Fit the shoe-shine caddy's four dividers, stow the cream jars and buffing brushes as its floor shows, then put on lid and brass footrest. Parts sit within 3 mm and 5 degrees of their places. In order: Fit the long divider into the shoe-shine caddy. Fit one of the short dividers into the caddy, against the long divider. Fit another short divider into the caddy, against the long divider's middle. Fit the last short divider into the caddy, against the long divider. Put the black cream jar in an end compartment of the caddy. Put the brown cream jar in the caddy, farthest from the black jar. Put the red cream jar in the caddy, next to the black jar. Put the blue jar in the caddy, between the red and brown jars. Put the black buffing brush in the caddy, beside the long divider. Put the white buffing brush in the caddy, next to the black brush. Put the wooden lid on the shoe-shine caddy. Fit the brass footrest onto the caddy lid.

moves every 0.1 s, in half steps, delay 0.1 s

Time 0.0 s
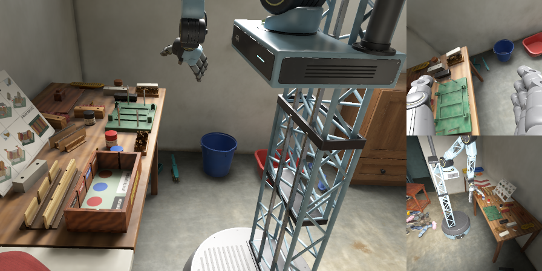C529 R487599577487563577592537485152t500408676i530590678m500590678r470590678e499443553

hold
B500500498
B500500493
B500500486
B500500478
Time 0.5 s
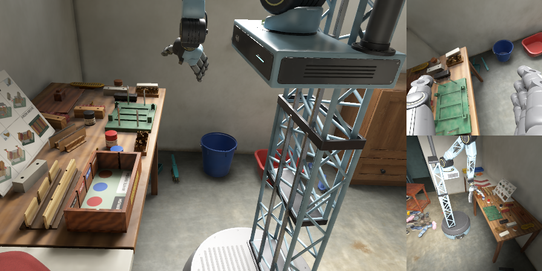C529 R488599578488563577591537484152t500408676i530590678m500590678r470590678e500443554

R501500502 B500500470
B500500463
B500500457
B500500451
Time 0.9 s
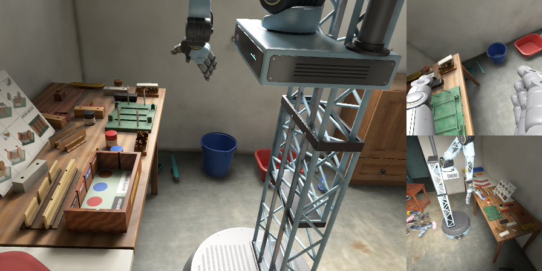C529 R498599586495563578590537476152t500408676i530590678m500590678r470590678e507443559

R503500500 B500500445
B500500439
B500500435
B500500430
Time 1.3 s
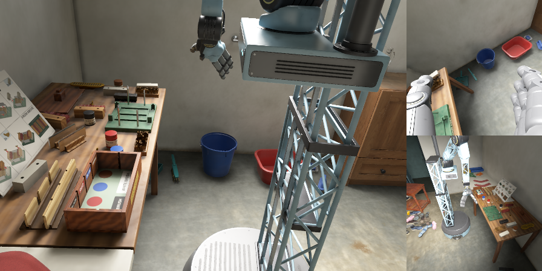C529 R518599597507563577585537462152t500408676i530590678m500590678r470590678e522443569

B500500426
B500500423
B500500421
B500500419
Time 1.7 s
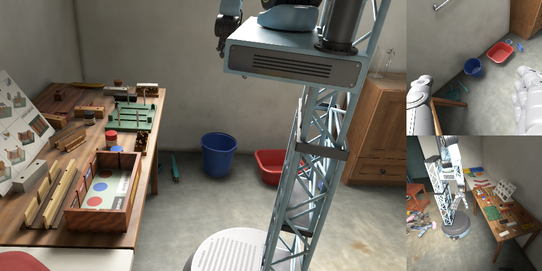C529 R547599606524563574574537445152t500408676i530590678m500590678r470590678e544443578

B500500417
B500500417
B500500417
B500500418
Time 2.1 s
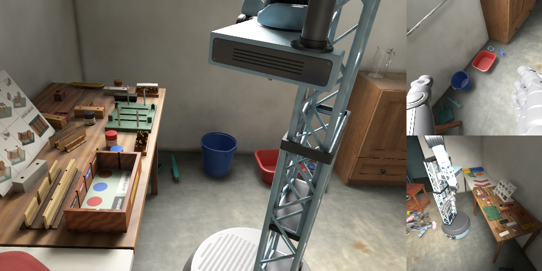C529 R580599610541563566559537428152t500408676i530590678m500590678r470590678e570443583

B500500419
B500500422
B500500425
B500500428
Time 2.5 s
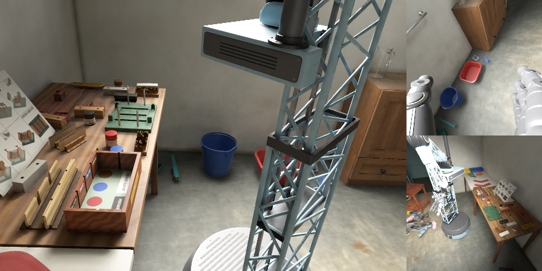C529 R612599605555563555541537417152t500408676i530590678m500590678r470590678e596443581

B500500431
B500500436
B500500442
B500500448
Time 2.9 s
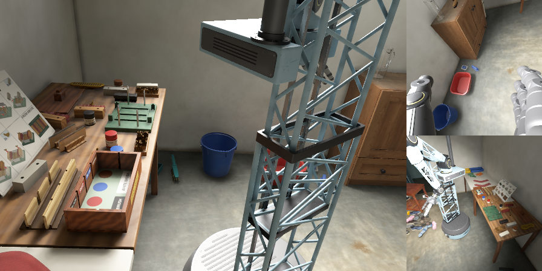C529 R637599595564563544524537410152t500408676i530590678m500590678r470590678e618443575

B500500453
B500500459
R498500500 B500500466
B500500474
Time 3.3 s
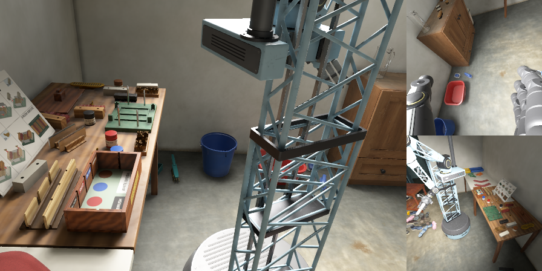C529 R653599586569563535512537408152t500408676i530590678m500590678r470590678e632443568

B500500481
B500500488
R498498501 B501500495
B506500500
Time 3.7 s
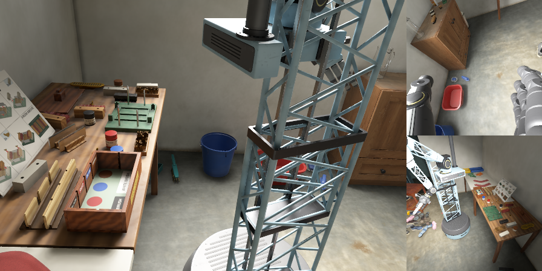C529 R658599583571563531508537408152t500408676i530590678m500590678r470590678e638443565

B514500501
B525500501
B535500501
B544500501
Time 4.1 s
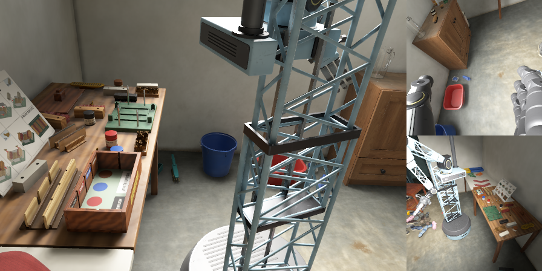C529 R655599589571563531508537408152t500408676i530590678m500590678r470590678e635443570

B551500500
B558500500
B563500501
B568500501
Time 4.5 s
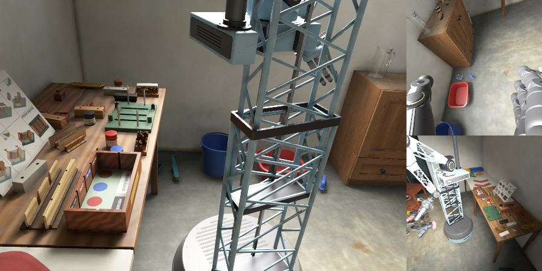C529 R646599609571563531508537408152t500408676i530590678m500590678r470590678e627443589

B571500501
B572500500
B572500500
B570500500
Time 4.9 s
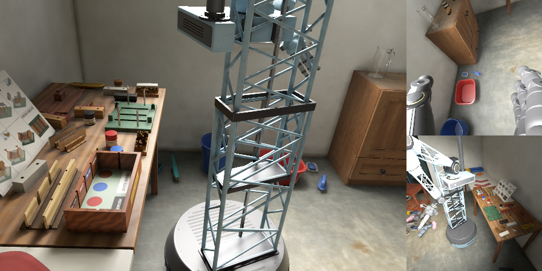C529 R633599637571563531508537408152t500408676i530590678m500590678r470590678e615443615

R500500500 B567500501
B563500501
B557500501
B549500500
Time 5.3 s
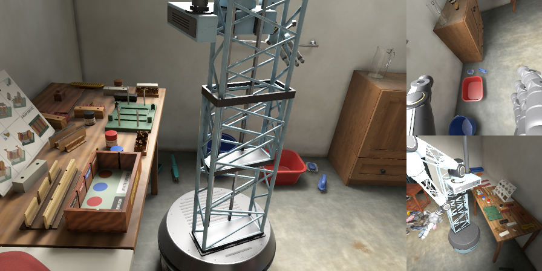C529 R621599665571563531508537408152t500408676i530590678m500590678r470590678e601443646

B541500500
B532500500
B523500501
B512500500
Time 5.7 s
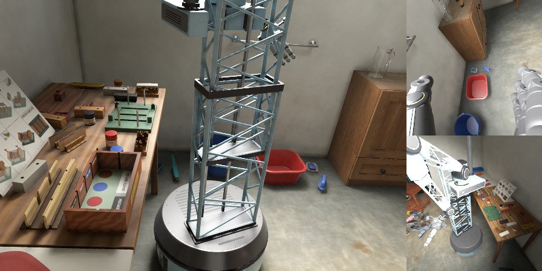C529 R615599677571563531508537407152t500408676i530590678m500590678r470590678e596443657

B504500502
B500500508
B499500517
B499500526
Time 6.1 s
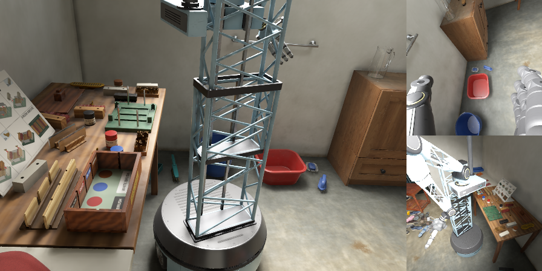C529 R613599679570563533509537408152t500408676i530590678m500590678r470590678e593443661

B500500535
R498500500 B500500544
B500500551
B500500558
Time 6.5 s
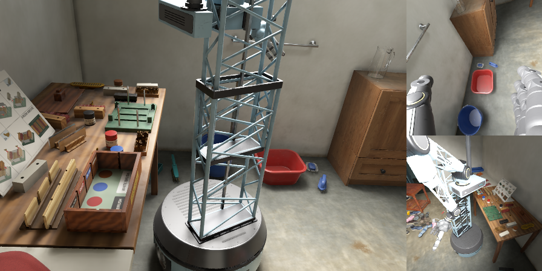C529 R600599687566563540519537409152t500408676i530590678m500590678r470590678e584443666

B500500564
B500500570
R498498500 B500500574
B500500577
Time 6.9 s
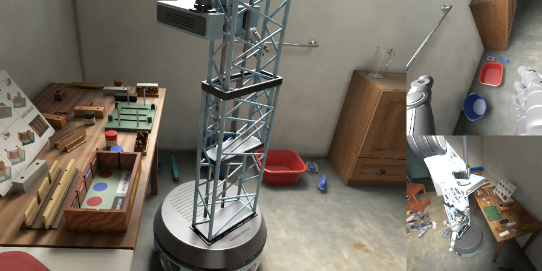C529 R576599698558563552536537415152t500408676i530590678m500590678r470590678e565443674

B500500579
B500500581
B500500581
B500500580
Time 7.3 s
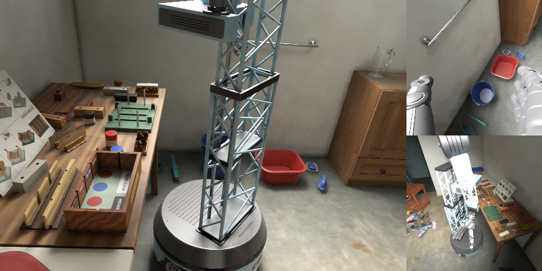C529 R540599704543563565557537427152t500408676i530590678m500590678r470590678e533443678

B500500578
B500500575
B500500570
B500500565
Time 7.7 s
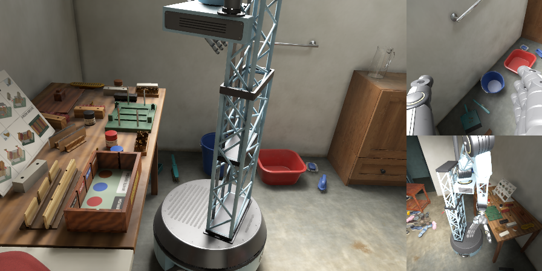C529 R514599703529563572570537439152t500408676i530590678m500590678r470590678e514443676

B500500559
B500500553
B500500545
R502500501 B500500537
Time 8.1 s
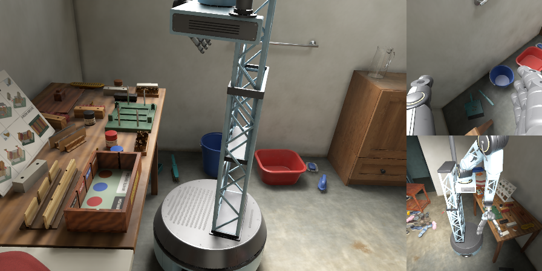C529 R491599698517563576579537452152t500408676i530590678m500590678r470590678e495443671

B500500528
R503500500 B500500520
B500500510
R503500500
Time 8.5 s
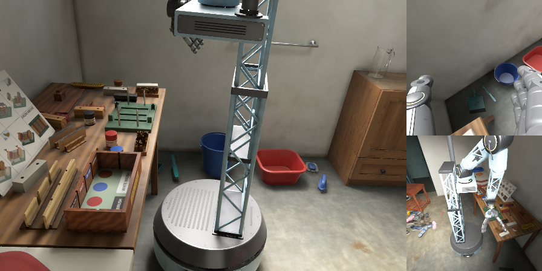C529 R482599694511563577583537458152t500408676i530590678m500590678r470590678e486443668

hold
hold
hold
E503501
E521504
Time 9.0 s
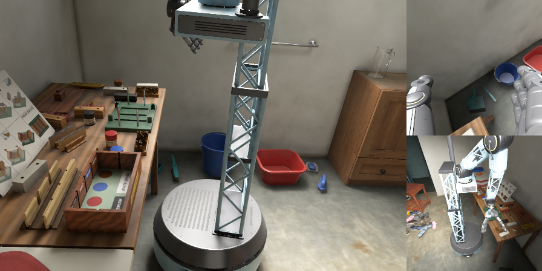C529 R482599694511563577583537458152t500408676i530590678m500590678r470590678e486443668

E552509
E587514
E613519
E622521
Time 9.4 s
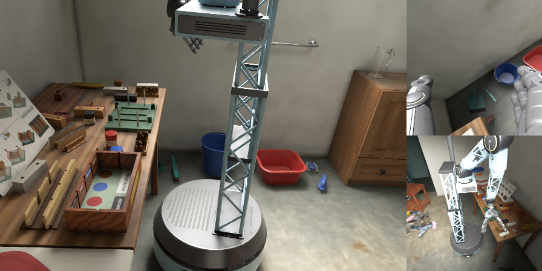C529 R482599694511563577583537458152t500408676i530590678m500590678r470590678e486443668

E612519
E584514
hold
hold
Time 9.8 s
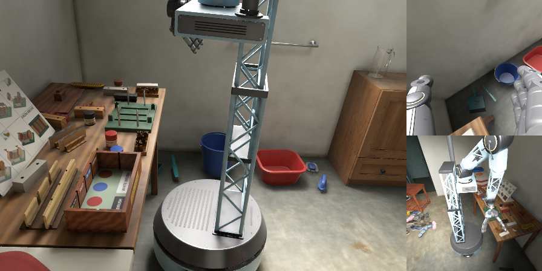C529 R482599694511563577583537458152t500408676i530590678m500590678r470590678e486443668

hold
hold
hold
hold
hold
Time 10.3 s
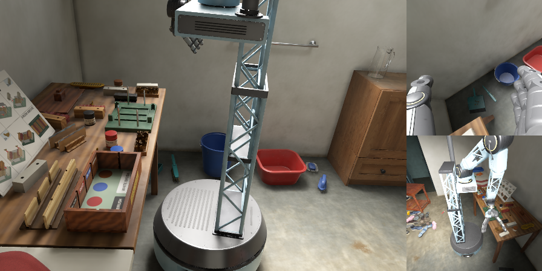C529 R482599694511563577583537458152t500408676i530590678m500590678r470590678e486443668

R476492503498490500500t500503500i500497500m500497500r500497500
R452486505496480501500t500506500i500494500m500494500r500494500
R425486498492468501500t500509500i500491500m500491500r500491500
R408492491488456502500t500510500i500490500m500490500r500490500
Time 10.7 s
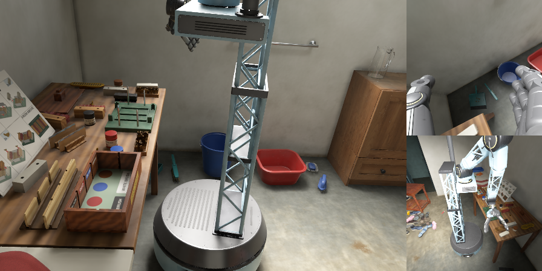C529 R475597695504564576586537465150t500412676i530585679m500585679r470585679e486441666

R396498480486448500500t500509499i500490499m500490499r500490499
R393502468486446498500t500508499i500490499m500490499r500490499
R391504454486444498500t500507500i500490500m500490500r500490500
R391506444486442498500t500506500i500490500m500490500r500490500
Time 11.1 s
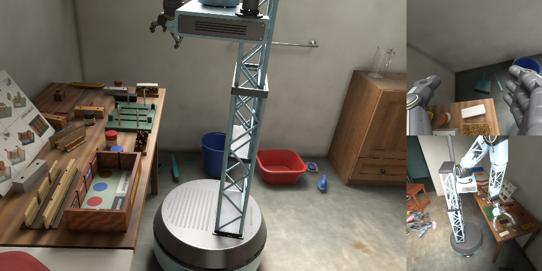C529 R453597690479571567594533494125t500423676i530572678m500572678r470572678e485435661

R392508436487446496500t500507500i500489500m500489500r500489500
R392508432489450493500t500508499i500488500m500488500r500489500
R389510428489452493500t500508499i500488500m500488500r500488500
R391508428489456493500t500509500i500489500m500489500r500488500
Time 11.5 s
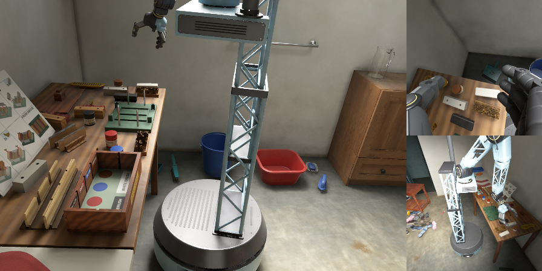C529 R430599676460577549592530527104t500431676i530558678m500558678r470559678e480433657

R397508423491458493500t500509500i500489500m500489500r500488500
R400508417493462493500t500510500i500489500m500489500r500489500
R408508406495466495500t500510500i500488500m500488500r500489500
R414506401495470495500t500511500i500488500m500488500r500489500
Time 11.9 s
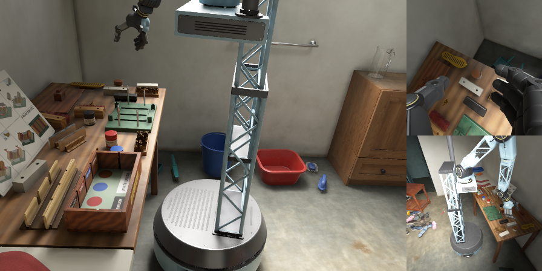C529 R409601659453582533582527550081t500441676i530545678m500545678r470545678e470432651

R419506398497472494500t500510500i500488500m500488500r500488500
R417508398497472492500t500511500i500488500m500488500r500488500
R417508398497472492500t500511500i500488500m500488500r500488500
R419506398497472494500t500512500i500490500m500490500r500490500
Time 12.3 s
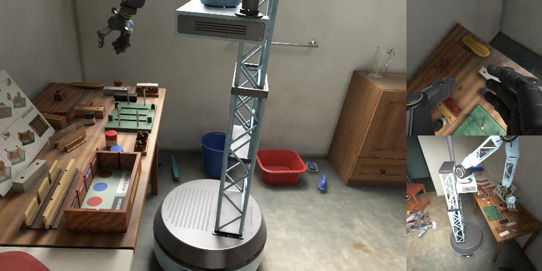C529 R391603638452585521572525565054t500453676i530531678m500531678r470531678e455433641

R429506393497474494500t500512500i500495500m500495500r500495500
R440508387497474494500t500512500i500497500m500497500r500496500
R449506380499474494500t500512500i500498500m500498500e439500422
R455506377499474494500t500501500i500499500m500499500r500499500e442500413
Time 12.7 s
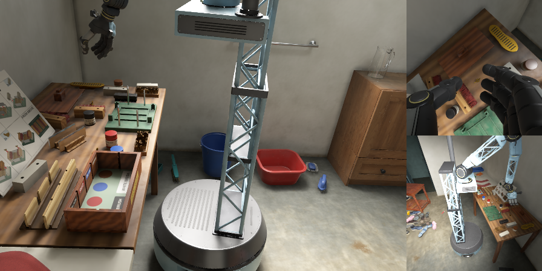C529 R377604614452587511559523578034t500466676i530523678m500523678r470523678e442434629

R457506377499476494500t500507498i500495499m500495499r500495499e445500411
R459508376501476494500t500502500i500499500m500499500r500499500e451504410
R459506376501476494500t500505500e455504407
R462506384499478494500t500504500i500502500m500502500r500502500e461504410
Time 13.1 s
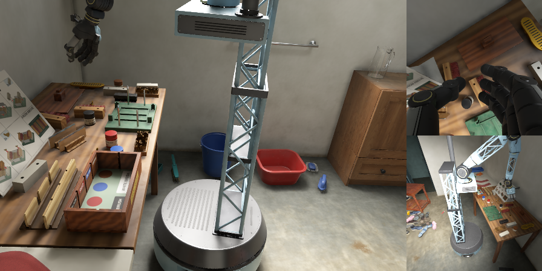C529 R368606588455589503545520587025t500472675i530520678m500520678r470520678e430434610

R476502427499486496500t500505499i500499500m500499500r500499500e476502443
R490500473t500510496i500495498m500495498r500495498e491500479
Rt500499500i500501500m500501500r500501500e500500502
Rt500499502
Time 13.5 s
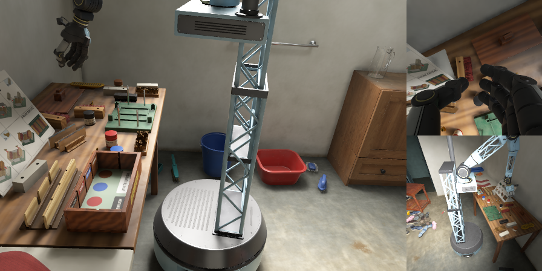C529 R364606575457590499538519590017t500479674i530519677m500519677r470519677e425434597

R499502492500498500500t500497502
R487504449500488498500
R474506403501480496500
R477508374503474494500
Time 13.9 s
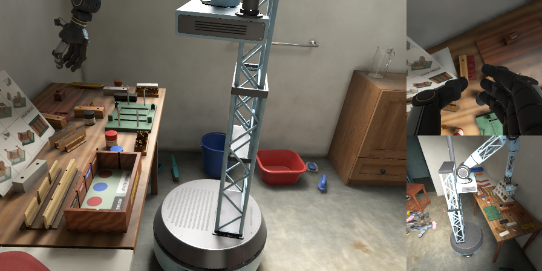C529 R362607569458591497533519592023t500476676i530522678m500522678r470522678e424435595

R488510366503472494500
R497510373503470494500
R500510379503470494500
R499510377503472494500
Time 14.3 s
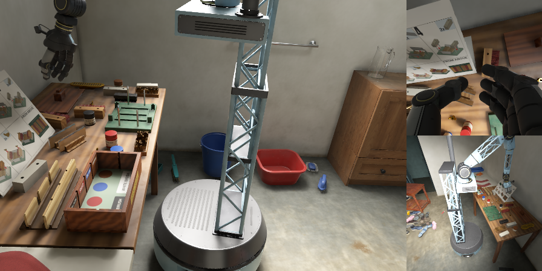C529 R360609542464593491515515598023t500476676i530522678m500522678r470522678e419436573

R497508377505474493500
R501508379505472493500
R507510376505468493500
R517514374505464495500
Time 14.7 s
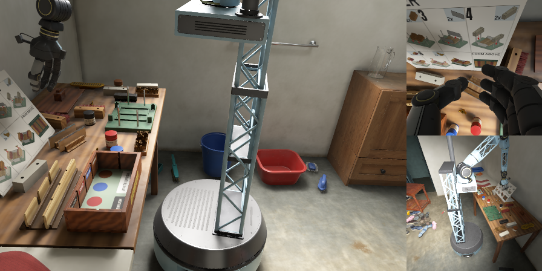C529 R361612513472595487492512599023t500476676i530522678m500522678r470522678e420439542

R525514375507462495500
R529514375509460495500
R531516373509458495500
R537520376509456495500
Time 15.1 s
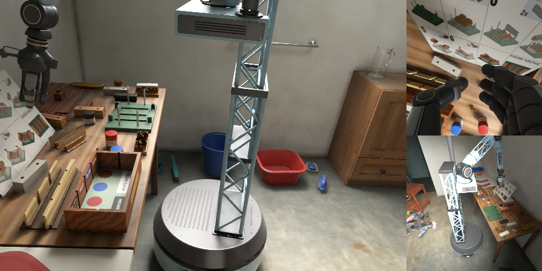C529 R366614489479597485468507594023t500476676i530522678m500522678r470522678e425442523

R544522381511452494500
R551522386512448496500
R557524387512446498500
R557528399514446498500
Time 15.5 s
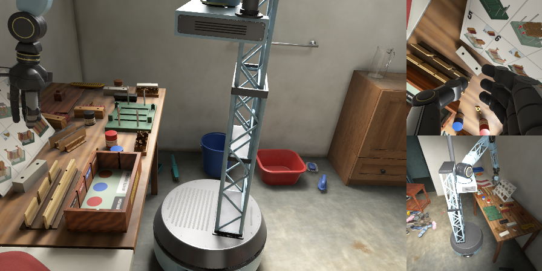C529 R376619464487598487437502578023t500476676i530522678m500522678r470522678e433449502

R558528411514446500500
R558530423512446502500
R555532432512446502500
R555538442513444504500
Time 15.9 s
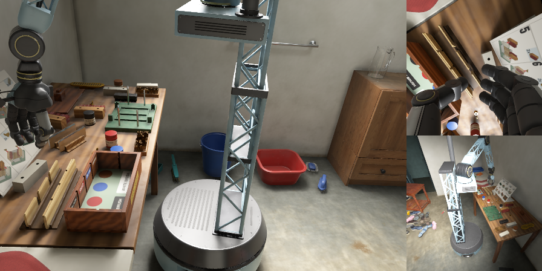C529 R388625446491599493412495547023t500476676i530522678m500522678r470522678e442456486

R551540448513444506500
R549546459511448507500
R540548466509454507500
R531550478507464505500
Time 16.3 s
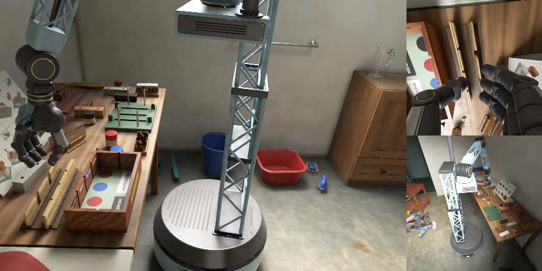C529 R399634436488599498401489509023t500476676i530522678m500522678r470522678e450464475

R520546485505474503500
R511532492502486502500
R504516497
hold
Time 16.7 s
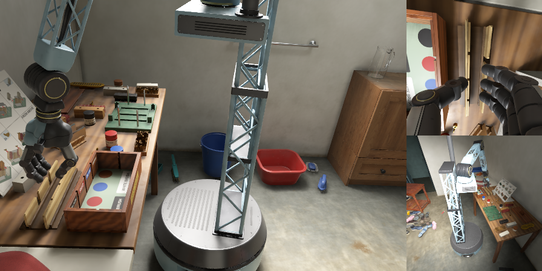C529 R402643433486599500401486493023t500476676i530522678m500522678r470522678e453472469

hold
R500498502
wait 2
R500498502
R498498502
R498498502
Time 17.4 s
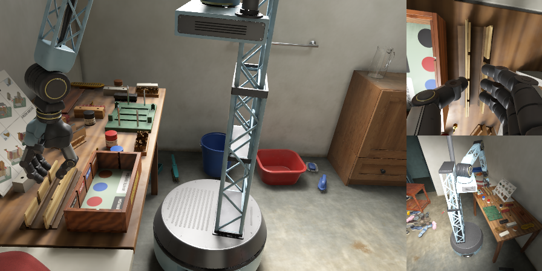C529 R402643433486599499401486493023t500476676i530522678m500522678r470522678e453472469

hold
hold
R505512503
R509528505500498500500
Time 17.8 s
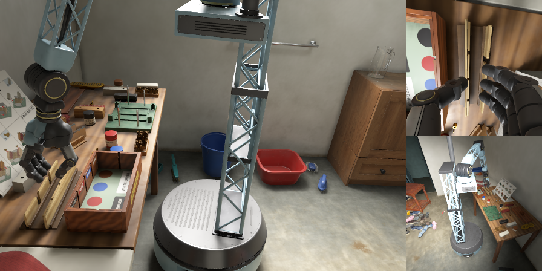C529 R402643434486599499401486493023t500476676i530522678m500522678r470522678e453472469

R513540506
R513542506500498502500
R509536507
R505526503498498500500
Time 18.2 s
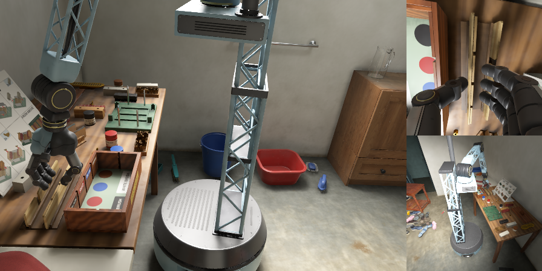C529 R404651435486599499401486492023t500476676i530522678m500522678r470522678e453477467

R500514502
hold
R500498500
hold
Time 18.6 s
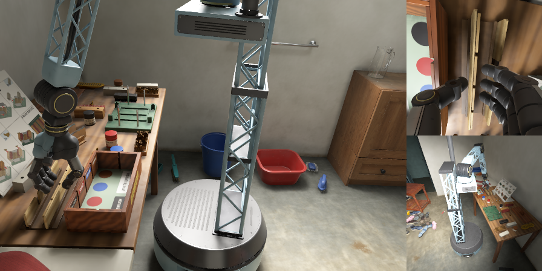C529 R405654435486599499401486491023t500476676i530522678m500522678r470522678e452480467

R500500502
R500504502
R500508500
R500512500
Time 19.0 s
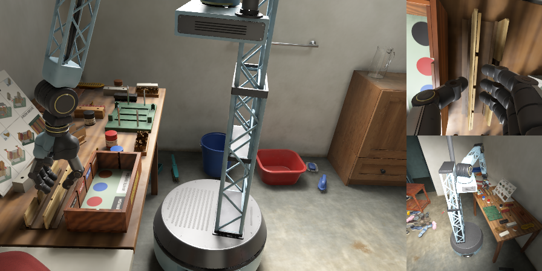C529 R405654435486599498401486491023t500476676i530522678m500522678r470522678e452480467

R500512502
R500512502
R500510502
R502498502
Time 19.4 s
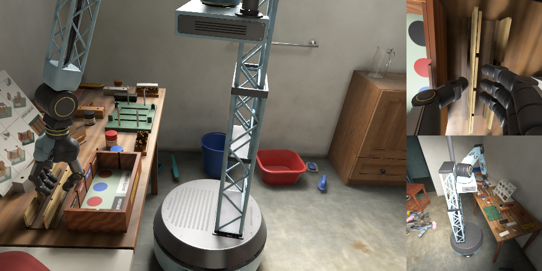C529 R404656435486599498401486491022t500477676i530522678m500522678r470522678e451482467

hold
R502496500
hold
hold
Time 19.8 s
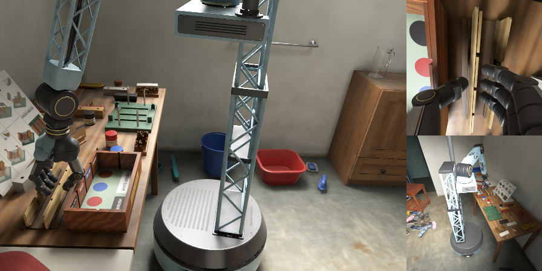C529 R405656435486599498401486491022t500477676i530522678m500522678r470522678e451482467

hold
R500500500501500496500t500502500i500498500m500498500r500498500
R498502500503500490500i500499500m500499500r500499500
R496502501504500483500t500507498i500497499m500497499r500497499
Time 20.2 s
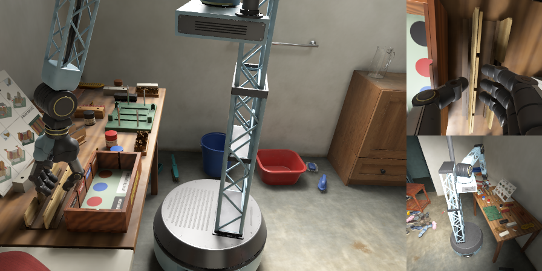C529 R405656435488599499401488491021t500477676i530521678m500521678r470521678e451482467

R496500501501500480500t500513495i500494498m500494498r500494498
R496498501502502482500t500500501i500500501m500500501r500500501
R496498503500502488500t500499501i500501501m500501501r500501501
R500500500499500494500t500493502
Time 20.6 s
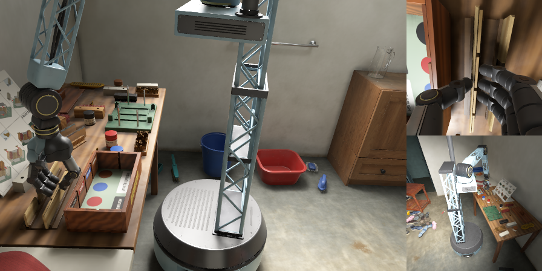C529 R404656435500600501400500492012t500484674i530519677m500519677r470519677e442484473

Rt500496501
R500500502500500498500
hold
hold
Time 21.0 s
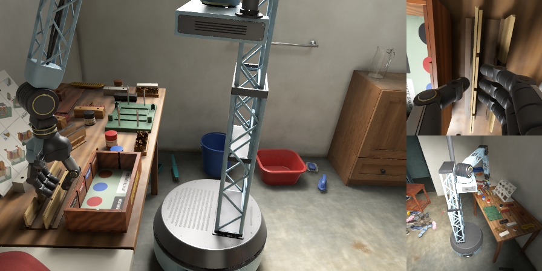C529 R404656436502600501400502492017t500479675i530520678m500520678r470520678e439485475

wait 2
R502500500
R502502500
hold
R500500500
hold
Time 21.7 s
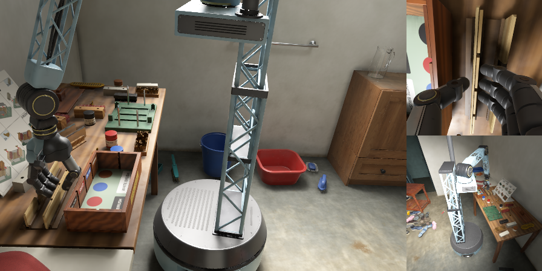C529 R404656435502600501400503492017t500479675i530520678m500520678r470520678e439485475

hold
R500502500
R500506500
R500510502
R498512502
R498510500
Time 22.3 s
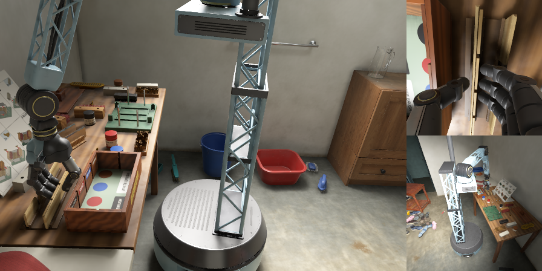C529 R404658435503600501400503492017t500479675i530520678m500520678r470520678e439486475

hold
hold
hold
hold
hold
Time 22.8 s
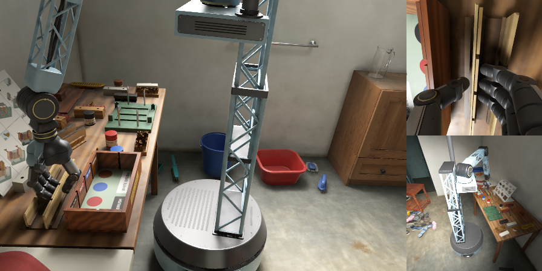C529 R404659435503600501400503492017t500479675i530520678m500520678r470520678e439487475

hold
R500498500
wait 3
Rt500502500i500497500m500497500r500497500
Rt500504500i500496500m500496500r500496500
Ri500496500m500496500r500495500
Rt500504500i500495500m500495500r500495500
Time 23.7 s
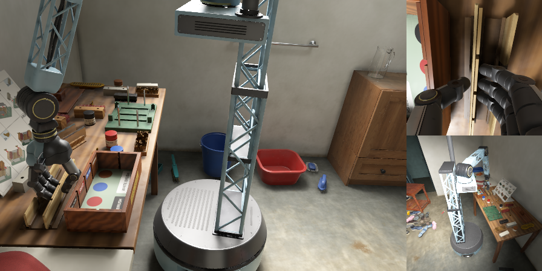C529 R404659435502600501400503492012t500482675i530516678m500516678r470516678e439487475

Rt500504500i500496500m500496500r500495500
Rt500499500i500495500m500495500r500499500
Rt500503498i500499499m500499499r500498499
Rt500511496i500495498m500495498r500495498
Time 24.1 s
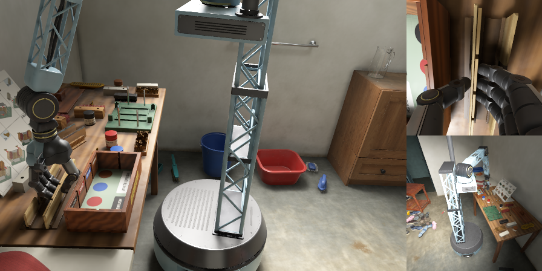C529 R404659435502600501400503492009t500482676i530513678m500513678r470514678e439487475

Rt500519491i500492496m500492496r500491496
Rt500520491i500491496m500491496r500490496
Ri500490496m500490496r500489496
hold
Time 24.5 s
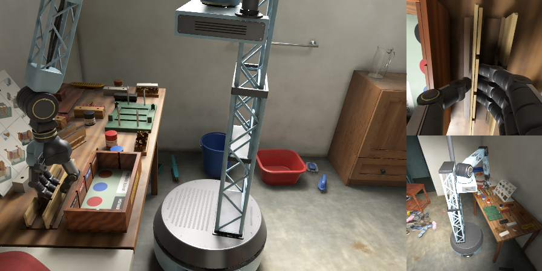C529 R404659435502600501400502492006t500485675i530513678m500513678r470513678e439487475

hold
R500474502
R502448502
R510418503
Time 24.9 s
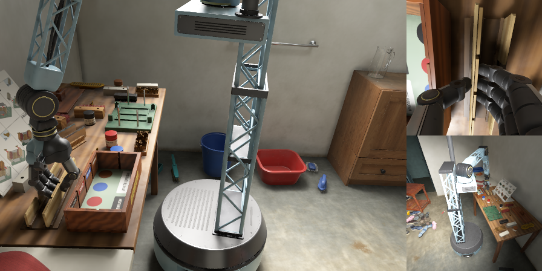C529 R404656435502600501400502491006t500485675i530513678m500513678r470513678e439486475

R529404504
R555400506
R582412509502502500500
R605434512502504500500
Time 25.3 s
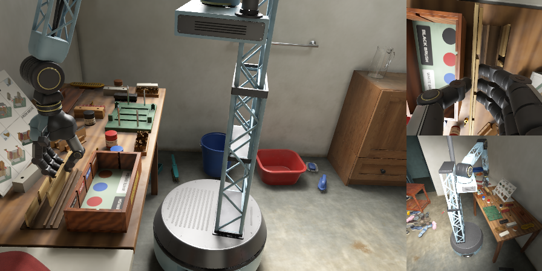C529 R412637436502600500400502492006t500485675i530513678m500513678r470513678e445468477

R615458512502506498500
R607492514
R590518512502504500500
R560536508
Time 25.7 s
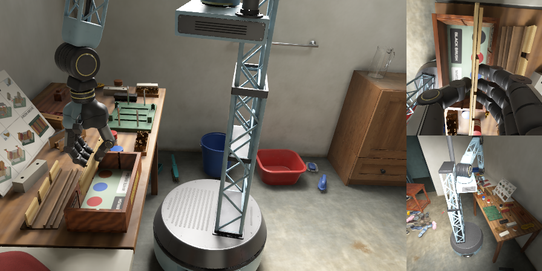C529 R434631439502600500400502495006t500485675i530513678m500513678r470513678e457454475

R529538504
R508526503500500498500
hold
hold
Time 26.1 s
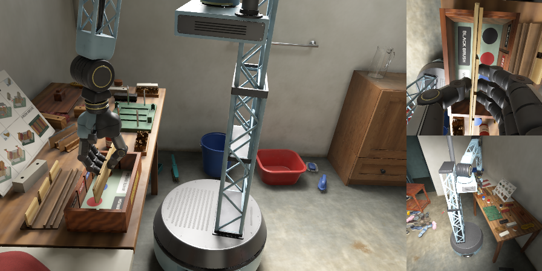C529 R440637440502600501400502496006t500485675i530513678m500513678r470513678e461458471

hold
R502504500501500504500
R504508499501500506500
R506512499501500506500
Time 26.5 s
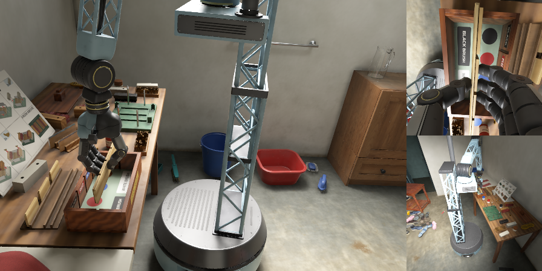C529 R440637439501600501400501496006t500485675i530513678m500513678r470513678e461459470

R502514500
hold
hold
R500498500
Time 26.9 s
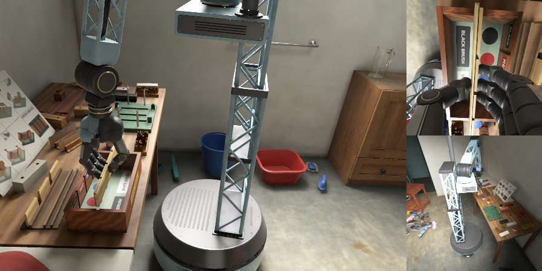C529 R441640439499600501400499496006t500485675i530513678m500513678r470513678e464461468

hold
hold
R500504500
R502506502498500500500
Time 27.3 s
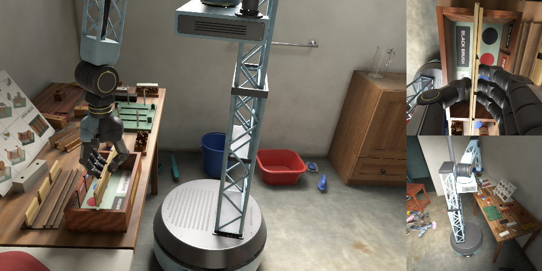C529 R441640439499600501400499496006t500485675i530513678m500513678r470513678e464461468

R502508502
R500508500
R500510500
R500498502
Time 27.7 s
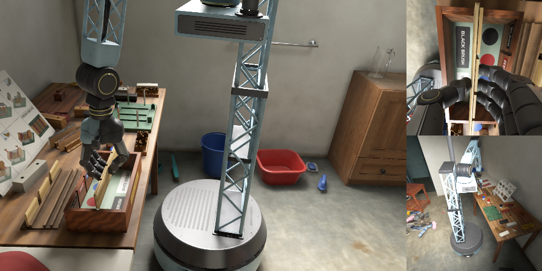C529 R441641439499600500400499496005t500485674i530513678m500513678r470513678e463462468

hold
hold
hold
hold
hold
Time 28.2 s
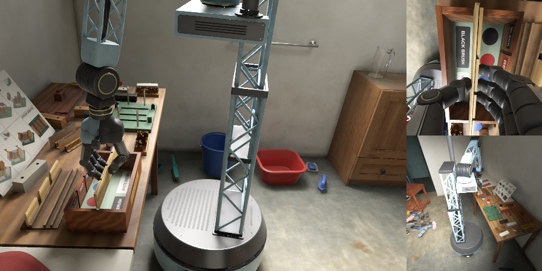C529 R441641439499600500400499496005t500485674i530513678m500513678r470513678e463462468

R500498502501500504500t500517493i500489496m500489496r500488495
R500496502501500506500
R502494502501500506500
R500494500499500506500
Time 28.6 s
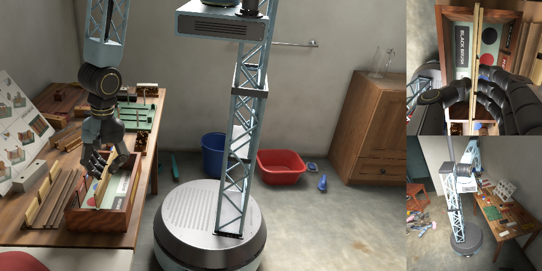C529 R441641439497600501400497496005t500485675i530513678m500513678r470513678e465462467

R500494500499500506500
R502494500501500506500
hold
R500498500500500502500
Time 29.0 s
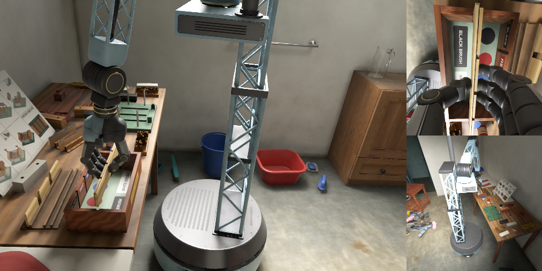C529 R441640439493600501400493496005t500485675i530513678m500513678r470513678e470461465

hold
hold
hold
hold
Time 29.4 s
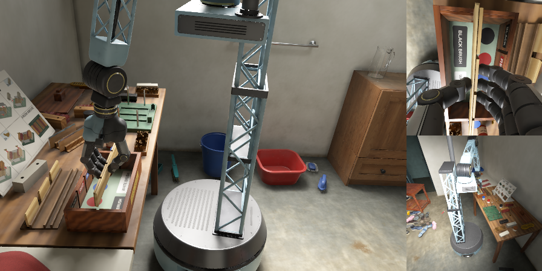C529 R441640439492600500400492496005t500485675i530513678m500513678r470513678e471460464

R500502502
R500506502
R500510502
R500510500
R500508500
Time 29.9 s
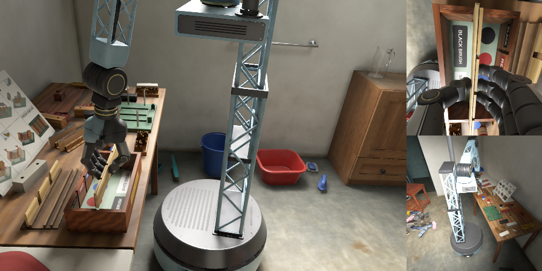C529 R441641440492600501400492496005t500485675i530513678m500513678r470513678e471462464

R500508500
R500510502
R500510502
R502506500
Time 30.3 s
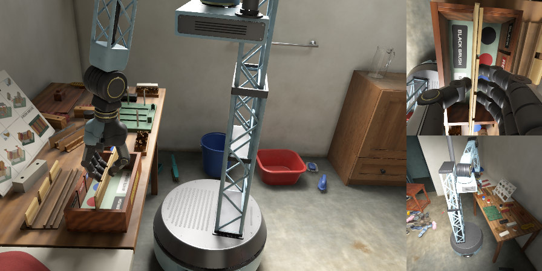C529 R441643440492600501400492496005t500485675i530513678m500513678r470513678e470463463

R502502500
R500500500498500500500
hold
hold
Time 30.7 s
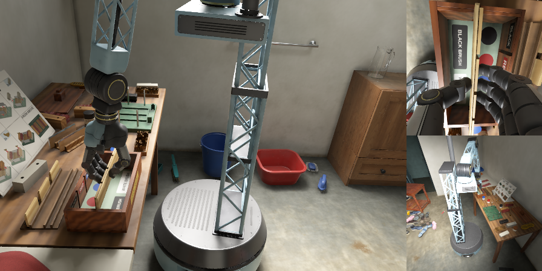C529 R441644439492600500400492496005t500485675i530513678m500513678r470513678e470464463

R500514502
R500528502
R498538502
R500540500
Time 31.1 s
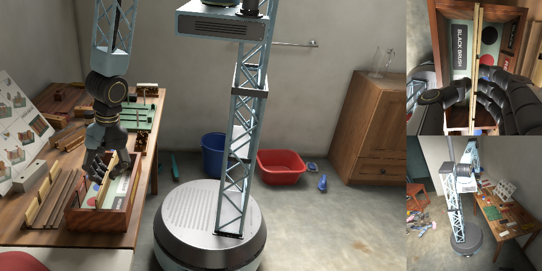C529 R441647440492600500400492496005t500485675i530513678m500513678r470513678e469467462

R500538500
R500534502
R498526502
R500518502
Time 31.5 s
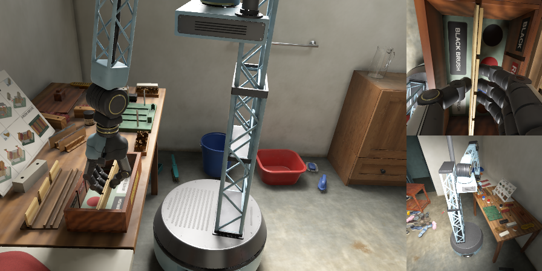C529 R441655439492600500400492496005t500485675i530513678m500513678r470513678e467474460

R500508500
R500502500
hold
R500498500502500500500
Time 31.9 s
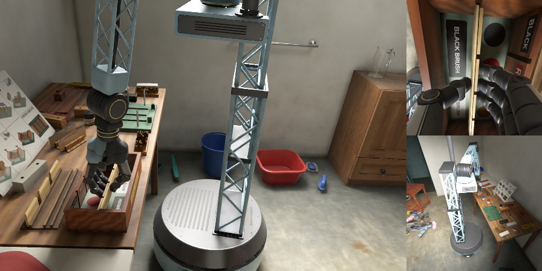C529 R441658440492600500400492496005t500485675i530513678m500513678r470513678e467477460

hold
hold
R500500502t500513495i500492496m500492496r500491496
Rt500504499i500497499m500497499r500497499
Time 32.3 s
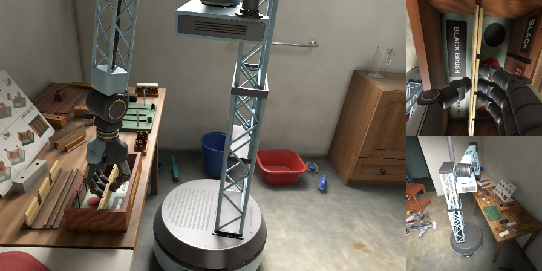C529 R441658439492600501400492496005t500485675i530513678m500513678r470513678e467477459

Rt500499500i500501500m500501500r500501500
hold
Ri500501500m500501500r500501500
Rt500500499i500501500m500501500
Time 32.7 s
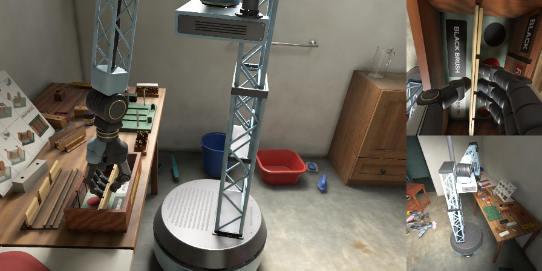C529 R441658439492600501400492496009t500483675i530515678m500515678r470515678e467477459

Rt500497500i500503500m500503500r500503500
Rt500493500i500506500m500506500r500507500
hold
Rt500496501r500504500
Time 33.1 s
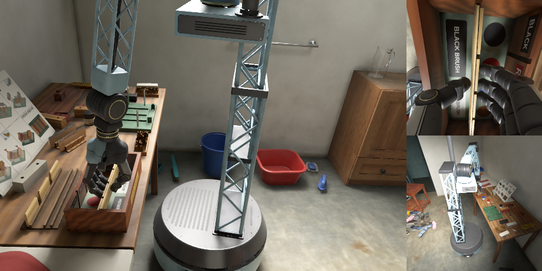C529 R441658439492600501400492496014t500480675i530518678m500518678r470518678e467477459

hold
hold
R500484502
R500466502
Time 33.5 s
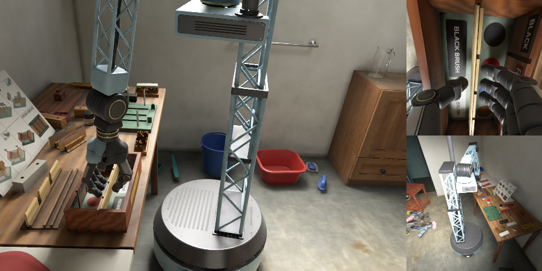C529 R441658440492600501400492496022t500476676i530521678m500521678r470521678e467477459

R500450500
R500448500
R500456500
R500468500
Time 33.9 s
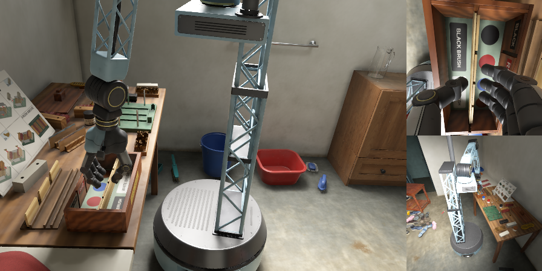C529 R441647440492600500400492496022t500476676i530521678m500521678r470521678e469467462

R500482500
hold
hold
hold
Rt500499500i500501500m500501500r500484494
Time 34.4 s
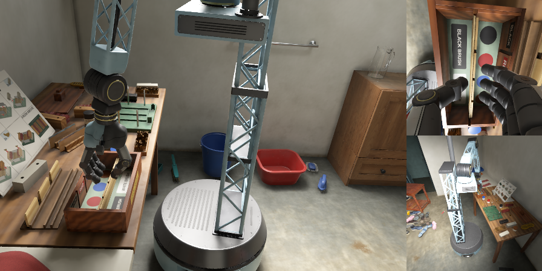C529 R441645440492600501400492496022t500476676i530521678m500521678r470521678e470465463

hold
Rr500484494
Rr500485492
Rr500485492
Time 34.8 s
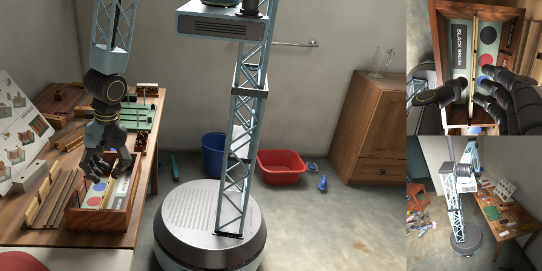C529 R441645440492600501400492496024t500475676i530522678m500522678r470507673e470465463

Rr500486491
Rr500487491
Rr500487490
Rr500488490
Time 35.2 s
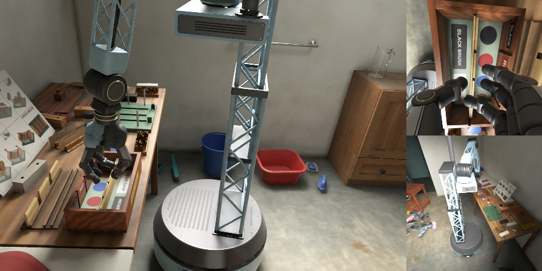C529 R441645440492600501400492496024t500475676i530522678m500522678r470489662e470465463

Rr500491491
Rr500495493
Rr500497494
R498496502r500498495
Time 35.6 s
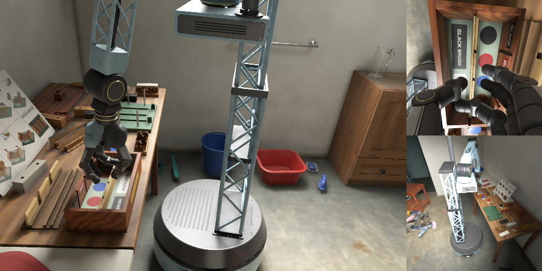C529 R441645440492600501400492496024t500475676i530522678m500522678r470477651e470465463

R488482502r500498495
R470468502498500502500r500499495
R442464502498498502500r500499495
R414472506500498502500r500499495
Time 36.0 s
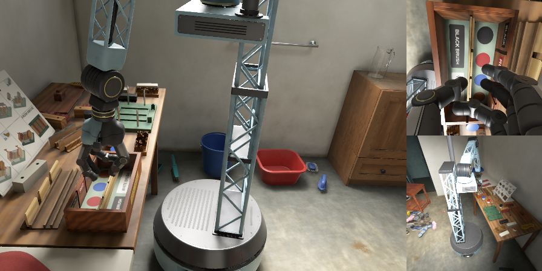C529 R438641440492600500400492496024t500475676i530522678m500522678r470475645e469462464

R392482505501498504500r500499495
R381494504499498506500r500499495
R380506507499496506500r500500495
R382516506499496504500r500500495
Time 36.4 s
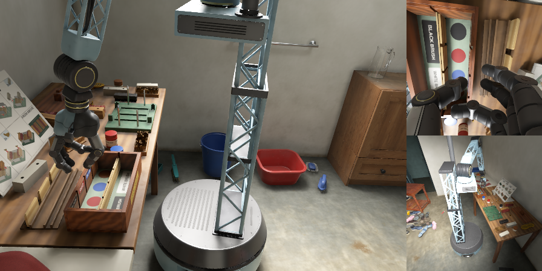C529 R417637440489599500401489494024t500475676i530522678m500522678r470474638e459462470

R396528506499496504500r500500495
R416534504r500500495
R448538503499498504500r500500495
R470534502r500500495
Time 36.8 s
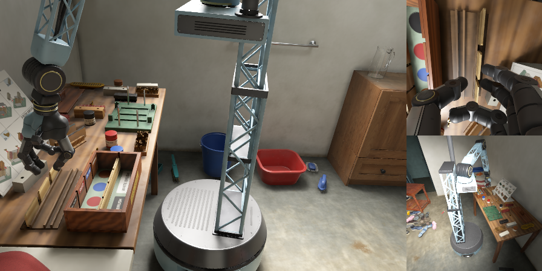C529 R395642441487599499401487492024t500475676i530522678m500522678r470473632e447471474

R490520499r500500495
R498506500r500500495
Rr500501495
Rr500501495
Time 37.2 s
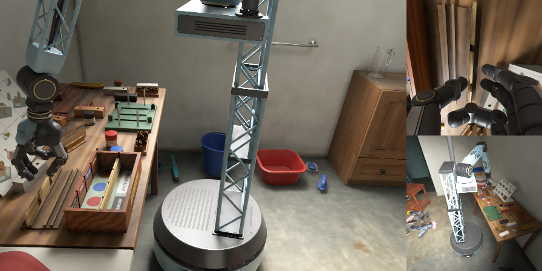C529 R391647441485599499401485491024t500475676i530522678m500522678r470474625e444476474

R500500500r500501495
hold
hold
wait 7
R500520500
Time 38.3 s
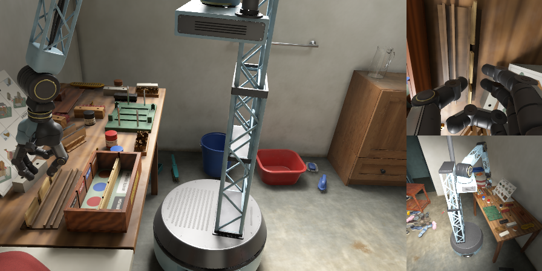C529 R391647441485599499402485491024t500475676i530522678m500522678r470475619e444476474

R500540498
R500548500500502500500
R500538500
R500530502
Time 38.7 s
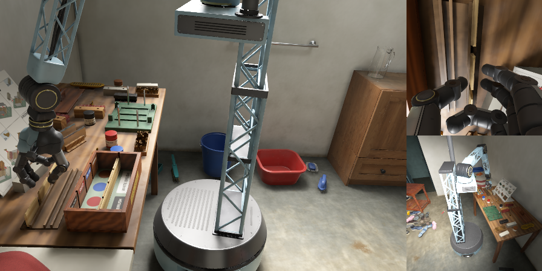C529 R391655441485599499401485492024t500475676i530522678m500522678r470475619e443482473

R500526500
R500518500
hold
hold
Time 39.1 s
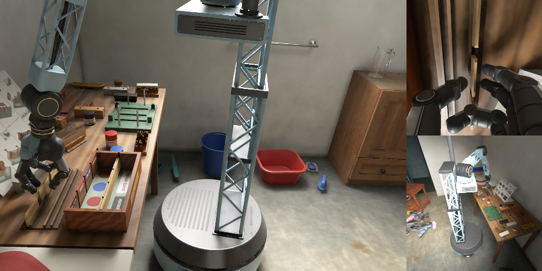C529 R391660441485599499401485492024t500475676i530522678m500522678r470475619e443487472

hold
Rt500511500i500492500m500491500
Rt500512500m500490499
Rm500489499
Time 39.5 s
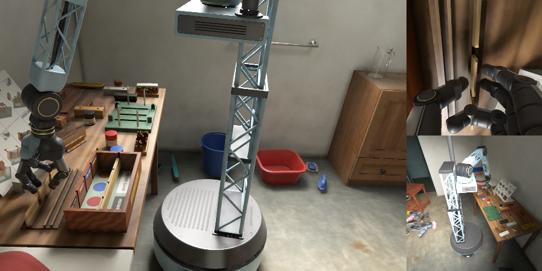C529 R391659441485599499401485492016t500479676i530519679m500518679r470475619e443487472

Rm500492498
hold
Rt500504499m500492498
Rt500505498m500489496
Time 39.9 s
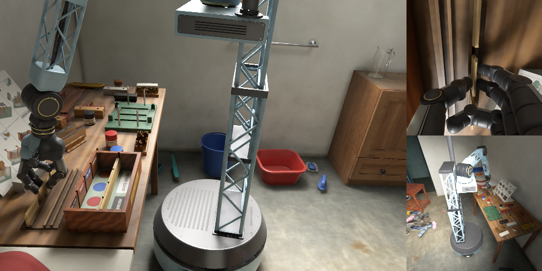C529 R391659441485599499401485492003t500485677i530514678m500512678r470475619e443487472

Rt500507498m500487495
Rt500508497m500485494
Rt500510496m500485493
Rt500511495
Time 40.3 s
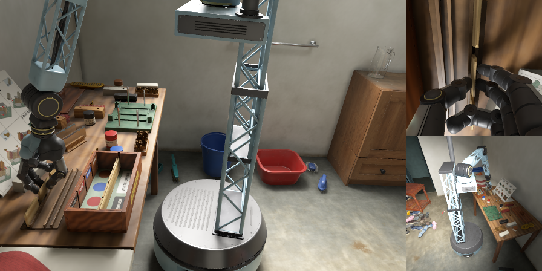C529 R391659441485599499401485492001t500486677i530514678m500510678r470475619e443487472

hold
R500494500
R500474500
R502450500500502500500
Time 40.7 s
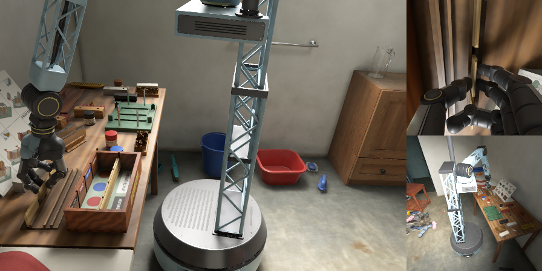C529 R391659441485599499401485492001t500486676i530514678m500510678r470475619e443487472

R515428494500516500500
R531420488500532500500
R546430482500546500500
R552448481502554500500
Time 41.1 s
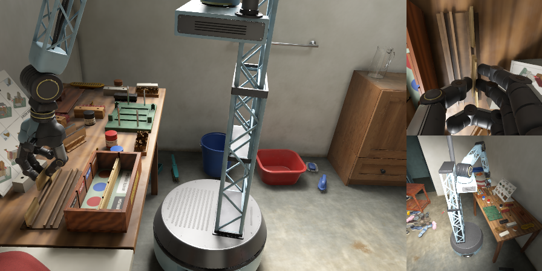C529 R395644439485599500401485507001t500486676i530514678m500510678r470475619e449475471

R554462480502556500500
R553468477502556500500
R554476480502558500500
R554480480502558500500
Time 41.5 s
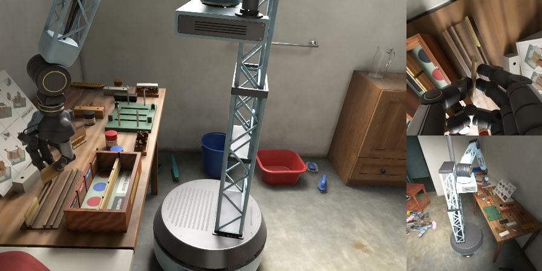C529 R407636435487599506412485546000t500486676i530514678m500510678r470475619e465469463

R554484480502556500500
R554488478500556500500
R552492481500556500500
R552494481502556500500
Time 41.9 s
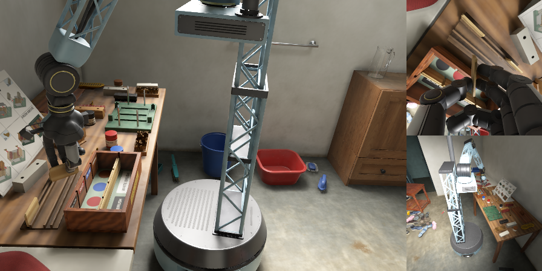C529 R418633431491599511438486577000t500486676i530514678m500510678r470475619e480469457

R552498481502556500500
R552502481500554500500
R548508481500550500500
R540514484500544500500
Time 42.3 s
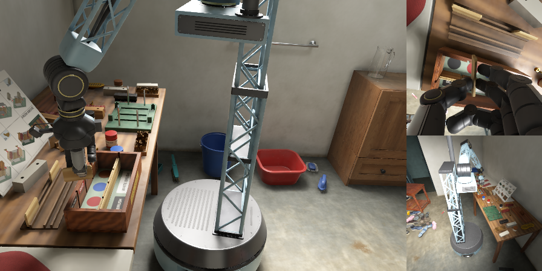C529 R429633427496599514473485595000t500486676i530514678m500510678r470475619e491472453

R531522490500534500500
R521524493500522500500
R510516499500512500500
hold
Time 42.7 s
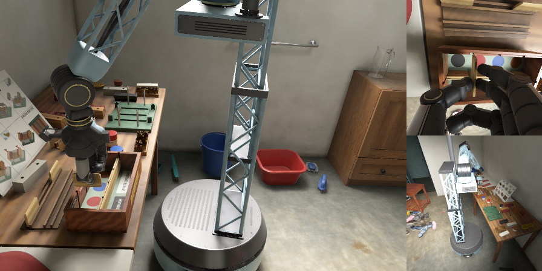C529 R435638425499599515495485599000t500486676i530514678m500510678r470475619e496477450

hold
hold
R500504500498498498500
R500510500494498499500
R500512502494500501500
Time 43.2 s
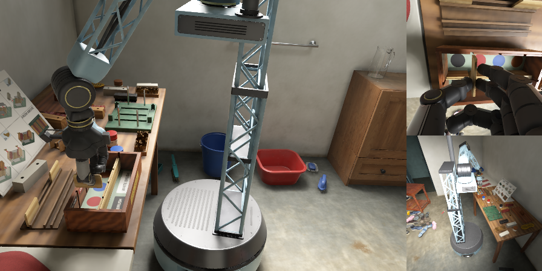C529 R435638425500599514495486599000t500486676i530514678m500510678r470475619e495477450

R501510504494500501500
R502506502496500501500
hold
hold
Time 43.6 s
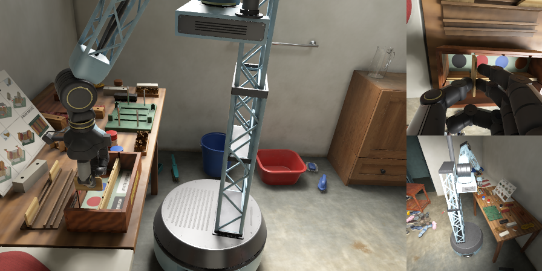C529 R435640425499599510495490599000t500486676i530514678m500510678r470475619e493477451

hold
R500500502
R500504502
R502508502
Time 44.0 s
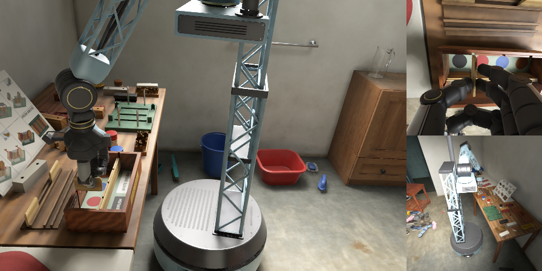C529 R435640425499599510495490599000t500486676i530514678m500510678r470475619e493477451

R502512500
R500512500
R500510502
R500510502
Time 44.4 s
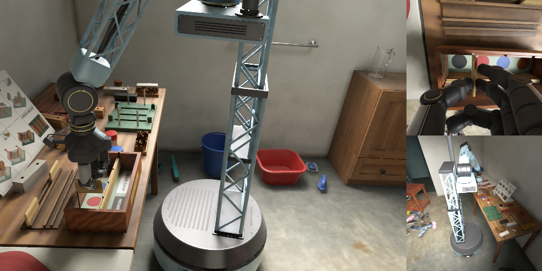C529 R435643425499599510495490599000t500486676i530514678m500510678r470475619e492478450

R500510502
R498510500
R498510500
R498510500
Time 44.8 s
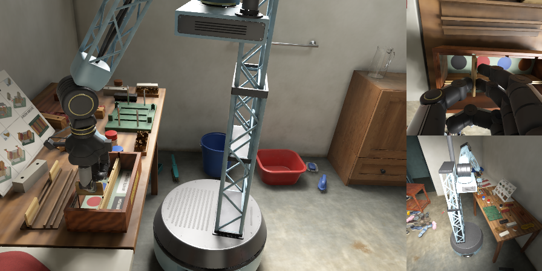C529 R435645425499599510495490599000t500486676i530514678m500510678r470475619e492481450

R500512502
R500512502
R500510500
R500508500
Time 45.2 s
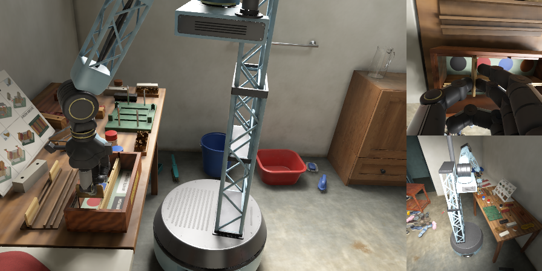C529 R435647426499599510495490599000t500486676i530514678m500510678r470475619e491482450

R500506500
hold
hold
hold
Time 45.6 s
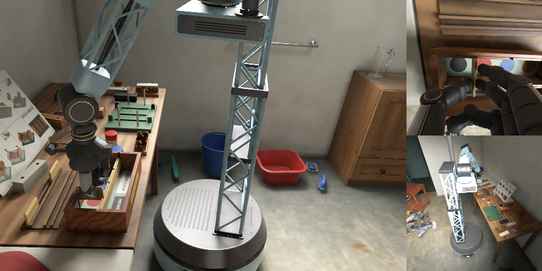C529 R435649425499599510495490599000t500486676i530514678m500510678r470475619e491483449

R500514502500502502500
R498528502
R498538502
R498536500
R500528500
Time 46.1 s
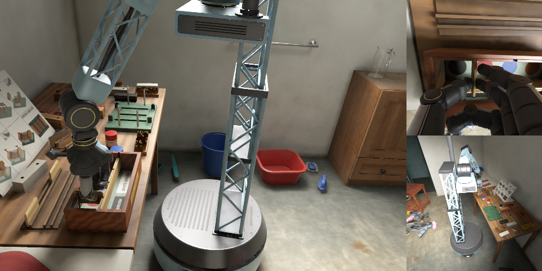C529 R435654425499599511496489599000t500486676i530514678m500510678r470475619e490488449

R500518500
R500508500
hold
hold
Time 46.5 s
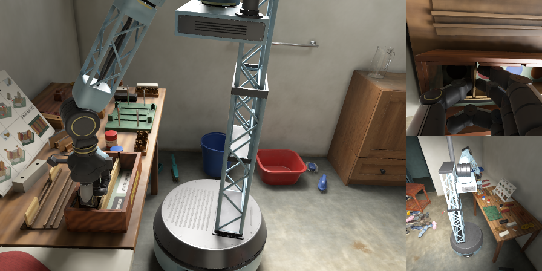C529 R434658425499599511496489599000t500486676i530514678m500510678r470475619e489491448

hold
Rt500486499i500508500m500507499
Rt500490497
Rt500490496m500507499
Rt500491499m500510500
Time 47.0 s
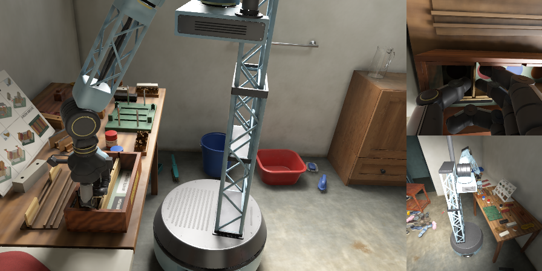C529 R434658425499599510496490599011t500480675i530519678m500513676r470475619e489491448

Rt500496502m500508501
Rt500499503m500505502
Rt500502502
hold
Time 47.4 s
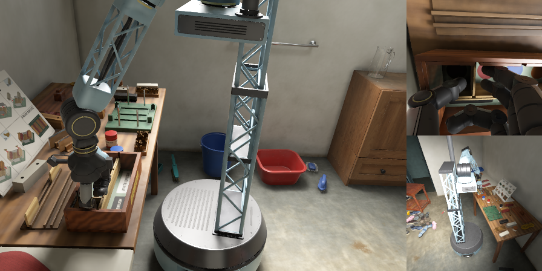C529 R434658425499599510496490599026t500473675i530522678m500523677r470475619e489491448

hold
hold
R500478500
R500452502
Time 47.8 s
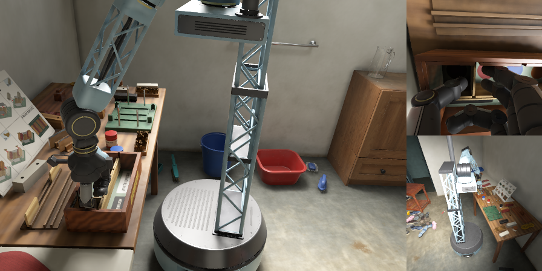C529 R435658425499599510496490599025t500475676i530522678m500523678r470475619e489491448

R495426507500492500500
R486420516500484500500
R467436527502470500500
R455460541502456500500
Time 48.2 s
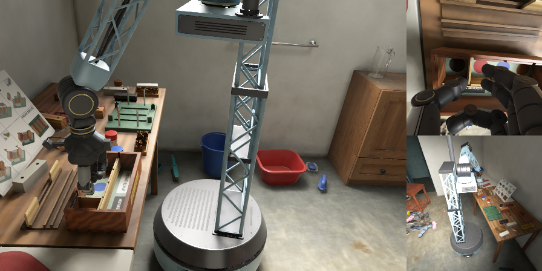C529 R433643427497599510488490599025t500475676i530522678m500523678r470475619e490480451

R450478545502448500500
R448486546502446500500
R448490548502446500500
R450494545502446500500
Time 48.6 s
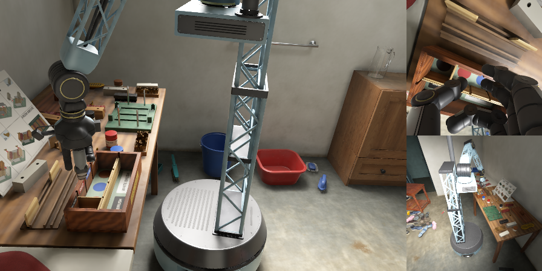C529 R422639436494599510453489587025t500475676i530522678m500523678r470475619e480471456

R448496546502448500500
R450500547502448500500
R450500547500446500500
R448502548500446502500
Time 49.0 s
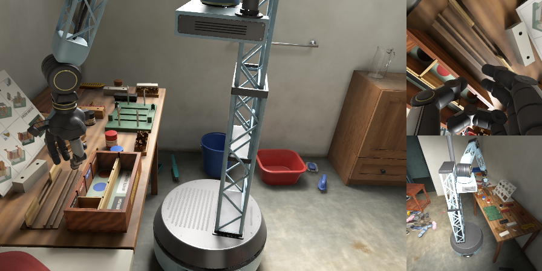C529 R410638447490599507420487559025t500475676i530522678m500523678r470475619e463466465

R448504548500448502500
R452508545500448500500
R450512545500448500500
R448516548500448502500
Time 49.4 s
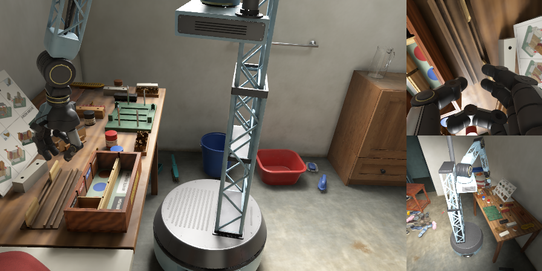C529 R400640455487599504405487529025t500475676i530522678m500523678r470475619e453465472

R455520542500454502500
R462524535500460500500
R471528526500470500500
R480528519500480500500
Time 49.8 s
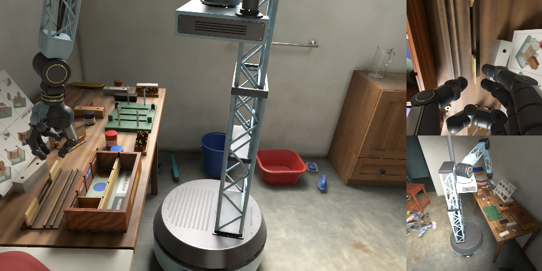C529 R391644463486599500401486497025t500475676i530522678m500523678r470475619e439467482

R493518507
R498506502498498500500
hold
hold
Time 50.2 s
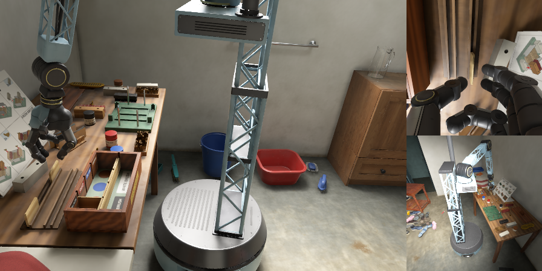C529 R389648465486599498401486491025t500475676i530522678m500523678r470475619e434470485

R498518500
R498538500502500502500
R498546502
R500538500
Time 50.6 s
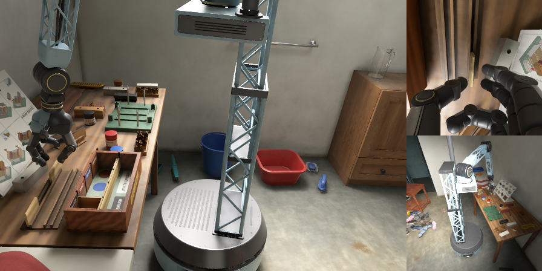C529 R389653465485599499402485491025t500475676i530522678m500523678r470475619e433474484

R500530500
R500526502
R502516502
hold
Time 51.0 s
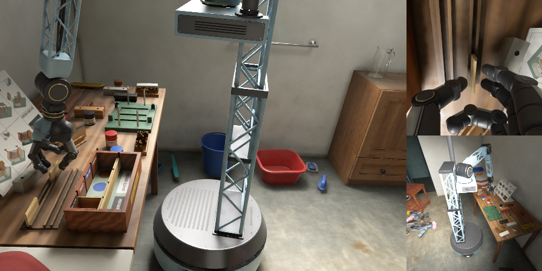C529 R389659465485599499402485491025t500475676i530522678m500523678r470475619e433480483

R500498500
hold
hold
hold
Rt500512500i500492500m500490500
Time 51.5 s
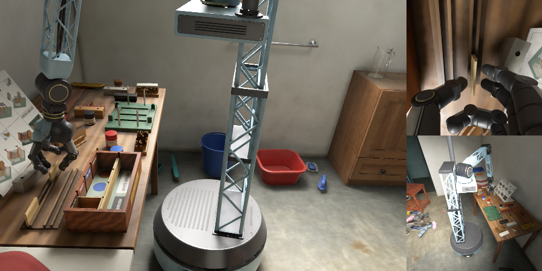C529 R389659465485599499402485491025t500475676i530522678m500523678r470475619e433481482

hold
Rm500489499
Rm500492498
hold
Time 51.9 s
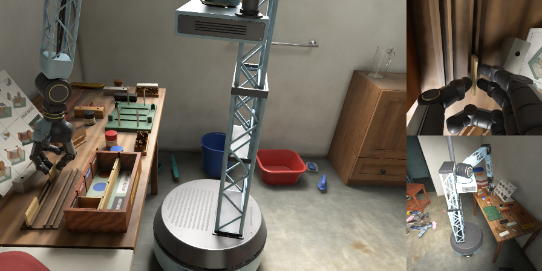C529 R389659465485599499402485491005t500485676i530515678m500514678r470475619e433481482

Rt500504500m500492498
Rt500505499m500489496
Rt500507498m500487495
Rt500508497m500485494
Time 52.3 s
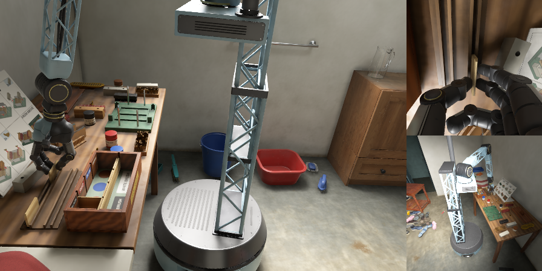C529 R389659465485599499402485491002t500486677i530514678m500511678r470475619e433481482

Rt500510496m500485493
Rt500511495m500485493
hold
R500496500
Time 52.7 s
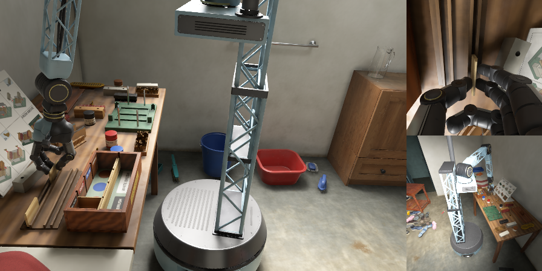C529 R389659465485599499402485491001t500486676i530514678m500510678r470475619e433481483

R500476500
R504450499500504500500
R517428492500518500500
R534422483500534500500
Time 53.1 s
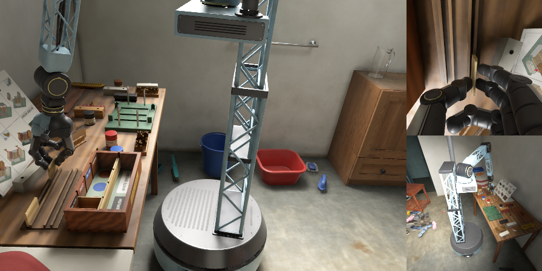C529 R389652465485599499401485493001t500486676i530514678m500510678r470475619e434476483

R547432475500546500500
R553448473500552500500
R555462472502556500500
R557470472502558500500
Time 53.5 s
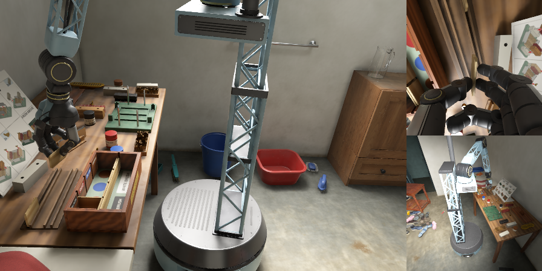C529 R400638459486599504406485531000t500486676i530514678m500510678r470475619e452463474

R556476470502558500500
R554482470500556500500
R552486471500556500500
R555488472500556500500
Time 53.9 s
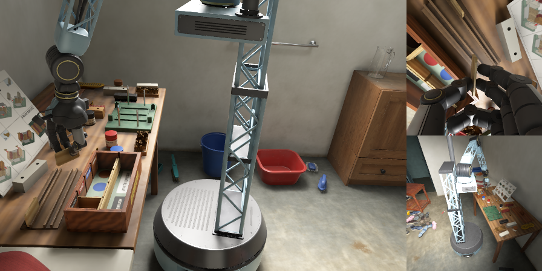C529 R411635454488599509424485563000t500486676i530514678m500510678r470475619e464462467

R555490472502556500500
R555494472502556500500
R555498472500556500500
R553502473500556500500
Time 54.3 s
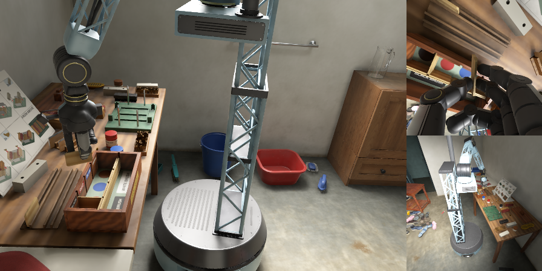C529 R422633448493599513455485588000t500486676i530514678m500510678r470475619e479464459

R549508477500552500500
R544516480500544500500
R532524483500532500500
R521524489500522500500
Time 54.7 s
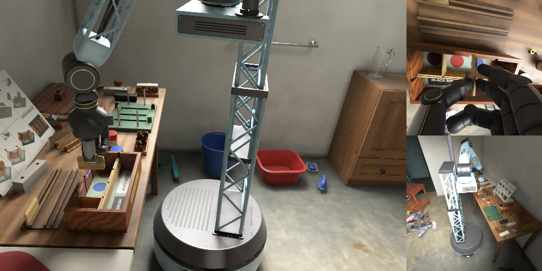C529 R432635443498599514489486598000t500486676i530514678m500510678r470475619e490468455

R509516495500512500500
R502506500
hold
hold
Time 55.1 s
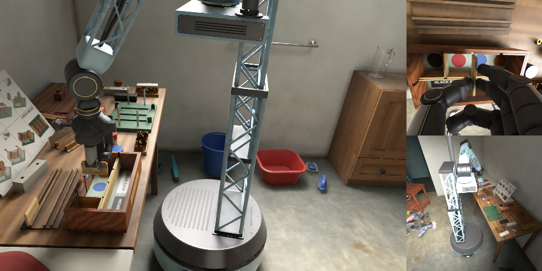C529 R434638442499599515496485599000t500486676i530514678m500510678r470475619e492471453

R501506504496498501500
R501512508494496501500
hold
R500502502
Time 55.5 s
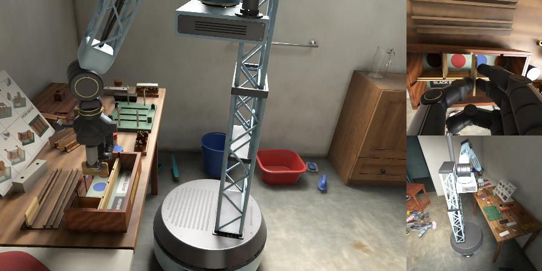C529 R434640443499599512494488599000t500486676i530514678m500510678r470475619e489471453

hold
hold
hold
R500504500
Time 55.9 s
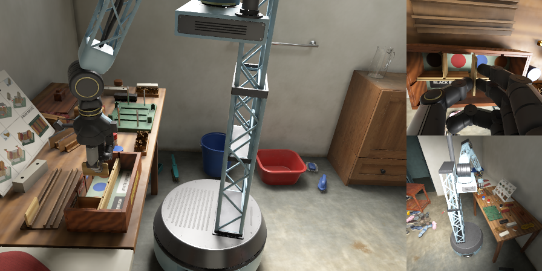C529 R434640443499599512494488599000t500486676i530514678m500510678r470475619e489471454

R500508500
R500510500
R500510500
R500510502498502500500
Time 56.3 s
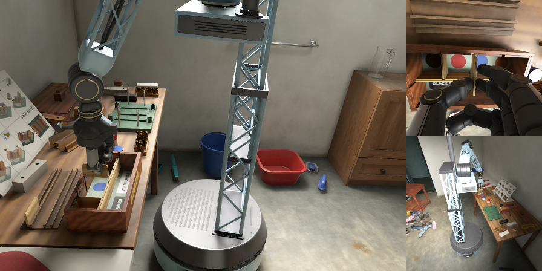C529 R434642443499599512494488599000t500486676i530514678m500510678r470475619e488472453

R500512502
R498512502
R500510500
R500510500
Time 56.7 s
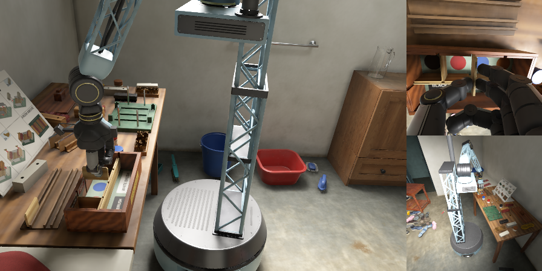C529 R434644443499599511495489599000t500486676i530514678m500510678r470475619e487473453

R500510500
R498510502
R500510500
R500510500
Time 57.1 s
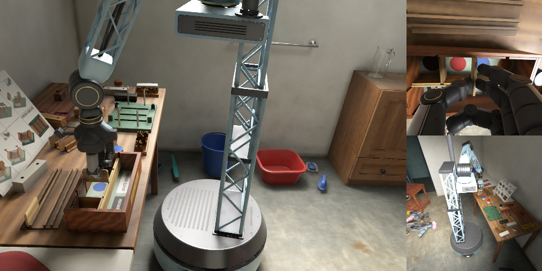C529 R434646443499599511495489599000t500486676i530514678m500510678r470475619e486475453

R500510500
hold
hold
hold
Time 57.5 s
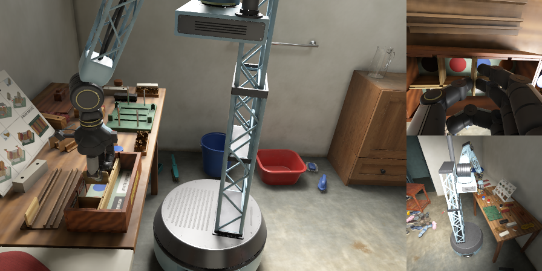C529 R434648443499599511495489599000t500486676i530514678m500510678r470475619e485477453

R500514502
R500530502
R500540502502498500500
R500536500
R502530500
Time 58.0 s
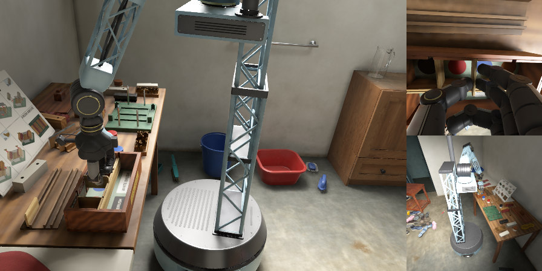C529 R434653443499599512495488599000t500486676i530514678m500510678r470475619e484481452

R500520500
R500510502
hold
hold
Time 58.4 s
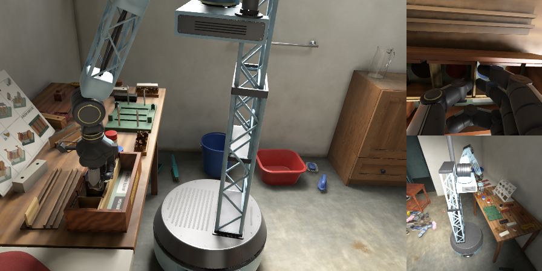C529 R434658443499599512494488599000t500486676i530514678m500510678r470475619e484486451

hold
Rt500487500i500508500m500508499
Rt500488498m500507499
Rt500490496m500507499
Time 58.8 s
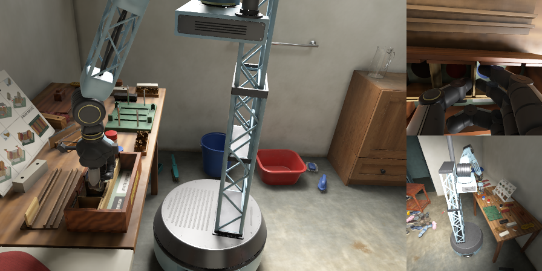C529 R434658443499599512494488599006t500482676i530518678m500512677r470475619e483485451

Rt500490499m500510501
Rt500496501
Rt500500502m500505501
hold
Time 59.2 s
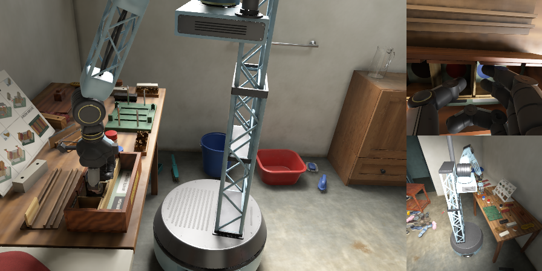C529 R434658443499599512494488599027t500472675i530522678m500522677r470475619e483485451

Rm500500501
hold
hold
hold
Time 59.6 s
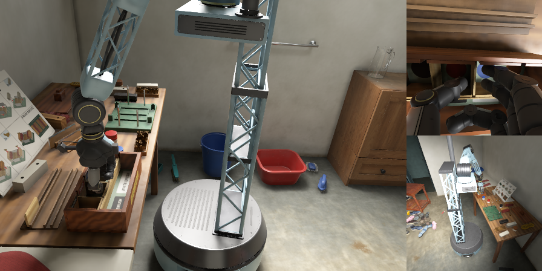C529 R434658443499599512494488599025t500475676i530522678m500523678r470475619e483485451

hold
R500478500
R498452500
R494428497500494498500
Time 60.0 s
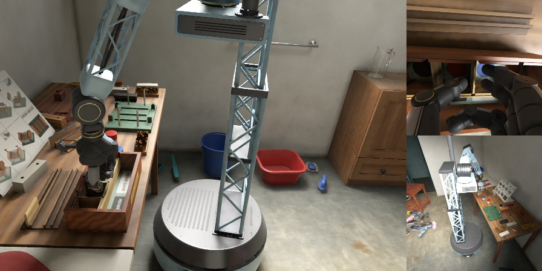C529 R434655443499599512494488599025t500475676i530522678m500523678r470475619e484484451

R487420492500486498500
R472436484500470500500
R461460477502456500500
R454478472502448500500
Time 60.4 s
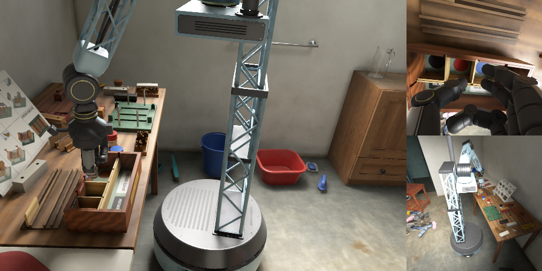C529 R430641441497599511479488597025t500475676i530522678m500523678r470475619e485472454

R451486470502446500500
R454490472500446500500
R456494472500446500500
R454498472500448500500
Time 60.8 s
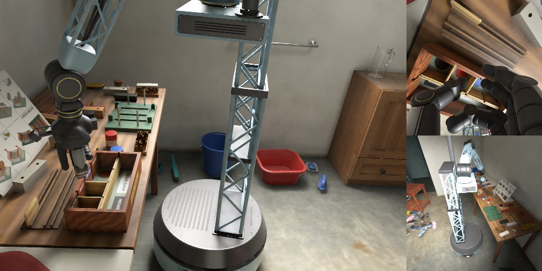C529 R420638435493599511444487582025t500475676i530522678m500523678r470475619e480472456

R454500472500448502500
R454502474498448502500
R456504472498448500500
R454506472498448500500
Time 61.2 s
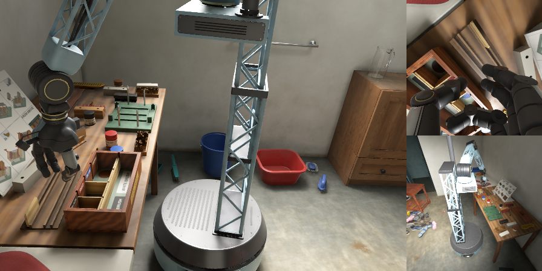C529 R410638428489599508417487555025t500475676i530522678m500523678r470475619e473473458

R454508472500448500500
R454512474500448502500
R454516474498448500500
R459520477498452500500
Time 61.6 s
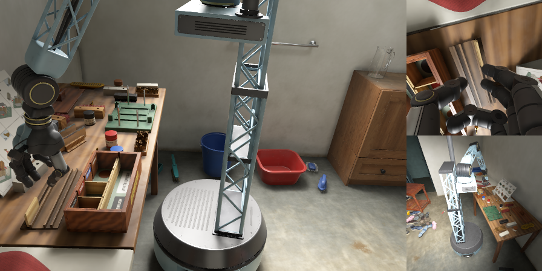C529 R401641422486599504403486520025t500475676i530522678m500523678r470475619e464477461

R463524479498460500500
R475528483498472500500
R484528490498482500500
R492518497498490502500
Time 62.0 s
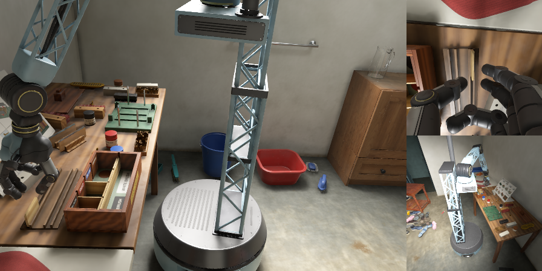C529 R394646418486599500401486494025t500475676i530522678m500523678r470475619e455483464

hold
R502500500500500500500
hold
hold
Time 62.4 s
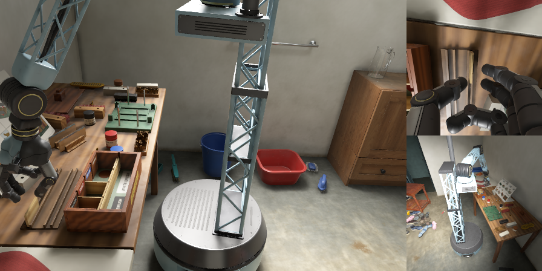C529 R393647418486599499401486491025t500475676i530522678m500523678r470475619e453485464

R502520502
R504538499
R502546500
R500536498
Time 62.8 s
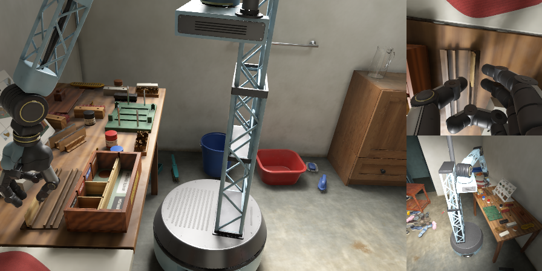C529 R394653418486599499401486492025t500475676i530522678m500523678r470475619e453489464

R500530502
R500524500
R500516500
hold
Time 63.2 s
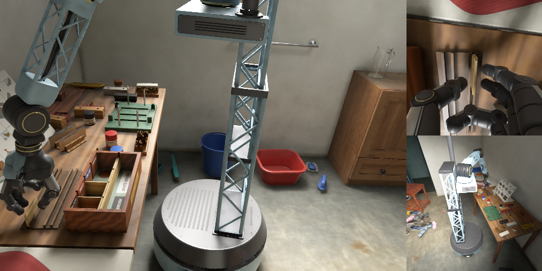C529 R393659418486599499401486492025t500475676i530522678m500523678r470475619e452495463

hold
hold
Rt500509500i500492500m500491500
Rt500512500m500490499
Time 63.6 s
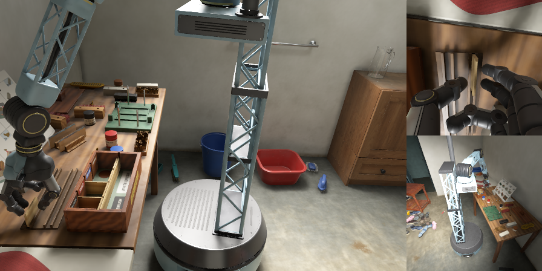C529 R393659418486599499401486492022t500476676i530521679m500521678r470475619e452496463

Rt500511500m500489499
Rm500492498
hold
Rt500504500m500493498
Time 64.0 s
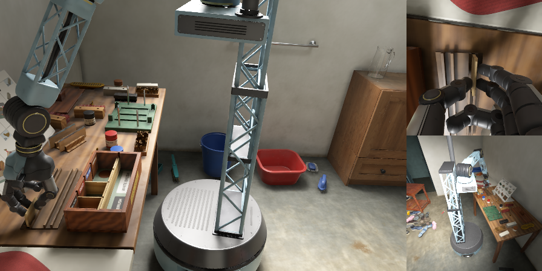C529 R393659418486599499401486492003t500485676i530515678m500512678r470475619e452496463

Rt500505500m500490497
Rt500506499m500488497
Rt500507498m500487496
Rt500508497m500486494
Rt500509496m500485493
hold
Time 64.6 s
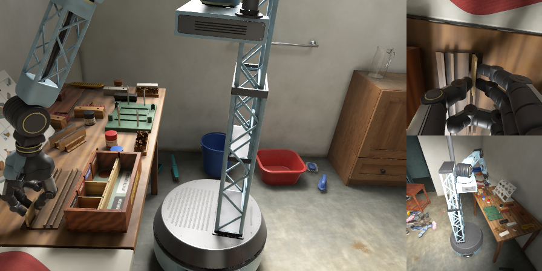C529 R394659418486599499401486492001t500486677i530514678m500510678r470475619e452495463

R500496500
R500476500
R502450502500504502500
R514428514500516502500
R530422530500532500500
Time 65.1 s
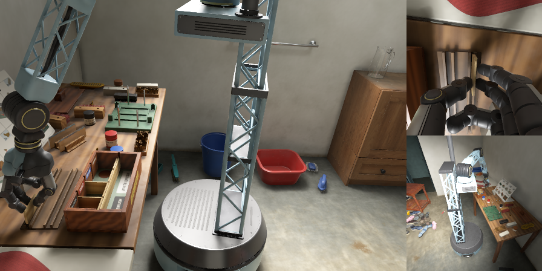C529 R393654418485599499401485492001t500486677i530514678m500510678r470475619e453491463

R540432543500546500500
R547448550500554500500
R550462554502558500500
R550470554502558500500
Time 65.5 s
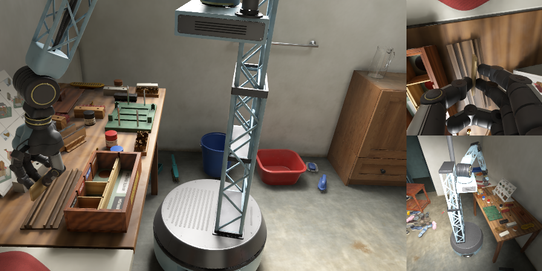C529 R401641425485599502403485522001t500486677i530514678m500510678r470475619e463476462

R550478554502558500500
R550480552502556500500
R550484552502556500500
R550488552502556500500
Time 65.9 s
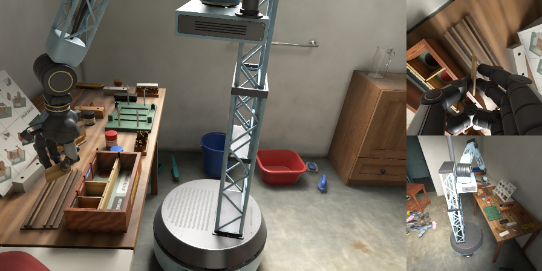C529 R411635437487599508420485559001t500486677i530514678m500510678r470475619e473468460

R550492552502558500500
R548494552502558500500
R548498552500556500500
R548502552500554500500
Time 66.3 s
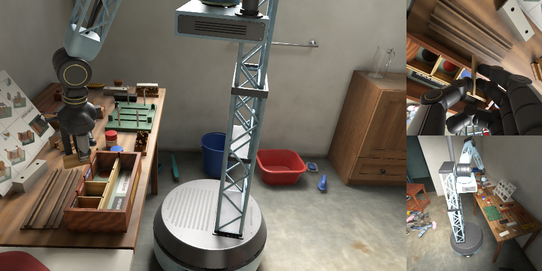C529 R422633447492599513451485586001t500486677i530514678m500510678r470475619e481464459

R543508549500550498500
R538514541502546498500
R528522530502534500500
R519526522502522500500
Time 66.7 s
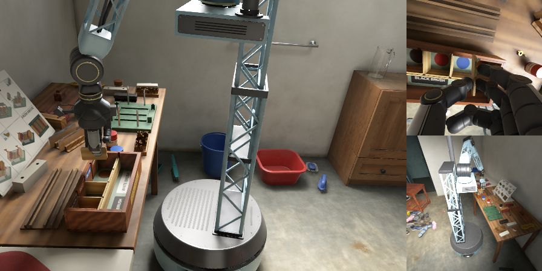C529 R431635457497599514485486598001t500486677i530514678m500510678r470475619e483463459

R510518511
hold
R500500502500500500500
hold
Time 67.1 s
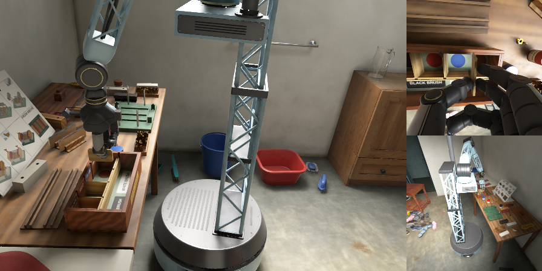C529 R433639460499599515495485599001t500486677i530514678m500510678r470475619e482465458

hold
R500502502496500499500
R503504504494500499500
R501506506492500499500
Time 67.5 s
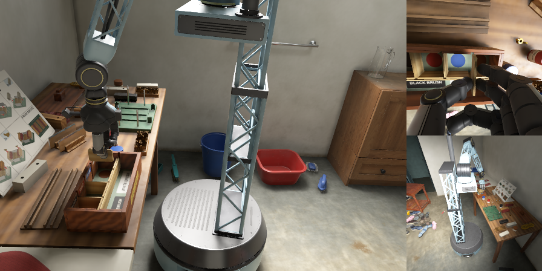C529 R434639460499599514495486599001t500486677i530514678m500510678r470475619e481465458

R501506504492498501500
hold
R500500500498500500500
R502500500
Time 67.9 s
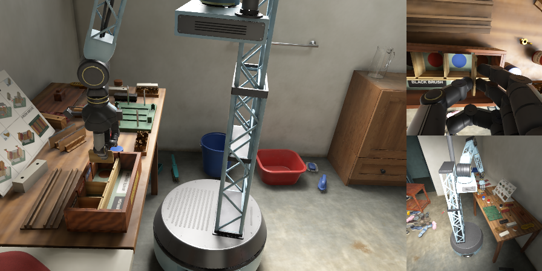C529 R433640461499600510495490599001t500486677i530514678m500510678r470475619e475463462

hold
hold
hold
R500502500
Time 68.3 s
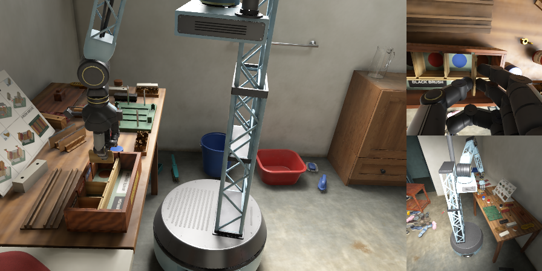C529 R434640461499600509495491599001t500486677i530514678m500510678r470475619e474463462

R500506500
R500510502
R500510502
R500510500
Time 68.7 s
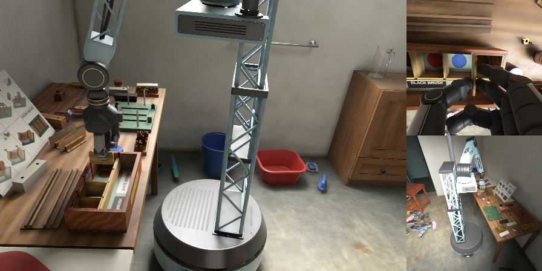C529 R434642461499600509495490599001t500486677i530514678m500510678r470475619e474464461

R500510500
R498510500500498500500
R498510500
R498510500
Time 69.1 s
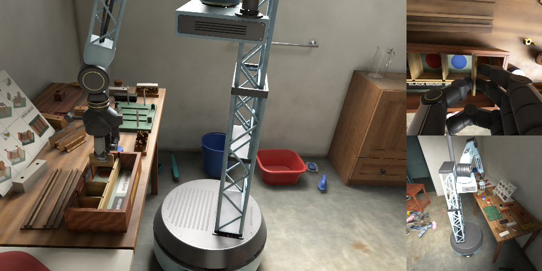C529 R433644461499600510494490599001t500486677i530514678m500510678r470475619e473466461

R500510500
R500510502
R500510502
R500510500
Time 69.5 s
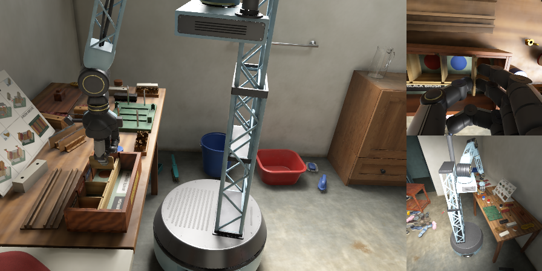C529 R433646461499600510494490599001t500486677i530514678m500510678r470475619e472468461

R500510500
R500508500
hold
hold
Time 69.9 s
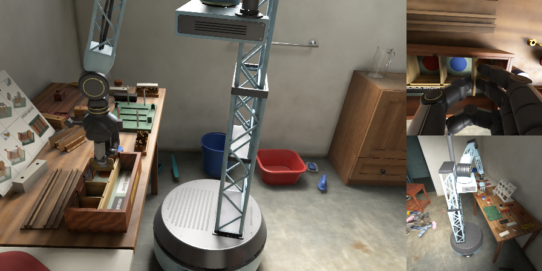C529 R433648461499600510494490599001t500486677i530514678m500510678r470475619e471469460

hold
hold
hold
R500514502
R500530500
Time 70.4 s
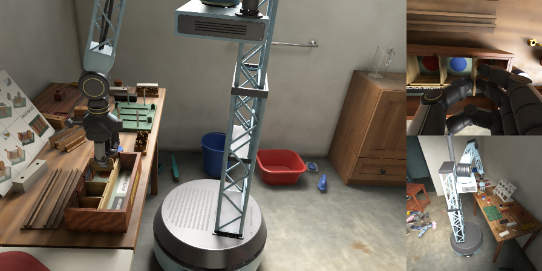C529 R433648461499600509494490599001t500486677i530514678m500510678r470475619e471469460

R500540500500502500500
R500538500
R500530502
R500520500
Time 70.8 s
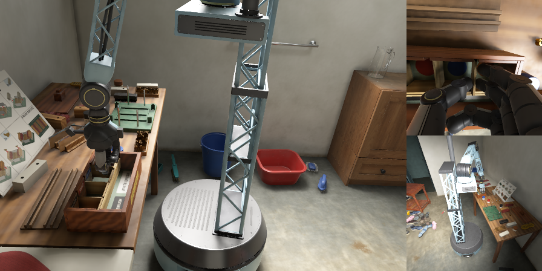C529 R433656461499600510495490599001t500486677i530514678m500510678r470475619e468476459

hold
hold
hold
R500500502
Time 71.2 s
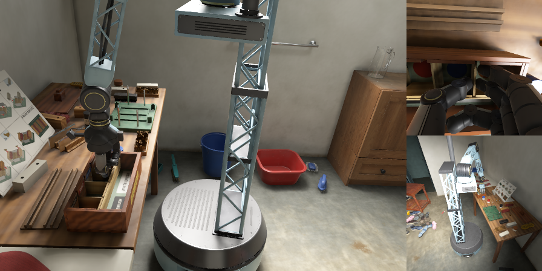C529 R433658461499600510495490599001t500486677i530514678m500510678r470475619e467478459

hold
hold
Rt500486499i500508500m500507499
Rt500490497
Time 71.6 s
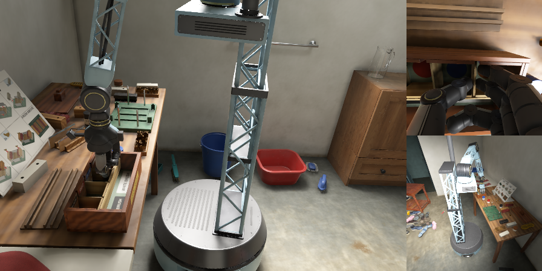C529 R433658461499600509495490599001t500486677i530515678m500510678r470475619e467478459

Rt500490496m500507499
Rt500491499m500510500
Rt500496501m500508501
Rt500499502m500505501
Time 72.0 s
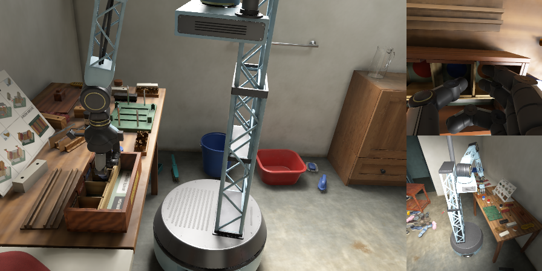C529 R433658461499600509495490599025t500473674i530522678m500521677r470475619e467478459

Rt500502502
hold
hold
Rt500501500
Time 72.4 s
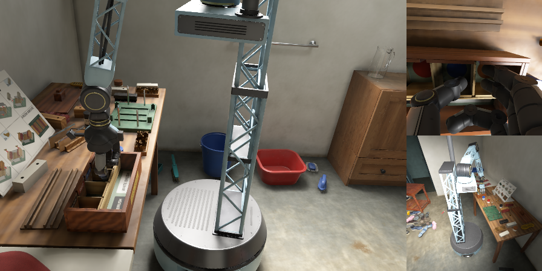C529 R433658461499600509495490599025t500475676i530522678m500522678r470475619e467478459

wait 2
R500482500
R500464500
R500450500
R500448500
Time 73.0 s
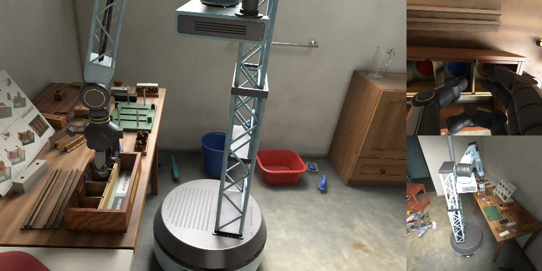C529 R433654461499600509495491599025t500475676i530522678m500522678r470475619e468475460

R500454502
R500464500
R500480500
R500494500
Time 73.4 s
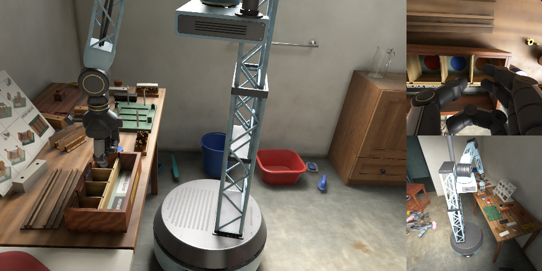C529 R433645461499600509495491599024t500475676i530522678m500522678r470475619e472467461

hold
hold
Rt500488500i500510500m500511501
Ri500514502m500512501
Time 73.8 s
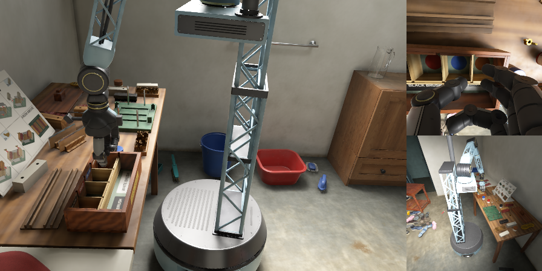C529 R433644461499600509495491599024t500475676i530522678m500522678r470475619e472466461

Rt500490500i500517503m500512500
Ri500517502m500512500
Ri500516501m500509500
Ri500514500
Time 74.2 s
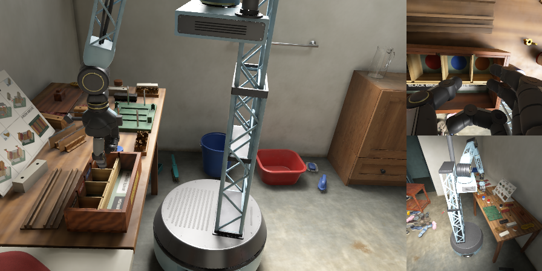C529 R433644461499600509495490599049t500464676i530540681m500536678r470475619e472466461

Ri500513499m500503500
Ri500512498
Ri500512498
Ri500510498
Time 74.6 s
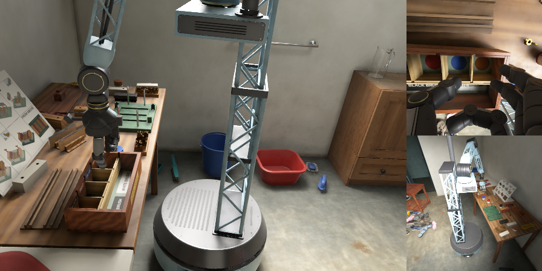C529 R433644461499600509495490599056t500463676i530557680m500542678r470475619e472466461

hold
hold
R492486517501504504500
R483472539499510510500
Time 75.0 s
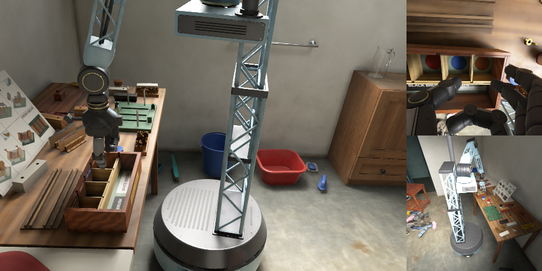C529 R433644461499600509495490599056t500463676i530566679m500542678r470475619e472466461

R471468567499516518500
R462474590499522524500
R456482605500526526500
R451486612502528530500
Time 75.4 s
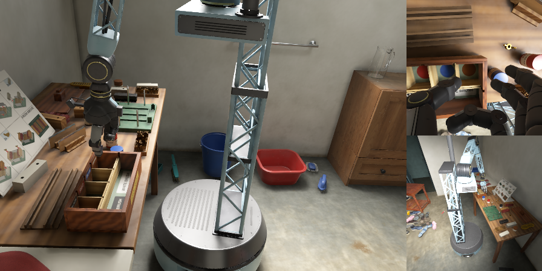C529 R428639473488599510507491599056t500463676i530566678m500542678r470475619e467459467

R448490618504528532500
R449494616506528531500
R449498616508530531500e449520525
R449502616510530531500e463534509
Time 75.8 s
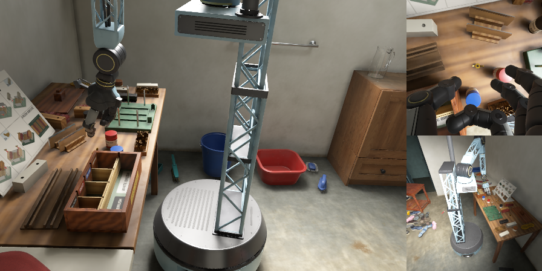C529 R416636497470594516528493596056t500463676i530566678m500542678r470475619e451457479

R449504614512528531500e468544500
R447506614512528531500e473552494
R445508615514528528500
R447512614516528528500
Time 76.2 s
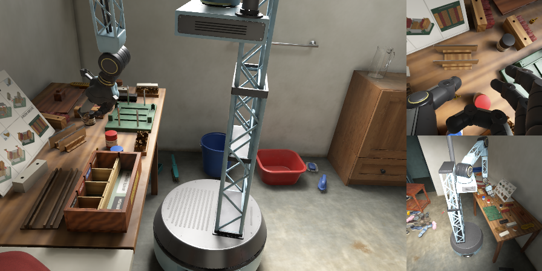C529 R405637521456584530549495587056t500463676i530566678m500542678r470475619e442464481

R447516612518528528500
R447520610520528528500e483590478
R451524600519526524500e485592480
R457528585517522520500e486588486
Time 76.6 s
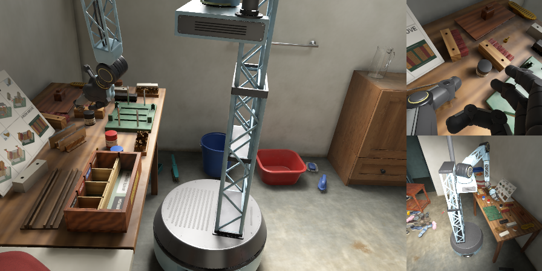C529 R394639545449571549566497575056t500463676i530566678m500542678r470475619e436480479

R468530563512516514500e485574494
R479530539507510509500e491560495
R490518516
hold
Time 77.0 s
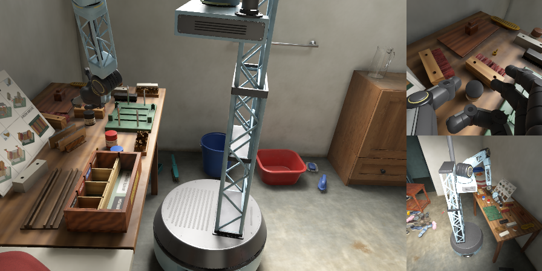C529 R387645560449560561575498566056t500463676i530566678m500542678r470475619e433495478

R500500498
hold
hold
hold
R500520502
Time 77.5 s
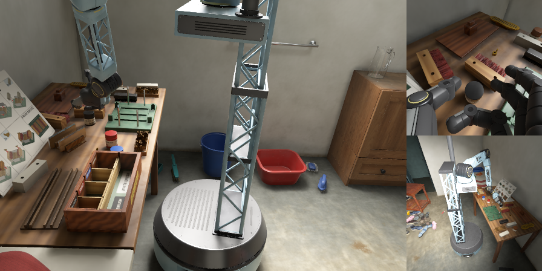C529 R387646560448560561576498565056t500463676i530566678m500542678r470475619e433496478

R498540502502500500500
R498544502
R500536498
R502530500
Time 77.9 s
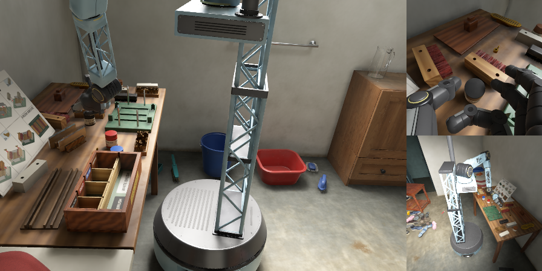C529 R386652560449559562576497565056t500463676i530566678m500542678r470475619e432503478

R500526500
R500516500
hold
hold
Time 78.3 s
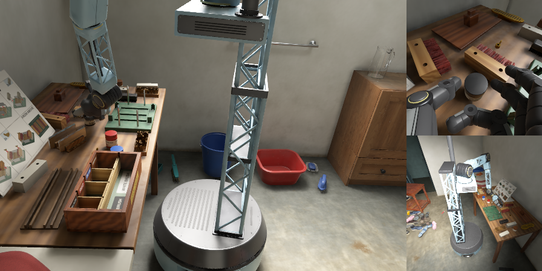C529 R386657560449559562576497565056t500463676i530566678m500542678r470475619e431508478

hold
Rt500508500m500488500
hold
Rm500488500
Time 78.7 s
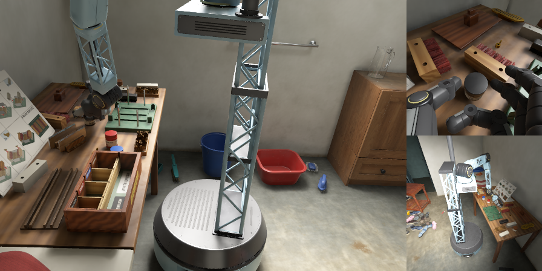C529 R387657560449559562576497565053t500464676i530566678m500540678r470475619e431508478

Rm500492499
Rt500506499m500488498
Rt500508498m500485497
Rt500511497m500485496
Rt500513496m500484496
Rt500515495m500483495
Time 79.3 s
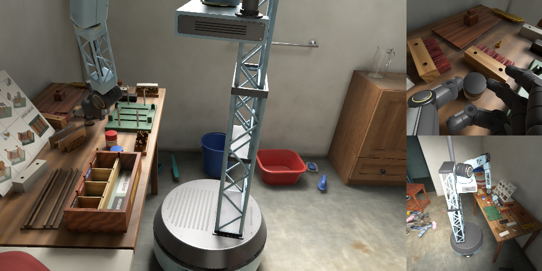C529 R387657560449559562576497565040t500469677i530566678m500532679r470475619e431508478

Rt500517495
hold
hold
R500476498500498500500e509480493
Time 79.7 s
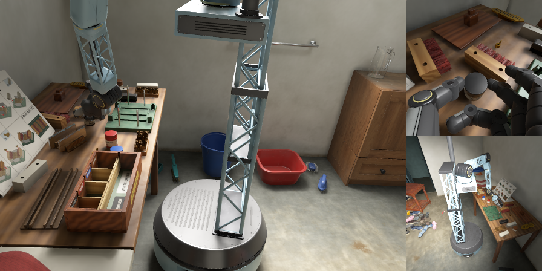C529 R387657560449559562576497565039t500471676i530566678m500533679r470475619e431508478

R503450492500496500500e515454490
R510426472500490500500e528428482
R519416451500482500500e543418474
R528420425500474500500e563420461
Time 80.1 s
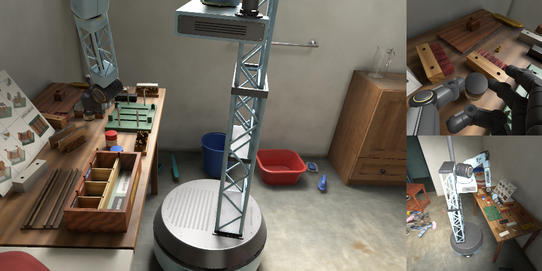C529 R387649558446560560573497568039t500472676i530566678m500534679r470475619e434499476

R535430404500466500500
R540444394500462500500
R539452390500460502500
R541462387500458502500e581464459
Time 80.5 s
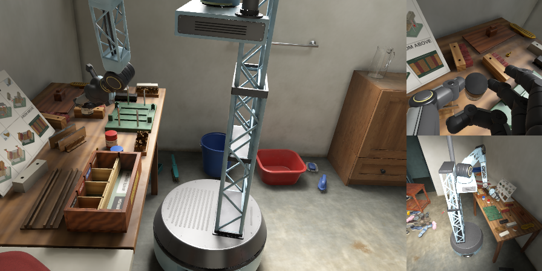C529 R394634539434560546556498583039t500472676i530566678m500534679r470475619e448483469

R541468385500458502500e578470463
R542472383500456500500e575470470
R541476385500456500500e569474474
R538478384500456500500e569476476
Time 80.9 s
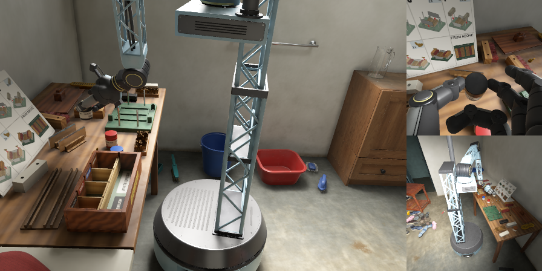C529 R403626514424560524528498596039t500472676i530566678m500534679r470475619e464476462

R540482383500458500500e562478481
R540486383498456500500e556482484
R540488383498456500500e551486487
R540492383500456500500e545488490
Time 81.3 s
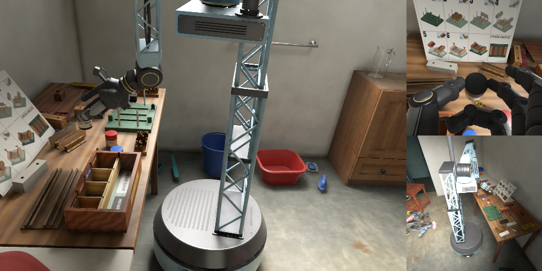C529 R411623489420560499498498600039t500472676i530566678m500534679r470475619e477471457

R540494381500456500500e537490493
R538498382498456500500e537494491
R536498382498456500500e527496494
R538504382498454500500e523500493
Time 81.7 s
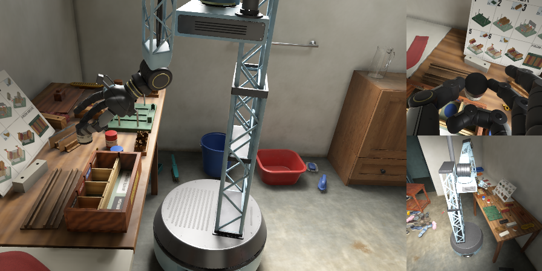C529 R420621464424560475467497594039t500472676i530566678m500534679r470475619e487468455

R536508380500454500500e517506494
R536516382500456500500e511514492
R535524386498458498500e503520492
R530534399498462498500
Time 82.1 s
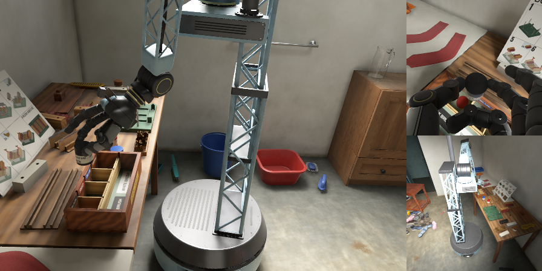C529 R428623438435560453439497579039t500472676i530566678m500534679r470475619e492469454

R525542416500468500500
R514542443500478500500
R508540471500486498500e491540491
R501524490
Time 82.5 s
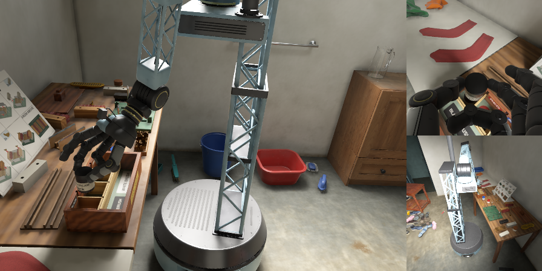C529 R435631420448560439423497564039t500472676i530566678m500534679r470475619e491476451

hold
R498498500498500500500
hold
hold
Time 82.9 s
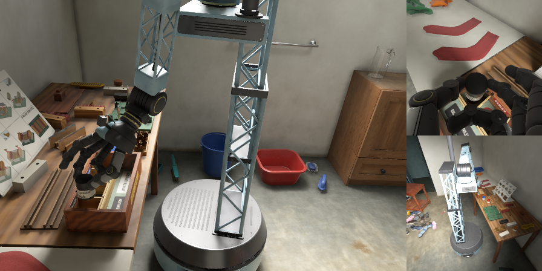C529 R435634418450560438421498562039t500472676i530566678m500534679r470475619e490479450

R498516500500500502500
R498536500501502504500
R500550502
R503552504e504554487
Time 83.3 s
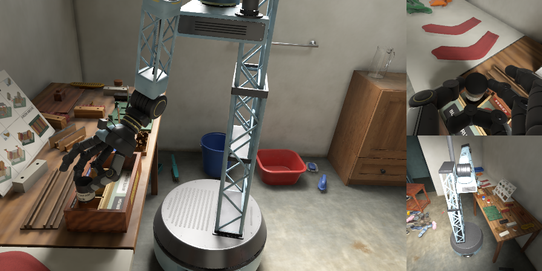C529 R434638418449559438422497562039t500472676i530566678m500534679r470475619e490484449

R505546507
R507538507
R507530505
R505524503
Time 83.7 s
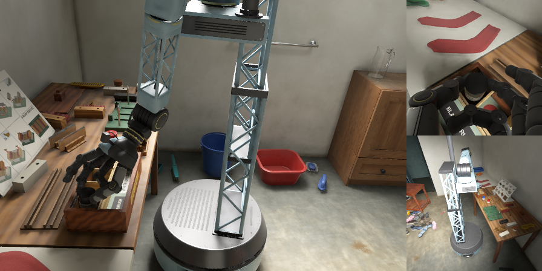C529 R435647419448559438422497562039t500472676i530566678m500534679r470475619e490494447

R502518502
R500516500
R498510502
hold
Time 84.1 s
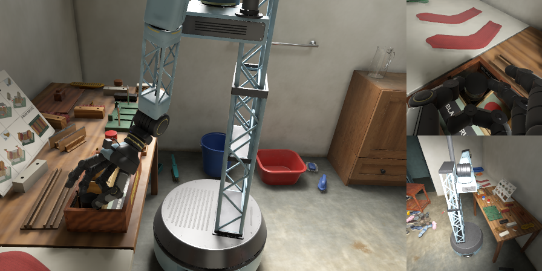C529 R436652419448559438422497562039t500472676i530566678m500534679r470475619e490498447

R500498502
hold
Rt500499500m500505500
Rm500509500
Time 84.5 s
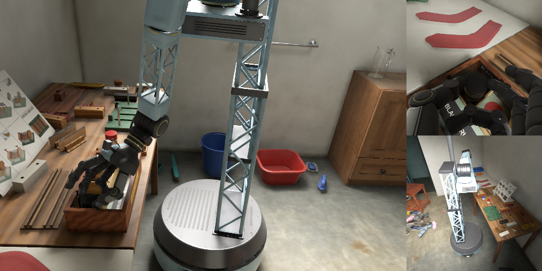C529 R436653419448559438422497562039t500472676i530566678m500534679r470475619e490499447

Rt500498500m500511499
hold
Rt500499500m500499500
Rt500501500m500494500
Rm500489501
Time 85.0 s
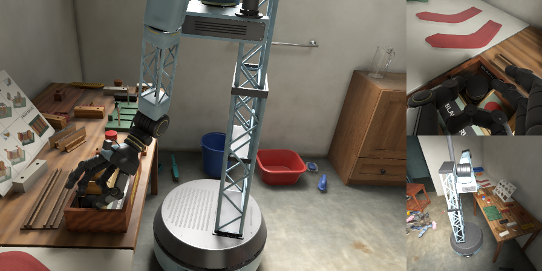C529 R436652419448559438422497562050t500470676i530566678m500543678r470475619e490498447

Rm500494500
R500500500m500499500
Rm500503499
Rm500505499
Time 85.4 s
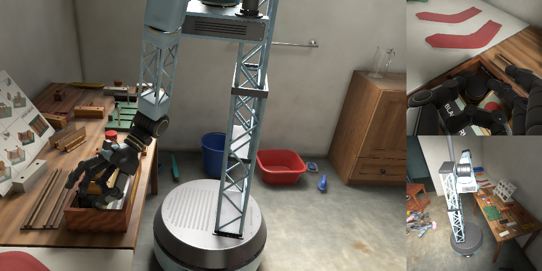C529 R436653419448559438422497562042t500471676i530566678m500536679r470475619e490498447

Rm500502500
hold
R501500504e510500497
R506500513500498498500
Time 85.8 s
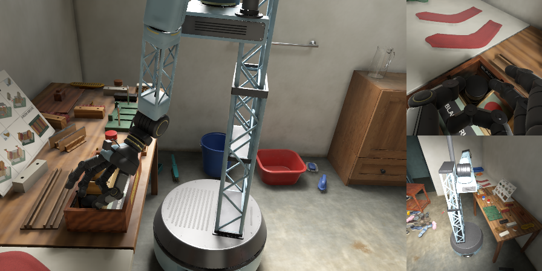C529 R436653419448559438422497562045t500471676i530566678m500539678r470475619e490498447

R511500523497494496500
R513500533495490495500
R511500535495488493500
R510500531495488495500e478510505
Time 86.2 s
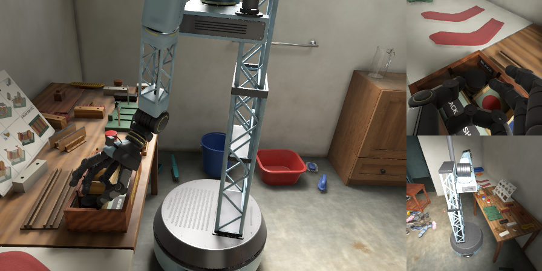C529 R438653424453559435419500559044t500471676i530566678m500539678r470475619e488499447

R509500523495492497500
R506500513497496496500
hold
hold
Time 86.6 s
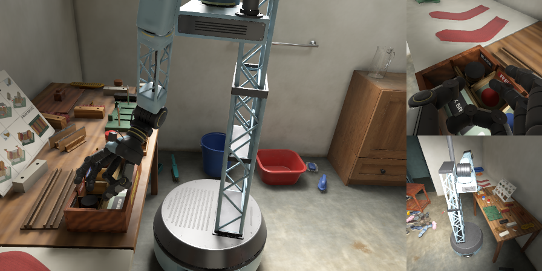C529 R439653428458559431416504555044t500471676i530566678m500539678r470475619e484501448

hold
Rt500511500m500490500
Rt500515500m500491501
Rt500514500m500491501
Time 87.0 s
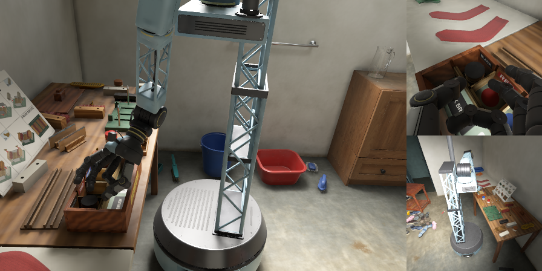C529 R439653428458559431416504555035t500476676i530566678m500534679r470475619e484500448

Rm500491501
Rm500489500
Rm500489499
Rm500490499
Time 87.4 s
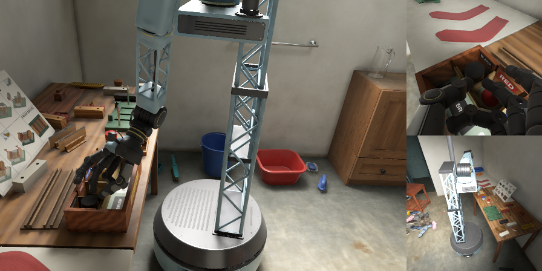C529 R439653428458559431416504555013t500487676i530566678m500523679r470475619e484500448

hold
Rm500496499
hold
hold
R498500498498498502500
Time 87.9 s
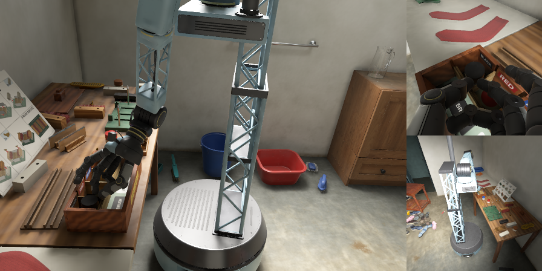C529 R439653428458559431416504555004t500487676i530566678m500515678r470475619e484500448

R495500495
R493500491
R492500489
R493500491
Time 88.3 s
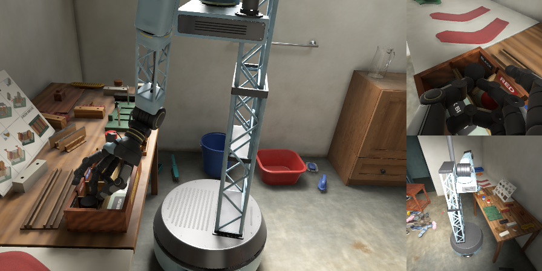C529 R438653427458558430416504554004t500487676i530566678m500514678r470475619e483501448

R495500493
R495500495
hold
hold
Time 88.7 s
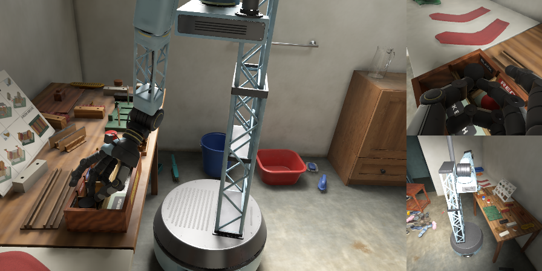C529 R437653425458558430416504554004t500487676i530566678m500514678r470475619e483501449

hold
R505476507e510476499
R506452517502504498500e512448502
R496436543502510498500e503434508
R480438573502518500500e486442514
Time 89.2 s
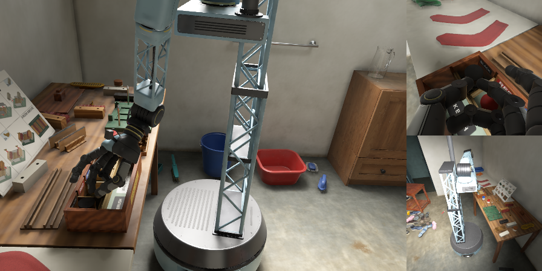C529 R438648427458559431416504554004t500487676i530566678m500514678r470475619e484496449

R467450599502524500500e474458516
R461464612502528500500e470474514
R458476621502530500500e460490516
R458482623502530500500e454498516
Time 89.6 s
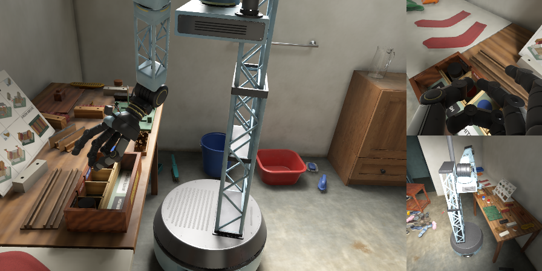C529 R432638446448560439426504567004t500487676i530566678m500514678r470475619e480487452

R457486625502530500500e448506519
R459488625504528499500e450508519
R459490625504528499500e446510522
R458492623502528500500e441514524
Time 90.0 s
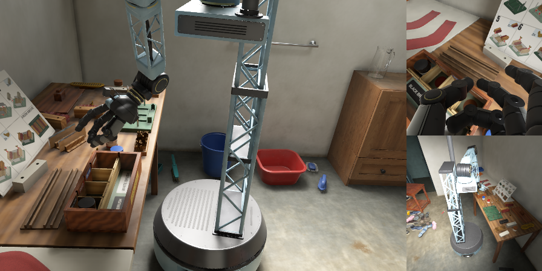C529 R423634472437562452441503581004t500487676i530566678m500514678r470475619e469487456

R459494625502528498500e437518529
R459494625502526498500e434520533
R461494627502524500500e430522536
R463496626502524500500e427526542
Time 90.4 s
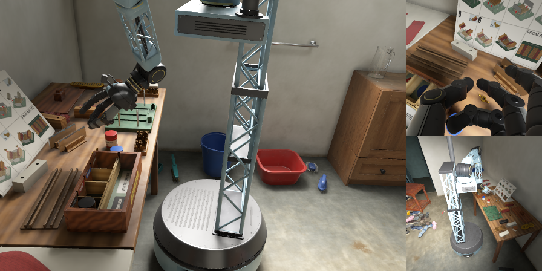C529 R414633498431563466458503591004t500487676i530566678m500514678r470475619e456490462

R465496626502526498500e430522546
R467498626502524498500e430524548
R469498627504524499500e429524554
R471498629504524499500e429524558
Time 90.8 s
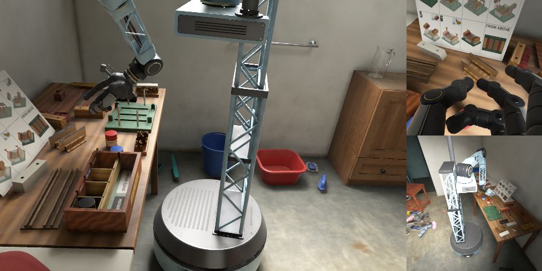C529 R406632524427564479474502597004t500487676i530566678m500514678r470475619e441495471

R475500629502524498500e432526562
R477500628502524498500e433524568
R479500628502524498500e435522572
R482500630502524498500e438522575
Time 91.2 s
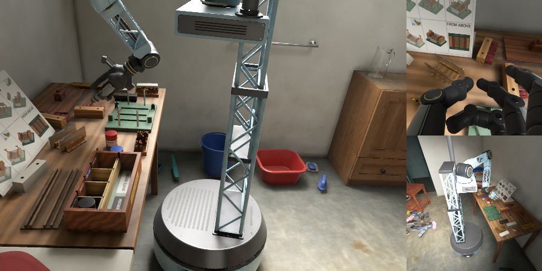C529 R401632551425566492491501600004t500487676i530566678m500514678r470475619e426501485

R486500631502524498500e440522579
R488502631502524498500e442518581
R490502631502524498500e447518584
R492502630502524498500e451516585
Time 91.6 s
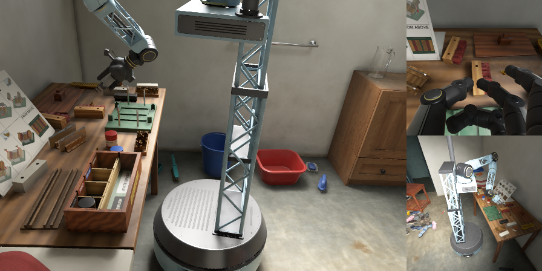C529 R397633579426567505508500600004t500487676i530566678m500514678r470475619e413505501

R494502630502526498500e455510587
R496506630502526498500e460512588
R496506630502528498500e464506590
R496508630502528498500e468506591
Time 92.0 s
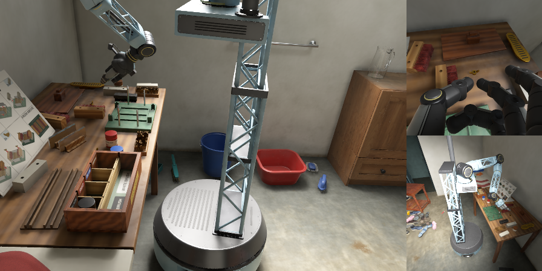C529 R395633606429568519525499597004t500487676i530566678m500514678r470475619e403508520

R496508630502528498500e472502589
R498512632501528496500e476502588
R498516630499530496500e480502588
R497518626499530496500e484500587
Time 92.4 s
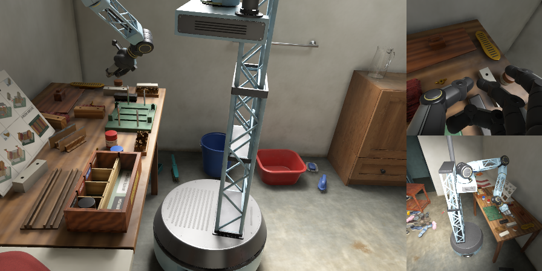C529 R395636634435569532543499590004t500487676i530566678m500514678r470475619e397509539

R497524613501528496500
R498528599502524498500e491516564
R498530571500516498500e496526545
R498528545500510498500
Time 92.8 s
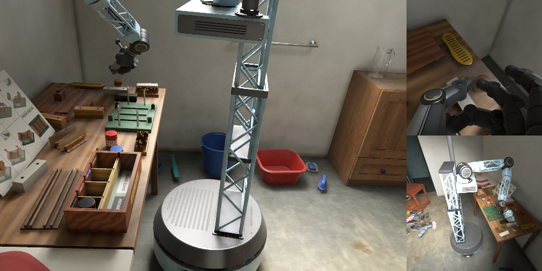C529 R394641659444570544560498580004t500487676i530566678m500514678r470475619e394511557

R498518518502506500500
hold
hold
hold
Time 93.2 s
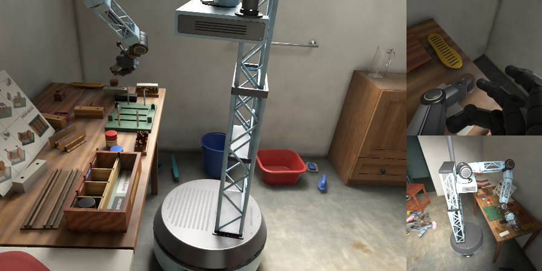C529 R394645665446570547564497577004t500487676i530566678m500514678r470475619e394514561

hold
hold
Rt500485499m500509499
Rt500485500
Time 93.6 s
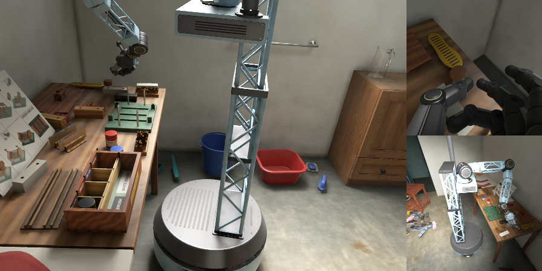C529 R394645665446570547564497577004t500487676i530566678m500514678r470475619e394514560

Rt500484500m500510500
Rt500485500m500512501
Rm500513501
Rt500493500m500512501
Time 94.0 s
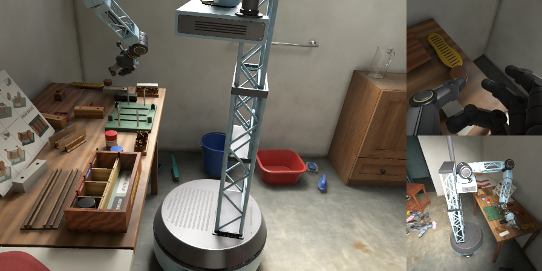C529 R394645665446570547564497577032t500470676i530566678m500526678r470475619e394514560

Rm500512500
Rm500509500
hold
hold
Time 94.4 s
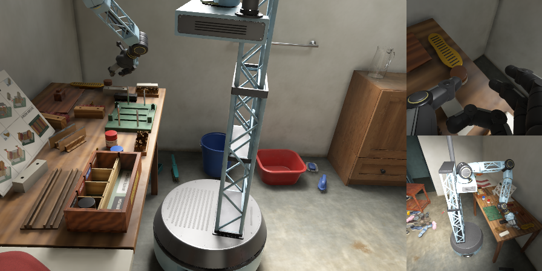C529 R394645665446570547564497577053t500464676i530566678m500540678r470475619e394514560

hold
R500490488500492500500
R503482475500480498500
R504484459498468498500e501510494
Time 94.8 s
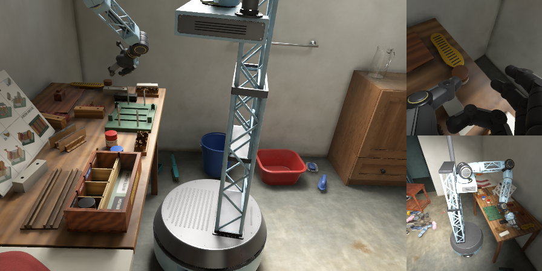C529 R394643663445570545561497580056t500464676i530566678m500542678r470475619e394514560

R507494449498460500500e501528492
R506504445498458500500e503542492
R505508449498460500500
R502518459498470500500
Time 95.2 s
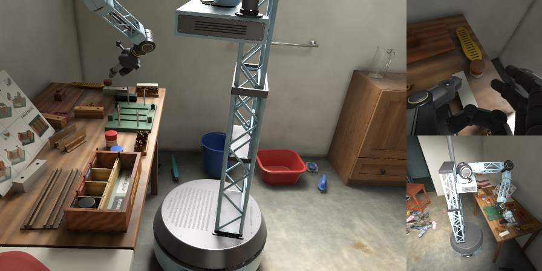C529 R395642652436571528537497593056t500463676i530566678m500542678r470475619e394518558

R500522474500480502500
R500516486500488502500
hold
hold
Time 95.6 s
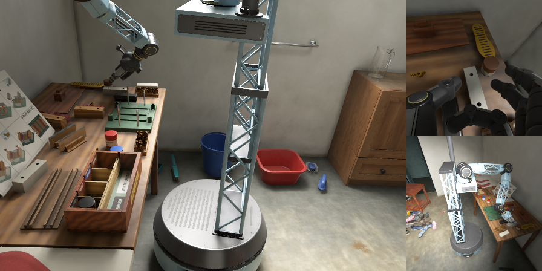C529 R395646647432571519525497597056t500463676i530566678m500542678r470475619e394524557

hold
R491488509500508500500e499486496
R479478521500516500500e497464494
R461478536500526500500e497450494
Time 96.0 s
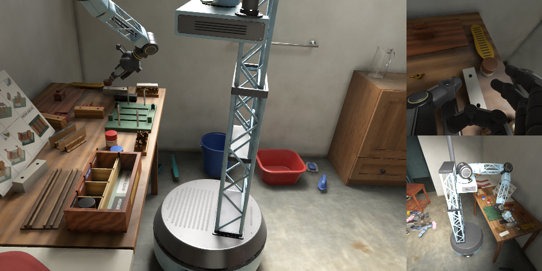C529 R394644649433571521528498596056t500463676i530566678m500542678r470475619e394524557

R450486549500534500500e497446496
R447498552500538500500e498450498
R452510547500536498500e498466500
R462520533500528498500
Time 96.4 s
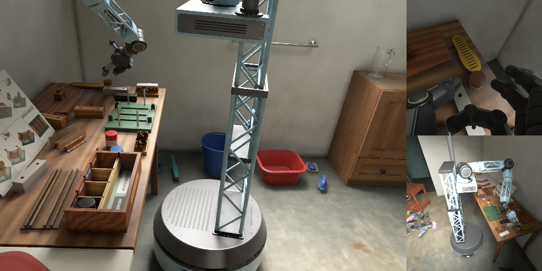C529 R384642658439571536549498587056t500463676i530566678m500543678r470475619e394514558

R475520522502518500500
R489514510502510500500
R496506503
hold
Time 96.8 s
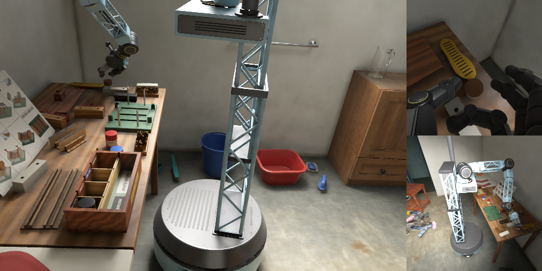C529 R380646663444571543559498581056t500463676i530566678m500543678r470475619e394513558

hold
R502520500
R502538500500498500500e500536502
R502542500e502546500
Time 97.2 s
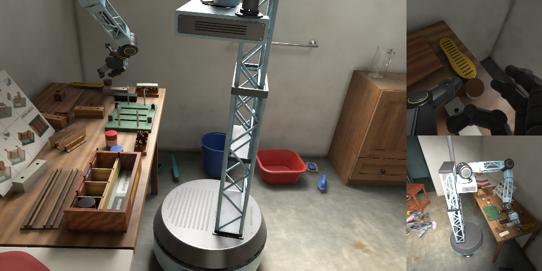C529 R380648662444571543559498581056t500463676i530566678m500543678r470475619e394514558

R500534500
R500530500
R500526502
R500516502
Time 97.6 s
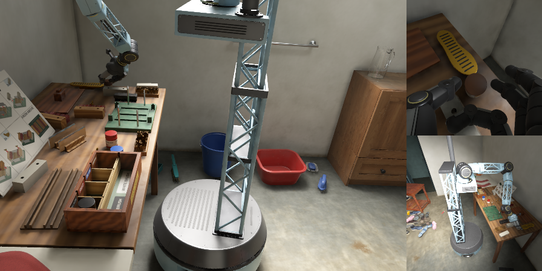C529 R380656662444571542558498581056t500463676i530566678m500543678r470475619e394521559

hold
hold
Rt500508500m500488500
hold
Rm500488500
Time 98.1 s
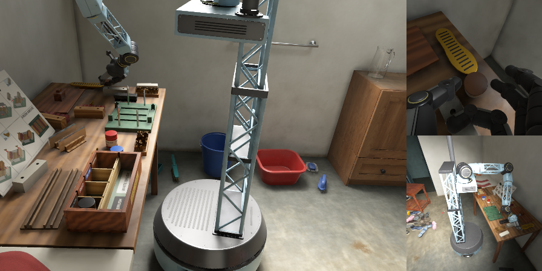C529 R380657663444571542558498581053t500465676i530566678m500540678r470475619e394523559

Rm500492500
Rt500505500m500488499
Rt500508499m500486498
Rt500511498m500484496
Rt500513497m500483495
Rt500515496
Rt500517495
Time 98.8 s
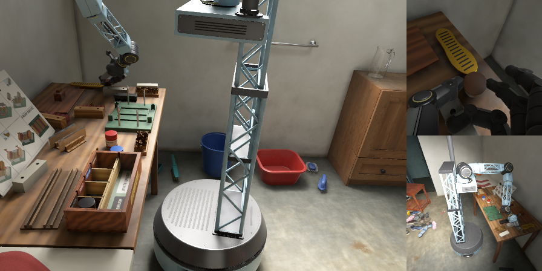C529 R380657663444571542558498581040t500469677i530566678m500532679r470475619e394523559

hold
hold
R500486500
R500474500e499480492
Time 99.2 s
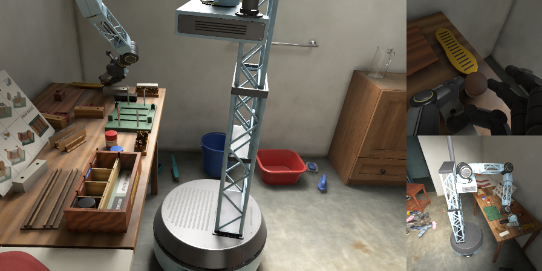C529 R380657663444571542558498581039t500471676i530566678m500534679r470475619e394523559

R500476500
hold
hold
hold
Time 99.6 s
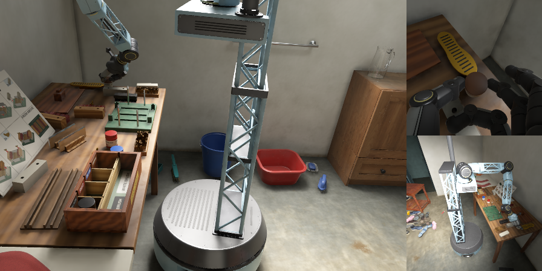C529 R380653662444571542558498581039t500472676i530566678m500534679r470475619e394520558

hold
Re497480525
Re496464545
Re496452559
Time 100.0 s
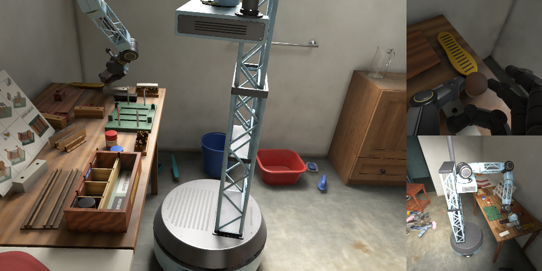C529 R380653662444571543558497581039t500472676i530566678m500534679r470475619e394519560

Re499452565
Re501454564
Re503454562
R502500500e507460566
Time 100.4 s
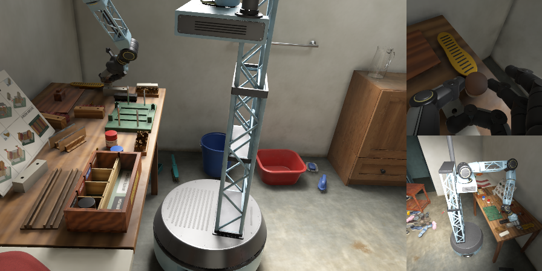C529 R380653663444571543558497581039t500472676i530566678m500534679r470475619e393509572

Re510464569
Re512466569
Re514464569
Re516470569
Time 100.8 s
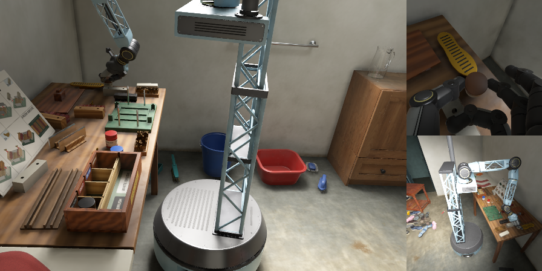C529 R380653663444571543558497581039t500472676i530566678m500534679r470475619e395502585

Re517472568
R500500498e517472564
Re522474570
Re524476569
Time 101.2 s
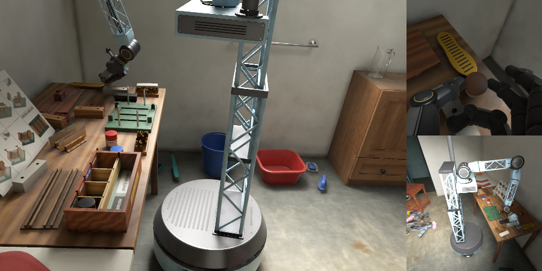C529 R380653662444571543559497581039t500472676i530566678m500534679r470475619e398496599

R500500500e525480567
Re527480567
Re530484569
Re529486563
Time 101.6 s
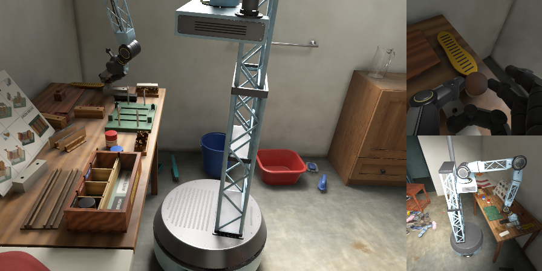C529 R380653662444571543559497581039t500472676i530566678m500534679r470475619e403492612

Re531488562
hold
hold
R500500498498498500500
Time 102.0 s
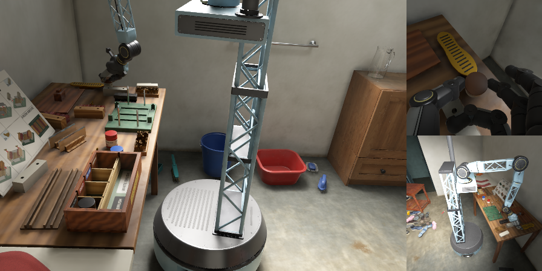C529 R380653663444571543559497581039t500472676i530566678m500534679r470475619e408489623

hold
hold
hold
R503476492
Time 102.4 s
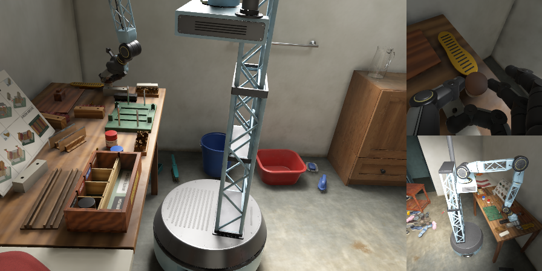C529 R380653663444571542558498581039t500472676i530566678m500534679r470475619e409489624

R505452479
R510432458500502500500
R516426437
R519428415500502500500
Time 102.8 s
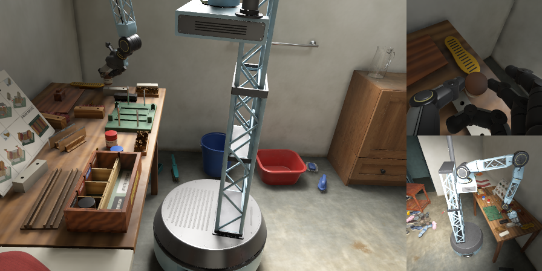C529 R382643657444571543559498581039t500472676i530566678m500534679r470475619e409481621

R524434398500504500500
R527444387e486450415
R526454383502502500500
R528462381502504500500
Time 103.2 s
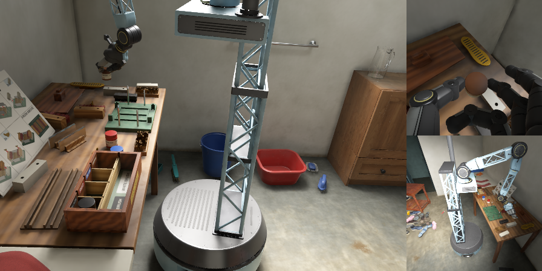C529 R387630635445571544560498580039t500472676i530566678m500534679r470475619e408467608

R530466381
R530468381500504500500e489478407
R530474379e491484402
R527478377500504500500
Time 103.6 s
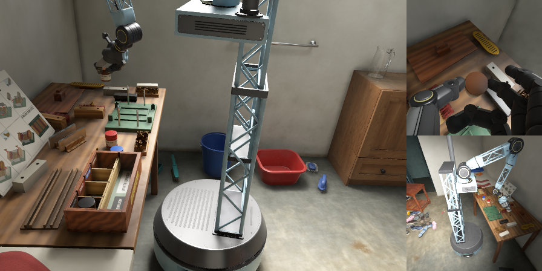C529 R393623611446571545562498578039t500472676i530566678m500534679r470475619e406462589

R529480377
R529482377500504500500
R529484377
R529486377500502500500
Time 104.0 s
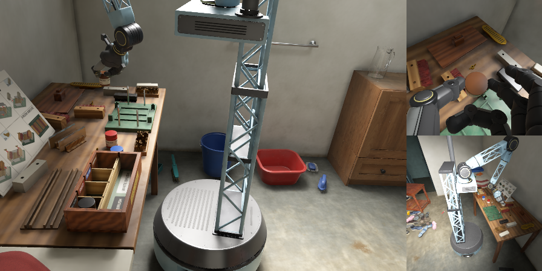C529 R399619585447571547564498577039t500472676i530566678m500534679r470475619e405459569

R531488377500504500500
R531490377
R531494377500504500500
R529496377
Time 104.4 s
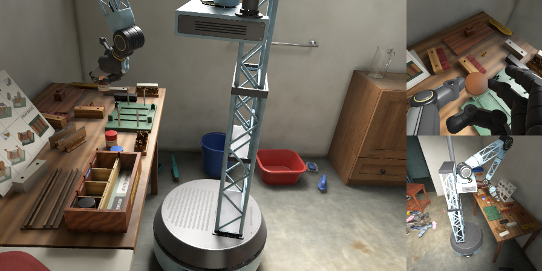C529 R406616559448571548566498575039t500472676i530566678m500534679r470475619e407459549

R529496377500502500500
R531498377500502500500
R531500377500504500500
R529502375500504500500
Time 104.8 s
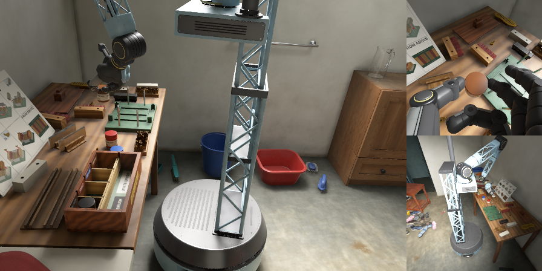C529 R413616533449571549567498574039t500472676i530566678m500534679r470475619e411461530

R531506377
R531510377500502500500
R531512377500504500500
R531516377
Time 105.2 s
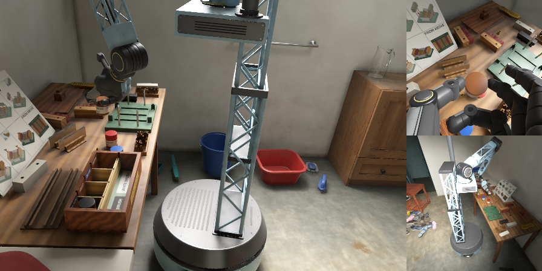C529 R420617507450570551569497572039t500472676i530566678m500534679r470475619e416465513

R532520379498502500500
R530528383498502500500
R529536385498502500500
R525546402500502500500
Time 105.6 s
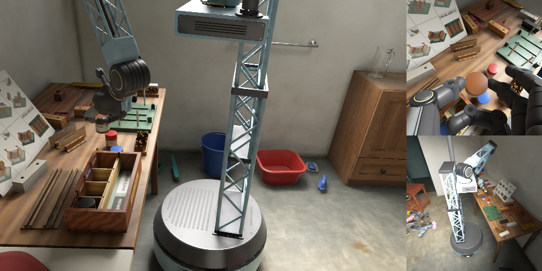C529 R427622482452571552571497570039t500472676i530566678m500534679r470475619e422474498

R521552420
R513550450
R508540473498500500500
R503522490
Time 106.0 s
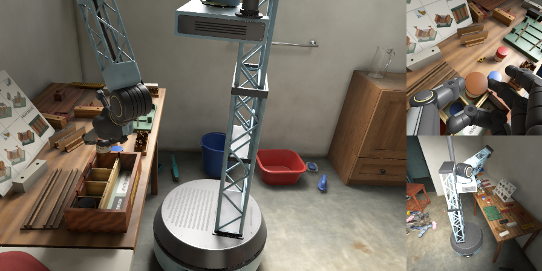C529 R431633467452570553572497569039t500472676i530566678m500534679r470475619e427489485

hold
hold
hold
hold
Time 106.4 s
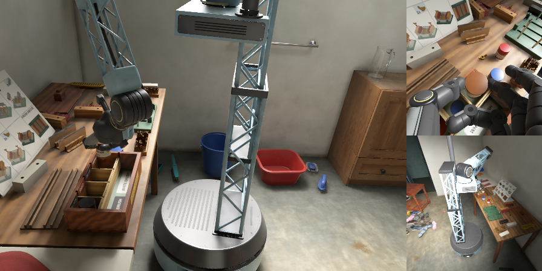C529 R431634467452570552572497569039t500472676i530566678m500534679r470475619e428490485

R500516498502502498500
R500534498501504496500
R500548498501502496500
R502550498
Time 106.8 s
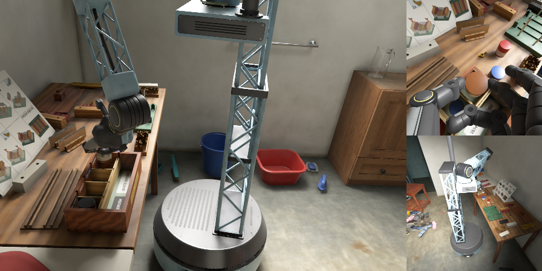C529 R431639466455571554573495568039t500472676i530566678m500534679r470475619e427493485

R508544497
R507536495e503538492
R508528497
R504522499
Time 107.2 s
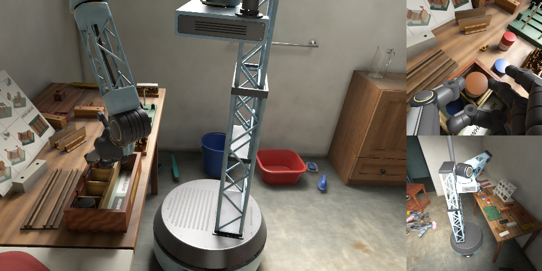C529 R432648465455571554573495568039t500472676i530566678m500534679r470475619e428502483

R502518500
R500516500
hold
R500502500
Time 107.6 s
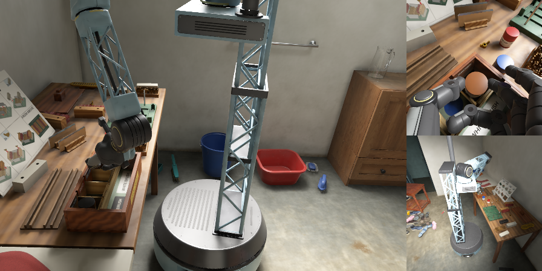C529 R432652465455571554573495568039t500472676i530566678m500534679r470475619e428506482

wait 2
Rt500499500m500503500
Rt500498499m500504500
Rm500505500
hold
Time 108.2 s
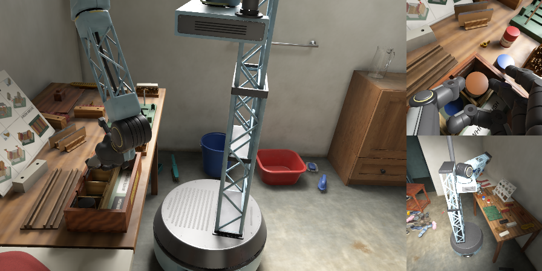C529 R432652465455571554573495568043t500471676i530566678m500537680r470475619e428506482

Rm500500499
Rt500501500
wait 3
R512500496500494500500
R525500491500486502500
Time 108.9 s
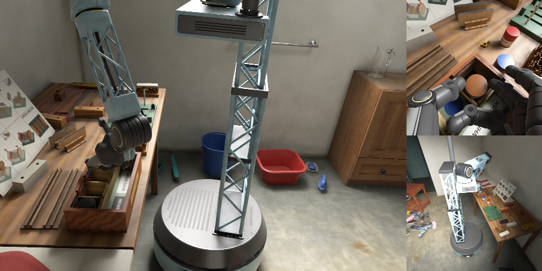C529 R432652465454571554573495569044t500471675i530566678m500538679r470475619e428506482

R537498487498476502500
R539498487498472502500t500500501
R531498490498476502500
R523500493498482502500
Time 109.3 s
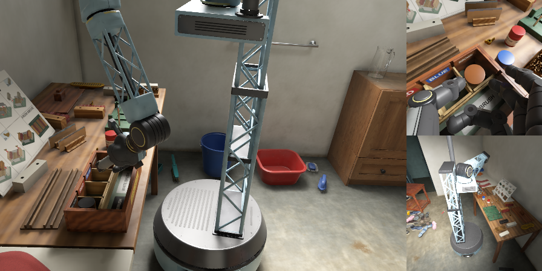C529 R439652462445571545560496580044t500471676i530566678m500538679r470475619e433505477

hold
R504500499500496500500
hold
hold
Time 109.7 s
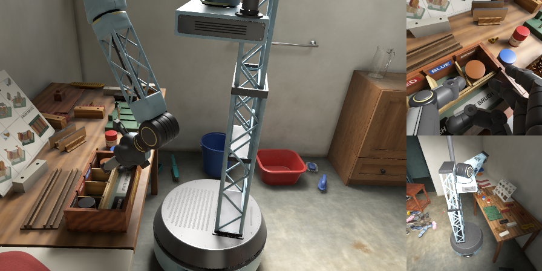C529 R441652462442571541555497583044t500471676i530566678m500538679r470475619e436504474

Rt500516500m500491501
hold
Rm500490501
Rm500489500
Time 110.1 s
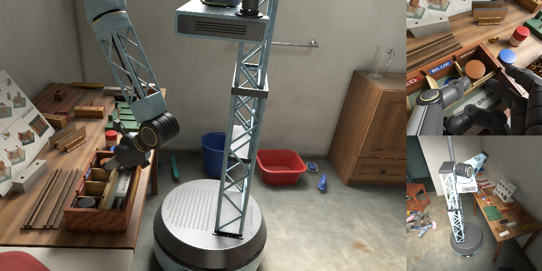C529 R441652461442571541555497583025t500483677i530566678m500531680r470475619e436504474

Rm500488499
Rm500488498
hold
Rm500495499
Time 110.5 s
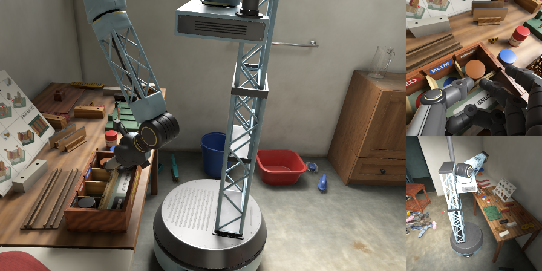C529 R441652461442571541555497583008t500487676i530566678m500518679r470475619e436504474

hold
hold
R494500503
R489500508
R485500510
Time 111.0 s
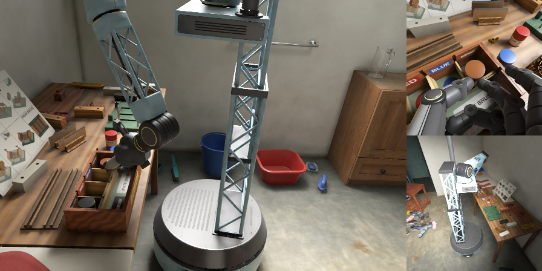C529 R441652462442571541555497583004t500487676i530566678m500515678r470475619e436504475

R487500510
R489500510
R489500510
Rm500500501
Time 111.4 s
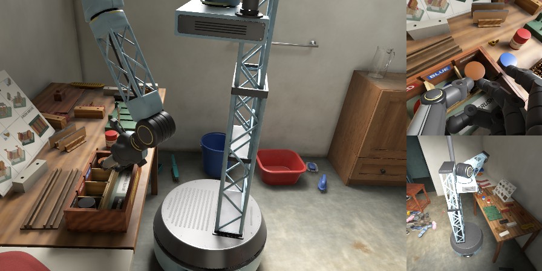C529 R438652464442571541555497583004t500487676i530566678m500514678r470475619e434504476

Rt500501499
hold
hold
hold
R506478497498500500500t500499500m500500499
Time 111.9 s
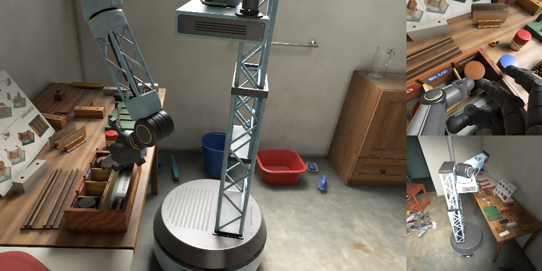C529 R437652464442571541555497583004t500488675i530566678m500515679r470475619e434503476

R508456499498498500500
R503438522500488502500
R492438556503476504500
R480452592503462508500
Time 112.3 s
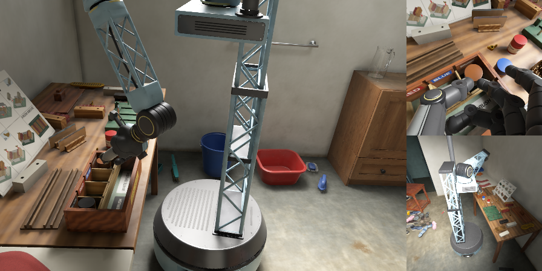C529 R438645465440571538552498585004t500487675i530566678m500514678r470475619e434496478

R473470615503454508500
R471486623503450510500
R471496623503450510500
R472506619501452510500
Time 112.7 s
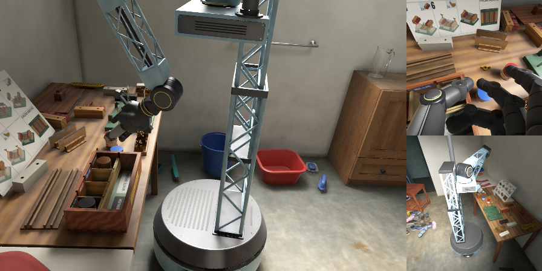C529 R432637486428567519524499597004t500487675i530566678m500515678r470475619e432487481

R472512617501452508500
R475522608501456508500
R477528596499460508500
R483534569499470506500
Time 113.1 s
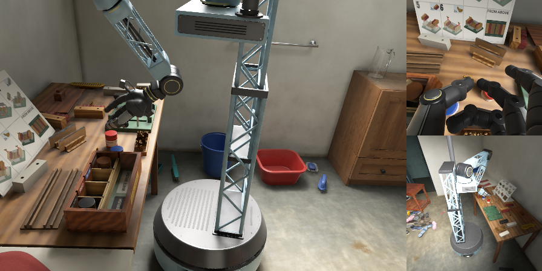C529 R426639509422562493489498599004t500487675i530566678m500515678r470475619e427498483

R490534544501482504500
R495526521500492502500
hold
hold
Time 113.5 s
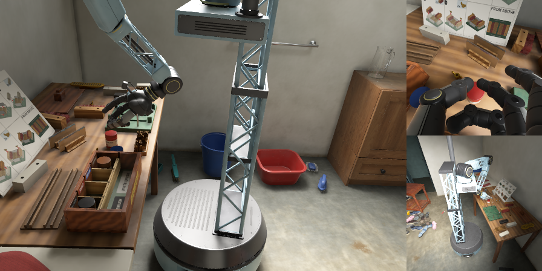C529 R424646520423560480474498597004t500487675i530566678m500515678r470475619e425513485

R500500500
Rt500494500m500506500
Rt500484500m500509500
Rt500484500m500509500
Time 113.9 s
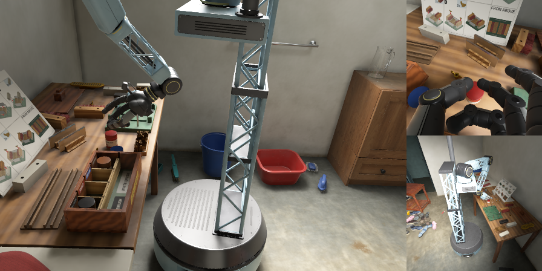C529 R424646520422560480474498597010t500484675i530566678m500517678r470475619e424513486

Rt500483500m500510500
Rt500487500m500511500
Rm500512500
Rm500512500
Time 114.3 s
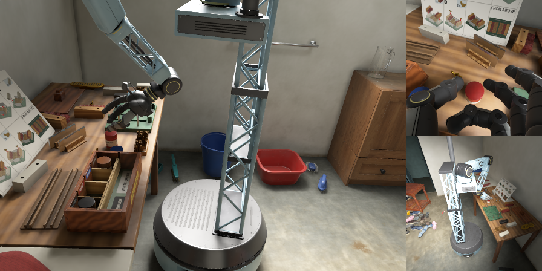C529 R424646520422560480474498597040t500466676i530566678m500530678r470475619e424513486

Rm500511500
hold
hold
hold
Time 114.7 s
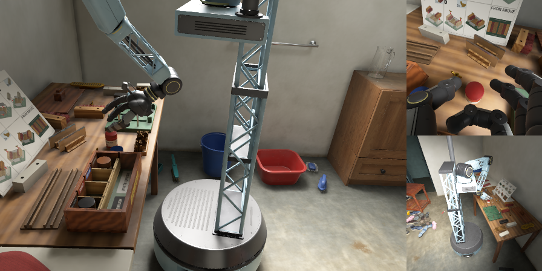C529 R424646520422560480474498597055t500463676i530566678m500541678r470475619e424513486

R500518500
R500536502e505536495
R502542502
R502536500
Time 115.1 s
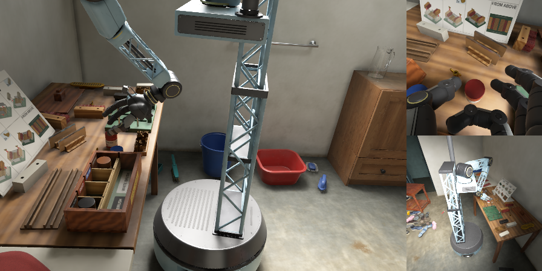C529 R424651520422560480474498597056t500463676i530566678m500542678r470475619e425517485

R502530500
R500526502
R500514502
hold
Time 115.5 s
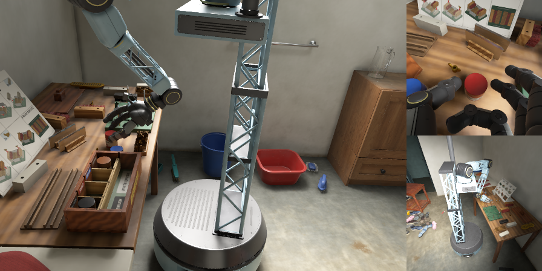C529 R424657520422560480474498597056t500463676i530566678m500542678r470475619e425524486

R500500500
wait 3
Rt500508500m500489500
hold
Rm500489500
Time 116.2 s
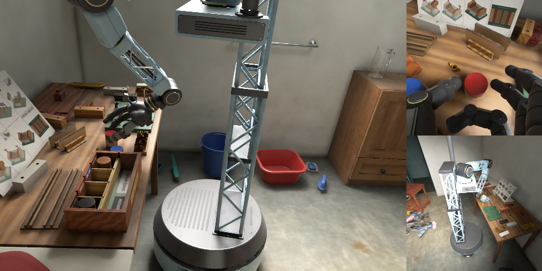C529 R424657520422560480474498597053t500464676i530566678m500540678r470475619e425524486

Rm500491500
Rt500505500m500489500
Rt500507500m500488499
Rt500510499m500486498
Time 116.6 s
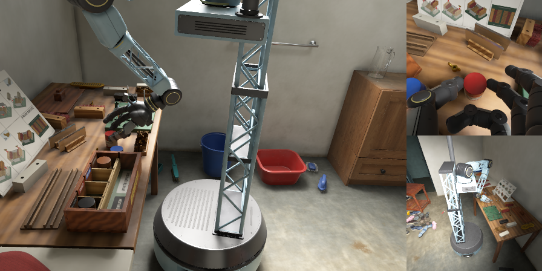C529 R424657520422560480474498597041t500468676i530566678m500532679r470475619e425524486

Rt500513498m500484496
Rt500515497
Rt500516495
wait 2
R500476500
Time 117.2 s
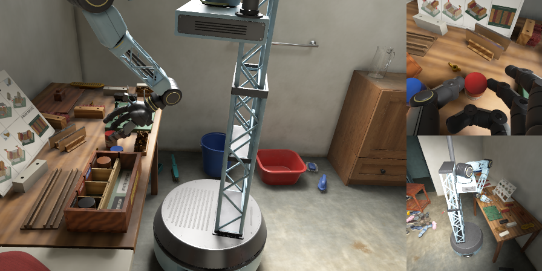C529 R424657520422560480474498597039t500471677i530566678m500534680r470475619e425524486

R501450494e501448492
R502424471500496500500e511416480
R505414447500492500500e526398472
R509416418500488500500
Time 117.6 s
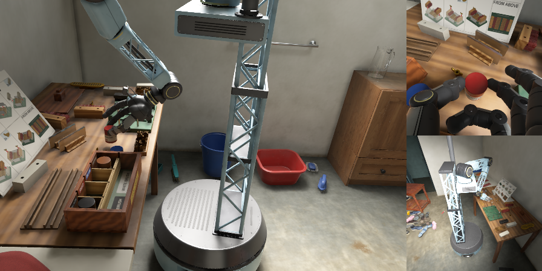C529 R424648518423560480473498596039t500472676i530566678m500534680r470475619e426515484

R510428400500484500500
R512444385500482500500e554398466
R512454379500480500500e558408468
R515464375500480500500e559422472
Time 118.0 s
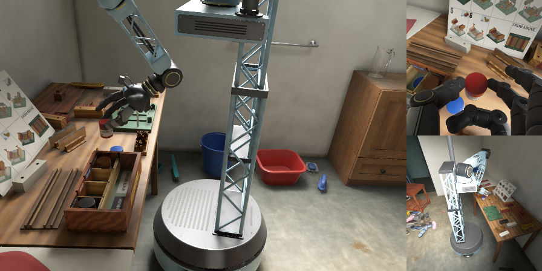C529 R426633498425560472463498593039t500472676i530566678m500534680r470475619e434491478

R513470375500480500500e554432478
R515480373500480500500e550444481
R514486371500480500500e548456481
R514496371500480500500e540470482
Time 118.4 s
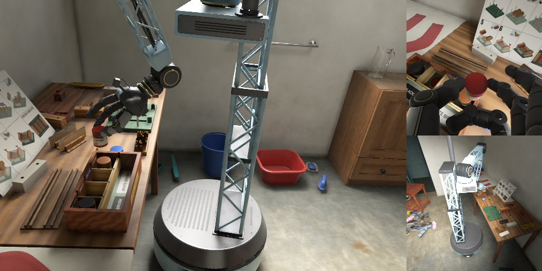C529 R429627471430560462451497587039t500472676i530566678m500534680r470475619e446477473

R513504375500480500500e536482481
R511518389500482498500e528504482
R511530404498484498500e521520479
R507536436498488500500e508532483
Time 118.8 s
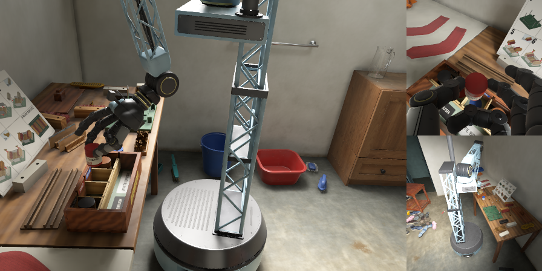C529 R432628445436560453439497579039t500472676i530566678m500534680r470475619e454473468

R505536465500492500500e500536488
R501522490e497522494
R500508500
hold
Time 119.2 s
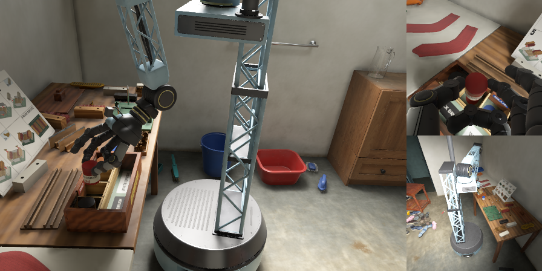C529 R433635435438560449435497576039t500472676i530566678m500534680r470475619e455479465

hold
R500518500
R502536500
R502548500
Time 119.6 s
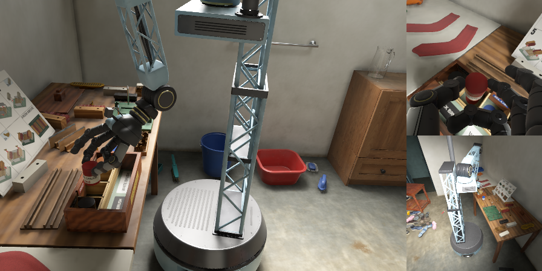C529 R433636435439560449435498576039t500472676i530566678m500534680r470475619e455480465

R502548502
R505544503e504548487
R505538503
R505530503
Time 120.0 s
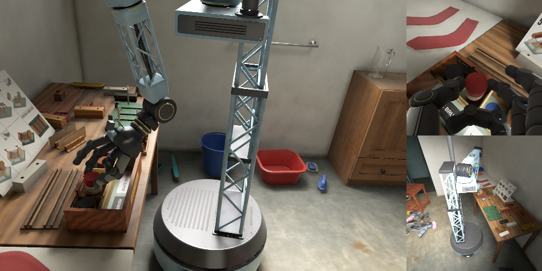C529 R434646435438560449435498576039t500472676i530566678m500534680r470475619e454491463

R501524504
R500520502
R500516500
hold
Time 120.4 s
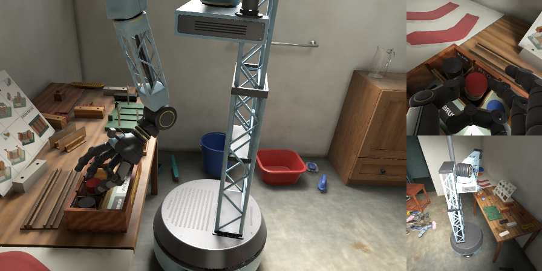C529 R434652436439560449435498576039t500472676i530566678m500534680r470475619e454497462

R500502502
hold
hold
Rt500499499m500503500
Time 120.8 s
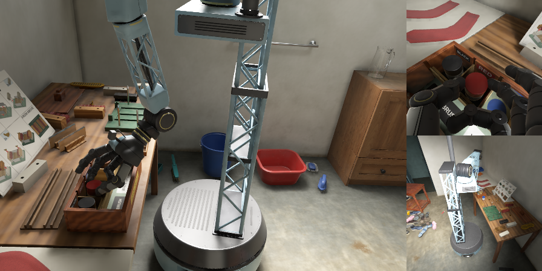C529 R434653436439560449435498576039t500472676i530566678m500534680r470475619e454498462

Rm500504500
Rt500498499m500505500
Rt500499499
Rm500499500
Rt500501500m500499499
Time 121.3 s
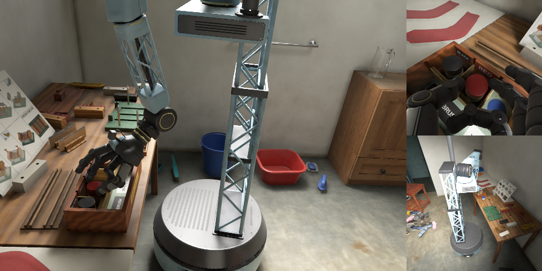C529 R434653436439560449435498576044t500471675i530566678m500538679r470475619e454498462

Rt500501501
Rm500500499
Rm500500499
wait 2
R503498508500496500500
R506496517498488500500
R508496527496480499500
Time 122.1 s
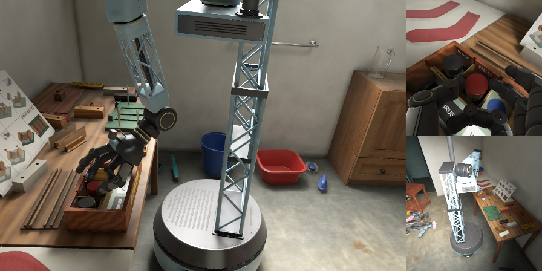C529 R435653437440560448433498574044t500471676i530566678m500538678r470475619e454498462

R506498531495474495500
R506500529495472495500e474504516
R506500527495474495500e480506513
R507500523497478496500e482508513
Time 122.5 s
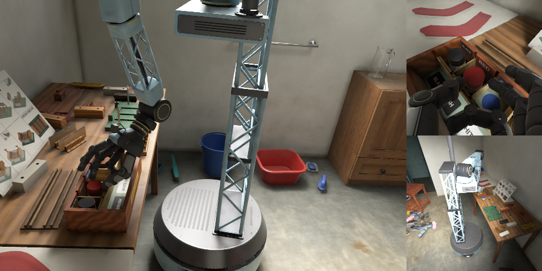C529 R437652442452560436421501561044t500471676i530566678m500538678r470475619e449499465

R504500516498484498500e483504510
R501500508e494502503
hold
hold
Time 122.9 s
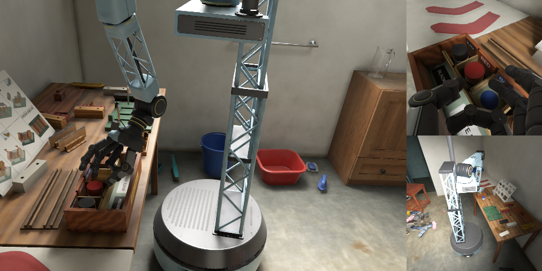C529 R437652445459560431416503554044t500471676i530566678m500538678r470475619e446500466

hold
Rt500511500m500489500
Rt500515500m500491502
Rt500514500m500491501
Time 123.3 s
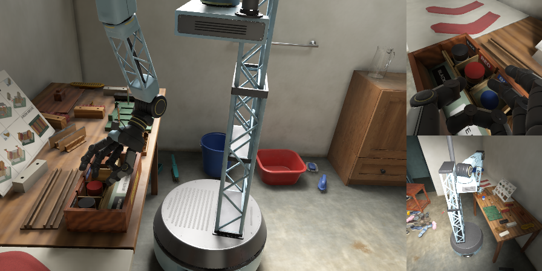C529 R437652445458560432416503554035t500475676i530566678m500533679r470475619e446500466

Rm500490500
Rm500488499
Rm500488499
Rm500492499
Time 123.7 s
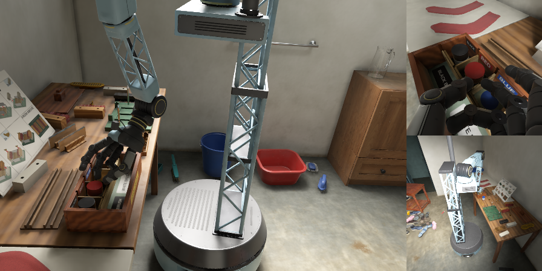C529 R437652445458560432416503554011t500486676i530566678m500521679r470475619e446500466

Rt500501500
hold
hold
R500500498500498498500
R497500494
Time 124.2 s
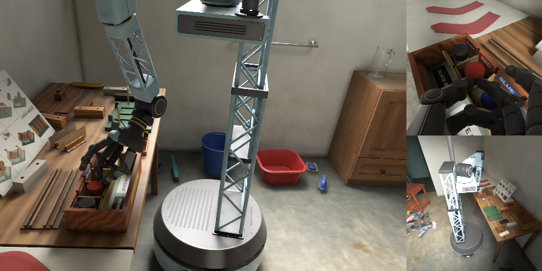C529 R437653445459560431416503554005t500487676i530566678m500515678r470475619e447500466

R493500491
R493500491
Rm500499500
hold
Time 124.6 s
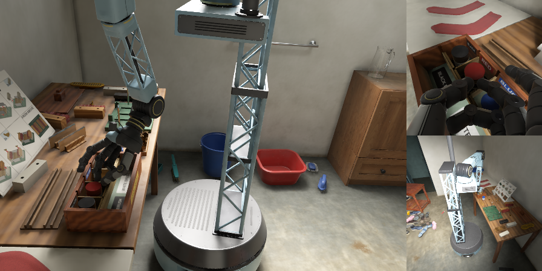C529 R436653443460560431415504553005t500487676i530566678m500515678r470475619e446499467

R500498500
hold
R502496500
R505476505
R506452515
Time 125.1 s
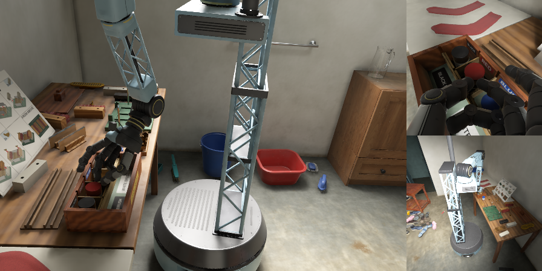C529 R437652443460560431415504553004t500487676i530566678m500514678r470475619e446499467

R502436542500496500500e494446515
R500436571500492500500e485452522
R496452602500486502500e470480528
R495474624501484504500e456512530
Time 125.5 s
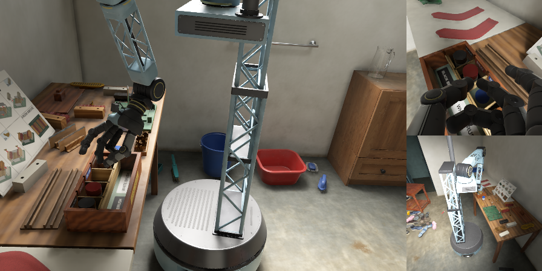C529 R437639453462560430414504550004t500487676i530566678m500514678r470475619e445489470

R494494634503482504500e448546535
R494508634501482504500e444564534
R495520622501484504500e448582535
R498532605501486504500e456586530
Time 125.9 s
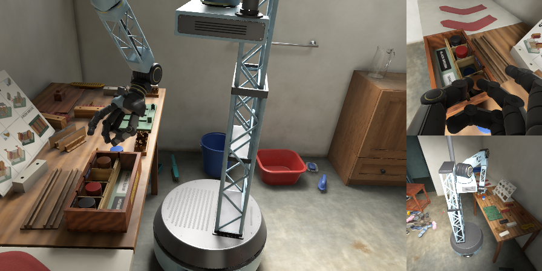C529 R436638480469560427408500539004t500487676i530566678m500514678r470475619e435495476

R498538573e469576522
R500538542500496502500
R500524516
R501510506500498500500
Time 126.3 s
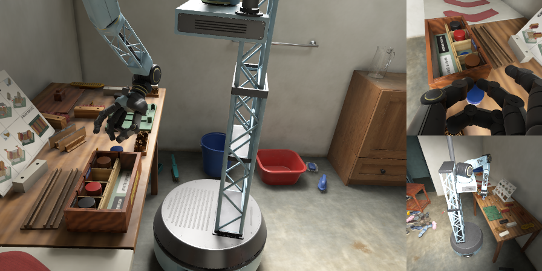C529 R436646493472560425406499534004t500487676i530566678m500514678r470475619e428510481

hold
hold
Rt500487500m500509500
Rt500486499m500508499
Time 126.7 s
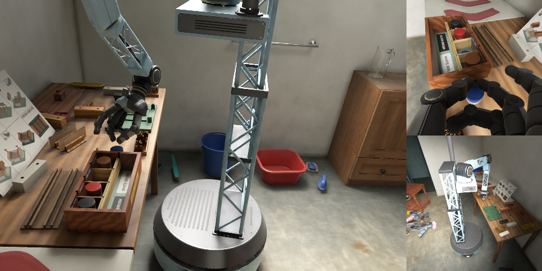C529 R436646493473560425406499533004t500487676i530566678m500514678r470475619e428512482

Rt500485499m500509499
Rt500484500m500510500
Rm500512501
Rm500512501
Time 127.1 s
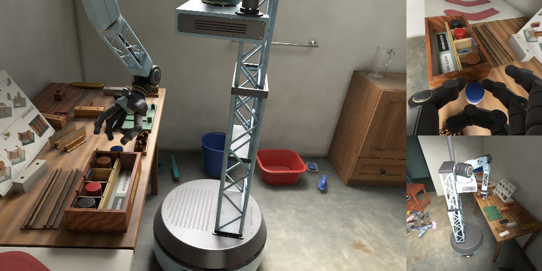C529 R436646493473560425406499533034t500469676i530566678m500526678r470475619e428512482

Rt500496500m500512500
Rm500511500
Rm500507500
hold
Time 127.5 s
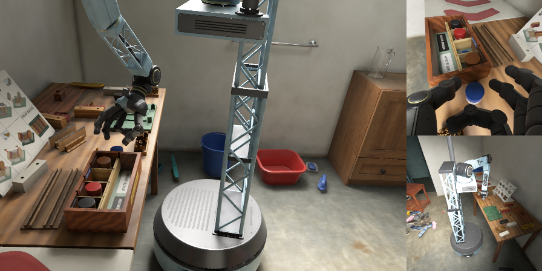C529 R436646493473560425406499533053t500464676i530566678m500540678r470475619e428512482

hold
R498520502
R498538502502500502500
R499544504e502542500
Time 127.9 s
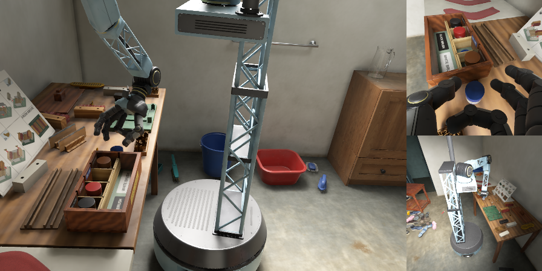C529 R436649494473560425406499533055t500464676i530566678m500542678r470475619e427513482

R500536502e504538499
R502532502e502534502
R498524500
R500516502
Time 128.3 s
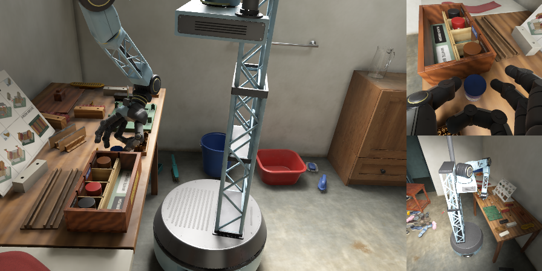C529 R435656494472560425406498533055t500464676i530566678m500542678r470475619e428521483

hold
hold
hold
Rt500508500m500488500
hold
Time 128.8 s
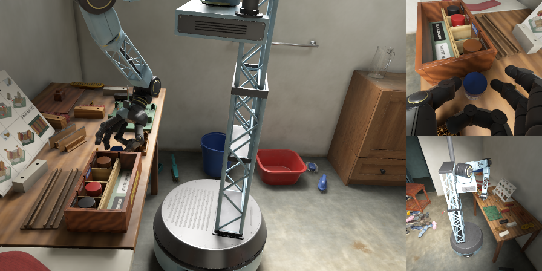C529 R435657494472561425406498533055t500464676i530566678m500542678r470475619e427522483

Rm500489500
R500500500t500505500m500493500
Rt500506499m500489498
Rt500509499m500485497
Rt500511498m500484496
Rt500512497m500483495
Rt500514496
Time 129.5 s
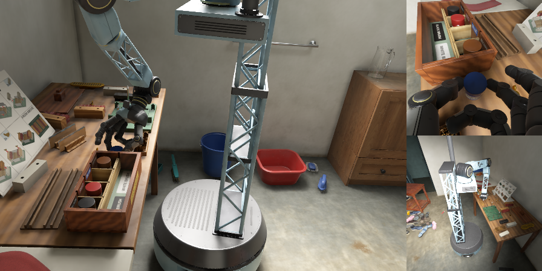C529 R435657494472561425406498533040t500470677i530566678m500532679r470475619e427522483

Rt500515495
hold
hold
R502480502
R506456503500502500500e501464496
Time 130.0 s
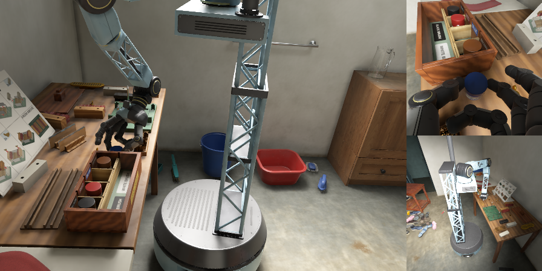C529 R435657494472561425406498533039t500471676i530566678m500534679r470475619e427522483

R512430502500506500500
R518414498500510500500
R506410471498516500500e516402486
R496414442498522500500e531386480
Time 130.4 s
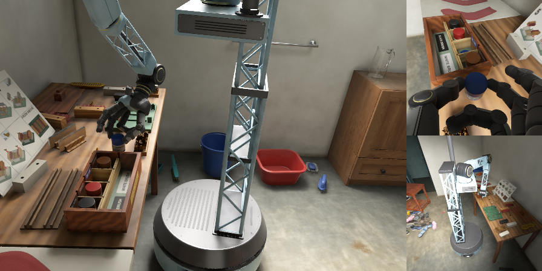C529 R438642494468561427408498538039t500471676i530566678m500534679r470475619e427510482

R492428412500530500500e545378478
R492440398500534500500e554384478
R497464393500536500500e559412474
R503480393500538500500e559436472
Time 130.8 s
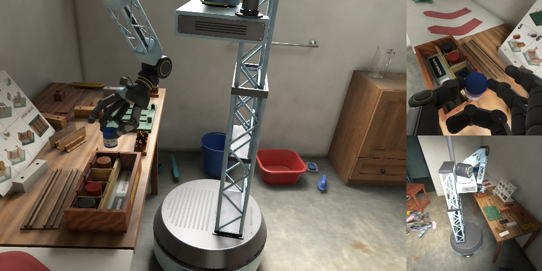C529 R436628476453560435418498557039t500471676i530566678m500534679r470475619e436486478

R501506403500536500500e550472469
R493526418500528500500
R488538441500516500500
R485532462500508500500
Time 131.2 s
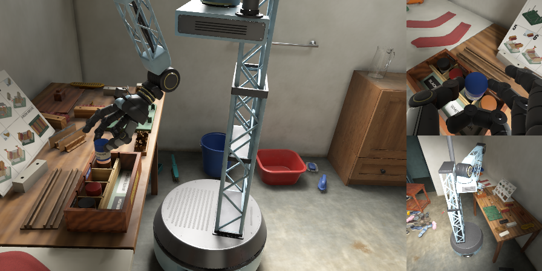C529 R435631457440560448433498575039t500471676i530566678m500534679r470475619e446479472

R487518480
hold
hold
hold
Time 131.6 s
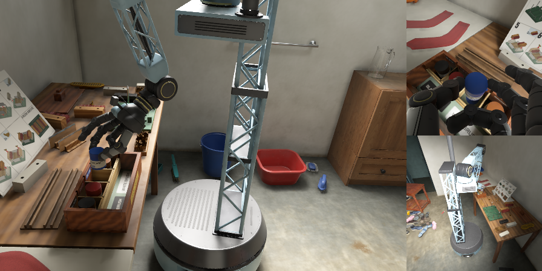C529 R433634453439560449435498576039t500471676i530566678m500534679r470475619e446482471

R500518502500500502500
R502538500499502504500
R502552500e500560484
R502552502e502558486
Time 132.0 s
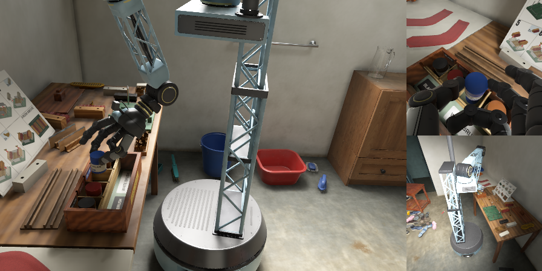C529 R433639453437559449436497576039t500471676i530566678m500534679r470475619e446487469

R503546506e501550490
R503538506e499544494
R503532504e497532496
R502526502e499524496
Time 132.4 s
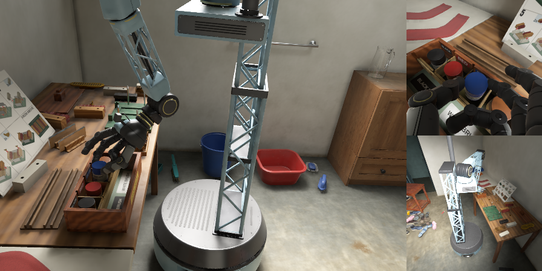C529 R433649454437559449436497576039t500471676i530566678m500534679r470475619e446498467

R502520500
R500516500
R500510502
R500502502
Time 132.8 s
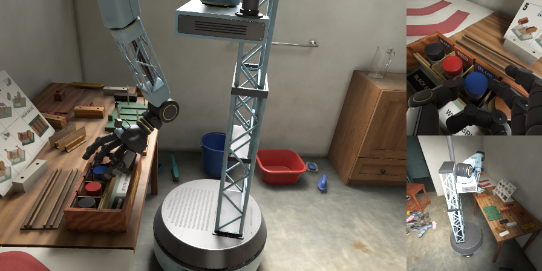C529 R434653454437559449436497576039t500471676i530566678m500534679r470475619e446503467

hold
hold
Rt500499500m500505500
Rm500509500
Rm500511500
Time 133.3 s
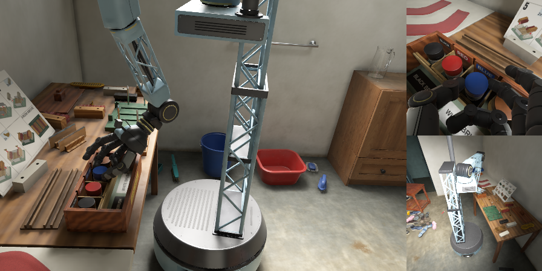C529 R434653454437559449436497576042t500471676i530566678m500537679r470475619e446503467

Rt500501500m500507500
R500500500m500499500
Rm500495499
hold
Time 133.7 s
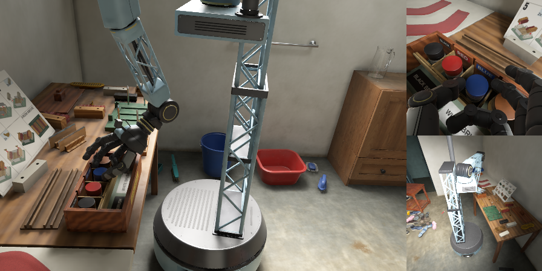C529 R434653454437559449436497576048t500471676i530566678m500543679r470475619e446503467

hold
hold
R503486506502498498500m500499500
R506476511504494497500
R509478519507486493500
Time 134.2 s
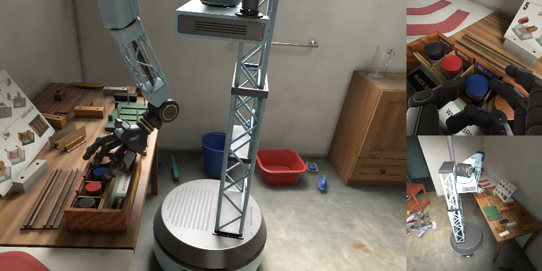C529 R434652454438559449435497576044t500472676i530566678m500539678r470475619e445502467

R510492527511480490500
R508496527511478488500
R510498527511480488500e490472514
R507498519509484491500e491474511
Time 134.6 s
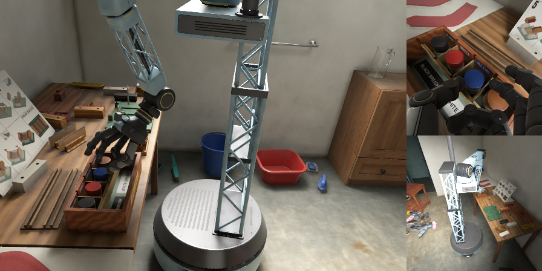C529 R436650459448566446426497567044t500472676i530566678m500539678r470475619e443495470

R506498515507488493500e497480506
Re497488505
hold
R500500500
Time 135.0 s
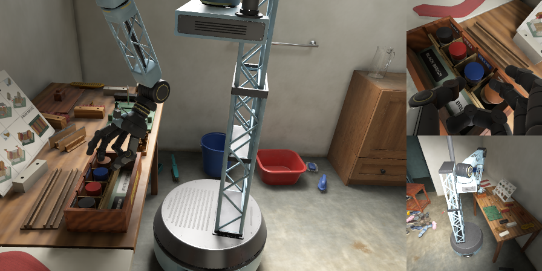C529 R437649462456571445420497560044t500472676i530566678m500539678r470475619e442491471

hold
Rt500511500m500490500
Rt500515500m500492502
Rt500514500m500492502
Rm500490501
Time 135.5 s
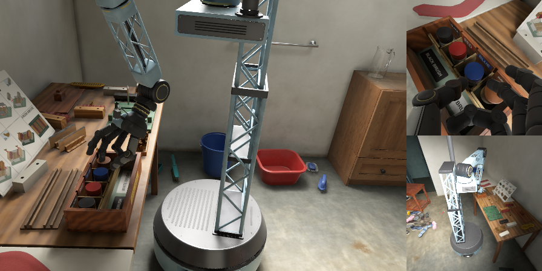C529 R437650462456571445420497561031t500479676i530566678m500533679r470475619e442491471

Rm500488499
Rm500488498
Rm500490498
hold
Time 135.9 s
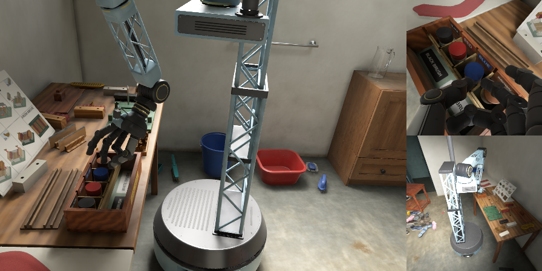C529 R437650462456571445420497561011t500487676i530566678m500521679r470475619e442491471

hold
hold
R500506498
R499512494
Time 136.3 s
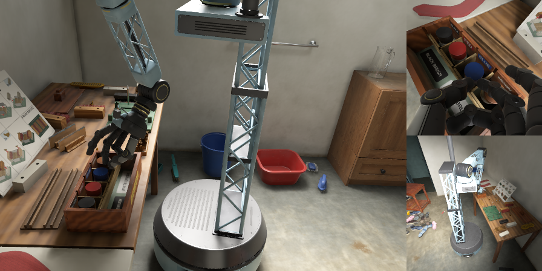C529 R437650462456571445421497561004t500487676i530566678m500515678r470475619e442491471

R499512490498498500500
R496506488
R495502491
R497500490
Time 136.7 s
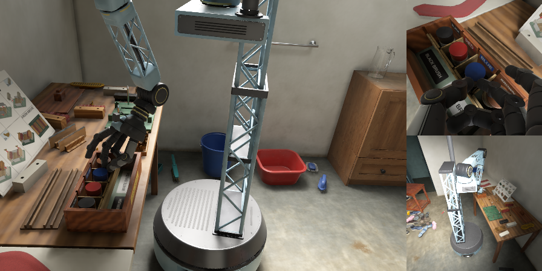C529 R437651459456570444420498560004t500487676i530566678m500515678r470475619e442493471

R497500494m500500501
hold
hold
hold
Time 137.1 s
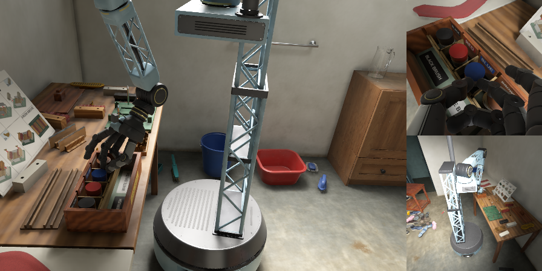C529 R436652458456571444420498560004t500487676i530566678m500515678r470475619e442493471

R505478505
R505456509502498500500e510452503
R499448510505484495500
R493456505509468491500m500500499
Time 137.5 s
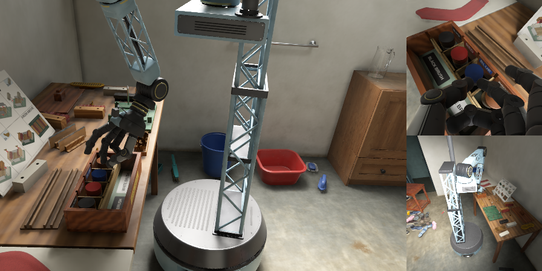C529 R437646460457571444419497559004t500487676i530566678m500515679r470475619e442488472

R484470504511456488500
R482480504513450488500e471438550
R484486504514446488500e473444550
R484486502515444490500e473448550
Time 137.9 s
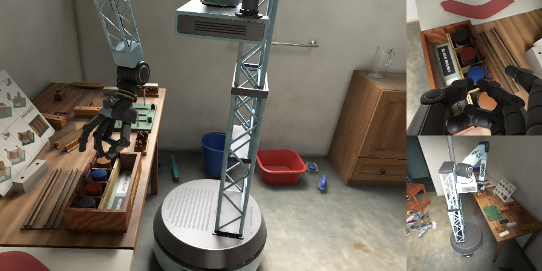C529 R435640460481578441405500531004t500487676i530566678m500515678r470475619e438474480

R482490502515448492500e466456557
R484492504515452492500e457462567
R484494502515456494500
R484494502514460496500
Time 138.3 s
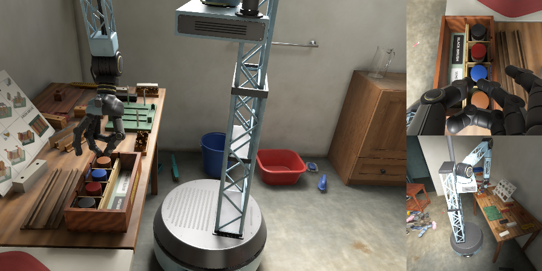C529 R433638461506584447400504496004t500487676i530566678m500515678r470475619e432465491

R488494500514462496500
R488494500512462498500e501488508
R486496498512462498500e528494470
R490496497514464500500e552500440
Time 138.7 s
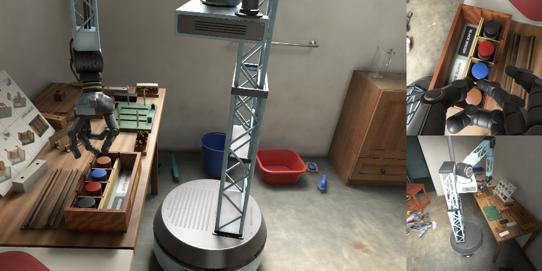C529 R430637461520589458405507469004t500487676i530566678m500515678r470475619e429461497

R490496497516460500500e561504431
R490496497516454502500
R486496500517450504500
R488496498519448505500
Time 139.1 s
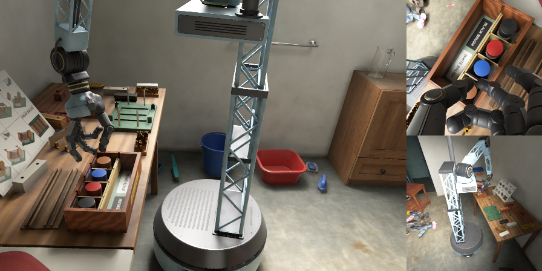C529 R428637461530592476419511443004t500487676i530566678m500515678r470475619e440462485

R488496498519446507500
R490498497517446508500
R490498497517446510500
R492498499516448512500
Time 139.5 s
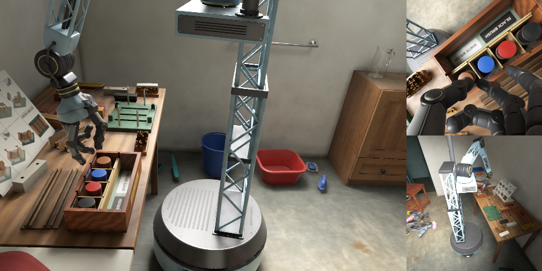C529 R425636461530595499445516418004t500487676i530566678m500515678r470475619e453466472

R492498497514448514500e567514456
R492500499514446514500e563514461
R490500499512446514500
R492502499510448517500
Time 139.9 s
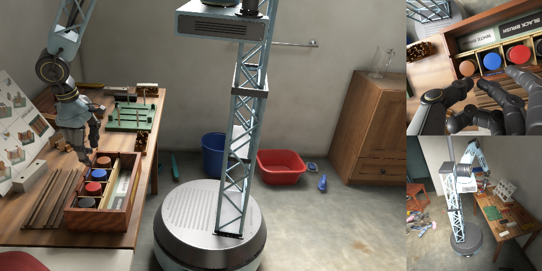C529 R423636461517597518477521405004t500487676i530566678m500515678r470475619e466469463

R494502501509448519500e595522455
R494502503509448519500e610532450
R496504503506450517500
R494506503504454518500
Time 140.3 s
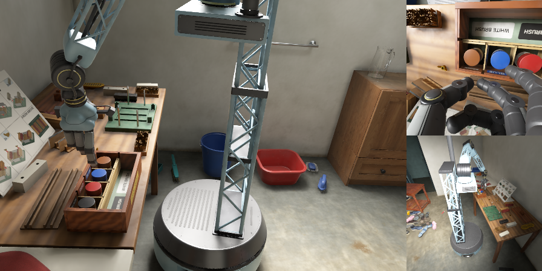C529 R421636461497597526511526404004t500487676i530566678m500515678r470475619e484473454

R495508505502464514500e548510485
R498508502501476510500e546518484
R500506502501486506500
R498502500501494504500
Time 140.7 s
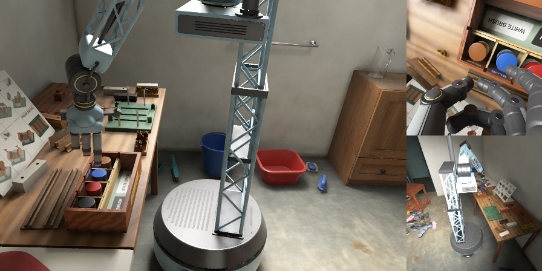C529 R420638462483595525530529409004t500487676i530566678m500515678r470475619e494475451

hold
hold
hold
hold
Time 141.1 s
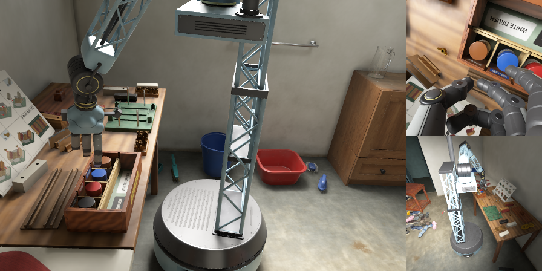C529 R419638462482595525531530410004t500487676i530566678m500515678r470475619e496476450

R500500502i500507500
Ri500506501
Ri500505500
Ri500505500
Ri500505500
Ri500505500
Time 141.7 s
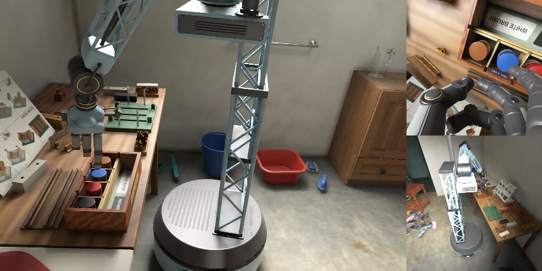C529 R419638462482595525531530410004t500487676i530573679m500515678r470475619e496476450

Ri500505500
Ri500505500
Ri500505500
Ri500505499
Ri500506499
Ri500506499
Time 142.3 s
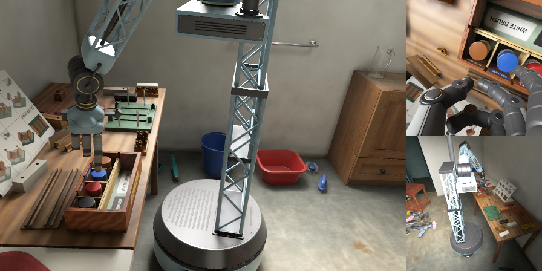C529 R419638462482595525531530410004t500487676i530584679m500515678r470475619e496476450

hold
Ri500505499
Ri500505499
Ri500505498
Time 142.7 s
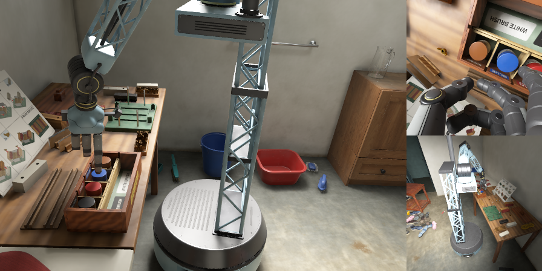C529 R419638462482595525531530410004t500487676i530592677m500515678r470475619e496476450

Ri500503499
hold
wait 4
R500516500
R500532498
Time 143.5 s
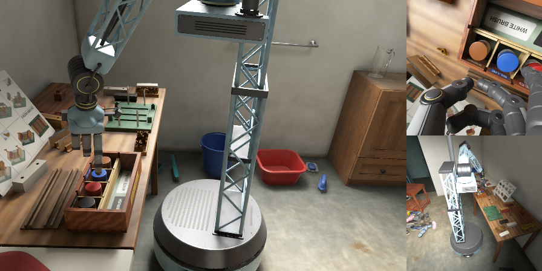C529 R419639462482595525531530410004t500487676i530596676m500515678r470475619e495477450

R500534498
R500522500
R500514502
R500510502
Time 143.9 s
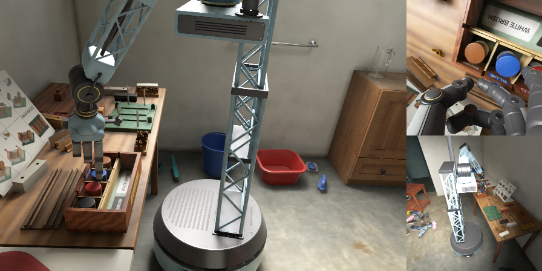C529 R420644462482595525531530410004t500487676i530596676m500515678r470475619e495481449

R498508502
R499504504
hold
hold
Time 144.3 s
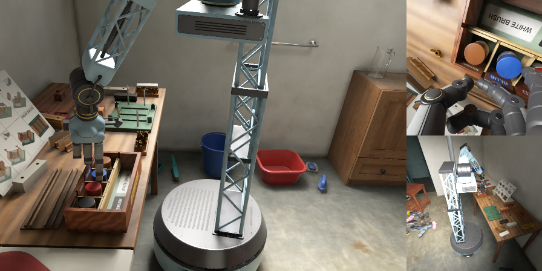C529 R419646462482595525531530410004t500487676i530596676m500515678r470475619e494483449

hold
R500500502
R499500504
hold
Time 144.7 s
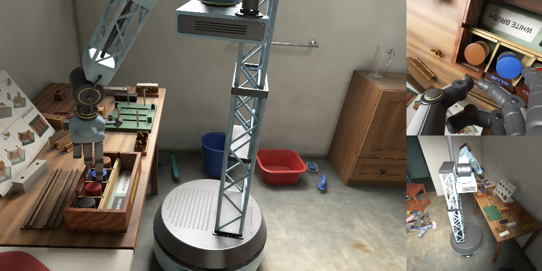C529 R419646462482595525531530410004t500487676i530596676m500515678r470475619e494482449

R500496502
R502482500
R502468498
R500464498
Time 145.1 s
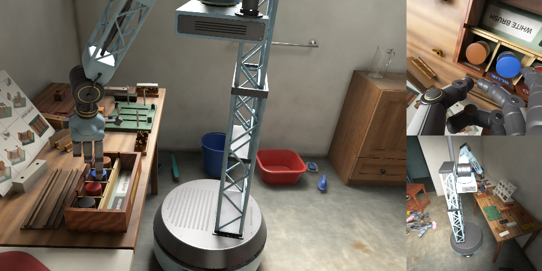C529 R419643462482595525531529410004t500487676i530596676m500515678r470475619e494481449

R500468500e503472508
R500482500e499480506
R500492500e500492502
Re502502500
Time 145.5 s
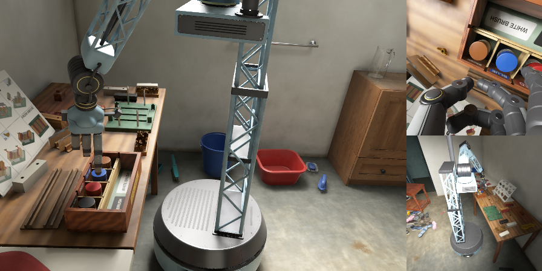C529 R419638462482595525531529410004t500487676i530596676m500515678r470475619e495476451

hold
Rt500487500i500493502m500510500
Rt500484500
Rt500477504i500494502m500517504
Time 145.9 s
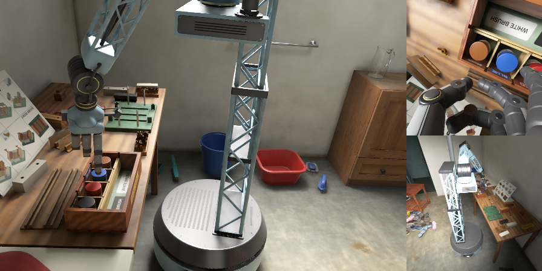C529 R419638462482595525531530410014t500482676i530592677m500519678r470475619e495476451

Rt500474503m500517503
Rt500474502m500517503
Rt500478499m500518502
Rt500479498m500518501
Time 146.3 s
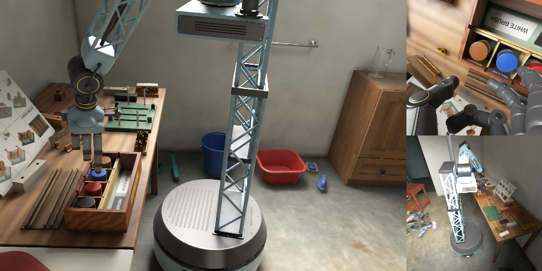C529 R419638462482595525531530410061t500454679i530589678m500539681r470475619e495476451

Rt500482497m500518500
Rm500518499
Rm500518498
Rm500517497
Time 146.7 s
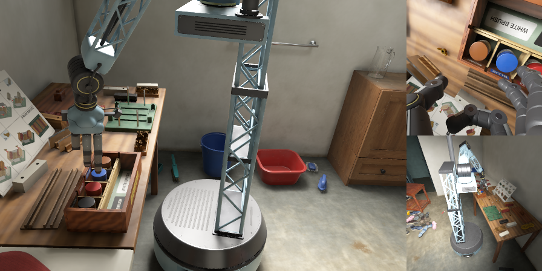C529 R419638462482595525531530410102t500436676i530589678m500561682r470475619e495476451

Rm500513498
Rm500509499
Rm500506500
Rm500506500e515510494
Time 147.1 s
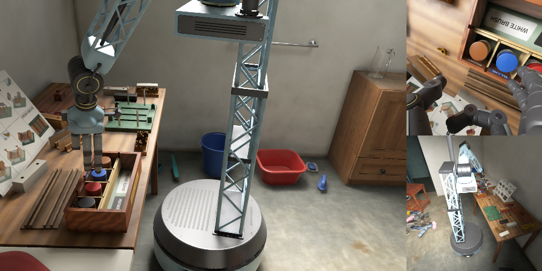C529 R419638462482595525531530410120t500434676i530589678m500577680r470475619e495476451

Rm500506499e529520488
Rm500507499e537524487
Rm500507499e539528487
Rm500505499e542534486
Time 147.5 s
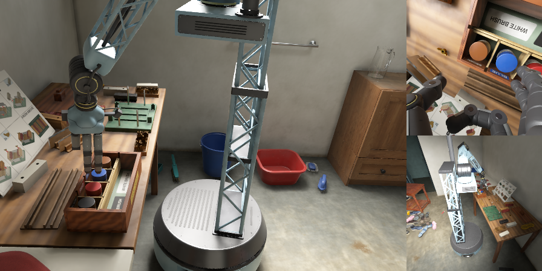C529 R419638462482595525531529410128t500434676i530589678m500585679r470475619e500479449

Re544536486
Re545536488
R500500502e545542488
Re549544489
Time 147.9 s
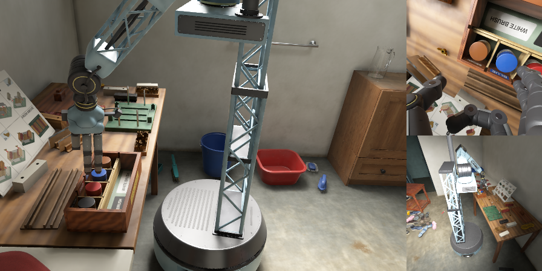C529 R419638462482595525531529410132t500434676i530588678m500588678r470475619e509486446

R500498502e547540491
R497478506495502505500e524504499
R492456515487504508500e501452508
R489454522481504509500
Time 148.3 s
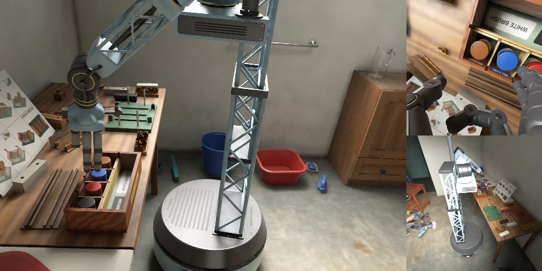C529 R419635463480595523530528409132t500434676i530588678m500589678r470475619e517492444

R487468526479504511500
R487476524479504511500
R489478524480506513500e426410536
R491480525483506510500e432426536
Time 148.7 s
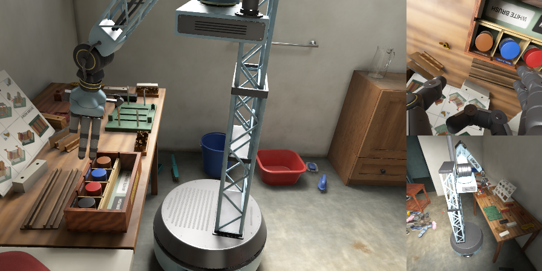C529 R416629467474596509525516405132t500434676i530588678m500589678r470475619e509475449

R491484523485504508500e455454524
R493490521487504508500e481484509
R495494519489504508500e513512492
R493494519489504508500e540536480
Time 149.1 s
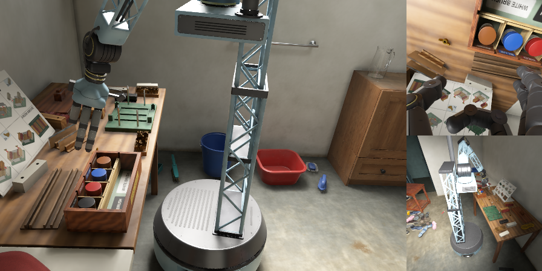C529 R414626471468595500521507402132t500434676i530588678m500589678r470475619e499465454

R492492515487502508500e545546478
R490492516487502508500
R487492524483504510500
R479492539476508517500
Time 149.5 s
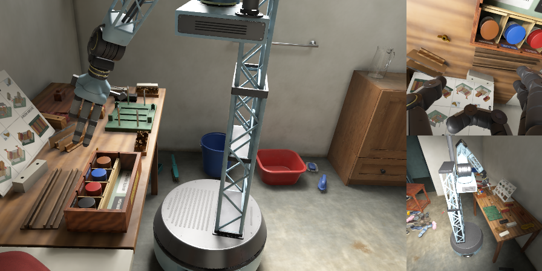C529 R412624475463592492518499402132t500434676i530588678m500589678r470475619e506472450

R473488552469512522500
R467488565463512525500
R461490580462514530500e487634482
R455492595462518531500e464642489
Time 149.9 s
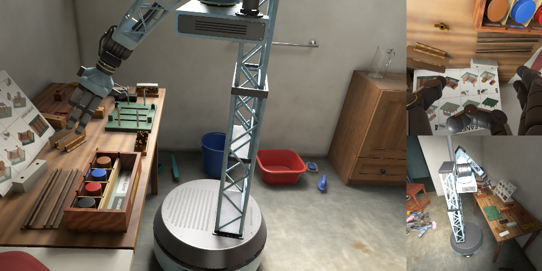C529 R406622486448582476512479403132t500434676i530588678m500589678r470475619e511490445

R455494609462522532500
R454498619465524527500e409622511
R455500627474528520500e398596522
R463502630482530513500e399570526
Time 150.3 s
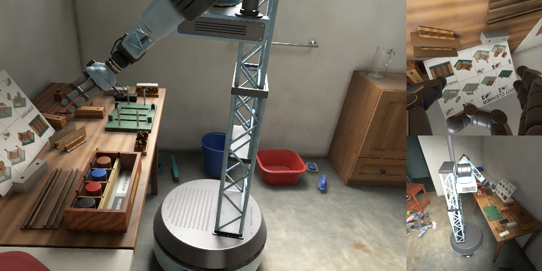C529 R395620508429563468503457410132t500434676i530588678m500589678r470475619e498515445

R472504631487530508500e395552533
R478506630492532503500e402538538
R482506630494532501500e406528537
R490506631496532499500e408522539
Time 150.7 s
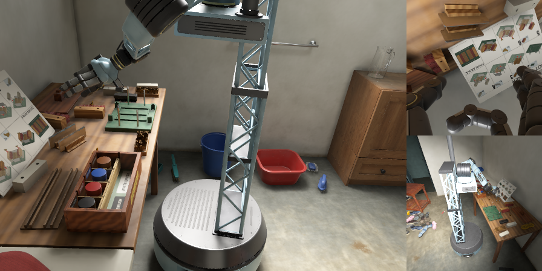C529 R389620535421557479486449415132t500434676i530588678m500589678r470475619e477527451

R496508632496532499500e411524543
R502510631496534499500e416528550
R510512630497534496500e418522552
R518514629497534492500e417512554
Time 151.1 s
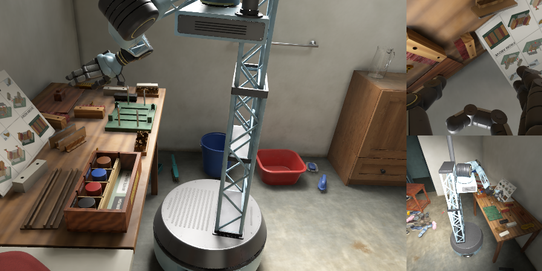C529 R388622563418557496466446423132t500434676i530588678m500589678r470475619e458532460

R522514628496536488500e415500558
R527516625496538482500e412482563
R531518621494538473500e408462567
R534520616493540465500e404440580
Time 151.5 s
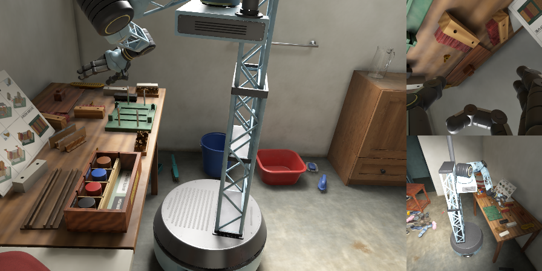C529 R393626590426566514443449436132t500434676i530588678m500589678r470475619e440534473

R538524612490540459500e399422591
R538526602488538457500e403416602
R537526592486536458500e410414611
R536528584484534460500
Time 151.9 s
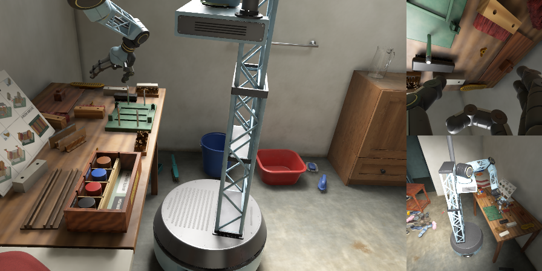C529 R401632612452584525416465459132t500434676i530588678m500589678r470475619e420521492

R535534576485532462500e427426627
R532540570485532464500e437438632
R529550565485530466500e446456633
R526562559485526468500e454480634
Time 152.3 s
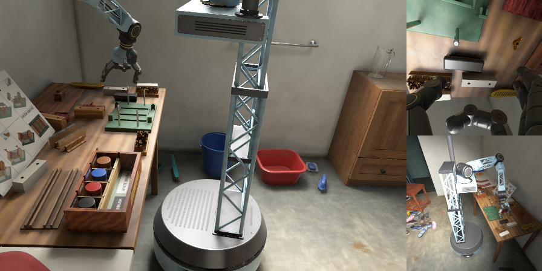C529 R409640628481596523403485483132t500434676i530588678m500589678r470475619e404507518

R520562542489518477500e468502603
R511552523492512487500e482518561
R505530507
hold
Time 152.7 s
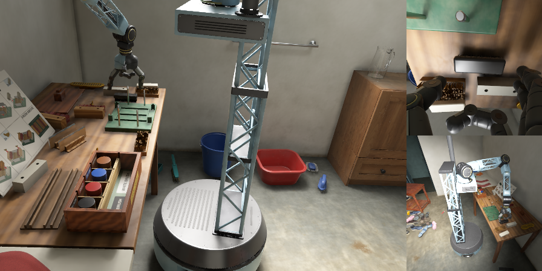C529 R413652636497599517400498496132t500434676i530588678m500589678r470475619e397506539

R498500500500500498500
hold
R500500498500500500500
hold
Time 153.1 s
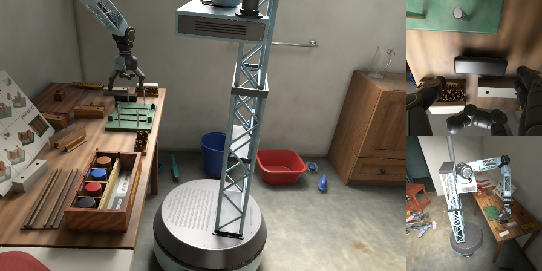C529 R413653636499599517400499496132t500434676i530588678m500589678r470475619e397507540

hold
hold
hold
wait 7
R498516502
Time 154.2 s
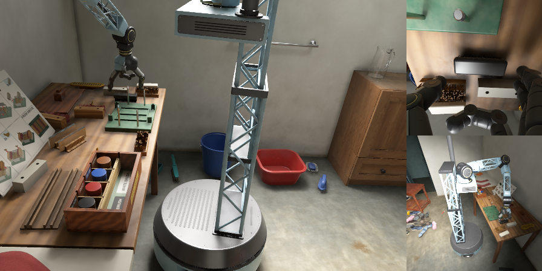C529 R413653636498599517400499496132t500434676i530588678m500589678r470475619e397508540

R497530505502500500500
R496536503
R498530500
R500524500
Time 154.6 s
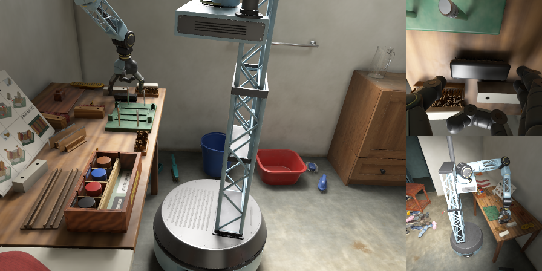C529 R413658636499598518400499496132t500434676i530588678m500589678r470475619e396511541

R500522502e502528498
Re502520498
R502506500
hold
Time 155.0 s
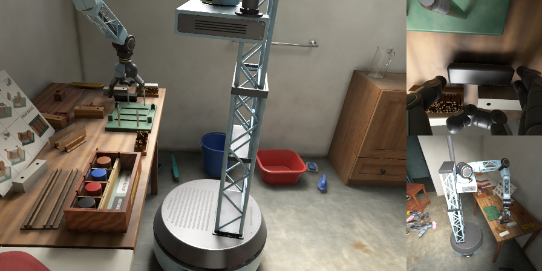C529 R413662636498598518400499496132t500434676i530588678m500589678r470475619e396516541

hold
Rt500508500i500499499m500499499
hold
Ri500498499m500498499
Rt500503500i500496500m500496500
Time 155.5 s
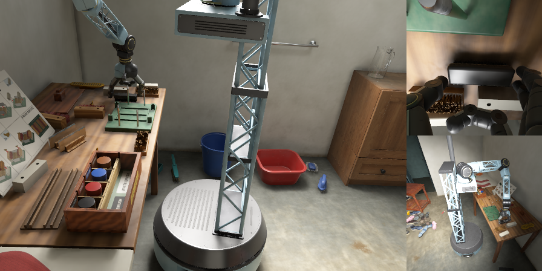C529 R413662636498598518400499496126t500438676i530587678m500587678r470475619e396516541

Ri500495501m500495501
Ri500494501m500494501
Ri500494500m500494500
Ri500495500m500495500
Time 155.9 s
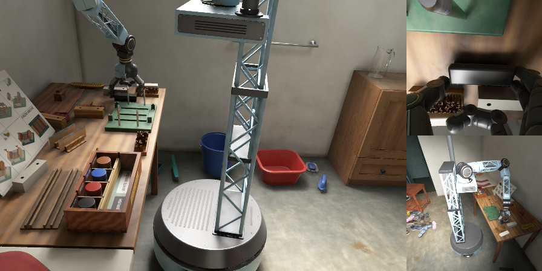C529 R413662636498598518400499496117t500440676i530581678m500581678r470475619e396516541

Rt500502500i500495500m500495500
Rt500503500i500493501m500493501
Rt500505500i500491501m500491501
Rt500507499i500490501m500489501
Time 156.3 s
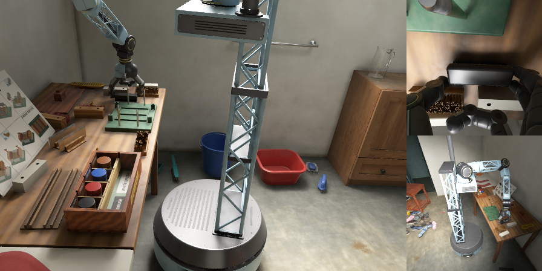C529 R413662636498598518400499496116t500439676i530578678m500578678r470475619e396516541

Rt500509500i500489502m500489502
Rt500513500m500489502
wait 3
R500490500
R500484500
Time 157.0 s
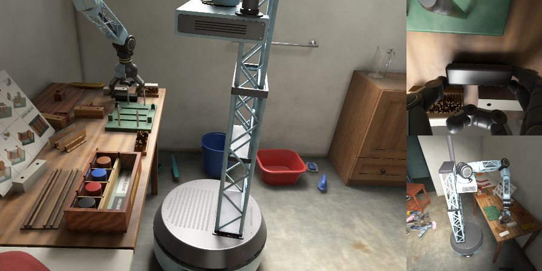C529 R413662636498598518400499496115t500438675i530576678m500576678r470475619e396516541

hold
R500496500
hold
hold
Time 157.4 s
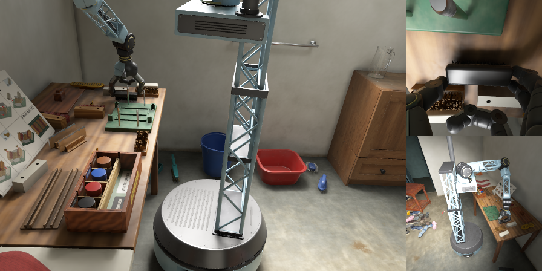C529 R413660636498598518400499496115t500438675i530576678m500576678r470475619e396514541

Re495488509
Re493466535
Re491452552
Re492448558
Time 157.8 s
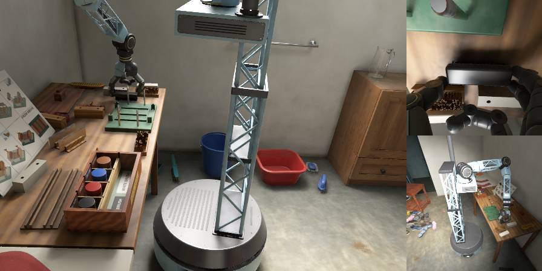C529 R413660636498598518400499496115t500438675i530576678m500576678r470475619e396511543

Re494450559
Re495446567
Re499454563
Re500456561
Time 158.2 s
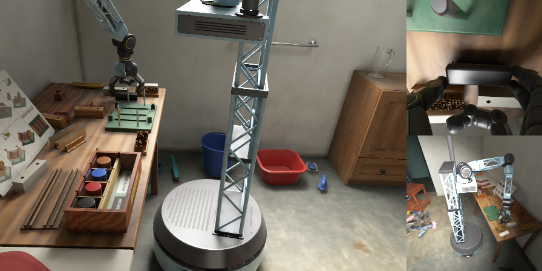C529 R413660636498598518400499496115t500438675i530576678m500576678r470475619e394501556

Re502462560
Re504462560
Re506470558
Re508470557
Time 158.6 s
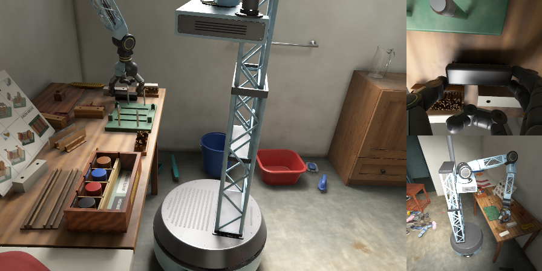C529 R413660636498598518400499496115t500438675i530576678m500576678r470475619e395493567

Re507472553
Re507472548
Re509478549
R502500498e508480543
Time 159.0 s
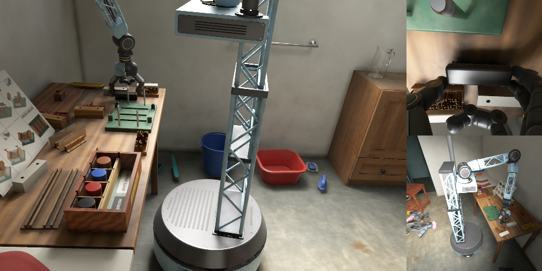C529 R413660636498598518400499496115t500438675i530576678m500576678r470475619e397486580

Re510482543
R500480500
R500458500
R500424500
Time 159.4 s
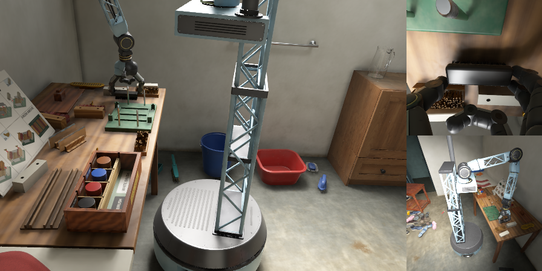C529 R413657636498598518400499496115t500438675i530576678m500576678r470475619e398483585

R502402498
R500388500e549378516
R502384498498502498500e555378505
R506400473498506498500
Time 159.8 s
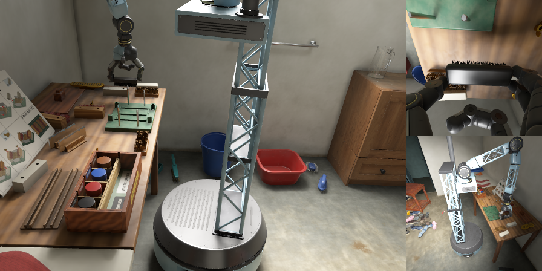C529 R413637636498598518400498496115t500438675i530576678m500576678r470475619e405463587

R514430427500516498500
R521460388500524500500
R524482369500528500500
R524492365500530498500
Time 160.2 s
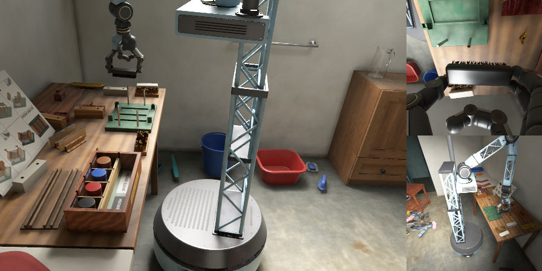C529 R416624620500598517400498508115t500438675i530576678m500576678r470475619e413445578

R526496369500530498500
R525496373500528498500
R524498369500528500500
R524498369500528500500
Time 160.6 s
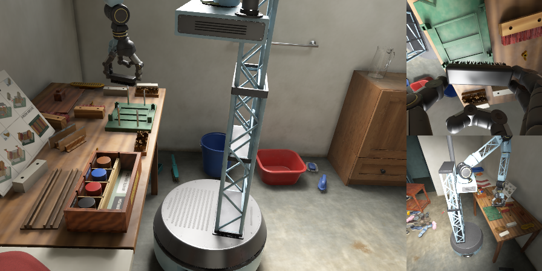C529 R421623592504598517404499529115t500438675i530576678m500576678r470475619e415442556

R527500371498528500500
R525502371498528498500
R525502371498528498500
R523502372500528500500
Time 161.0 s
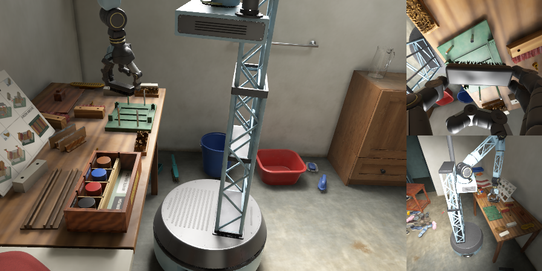C529 R427623565508598516413499549115t500438675i530576678m500576678r470475619e420441538

R525504371500528500500
R524504369498528500500
R525506371498530500500
R523506372498530500500e529502446
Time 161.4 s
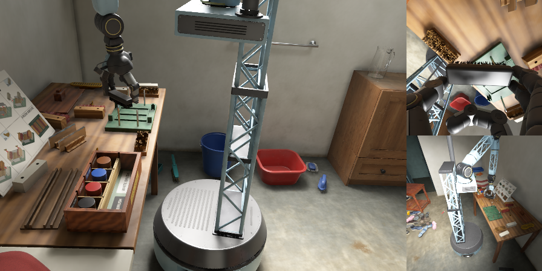C529 R432624538510598514425498566115t500438675i530576678m500576678r470475619e427440522

R525506371498528498500e527506448
R525506371498528498500e531508445
R525508373498528500500e533510443
R525510371498528500500e533514443
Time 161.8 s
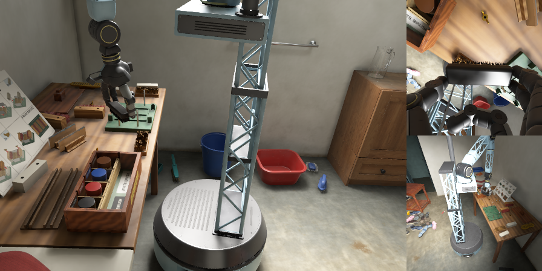C529 R438625511514598512440499580115t500438675i530576678m500576678r470475619e434441508

R525510371498528500500e536516440
R525510371500528500500e538518440
R525512371500528500500
R523514372498528500500
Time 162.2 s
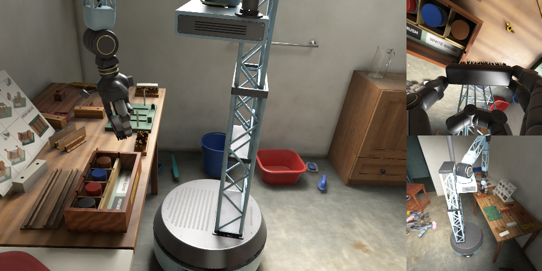C529 R444628480516598509460498592115t500438675i530576678m500576678r470475619e445446492

R523516374498528500500
R523516374498528500500
R525520373498528500500
R524522380498526500500
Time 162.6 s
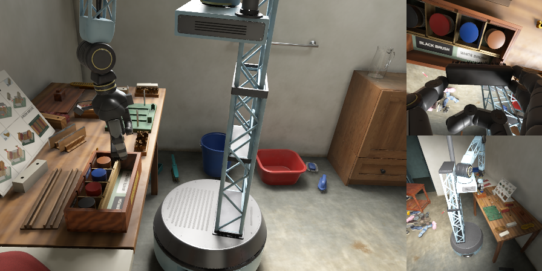C529 R449631457517598505478499597115t500438675i530576678m500576678r470475619e452450482

R521526392498524500500
R518528413498520502500e527540460
R512530440498514502500e516538470
R505522465498508500500e506528483
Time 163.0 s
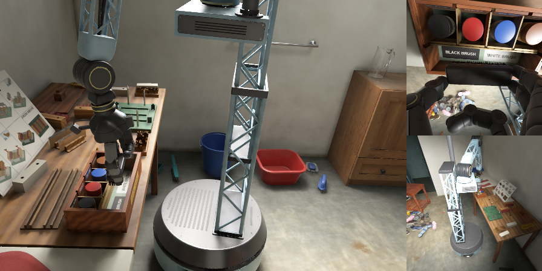C529 R453637436518598502494499600115t500438675i530576678m500576678r470475619e460459471

R500512488e499514494
Re496502501
hold
hold
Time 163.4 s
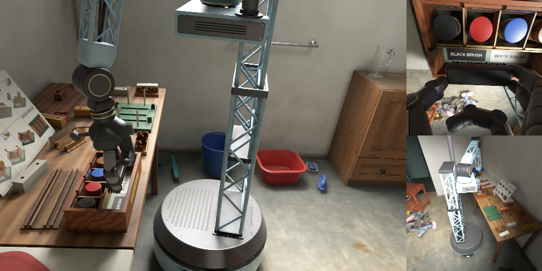C529 R453639433518598501496499600115t500438675i530576678m500576678r470475619e461463468

R500514500
R500528498500500498500
R500542500
R500548500
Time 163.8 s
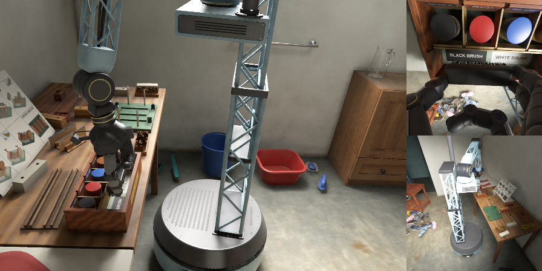C529 R453643432519598501496499600115t500438675i530576678m500576678r470475619e460465468

R502552502
R500548500
R498542500498502500500
R500534500
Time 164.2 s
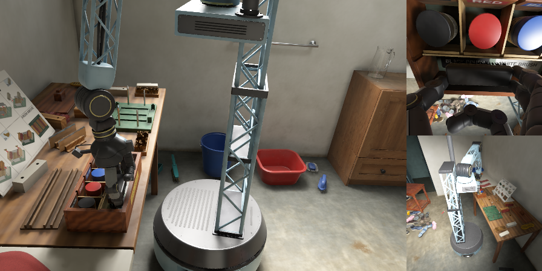C529 R454653433519598502496499600115t500438675i530576678m500576678r470475619e458475465

R500520500
hold
hold
hold
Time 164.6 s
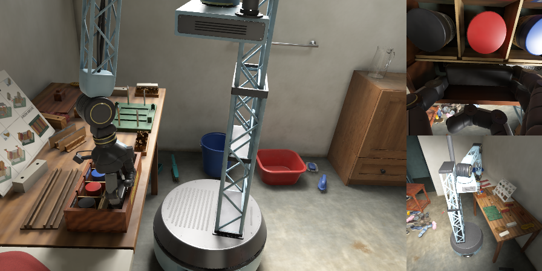C529 R454657432519598501497500600115t500438675i530576678m500576678r470475619e456479465

hold
R500502500
R498506500
R498506502
R500504502
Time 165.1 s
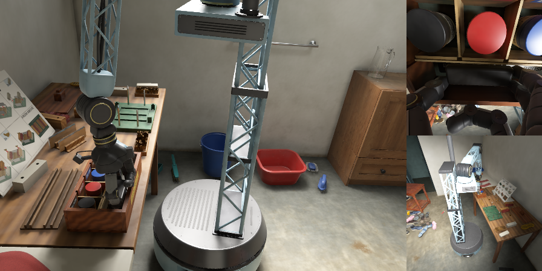C529 R453658432519598501497500600115t500438675i530576678m500576678r470475619e456480465

hold
hold
hold
Rt500493500i500503501m500503501
Rt500489499i500502501m500502501
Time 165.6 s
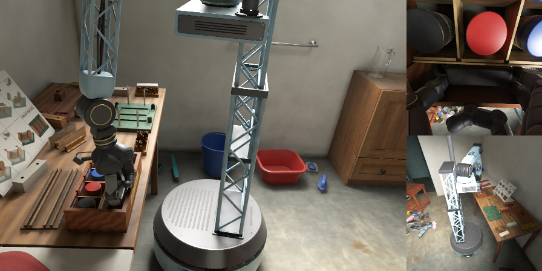C529 R453659433519598501497500600115t500438675i530576678m500576678r470475619e456480465

Rt500486498i500501501m500501501
R500500500t500494499i500504500m500504500
Rt500504501i500506500m500505500
Rt500509501m500505499
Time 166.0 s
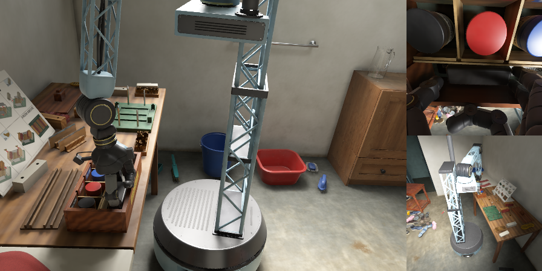C529 R453658433519598501497500600129t500427674i530579679m500580678r470475619e456480465

hold
Rt500506501m500501500
hold
hold
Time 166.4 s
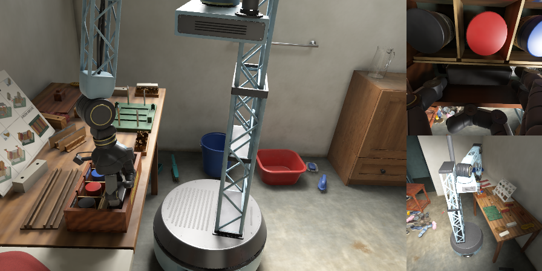C529 R453659433519598501497500600126t500435675i530584679m500584678r470475619e456480464

R500494502490500503500t500501500
R501488504481502507500
R499482510475502508500
R500482512471502510500
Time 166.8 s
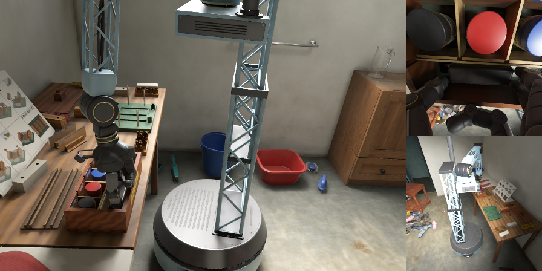C529 R453658433516598494497506600124t500437676i530584679m500584678r470475619e451478468

R501482510471504510500
R501482510471504508500
R501482508473502508500
R500488498480502505500
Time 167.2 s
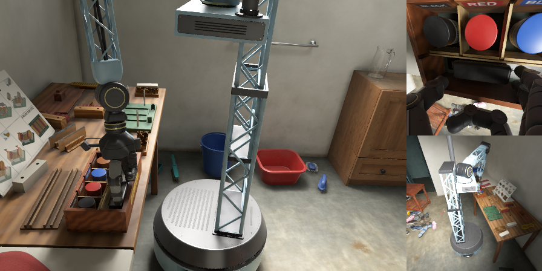C529 R453654434509596475498525597124t500437676i530584679m500584678r470475619e433477484

R502496488490502501500
R503500481e503502495
R501500480e512500486
R501498480
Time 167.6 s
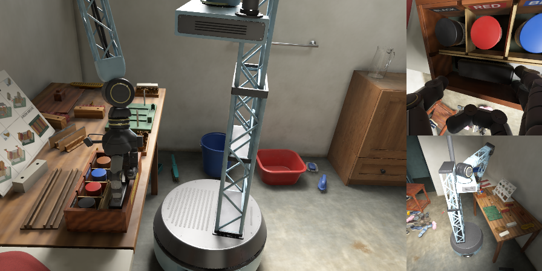C529 R453652432507594466499534594124t500437676i530584679m500584678r470475619e426479491

R500500484
R501500490
hold
hold
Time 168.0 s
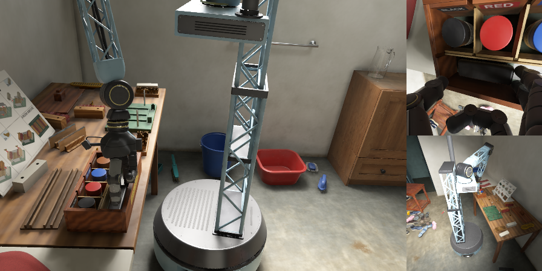C529 R453652429507594466499534594124t500437676i530585679m500584678r470475619e428479488

R500500498
R499500492
R500500488
R500500488
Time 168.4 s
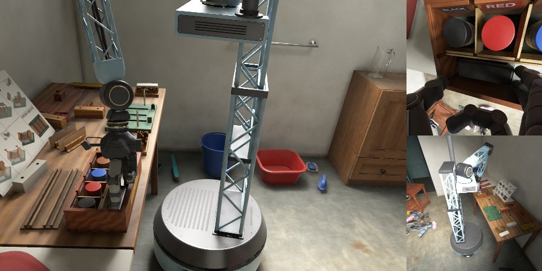C529 R453652428507594466499534594124t500437676i530585679m500584678r470475619e428479488

R501500490
R501498490
hold
R500496498
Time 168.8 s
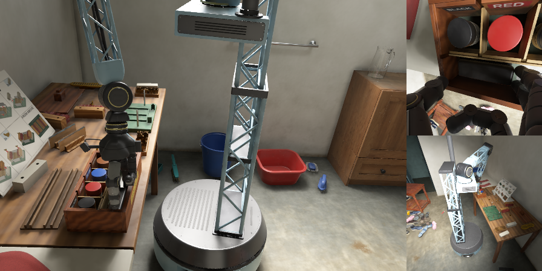C529 R453652426507594467499534594124t500437676i530585679m500584678r470475619e430479486

R499478504
R499458506
R501450504
R502456502
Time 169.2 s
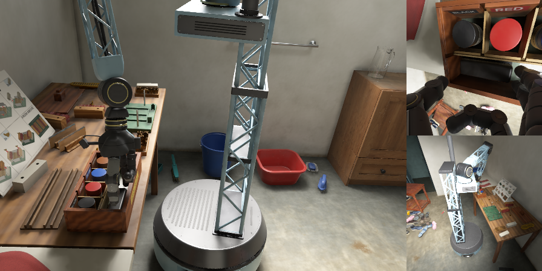C529 R453648426507594466499534594124t500437676i530585679m500584678r470475619e430475487

R500474500
hold
hold
hold
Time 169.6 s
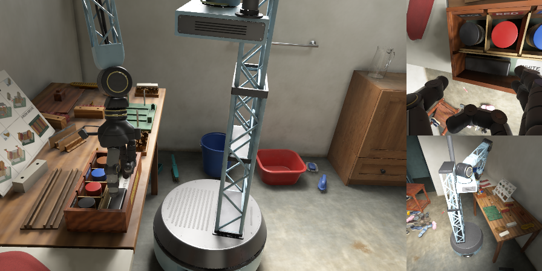C529 R453642426507594466499534594124t500437676i530585679m500584678r470475619e432469489

R497476505498502502500
R489452512495504505500
R472432530487514510500e474452560
R454434551478524517500e451464585
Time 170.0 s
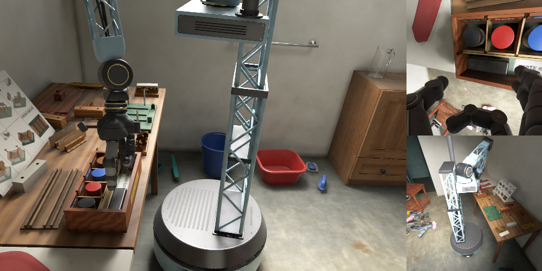C529 R451634429502593462502538593124t500437676i530585679m500584678r470475619e430462495

R438444565473530522500e435486600
R431460574471532524500e429512601
R425470583469534526500e427532597
R422478592469534526500e430548592
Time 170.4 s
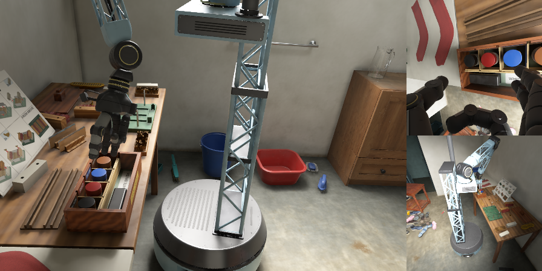C529 R438625441480584449512554584124t500437676i530584679m500584678r470475619e420461510

R421486600473534526500e437556583
R423490603477532525500e448558574
R428494607483530525500e456554565
R430496609487528522500e464550561
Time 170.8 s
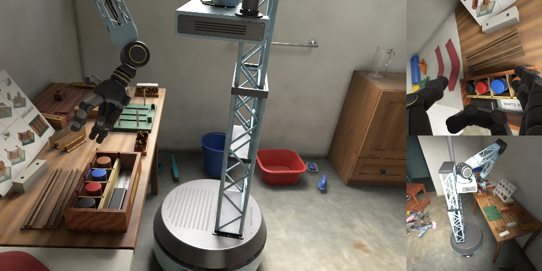C529 R421621461455568443519570569124t500437676i530584679m500584678r470475619e408470527

R433498612493528519500e470534559
R437500616498526516500
R441500617502524514500
R444500619504524512500e484510561
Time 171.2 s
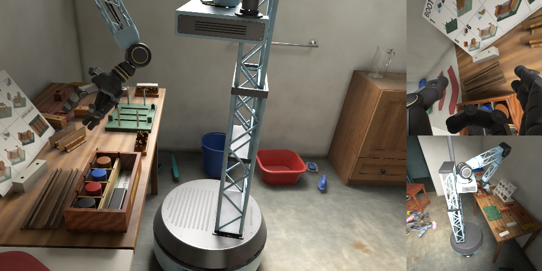C529 R407620485437560451522575563124t500437676i530584679m500584678r470475619e402476540

R450502620505524509500e489506552
R458502619509522507500e493502553
R464502622511522505500e494496559
R465502626511522505500e496496557
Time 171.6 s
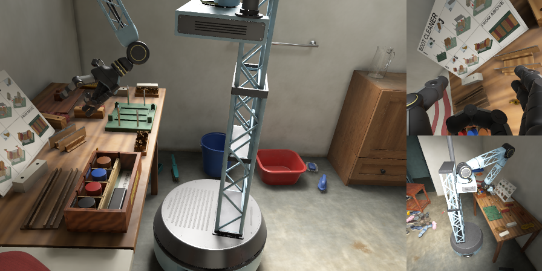C529 R397620510427558464527573562124t500437676i530584679m500584678r470475619e399477553

R467502624511522505500e497498555
R471502623511522505500e498496557
R479502626513522504500e499498555
R489504629512520502500e501500552
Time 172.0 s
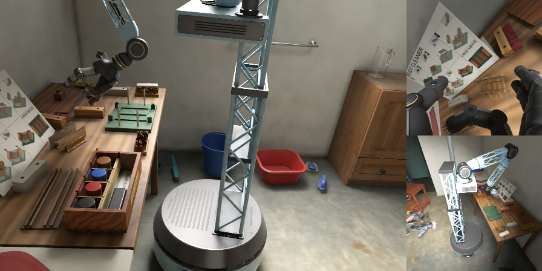C529 R390621536421558480535570563124t500437676i530584679m500584678r470475619e399476566

R495504626512520502500e501504550
R495504626512522502500e501504552
R497504628512522500500e504500556
R500506629512522498500e506496558
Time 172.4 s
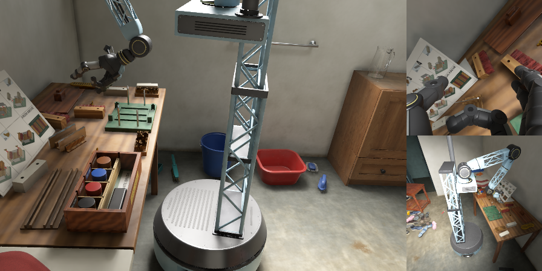C529 R389621563418558496543565563124t500437676i530584679m500584678r470475619e399476577

R510506628512520496500e508494557
R519506625511520494500e512496557
R525506624509520493500e514490557
R527508625509520491500e516488556
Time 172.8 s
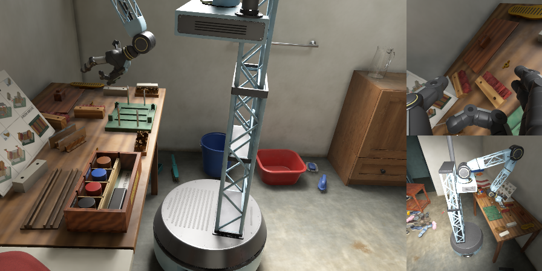C529 R391623590421560512553559561124t500437676i530584679m500584678r470475619e401475590

R529508625506518487500e520478556
R535510622504518485500e522474558
R541510622501518480500e533464562
R547512619496518474500e541452563
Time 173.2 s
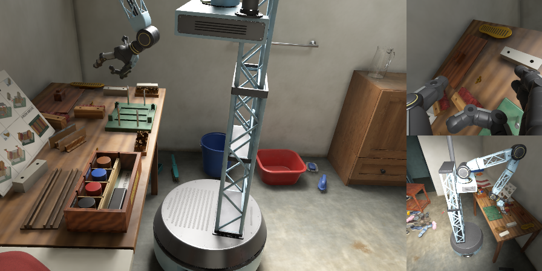C529 R398625616429566524566551555124t500437676i530584679m500584678r470475619e405472602

R550512616490516471500e549442566
R554514616485516468500e556442569
R555520609481516464500e563444574
R555524604477516463500e570452581
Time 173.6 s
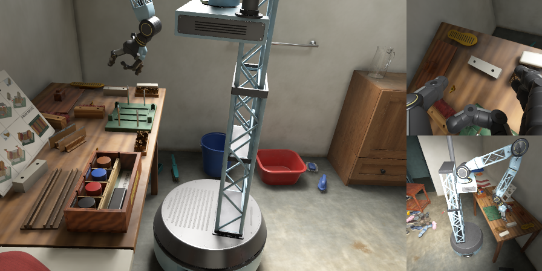C529 R409629641447581525581540543124t500437676i530584679m500584678r470475619e414462617

R549526588475514467500e570464583
R538526567478512471500e568478581
R531526552478510475500e568490582
R529526547479510479500
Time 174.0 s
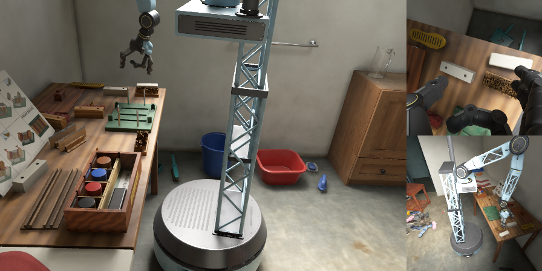C529 R419635657468594515592526529124t500437676i530584679m500584678r470475619e428455634

R526532543481508480500
R521540537481508482500
R519544532481508482500
R516542526486506486500
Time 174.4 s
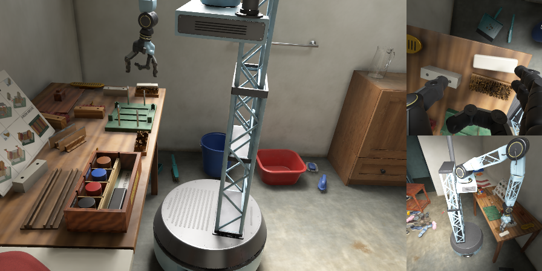C529 R424643667484599503597515519124t500437676i530584679m500584678r470475619e447460657

R511542519489504491500
R505530507
R502514502
hold
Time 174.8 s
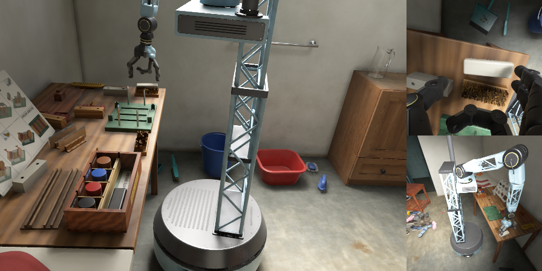C529 R426649669488599498598512517124t500437676i530584679m500584678r470475619e454466665

R500500498500500500500
hold
Rt500506500i500503500m500501501
Rt500524500i500506499m500504500
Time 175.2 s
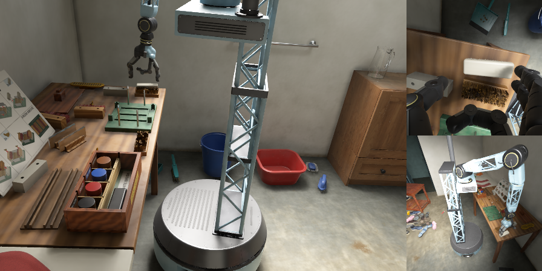C529 R426650669488599498598512517124t500438676i530585679m500585678r470475619e454467665

Ri500506498m500505499
Ri500507498m500507498
Ri500506498m500506498
Rm500506498
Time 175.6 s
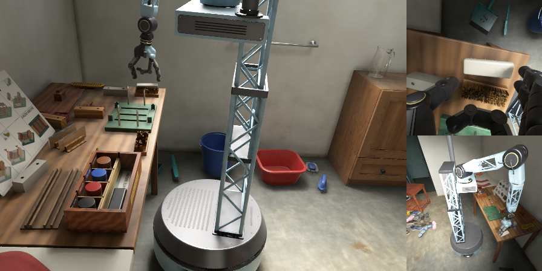C529 R426650669488599498598512517109t500459676i530593677m500591677r470475619e454467665

hold
hold
Rm500501500
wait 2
R504520499
R508538499
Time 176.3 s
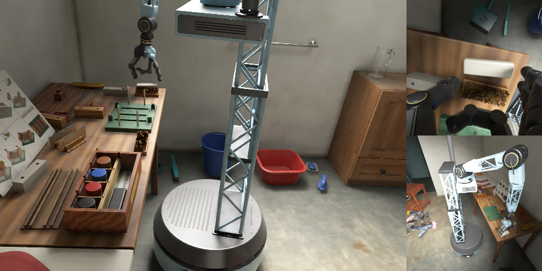C529 R426650669488599498598513517112t500461676i530595676m500596676r470475619e454467665

R508544499
R502534500
R502520500
hold
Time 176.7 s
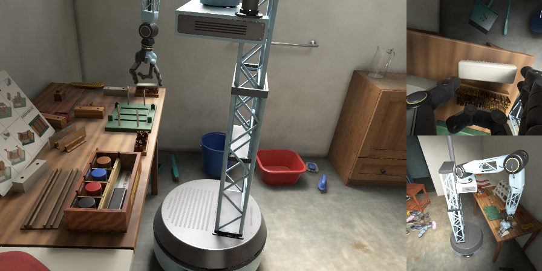C529 R427657669488599498598513517112t500461676i530595676m500596676r470475619e451474667

hold
hold
R500502500
R500506500
R500508500
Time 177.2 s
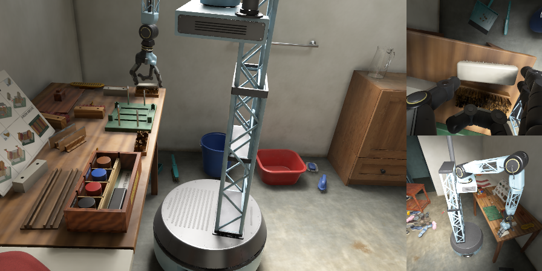C529 R427658669488599498598513517112t500461676i530595676m500596676r470475619e451475667

R500508500
R500500500
Rt500501500
hold
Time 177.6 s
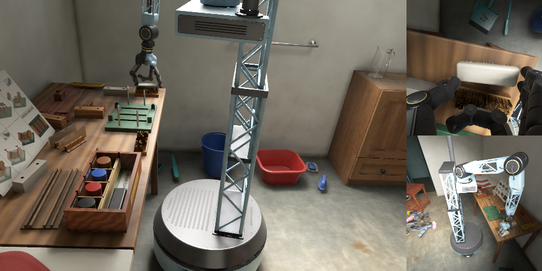C529 R427659669487599498598513517111t500461676i530595676m500596676r470475619e451476667

hold
hold
hold
R500500500502500498500t500499501i500497502m500496502
Rt500514500
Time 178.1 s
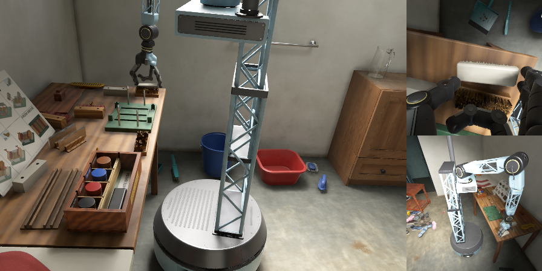C529 R427659669487599498598513517111t500462676i530595676m500596676r470475619e450476667

Rt500518499
Rt500519498
Rt500519497i500497500m500498500
Ri500496501m500495501
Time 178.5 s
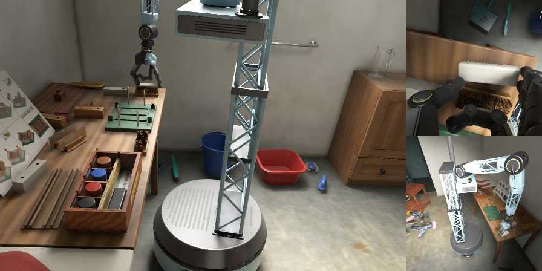C529 R427659669488599498598512517102t500470677i530595677m500595677r470475619e449475666

Rt500515496i500494502m500493502
Rt500511495i500487505m500487505
Rt500507494i500485506m500485506
Rt500503494
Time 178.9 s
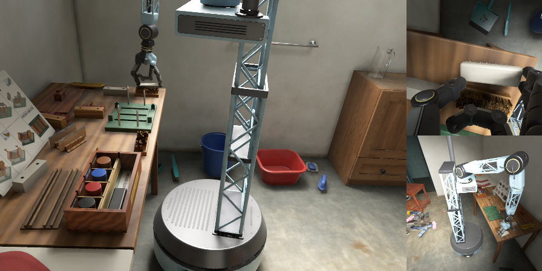C529 R427659669487599498598513517101t500472677i530597675m500597675r470475619e450475666

hold
hold
hold
hold
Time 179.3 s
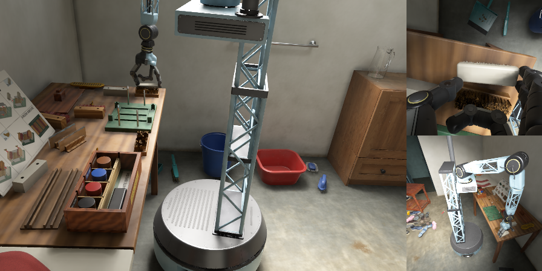C529 R428659669488599498598512517102t500466674i530591677m500591677r470475619e449475666

R500492500
R500486500
R500488500
hold
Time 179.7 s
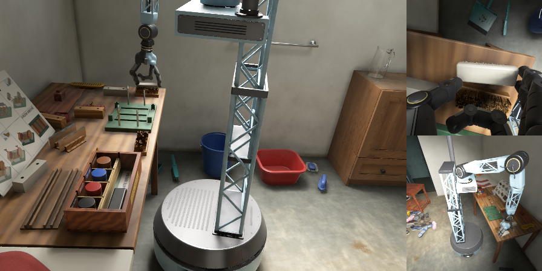C529 R427658669488599499598512517102t500466674i530591678m500591678r470475619e449474665

hold
R500474498
R499446492500498500500
R496420472500492500500
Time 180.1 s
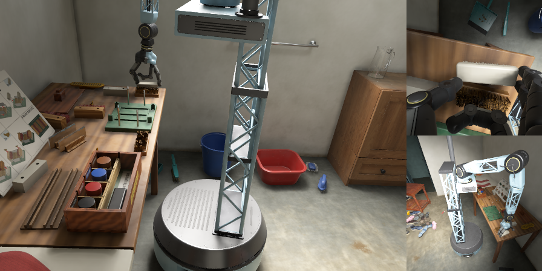C529 R427656669489599498598512517102t500466674i530591678m500591678r470475619e450472665

R495410446498488500500
R489412421498482500500
R488424399500476500500
R484438383500472498500
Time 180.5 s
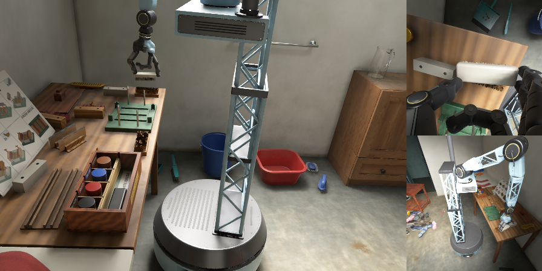C529 R426638659488599497596512525102t500466674i530591678m500590678r470475619e451455657

R481450377500472498500
R483460375498472500500
R482466371498472500500
R482470371498474500500
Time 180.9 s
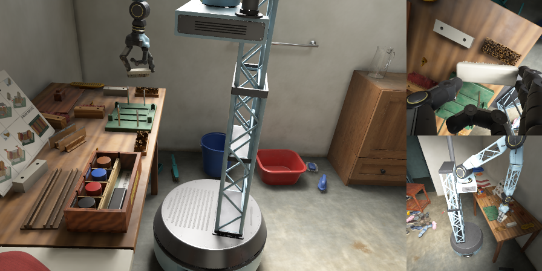C529 R423627634489599495589512543102t500466674i530591678m500590678r470475619e440443638

R484476369500476498500e454476401
R488480372500476498500
R489484374498478500500
R491484374498478500500e467486408
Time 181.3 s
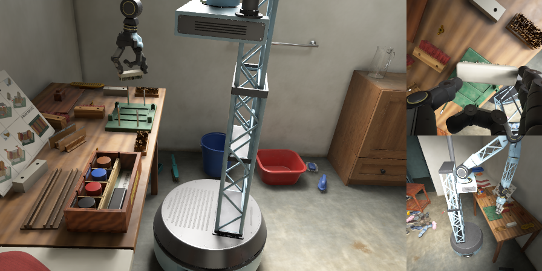C529 R420622607490599493580512559102t500466674i530591678m500590678r470475619e430437616

R495486374498480500500e470488403
R499488373498480500500e475492407
R501492373498480500500e479494408
R505492374500480500500e483494403
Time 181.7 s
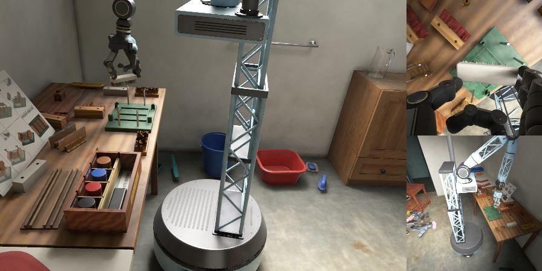C529 R419619580491599491570513570102t500466674i530591678m500590678r470475619e424435595

R509492374500480500500e487496409
R513492373498480500500e491496408
R515494375498480500500e496500410
R519496374498480500500e498502413
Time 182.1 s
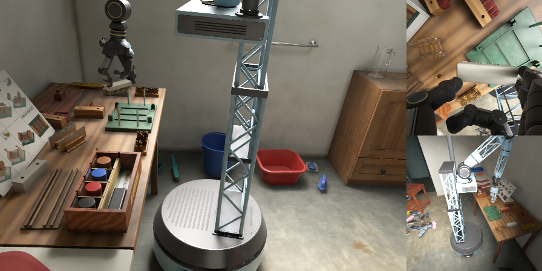C529 R420617554493599490560512579102t500466674i530591678m500590678r470475619e421434575

R525496371500480500500e499506419
R529498371500480500500e500508423
R535500372498480500500e500512425
R539502371498478500500e500516429
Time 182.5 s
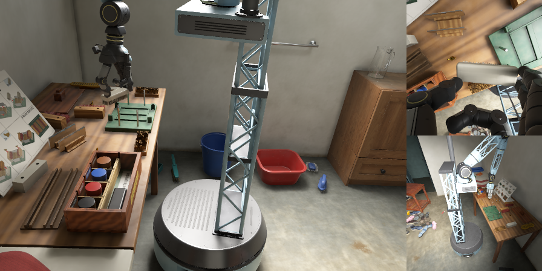C529 R425617527494599489547512587102t500466674i530591678m500590678r470475619e421435556

R539502373498476500500e499520434
R541504375498476500500e495526438
R545506375498476500500e491534447
R548510376498476500500e485542450
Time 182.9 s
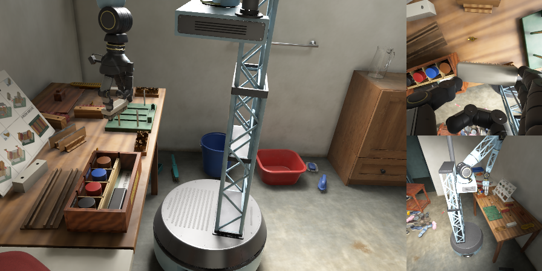C529 R434618501496599488532513594102t500466674i530591678m500590678r470475619e421438540

R546514383498476500500e498538430
R547520385498474498500e517532405
R548528382498472500500e531534391
R545538389500474500500e532542393
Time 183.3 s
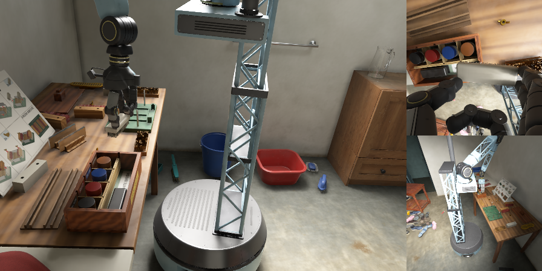C529 R444621476498599487515513598102t500466674i530591678m500590678r470475619e422446524

R538550406500478500500e520554408
R527554430498482500500e507560432
R514550458498488500500e494556458
R505536481
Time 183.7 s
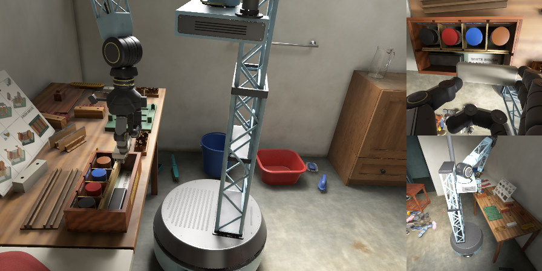C529 R453632454501599487497513599102t500466674i530590678m500590678r470475619e427458502

R501518494
hold
hold
hold
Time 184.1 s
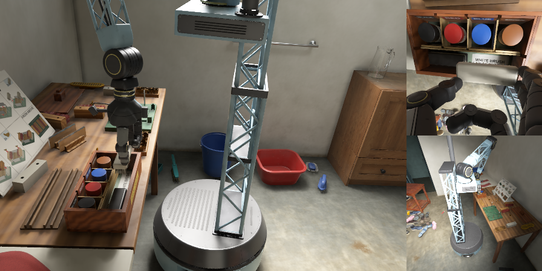C529 R453636453501599487496513599102t500466674i530590678m500590678r470475619e426461501

R500514500502500500500
R500532500504500499500
R500542498
R498538500
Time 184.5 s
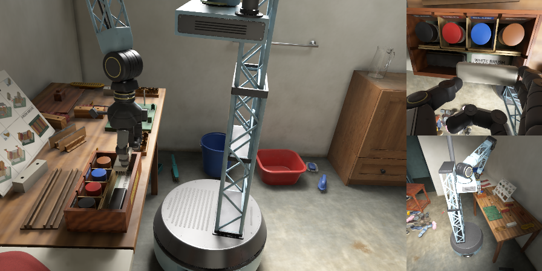C529 R453639453501599488496512599102t500466674i530590678m500590678r470475619e426464499

R498522502
hold
hold
hold
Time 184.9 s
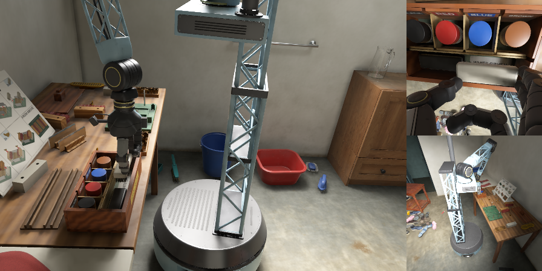C529 R453644452501599489496511599102t500466674i530590678m500590678r470475619e424469498

R500500500
R500504500
R502508500500502500500
R500510502
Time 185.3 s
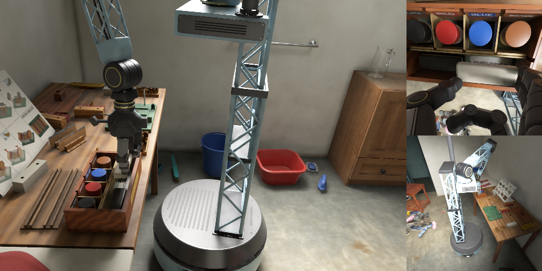C529 R453644452501599489496511599102t500466674i530590678m500590678r470475619e423470498

R500510500
R500510500
R500510500
R500512502
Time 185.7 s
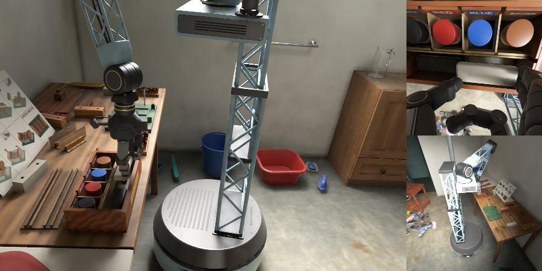C529 R453647452501599489497511599102t500466674i530590678m500590678r470475619e422472498

R500512502
R500510500
R500508500
R500510500
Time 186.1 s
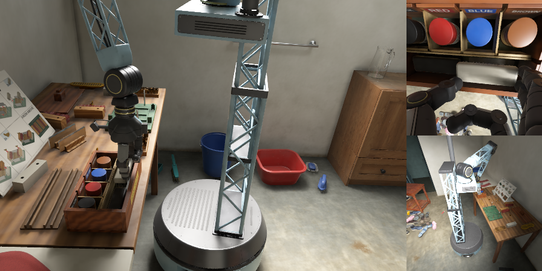C529 R453649452501599489497512599102t500466674i530590678m500590678r470475619e421476498

R500510500
R500510500
R502510500
R500510502
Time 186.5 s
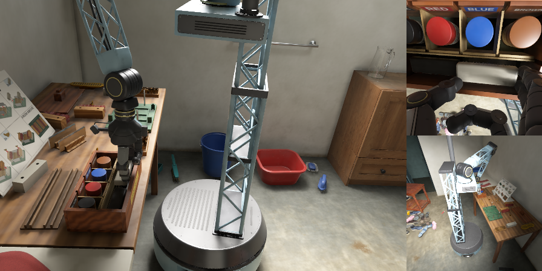C529 R453651452501599489497511599102t500466674i530590678m500590678r470475619e421477498

R500510500
R500510500
R500510500
R500506502
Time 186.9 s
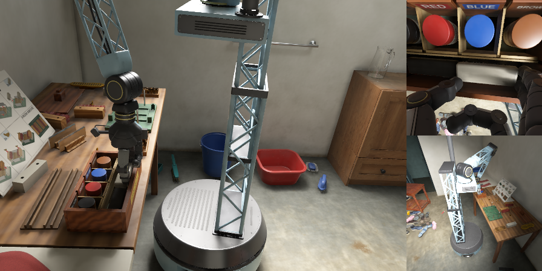C529 R453654452501599489497512599102t500466674i530590678m500590678r470475619e420480498

hold
hold
hold
R500502500
R500504500
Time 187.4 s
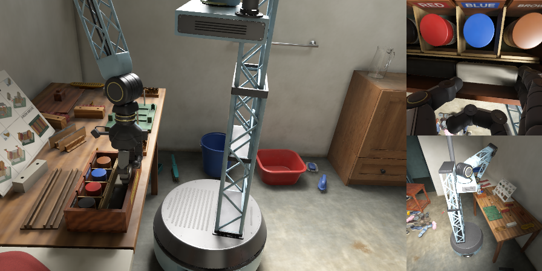C529 R453655452501599489497511599102t500466674i530590678m500590678r470475619e419481498

R500506500
R500506500
R500506500
hold
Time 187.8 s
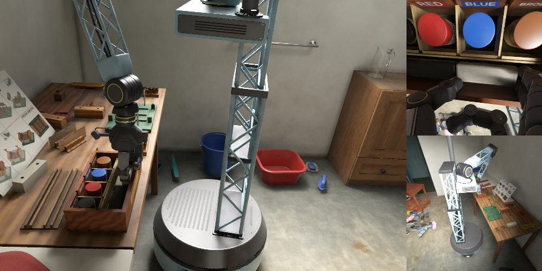C529 R453656452501599489497511599102t500466674i530590678m500590678r470475619e419482498

hold
hold
Rt500496503i500505498m500505498
Rt500493505i500507497m500507497
Ri500509496m500509496
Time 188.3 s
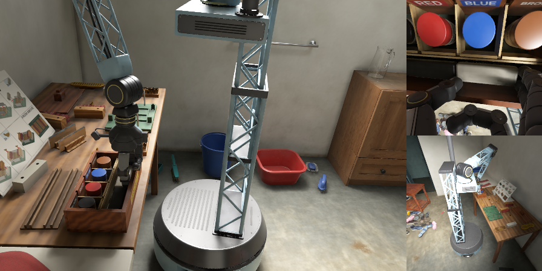C529 R453656452501599489497511599102t500465674i530591678m500591678r470475619e419483498

Rt500493504i500503499m500503499
Rt500496502i500498501m500498501
Rt500500499i500494502m500494502
Rt500505495
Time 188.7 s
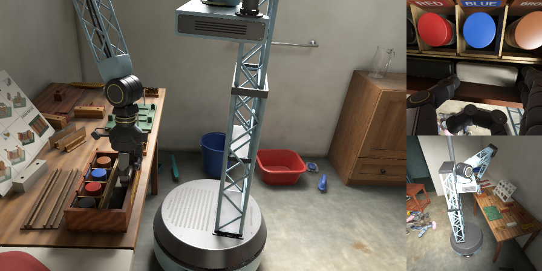C529 R453656452501599488497512599114t500459679i530596676m500596675r470475619e419483498

Rt500502495i500498501m500498501
Rt500502495i500501500m500501500
Rt500502498
Rt500501501
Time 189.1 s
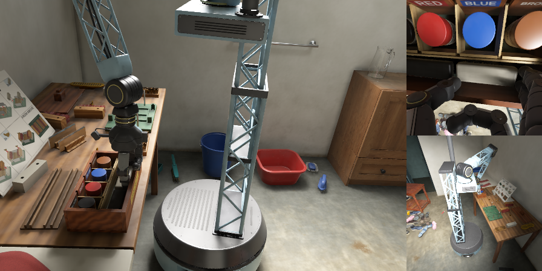C529 R453656452501599488497512599107t500462674i530593677m500593677r470475619e419483498

hold
R500498502502500500500t500500502
R498494500508500501500
R495490495514500502500e549470449
R494488489518500502500e541480458
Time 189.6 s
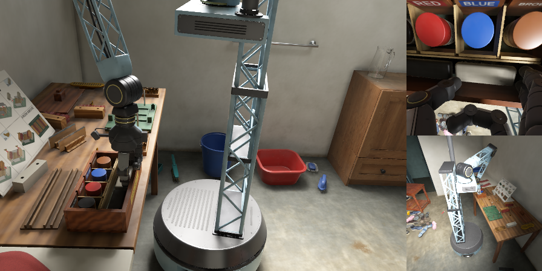C529 R453656453501600491497509600107t500463676i530593677m500593677r470475619e422481495

R497490490520500501500e517500479
R495492493522500501500e494518501
R497492492524500501500
R494492489528500500500
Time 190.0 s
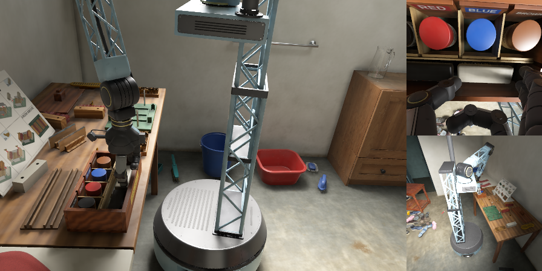C529 R452654451500600505497495600107t500463676i530593677m500593677r470475619e426480490

R494490485536498501500
R494492485536498501500
R496494486531500502500
R497498494518500501500
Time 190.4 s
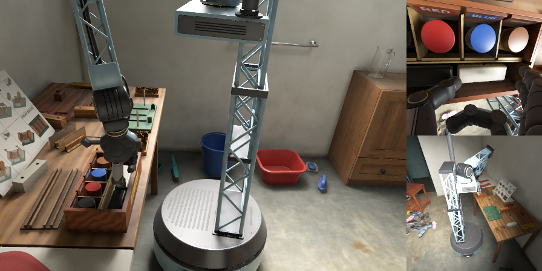C529 R451652449499596528496472596107t500463676i530593677m500593677r470475619e426488488

R499504504508500501500
R499506508
R499504510
R499502510
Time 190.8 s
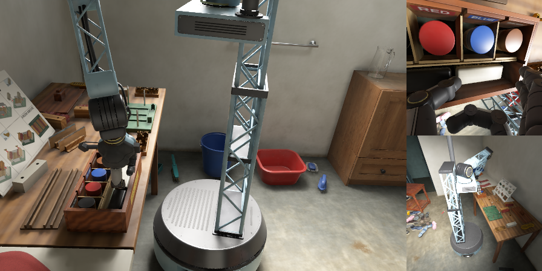C529 R450652449499593536497464593107t500463676i530593677m500593677r470475619e427492485

R500502512
R500500512
R500500512t500501500
R499500510
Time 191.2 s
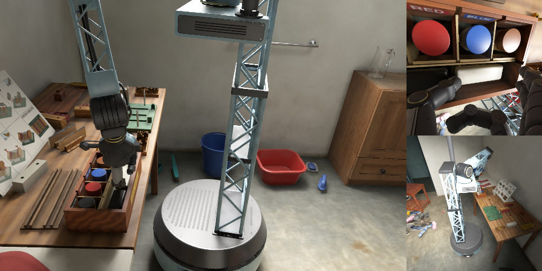C529 R450652451499593536497464593107t500463676i530593677m500593677r470475619e426491486

hold
Rt500501500
hold
hold
hold
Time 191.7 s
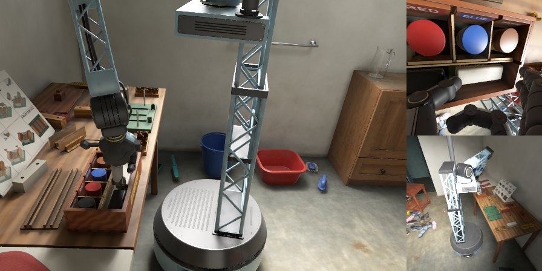C529 R450652452499593536497464593106t500464676i530593677m500593677r470475619e426491486

R501500504t500499500
hold
hold
R500488500t500499500
R499470496
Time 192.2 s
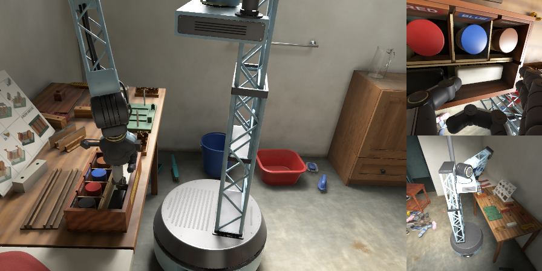C529 R450652452499593536497464593106t500463676i530593677m500593677r470475619e426490487

R497450490496500501500
R490440487486500500500
R482442484476500499500
R477450481469500498500e485430551
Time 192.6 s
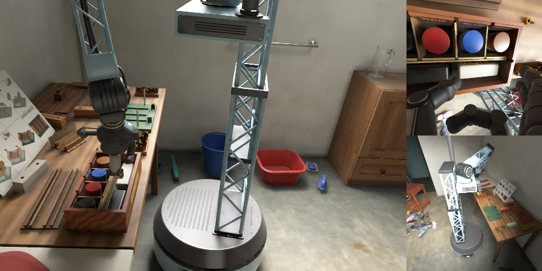C529 R449642450499596529497470595107t500463676i530593677m500593677r470475619e425482490

R477458479467500498500e488434548
R479462481469500498500
R482470486473500498500
R486478490480500499500
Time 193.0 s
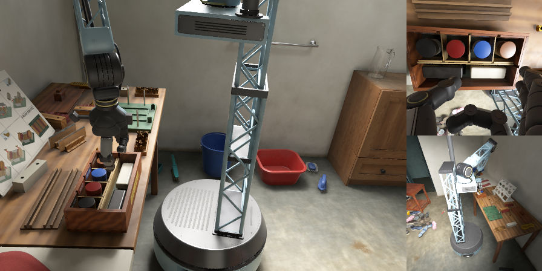C529 R444633445499600508497492600107t500463676i530593677m500593677r470475619e423469500

R491488493488500500500
hold
R500498498
hold
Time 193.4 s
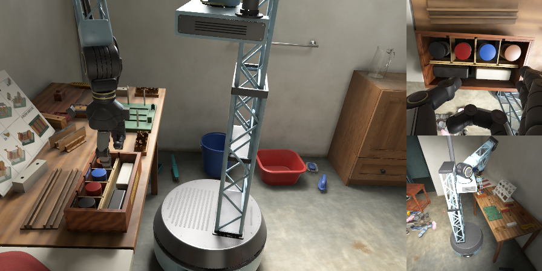C529 R443631444500600500496500600107t500463676i530593677m500593677r470475619e422465504

R500500500
R504508497504500499500
R509516491512500500500
R515528480520500501500
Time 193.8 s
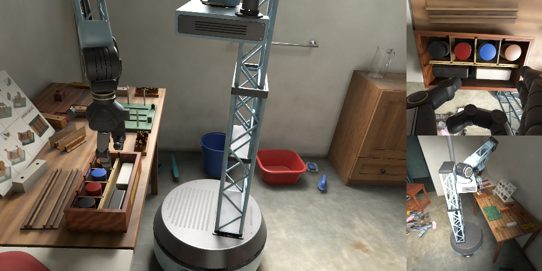C529 R443632443500600502496498600107t500463676i530593677m500593677r470475619e422466503

R520538471529498502500
R524546470533498502500
R526546468533500502500
R525544474529500502500
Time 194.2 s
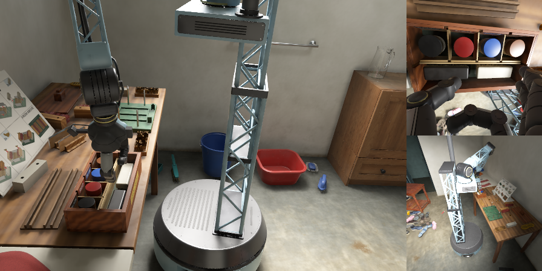C529 R447640438499597523496477597107t500463676i530593677m500593677r470475619e425479492

R519540479522500501500
R511534488514500500500
R503528495
R500520502
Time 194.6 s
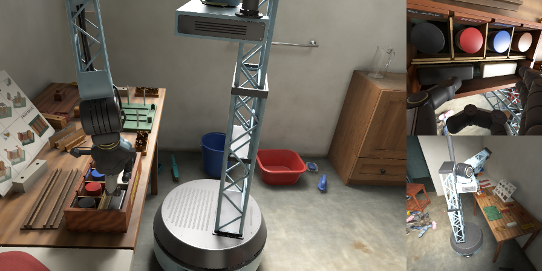C529 R451648435499593537496463593107t500463676i530593677m500593677r470475619e430494482

hold
hold
hold
hold
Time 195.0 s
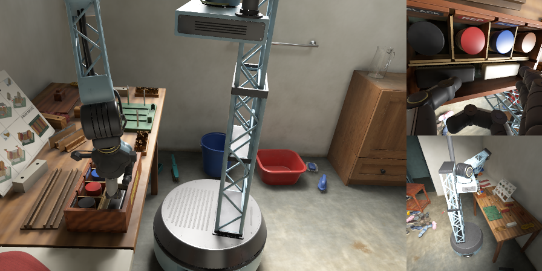C529 R451650435499593536496464593107t500463676i530593677m500593677r470475619e430496481

R500502500
R500504500
R500506500
R500506500
R500508500498500502500
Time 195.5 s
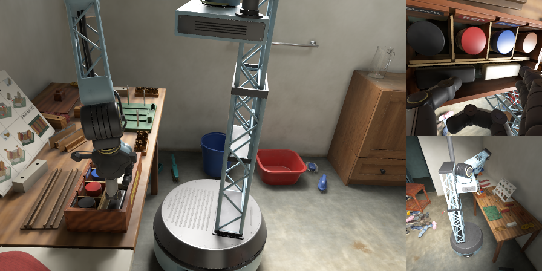C529 R451651435499593536496464593107t500463676i530593677m500593677r470475619e430496481

R500508500
R500498502500500500500
Rt500499501
hold
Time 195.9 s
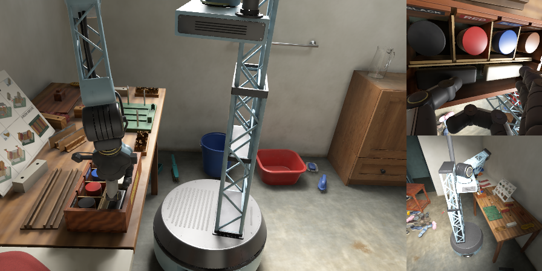C529 R451651435499593535496464593106t500464675i530593677m500593677r470475619e431497480

hold
hold
R500500500
hold
R500502500t500500499
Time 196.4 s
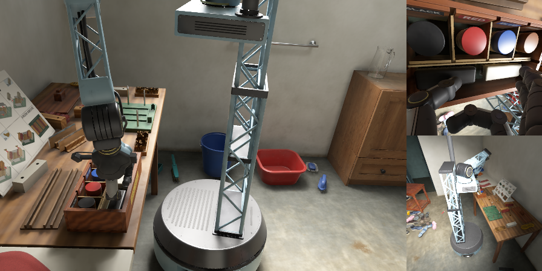C529 R451651435499593536496464593106t500463676i530593677m500593677r470475619e430497481

R500504500
R500504502t500500499
R501504504
Rt500499501
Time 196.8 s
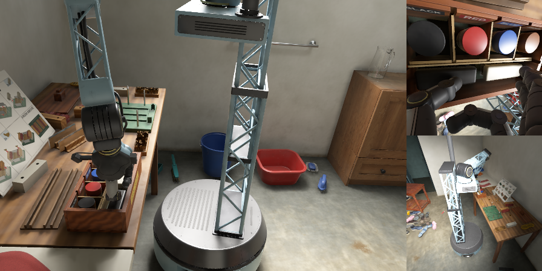C529 R451652435499593536496464593105t500464675i530593677m500593677r470475619e430497480

R501502504t500498502
R501502504t500497502
R501502506t500497502
Rt500496502
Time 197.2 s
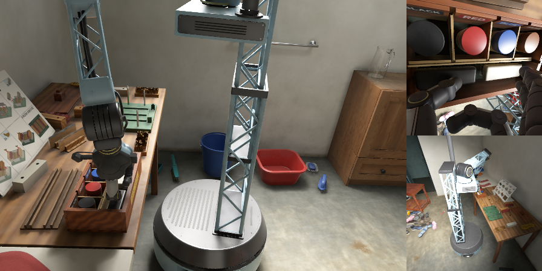C529 R451651435499594535496465594106t500464676i530593677m500593677r470475619e430497481

R501504506
hold
R499506506t500498500
Rt500499499
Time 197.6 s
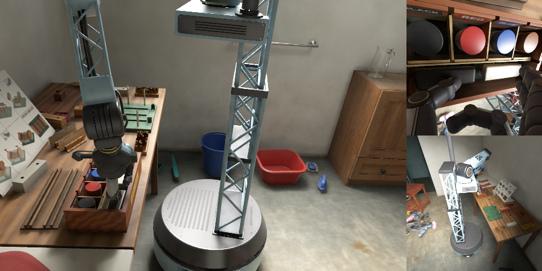C529 R451651435499594535496465594107t500463677i530593677m500593677r470475619e430496481

R499506506502498502500t500500499
Rt500501498
R501504506502500500500t500501499
R501504506t500502499
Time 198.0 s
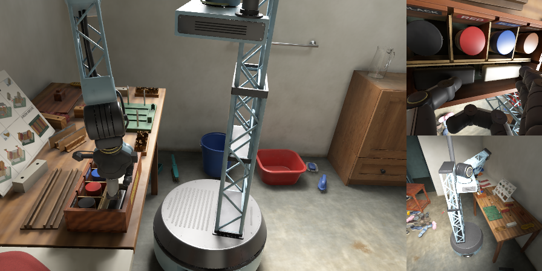C529 R451652436498594535496465594106t500463675i530593677m500593677r470475619e430496481

Rt500501501
R499502504t500501502
Rt500500503
R499502504t500498503
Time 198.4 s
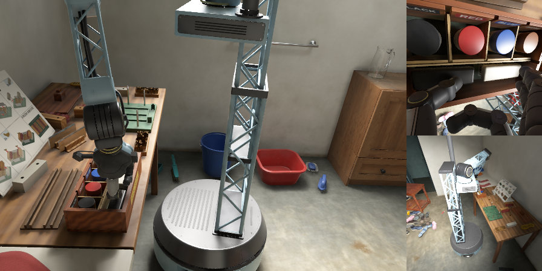C529 R451652436498594535496465594105t500465675i530593677m500593677r470475619e430496481

Rt500497502
Rt500495501
Rt500493500
Rt500492499
Rt500491498
R501504504
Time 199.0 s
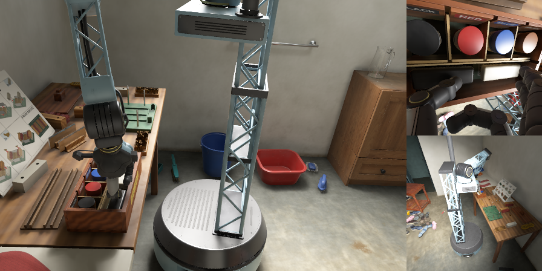C529 R451651437498594535496465594106t500464676i530593677m500593677r470475619e430496481

R501504504
Rt500495501
Rt500499503
R499504504t500502504
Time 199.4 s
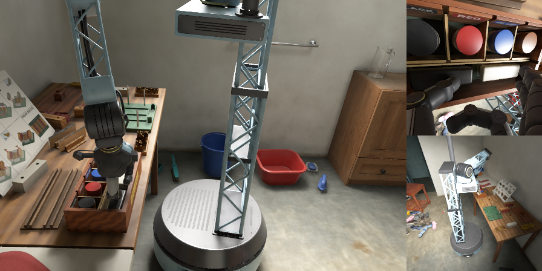C529 R451652437498594535496465594109t500461674i530593677m500593677r470475619e430496481

Rt500504505
Rt500505504
R499506508t500505502
Rt500502500
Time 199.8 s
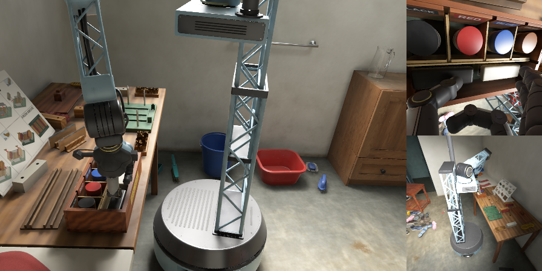C529 R450651437498594534496466594104t500466678i530593677m500593677r470475619e430495482

R501506508t500497497
R501506508t500491495
Rt500491495
Rt500490495
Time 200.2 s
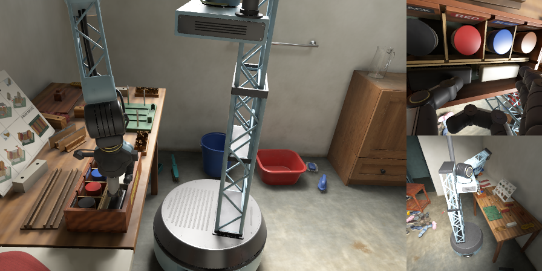C529 R451652438498594535496465594105t500465675i530593677m500593677r470475619e429495482

R498500502t500491497
R499500504t500494501
Rt500498503
hold
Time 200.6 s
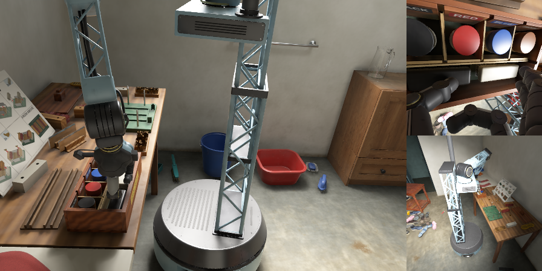C529 R450652439498594535496465593112t500457672i530593677m500593677r470475619e429495482

R501502504
hold
hold
R501504506t500500501
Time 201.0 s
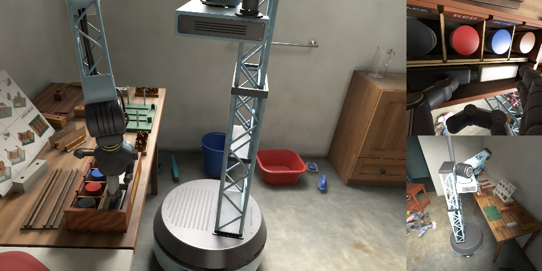C529 R450651439498594535496465594112t500458674i530593677m500593677r470475619e429495482

hold
R499506506
hold
R499506506
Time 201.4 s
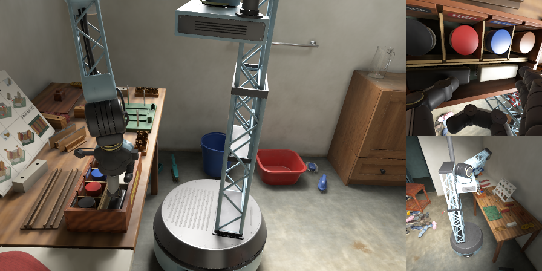C529 R450651439498594535496465594112t500458674i530593677m500593677r470475619e429495482

R501504506
R501504508
hold
hold
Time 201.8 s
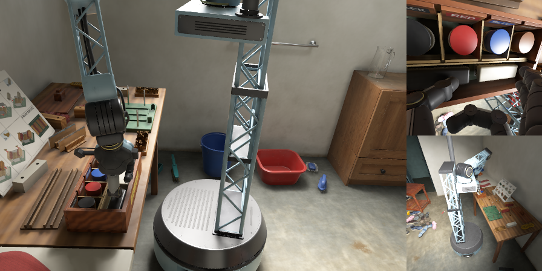C529 R450651440498594535496465594111t500458674i530593677m500593677r470475619e429494483

R499506506
hold
hold
R501504506
hold
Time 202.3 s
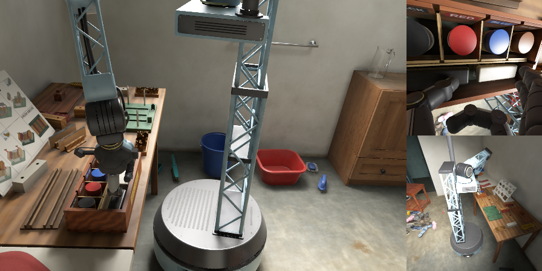C529 R450651440498594534496466594111t500458674i530593677m500593677r470475619e429494483

R501506506
R499506506
R499504508
hold
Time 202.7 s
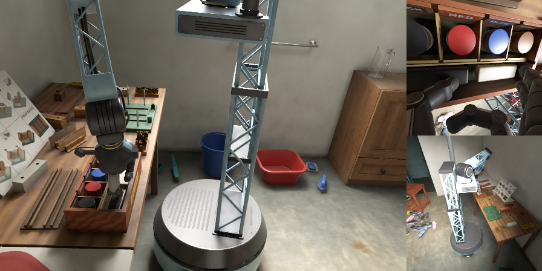C529 R450651440498594534496466594111t500458674i530593677m500593677r470475619e429494483

hold
hold
R501506504
R501506506
hold
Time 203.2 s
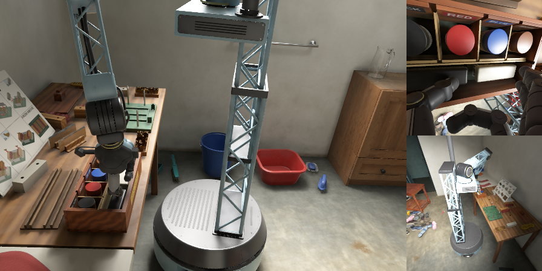C529 R450651441498594534496466594111t500458674i530593677m500593677r470475619e428494483

R499504506
R499504506
hold
R499504506
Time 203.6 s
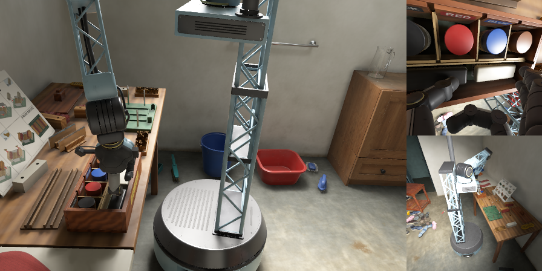C529 R450651441498594534496466594111t500458674i530593677m500593677r470475619e428494483

hold
R499504506
hold
R501506506
R501506506
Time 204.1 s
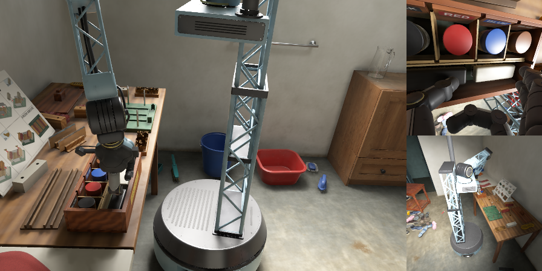C529 R450651442498594535496465594111t500458674i530593677m500593677r470475619e428493484

hold
R499504508
hold
hold
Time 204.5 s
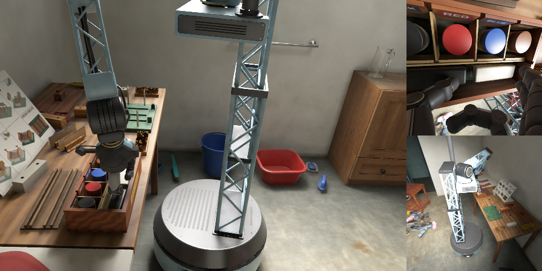C529 R450651442498594534496466594111t500458674i530593677m500593677r470475619e428493484

hold
R501506506
hold
R499504508
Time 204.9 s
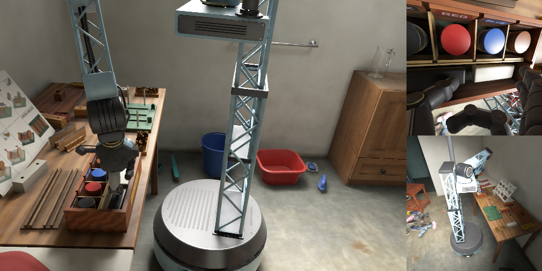C529 R450651443498594534496465594111t500459674i530593677m500593677r470475619e428493484

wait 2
R501504504
hold
R499504506
hold
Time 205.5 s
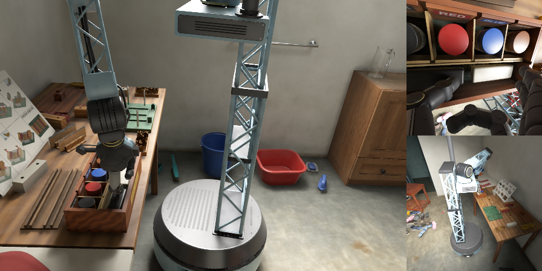C529 R450651443498594535496465594111t500459674i530593677m500593677r470475619e428493484

R499504506
hold
R501504506
hold
R499504506
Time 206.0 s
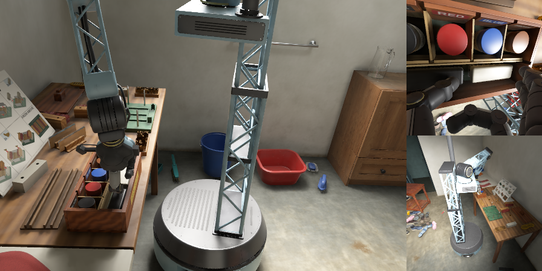C529 R450651444498594535496465594111t500459674i530593677m500593677r470475619e428493484

hold
R499504506
hold
hold
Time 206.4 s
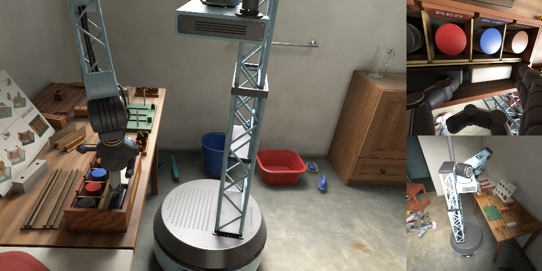C529 R450651444498594535496465594111t500459674i530593677m500593677r470475619e427493484

R501504504
R501504506
hold
R499504506
hold
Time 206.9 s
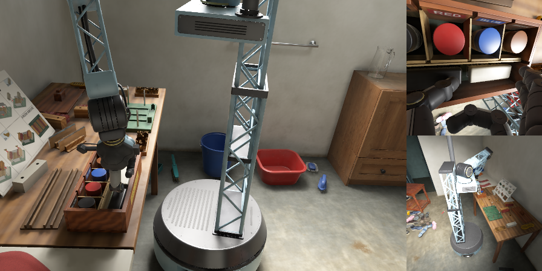C529 R450651445498594535496465594111t500459674i530593677m500593677r470475619e427492485

hold
hold
R501504504
hold
R501504506
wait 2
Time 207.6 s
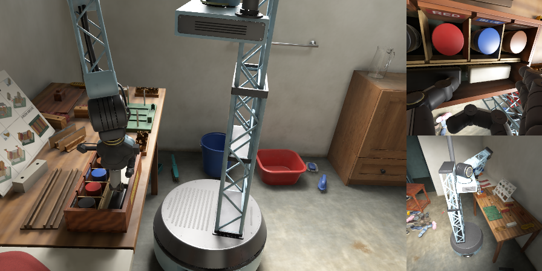C529 R450651445498594535496465594111t500459674i530593677m500593677r470475619e427492485

R501506506
hold
R499504506
R501504506
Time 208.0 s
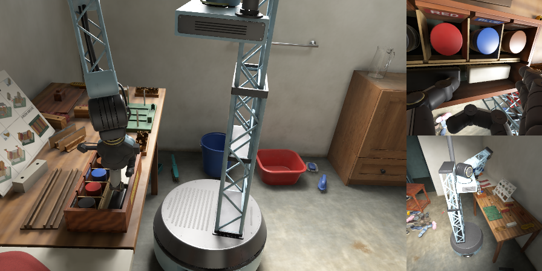C529 R450652446498594535496465594110t500459674i530593677m500593677r470475619e427492485

R501504504
R501504504
R501504506
hold
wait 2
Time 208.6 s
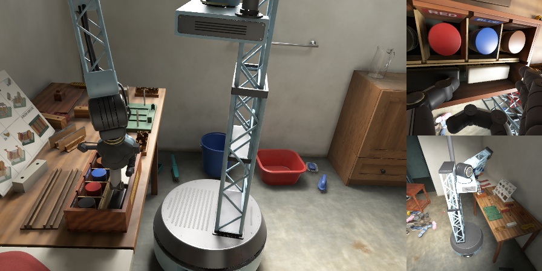C529 R450651446498594535496465594111t500459674i530593677m500593677r470475619e427492485

R500500502504500499500
R500494502
R500478502504500499500
R500462500500500500500
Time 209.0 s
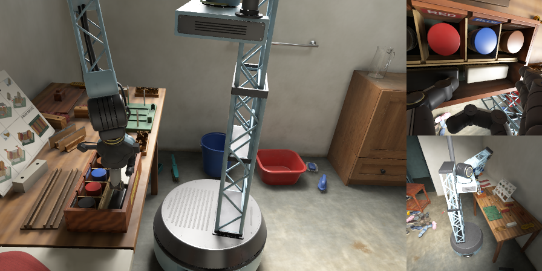C529 R450651447499593536496464593112t500458675i530593677m500593677r470475619e427492485

R494450499492500499500
R486448498482500500500
R479452497474500500500e484428547
R477456495467502498500e483430553
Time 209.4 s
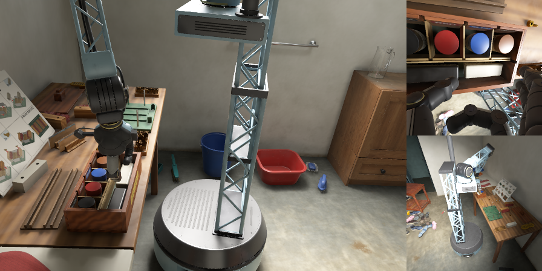C529 R448641446498596528496472596112t500458675i530593677m500593677r470475619e425483490

R479462495467500496500
R481468497471500498500
R485476496478500499500
R489482495484500498500
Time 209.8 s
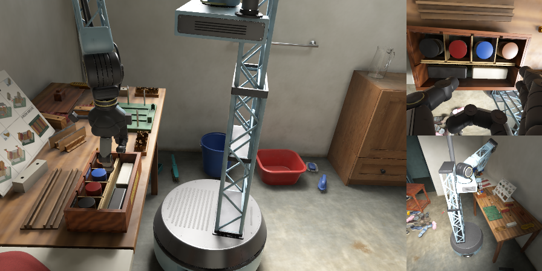C529 R444633444499600507496493600112t500458675i530593677m500593677r470475619e422470500

R494490499
hold
hold
hold
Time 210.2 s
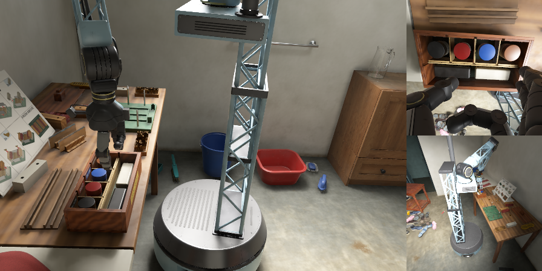C529 R443632444500600502496498600112t500458675i530593677m500593677r470475619e421466504

hold
R493504519504500501500
R483510539510500501500
R474516558516502500500
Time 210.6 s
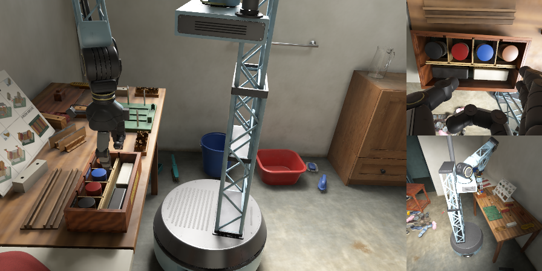C529 R441633448500600505496495600112t500458675i530593677m500593677r470475619e420467505

R468518573520502501500
R465520584524500501500
R463522586526500500500
R463522584526500500500
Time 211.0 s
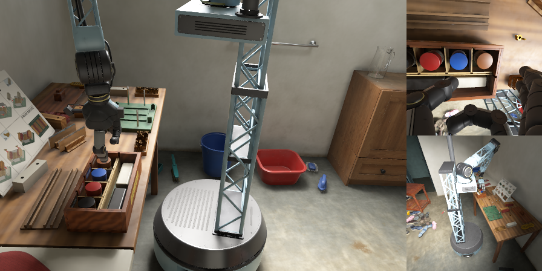C529 R435636462500598518496482598112t500458675i530593677m500593677r470475619e417469508

R465522580525500503500e492520501
R472522562520500501500e495520495
R482524543514500502500e497524490
R491524521
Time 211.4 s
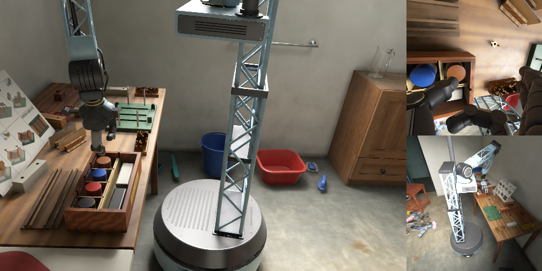C529 R428641477499594533497467594112t500458675i530593677m500593677r470475619e415474509

R497522508
R500514502
hold
hold
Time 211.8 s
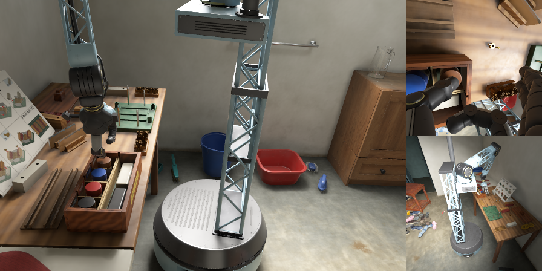C529 R428645479498594535497465594112t500458675i530593677m500593677r470475619e414478508

hold
R502500500
R502504498
R500508498502500500500
R500510498
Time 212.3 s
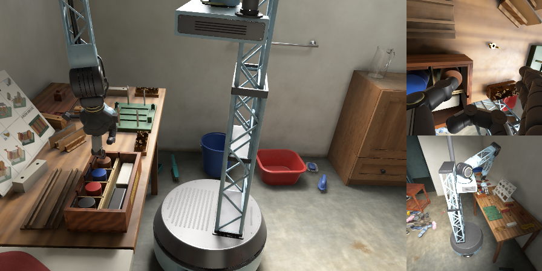C529 R428645479498594535497465594112t500458675i530593677m500593677r470475619e414478508

R500508500
R500500502
hold
hold
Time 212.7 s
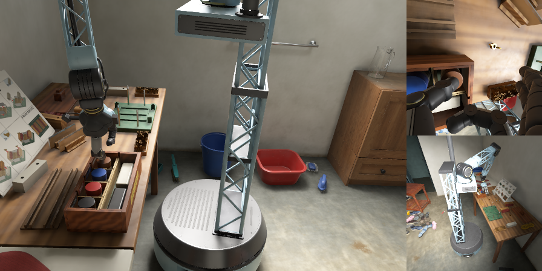C529 R427646479498593536497464593111t500458675i530593677m500593677r470475619e414479507

hold
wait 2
R502502500500498498500
hold
R502504502
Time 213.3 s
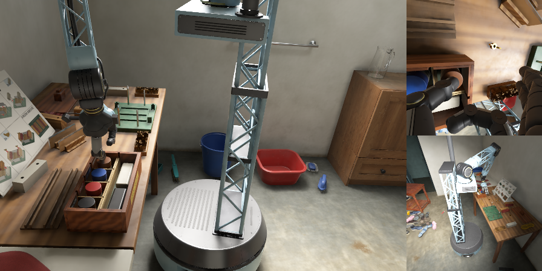C529 R428646478499593535496464593111t500459675i530593677m500593677r470475619e414479507

hold
R504502501t500498501
hold
R504502501
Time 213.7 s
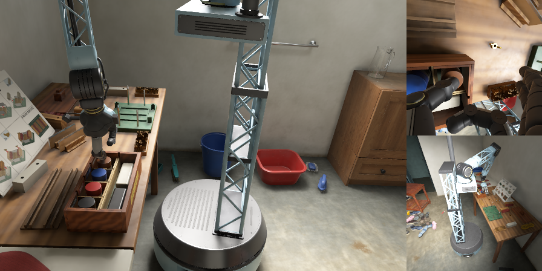C529 R428646478499594535496465594111t500459675i530593677m500593677r470475619e414479508

hold
hold
R502502502
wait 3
R502500502502500500500
R502494502
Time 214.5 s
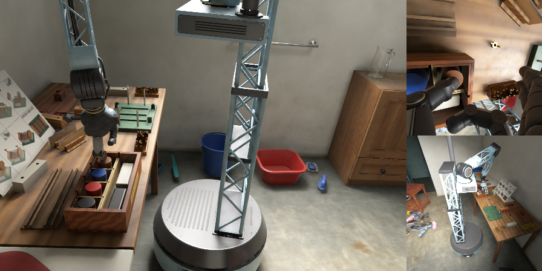C529 R429646478499594535496465594111t500459675i530593677m500593677r470475619e414479507

R500484500
R498474500502500500500
R498470500
R500474500
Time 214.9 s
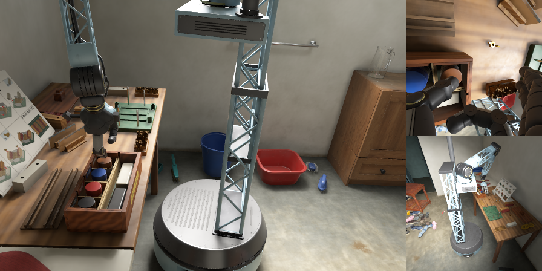C529 R429643479499593536496464593112t500458675i530593677m500593677r470475619e414477508

R502484500
hold
hold
hold
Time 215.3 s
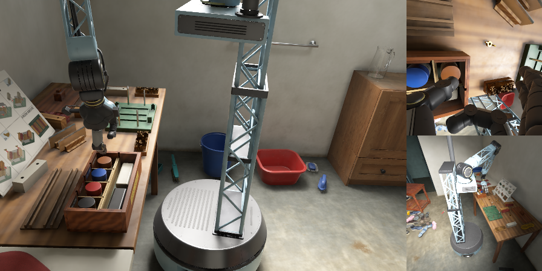C529 R429639479499593536496464593112t500458675i530593677m500593677r470475619e415474509

R495482509495496505500t500503500i500494501m500494501r500542552
R488466518489492508500t500504500i500491501m500490501r500561559
R482466529484486512500i500489501m500488501
R477480539480484517500t500503500i500490500m500489500e537428493
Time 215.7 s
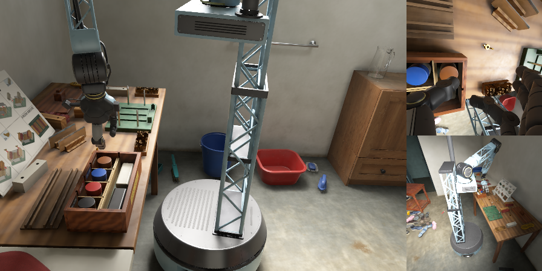C529 R426635482492595530492470595099t500460675i530583678m500583678r470524675e417466512

R477488539478482517500i500490500m500490500r500511503e546432482
R481490535482482517500i500489500m500490500
R483492537486484514500i500489500m500490500e509474509
R483494535486486514500i500489500m500489500e485490534
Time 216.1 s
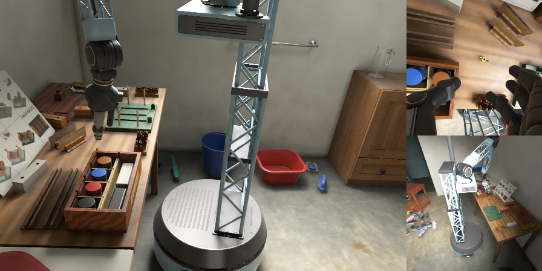C529 R422633488480597516484480597087t500462675i530572678m500572678r470535678e423456509

R483496535486486514500i500489500m500489500e466504557
R479496537486484516500i500489500m500489500e457514571
R475496542486482518500i500489500m500489500
R472498544485480520500i500489500m500488500
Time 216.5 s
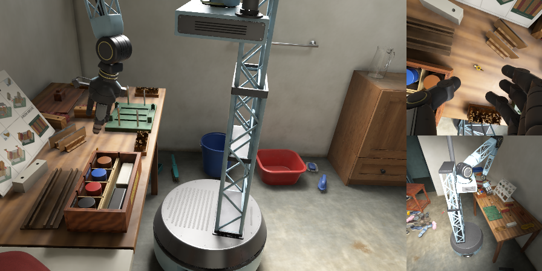C529 R418632495468595504475488596073t500462676i530558678m500558678r470535678e418456519

R468498549485478522500i500489500m500488500
R462498562487476526500i500488500m500488500
R454500573490472532500i500488500m500488500
R443500587494470533500i500499500m500499500
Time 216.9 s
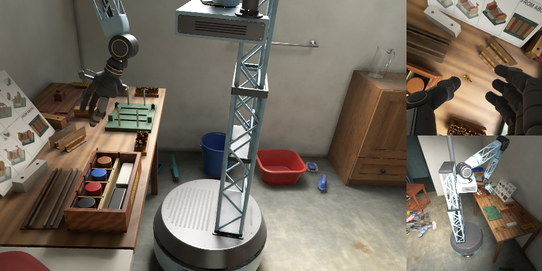C529 R409631508452587487459490591057t500462676i530543678m500542678r470535678e406464541

R433500600501470534500t500507499i500500499m500499499r500497499
R428500609510474531500t500501501i500498500m500498500r500501500
R424502609520478526500i500495500m500495500r500501500e491514536
R422502608527482520500i500495500
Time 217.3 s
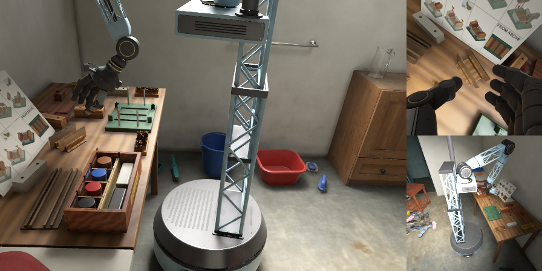C529 R396631527439577481447479582053t500464676i530541678m500540678r470535678e402468554

R424504607532486514500t500499500i500499500m500500501
R424504609534488509500i500497500m500498500
R426504605533488506500
R425504603533488504500e502490516
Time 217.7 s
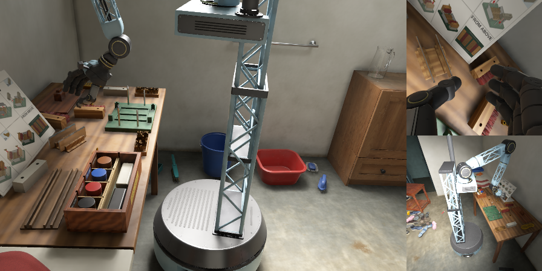C529 R380632549434574490441457568052t500463676i530537678m500538678r470535678e402467557

R426506605532486500500
R424508609529484494500m500499500
R424508607527482488500
R425508601522480483500
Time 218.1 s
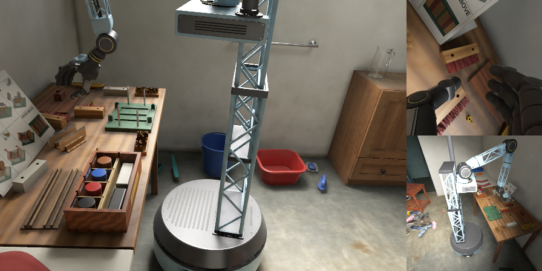C529 R362634574437578499432445548050t500463676i530536678m500536678r470535678e402465564

R432508594513476478500
R439506587507474475500
R455504569503478479500
R470502545500486484500
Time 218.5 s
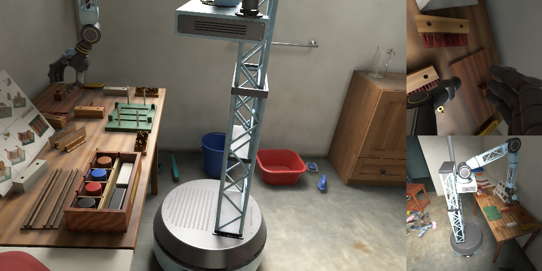C529 R350635590449586496418453532050t500463676i530536678m500536678r470536678e404463577

R481504525498490488500
R483504523496490488500
R483504525496488488500
R481504527497490490500
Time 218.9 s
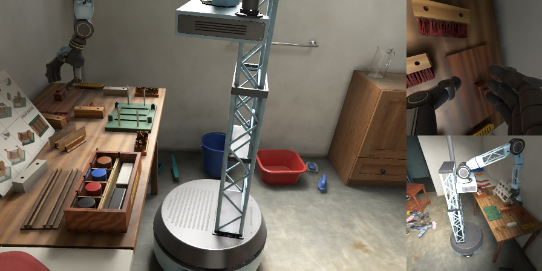C529 R346637596457590491412461526050t500463676i530536678m500536678r470536678e406463595

R481504525497490490500
R481504523497490490500
R483504525495490491500
R487504520495490491500
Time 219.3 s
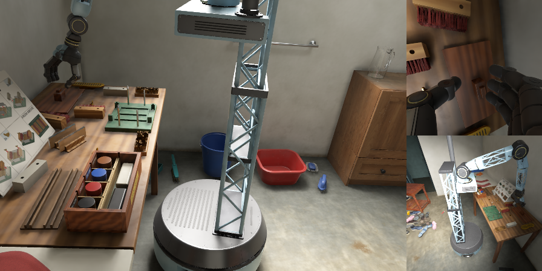C529 R342638601465593487407468519050t500463676i530536678m500536678r470536678e412466616

R485502520495490493500
R484502518495490493500
R487504520495492491500
R487504520493492491500
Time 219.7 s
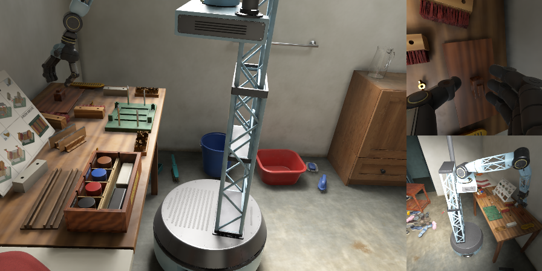C529 R340638605472594482404474514050t500463676i530536678m500536678r470536678e421477638

R484504518493492491500e525556551
R484506518495490491500e517548534
R476510528492484487500e510568529
R469518539487480480500e504600526
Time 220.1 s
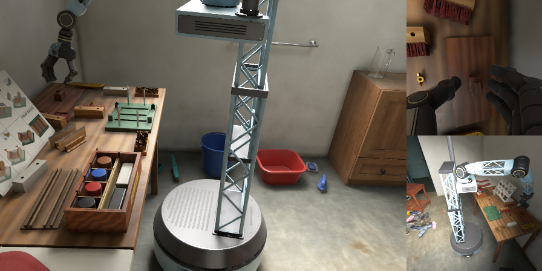C529 R337639609481595477402482508050t500463676i530536678m500536678r470536678e426488649

R470522543485480478500e496606513
R474524532488484484500
R486520516493490491500
R495510507497496496500
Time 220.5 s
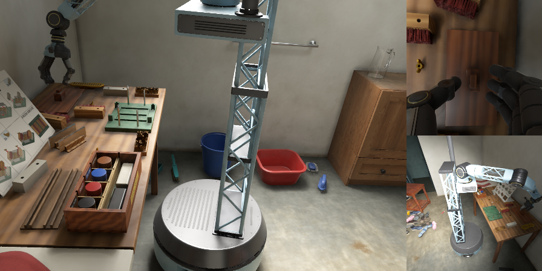C529 R331644617497594467400496496050t500463676i530536678m500536678r470536678e426508652

R500502502
hold
R500500498500500500500
R498510500
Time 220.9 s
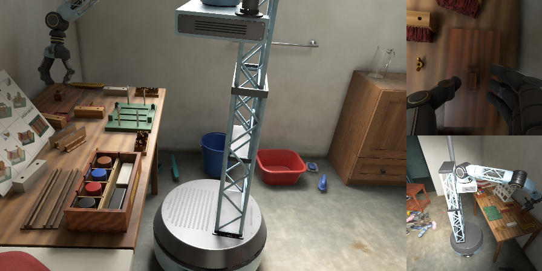C529 R331645617499594466400497495050t500463676i530536678m500536678r470536678e425511652

R498528502
R500542502
R500550500
R498544500
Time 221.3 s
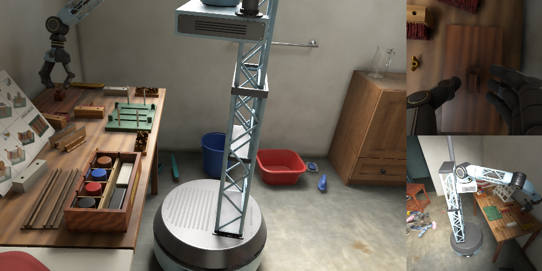C529 R331651617499594466400497495050t500463676i530536678m500536678r470536678e424515651

R500536500
R500528500
R502524500
R500518500
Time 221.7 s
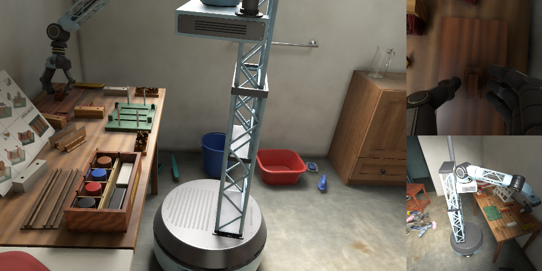C529 R331658617499594466400497495050t500463676i530536678m500536678r470536678e423522649

hold
hold
Rt500501500
Rt500504500i500496500m500496500r500496500
Rt500505500i500495500m500495500r500495500
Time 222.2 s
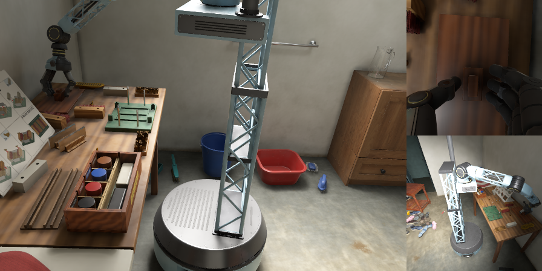C529 R331660617499594466400497495050t500463676i530536678m500536678r470536678e423524648

Rt500505500i500495500m500495500
Rt500505500i500495500m500495500r500495500
Rt500505500i500495500m500495500r500495500
Rt500500499i500495500m500495500r500495500
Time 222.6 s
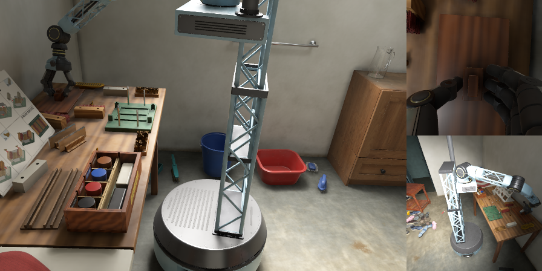C529 R331660617499594466400497495039t500468676i530530678m500530678r470530678e423523648

Rt500499500i500495500m500495500r500495500
Ri500495500m500495500r500495500
Ri500495500m500495500r500495500
Ri500499500m500499500r500499500
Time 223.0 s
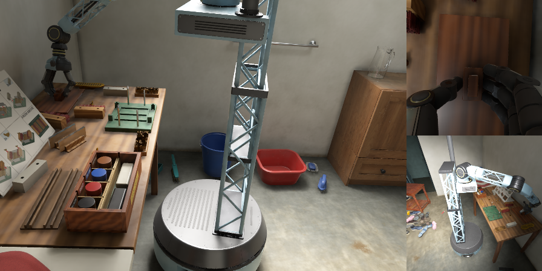C529 R331660617499594466400497495034t500467676i530525678m500525678r470525678e423523648

Rt500513496i500495498m500495498r500495498
Rt500524492i500489496m500490496r500490496
Rt500531488i500485495m500485495r500485495
Ri500485495
Ri500484495m500484495r500485495
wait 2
R504474497
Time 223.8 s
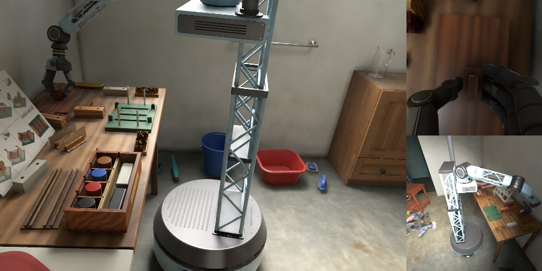C529 R331660617499594466400497495030t500470676i530523678m500523678r470523678e423523648

R511450494e511456519
R534430481e522426531
R562424463
R577424445
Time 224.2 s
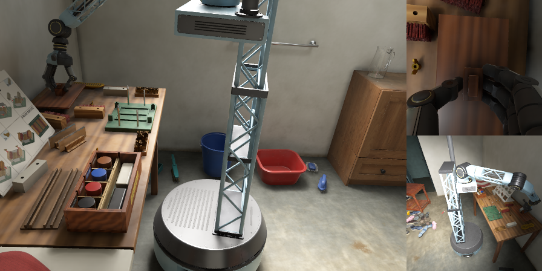C529 R335650615498594466400496495030t500470676i530523678m500523678r470523678e425515652

R581430428
R581436414
R578442408e506410485
R575450403e501418476
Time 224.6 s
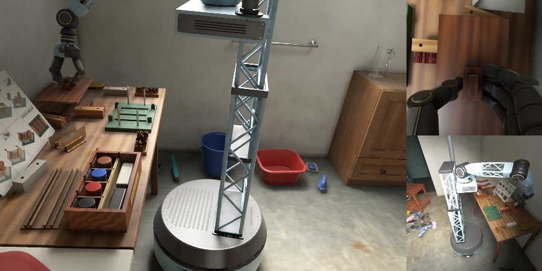C529 R352637599498594466400496495030t500470676i530523678m500523678r470523678e430492654

R573454399e493424465
R573458397e486426454
R572462395e480430444
R570466393e477434435
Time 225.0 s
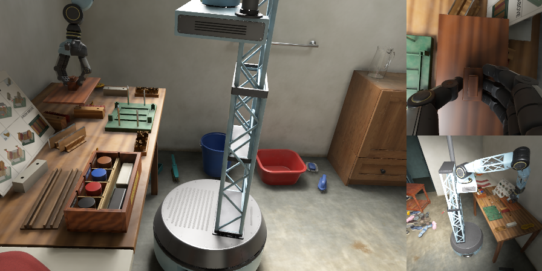C529 R367628578498594466400496495030t500470676i530523678m500523678r470523678e428475647

R568468392e473436423
R568470392e469438409
R566472392e470440401
R564476392e469448391
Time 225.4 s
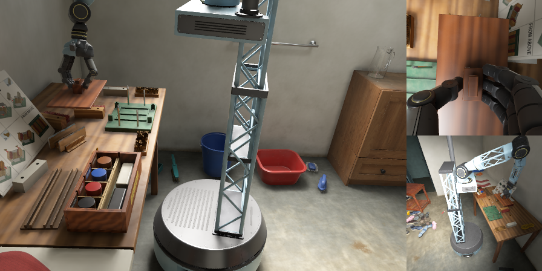C529 R382622556498594466400496495030t500470676i530523678m500523678r470523678e423460630

R558480395e473454389
R553482400500500500500e476460386
R547484405e482464383
R546486407e486468381
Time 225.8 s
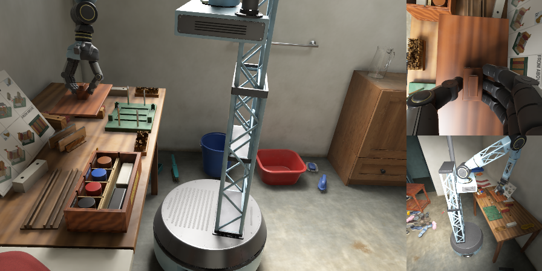C529 R393619534498594466400496495030t500470676i530523678m500523678r470523678e417450606

R544488407
R543488405
R541488401
R540492398502500498500
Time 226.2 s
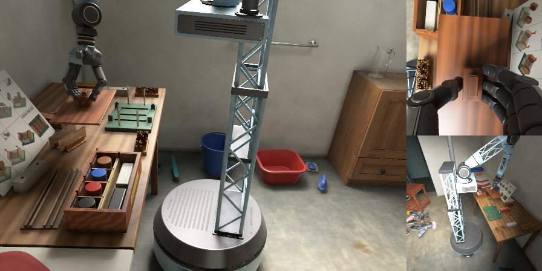C529 R403617514498594466400496495030t500470676i530523678m500523678r470523678e414444581

R540494392e508492382
R539496386500500500500e510498385
R536498384e516502385
R534502382e520504384
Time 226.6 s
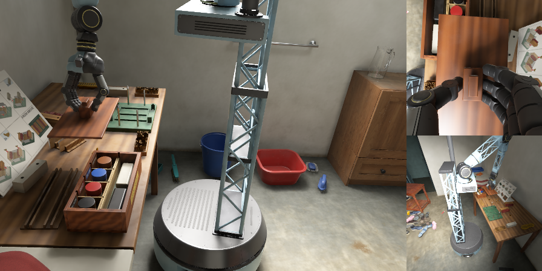C529 R412617488499594466400497495030t500470676i530523678m500523678r470523678e416442549

R530504381e526510383
R527508377e529514385
R523512376e531522387
R517520374e529530391
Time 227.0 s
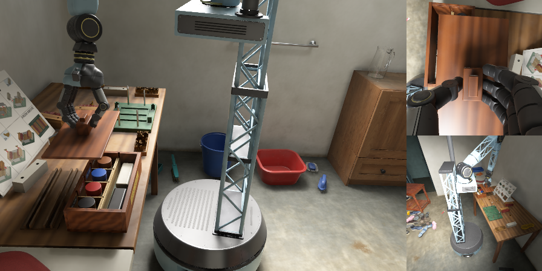C529 R417619466499594466400497495030t500470676i530523678m500523678r470523678e420444531

R508526380e526538399
R495530394e519544417
R486530415e513544436
R482524442e506536459
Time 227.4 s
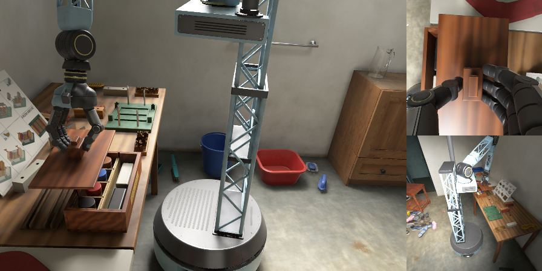C529 R418625441499594466400497495030t500470676i530523678m500523678r470523678e425451510

R485514464e505524475
R492504485e503510490
R498498498498502500500e503502495
Re502500500
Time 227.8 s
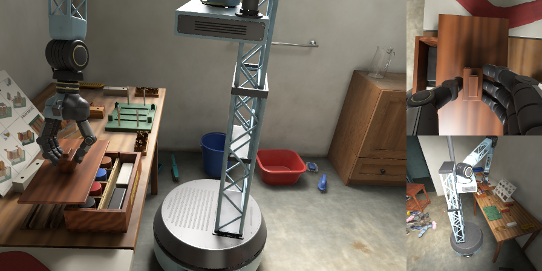C529 R416628434499594466400497495030t500470676i530523678m500523678r470523678e426457504

hold
hold
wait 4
R500496502
hold
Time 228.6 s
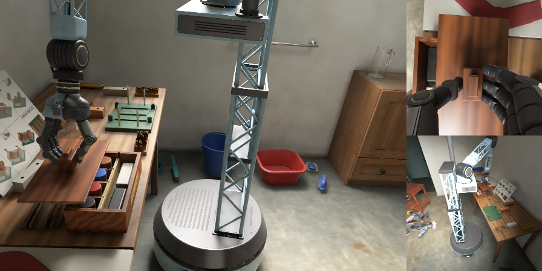C529 R416628435499594466400497496030t500470676i530523678m500523678r470523678e426457504

hold
R500496502
R502496502
R517502508500500502500
R541508517499500504500
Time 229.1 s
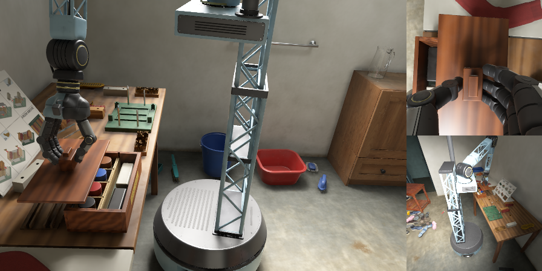C529 R416628435499594466400497496030t500470676i530523678m500523678r470523678e426457504

R570514525497500506500e567486428
R588518534497500506500e572490425
R588522536497500506500e569500428
R577524532499500506500e558510438
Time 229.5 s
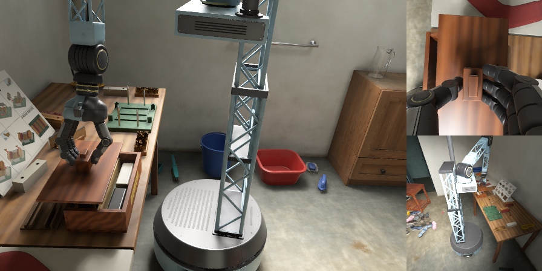C529 R428631439495593464400494496030t500470676i530523678m500523678r470523678e437455492

R553526521e540520452
R530526512
R511520507
R503512504
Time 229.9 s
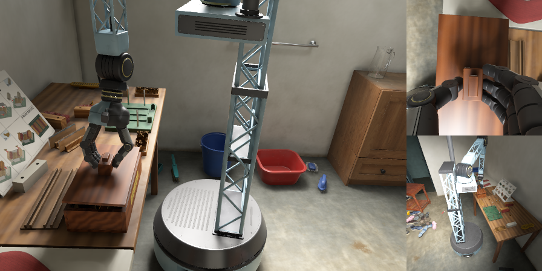C529 R440637444493593463401491496030t500470676i530523678m500523678r470523678e446458482

R501506504t500528489i500483494m500484494
R501500506
R501498506
R501500508
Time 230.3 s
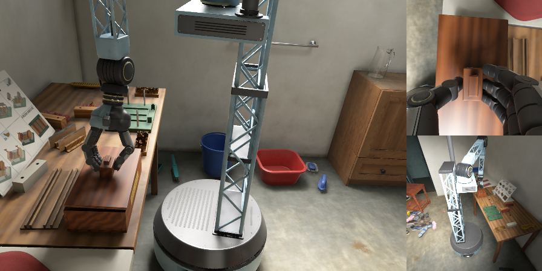C529 R440639444493593463400491496030t500470675i530523678m500523678r470523678e445460481

R503502506502500500500
R503502506504500499500
R506500501
R508500499502498502500
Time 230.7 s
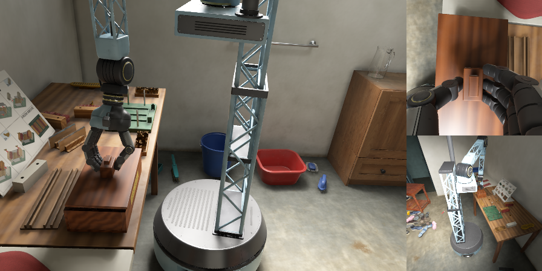C529 R440640445493593465400492497030t500470675i530523678m500523678r470523678e445460481

R508502499502498500500
R502502500501500496500
R496502501499500494500
R494504501499500494500
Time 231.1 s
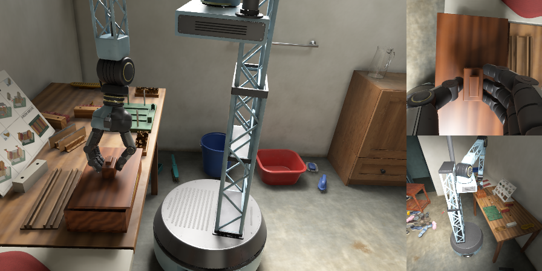C529 R441640445495594466400493496030t500470675i530523678m500523678r470523678e444460482

R494504501
hold
hold
hold
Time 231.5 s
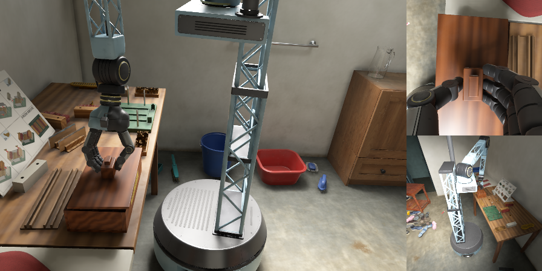C529 R440640445498594465400496496030t500470675i530523678m500523678r470523678e440461485

hold
R500506500
R500510500
R500514500
R500518500
R500522502t500528489i500484494m500485495
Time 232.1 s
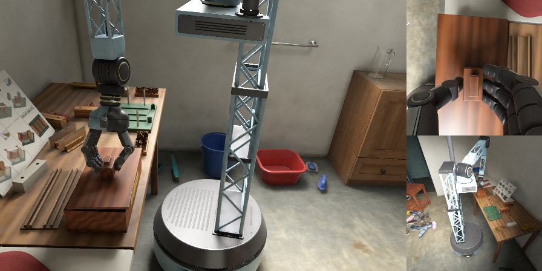C529 R440641444498594465400496496030t500471675i530524678m500523678r470523678e440461485

R501522504
R500526502
R500528502502500500500
R500498500500500500500
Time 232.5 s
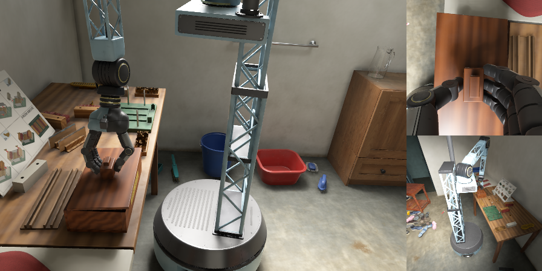C529 R440642444498594465400496496030t500471675i530524678m500523678r470523677e439462485

hold
R500500500500500500500
hold
hold
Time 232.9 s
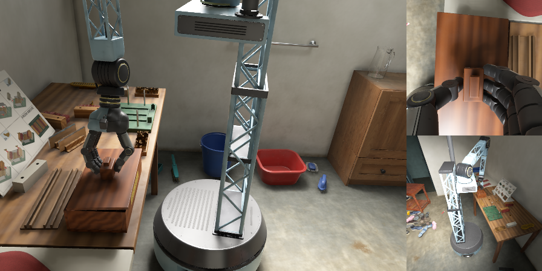C529 R440642444498594465400496496030t500471675i530524678m500524678r470523678e439462485

hold
R500500502t500524491i500486496m500487496r500487496
Rt500510497i500494498m500494498r500495498
Rt500499500i500500501m500501500r500501500
Ri500501500
R502500502
Rt500499500i500501499m500501500r500501500
Rt500498500i500502500m500502500r500502500
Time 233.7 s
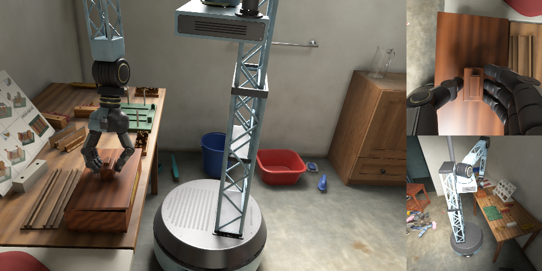C529 R440642444498594465400496496034t500468675i530526678m500526678r470525678e439462485

R500500502t500494500i500507500m500507500r500508500
Rt500492501i500510500m500510500r500510500
Rt500494501i500507500m500508500r500508500
Rt500498500m500504500
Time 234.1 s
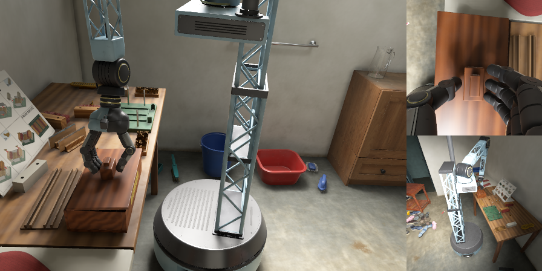C529 R440642445498594465400496496047t500463676i530534678m500533678r470533678e439462485

hold
Rt500501500
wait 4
R502500500
hold
hold
R500500500
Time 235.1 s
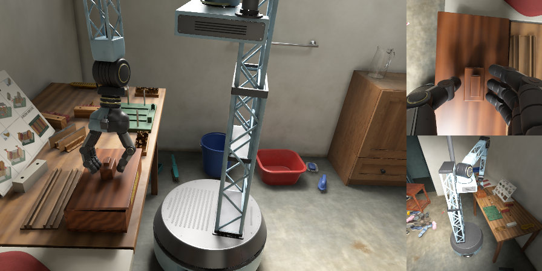C529 R441642444498594465400496496050t500462676i530535678m500535678r470536678e439462485

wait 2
R500500500502500498500
R498498500
R498496500499500496500
R500496500499500496500
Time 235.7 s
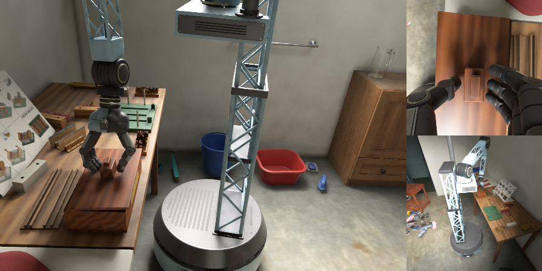C529 R440642444499594466400497496050t500462676i530535678m500535678r470536678e438462486

R498498500499500494500
R498498500
R498498500499500496500
R502498500
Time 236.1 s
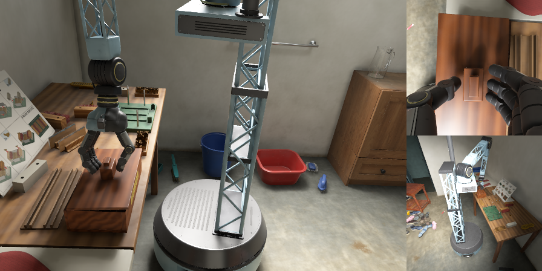C529 R440641444502594465400500496050t500462676i530535678m500535678r470536678e434463490

hold
hold
Rt500501500i500499500m500498500r500499500
Rt500504500i500495500m500495500r500496500
Rt500505500m500495500r500495500
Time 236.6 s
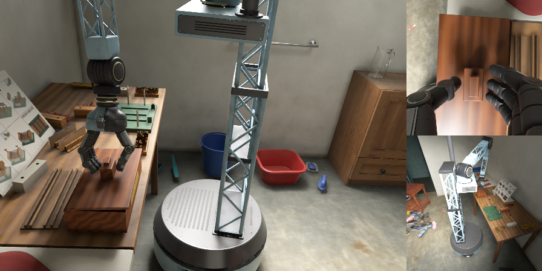C529 R440641444503594465400501496050t500462676i530535678m500535678r470536678e433463491

Rt500505500i500495500m500495500r500495500
Rt500505500i500495500m500495500r500495500
Rt500505500i500495500m500495500r500495500
Rt500505500i500495500m500495500r500495500
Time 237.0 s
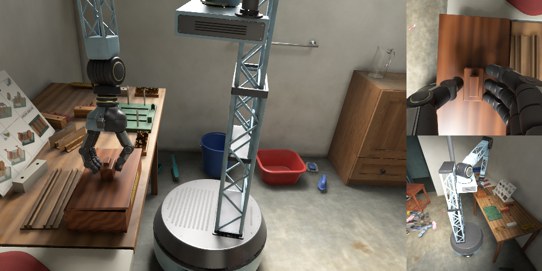C529 R440641444503594465400501496038t500468676i530529678m500529678r470530678e433463491

Rt500499500i500495500m500495500r500495500
Ri500499500m500499500r500495500
Rt500509497i500496498m500495498r500497499
Rt500522493i500491497m500491497r500493497
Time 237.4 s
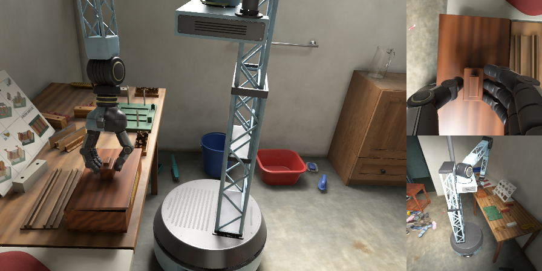C529 R440641444503594465400501496034t500468676i530526679m500525679r470525678e433463491

Rt500531488i500485495m500485495r500487495
Ri500485495m500485495r500486495
Rt500529488i500484495m500484495
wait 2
R500496500502500500500
R500494498
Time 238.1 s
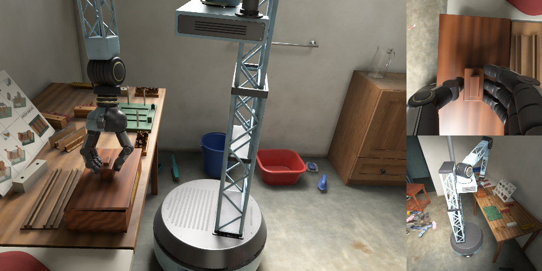C529 R440641444503594465400501496030t500472675i530525678m500525678r470525678e433463491

R498494498502500500500
R496494499
R492496499
R492496499
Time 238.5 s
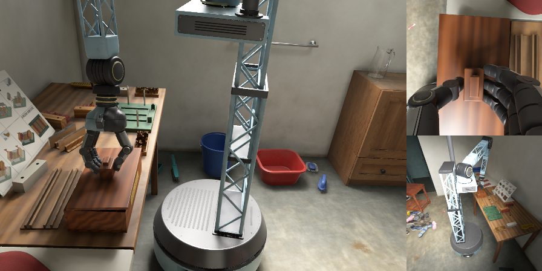C529 R440641444503594467400501496030t500472675i530525678m500525678r470525678e434462491

R492498499
R494498499
hold
hold
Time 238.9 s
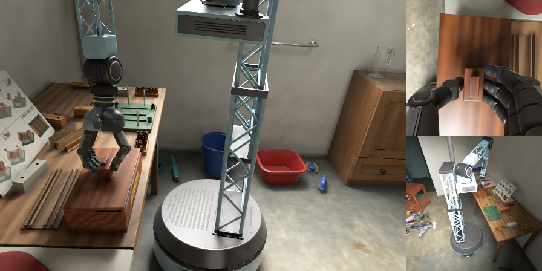C529 R438641444503594467400502496030t500472675i530525678m500525678r470525677e432462492

R500498500500500502500
R502500500501500506500
R504500501499498508500
R504500501499498508500
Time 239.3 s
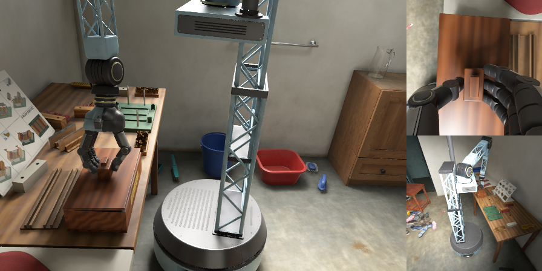C529 R439641444500594467400499497030t500472675i530525678m500525678r470525677e435462490

hold
hold
R500498500
hold
hold
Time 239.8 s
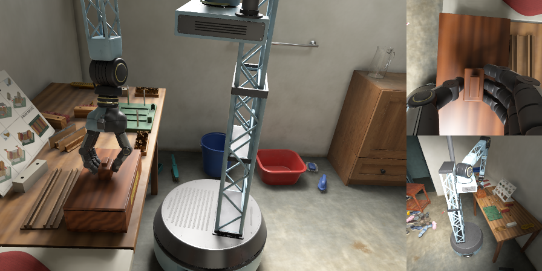C529 R439641444498594466400497497030t500472675i530525678m500525678r470525677e438462486

R500502500
R500506500
R500510500
R500512498
R500514498
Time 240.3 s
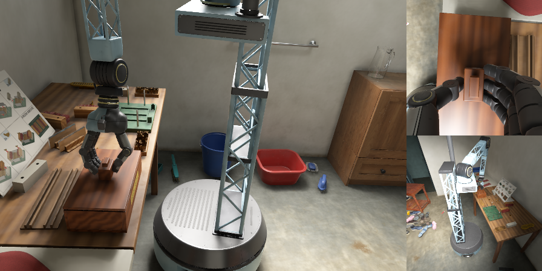C529 R439642444498594466400497497030t500472675i530525678m500525678r470525677e438463486

R500516500
R500520500
R500522500
R500502498500500500500
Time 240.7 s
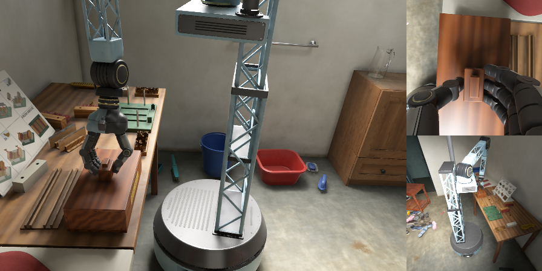C529 R439643444498594465400496496029t500472675i530525678m500525678r470525677e438463485

R498500500502500500500
hold
hold
hold
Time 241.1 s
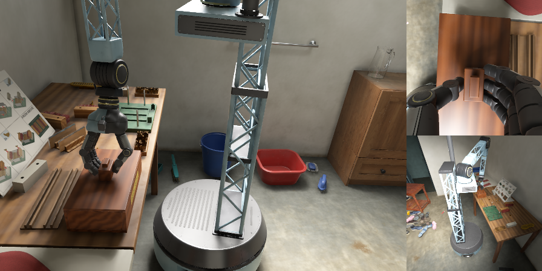C529 R439642444498594466400496497030t500472675i530525678m500525678r470525677e439463485

hold
R500500500
hold
hold
hold
R500500500500500500500
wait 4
Rt500516495i500491498m500491498r500492498
Rt500502500i500499500m500499500r500499500
Rt500499500i500501500m500501500r500501500
hold
Rt500500499i500501500m500501500r500501500
Rt500500499r500501500
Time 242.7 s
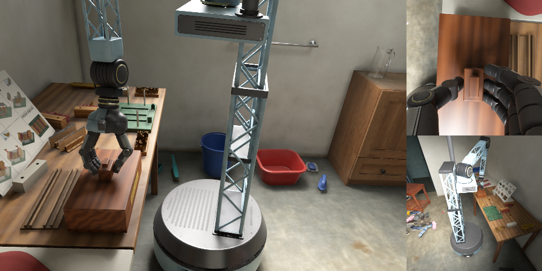C529 R439642444498594466400496497034t500469676i530527678m500526678r470526678e439463485

Rt500496500i500505500m500505500r500505500
Rt500492500i500509500m500509500r500508500
Rt500491500
Rt500495501
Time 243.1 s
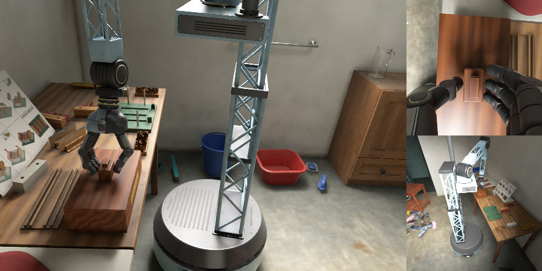C529 R439642444498594466400496497045t500465675i530533678m500533679r470532678e439463485

Rt500499501
Rr500501500
Rt500501500
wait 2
R500476500t500497500i500503500m500503500r500503501
R496452503t500494500i500506500m500506500r500507501
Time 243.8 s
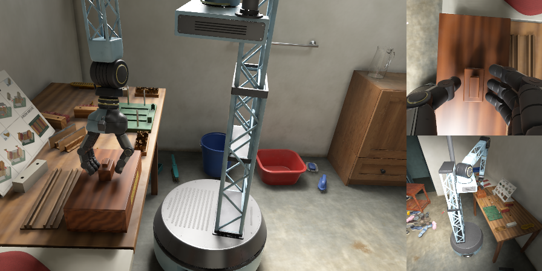C529 R439642444498594466400496497050t500462676i530536678m500536679r470535678e439463485

R489430520497504505500t500492500i500507500m500507500r500508500
R480426543493512509500t500494500
R465440571486520516500
R451466598481528523500e514480502
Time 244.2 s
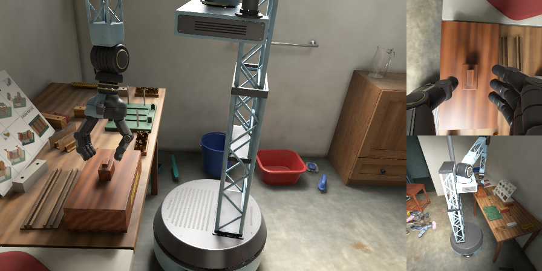C529 R437630448494593464400493500063t500456676i530542678m500542679r470542678e442451490

R443484613480532527500e497512492
R441492615480532529500e477534495
R441496617482532529500e463554497
R441500617484532528500
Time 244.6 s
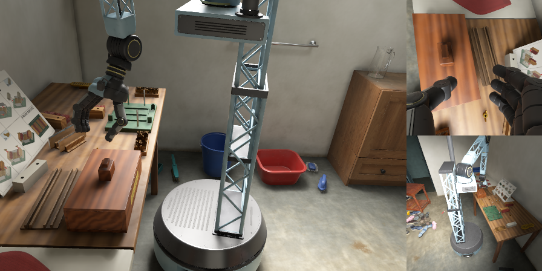C529 R425624469470584455405478523065t500455676i530543678m500543679r470543678e441451491

R441502615486530530500
R441504617488530530500e441588510
R443504617490530528500e442588516
R443506617493530525500e443584524
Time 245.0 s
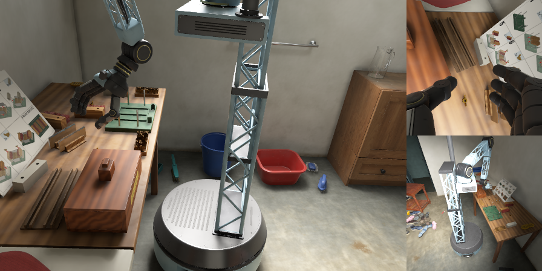C529 R413624493445571456418464545065t500455676i530543678m500543679r470543678e430465493

R445506617497528523500e444570532
R445508617500528516500e449558541
R447508616502528514500e450544549
R450506618503526510500e457536552
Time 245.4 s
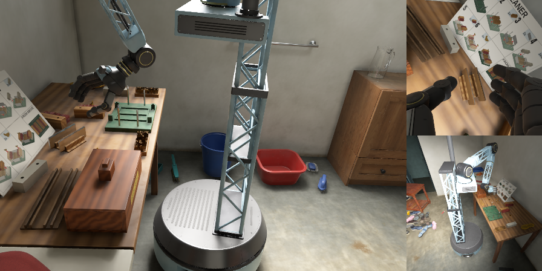C529 R399625520426560469436454562065t500455676i530543678m500543679r470543678e416480503

R450506618505526507500e461524554
R450508618506526503500e466514557
R452508618506526503500e466510561
R454508617504524501500e468508561
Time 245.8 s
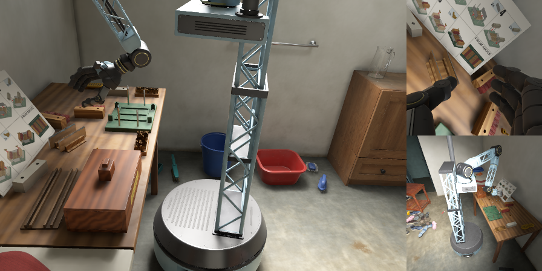C529 R390626541420558483449450570065t500455676i530543678m500543679r470543678e410484512

R456508617504524501500e470508563
R458510617504524499500e474506562
R458510619504524499500e476506562
R460510619504522497500e478502564
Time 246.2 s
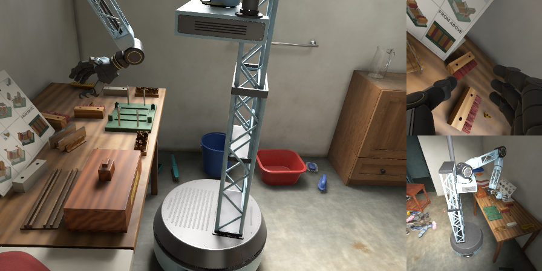C529 R380628566418557498462447576065t500455676i530543678m500543679r470543678e404485526

R460510621501522494500e481494569
R462510620501524490500
R462510620498524486500
R462512620496522482500e491468584
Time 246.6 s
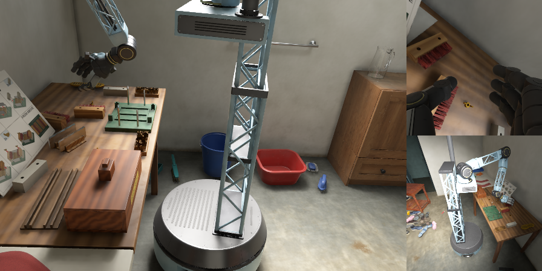C529 R371630592421560512472448581065t500455676i530543678m500543679r470543678e400485540

R460514623493522477500e496458591
R462514618490520469500e503450598
R465514610487520467500e510446602
R469512599487518467500e511460597
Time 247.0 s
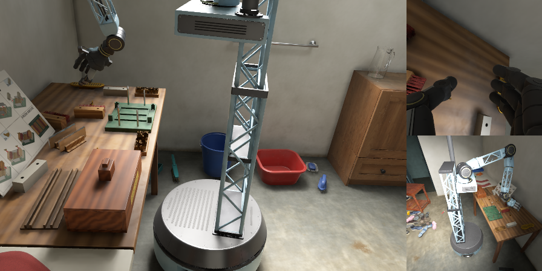C529 R363634617434573519478456587065t500455676i530543678m500543679r470543678e398477560

R473512584488516469500e513468597
R479508568491512475500e515474595
R485508555493510479500
R486508546491510481500
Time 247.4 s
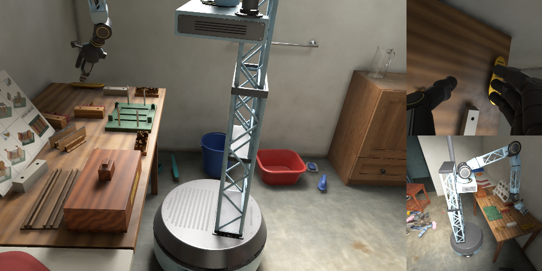C529 R358637635453586519480468593065t500455676i530543678m500543679r470543678e401470580

R486510544492510483500
R486510544492508483500
R485510540492508483500
R485510538492508485500
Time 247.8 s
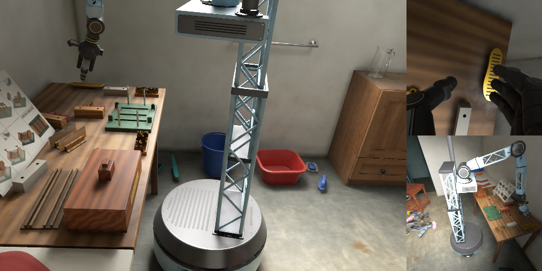C529 R355639645466592517483476596065t500455676i530543678m500543679r470543678e406468602

R487510536492508487500
R489510536492506487500
R489510536492506485500e542534599
R487516540490508483500e536544584
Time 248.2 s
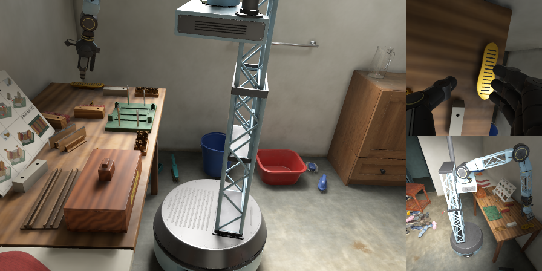C529 R352641652476596514486482597065t500455676i530543678m500543679r470543678e415470625

R481526549487512480500e524568571
R478536560487514476500
R483540553489512477500
R489538536492508485500
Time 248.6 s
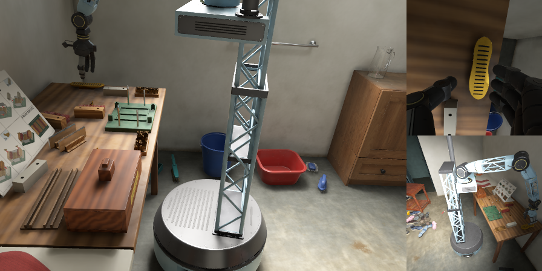C529 R349648664494600507493493600065t500455676i530543678m500543679r470543678e421489643

R494524515495504493500
hold
hold
R502500500
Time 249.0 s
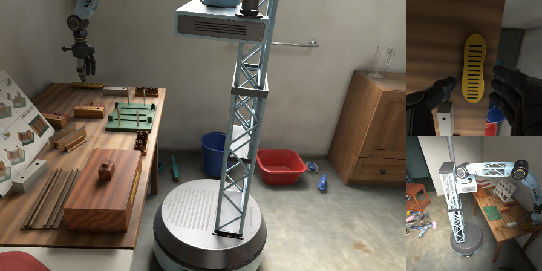C529 R348652668500600503496497600065t500455676i530543678m500543679r470543678e421495644

hold
R502512502
R504528501
R506536501
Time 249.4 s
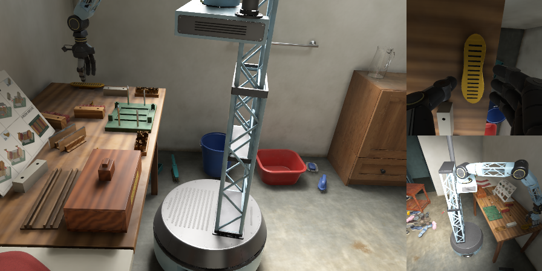C529 R348653668500600504496496600065t500455676i530543678m500543679r470543678e421496644

R506532501502498500500
R502518502
R500508500
hold
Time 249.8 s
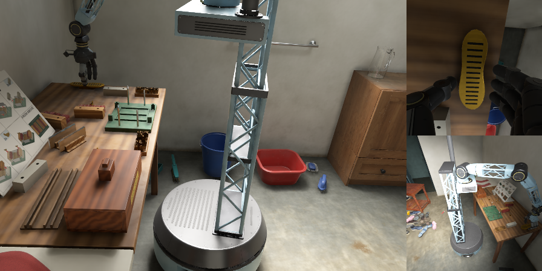C529 R349659668500600504495496600065t500455676i530543678m500543679r470543678e420500644

hold
hold
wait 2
R502504498
R502510498498500500500
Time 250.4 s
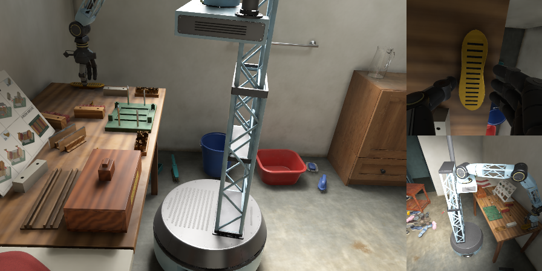C529 R349659668500600504495496600065t500455676i530543678m500543679r470543678e419501644

R502512498
R500510502
R500510500
R500510498
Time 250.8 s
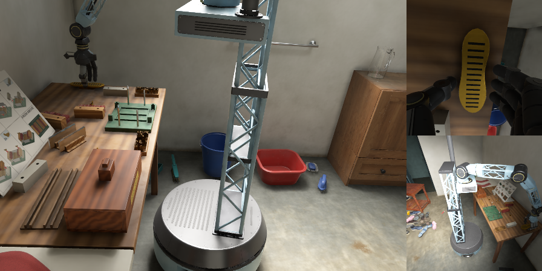C529 R349661668500600504495496600065t500455676i530543678m500543679r470543678e420503644

R500510498
R500510500500502500500
R500510500
R500510500
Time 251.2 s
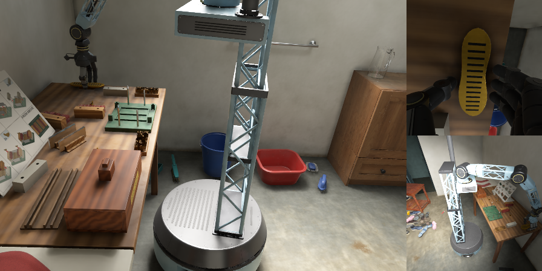C529 R349664668500600503495497600065t500455676i530543678m500543679r470543678e419505644

hold
hold
hold
Rt500503500i500497500m500497500r500497500
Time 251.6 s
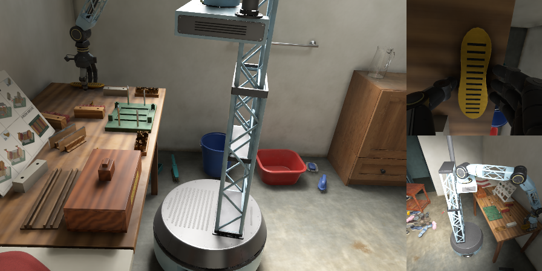C529 R349665668500600503496497600065t500455676i530543678m500543679r470543678e419506644

Rt500505500i500495500m500494500r500495500
Rt500505500i500495500
Rt500505500i500494500m500494500r500495500
Rt500505500i500494500m500494500r500495500
Rt500500499i500494500m500499500r500501500
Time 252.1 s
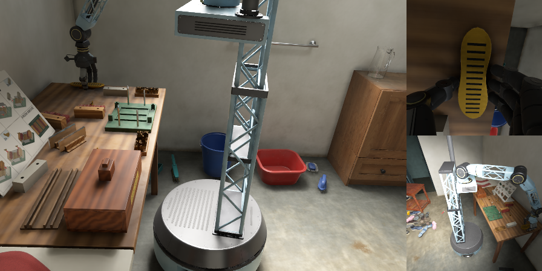C529 R349665668500600503496497600056t500459676i530538678m500538679r470539678e419506644

Rt500502499i500498499m500498499r500499499
Rt500512497i500495498m500493498r500494499
Rt500522495i500491497m500488497r500489498
Rt500526493i500488497m500486497r500487498
hold
Rm500486497r500487498
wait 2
R502474498e509476509
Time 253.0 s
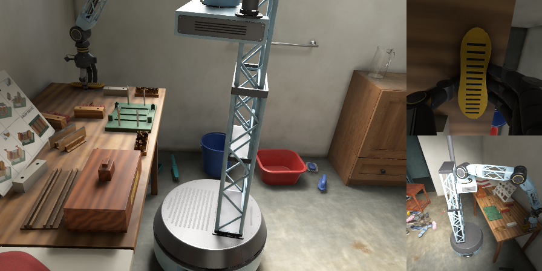C529 R349665668500600503496497600052t500461675i530535678m500536678r470538678e419506644

R503446492500498500500e513446508
R510422470500492500500e507416495
R522416440498488500500
R532424409498482500500
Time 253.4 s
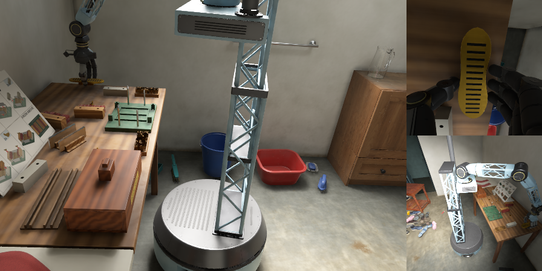C529 R350656665500600504493496600052t500461675i530535678m500536678r470538678e420497644

R538436392500478500500
R542450381500474498500
R542458377500474498500
R544462379500474498500e487434437
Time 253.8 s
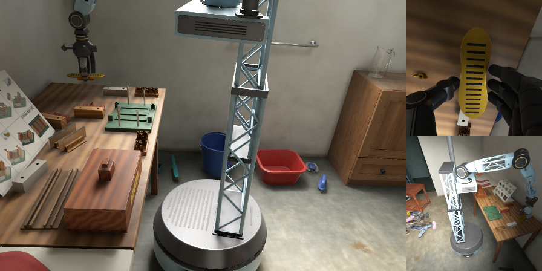C529 R357643644498600504478496598052t500461675i530535678m500536678r470538678e419475635

R544466377500474498500
R544468377498476498500
R543472375498476498500
R544474377500474498500
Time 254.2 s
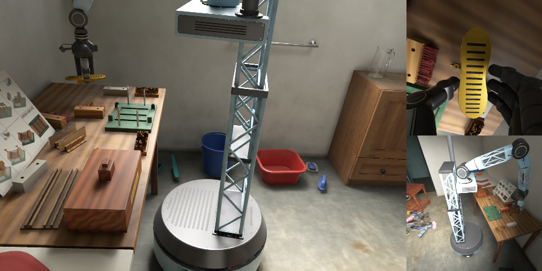C529 R366637619498600503461496592052t500461675i530535678m500536678r470538678e416462619

R543474375500474498500e485458407
R544476377500474500500e489462405
R544478377500474500500e492466398
R544478377500474498500e495470392
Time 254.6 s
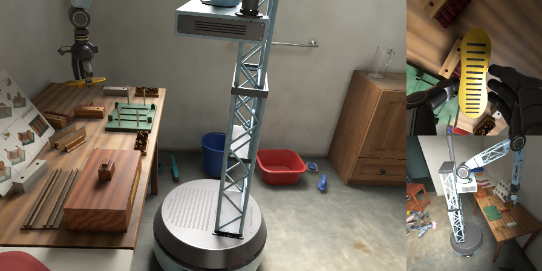C529 R375632593498600503444496583052t500461675i530535678m500536678r470538678e412452598

R543478373500474498500e499472389
R543480375500474498500
R543482375500474500500
R544484377500474500500
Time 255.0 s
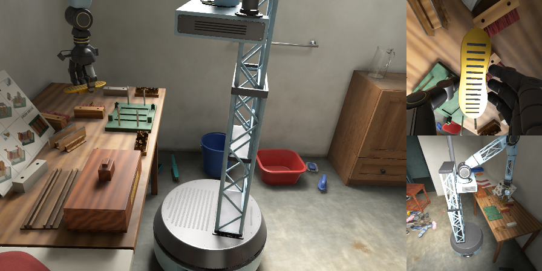C529 R385628567497600503430496571052t500461675i530535678m500536678r470538678e412446574

R545484375500474500500
R543484375500474498500
R543484375498474498500
R544486377498474498500
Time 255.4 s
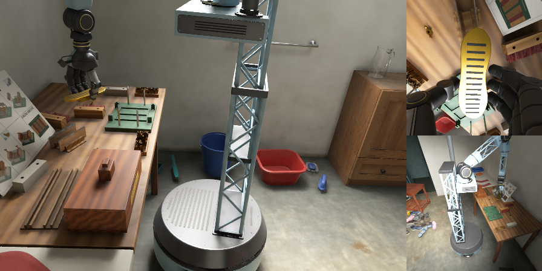C529 R394625541497600502418496556052t500461675i530535678m500536678r470538678e416442549

R544488377500474500500
R543488375500474500500e540494408
R543488373500474500500e537496420
R543490375498474500500e535500431
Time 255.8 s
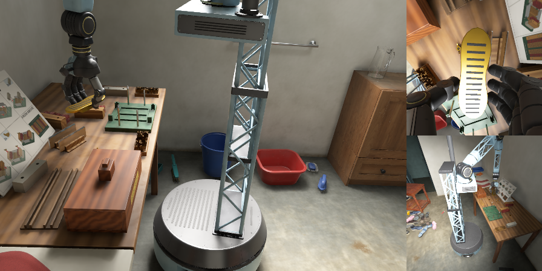C529 R403623514497600502408497540052t500461675i530535678m500536678r470538678e424440529

R543490375498474500500e533504435
R543492375500474500500e530506439
R543494375500474500500e527510444
R544498377498474500500e525516446
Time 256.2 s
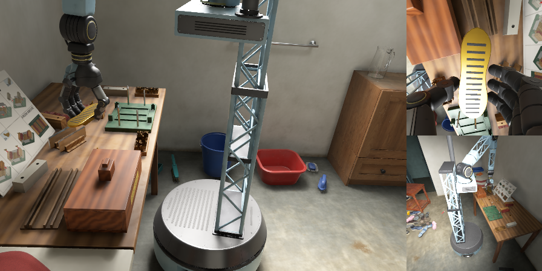C529 R412622488497600501403496522052t500461675i530535678m500536678r470538678e431441514

R544500377498474500500e521520449
R541502385498476500500e517524451
R535506400498478500500e514526456
R526510428498484500500e511526464
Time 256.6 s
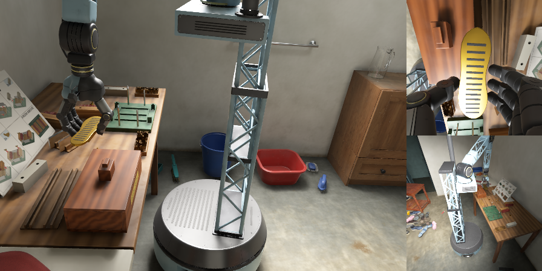C529 R421622462496600500400496504052t500461675i530535678m500536678r470538678e435445503

R517512451498490500500i500488498r500486497e505524475
R507508477e502514486
hold
R500496502
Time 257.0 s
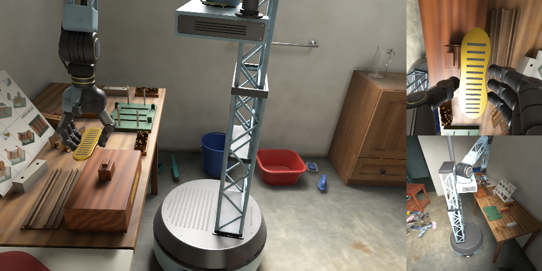C529 R426625451496600500400496495052t500461675i530535678m500536678r470538678e437449497

R500494502500500500500
R500496500
hold
R504498499500500498500
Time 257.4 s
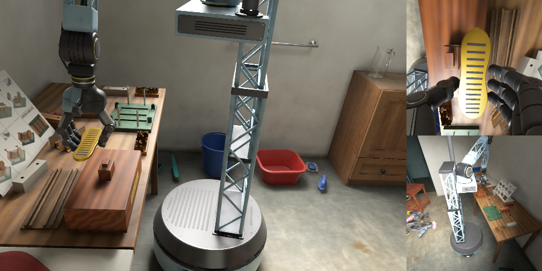C529 R425625451496600500400496495052t500461675i530535678m500536678r470538678e437449497

R517500494497500492500
R532504485494500485500
R546508480493500479500
R549510477491500477500
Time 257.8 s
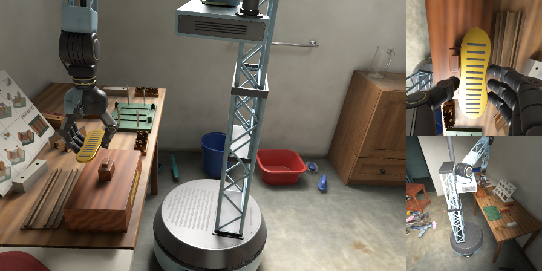C529 R430626449503600497400503495052t500461675i530535678m500536678r470538678e430453502

R540514480491500481500
R523516489494500489500
R510510497
R504502499500500498500
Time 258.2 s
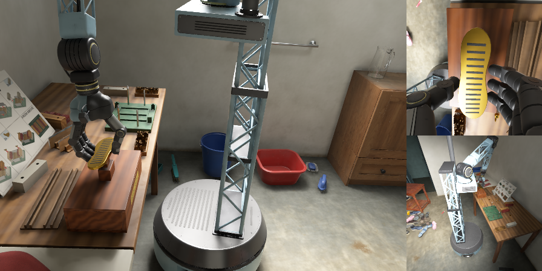C529 R437629445514599493401513495052t500461675i530535678m500536678r470538678e424459506

hold
hold
hold
R502500500
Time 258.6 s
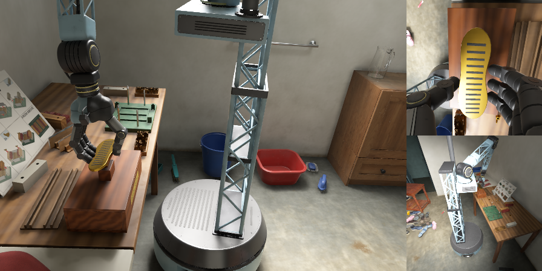C529 R437630445515599493401514495052t500461675i530535678m500536678r470538678e423460506

R502504502
R502506502
R500504502498500498500
R500496500500500500500
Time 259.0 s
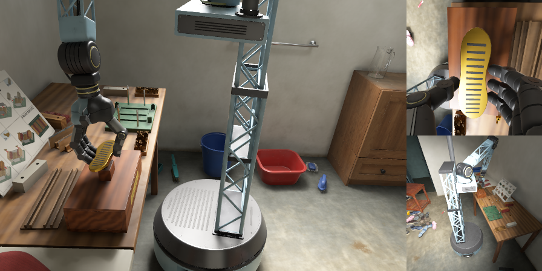C529 R438630445515599493401514495052t500461675i530535678m500536678r470538678e423460505

hold
hold
hold
hold
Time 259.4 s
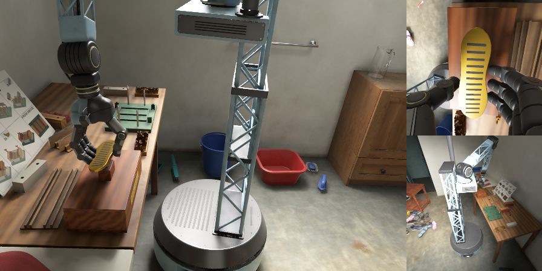C529 R438630445515599493401514495052t500461675i530535678m500536678r470538678e423460505

hold
R502498500
R504498499498500498500
R506496497
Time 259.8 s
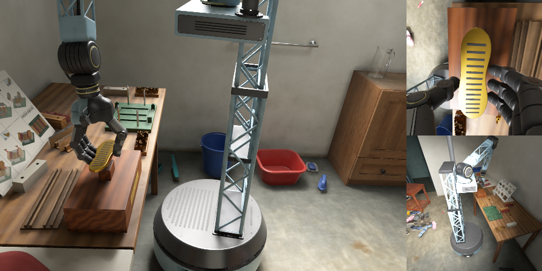C529 R438630445515599493401514495052t500461675i530535678m500536678r470538678e423460505

R508496497
R507498495503500504500
R508500497506500511500
R510500497506500515500
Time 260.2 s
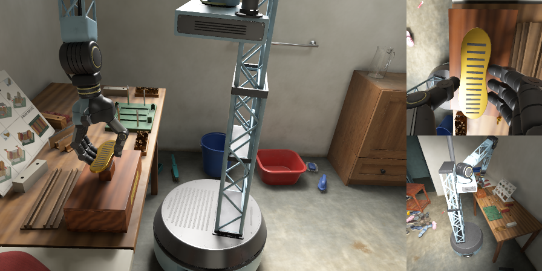C529 R439631444513599493401513495052t500461675i530535678m500536678r470538678e424460504

R510500497506500517500
R510500499508500517500
R510500499508500517500
R506502499506498513500
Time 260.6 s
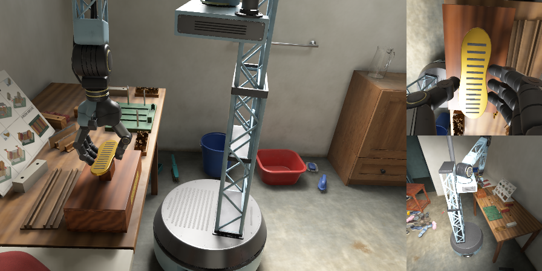C529 R440631444502600498400502496052t500461675i530535678m500536678r470538678e439455490

R502502500
R500504502
R498506502
R499508504
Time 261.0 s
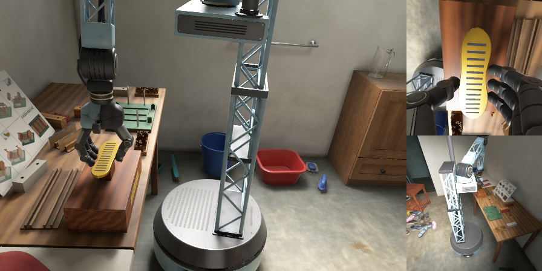C529 R440633444497600500400497495052t500461675i530535678m500536678r470538678e446454483

R498506502
R500504502
R500504502
hold
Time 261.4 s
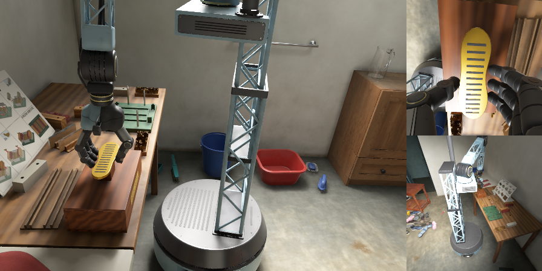C529 R440634444497600500400497495052t500461675i530535678m500536678r470538678e446455483

hold
R500498500
hold
R500498500
hold
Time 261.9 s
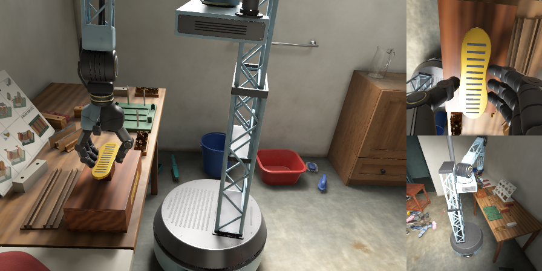C529 R440634444497600500400497495052t500461675i530535678m500536678r470538678e447455483

R500500502t500521495i500489498m500487498r500487497
Rt500510498i500495499m500494499r500494499
Rt500499500i500501500m500501500r500500501
Rr500501500
Ri500501500m500501500r500501500
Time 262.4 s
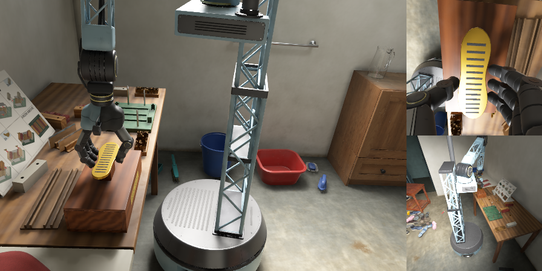C529 R440634444497600500400497495055t500459676i530536678m500537678r470539678e447455483

Rt500500499i500501500m500501500r500501500
Rt500499500i500502500m500502500r500502500
Rt500495500i500506500m500506500r500505500
R500500500t500494501i500507500
Rt500496501r500502500
Rt500499500
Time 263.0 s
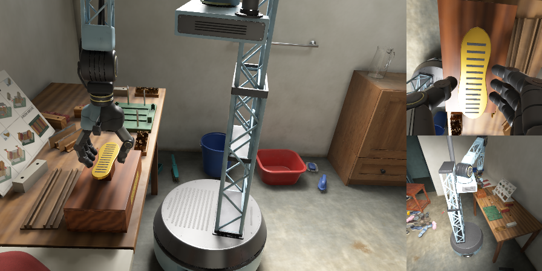C529 R440634444497600500400497495066t500454676i530543678m500543678r470544678e446455483

Ri500501500
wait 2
R500480502
R501458504498502502500
R503432510491502507500
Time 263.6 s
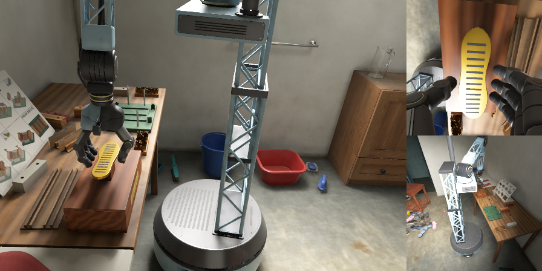C529 R440633444497600500400497495066t500454676i530543678m500544678r470543678e447454483

R510422517483500510500
R512440516482498513500
R510468515485500510500
R510484513487500510500
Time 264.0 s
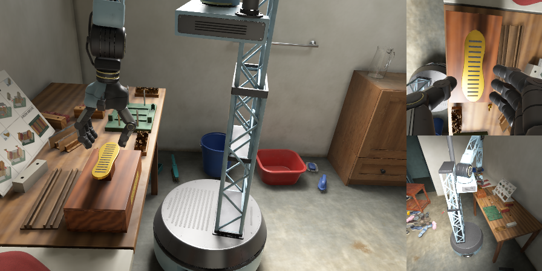C529 R441619447491599490401491496066t500454676i530543678m500544678r470543678e461439484

R508484513487500510500
R510482513485500510500
R510480513485500510500
R510480515482500513500e594504465
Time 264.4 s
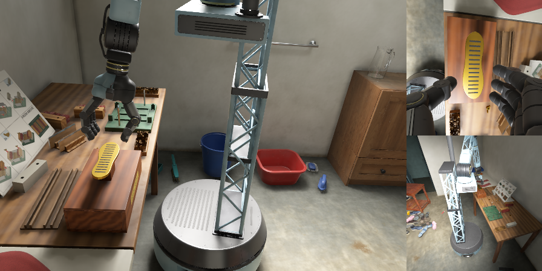C529 R443615449485597480401484497066t500454676i530543678m500544678r470543678e480436476

R513474518476500515500e592506467
R515470524472500518500e579510471
R516466526470500520500e556510478
R514468528469502522500e545520476
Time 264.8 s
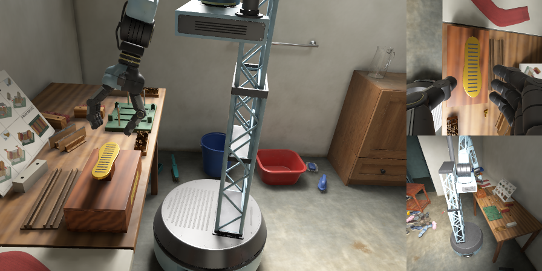C529 R445610452476591465403475500066t500454676i530543678m500544678r470543678e497437470

R514470526472502520500
R513478520478500517500
R510486511485500510500
R503496506493500505500
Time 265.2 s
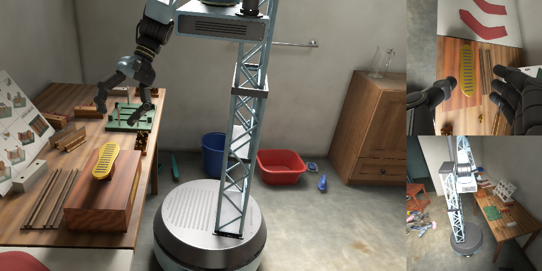C529 R448603457464578449408462507066t500454676i530543678m500544678r470543678e505441466

hold
R502502502
hold
hold
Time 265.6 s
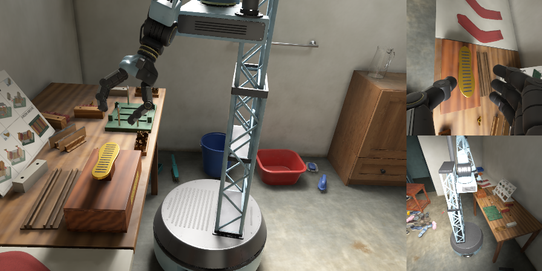C529 R448602457462576446409460508066t500454676i530543678m500544678r470543678e505443465

hold
hold
hold
hold
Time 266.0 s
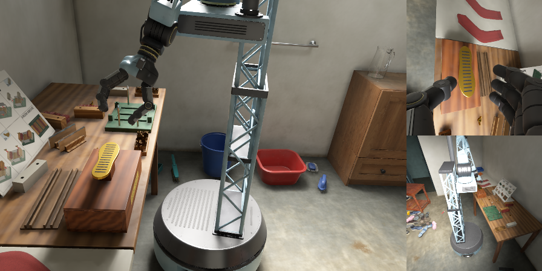C529 R448602457463576446409460508066t500454676i530543678m500544678r470543678e505443464

hold
hold
hold
hold
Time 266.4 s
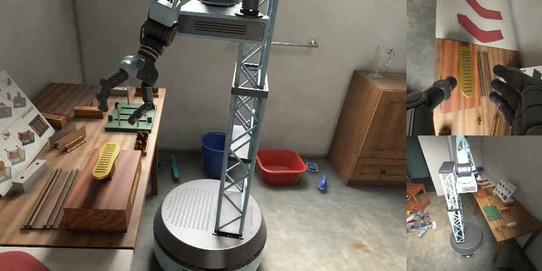C529 R448602457463576446409460508066t500454676i530543678m500544678r470543678e505443464

done
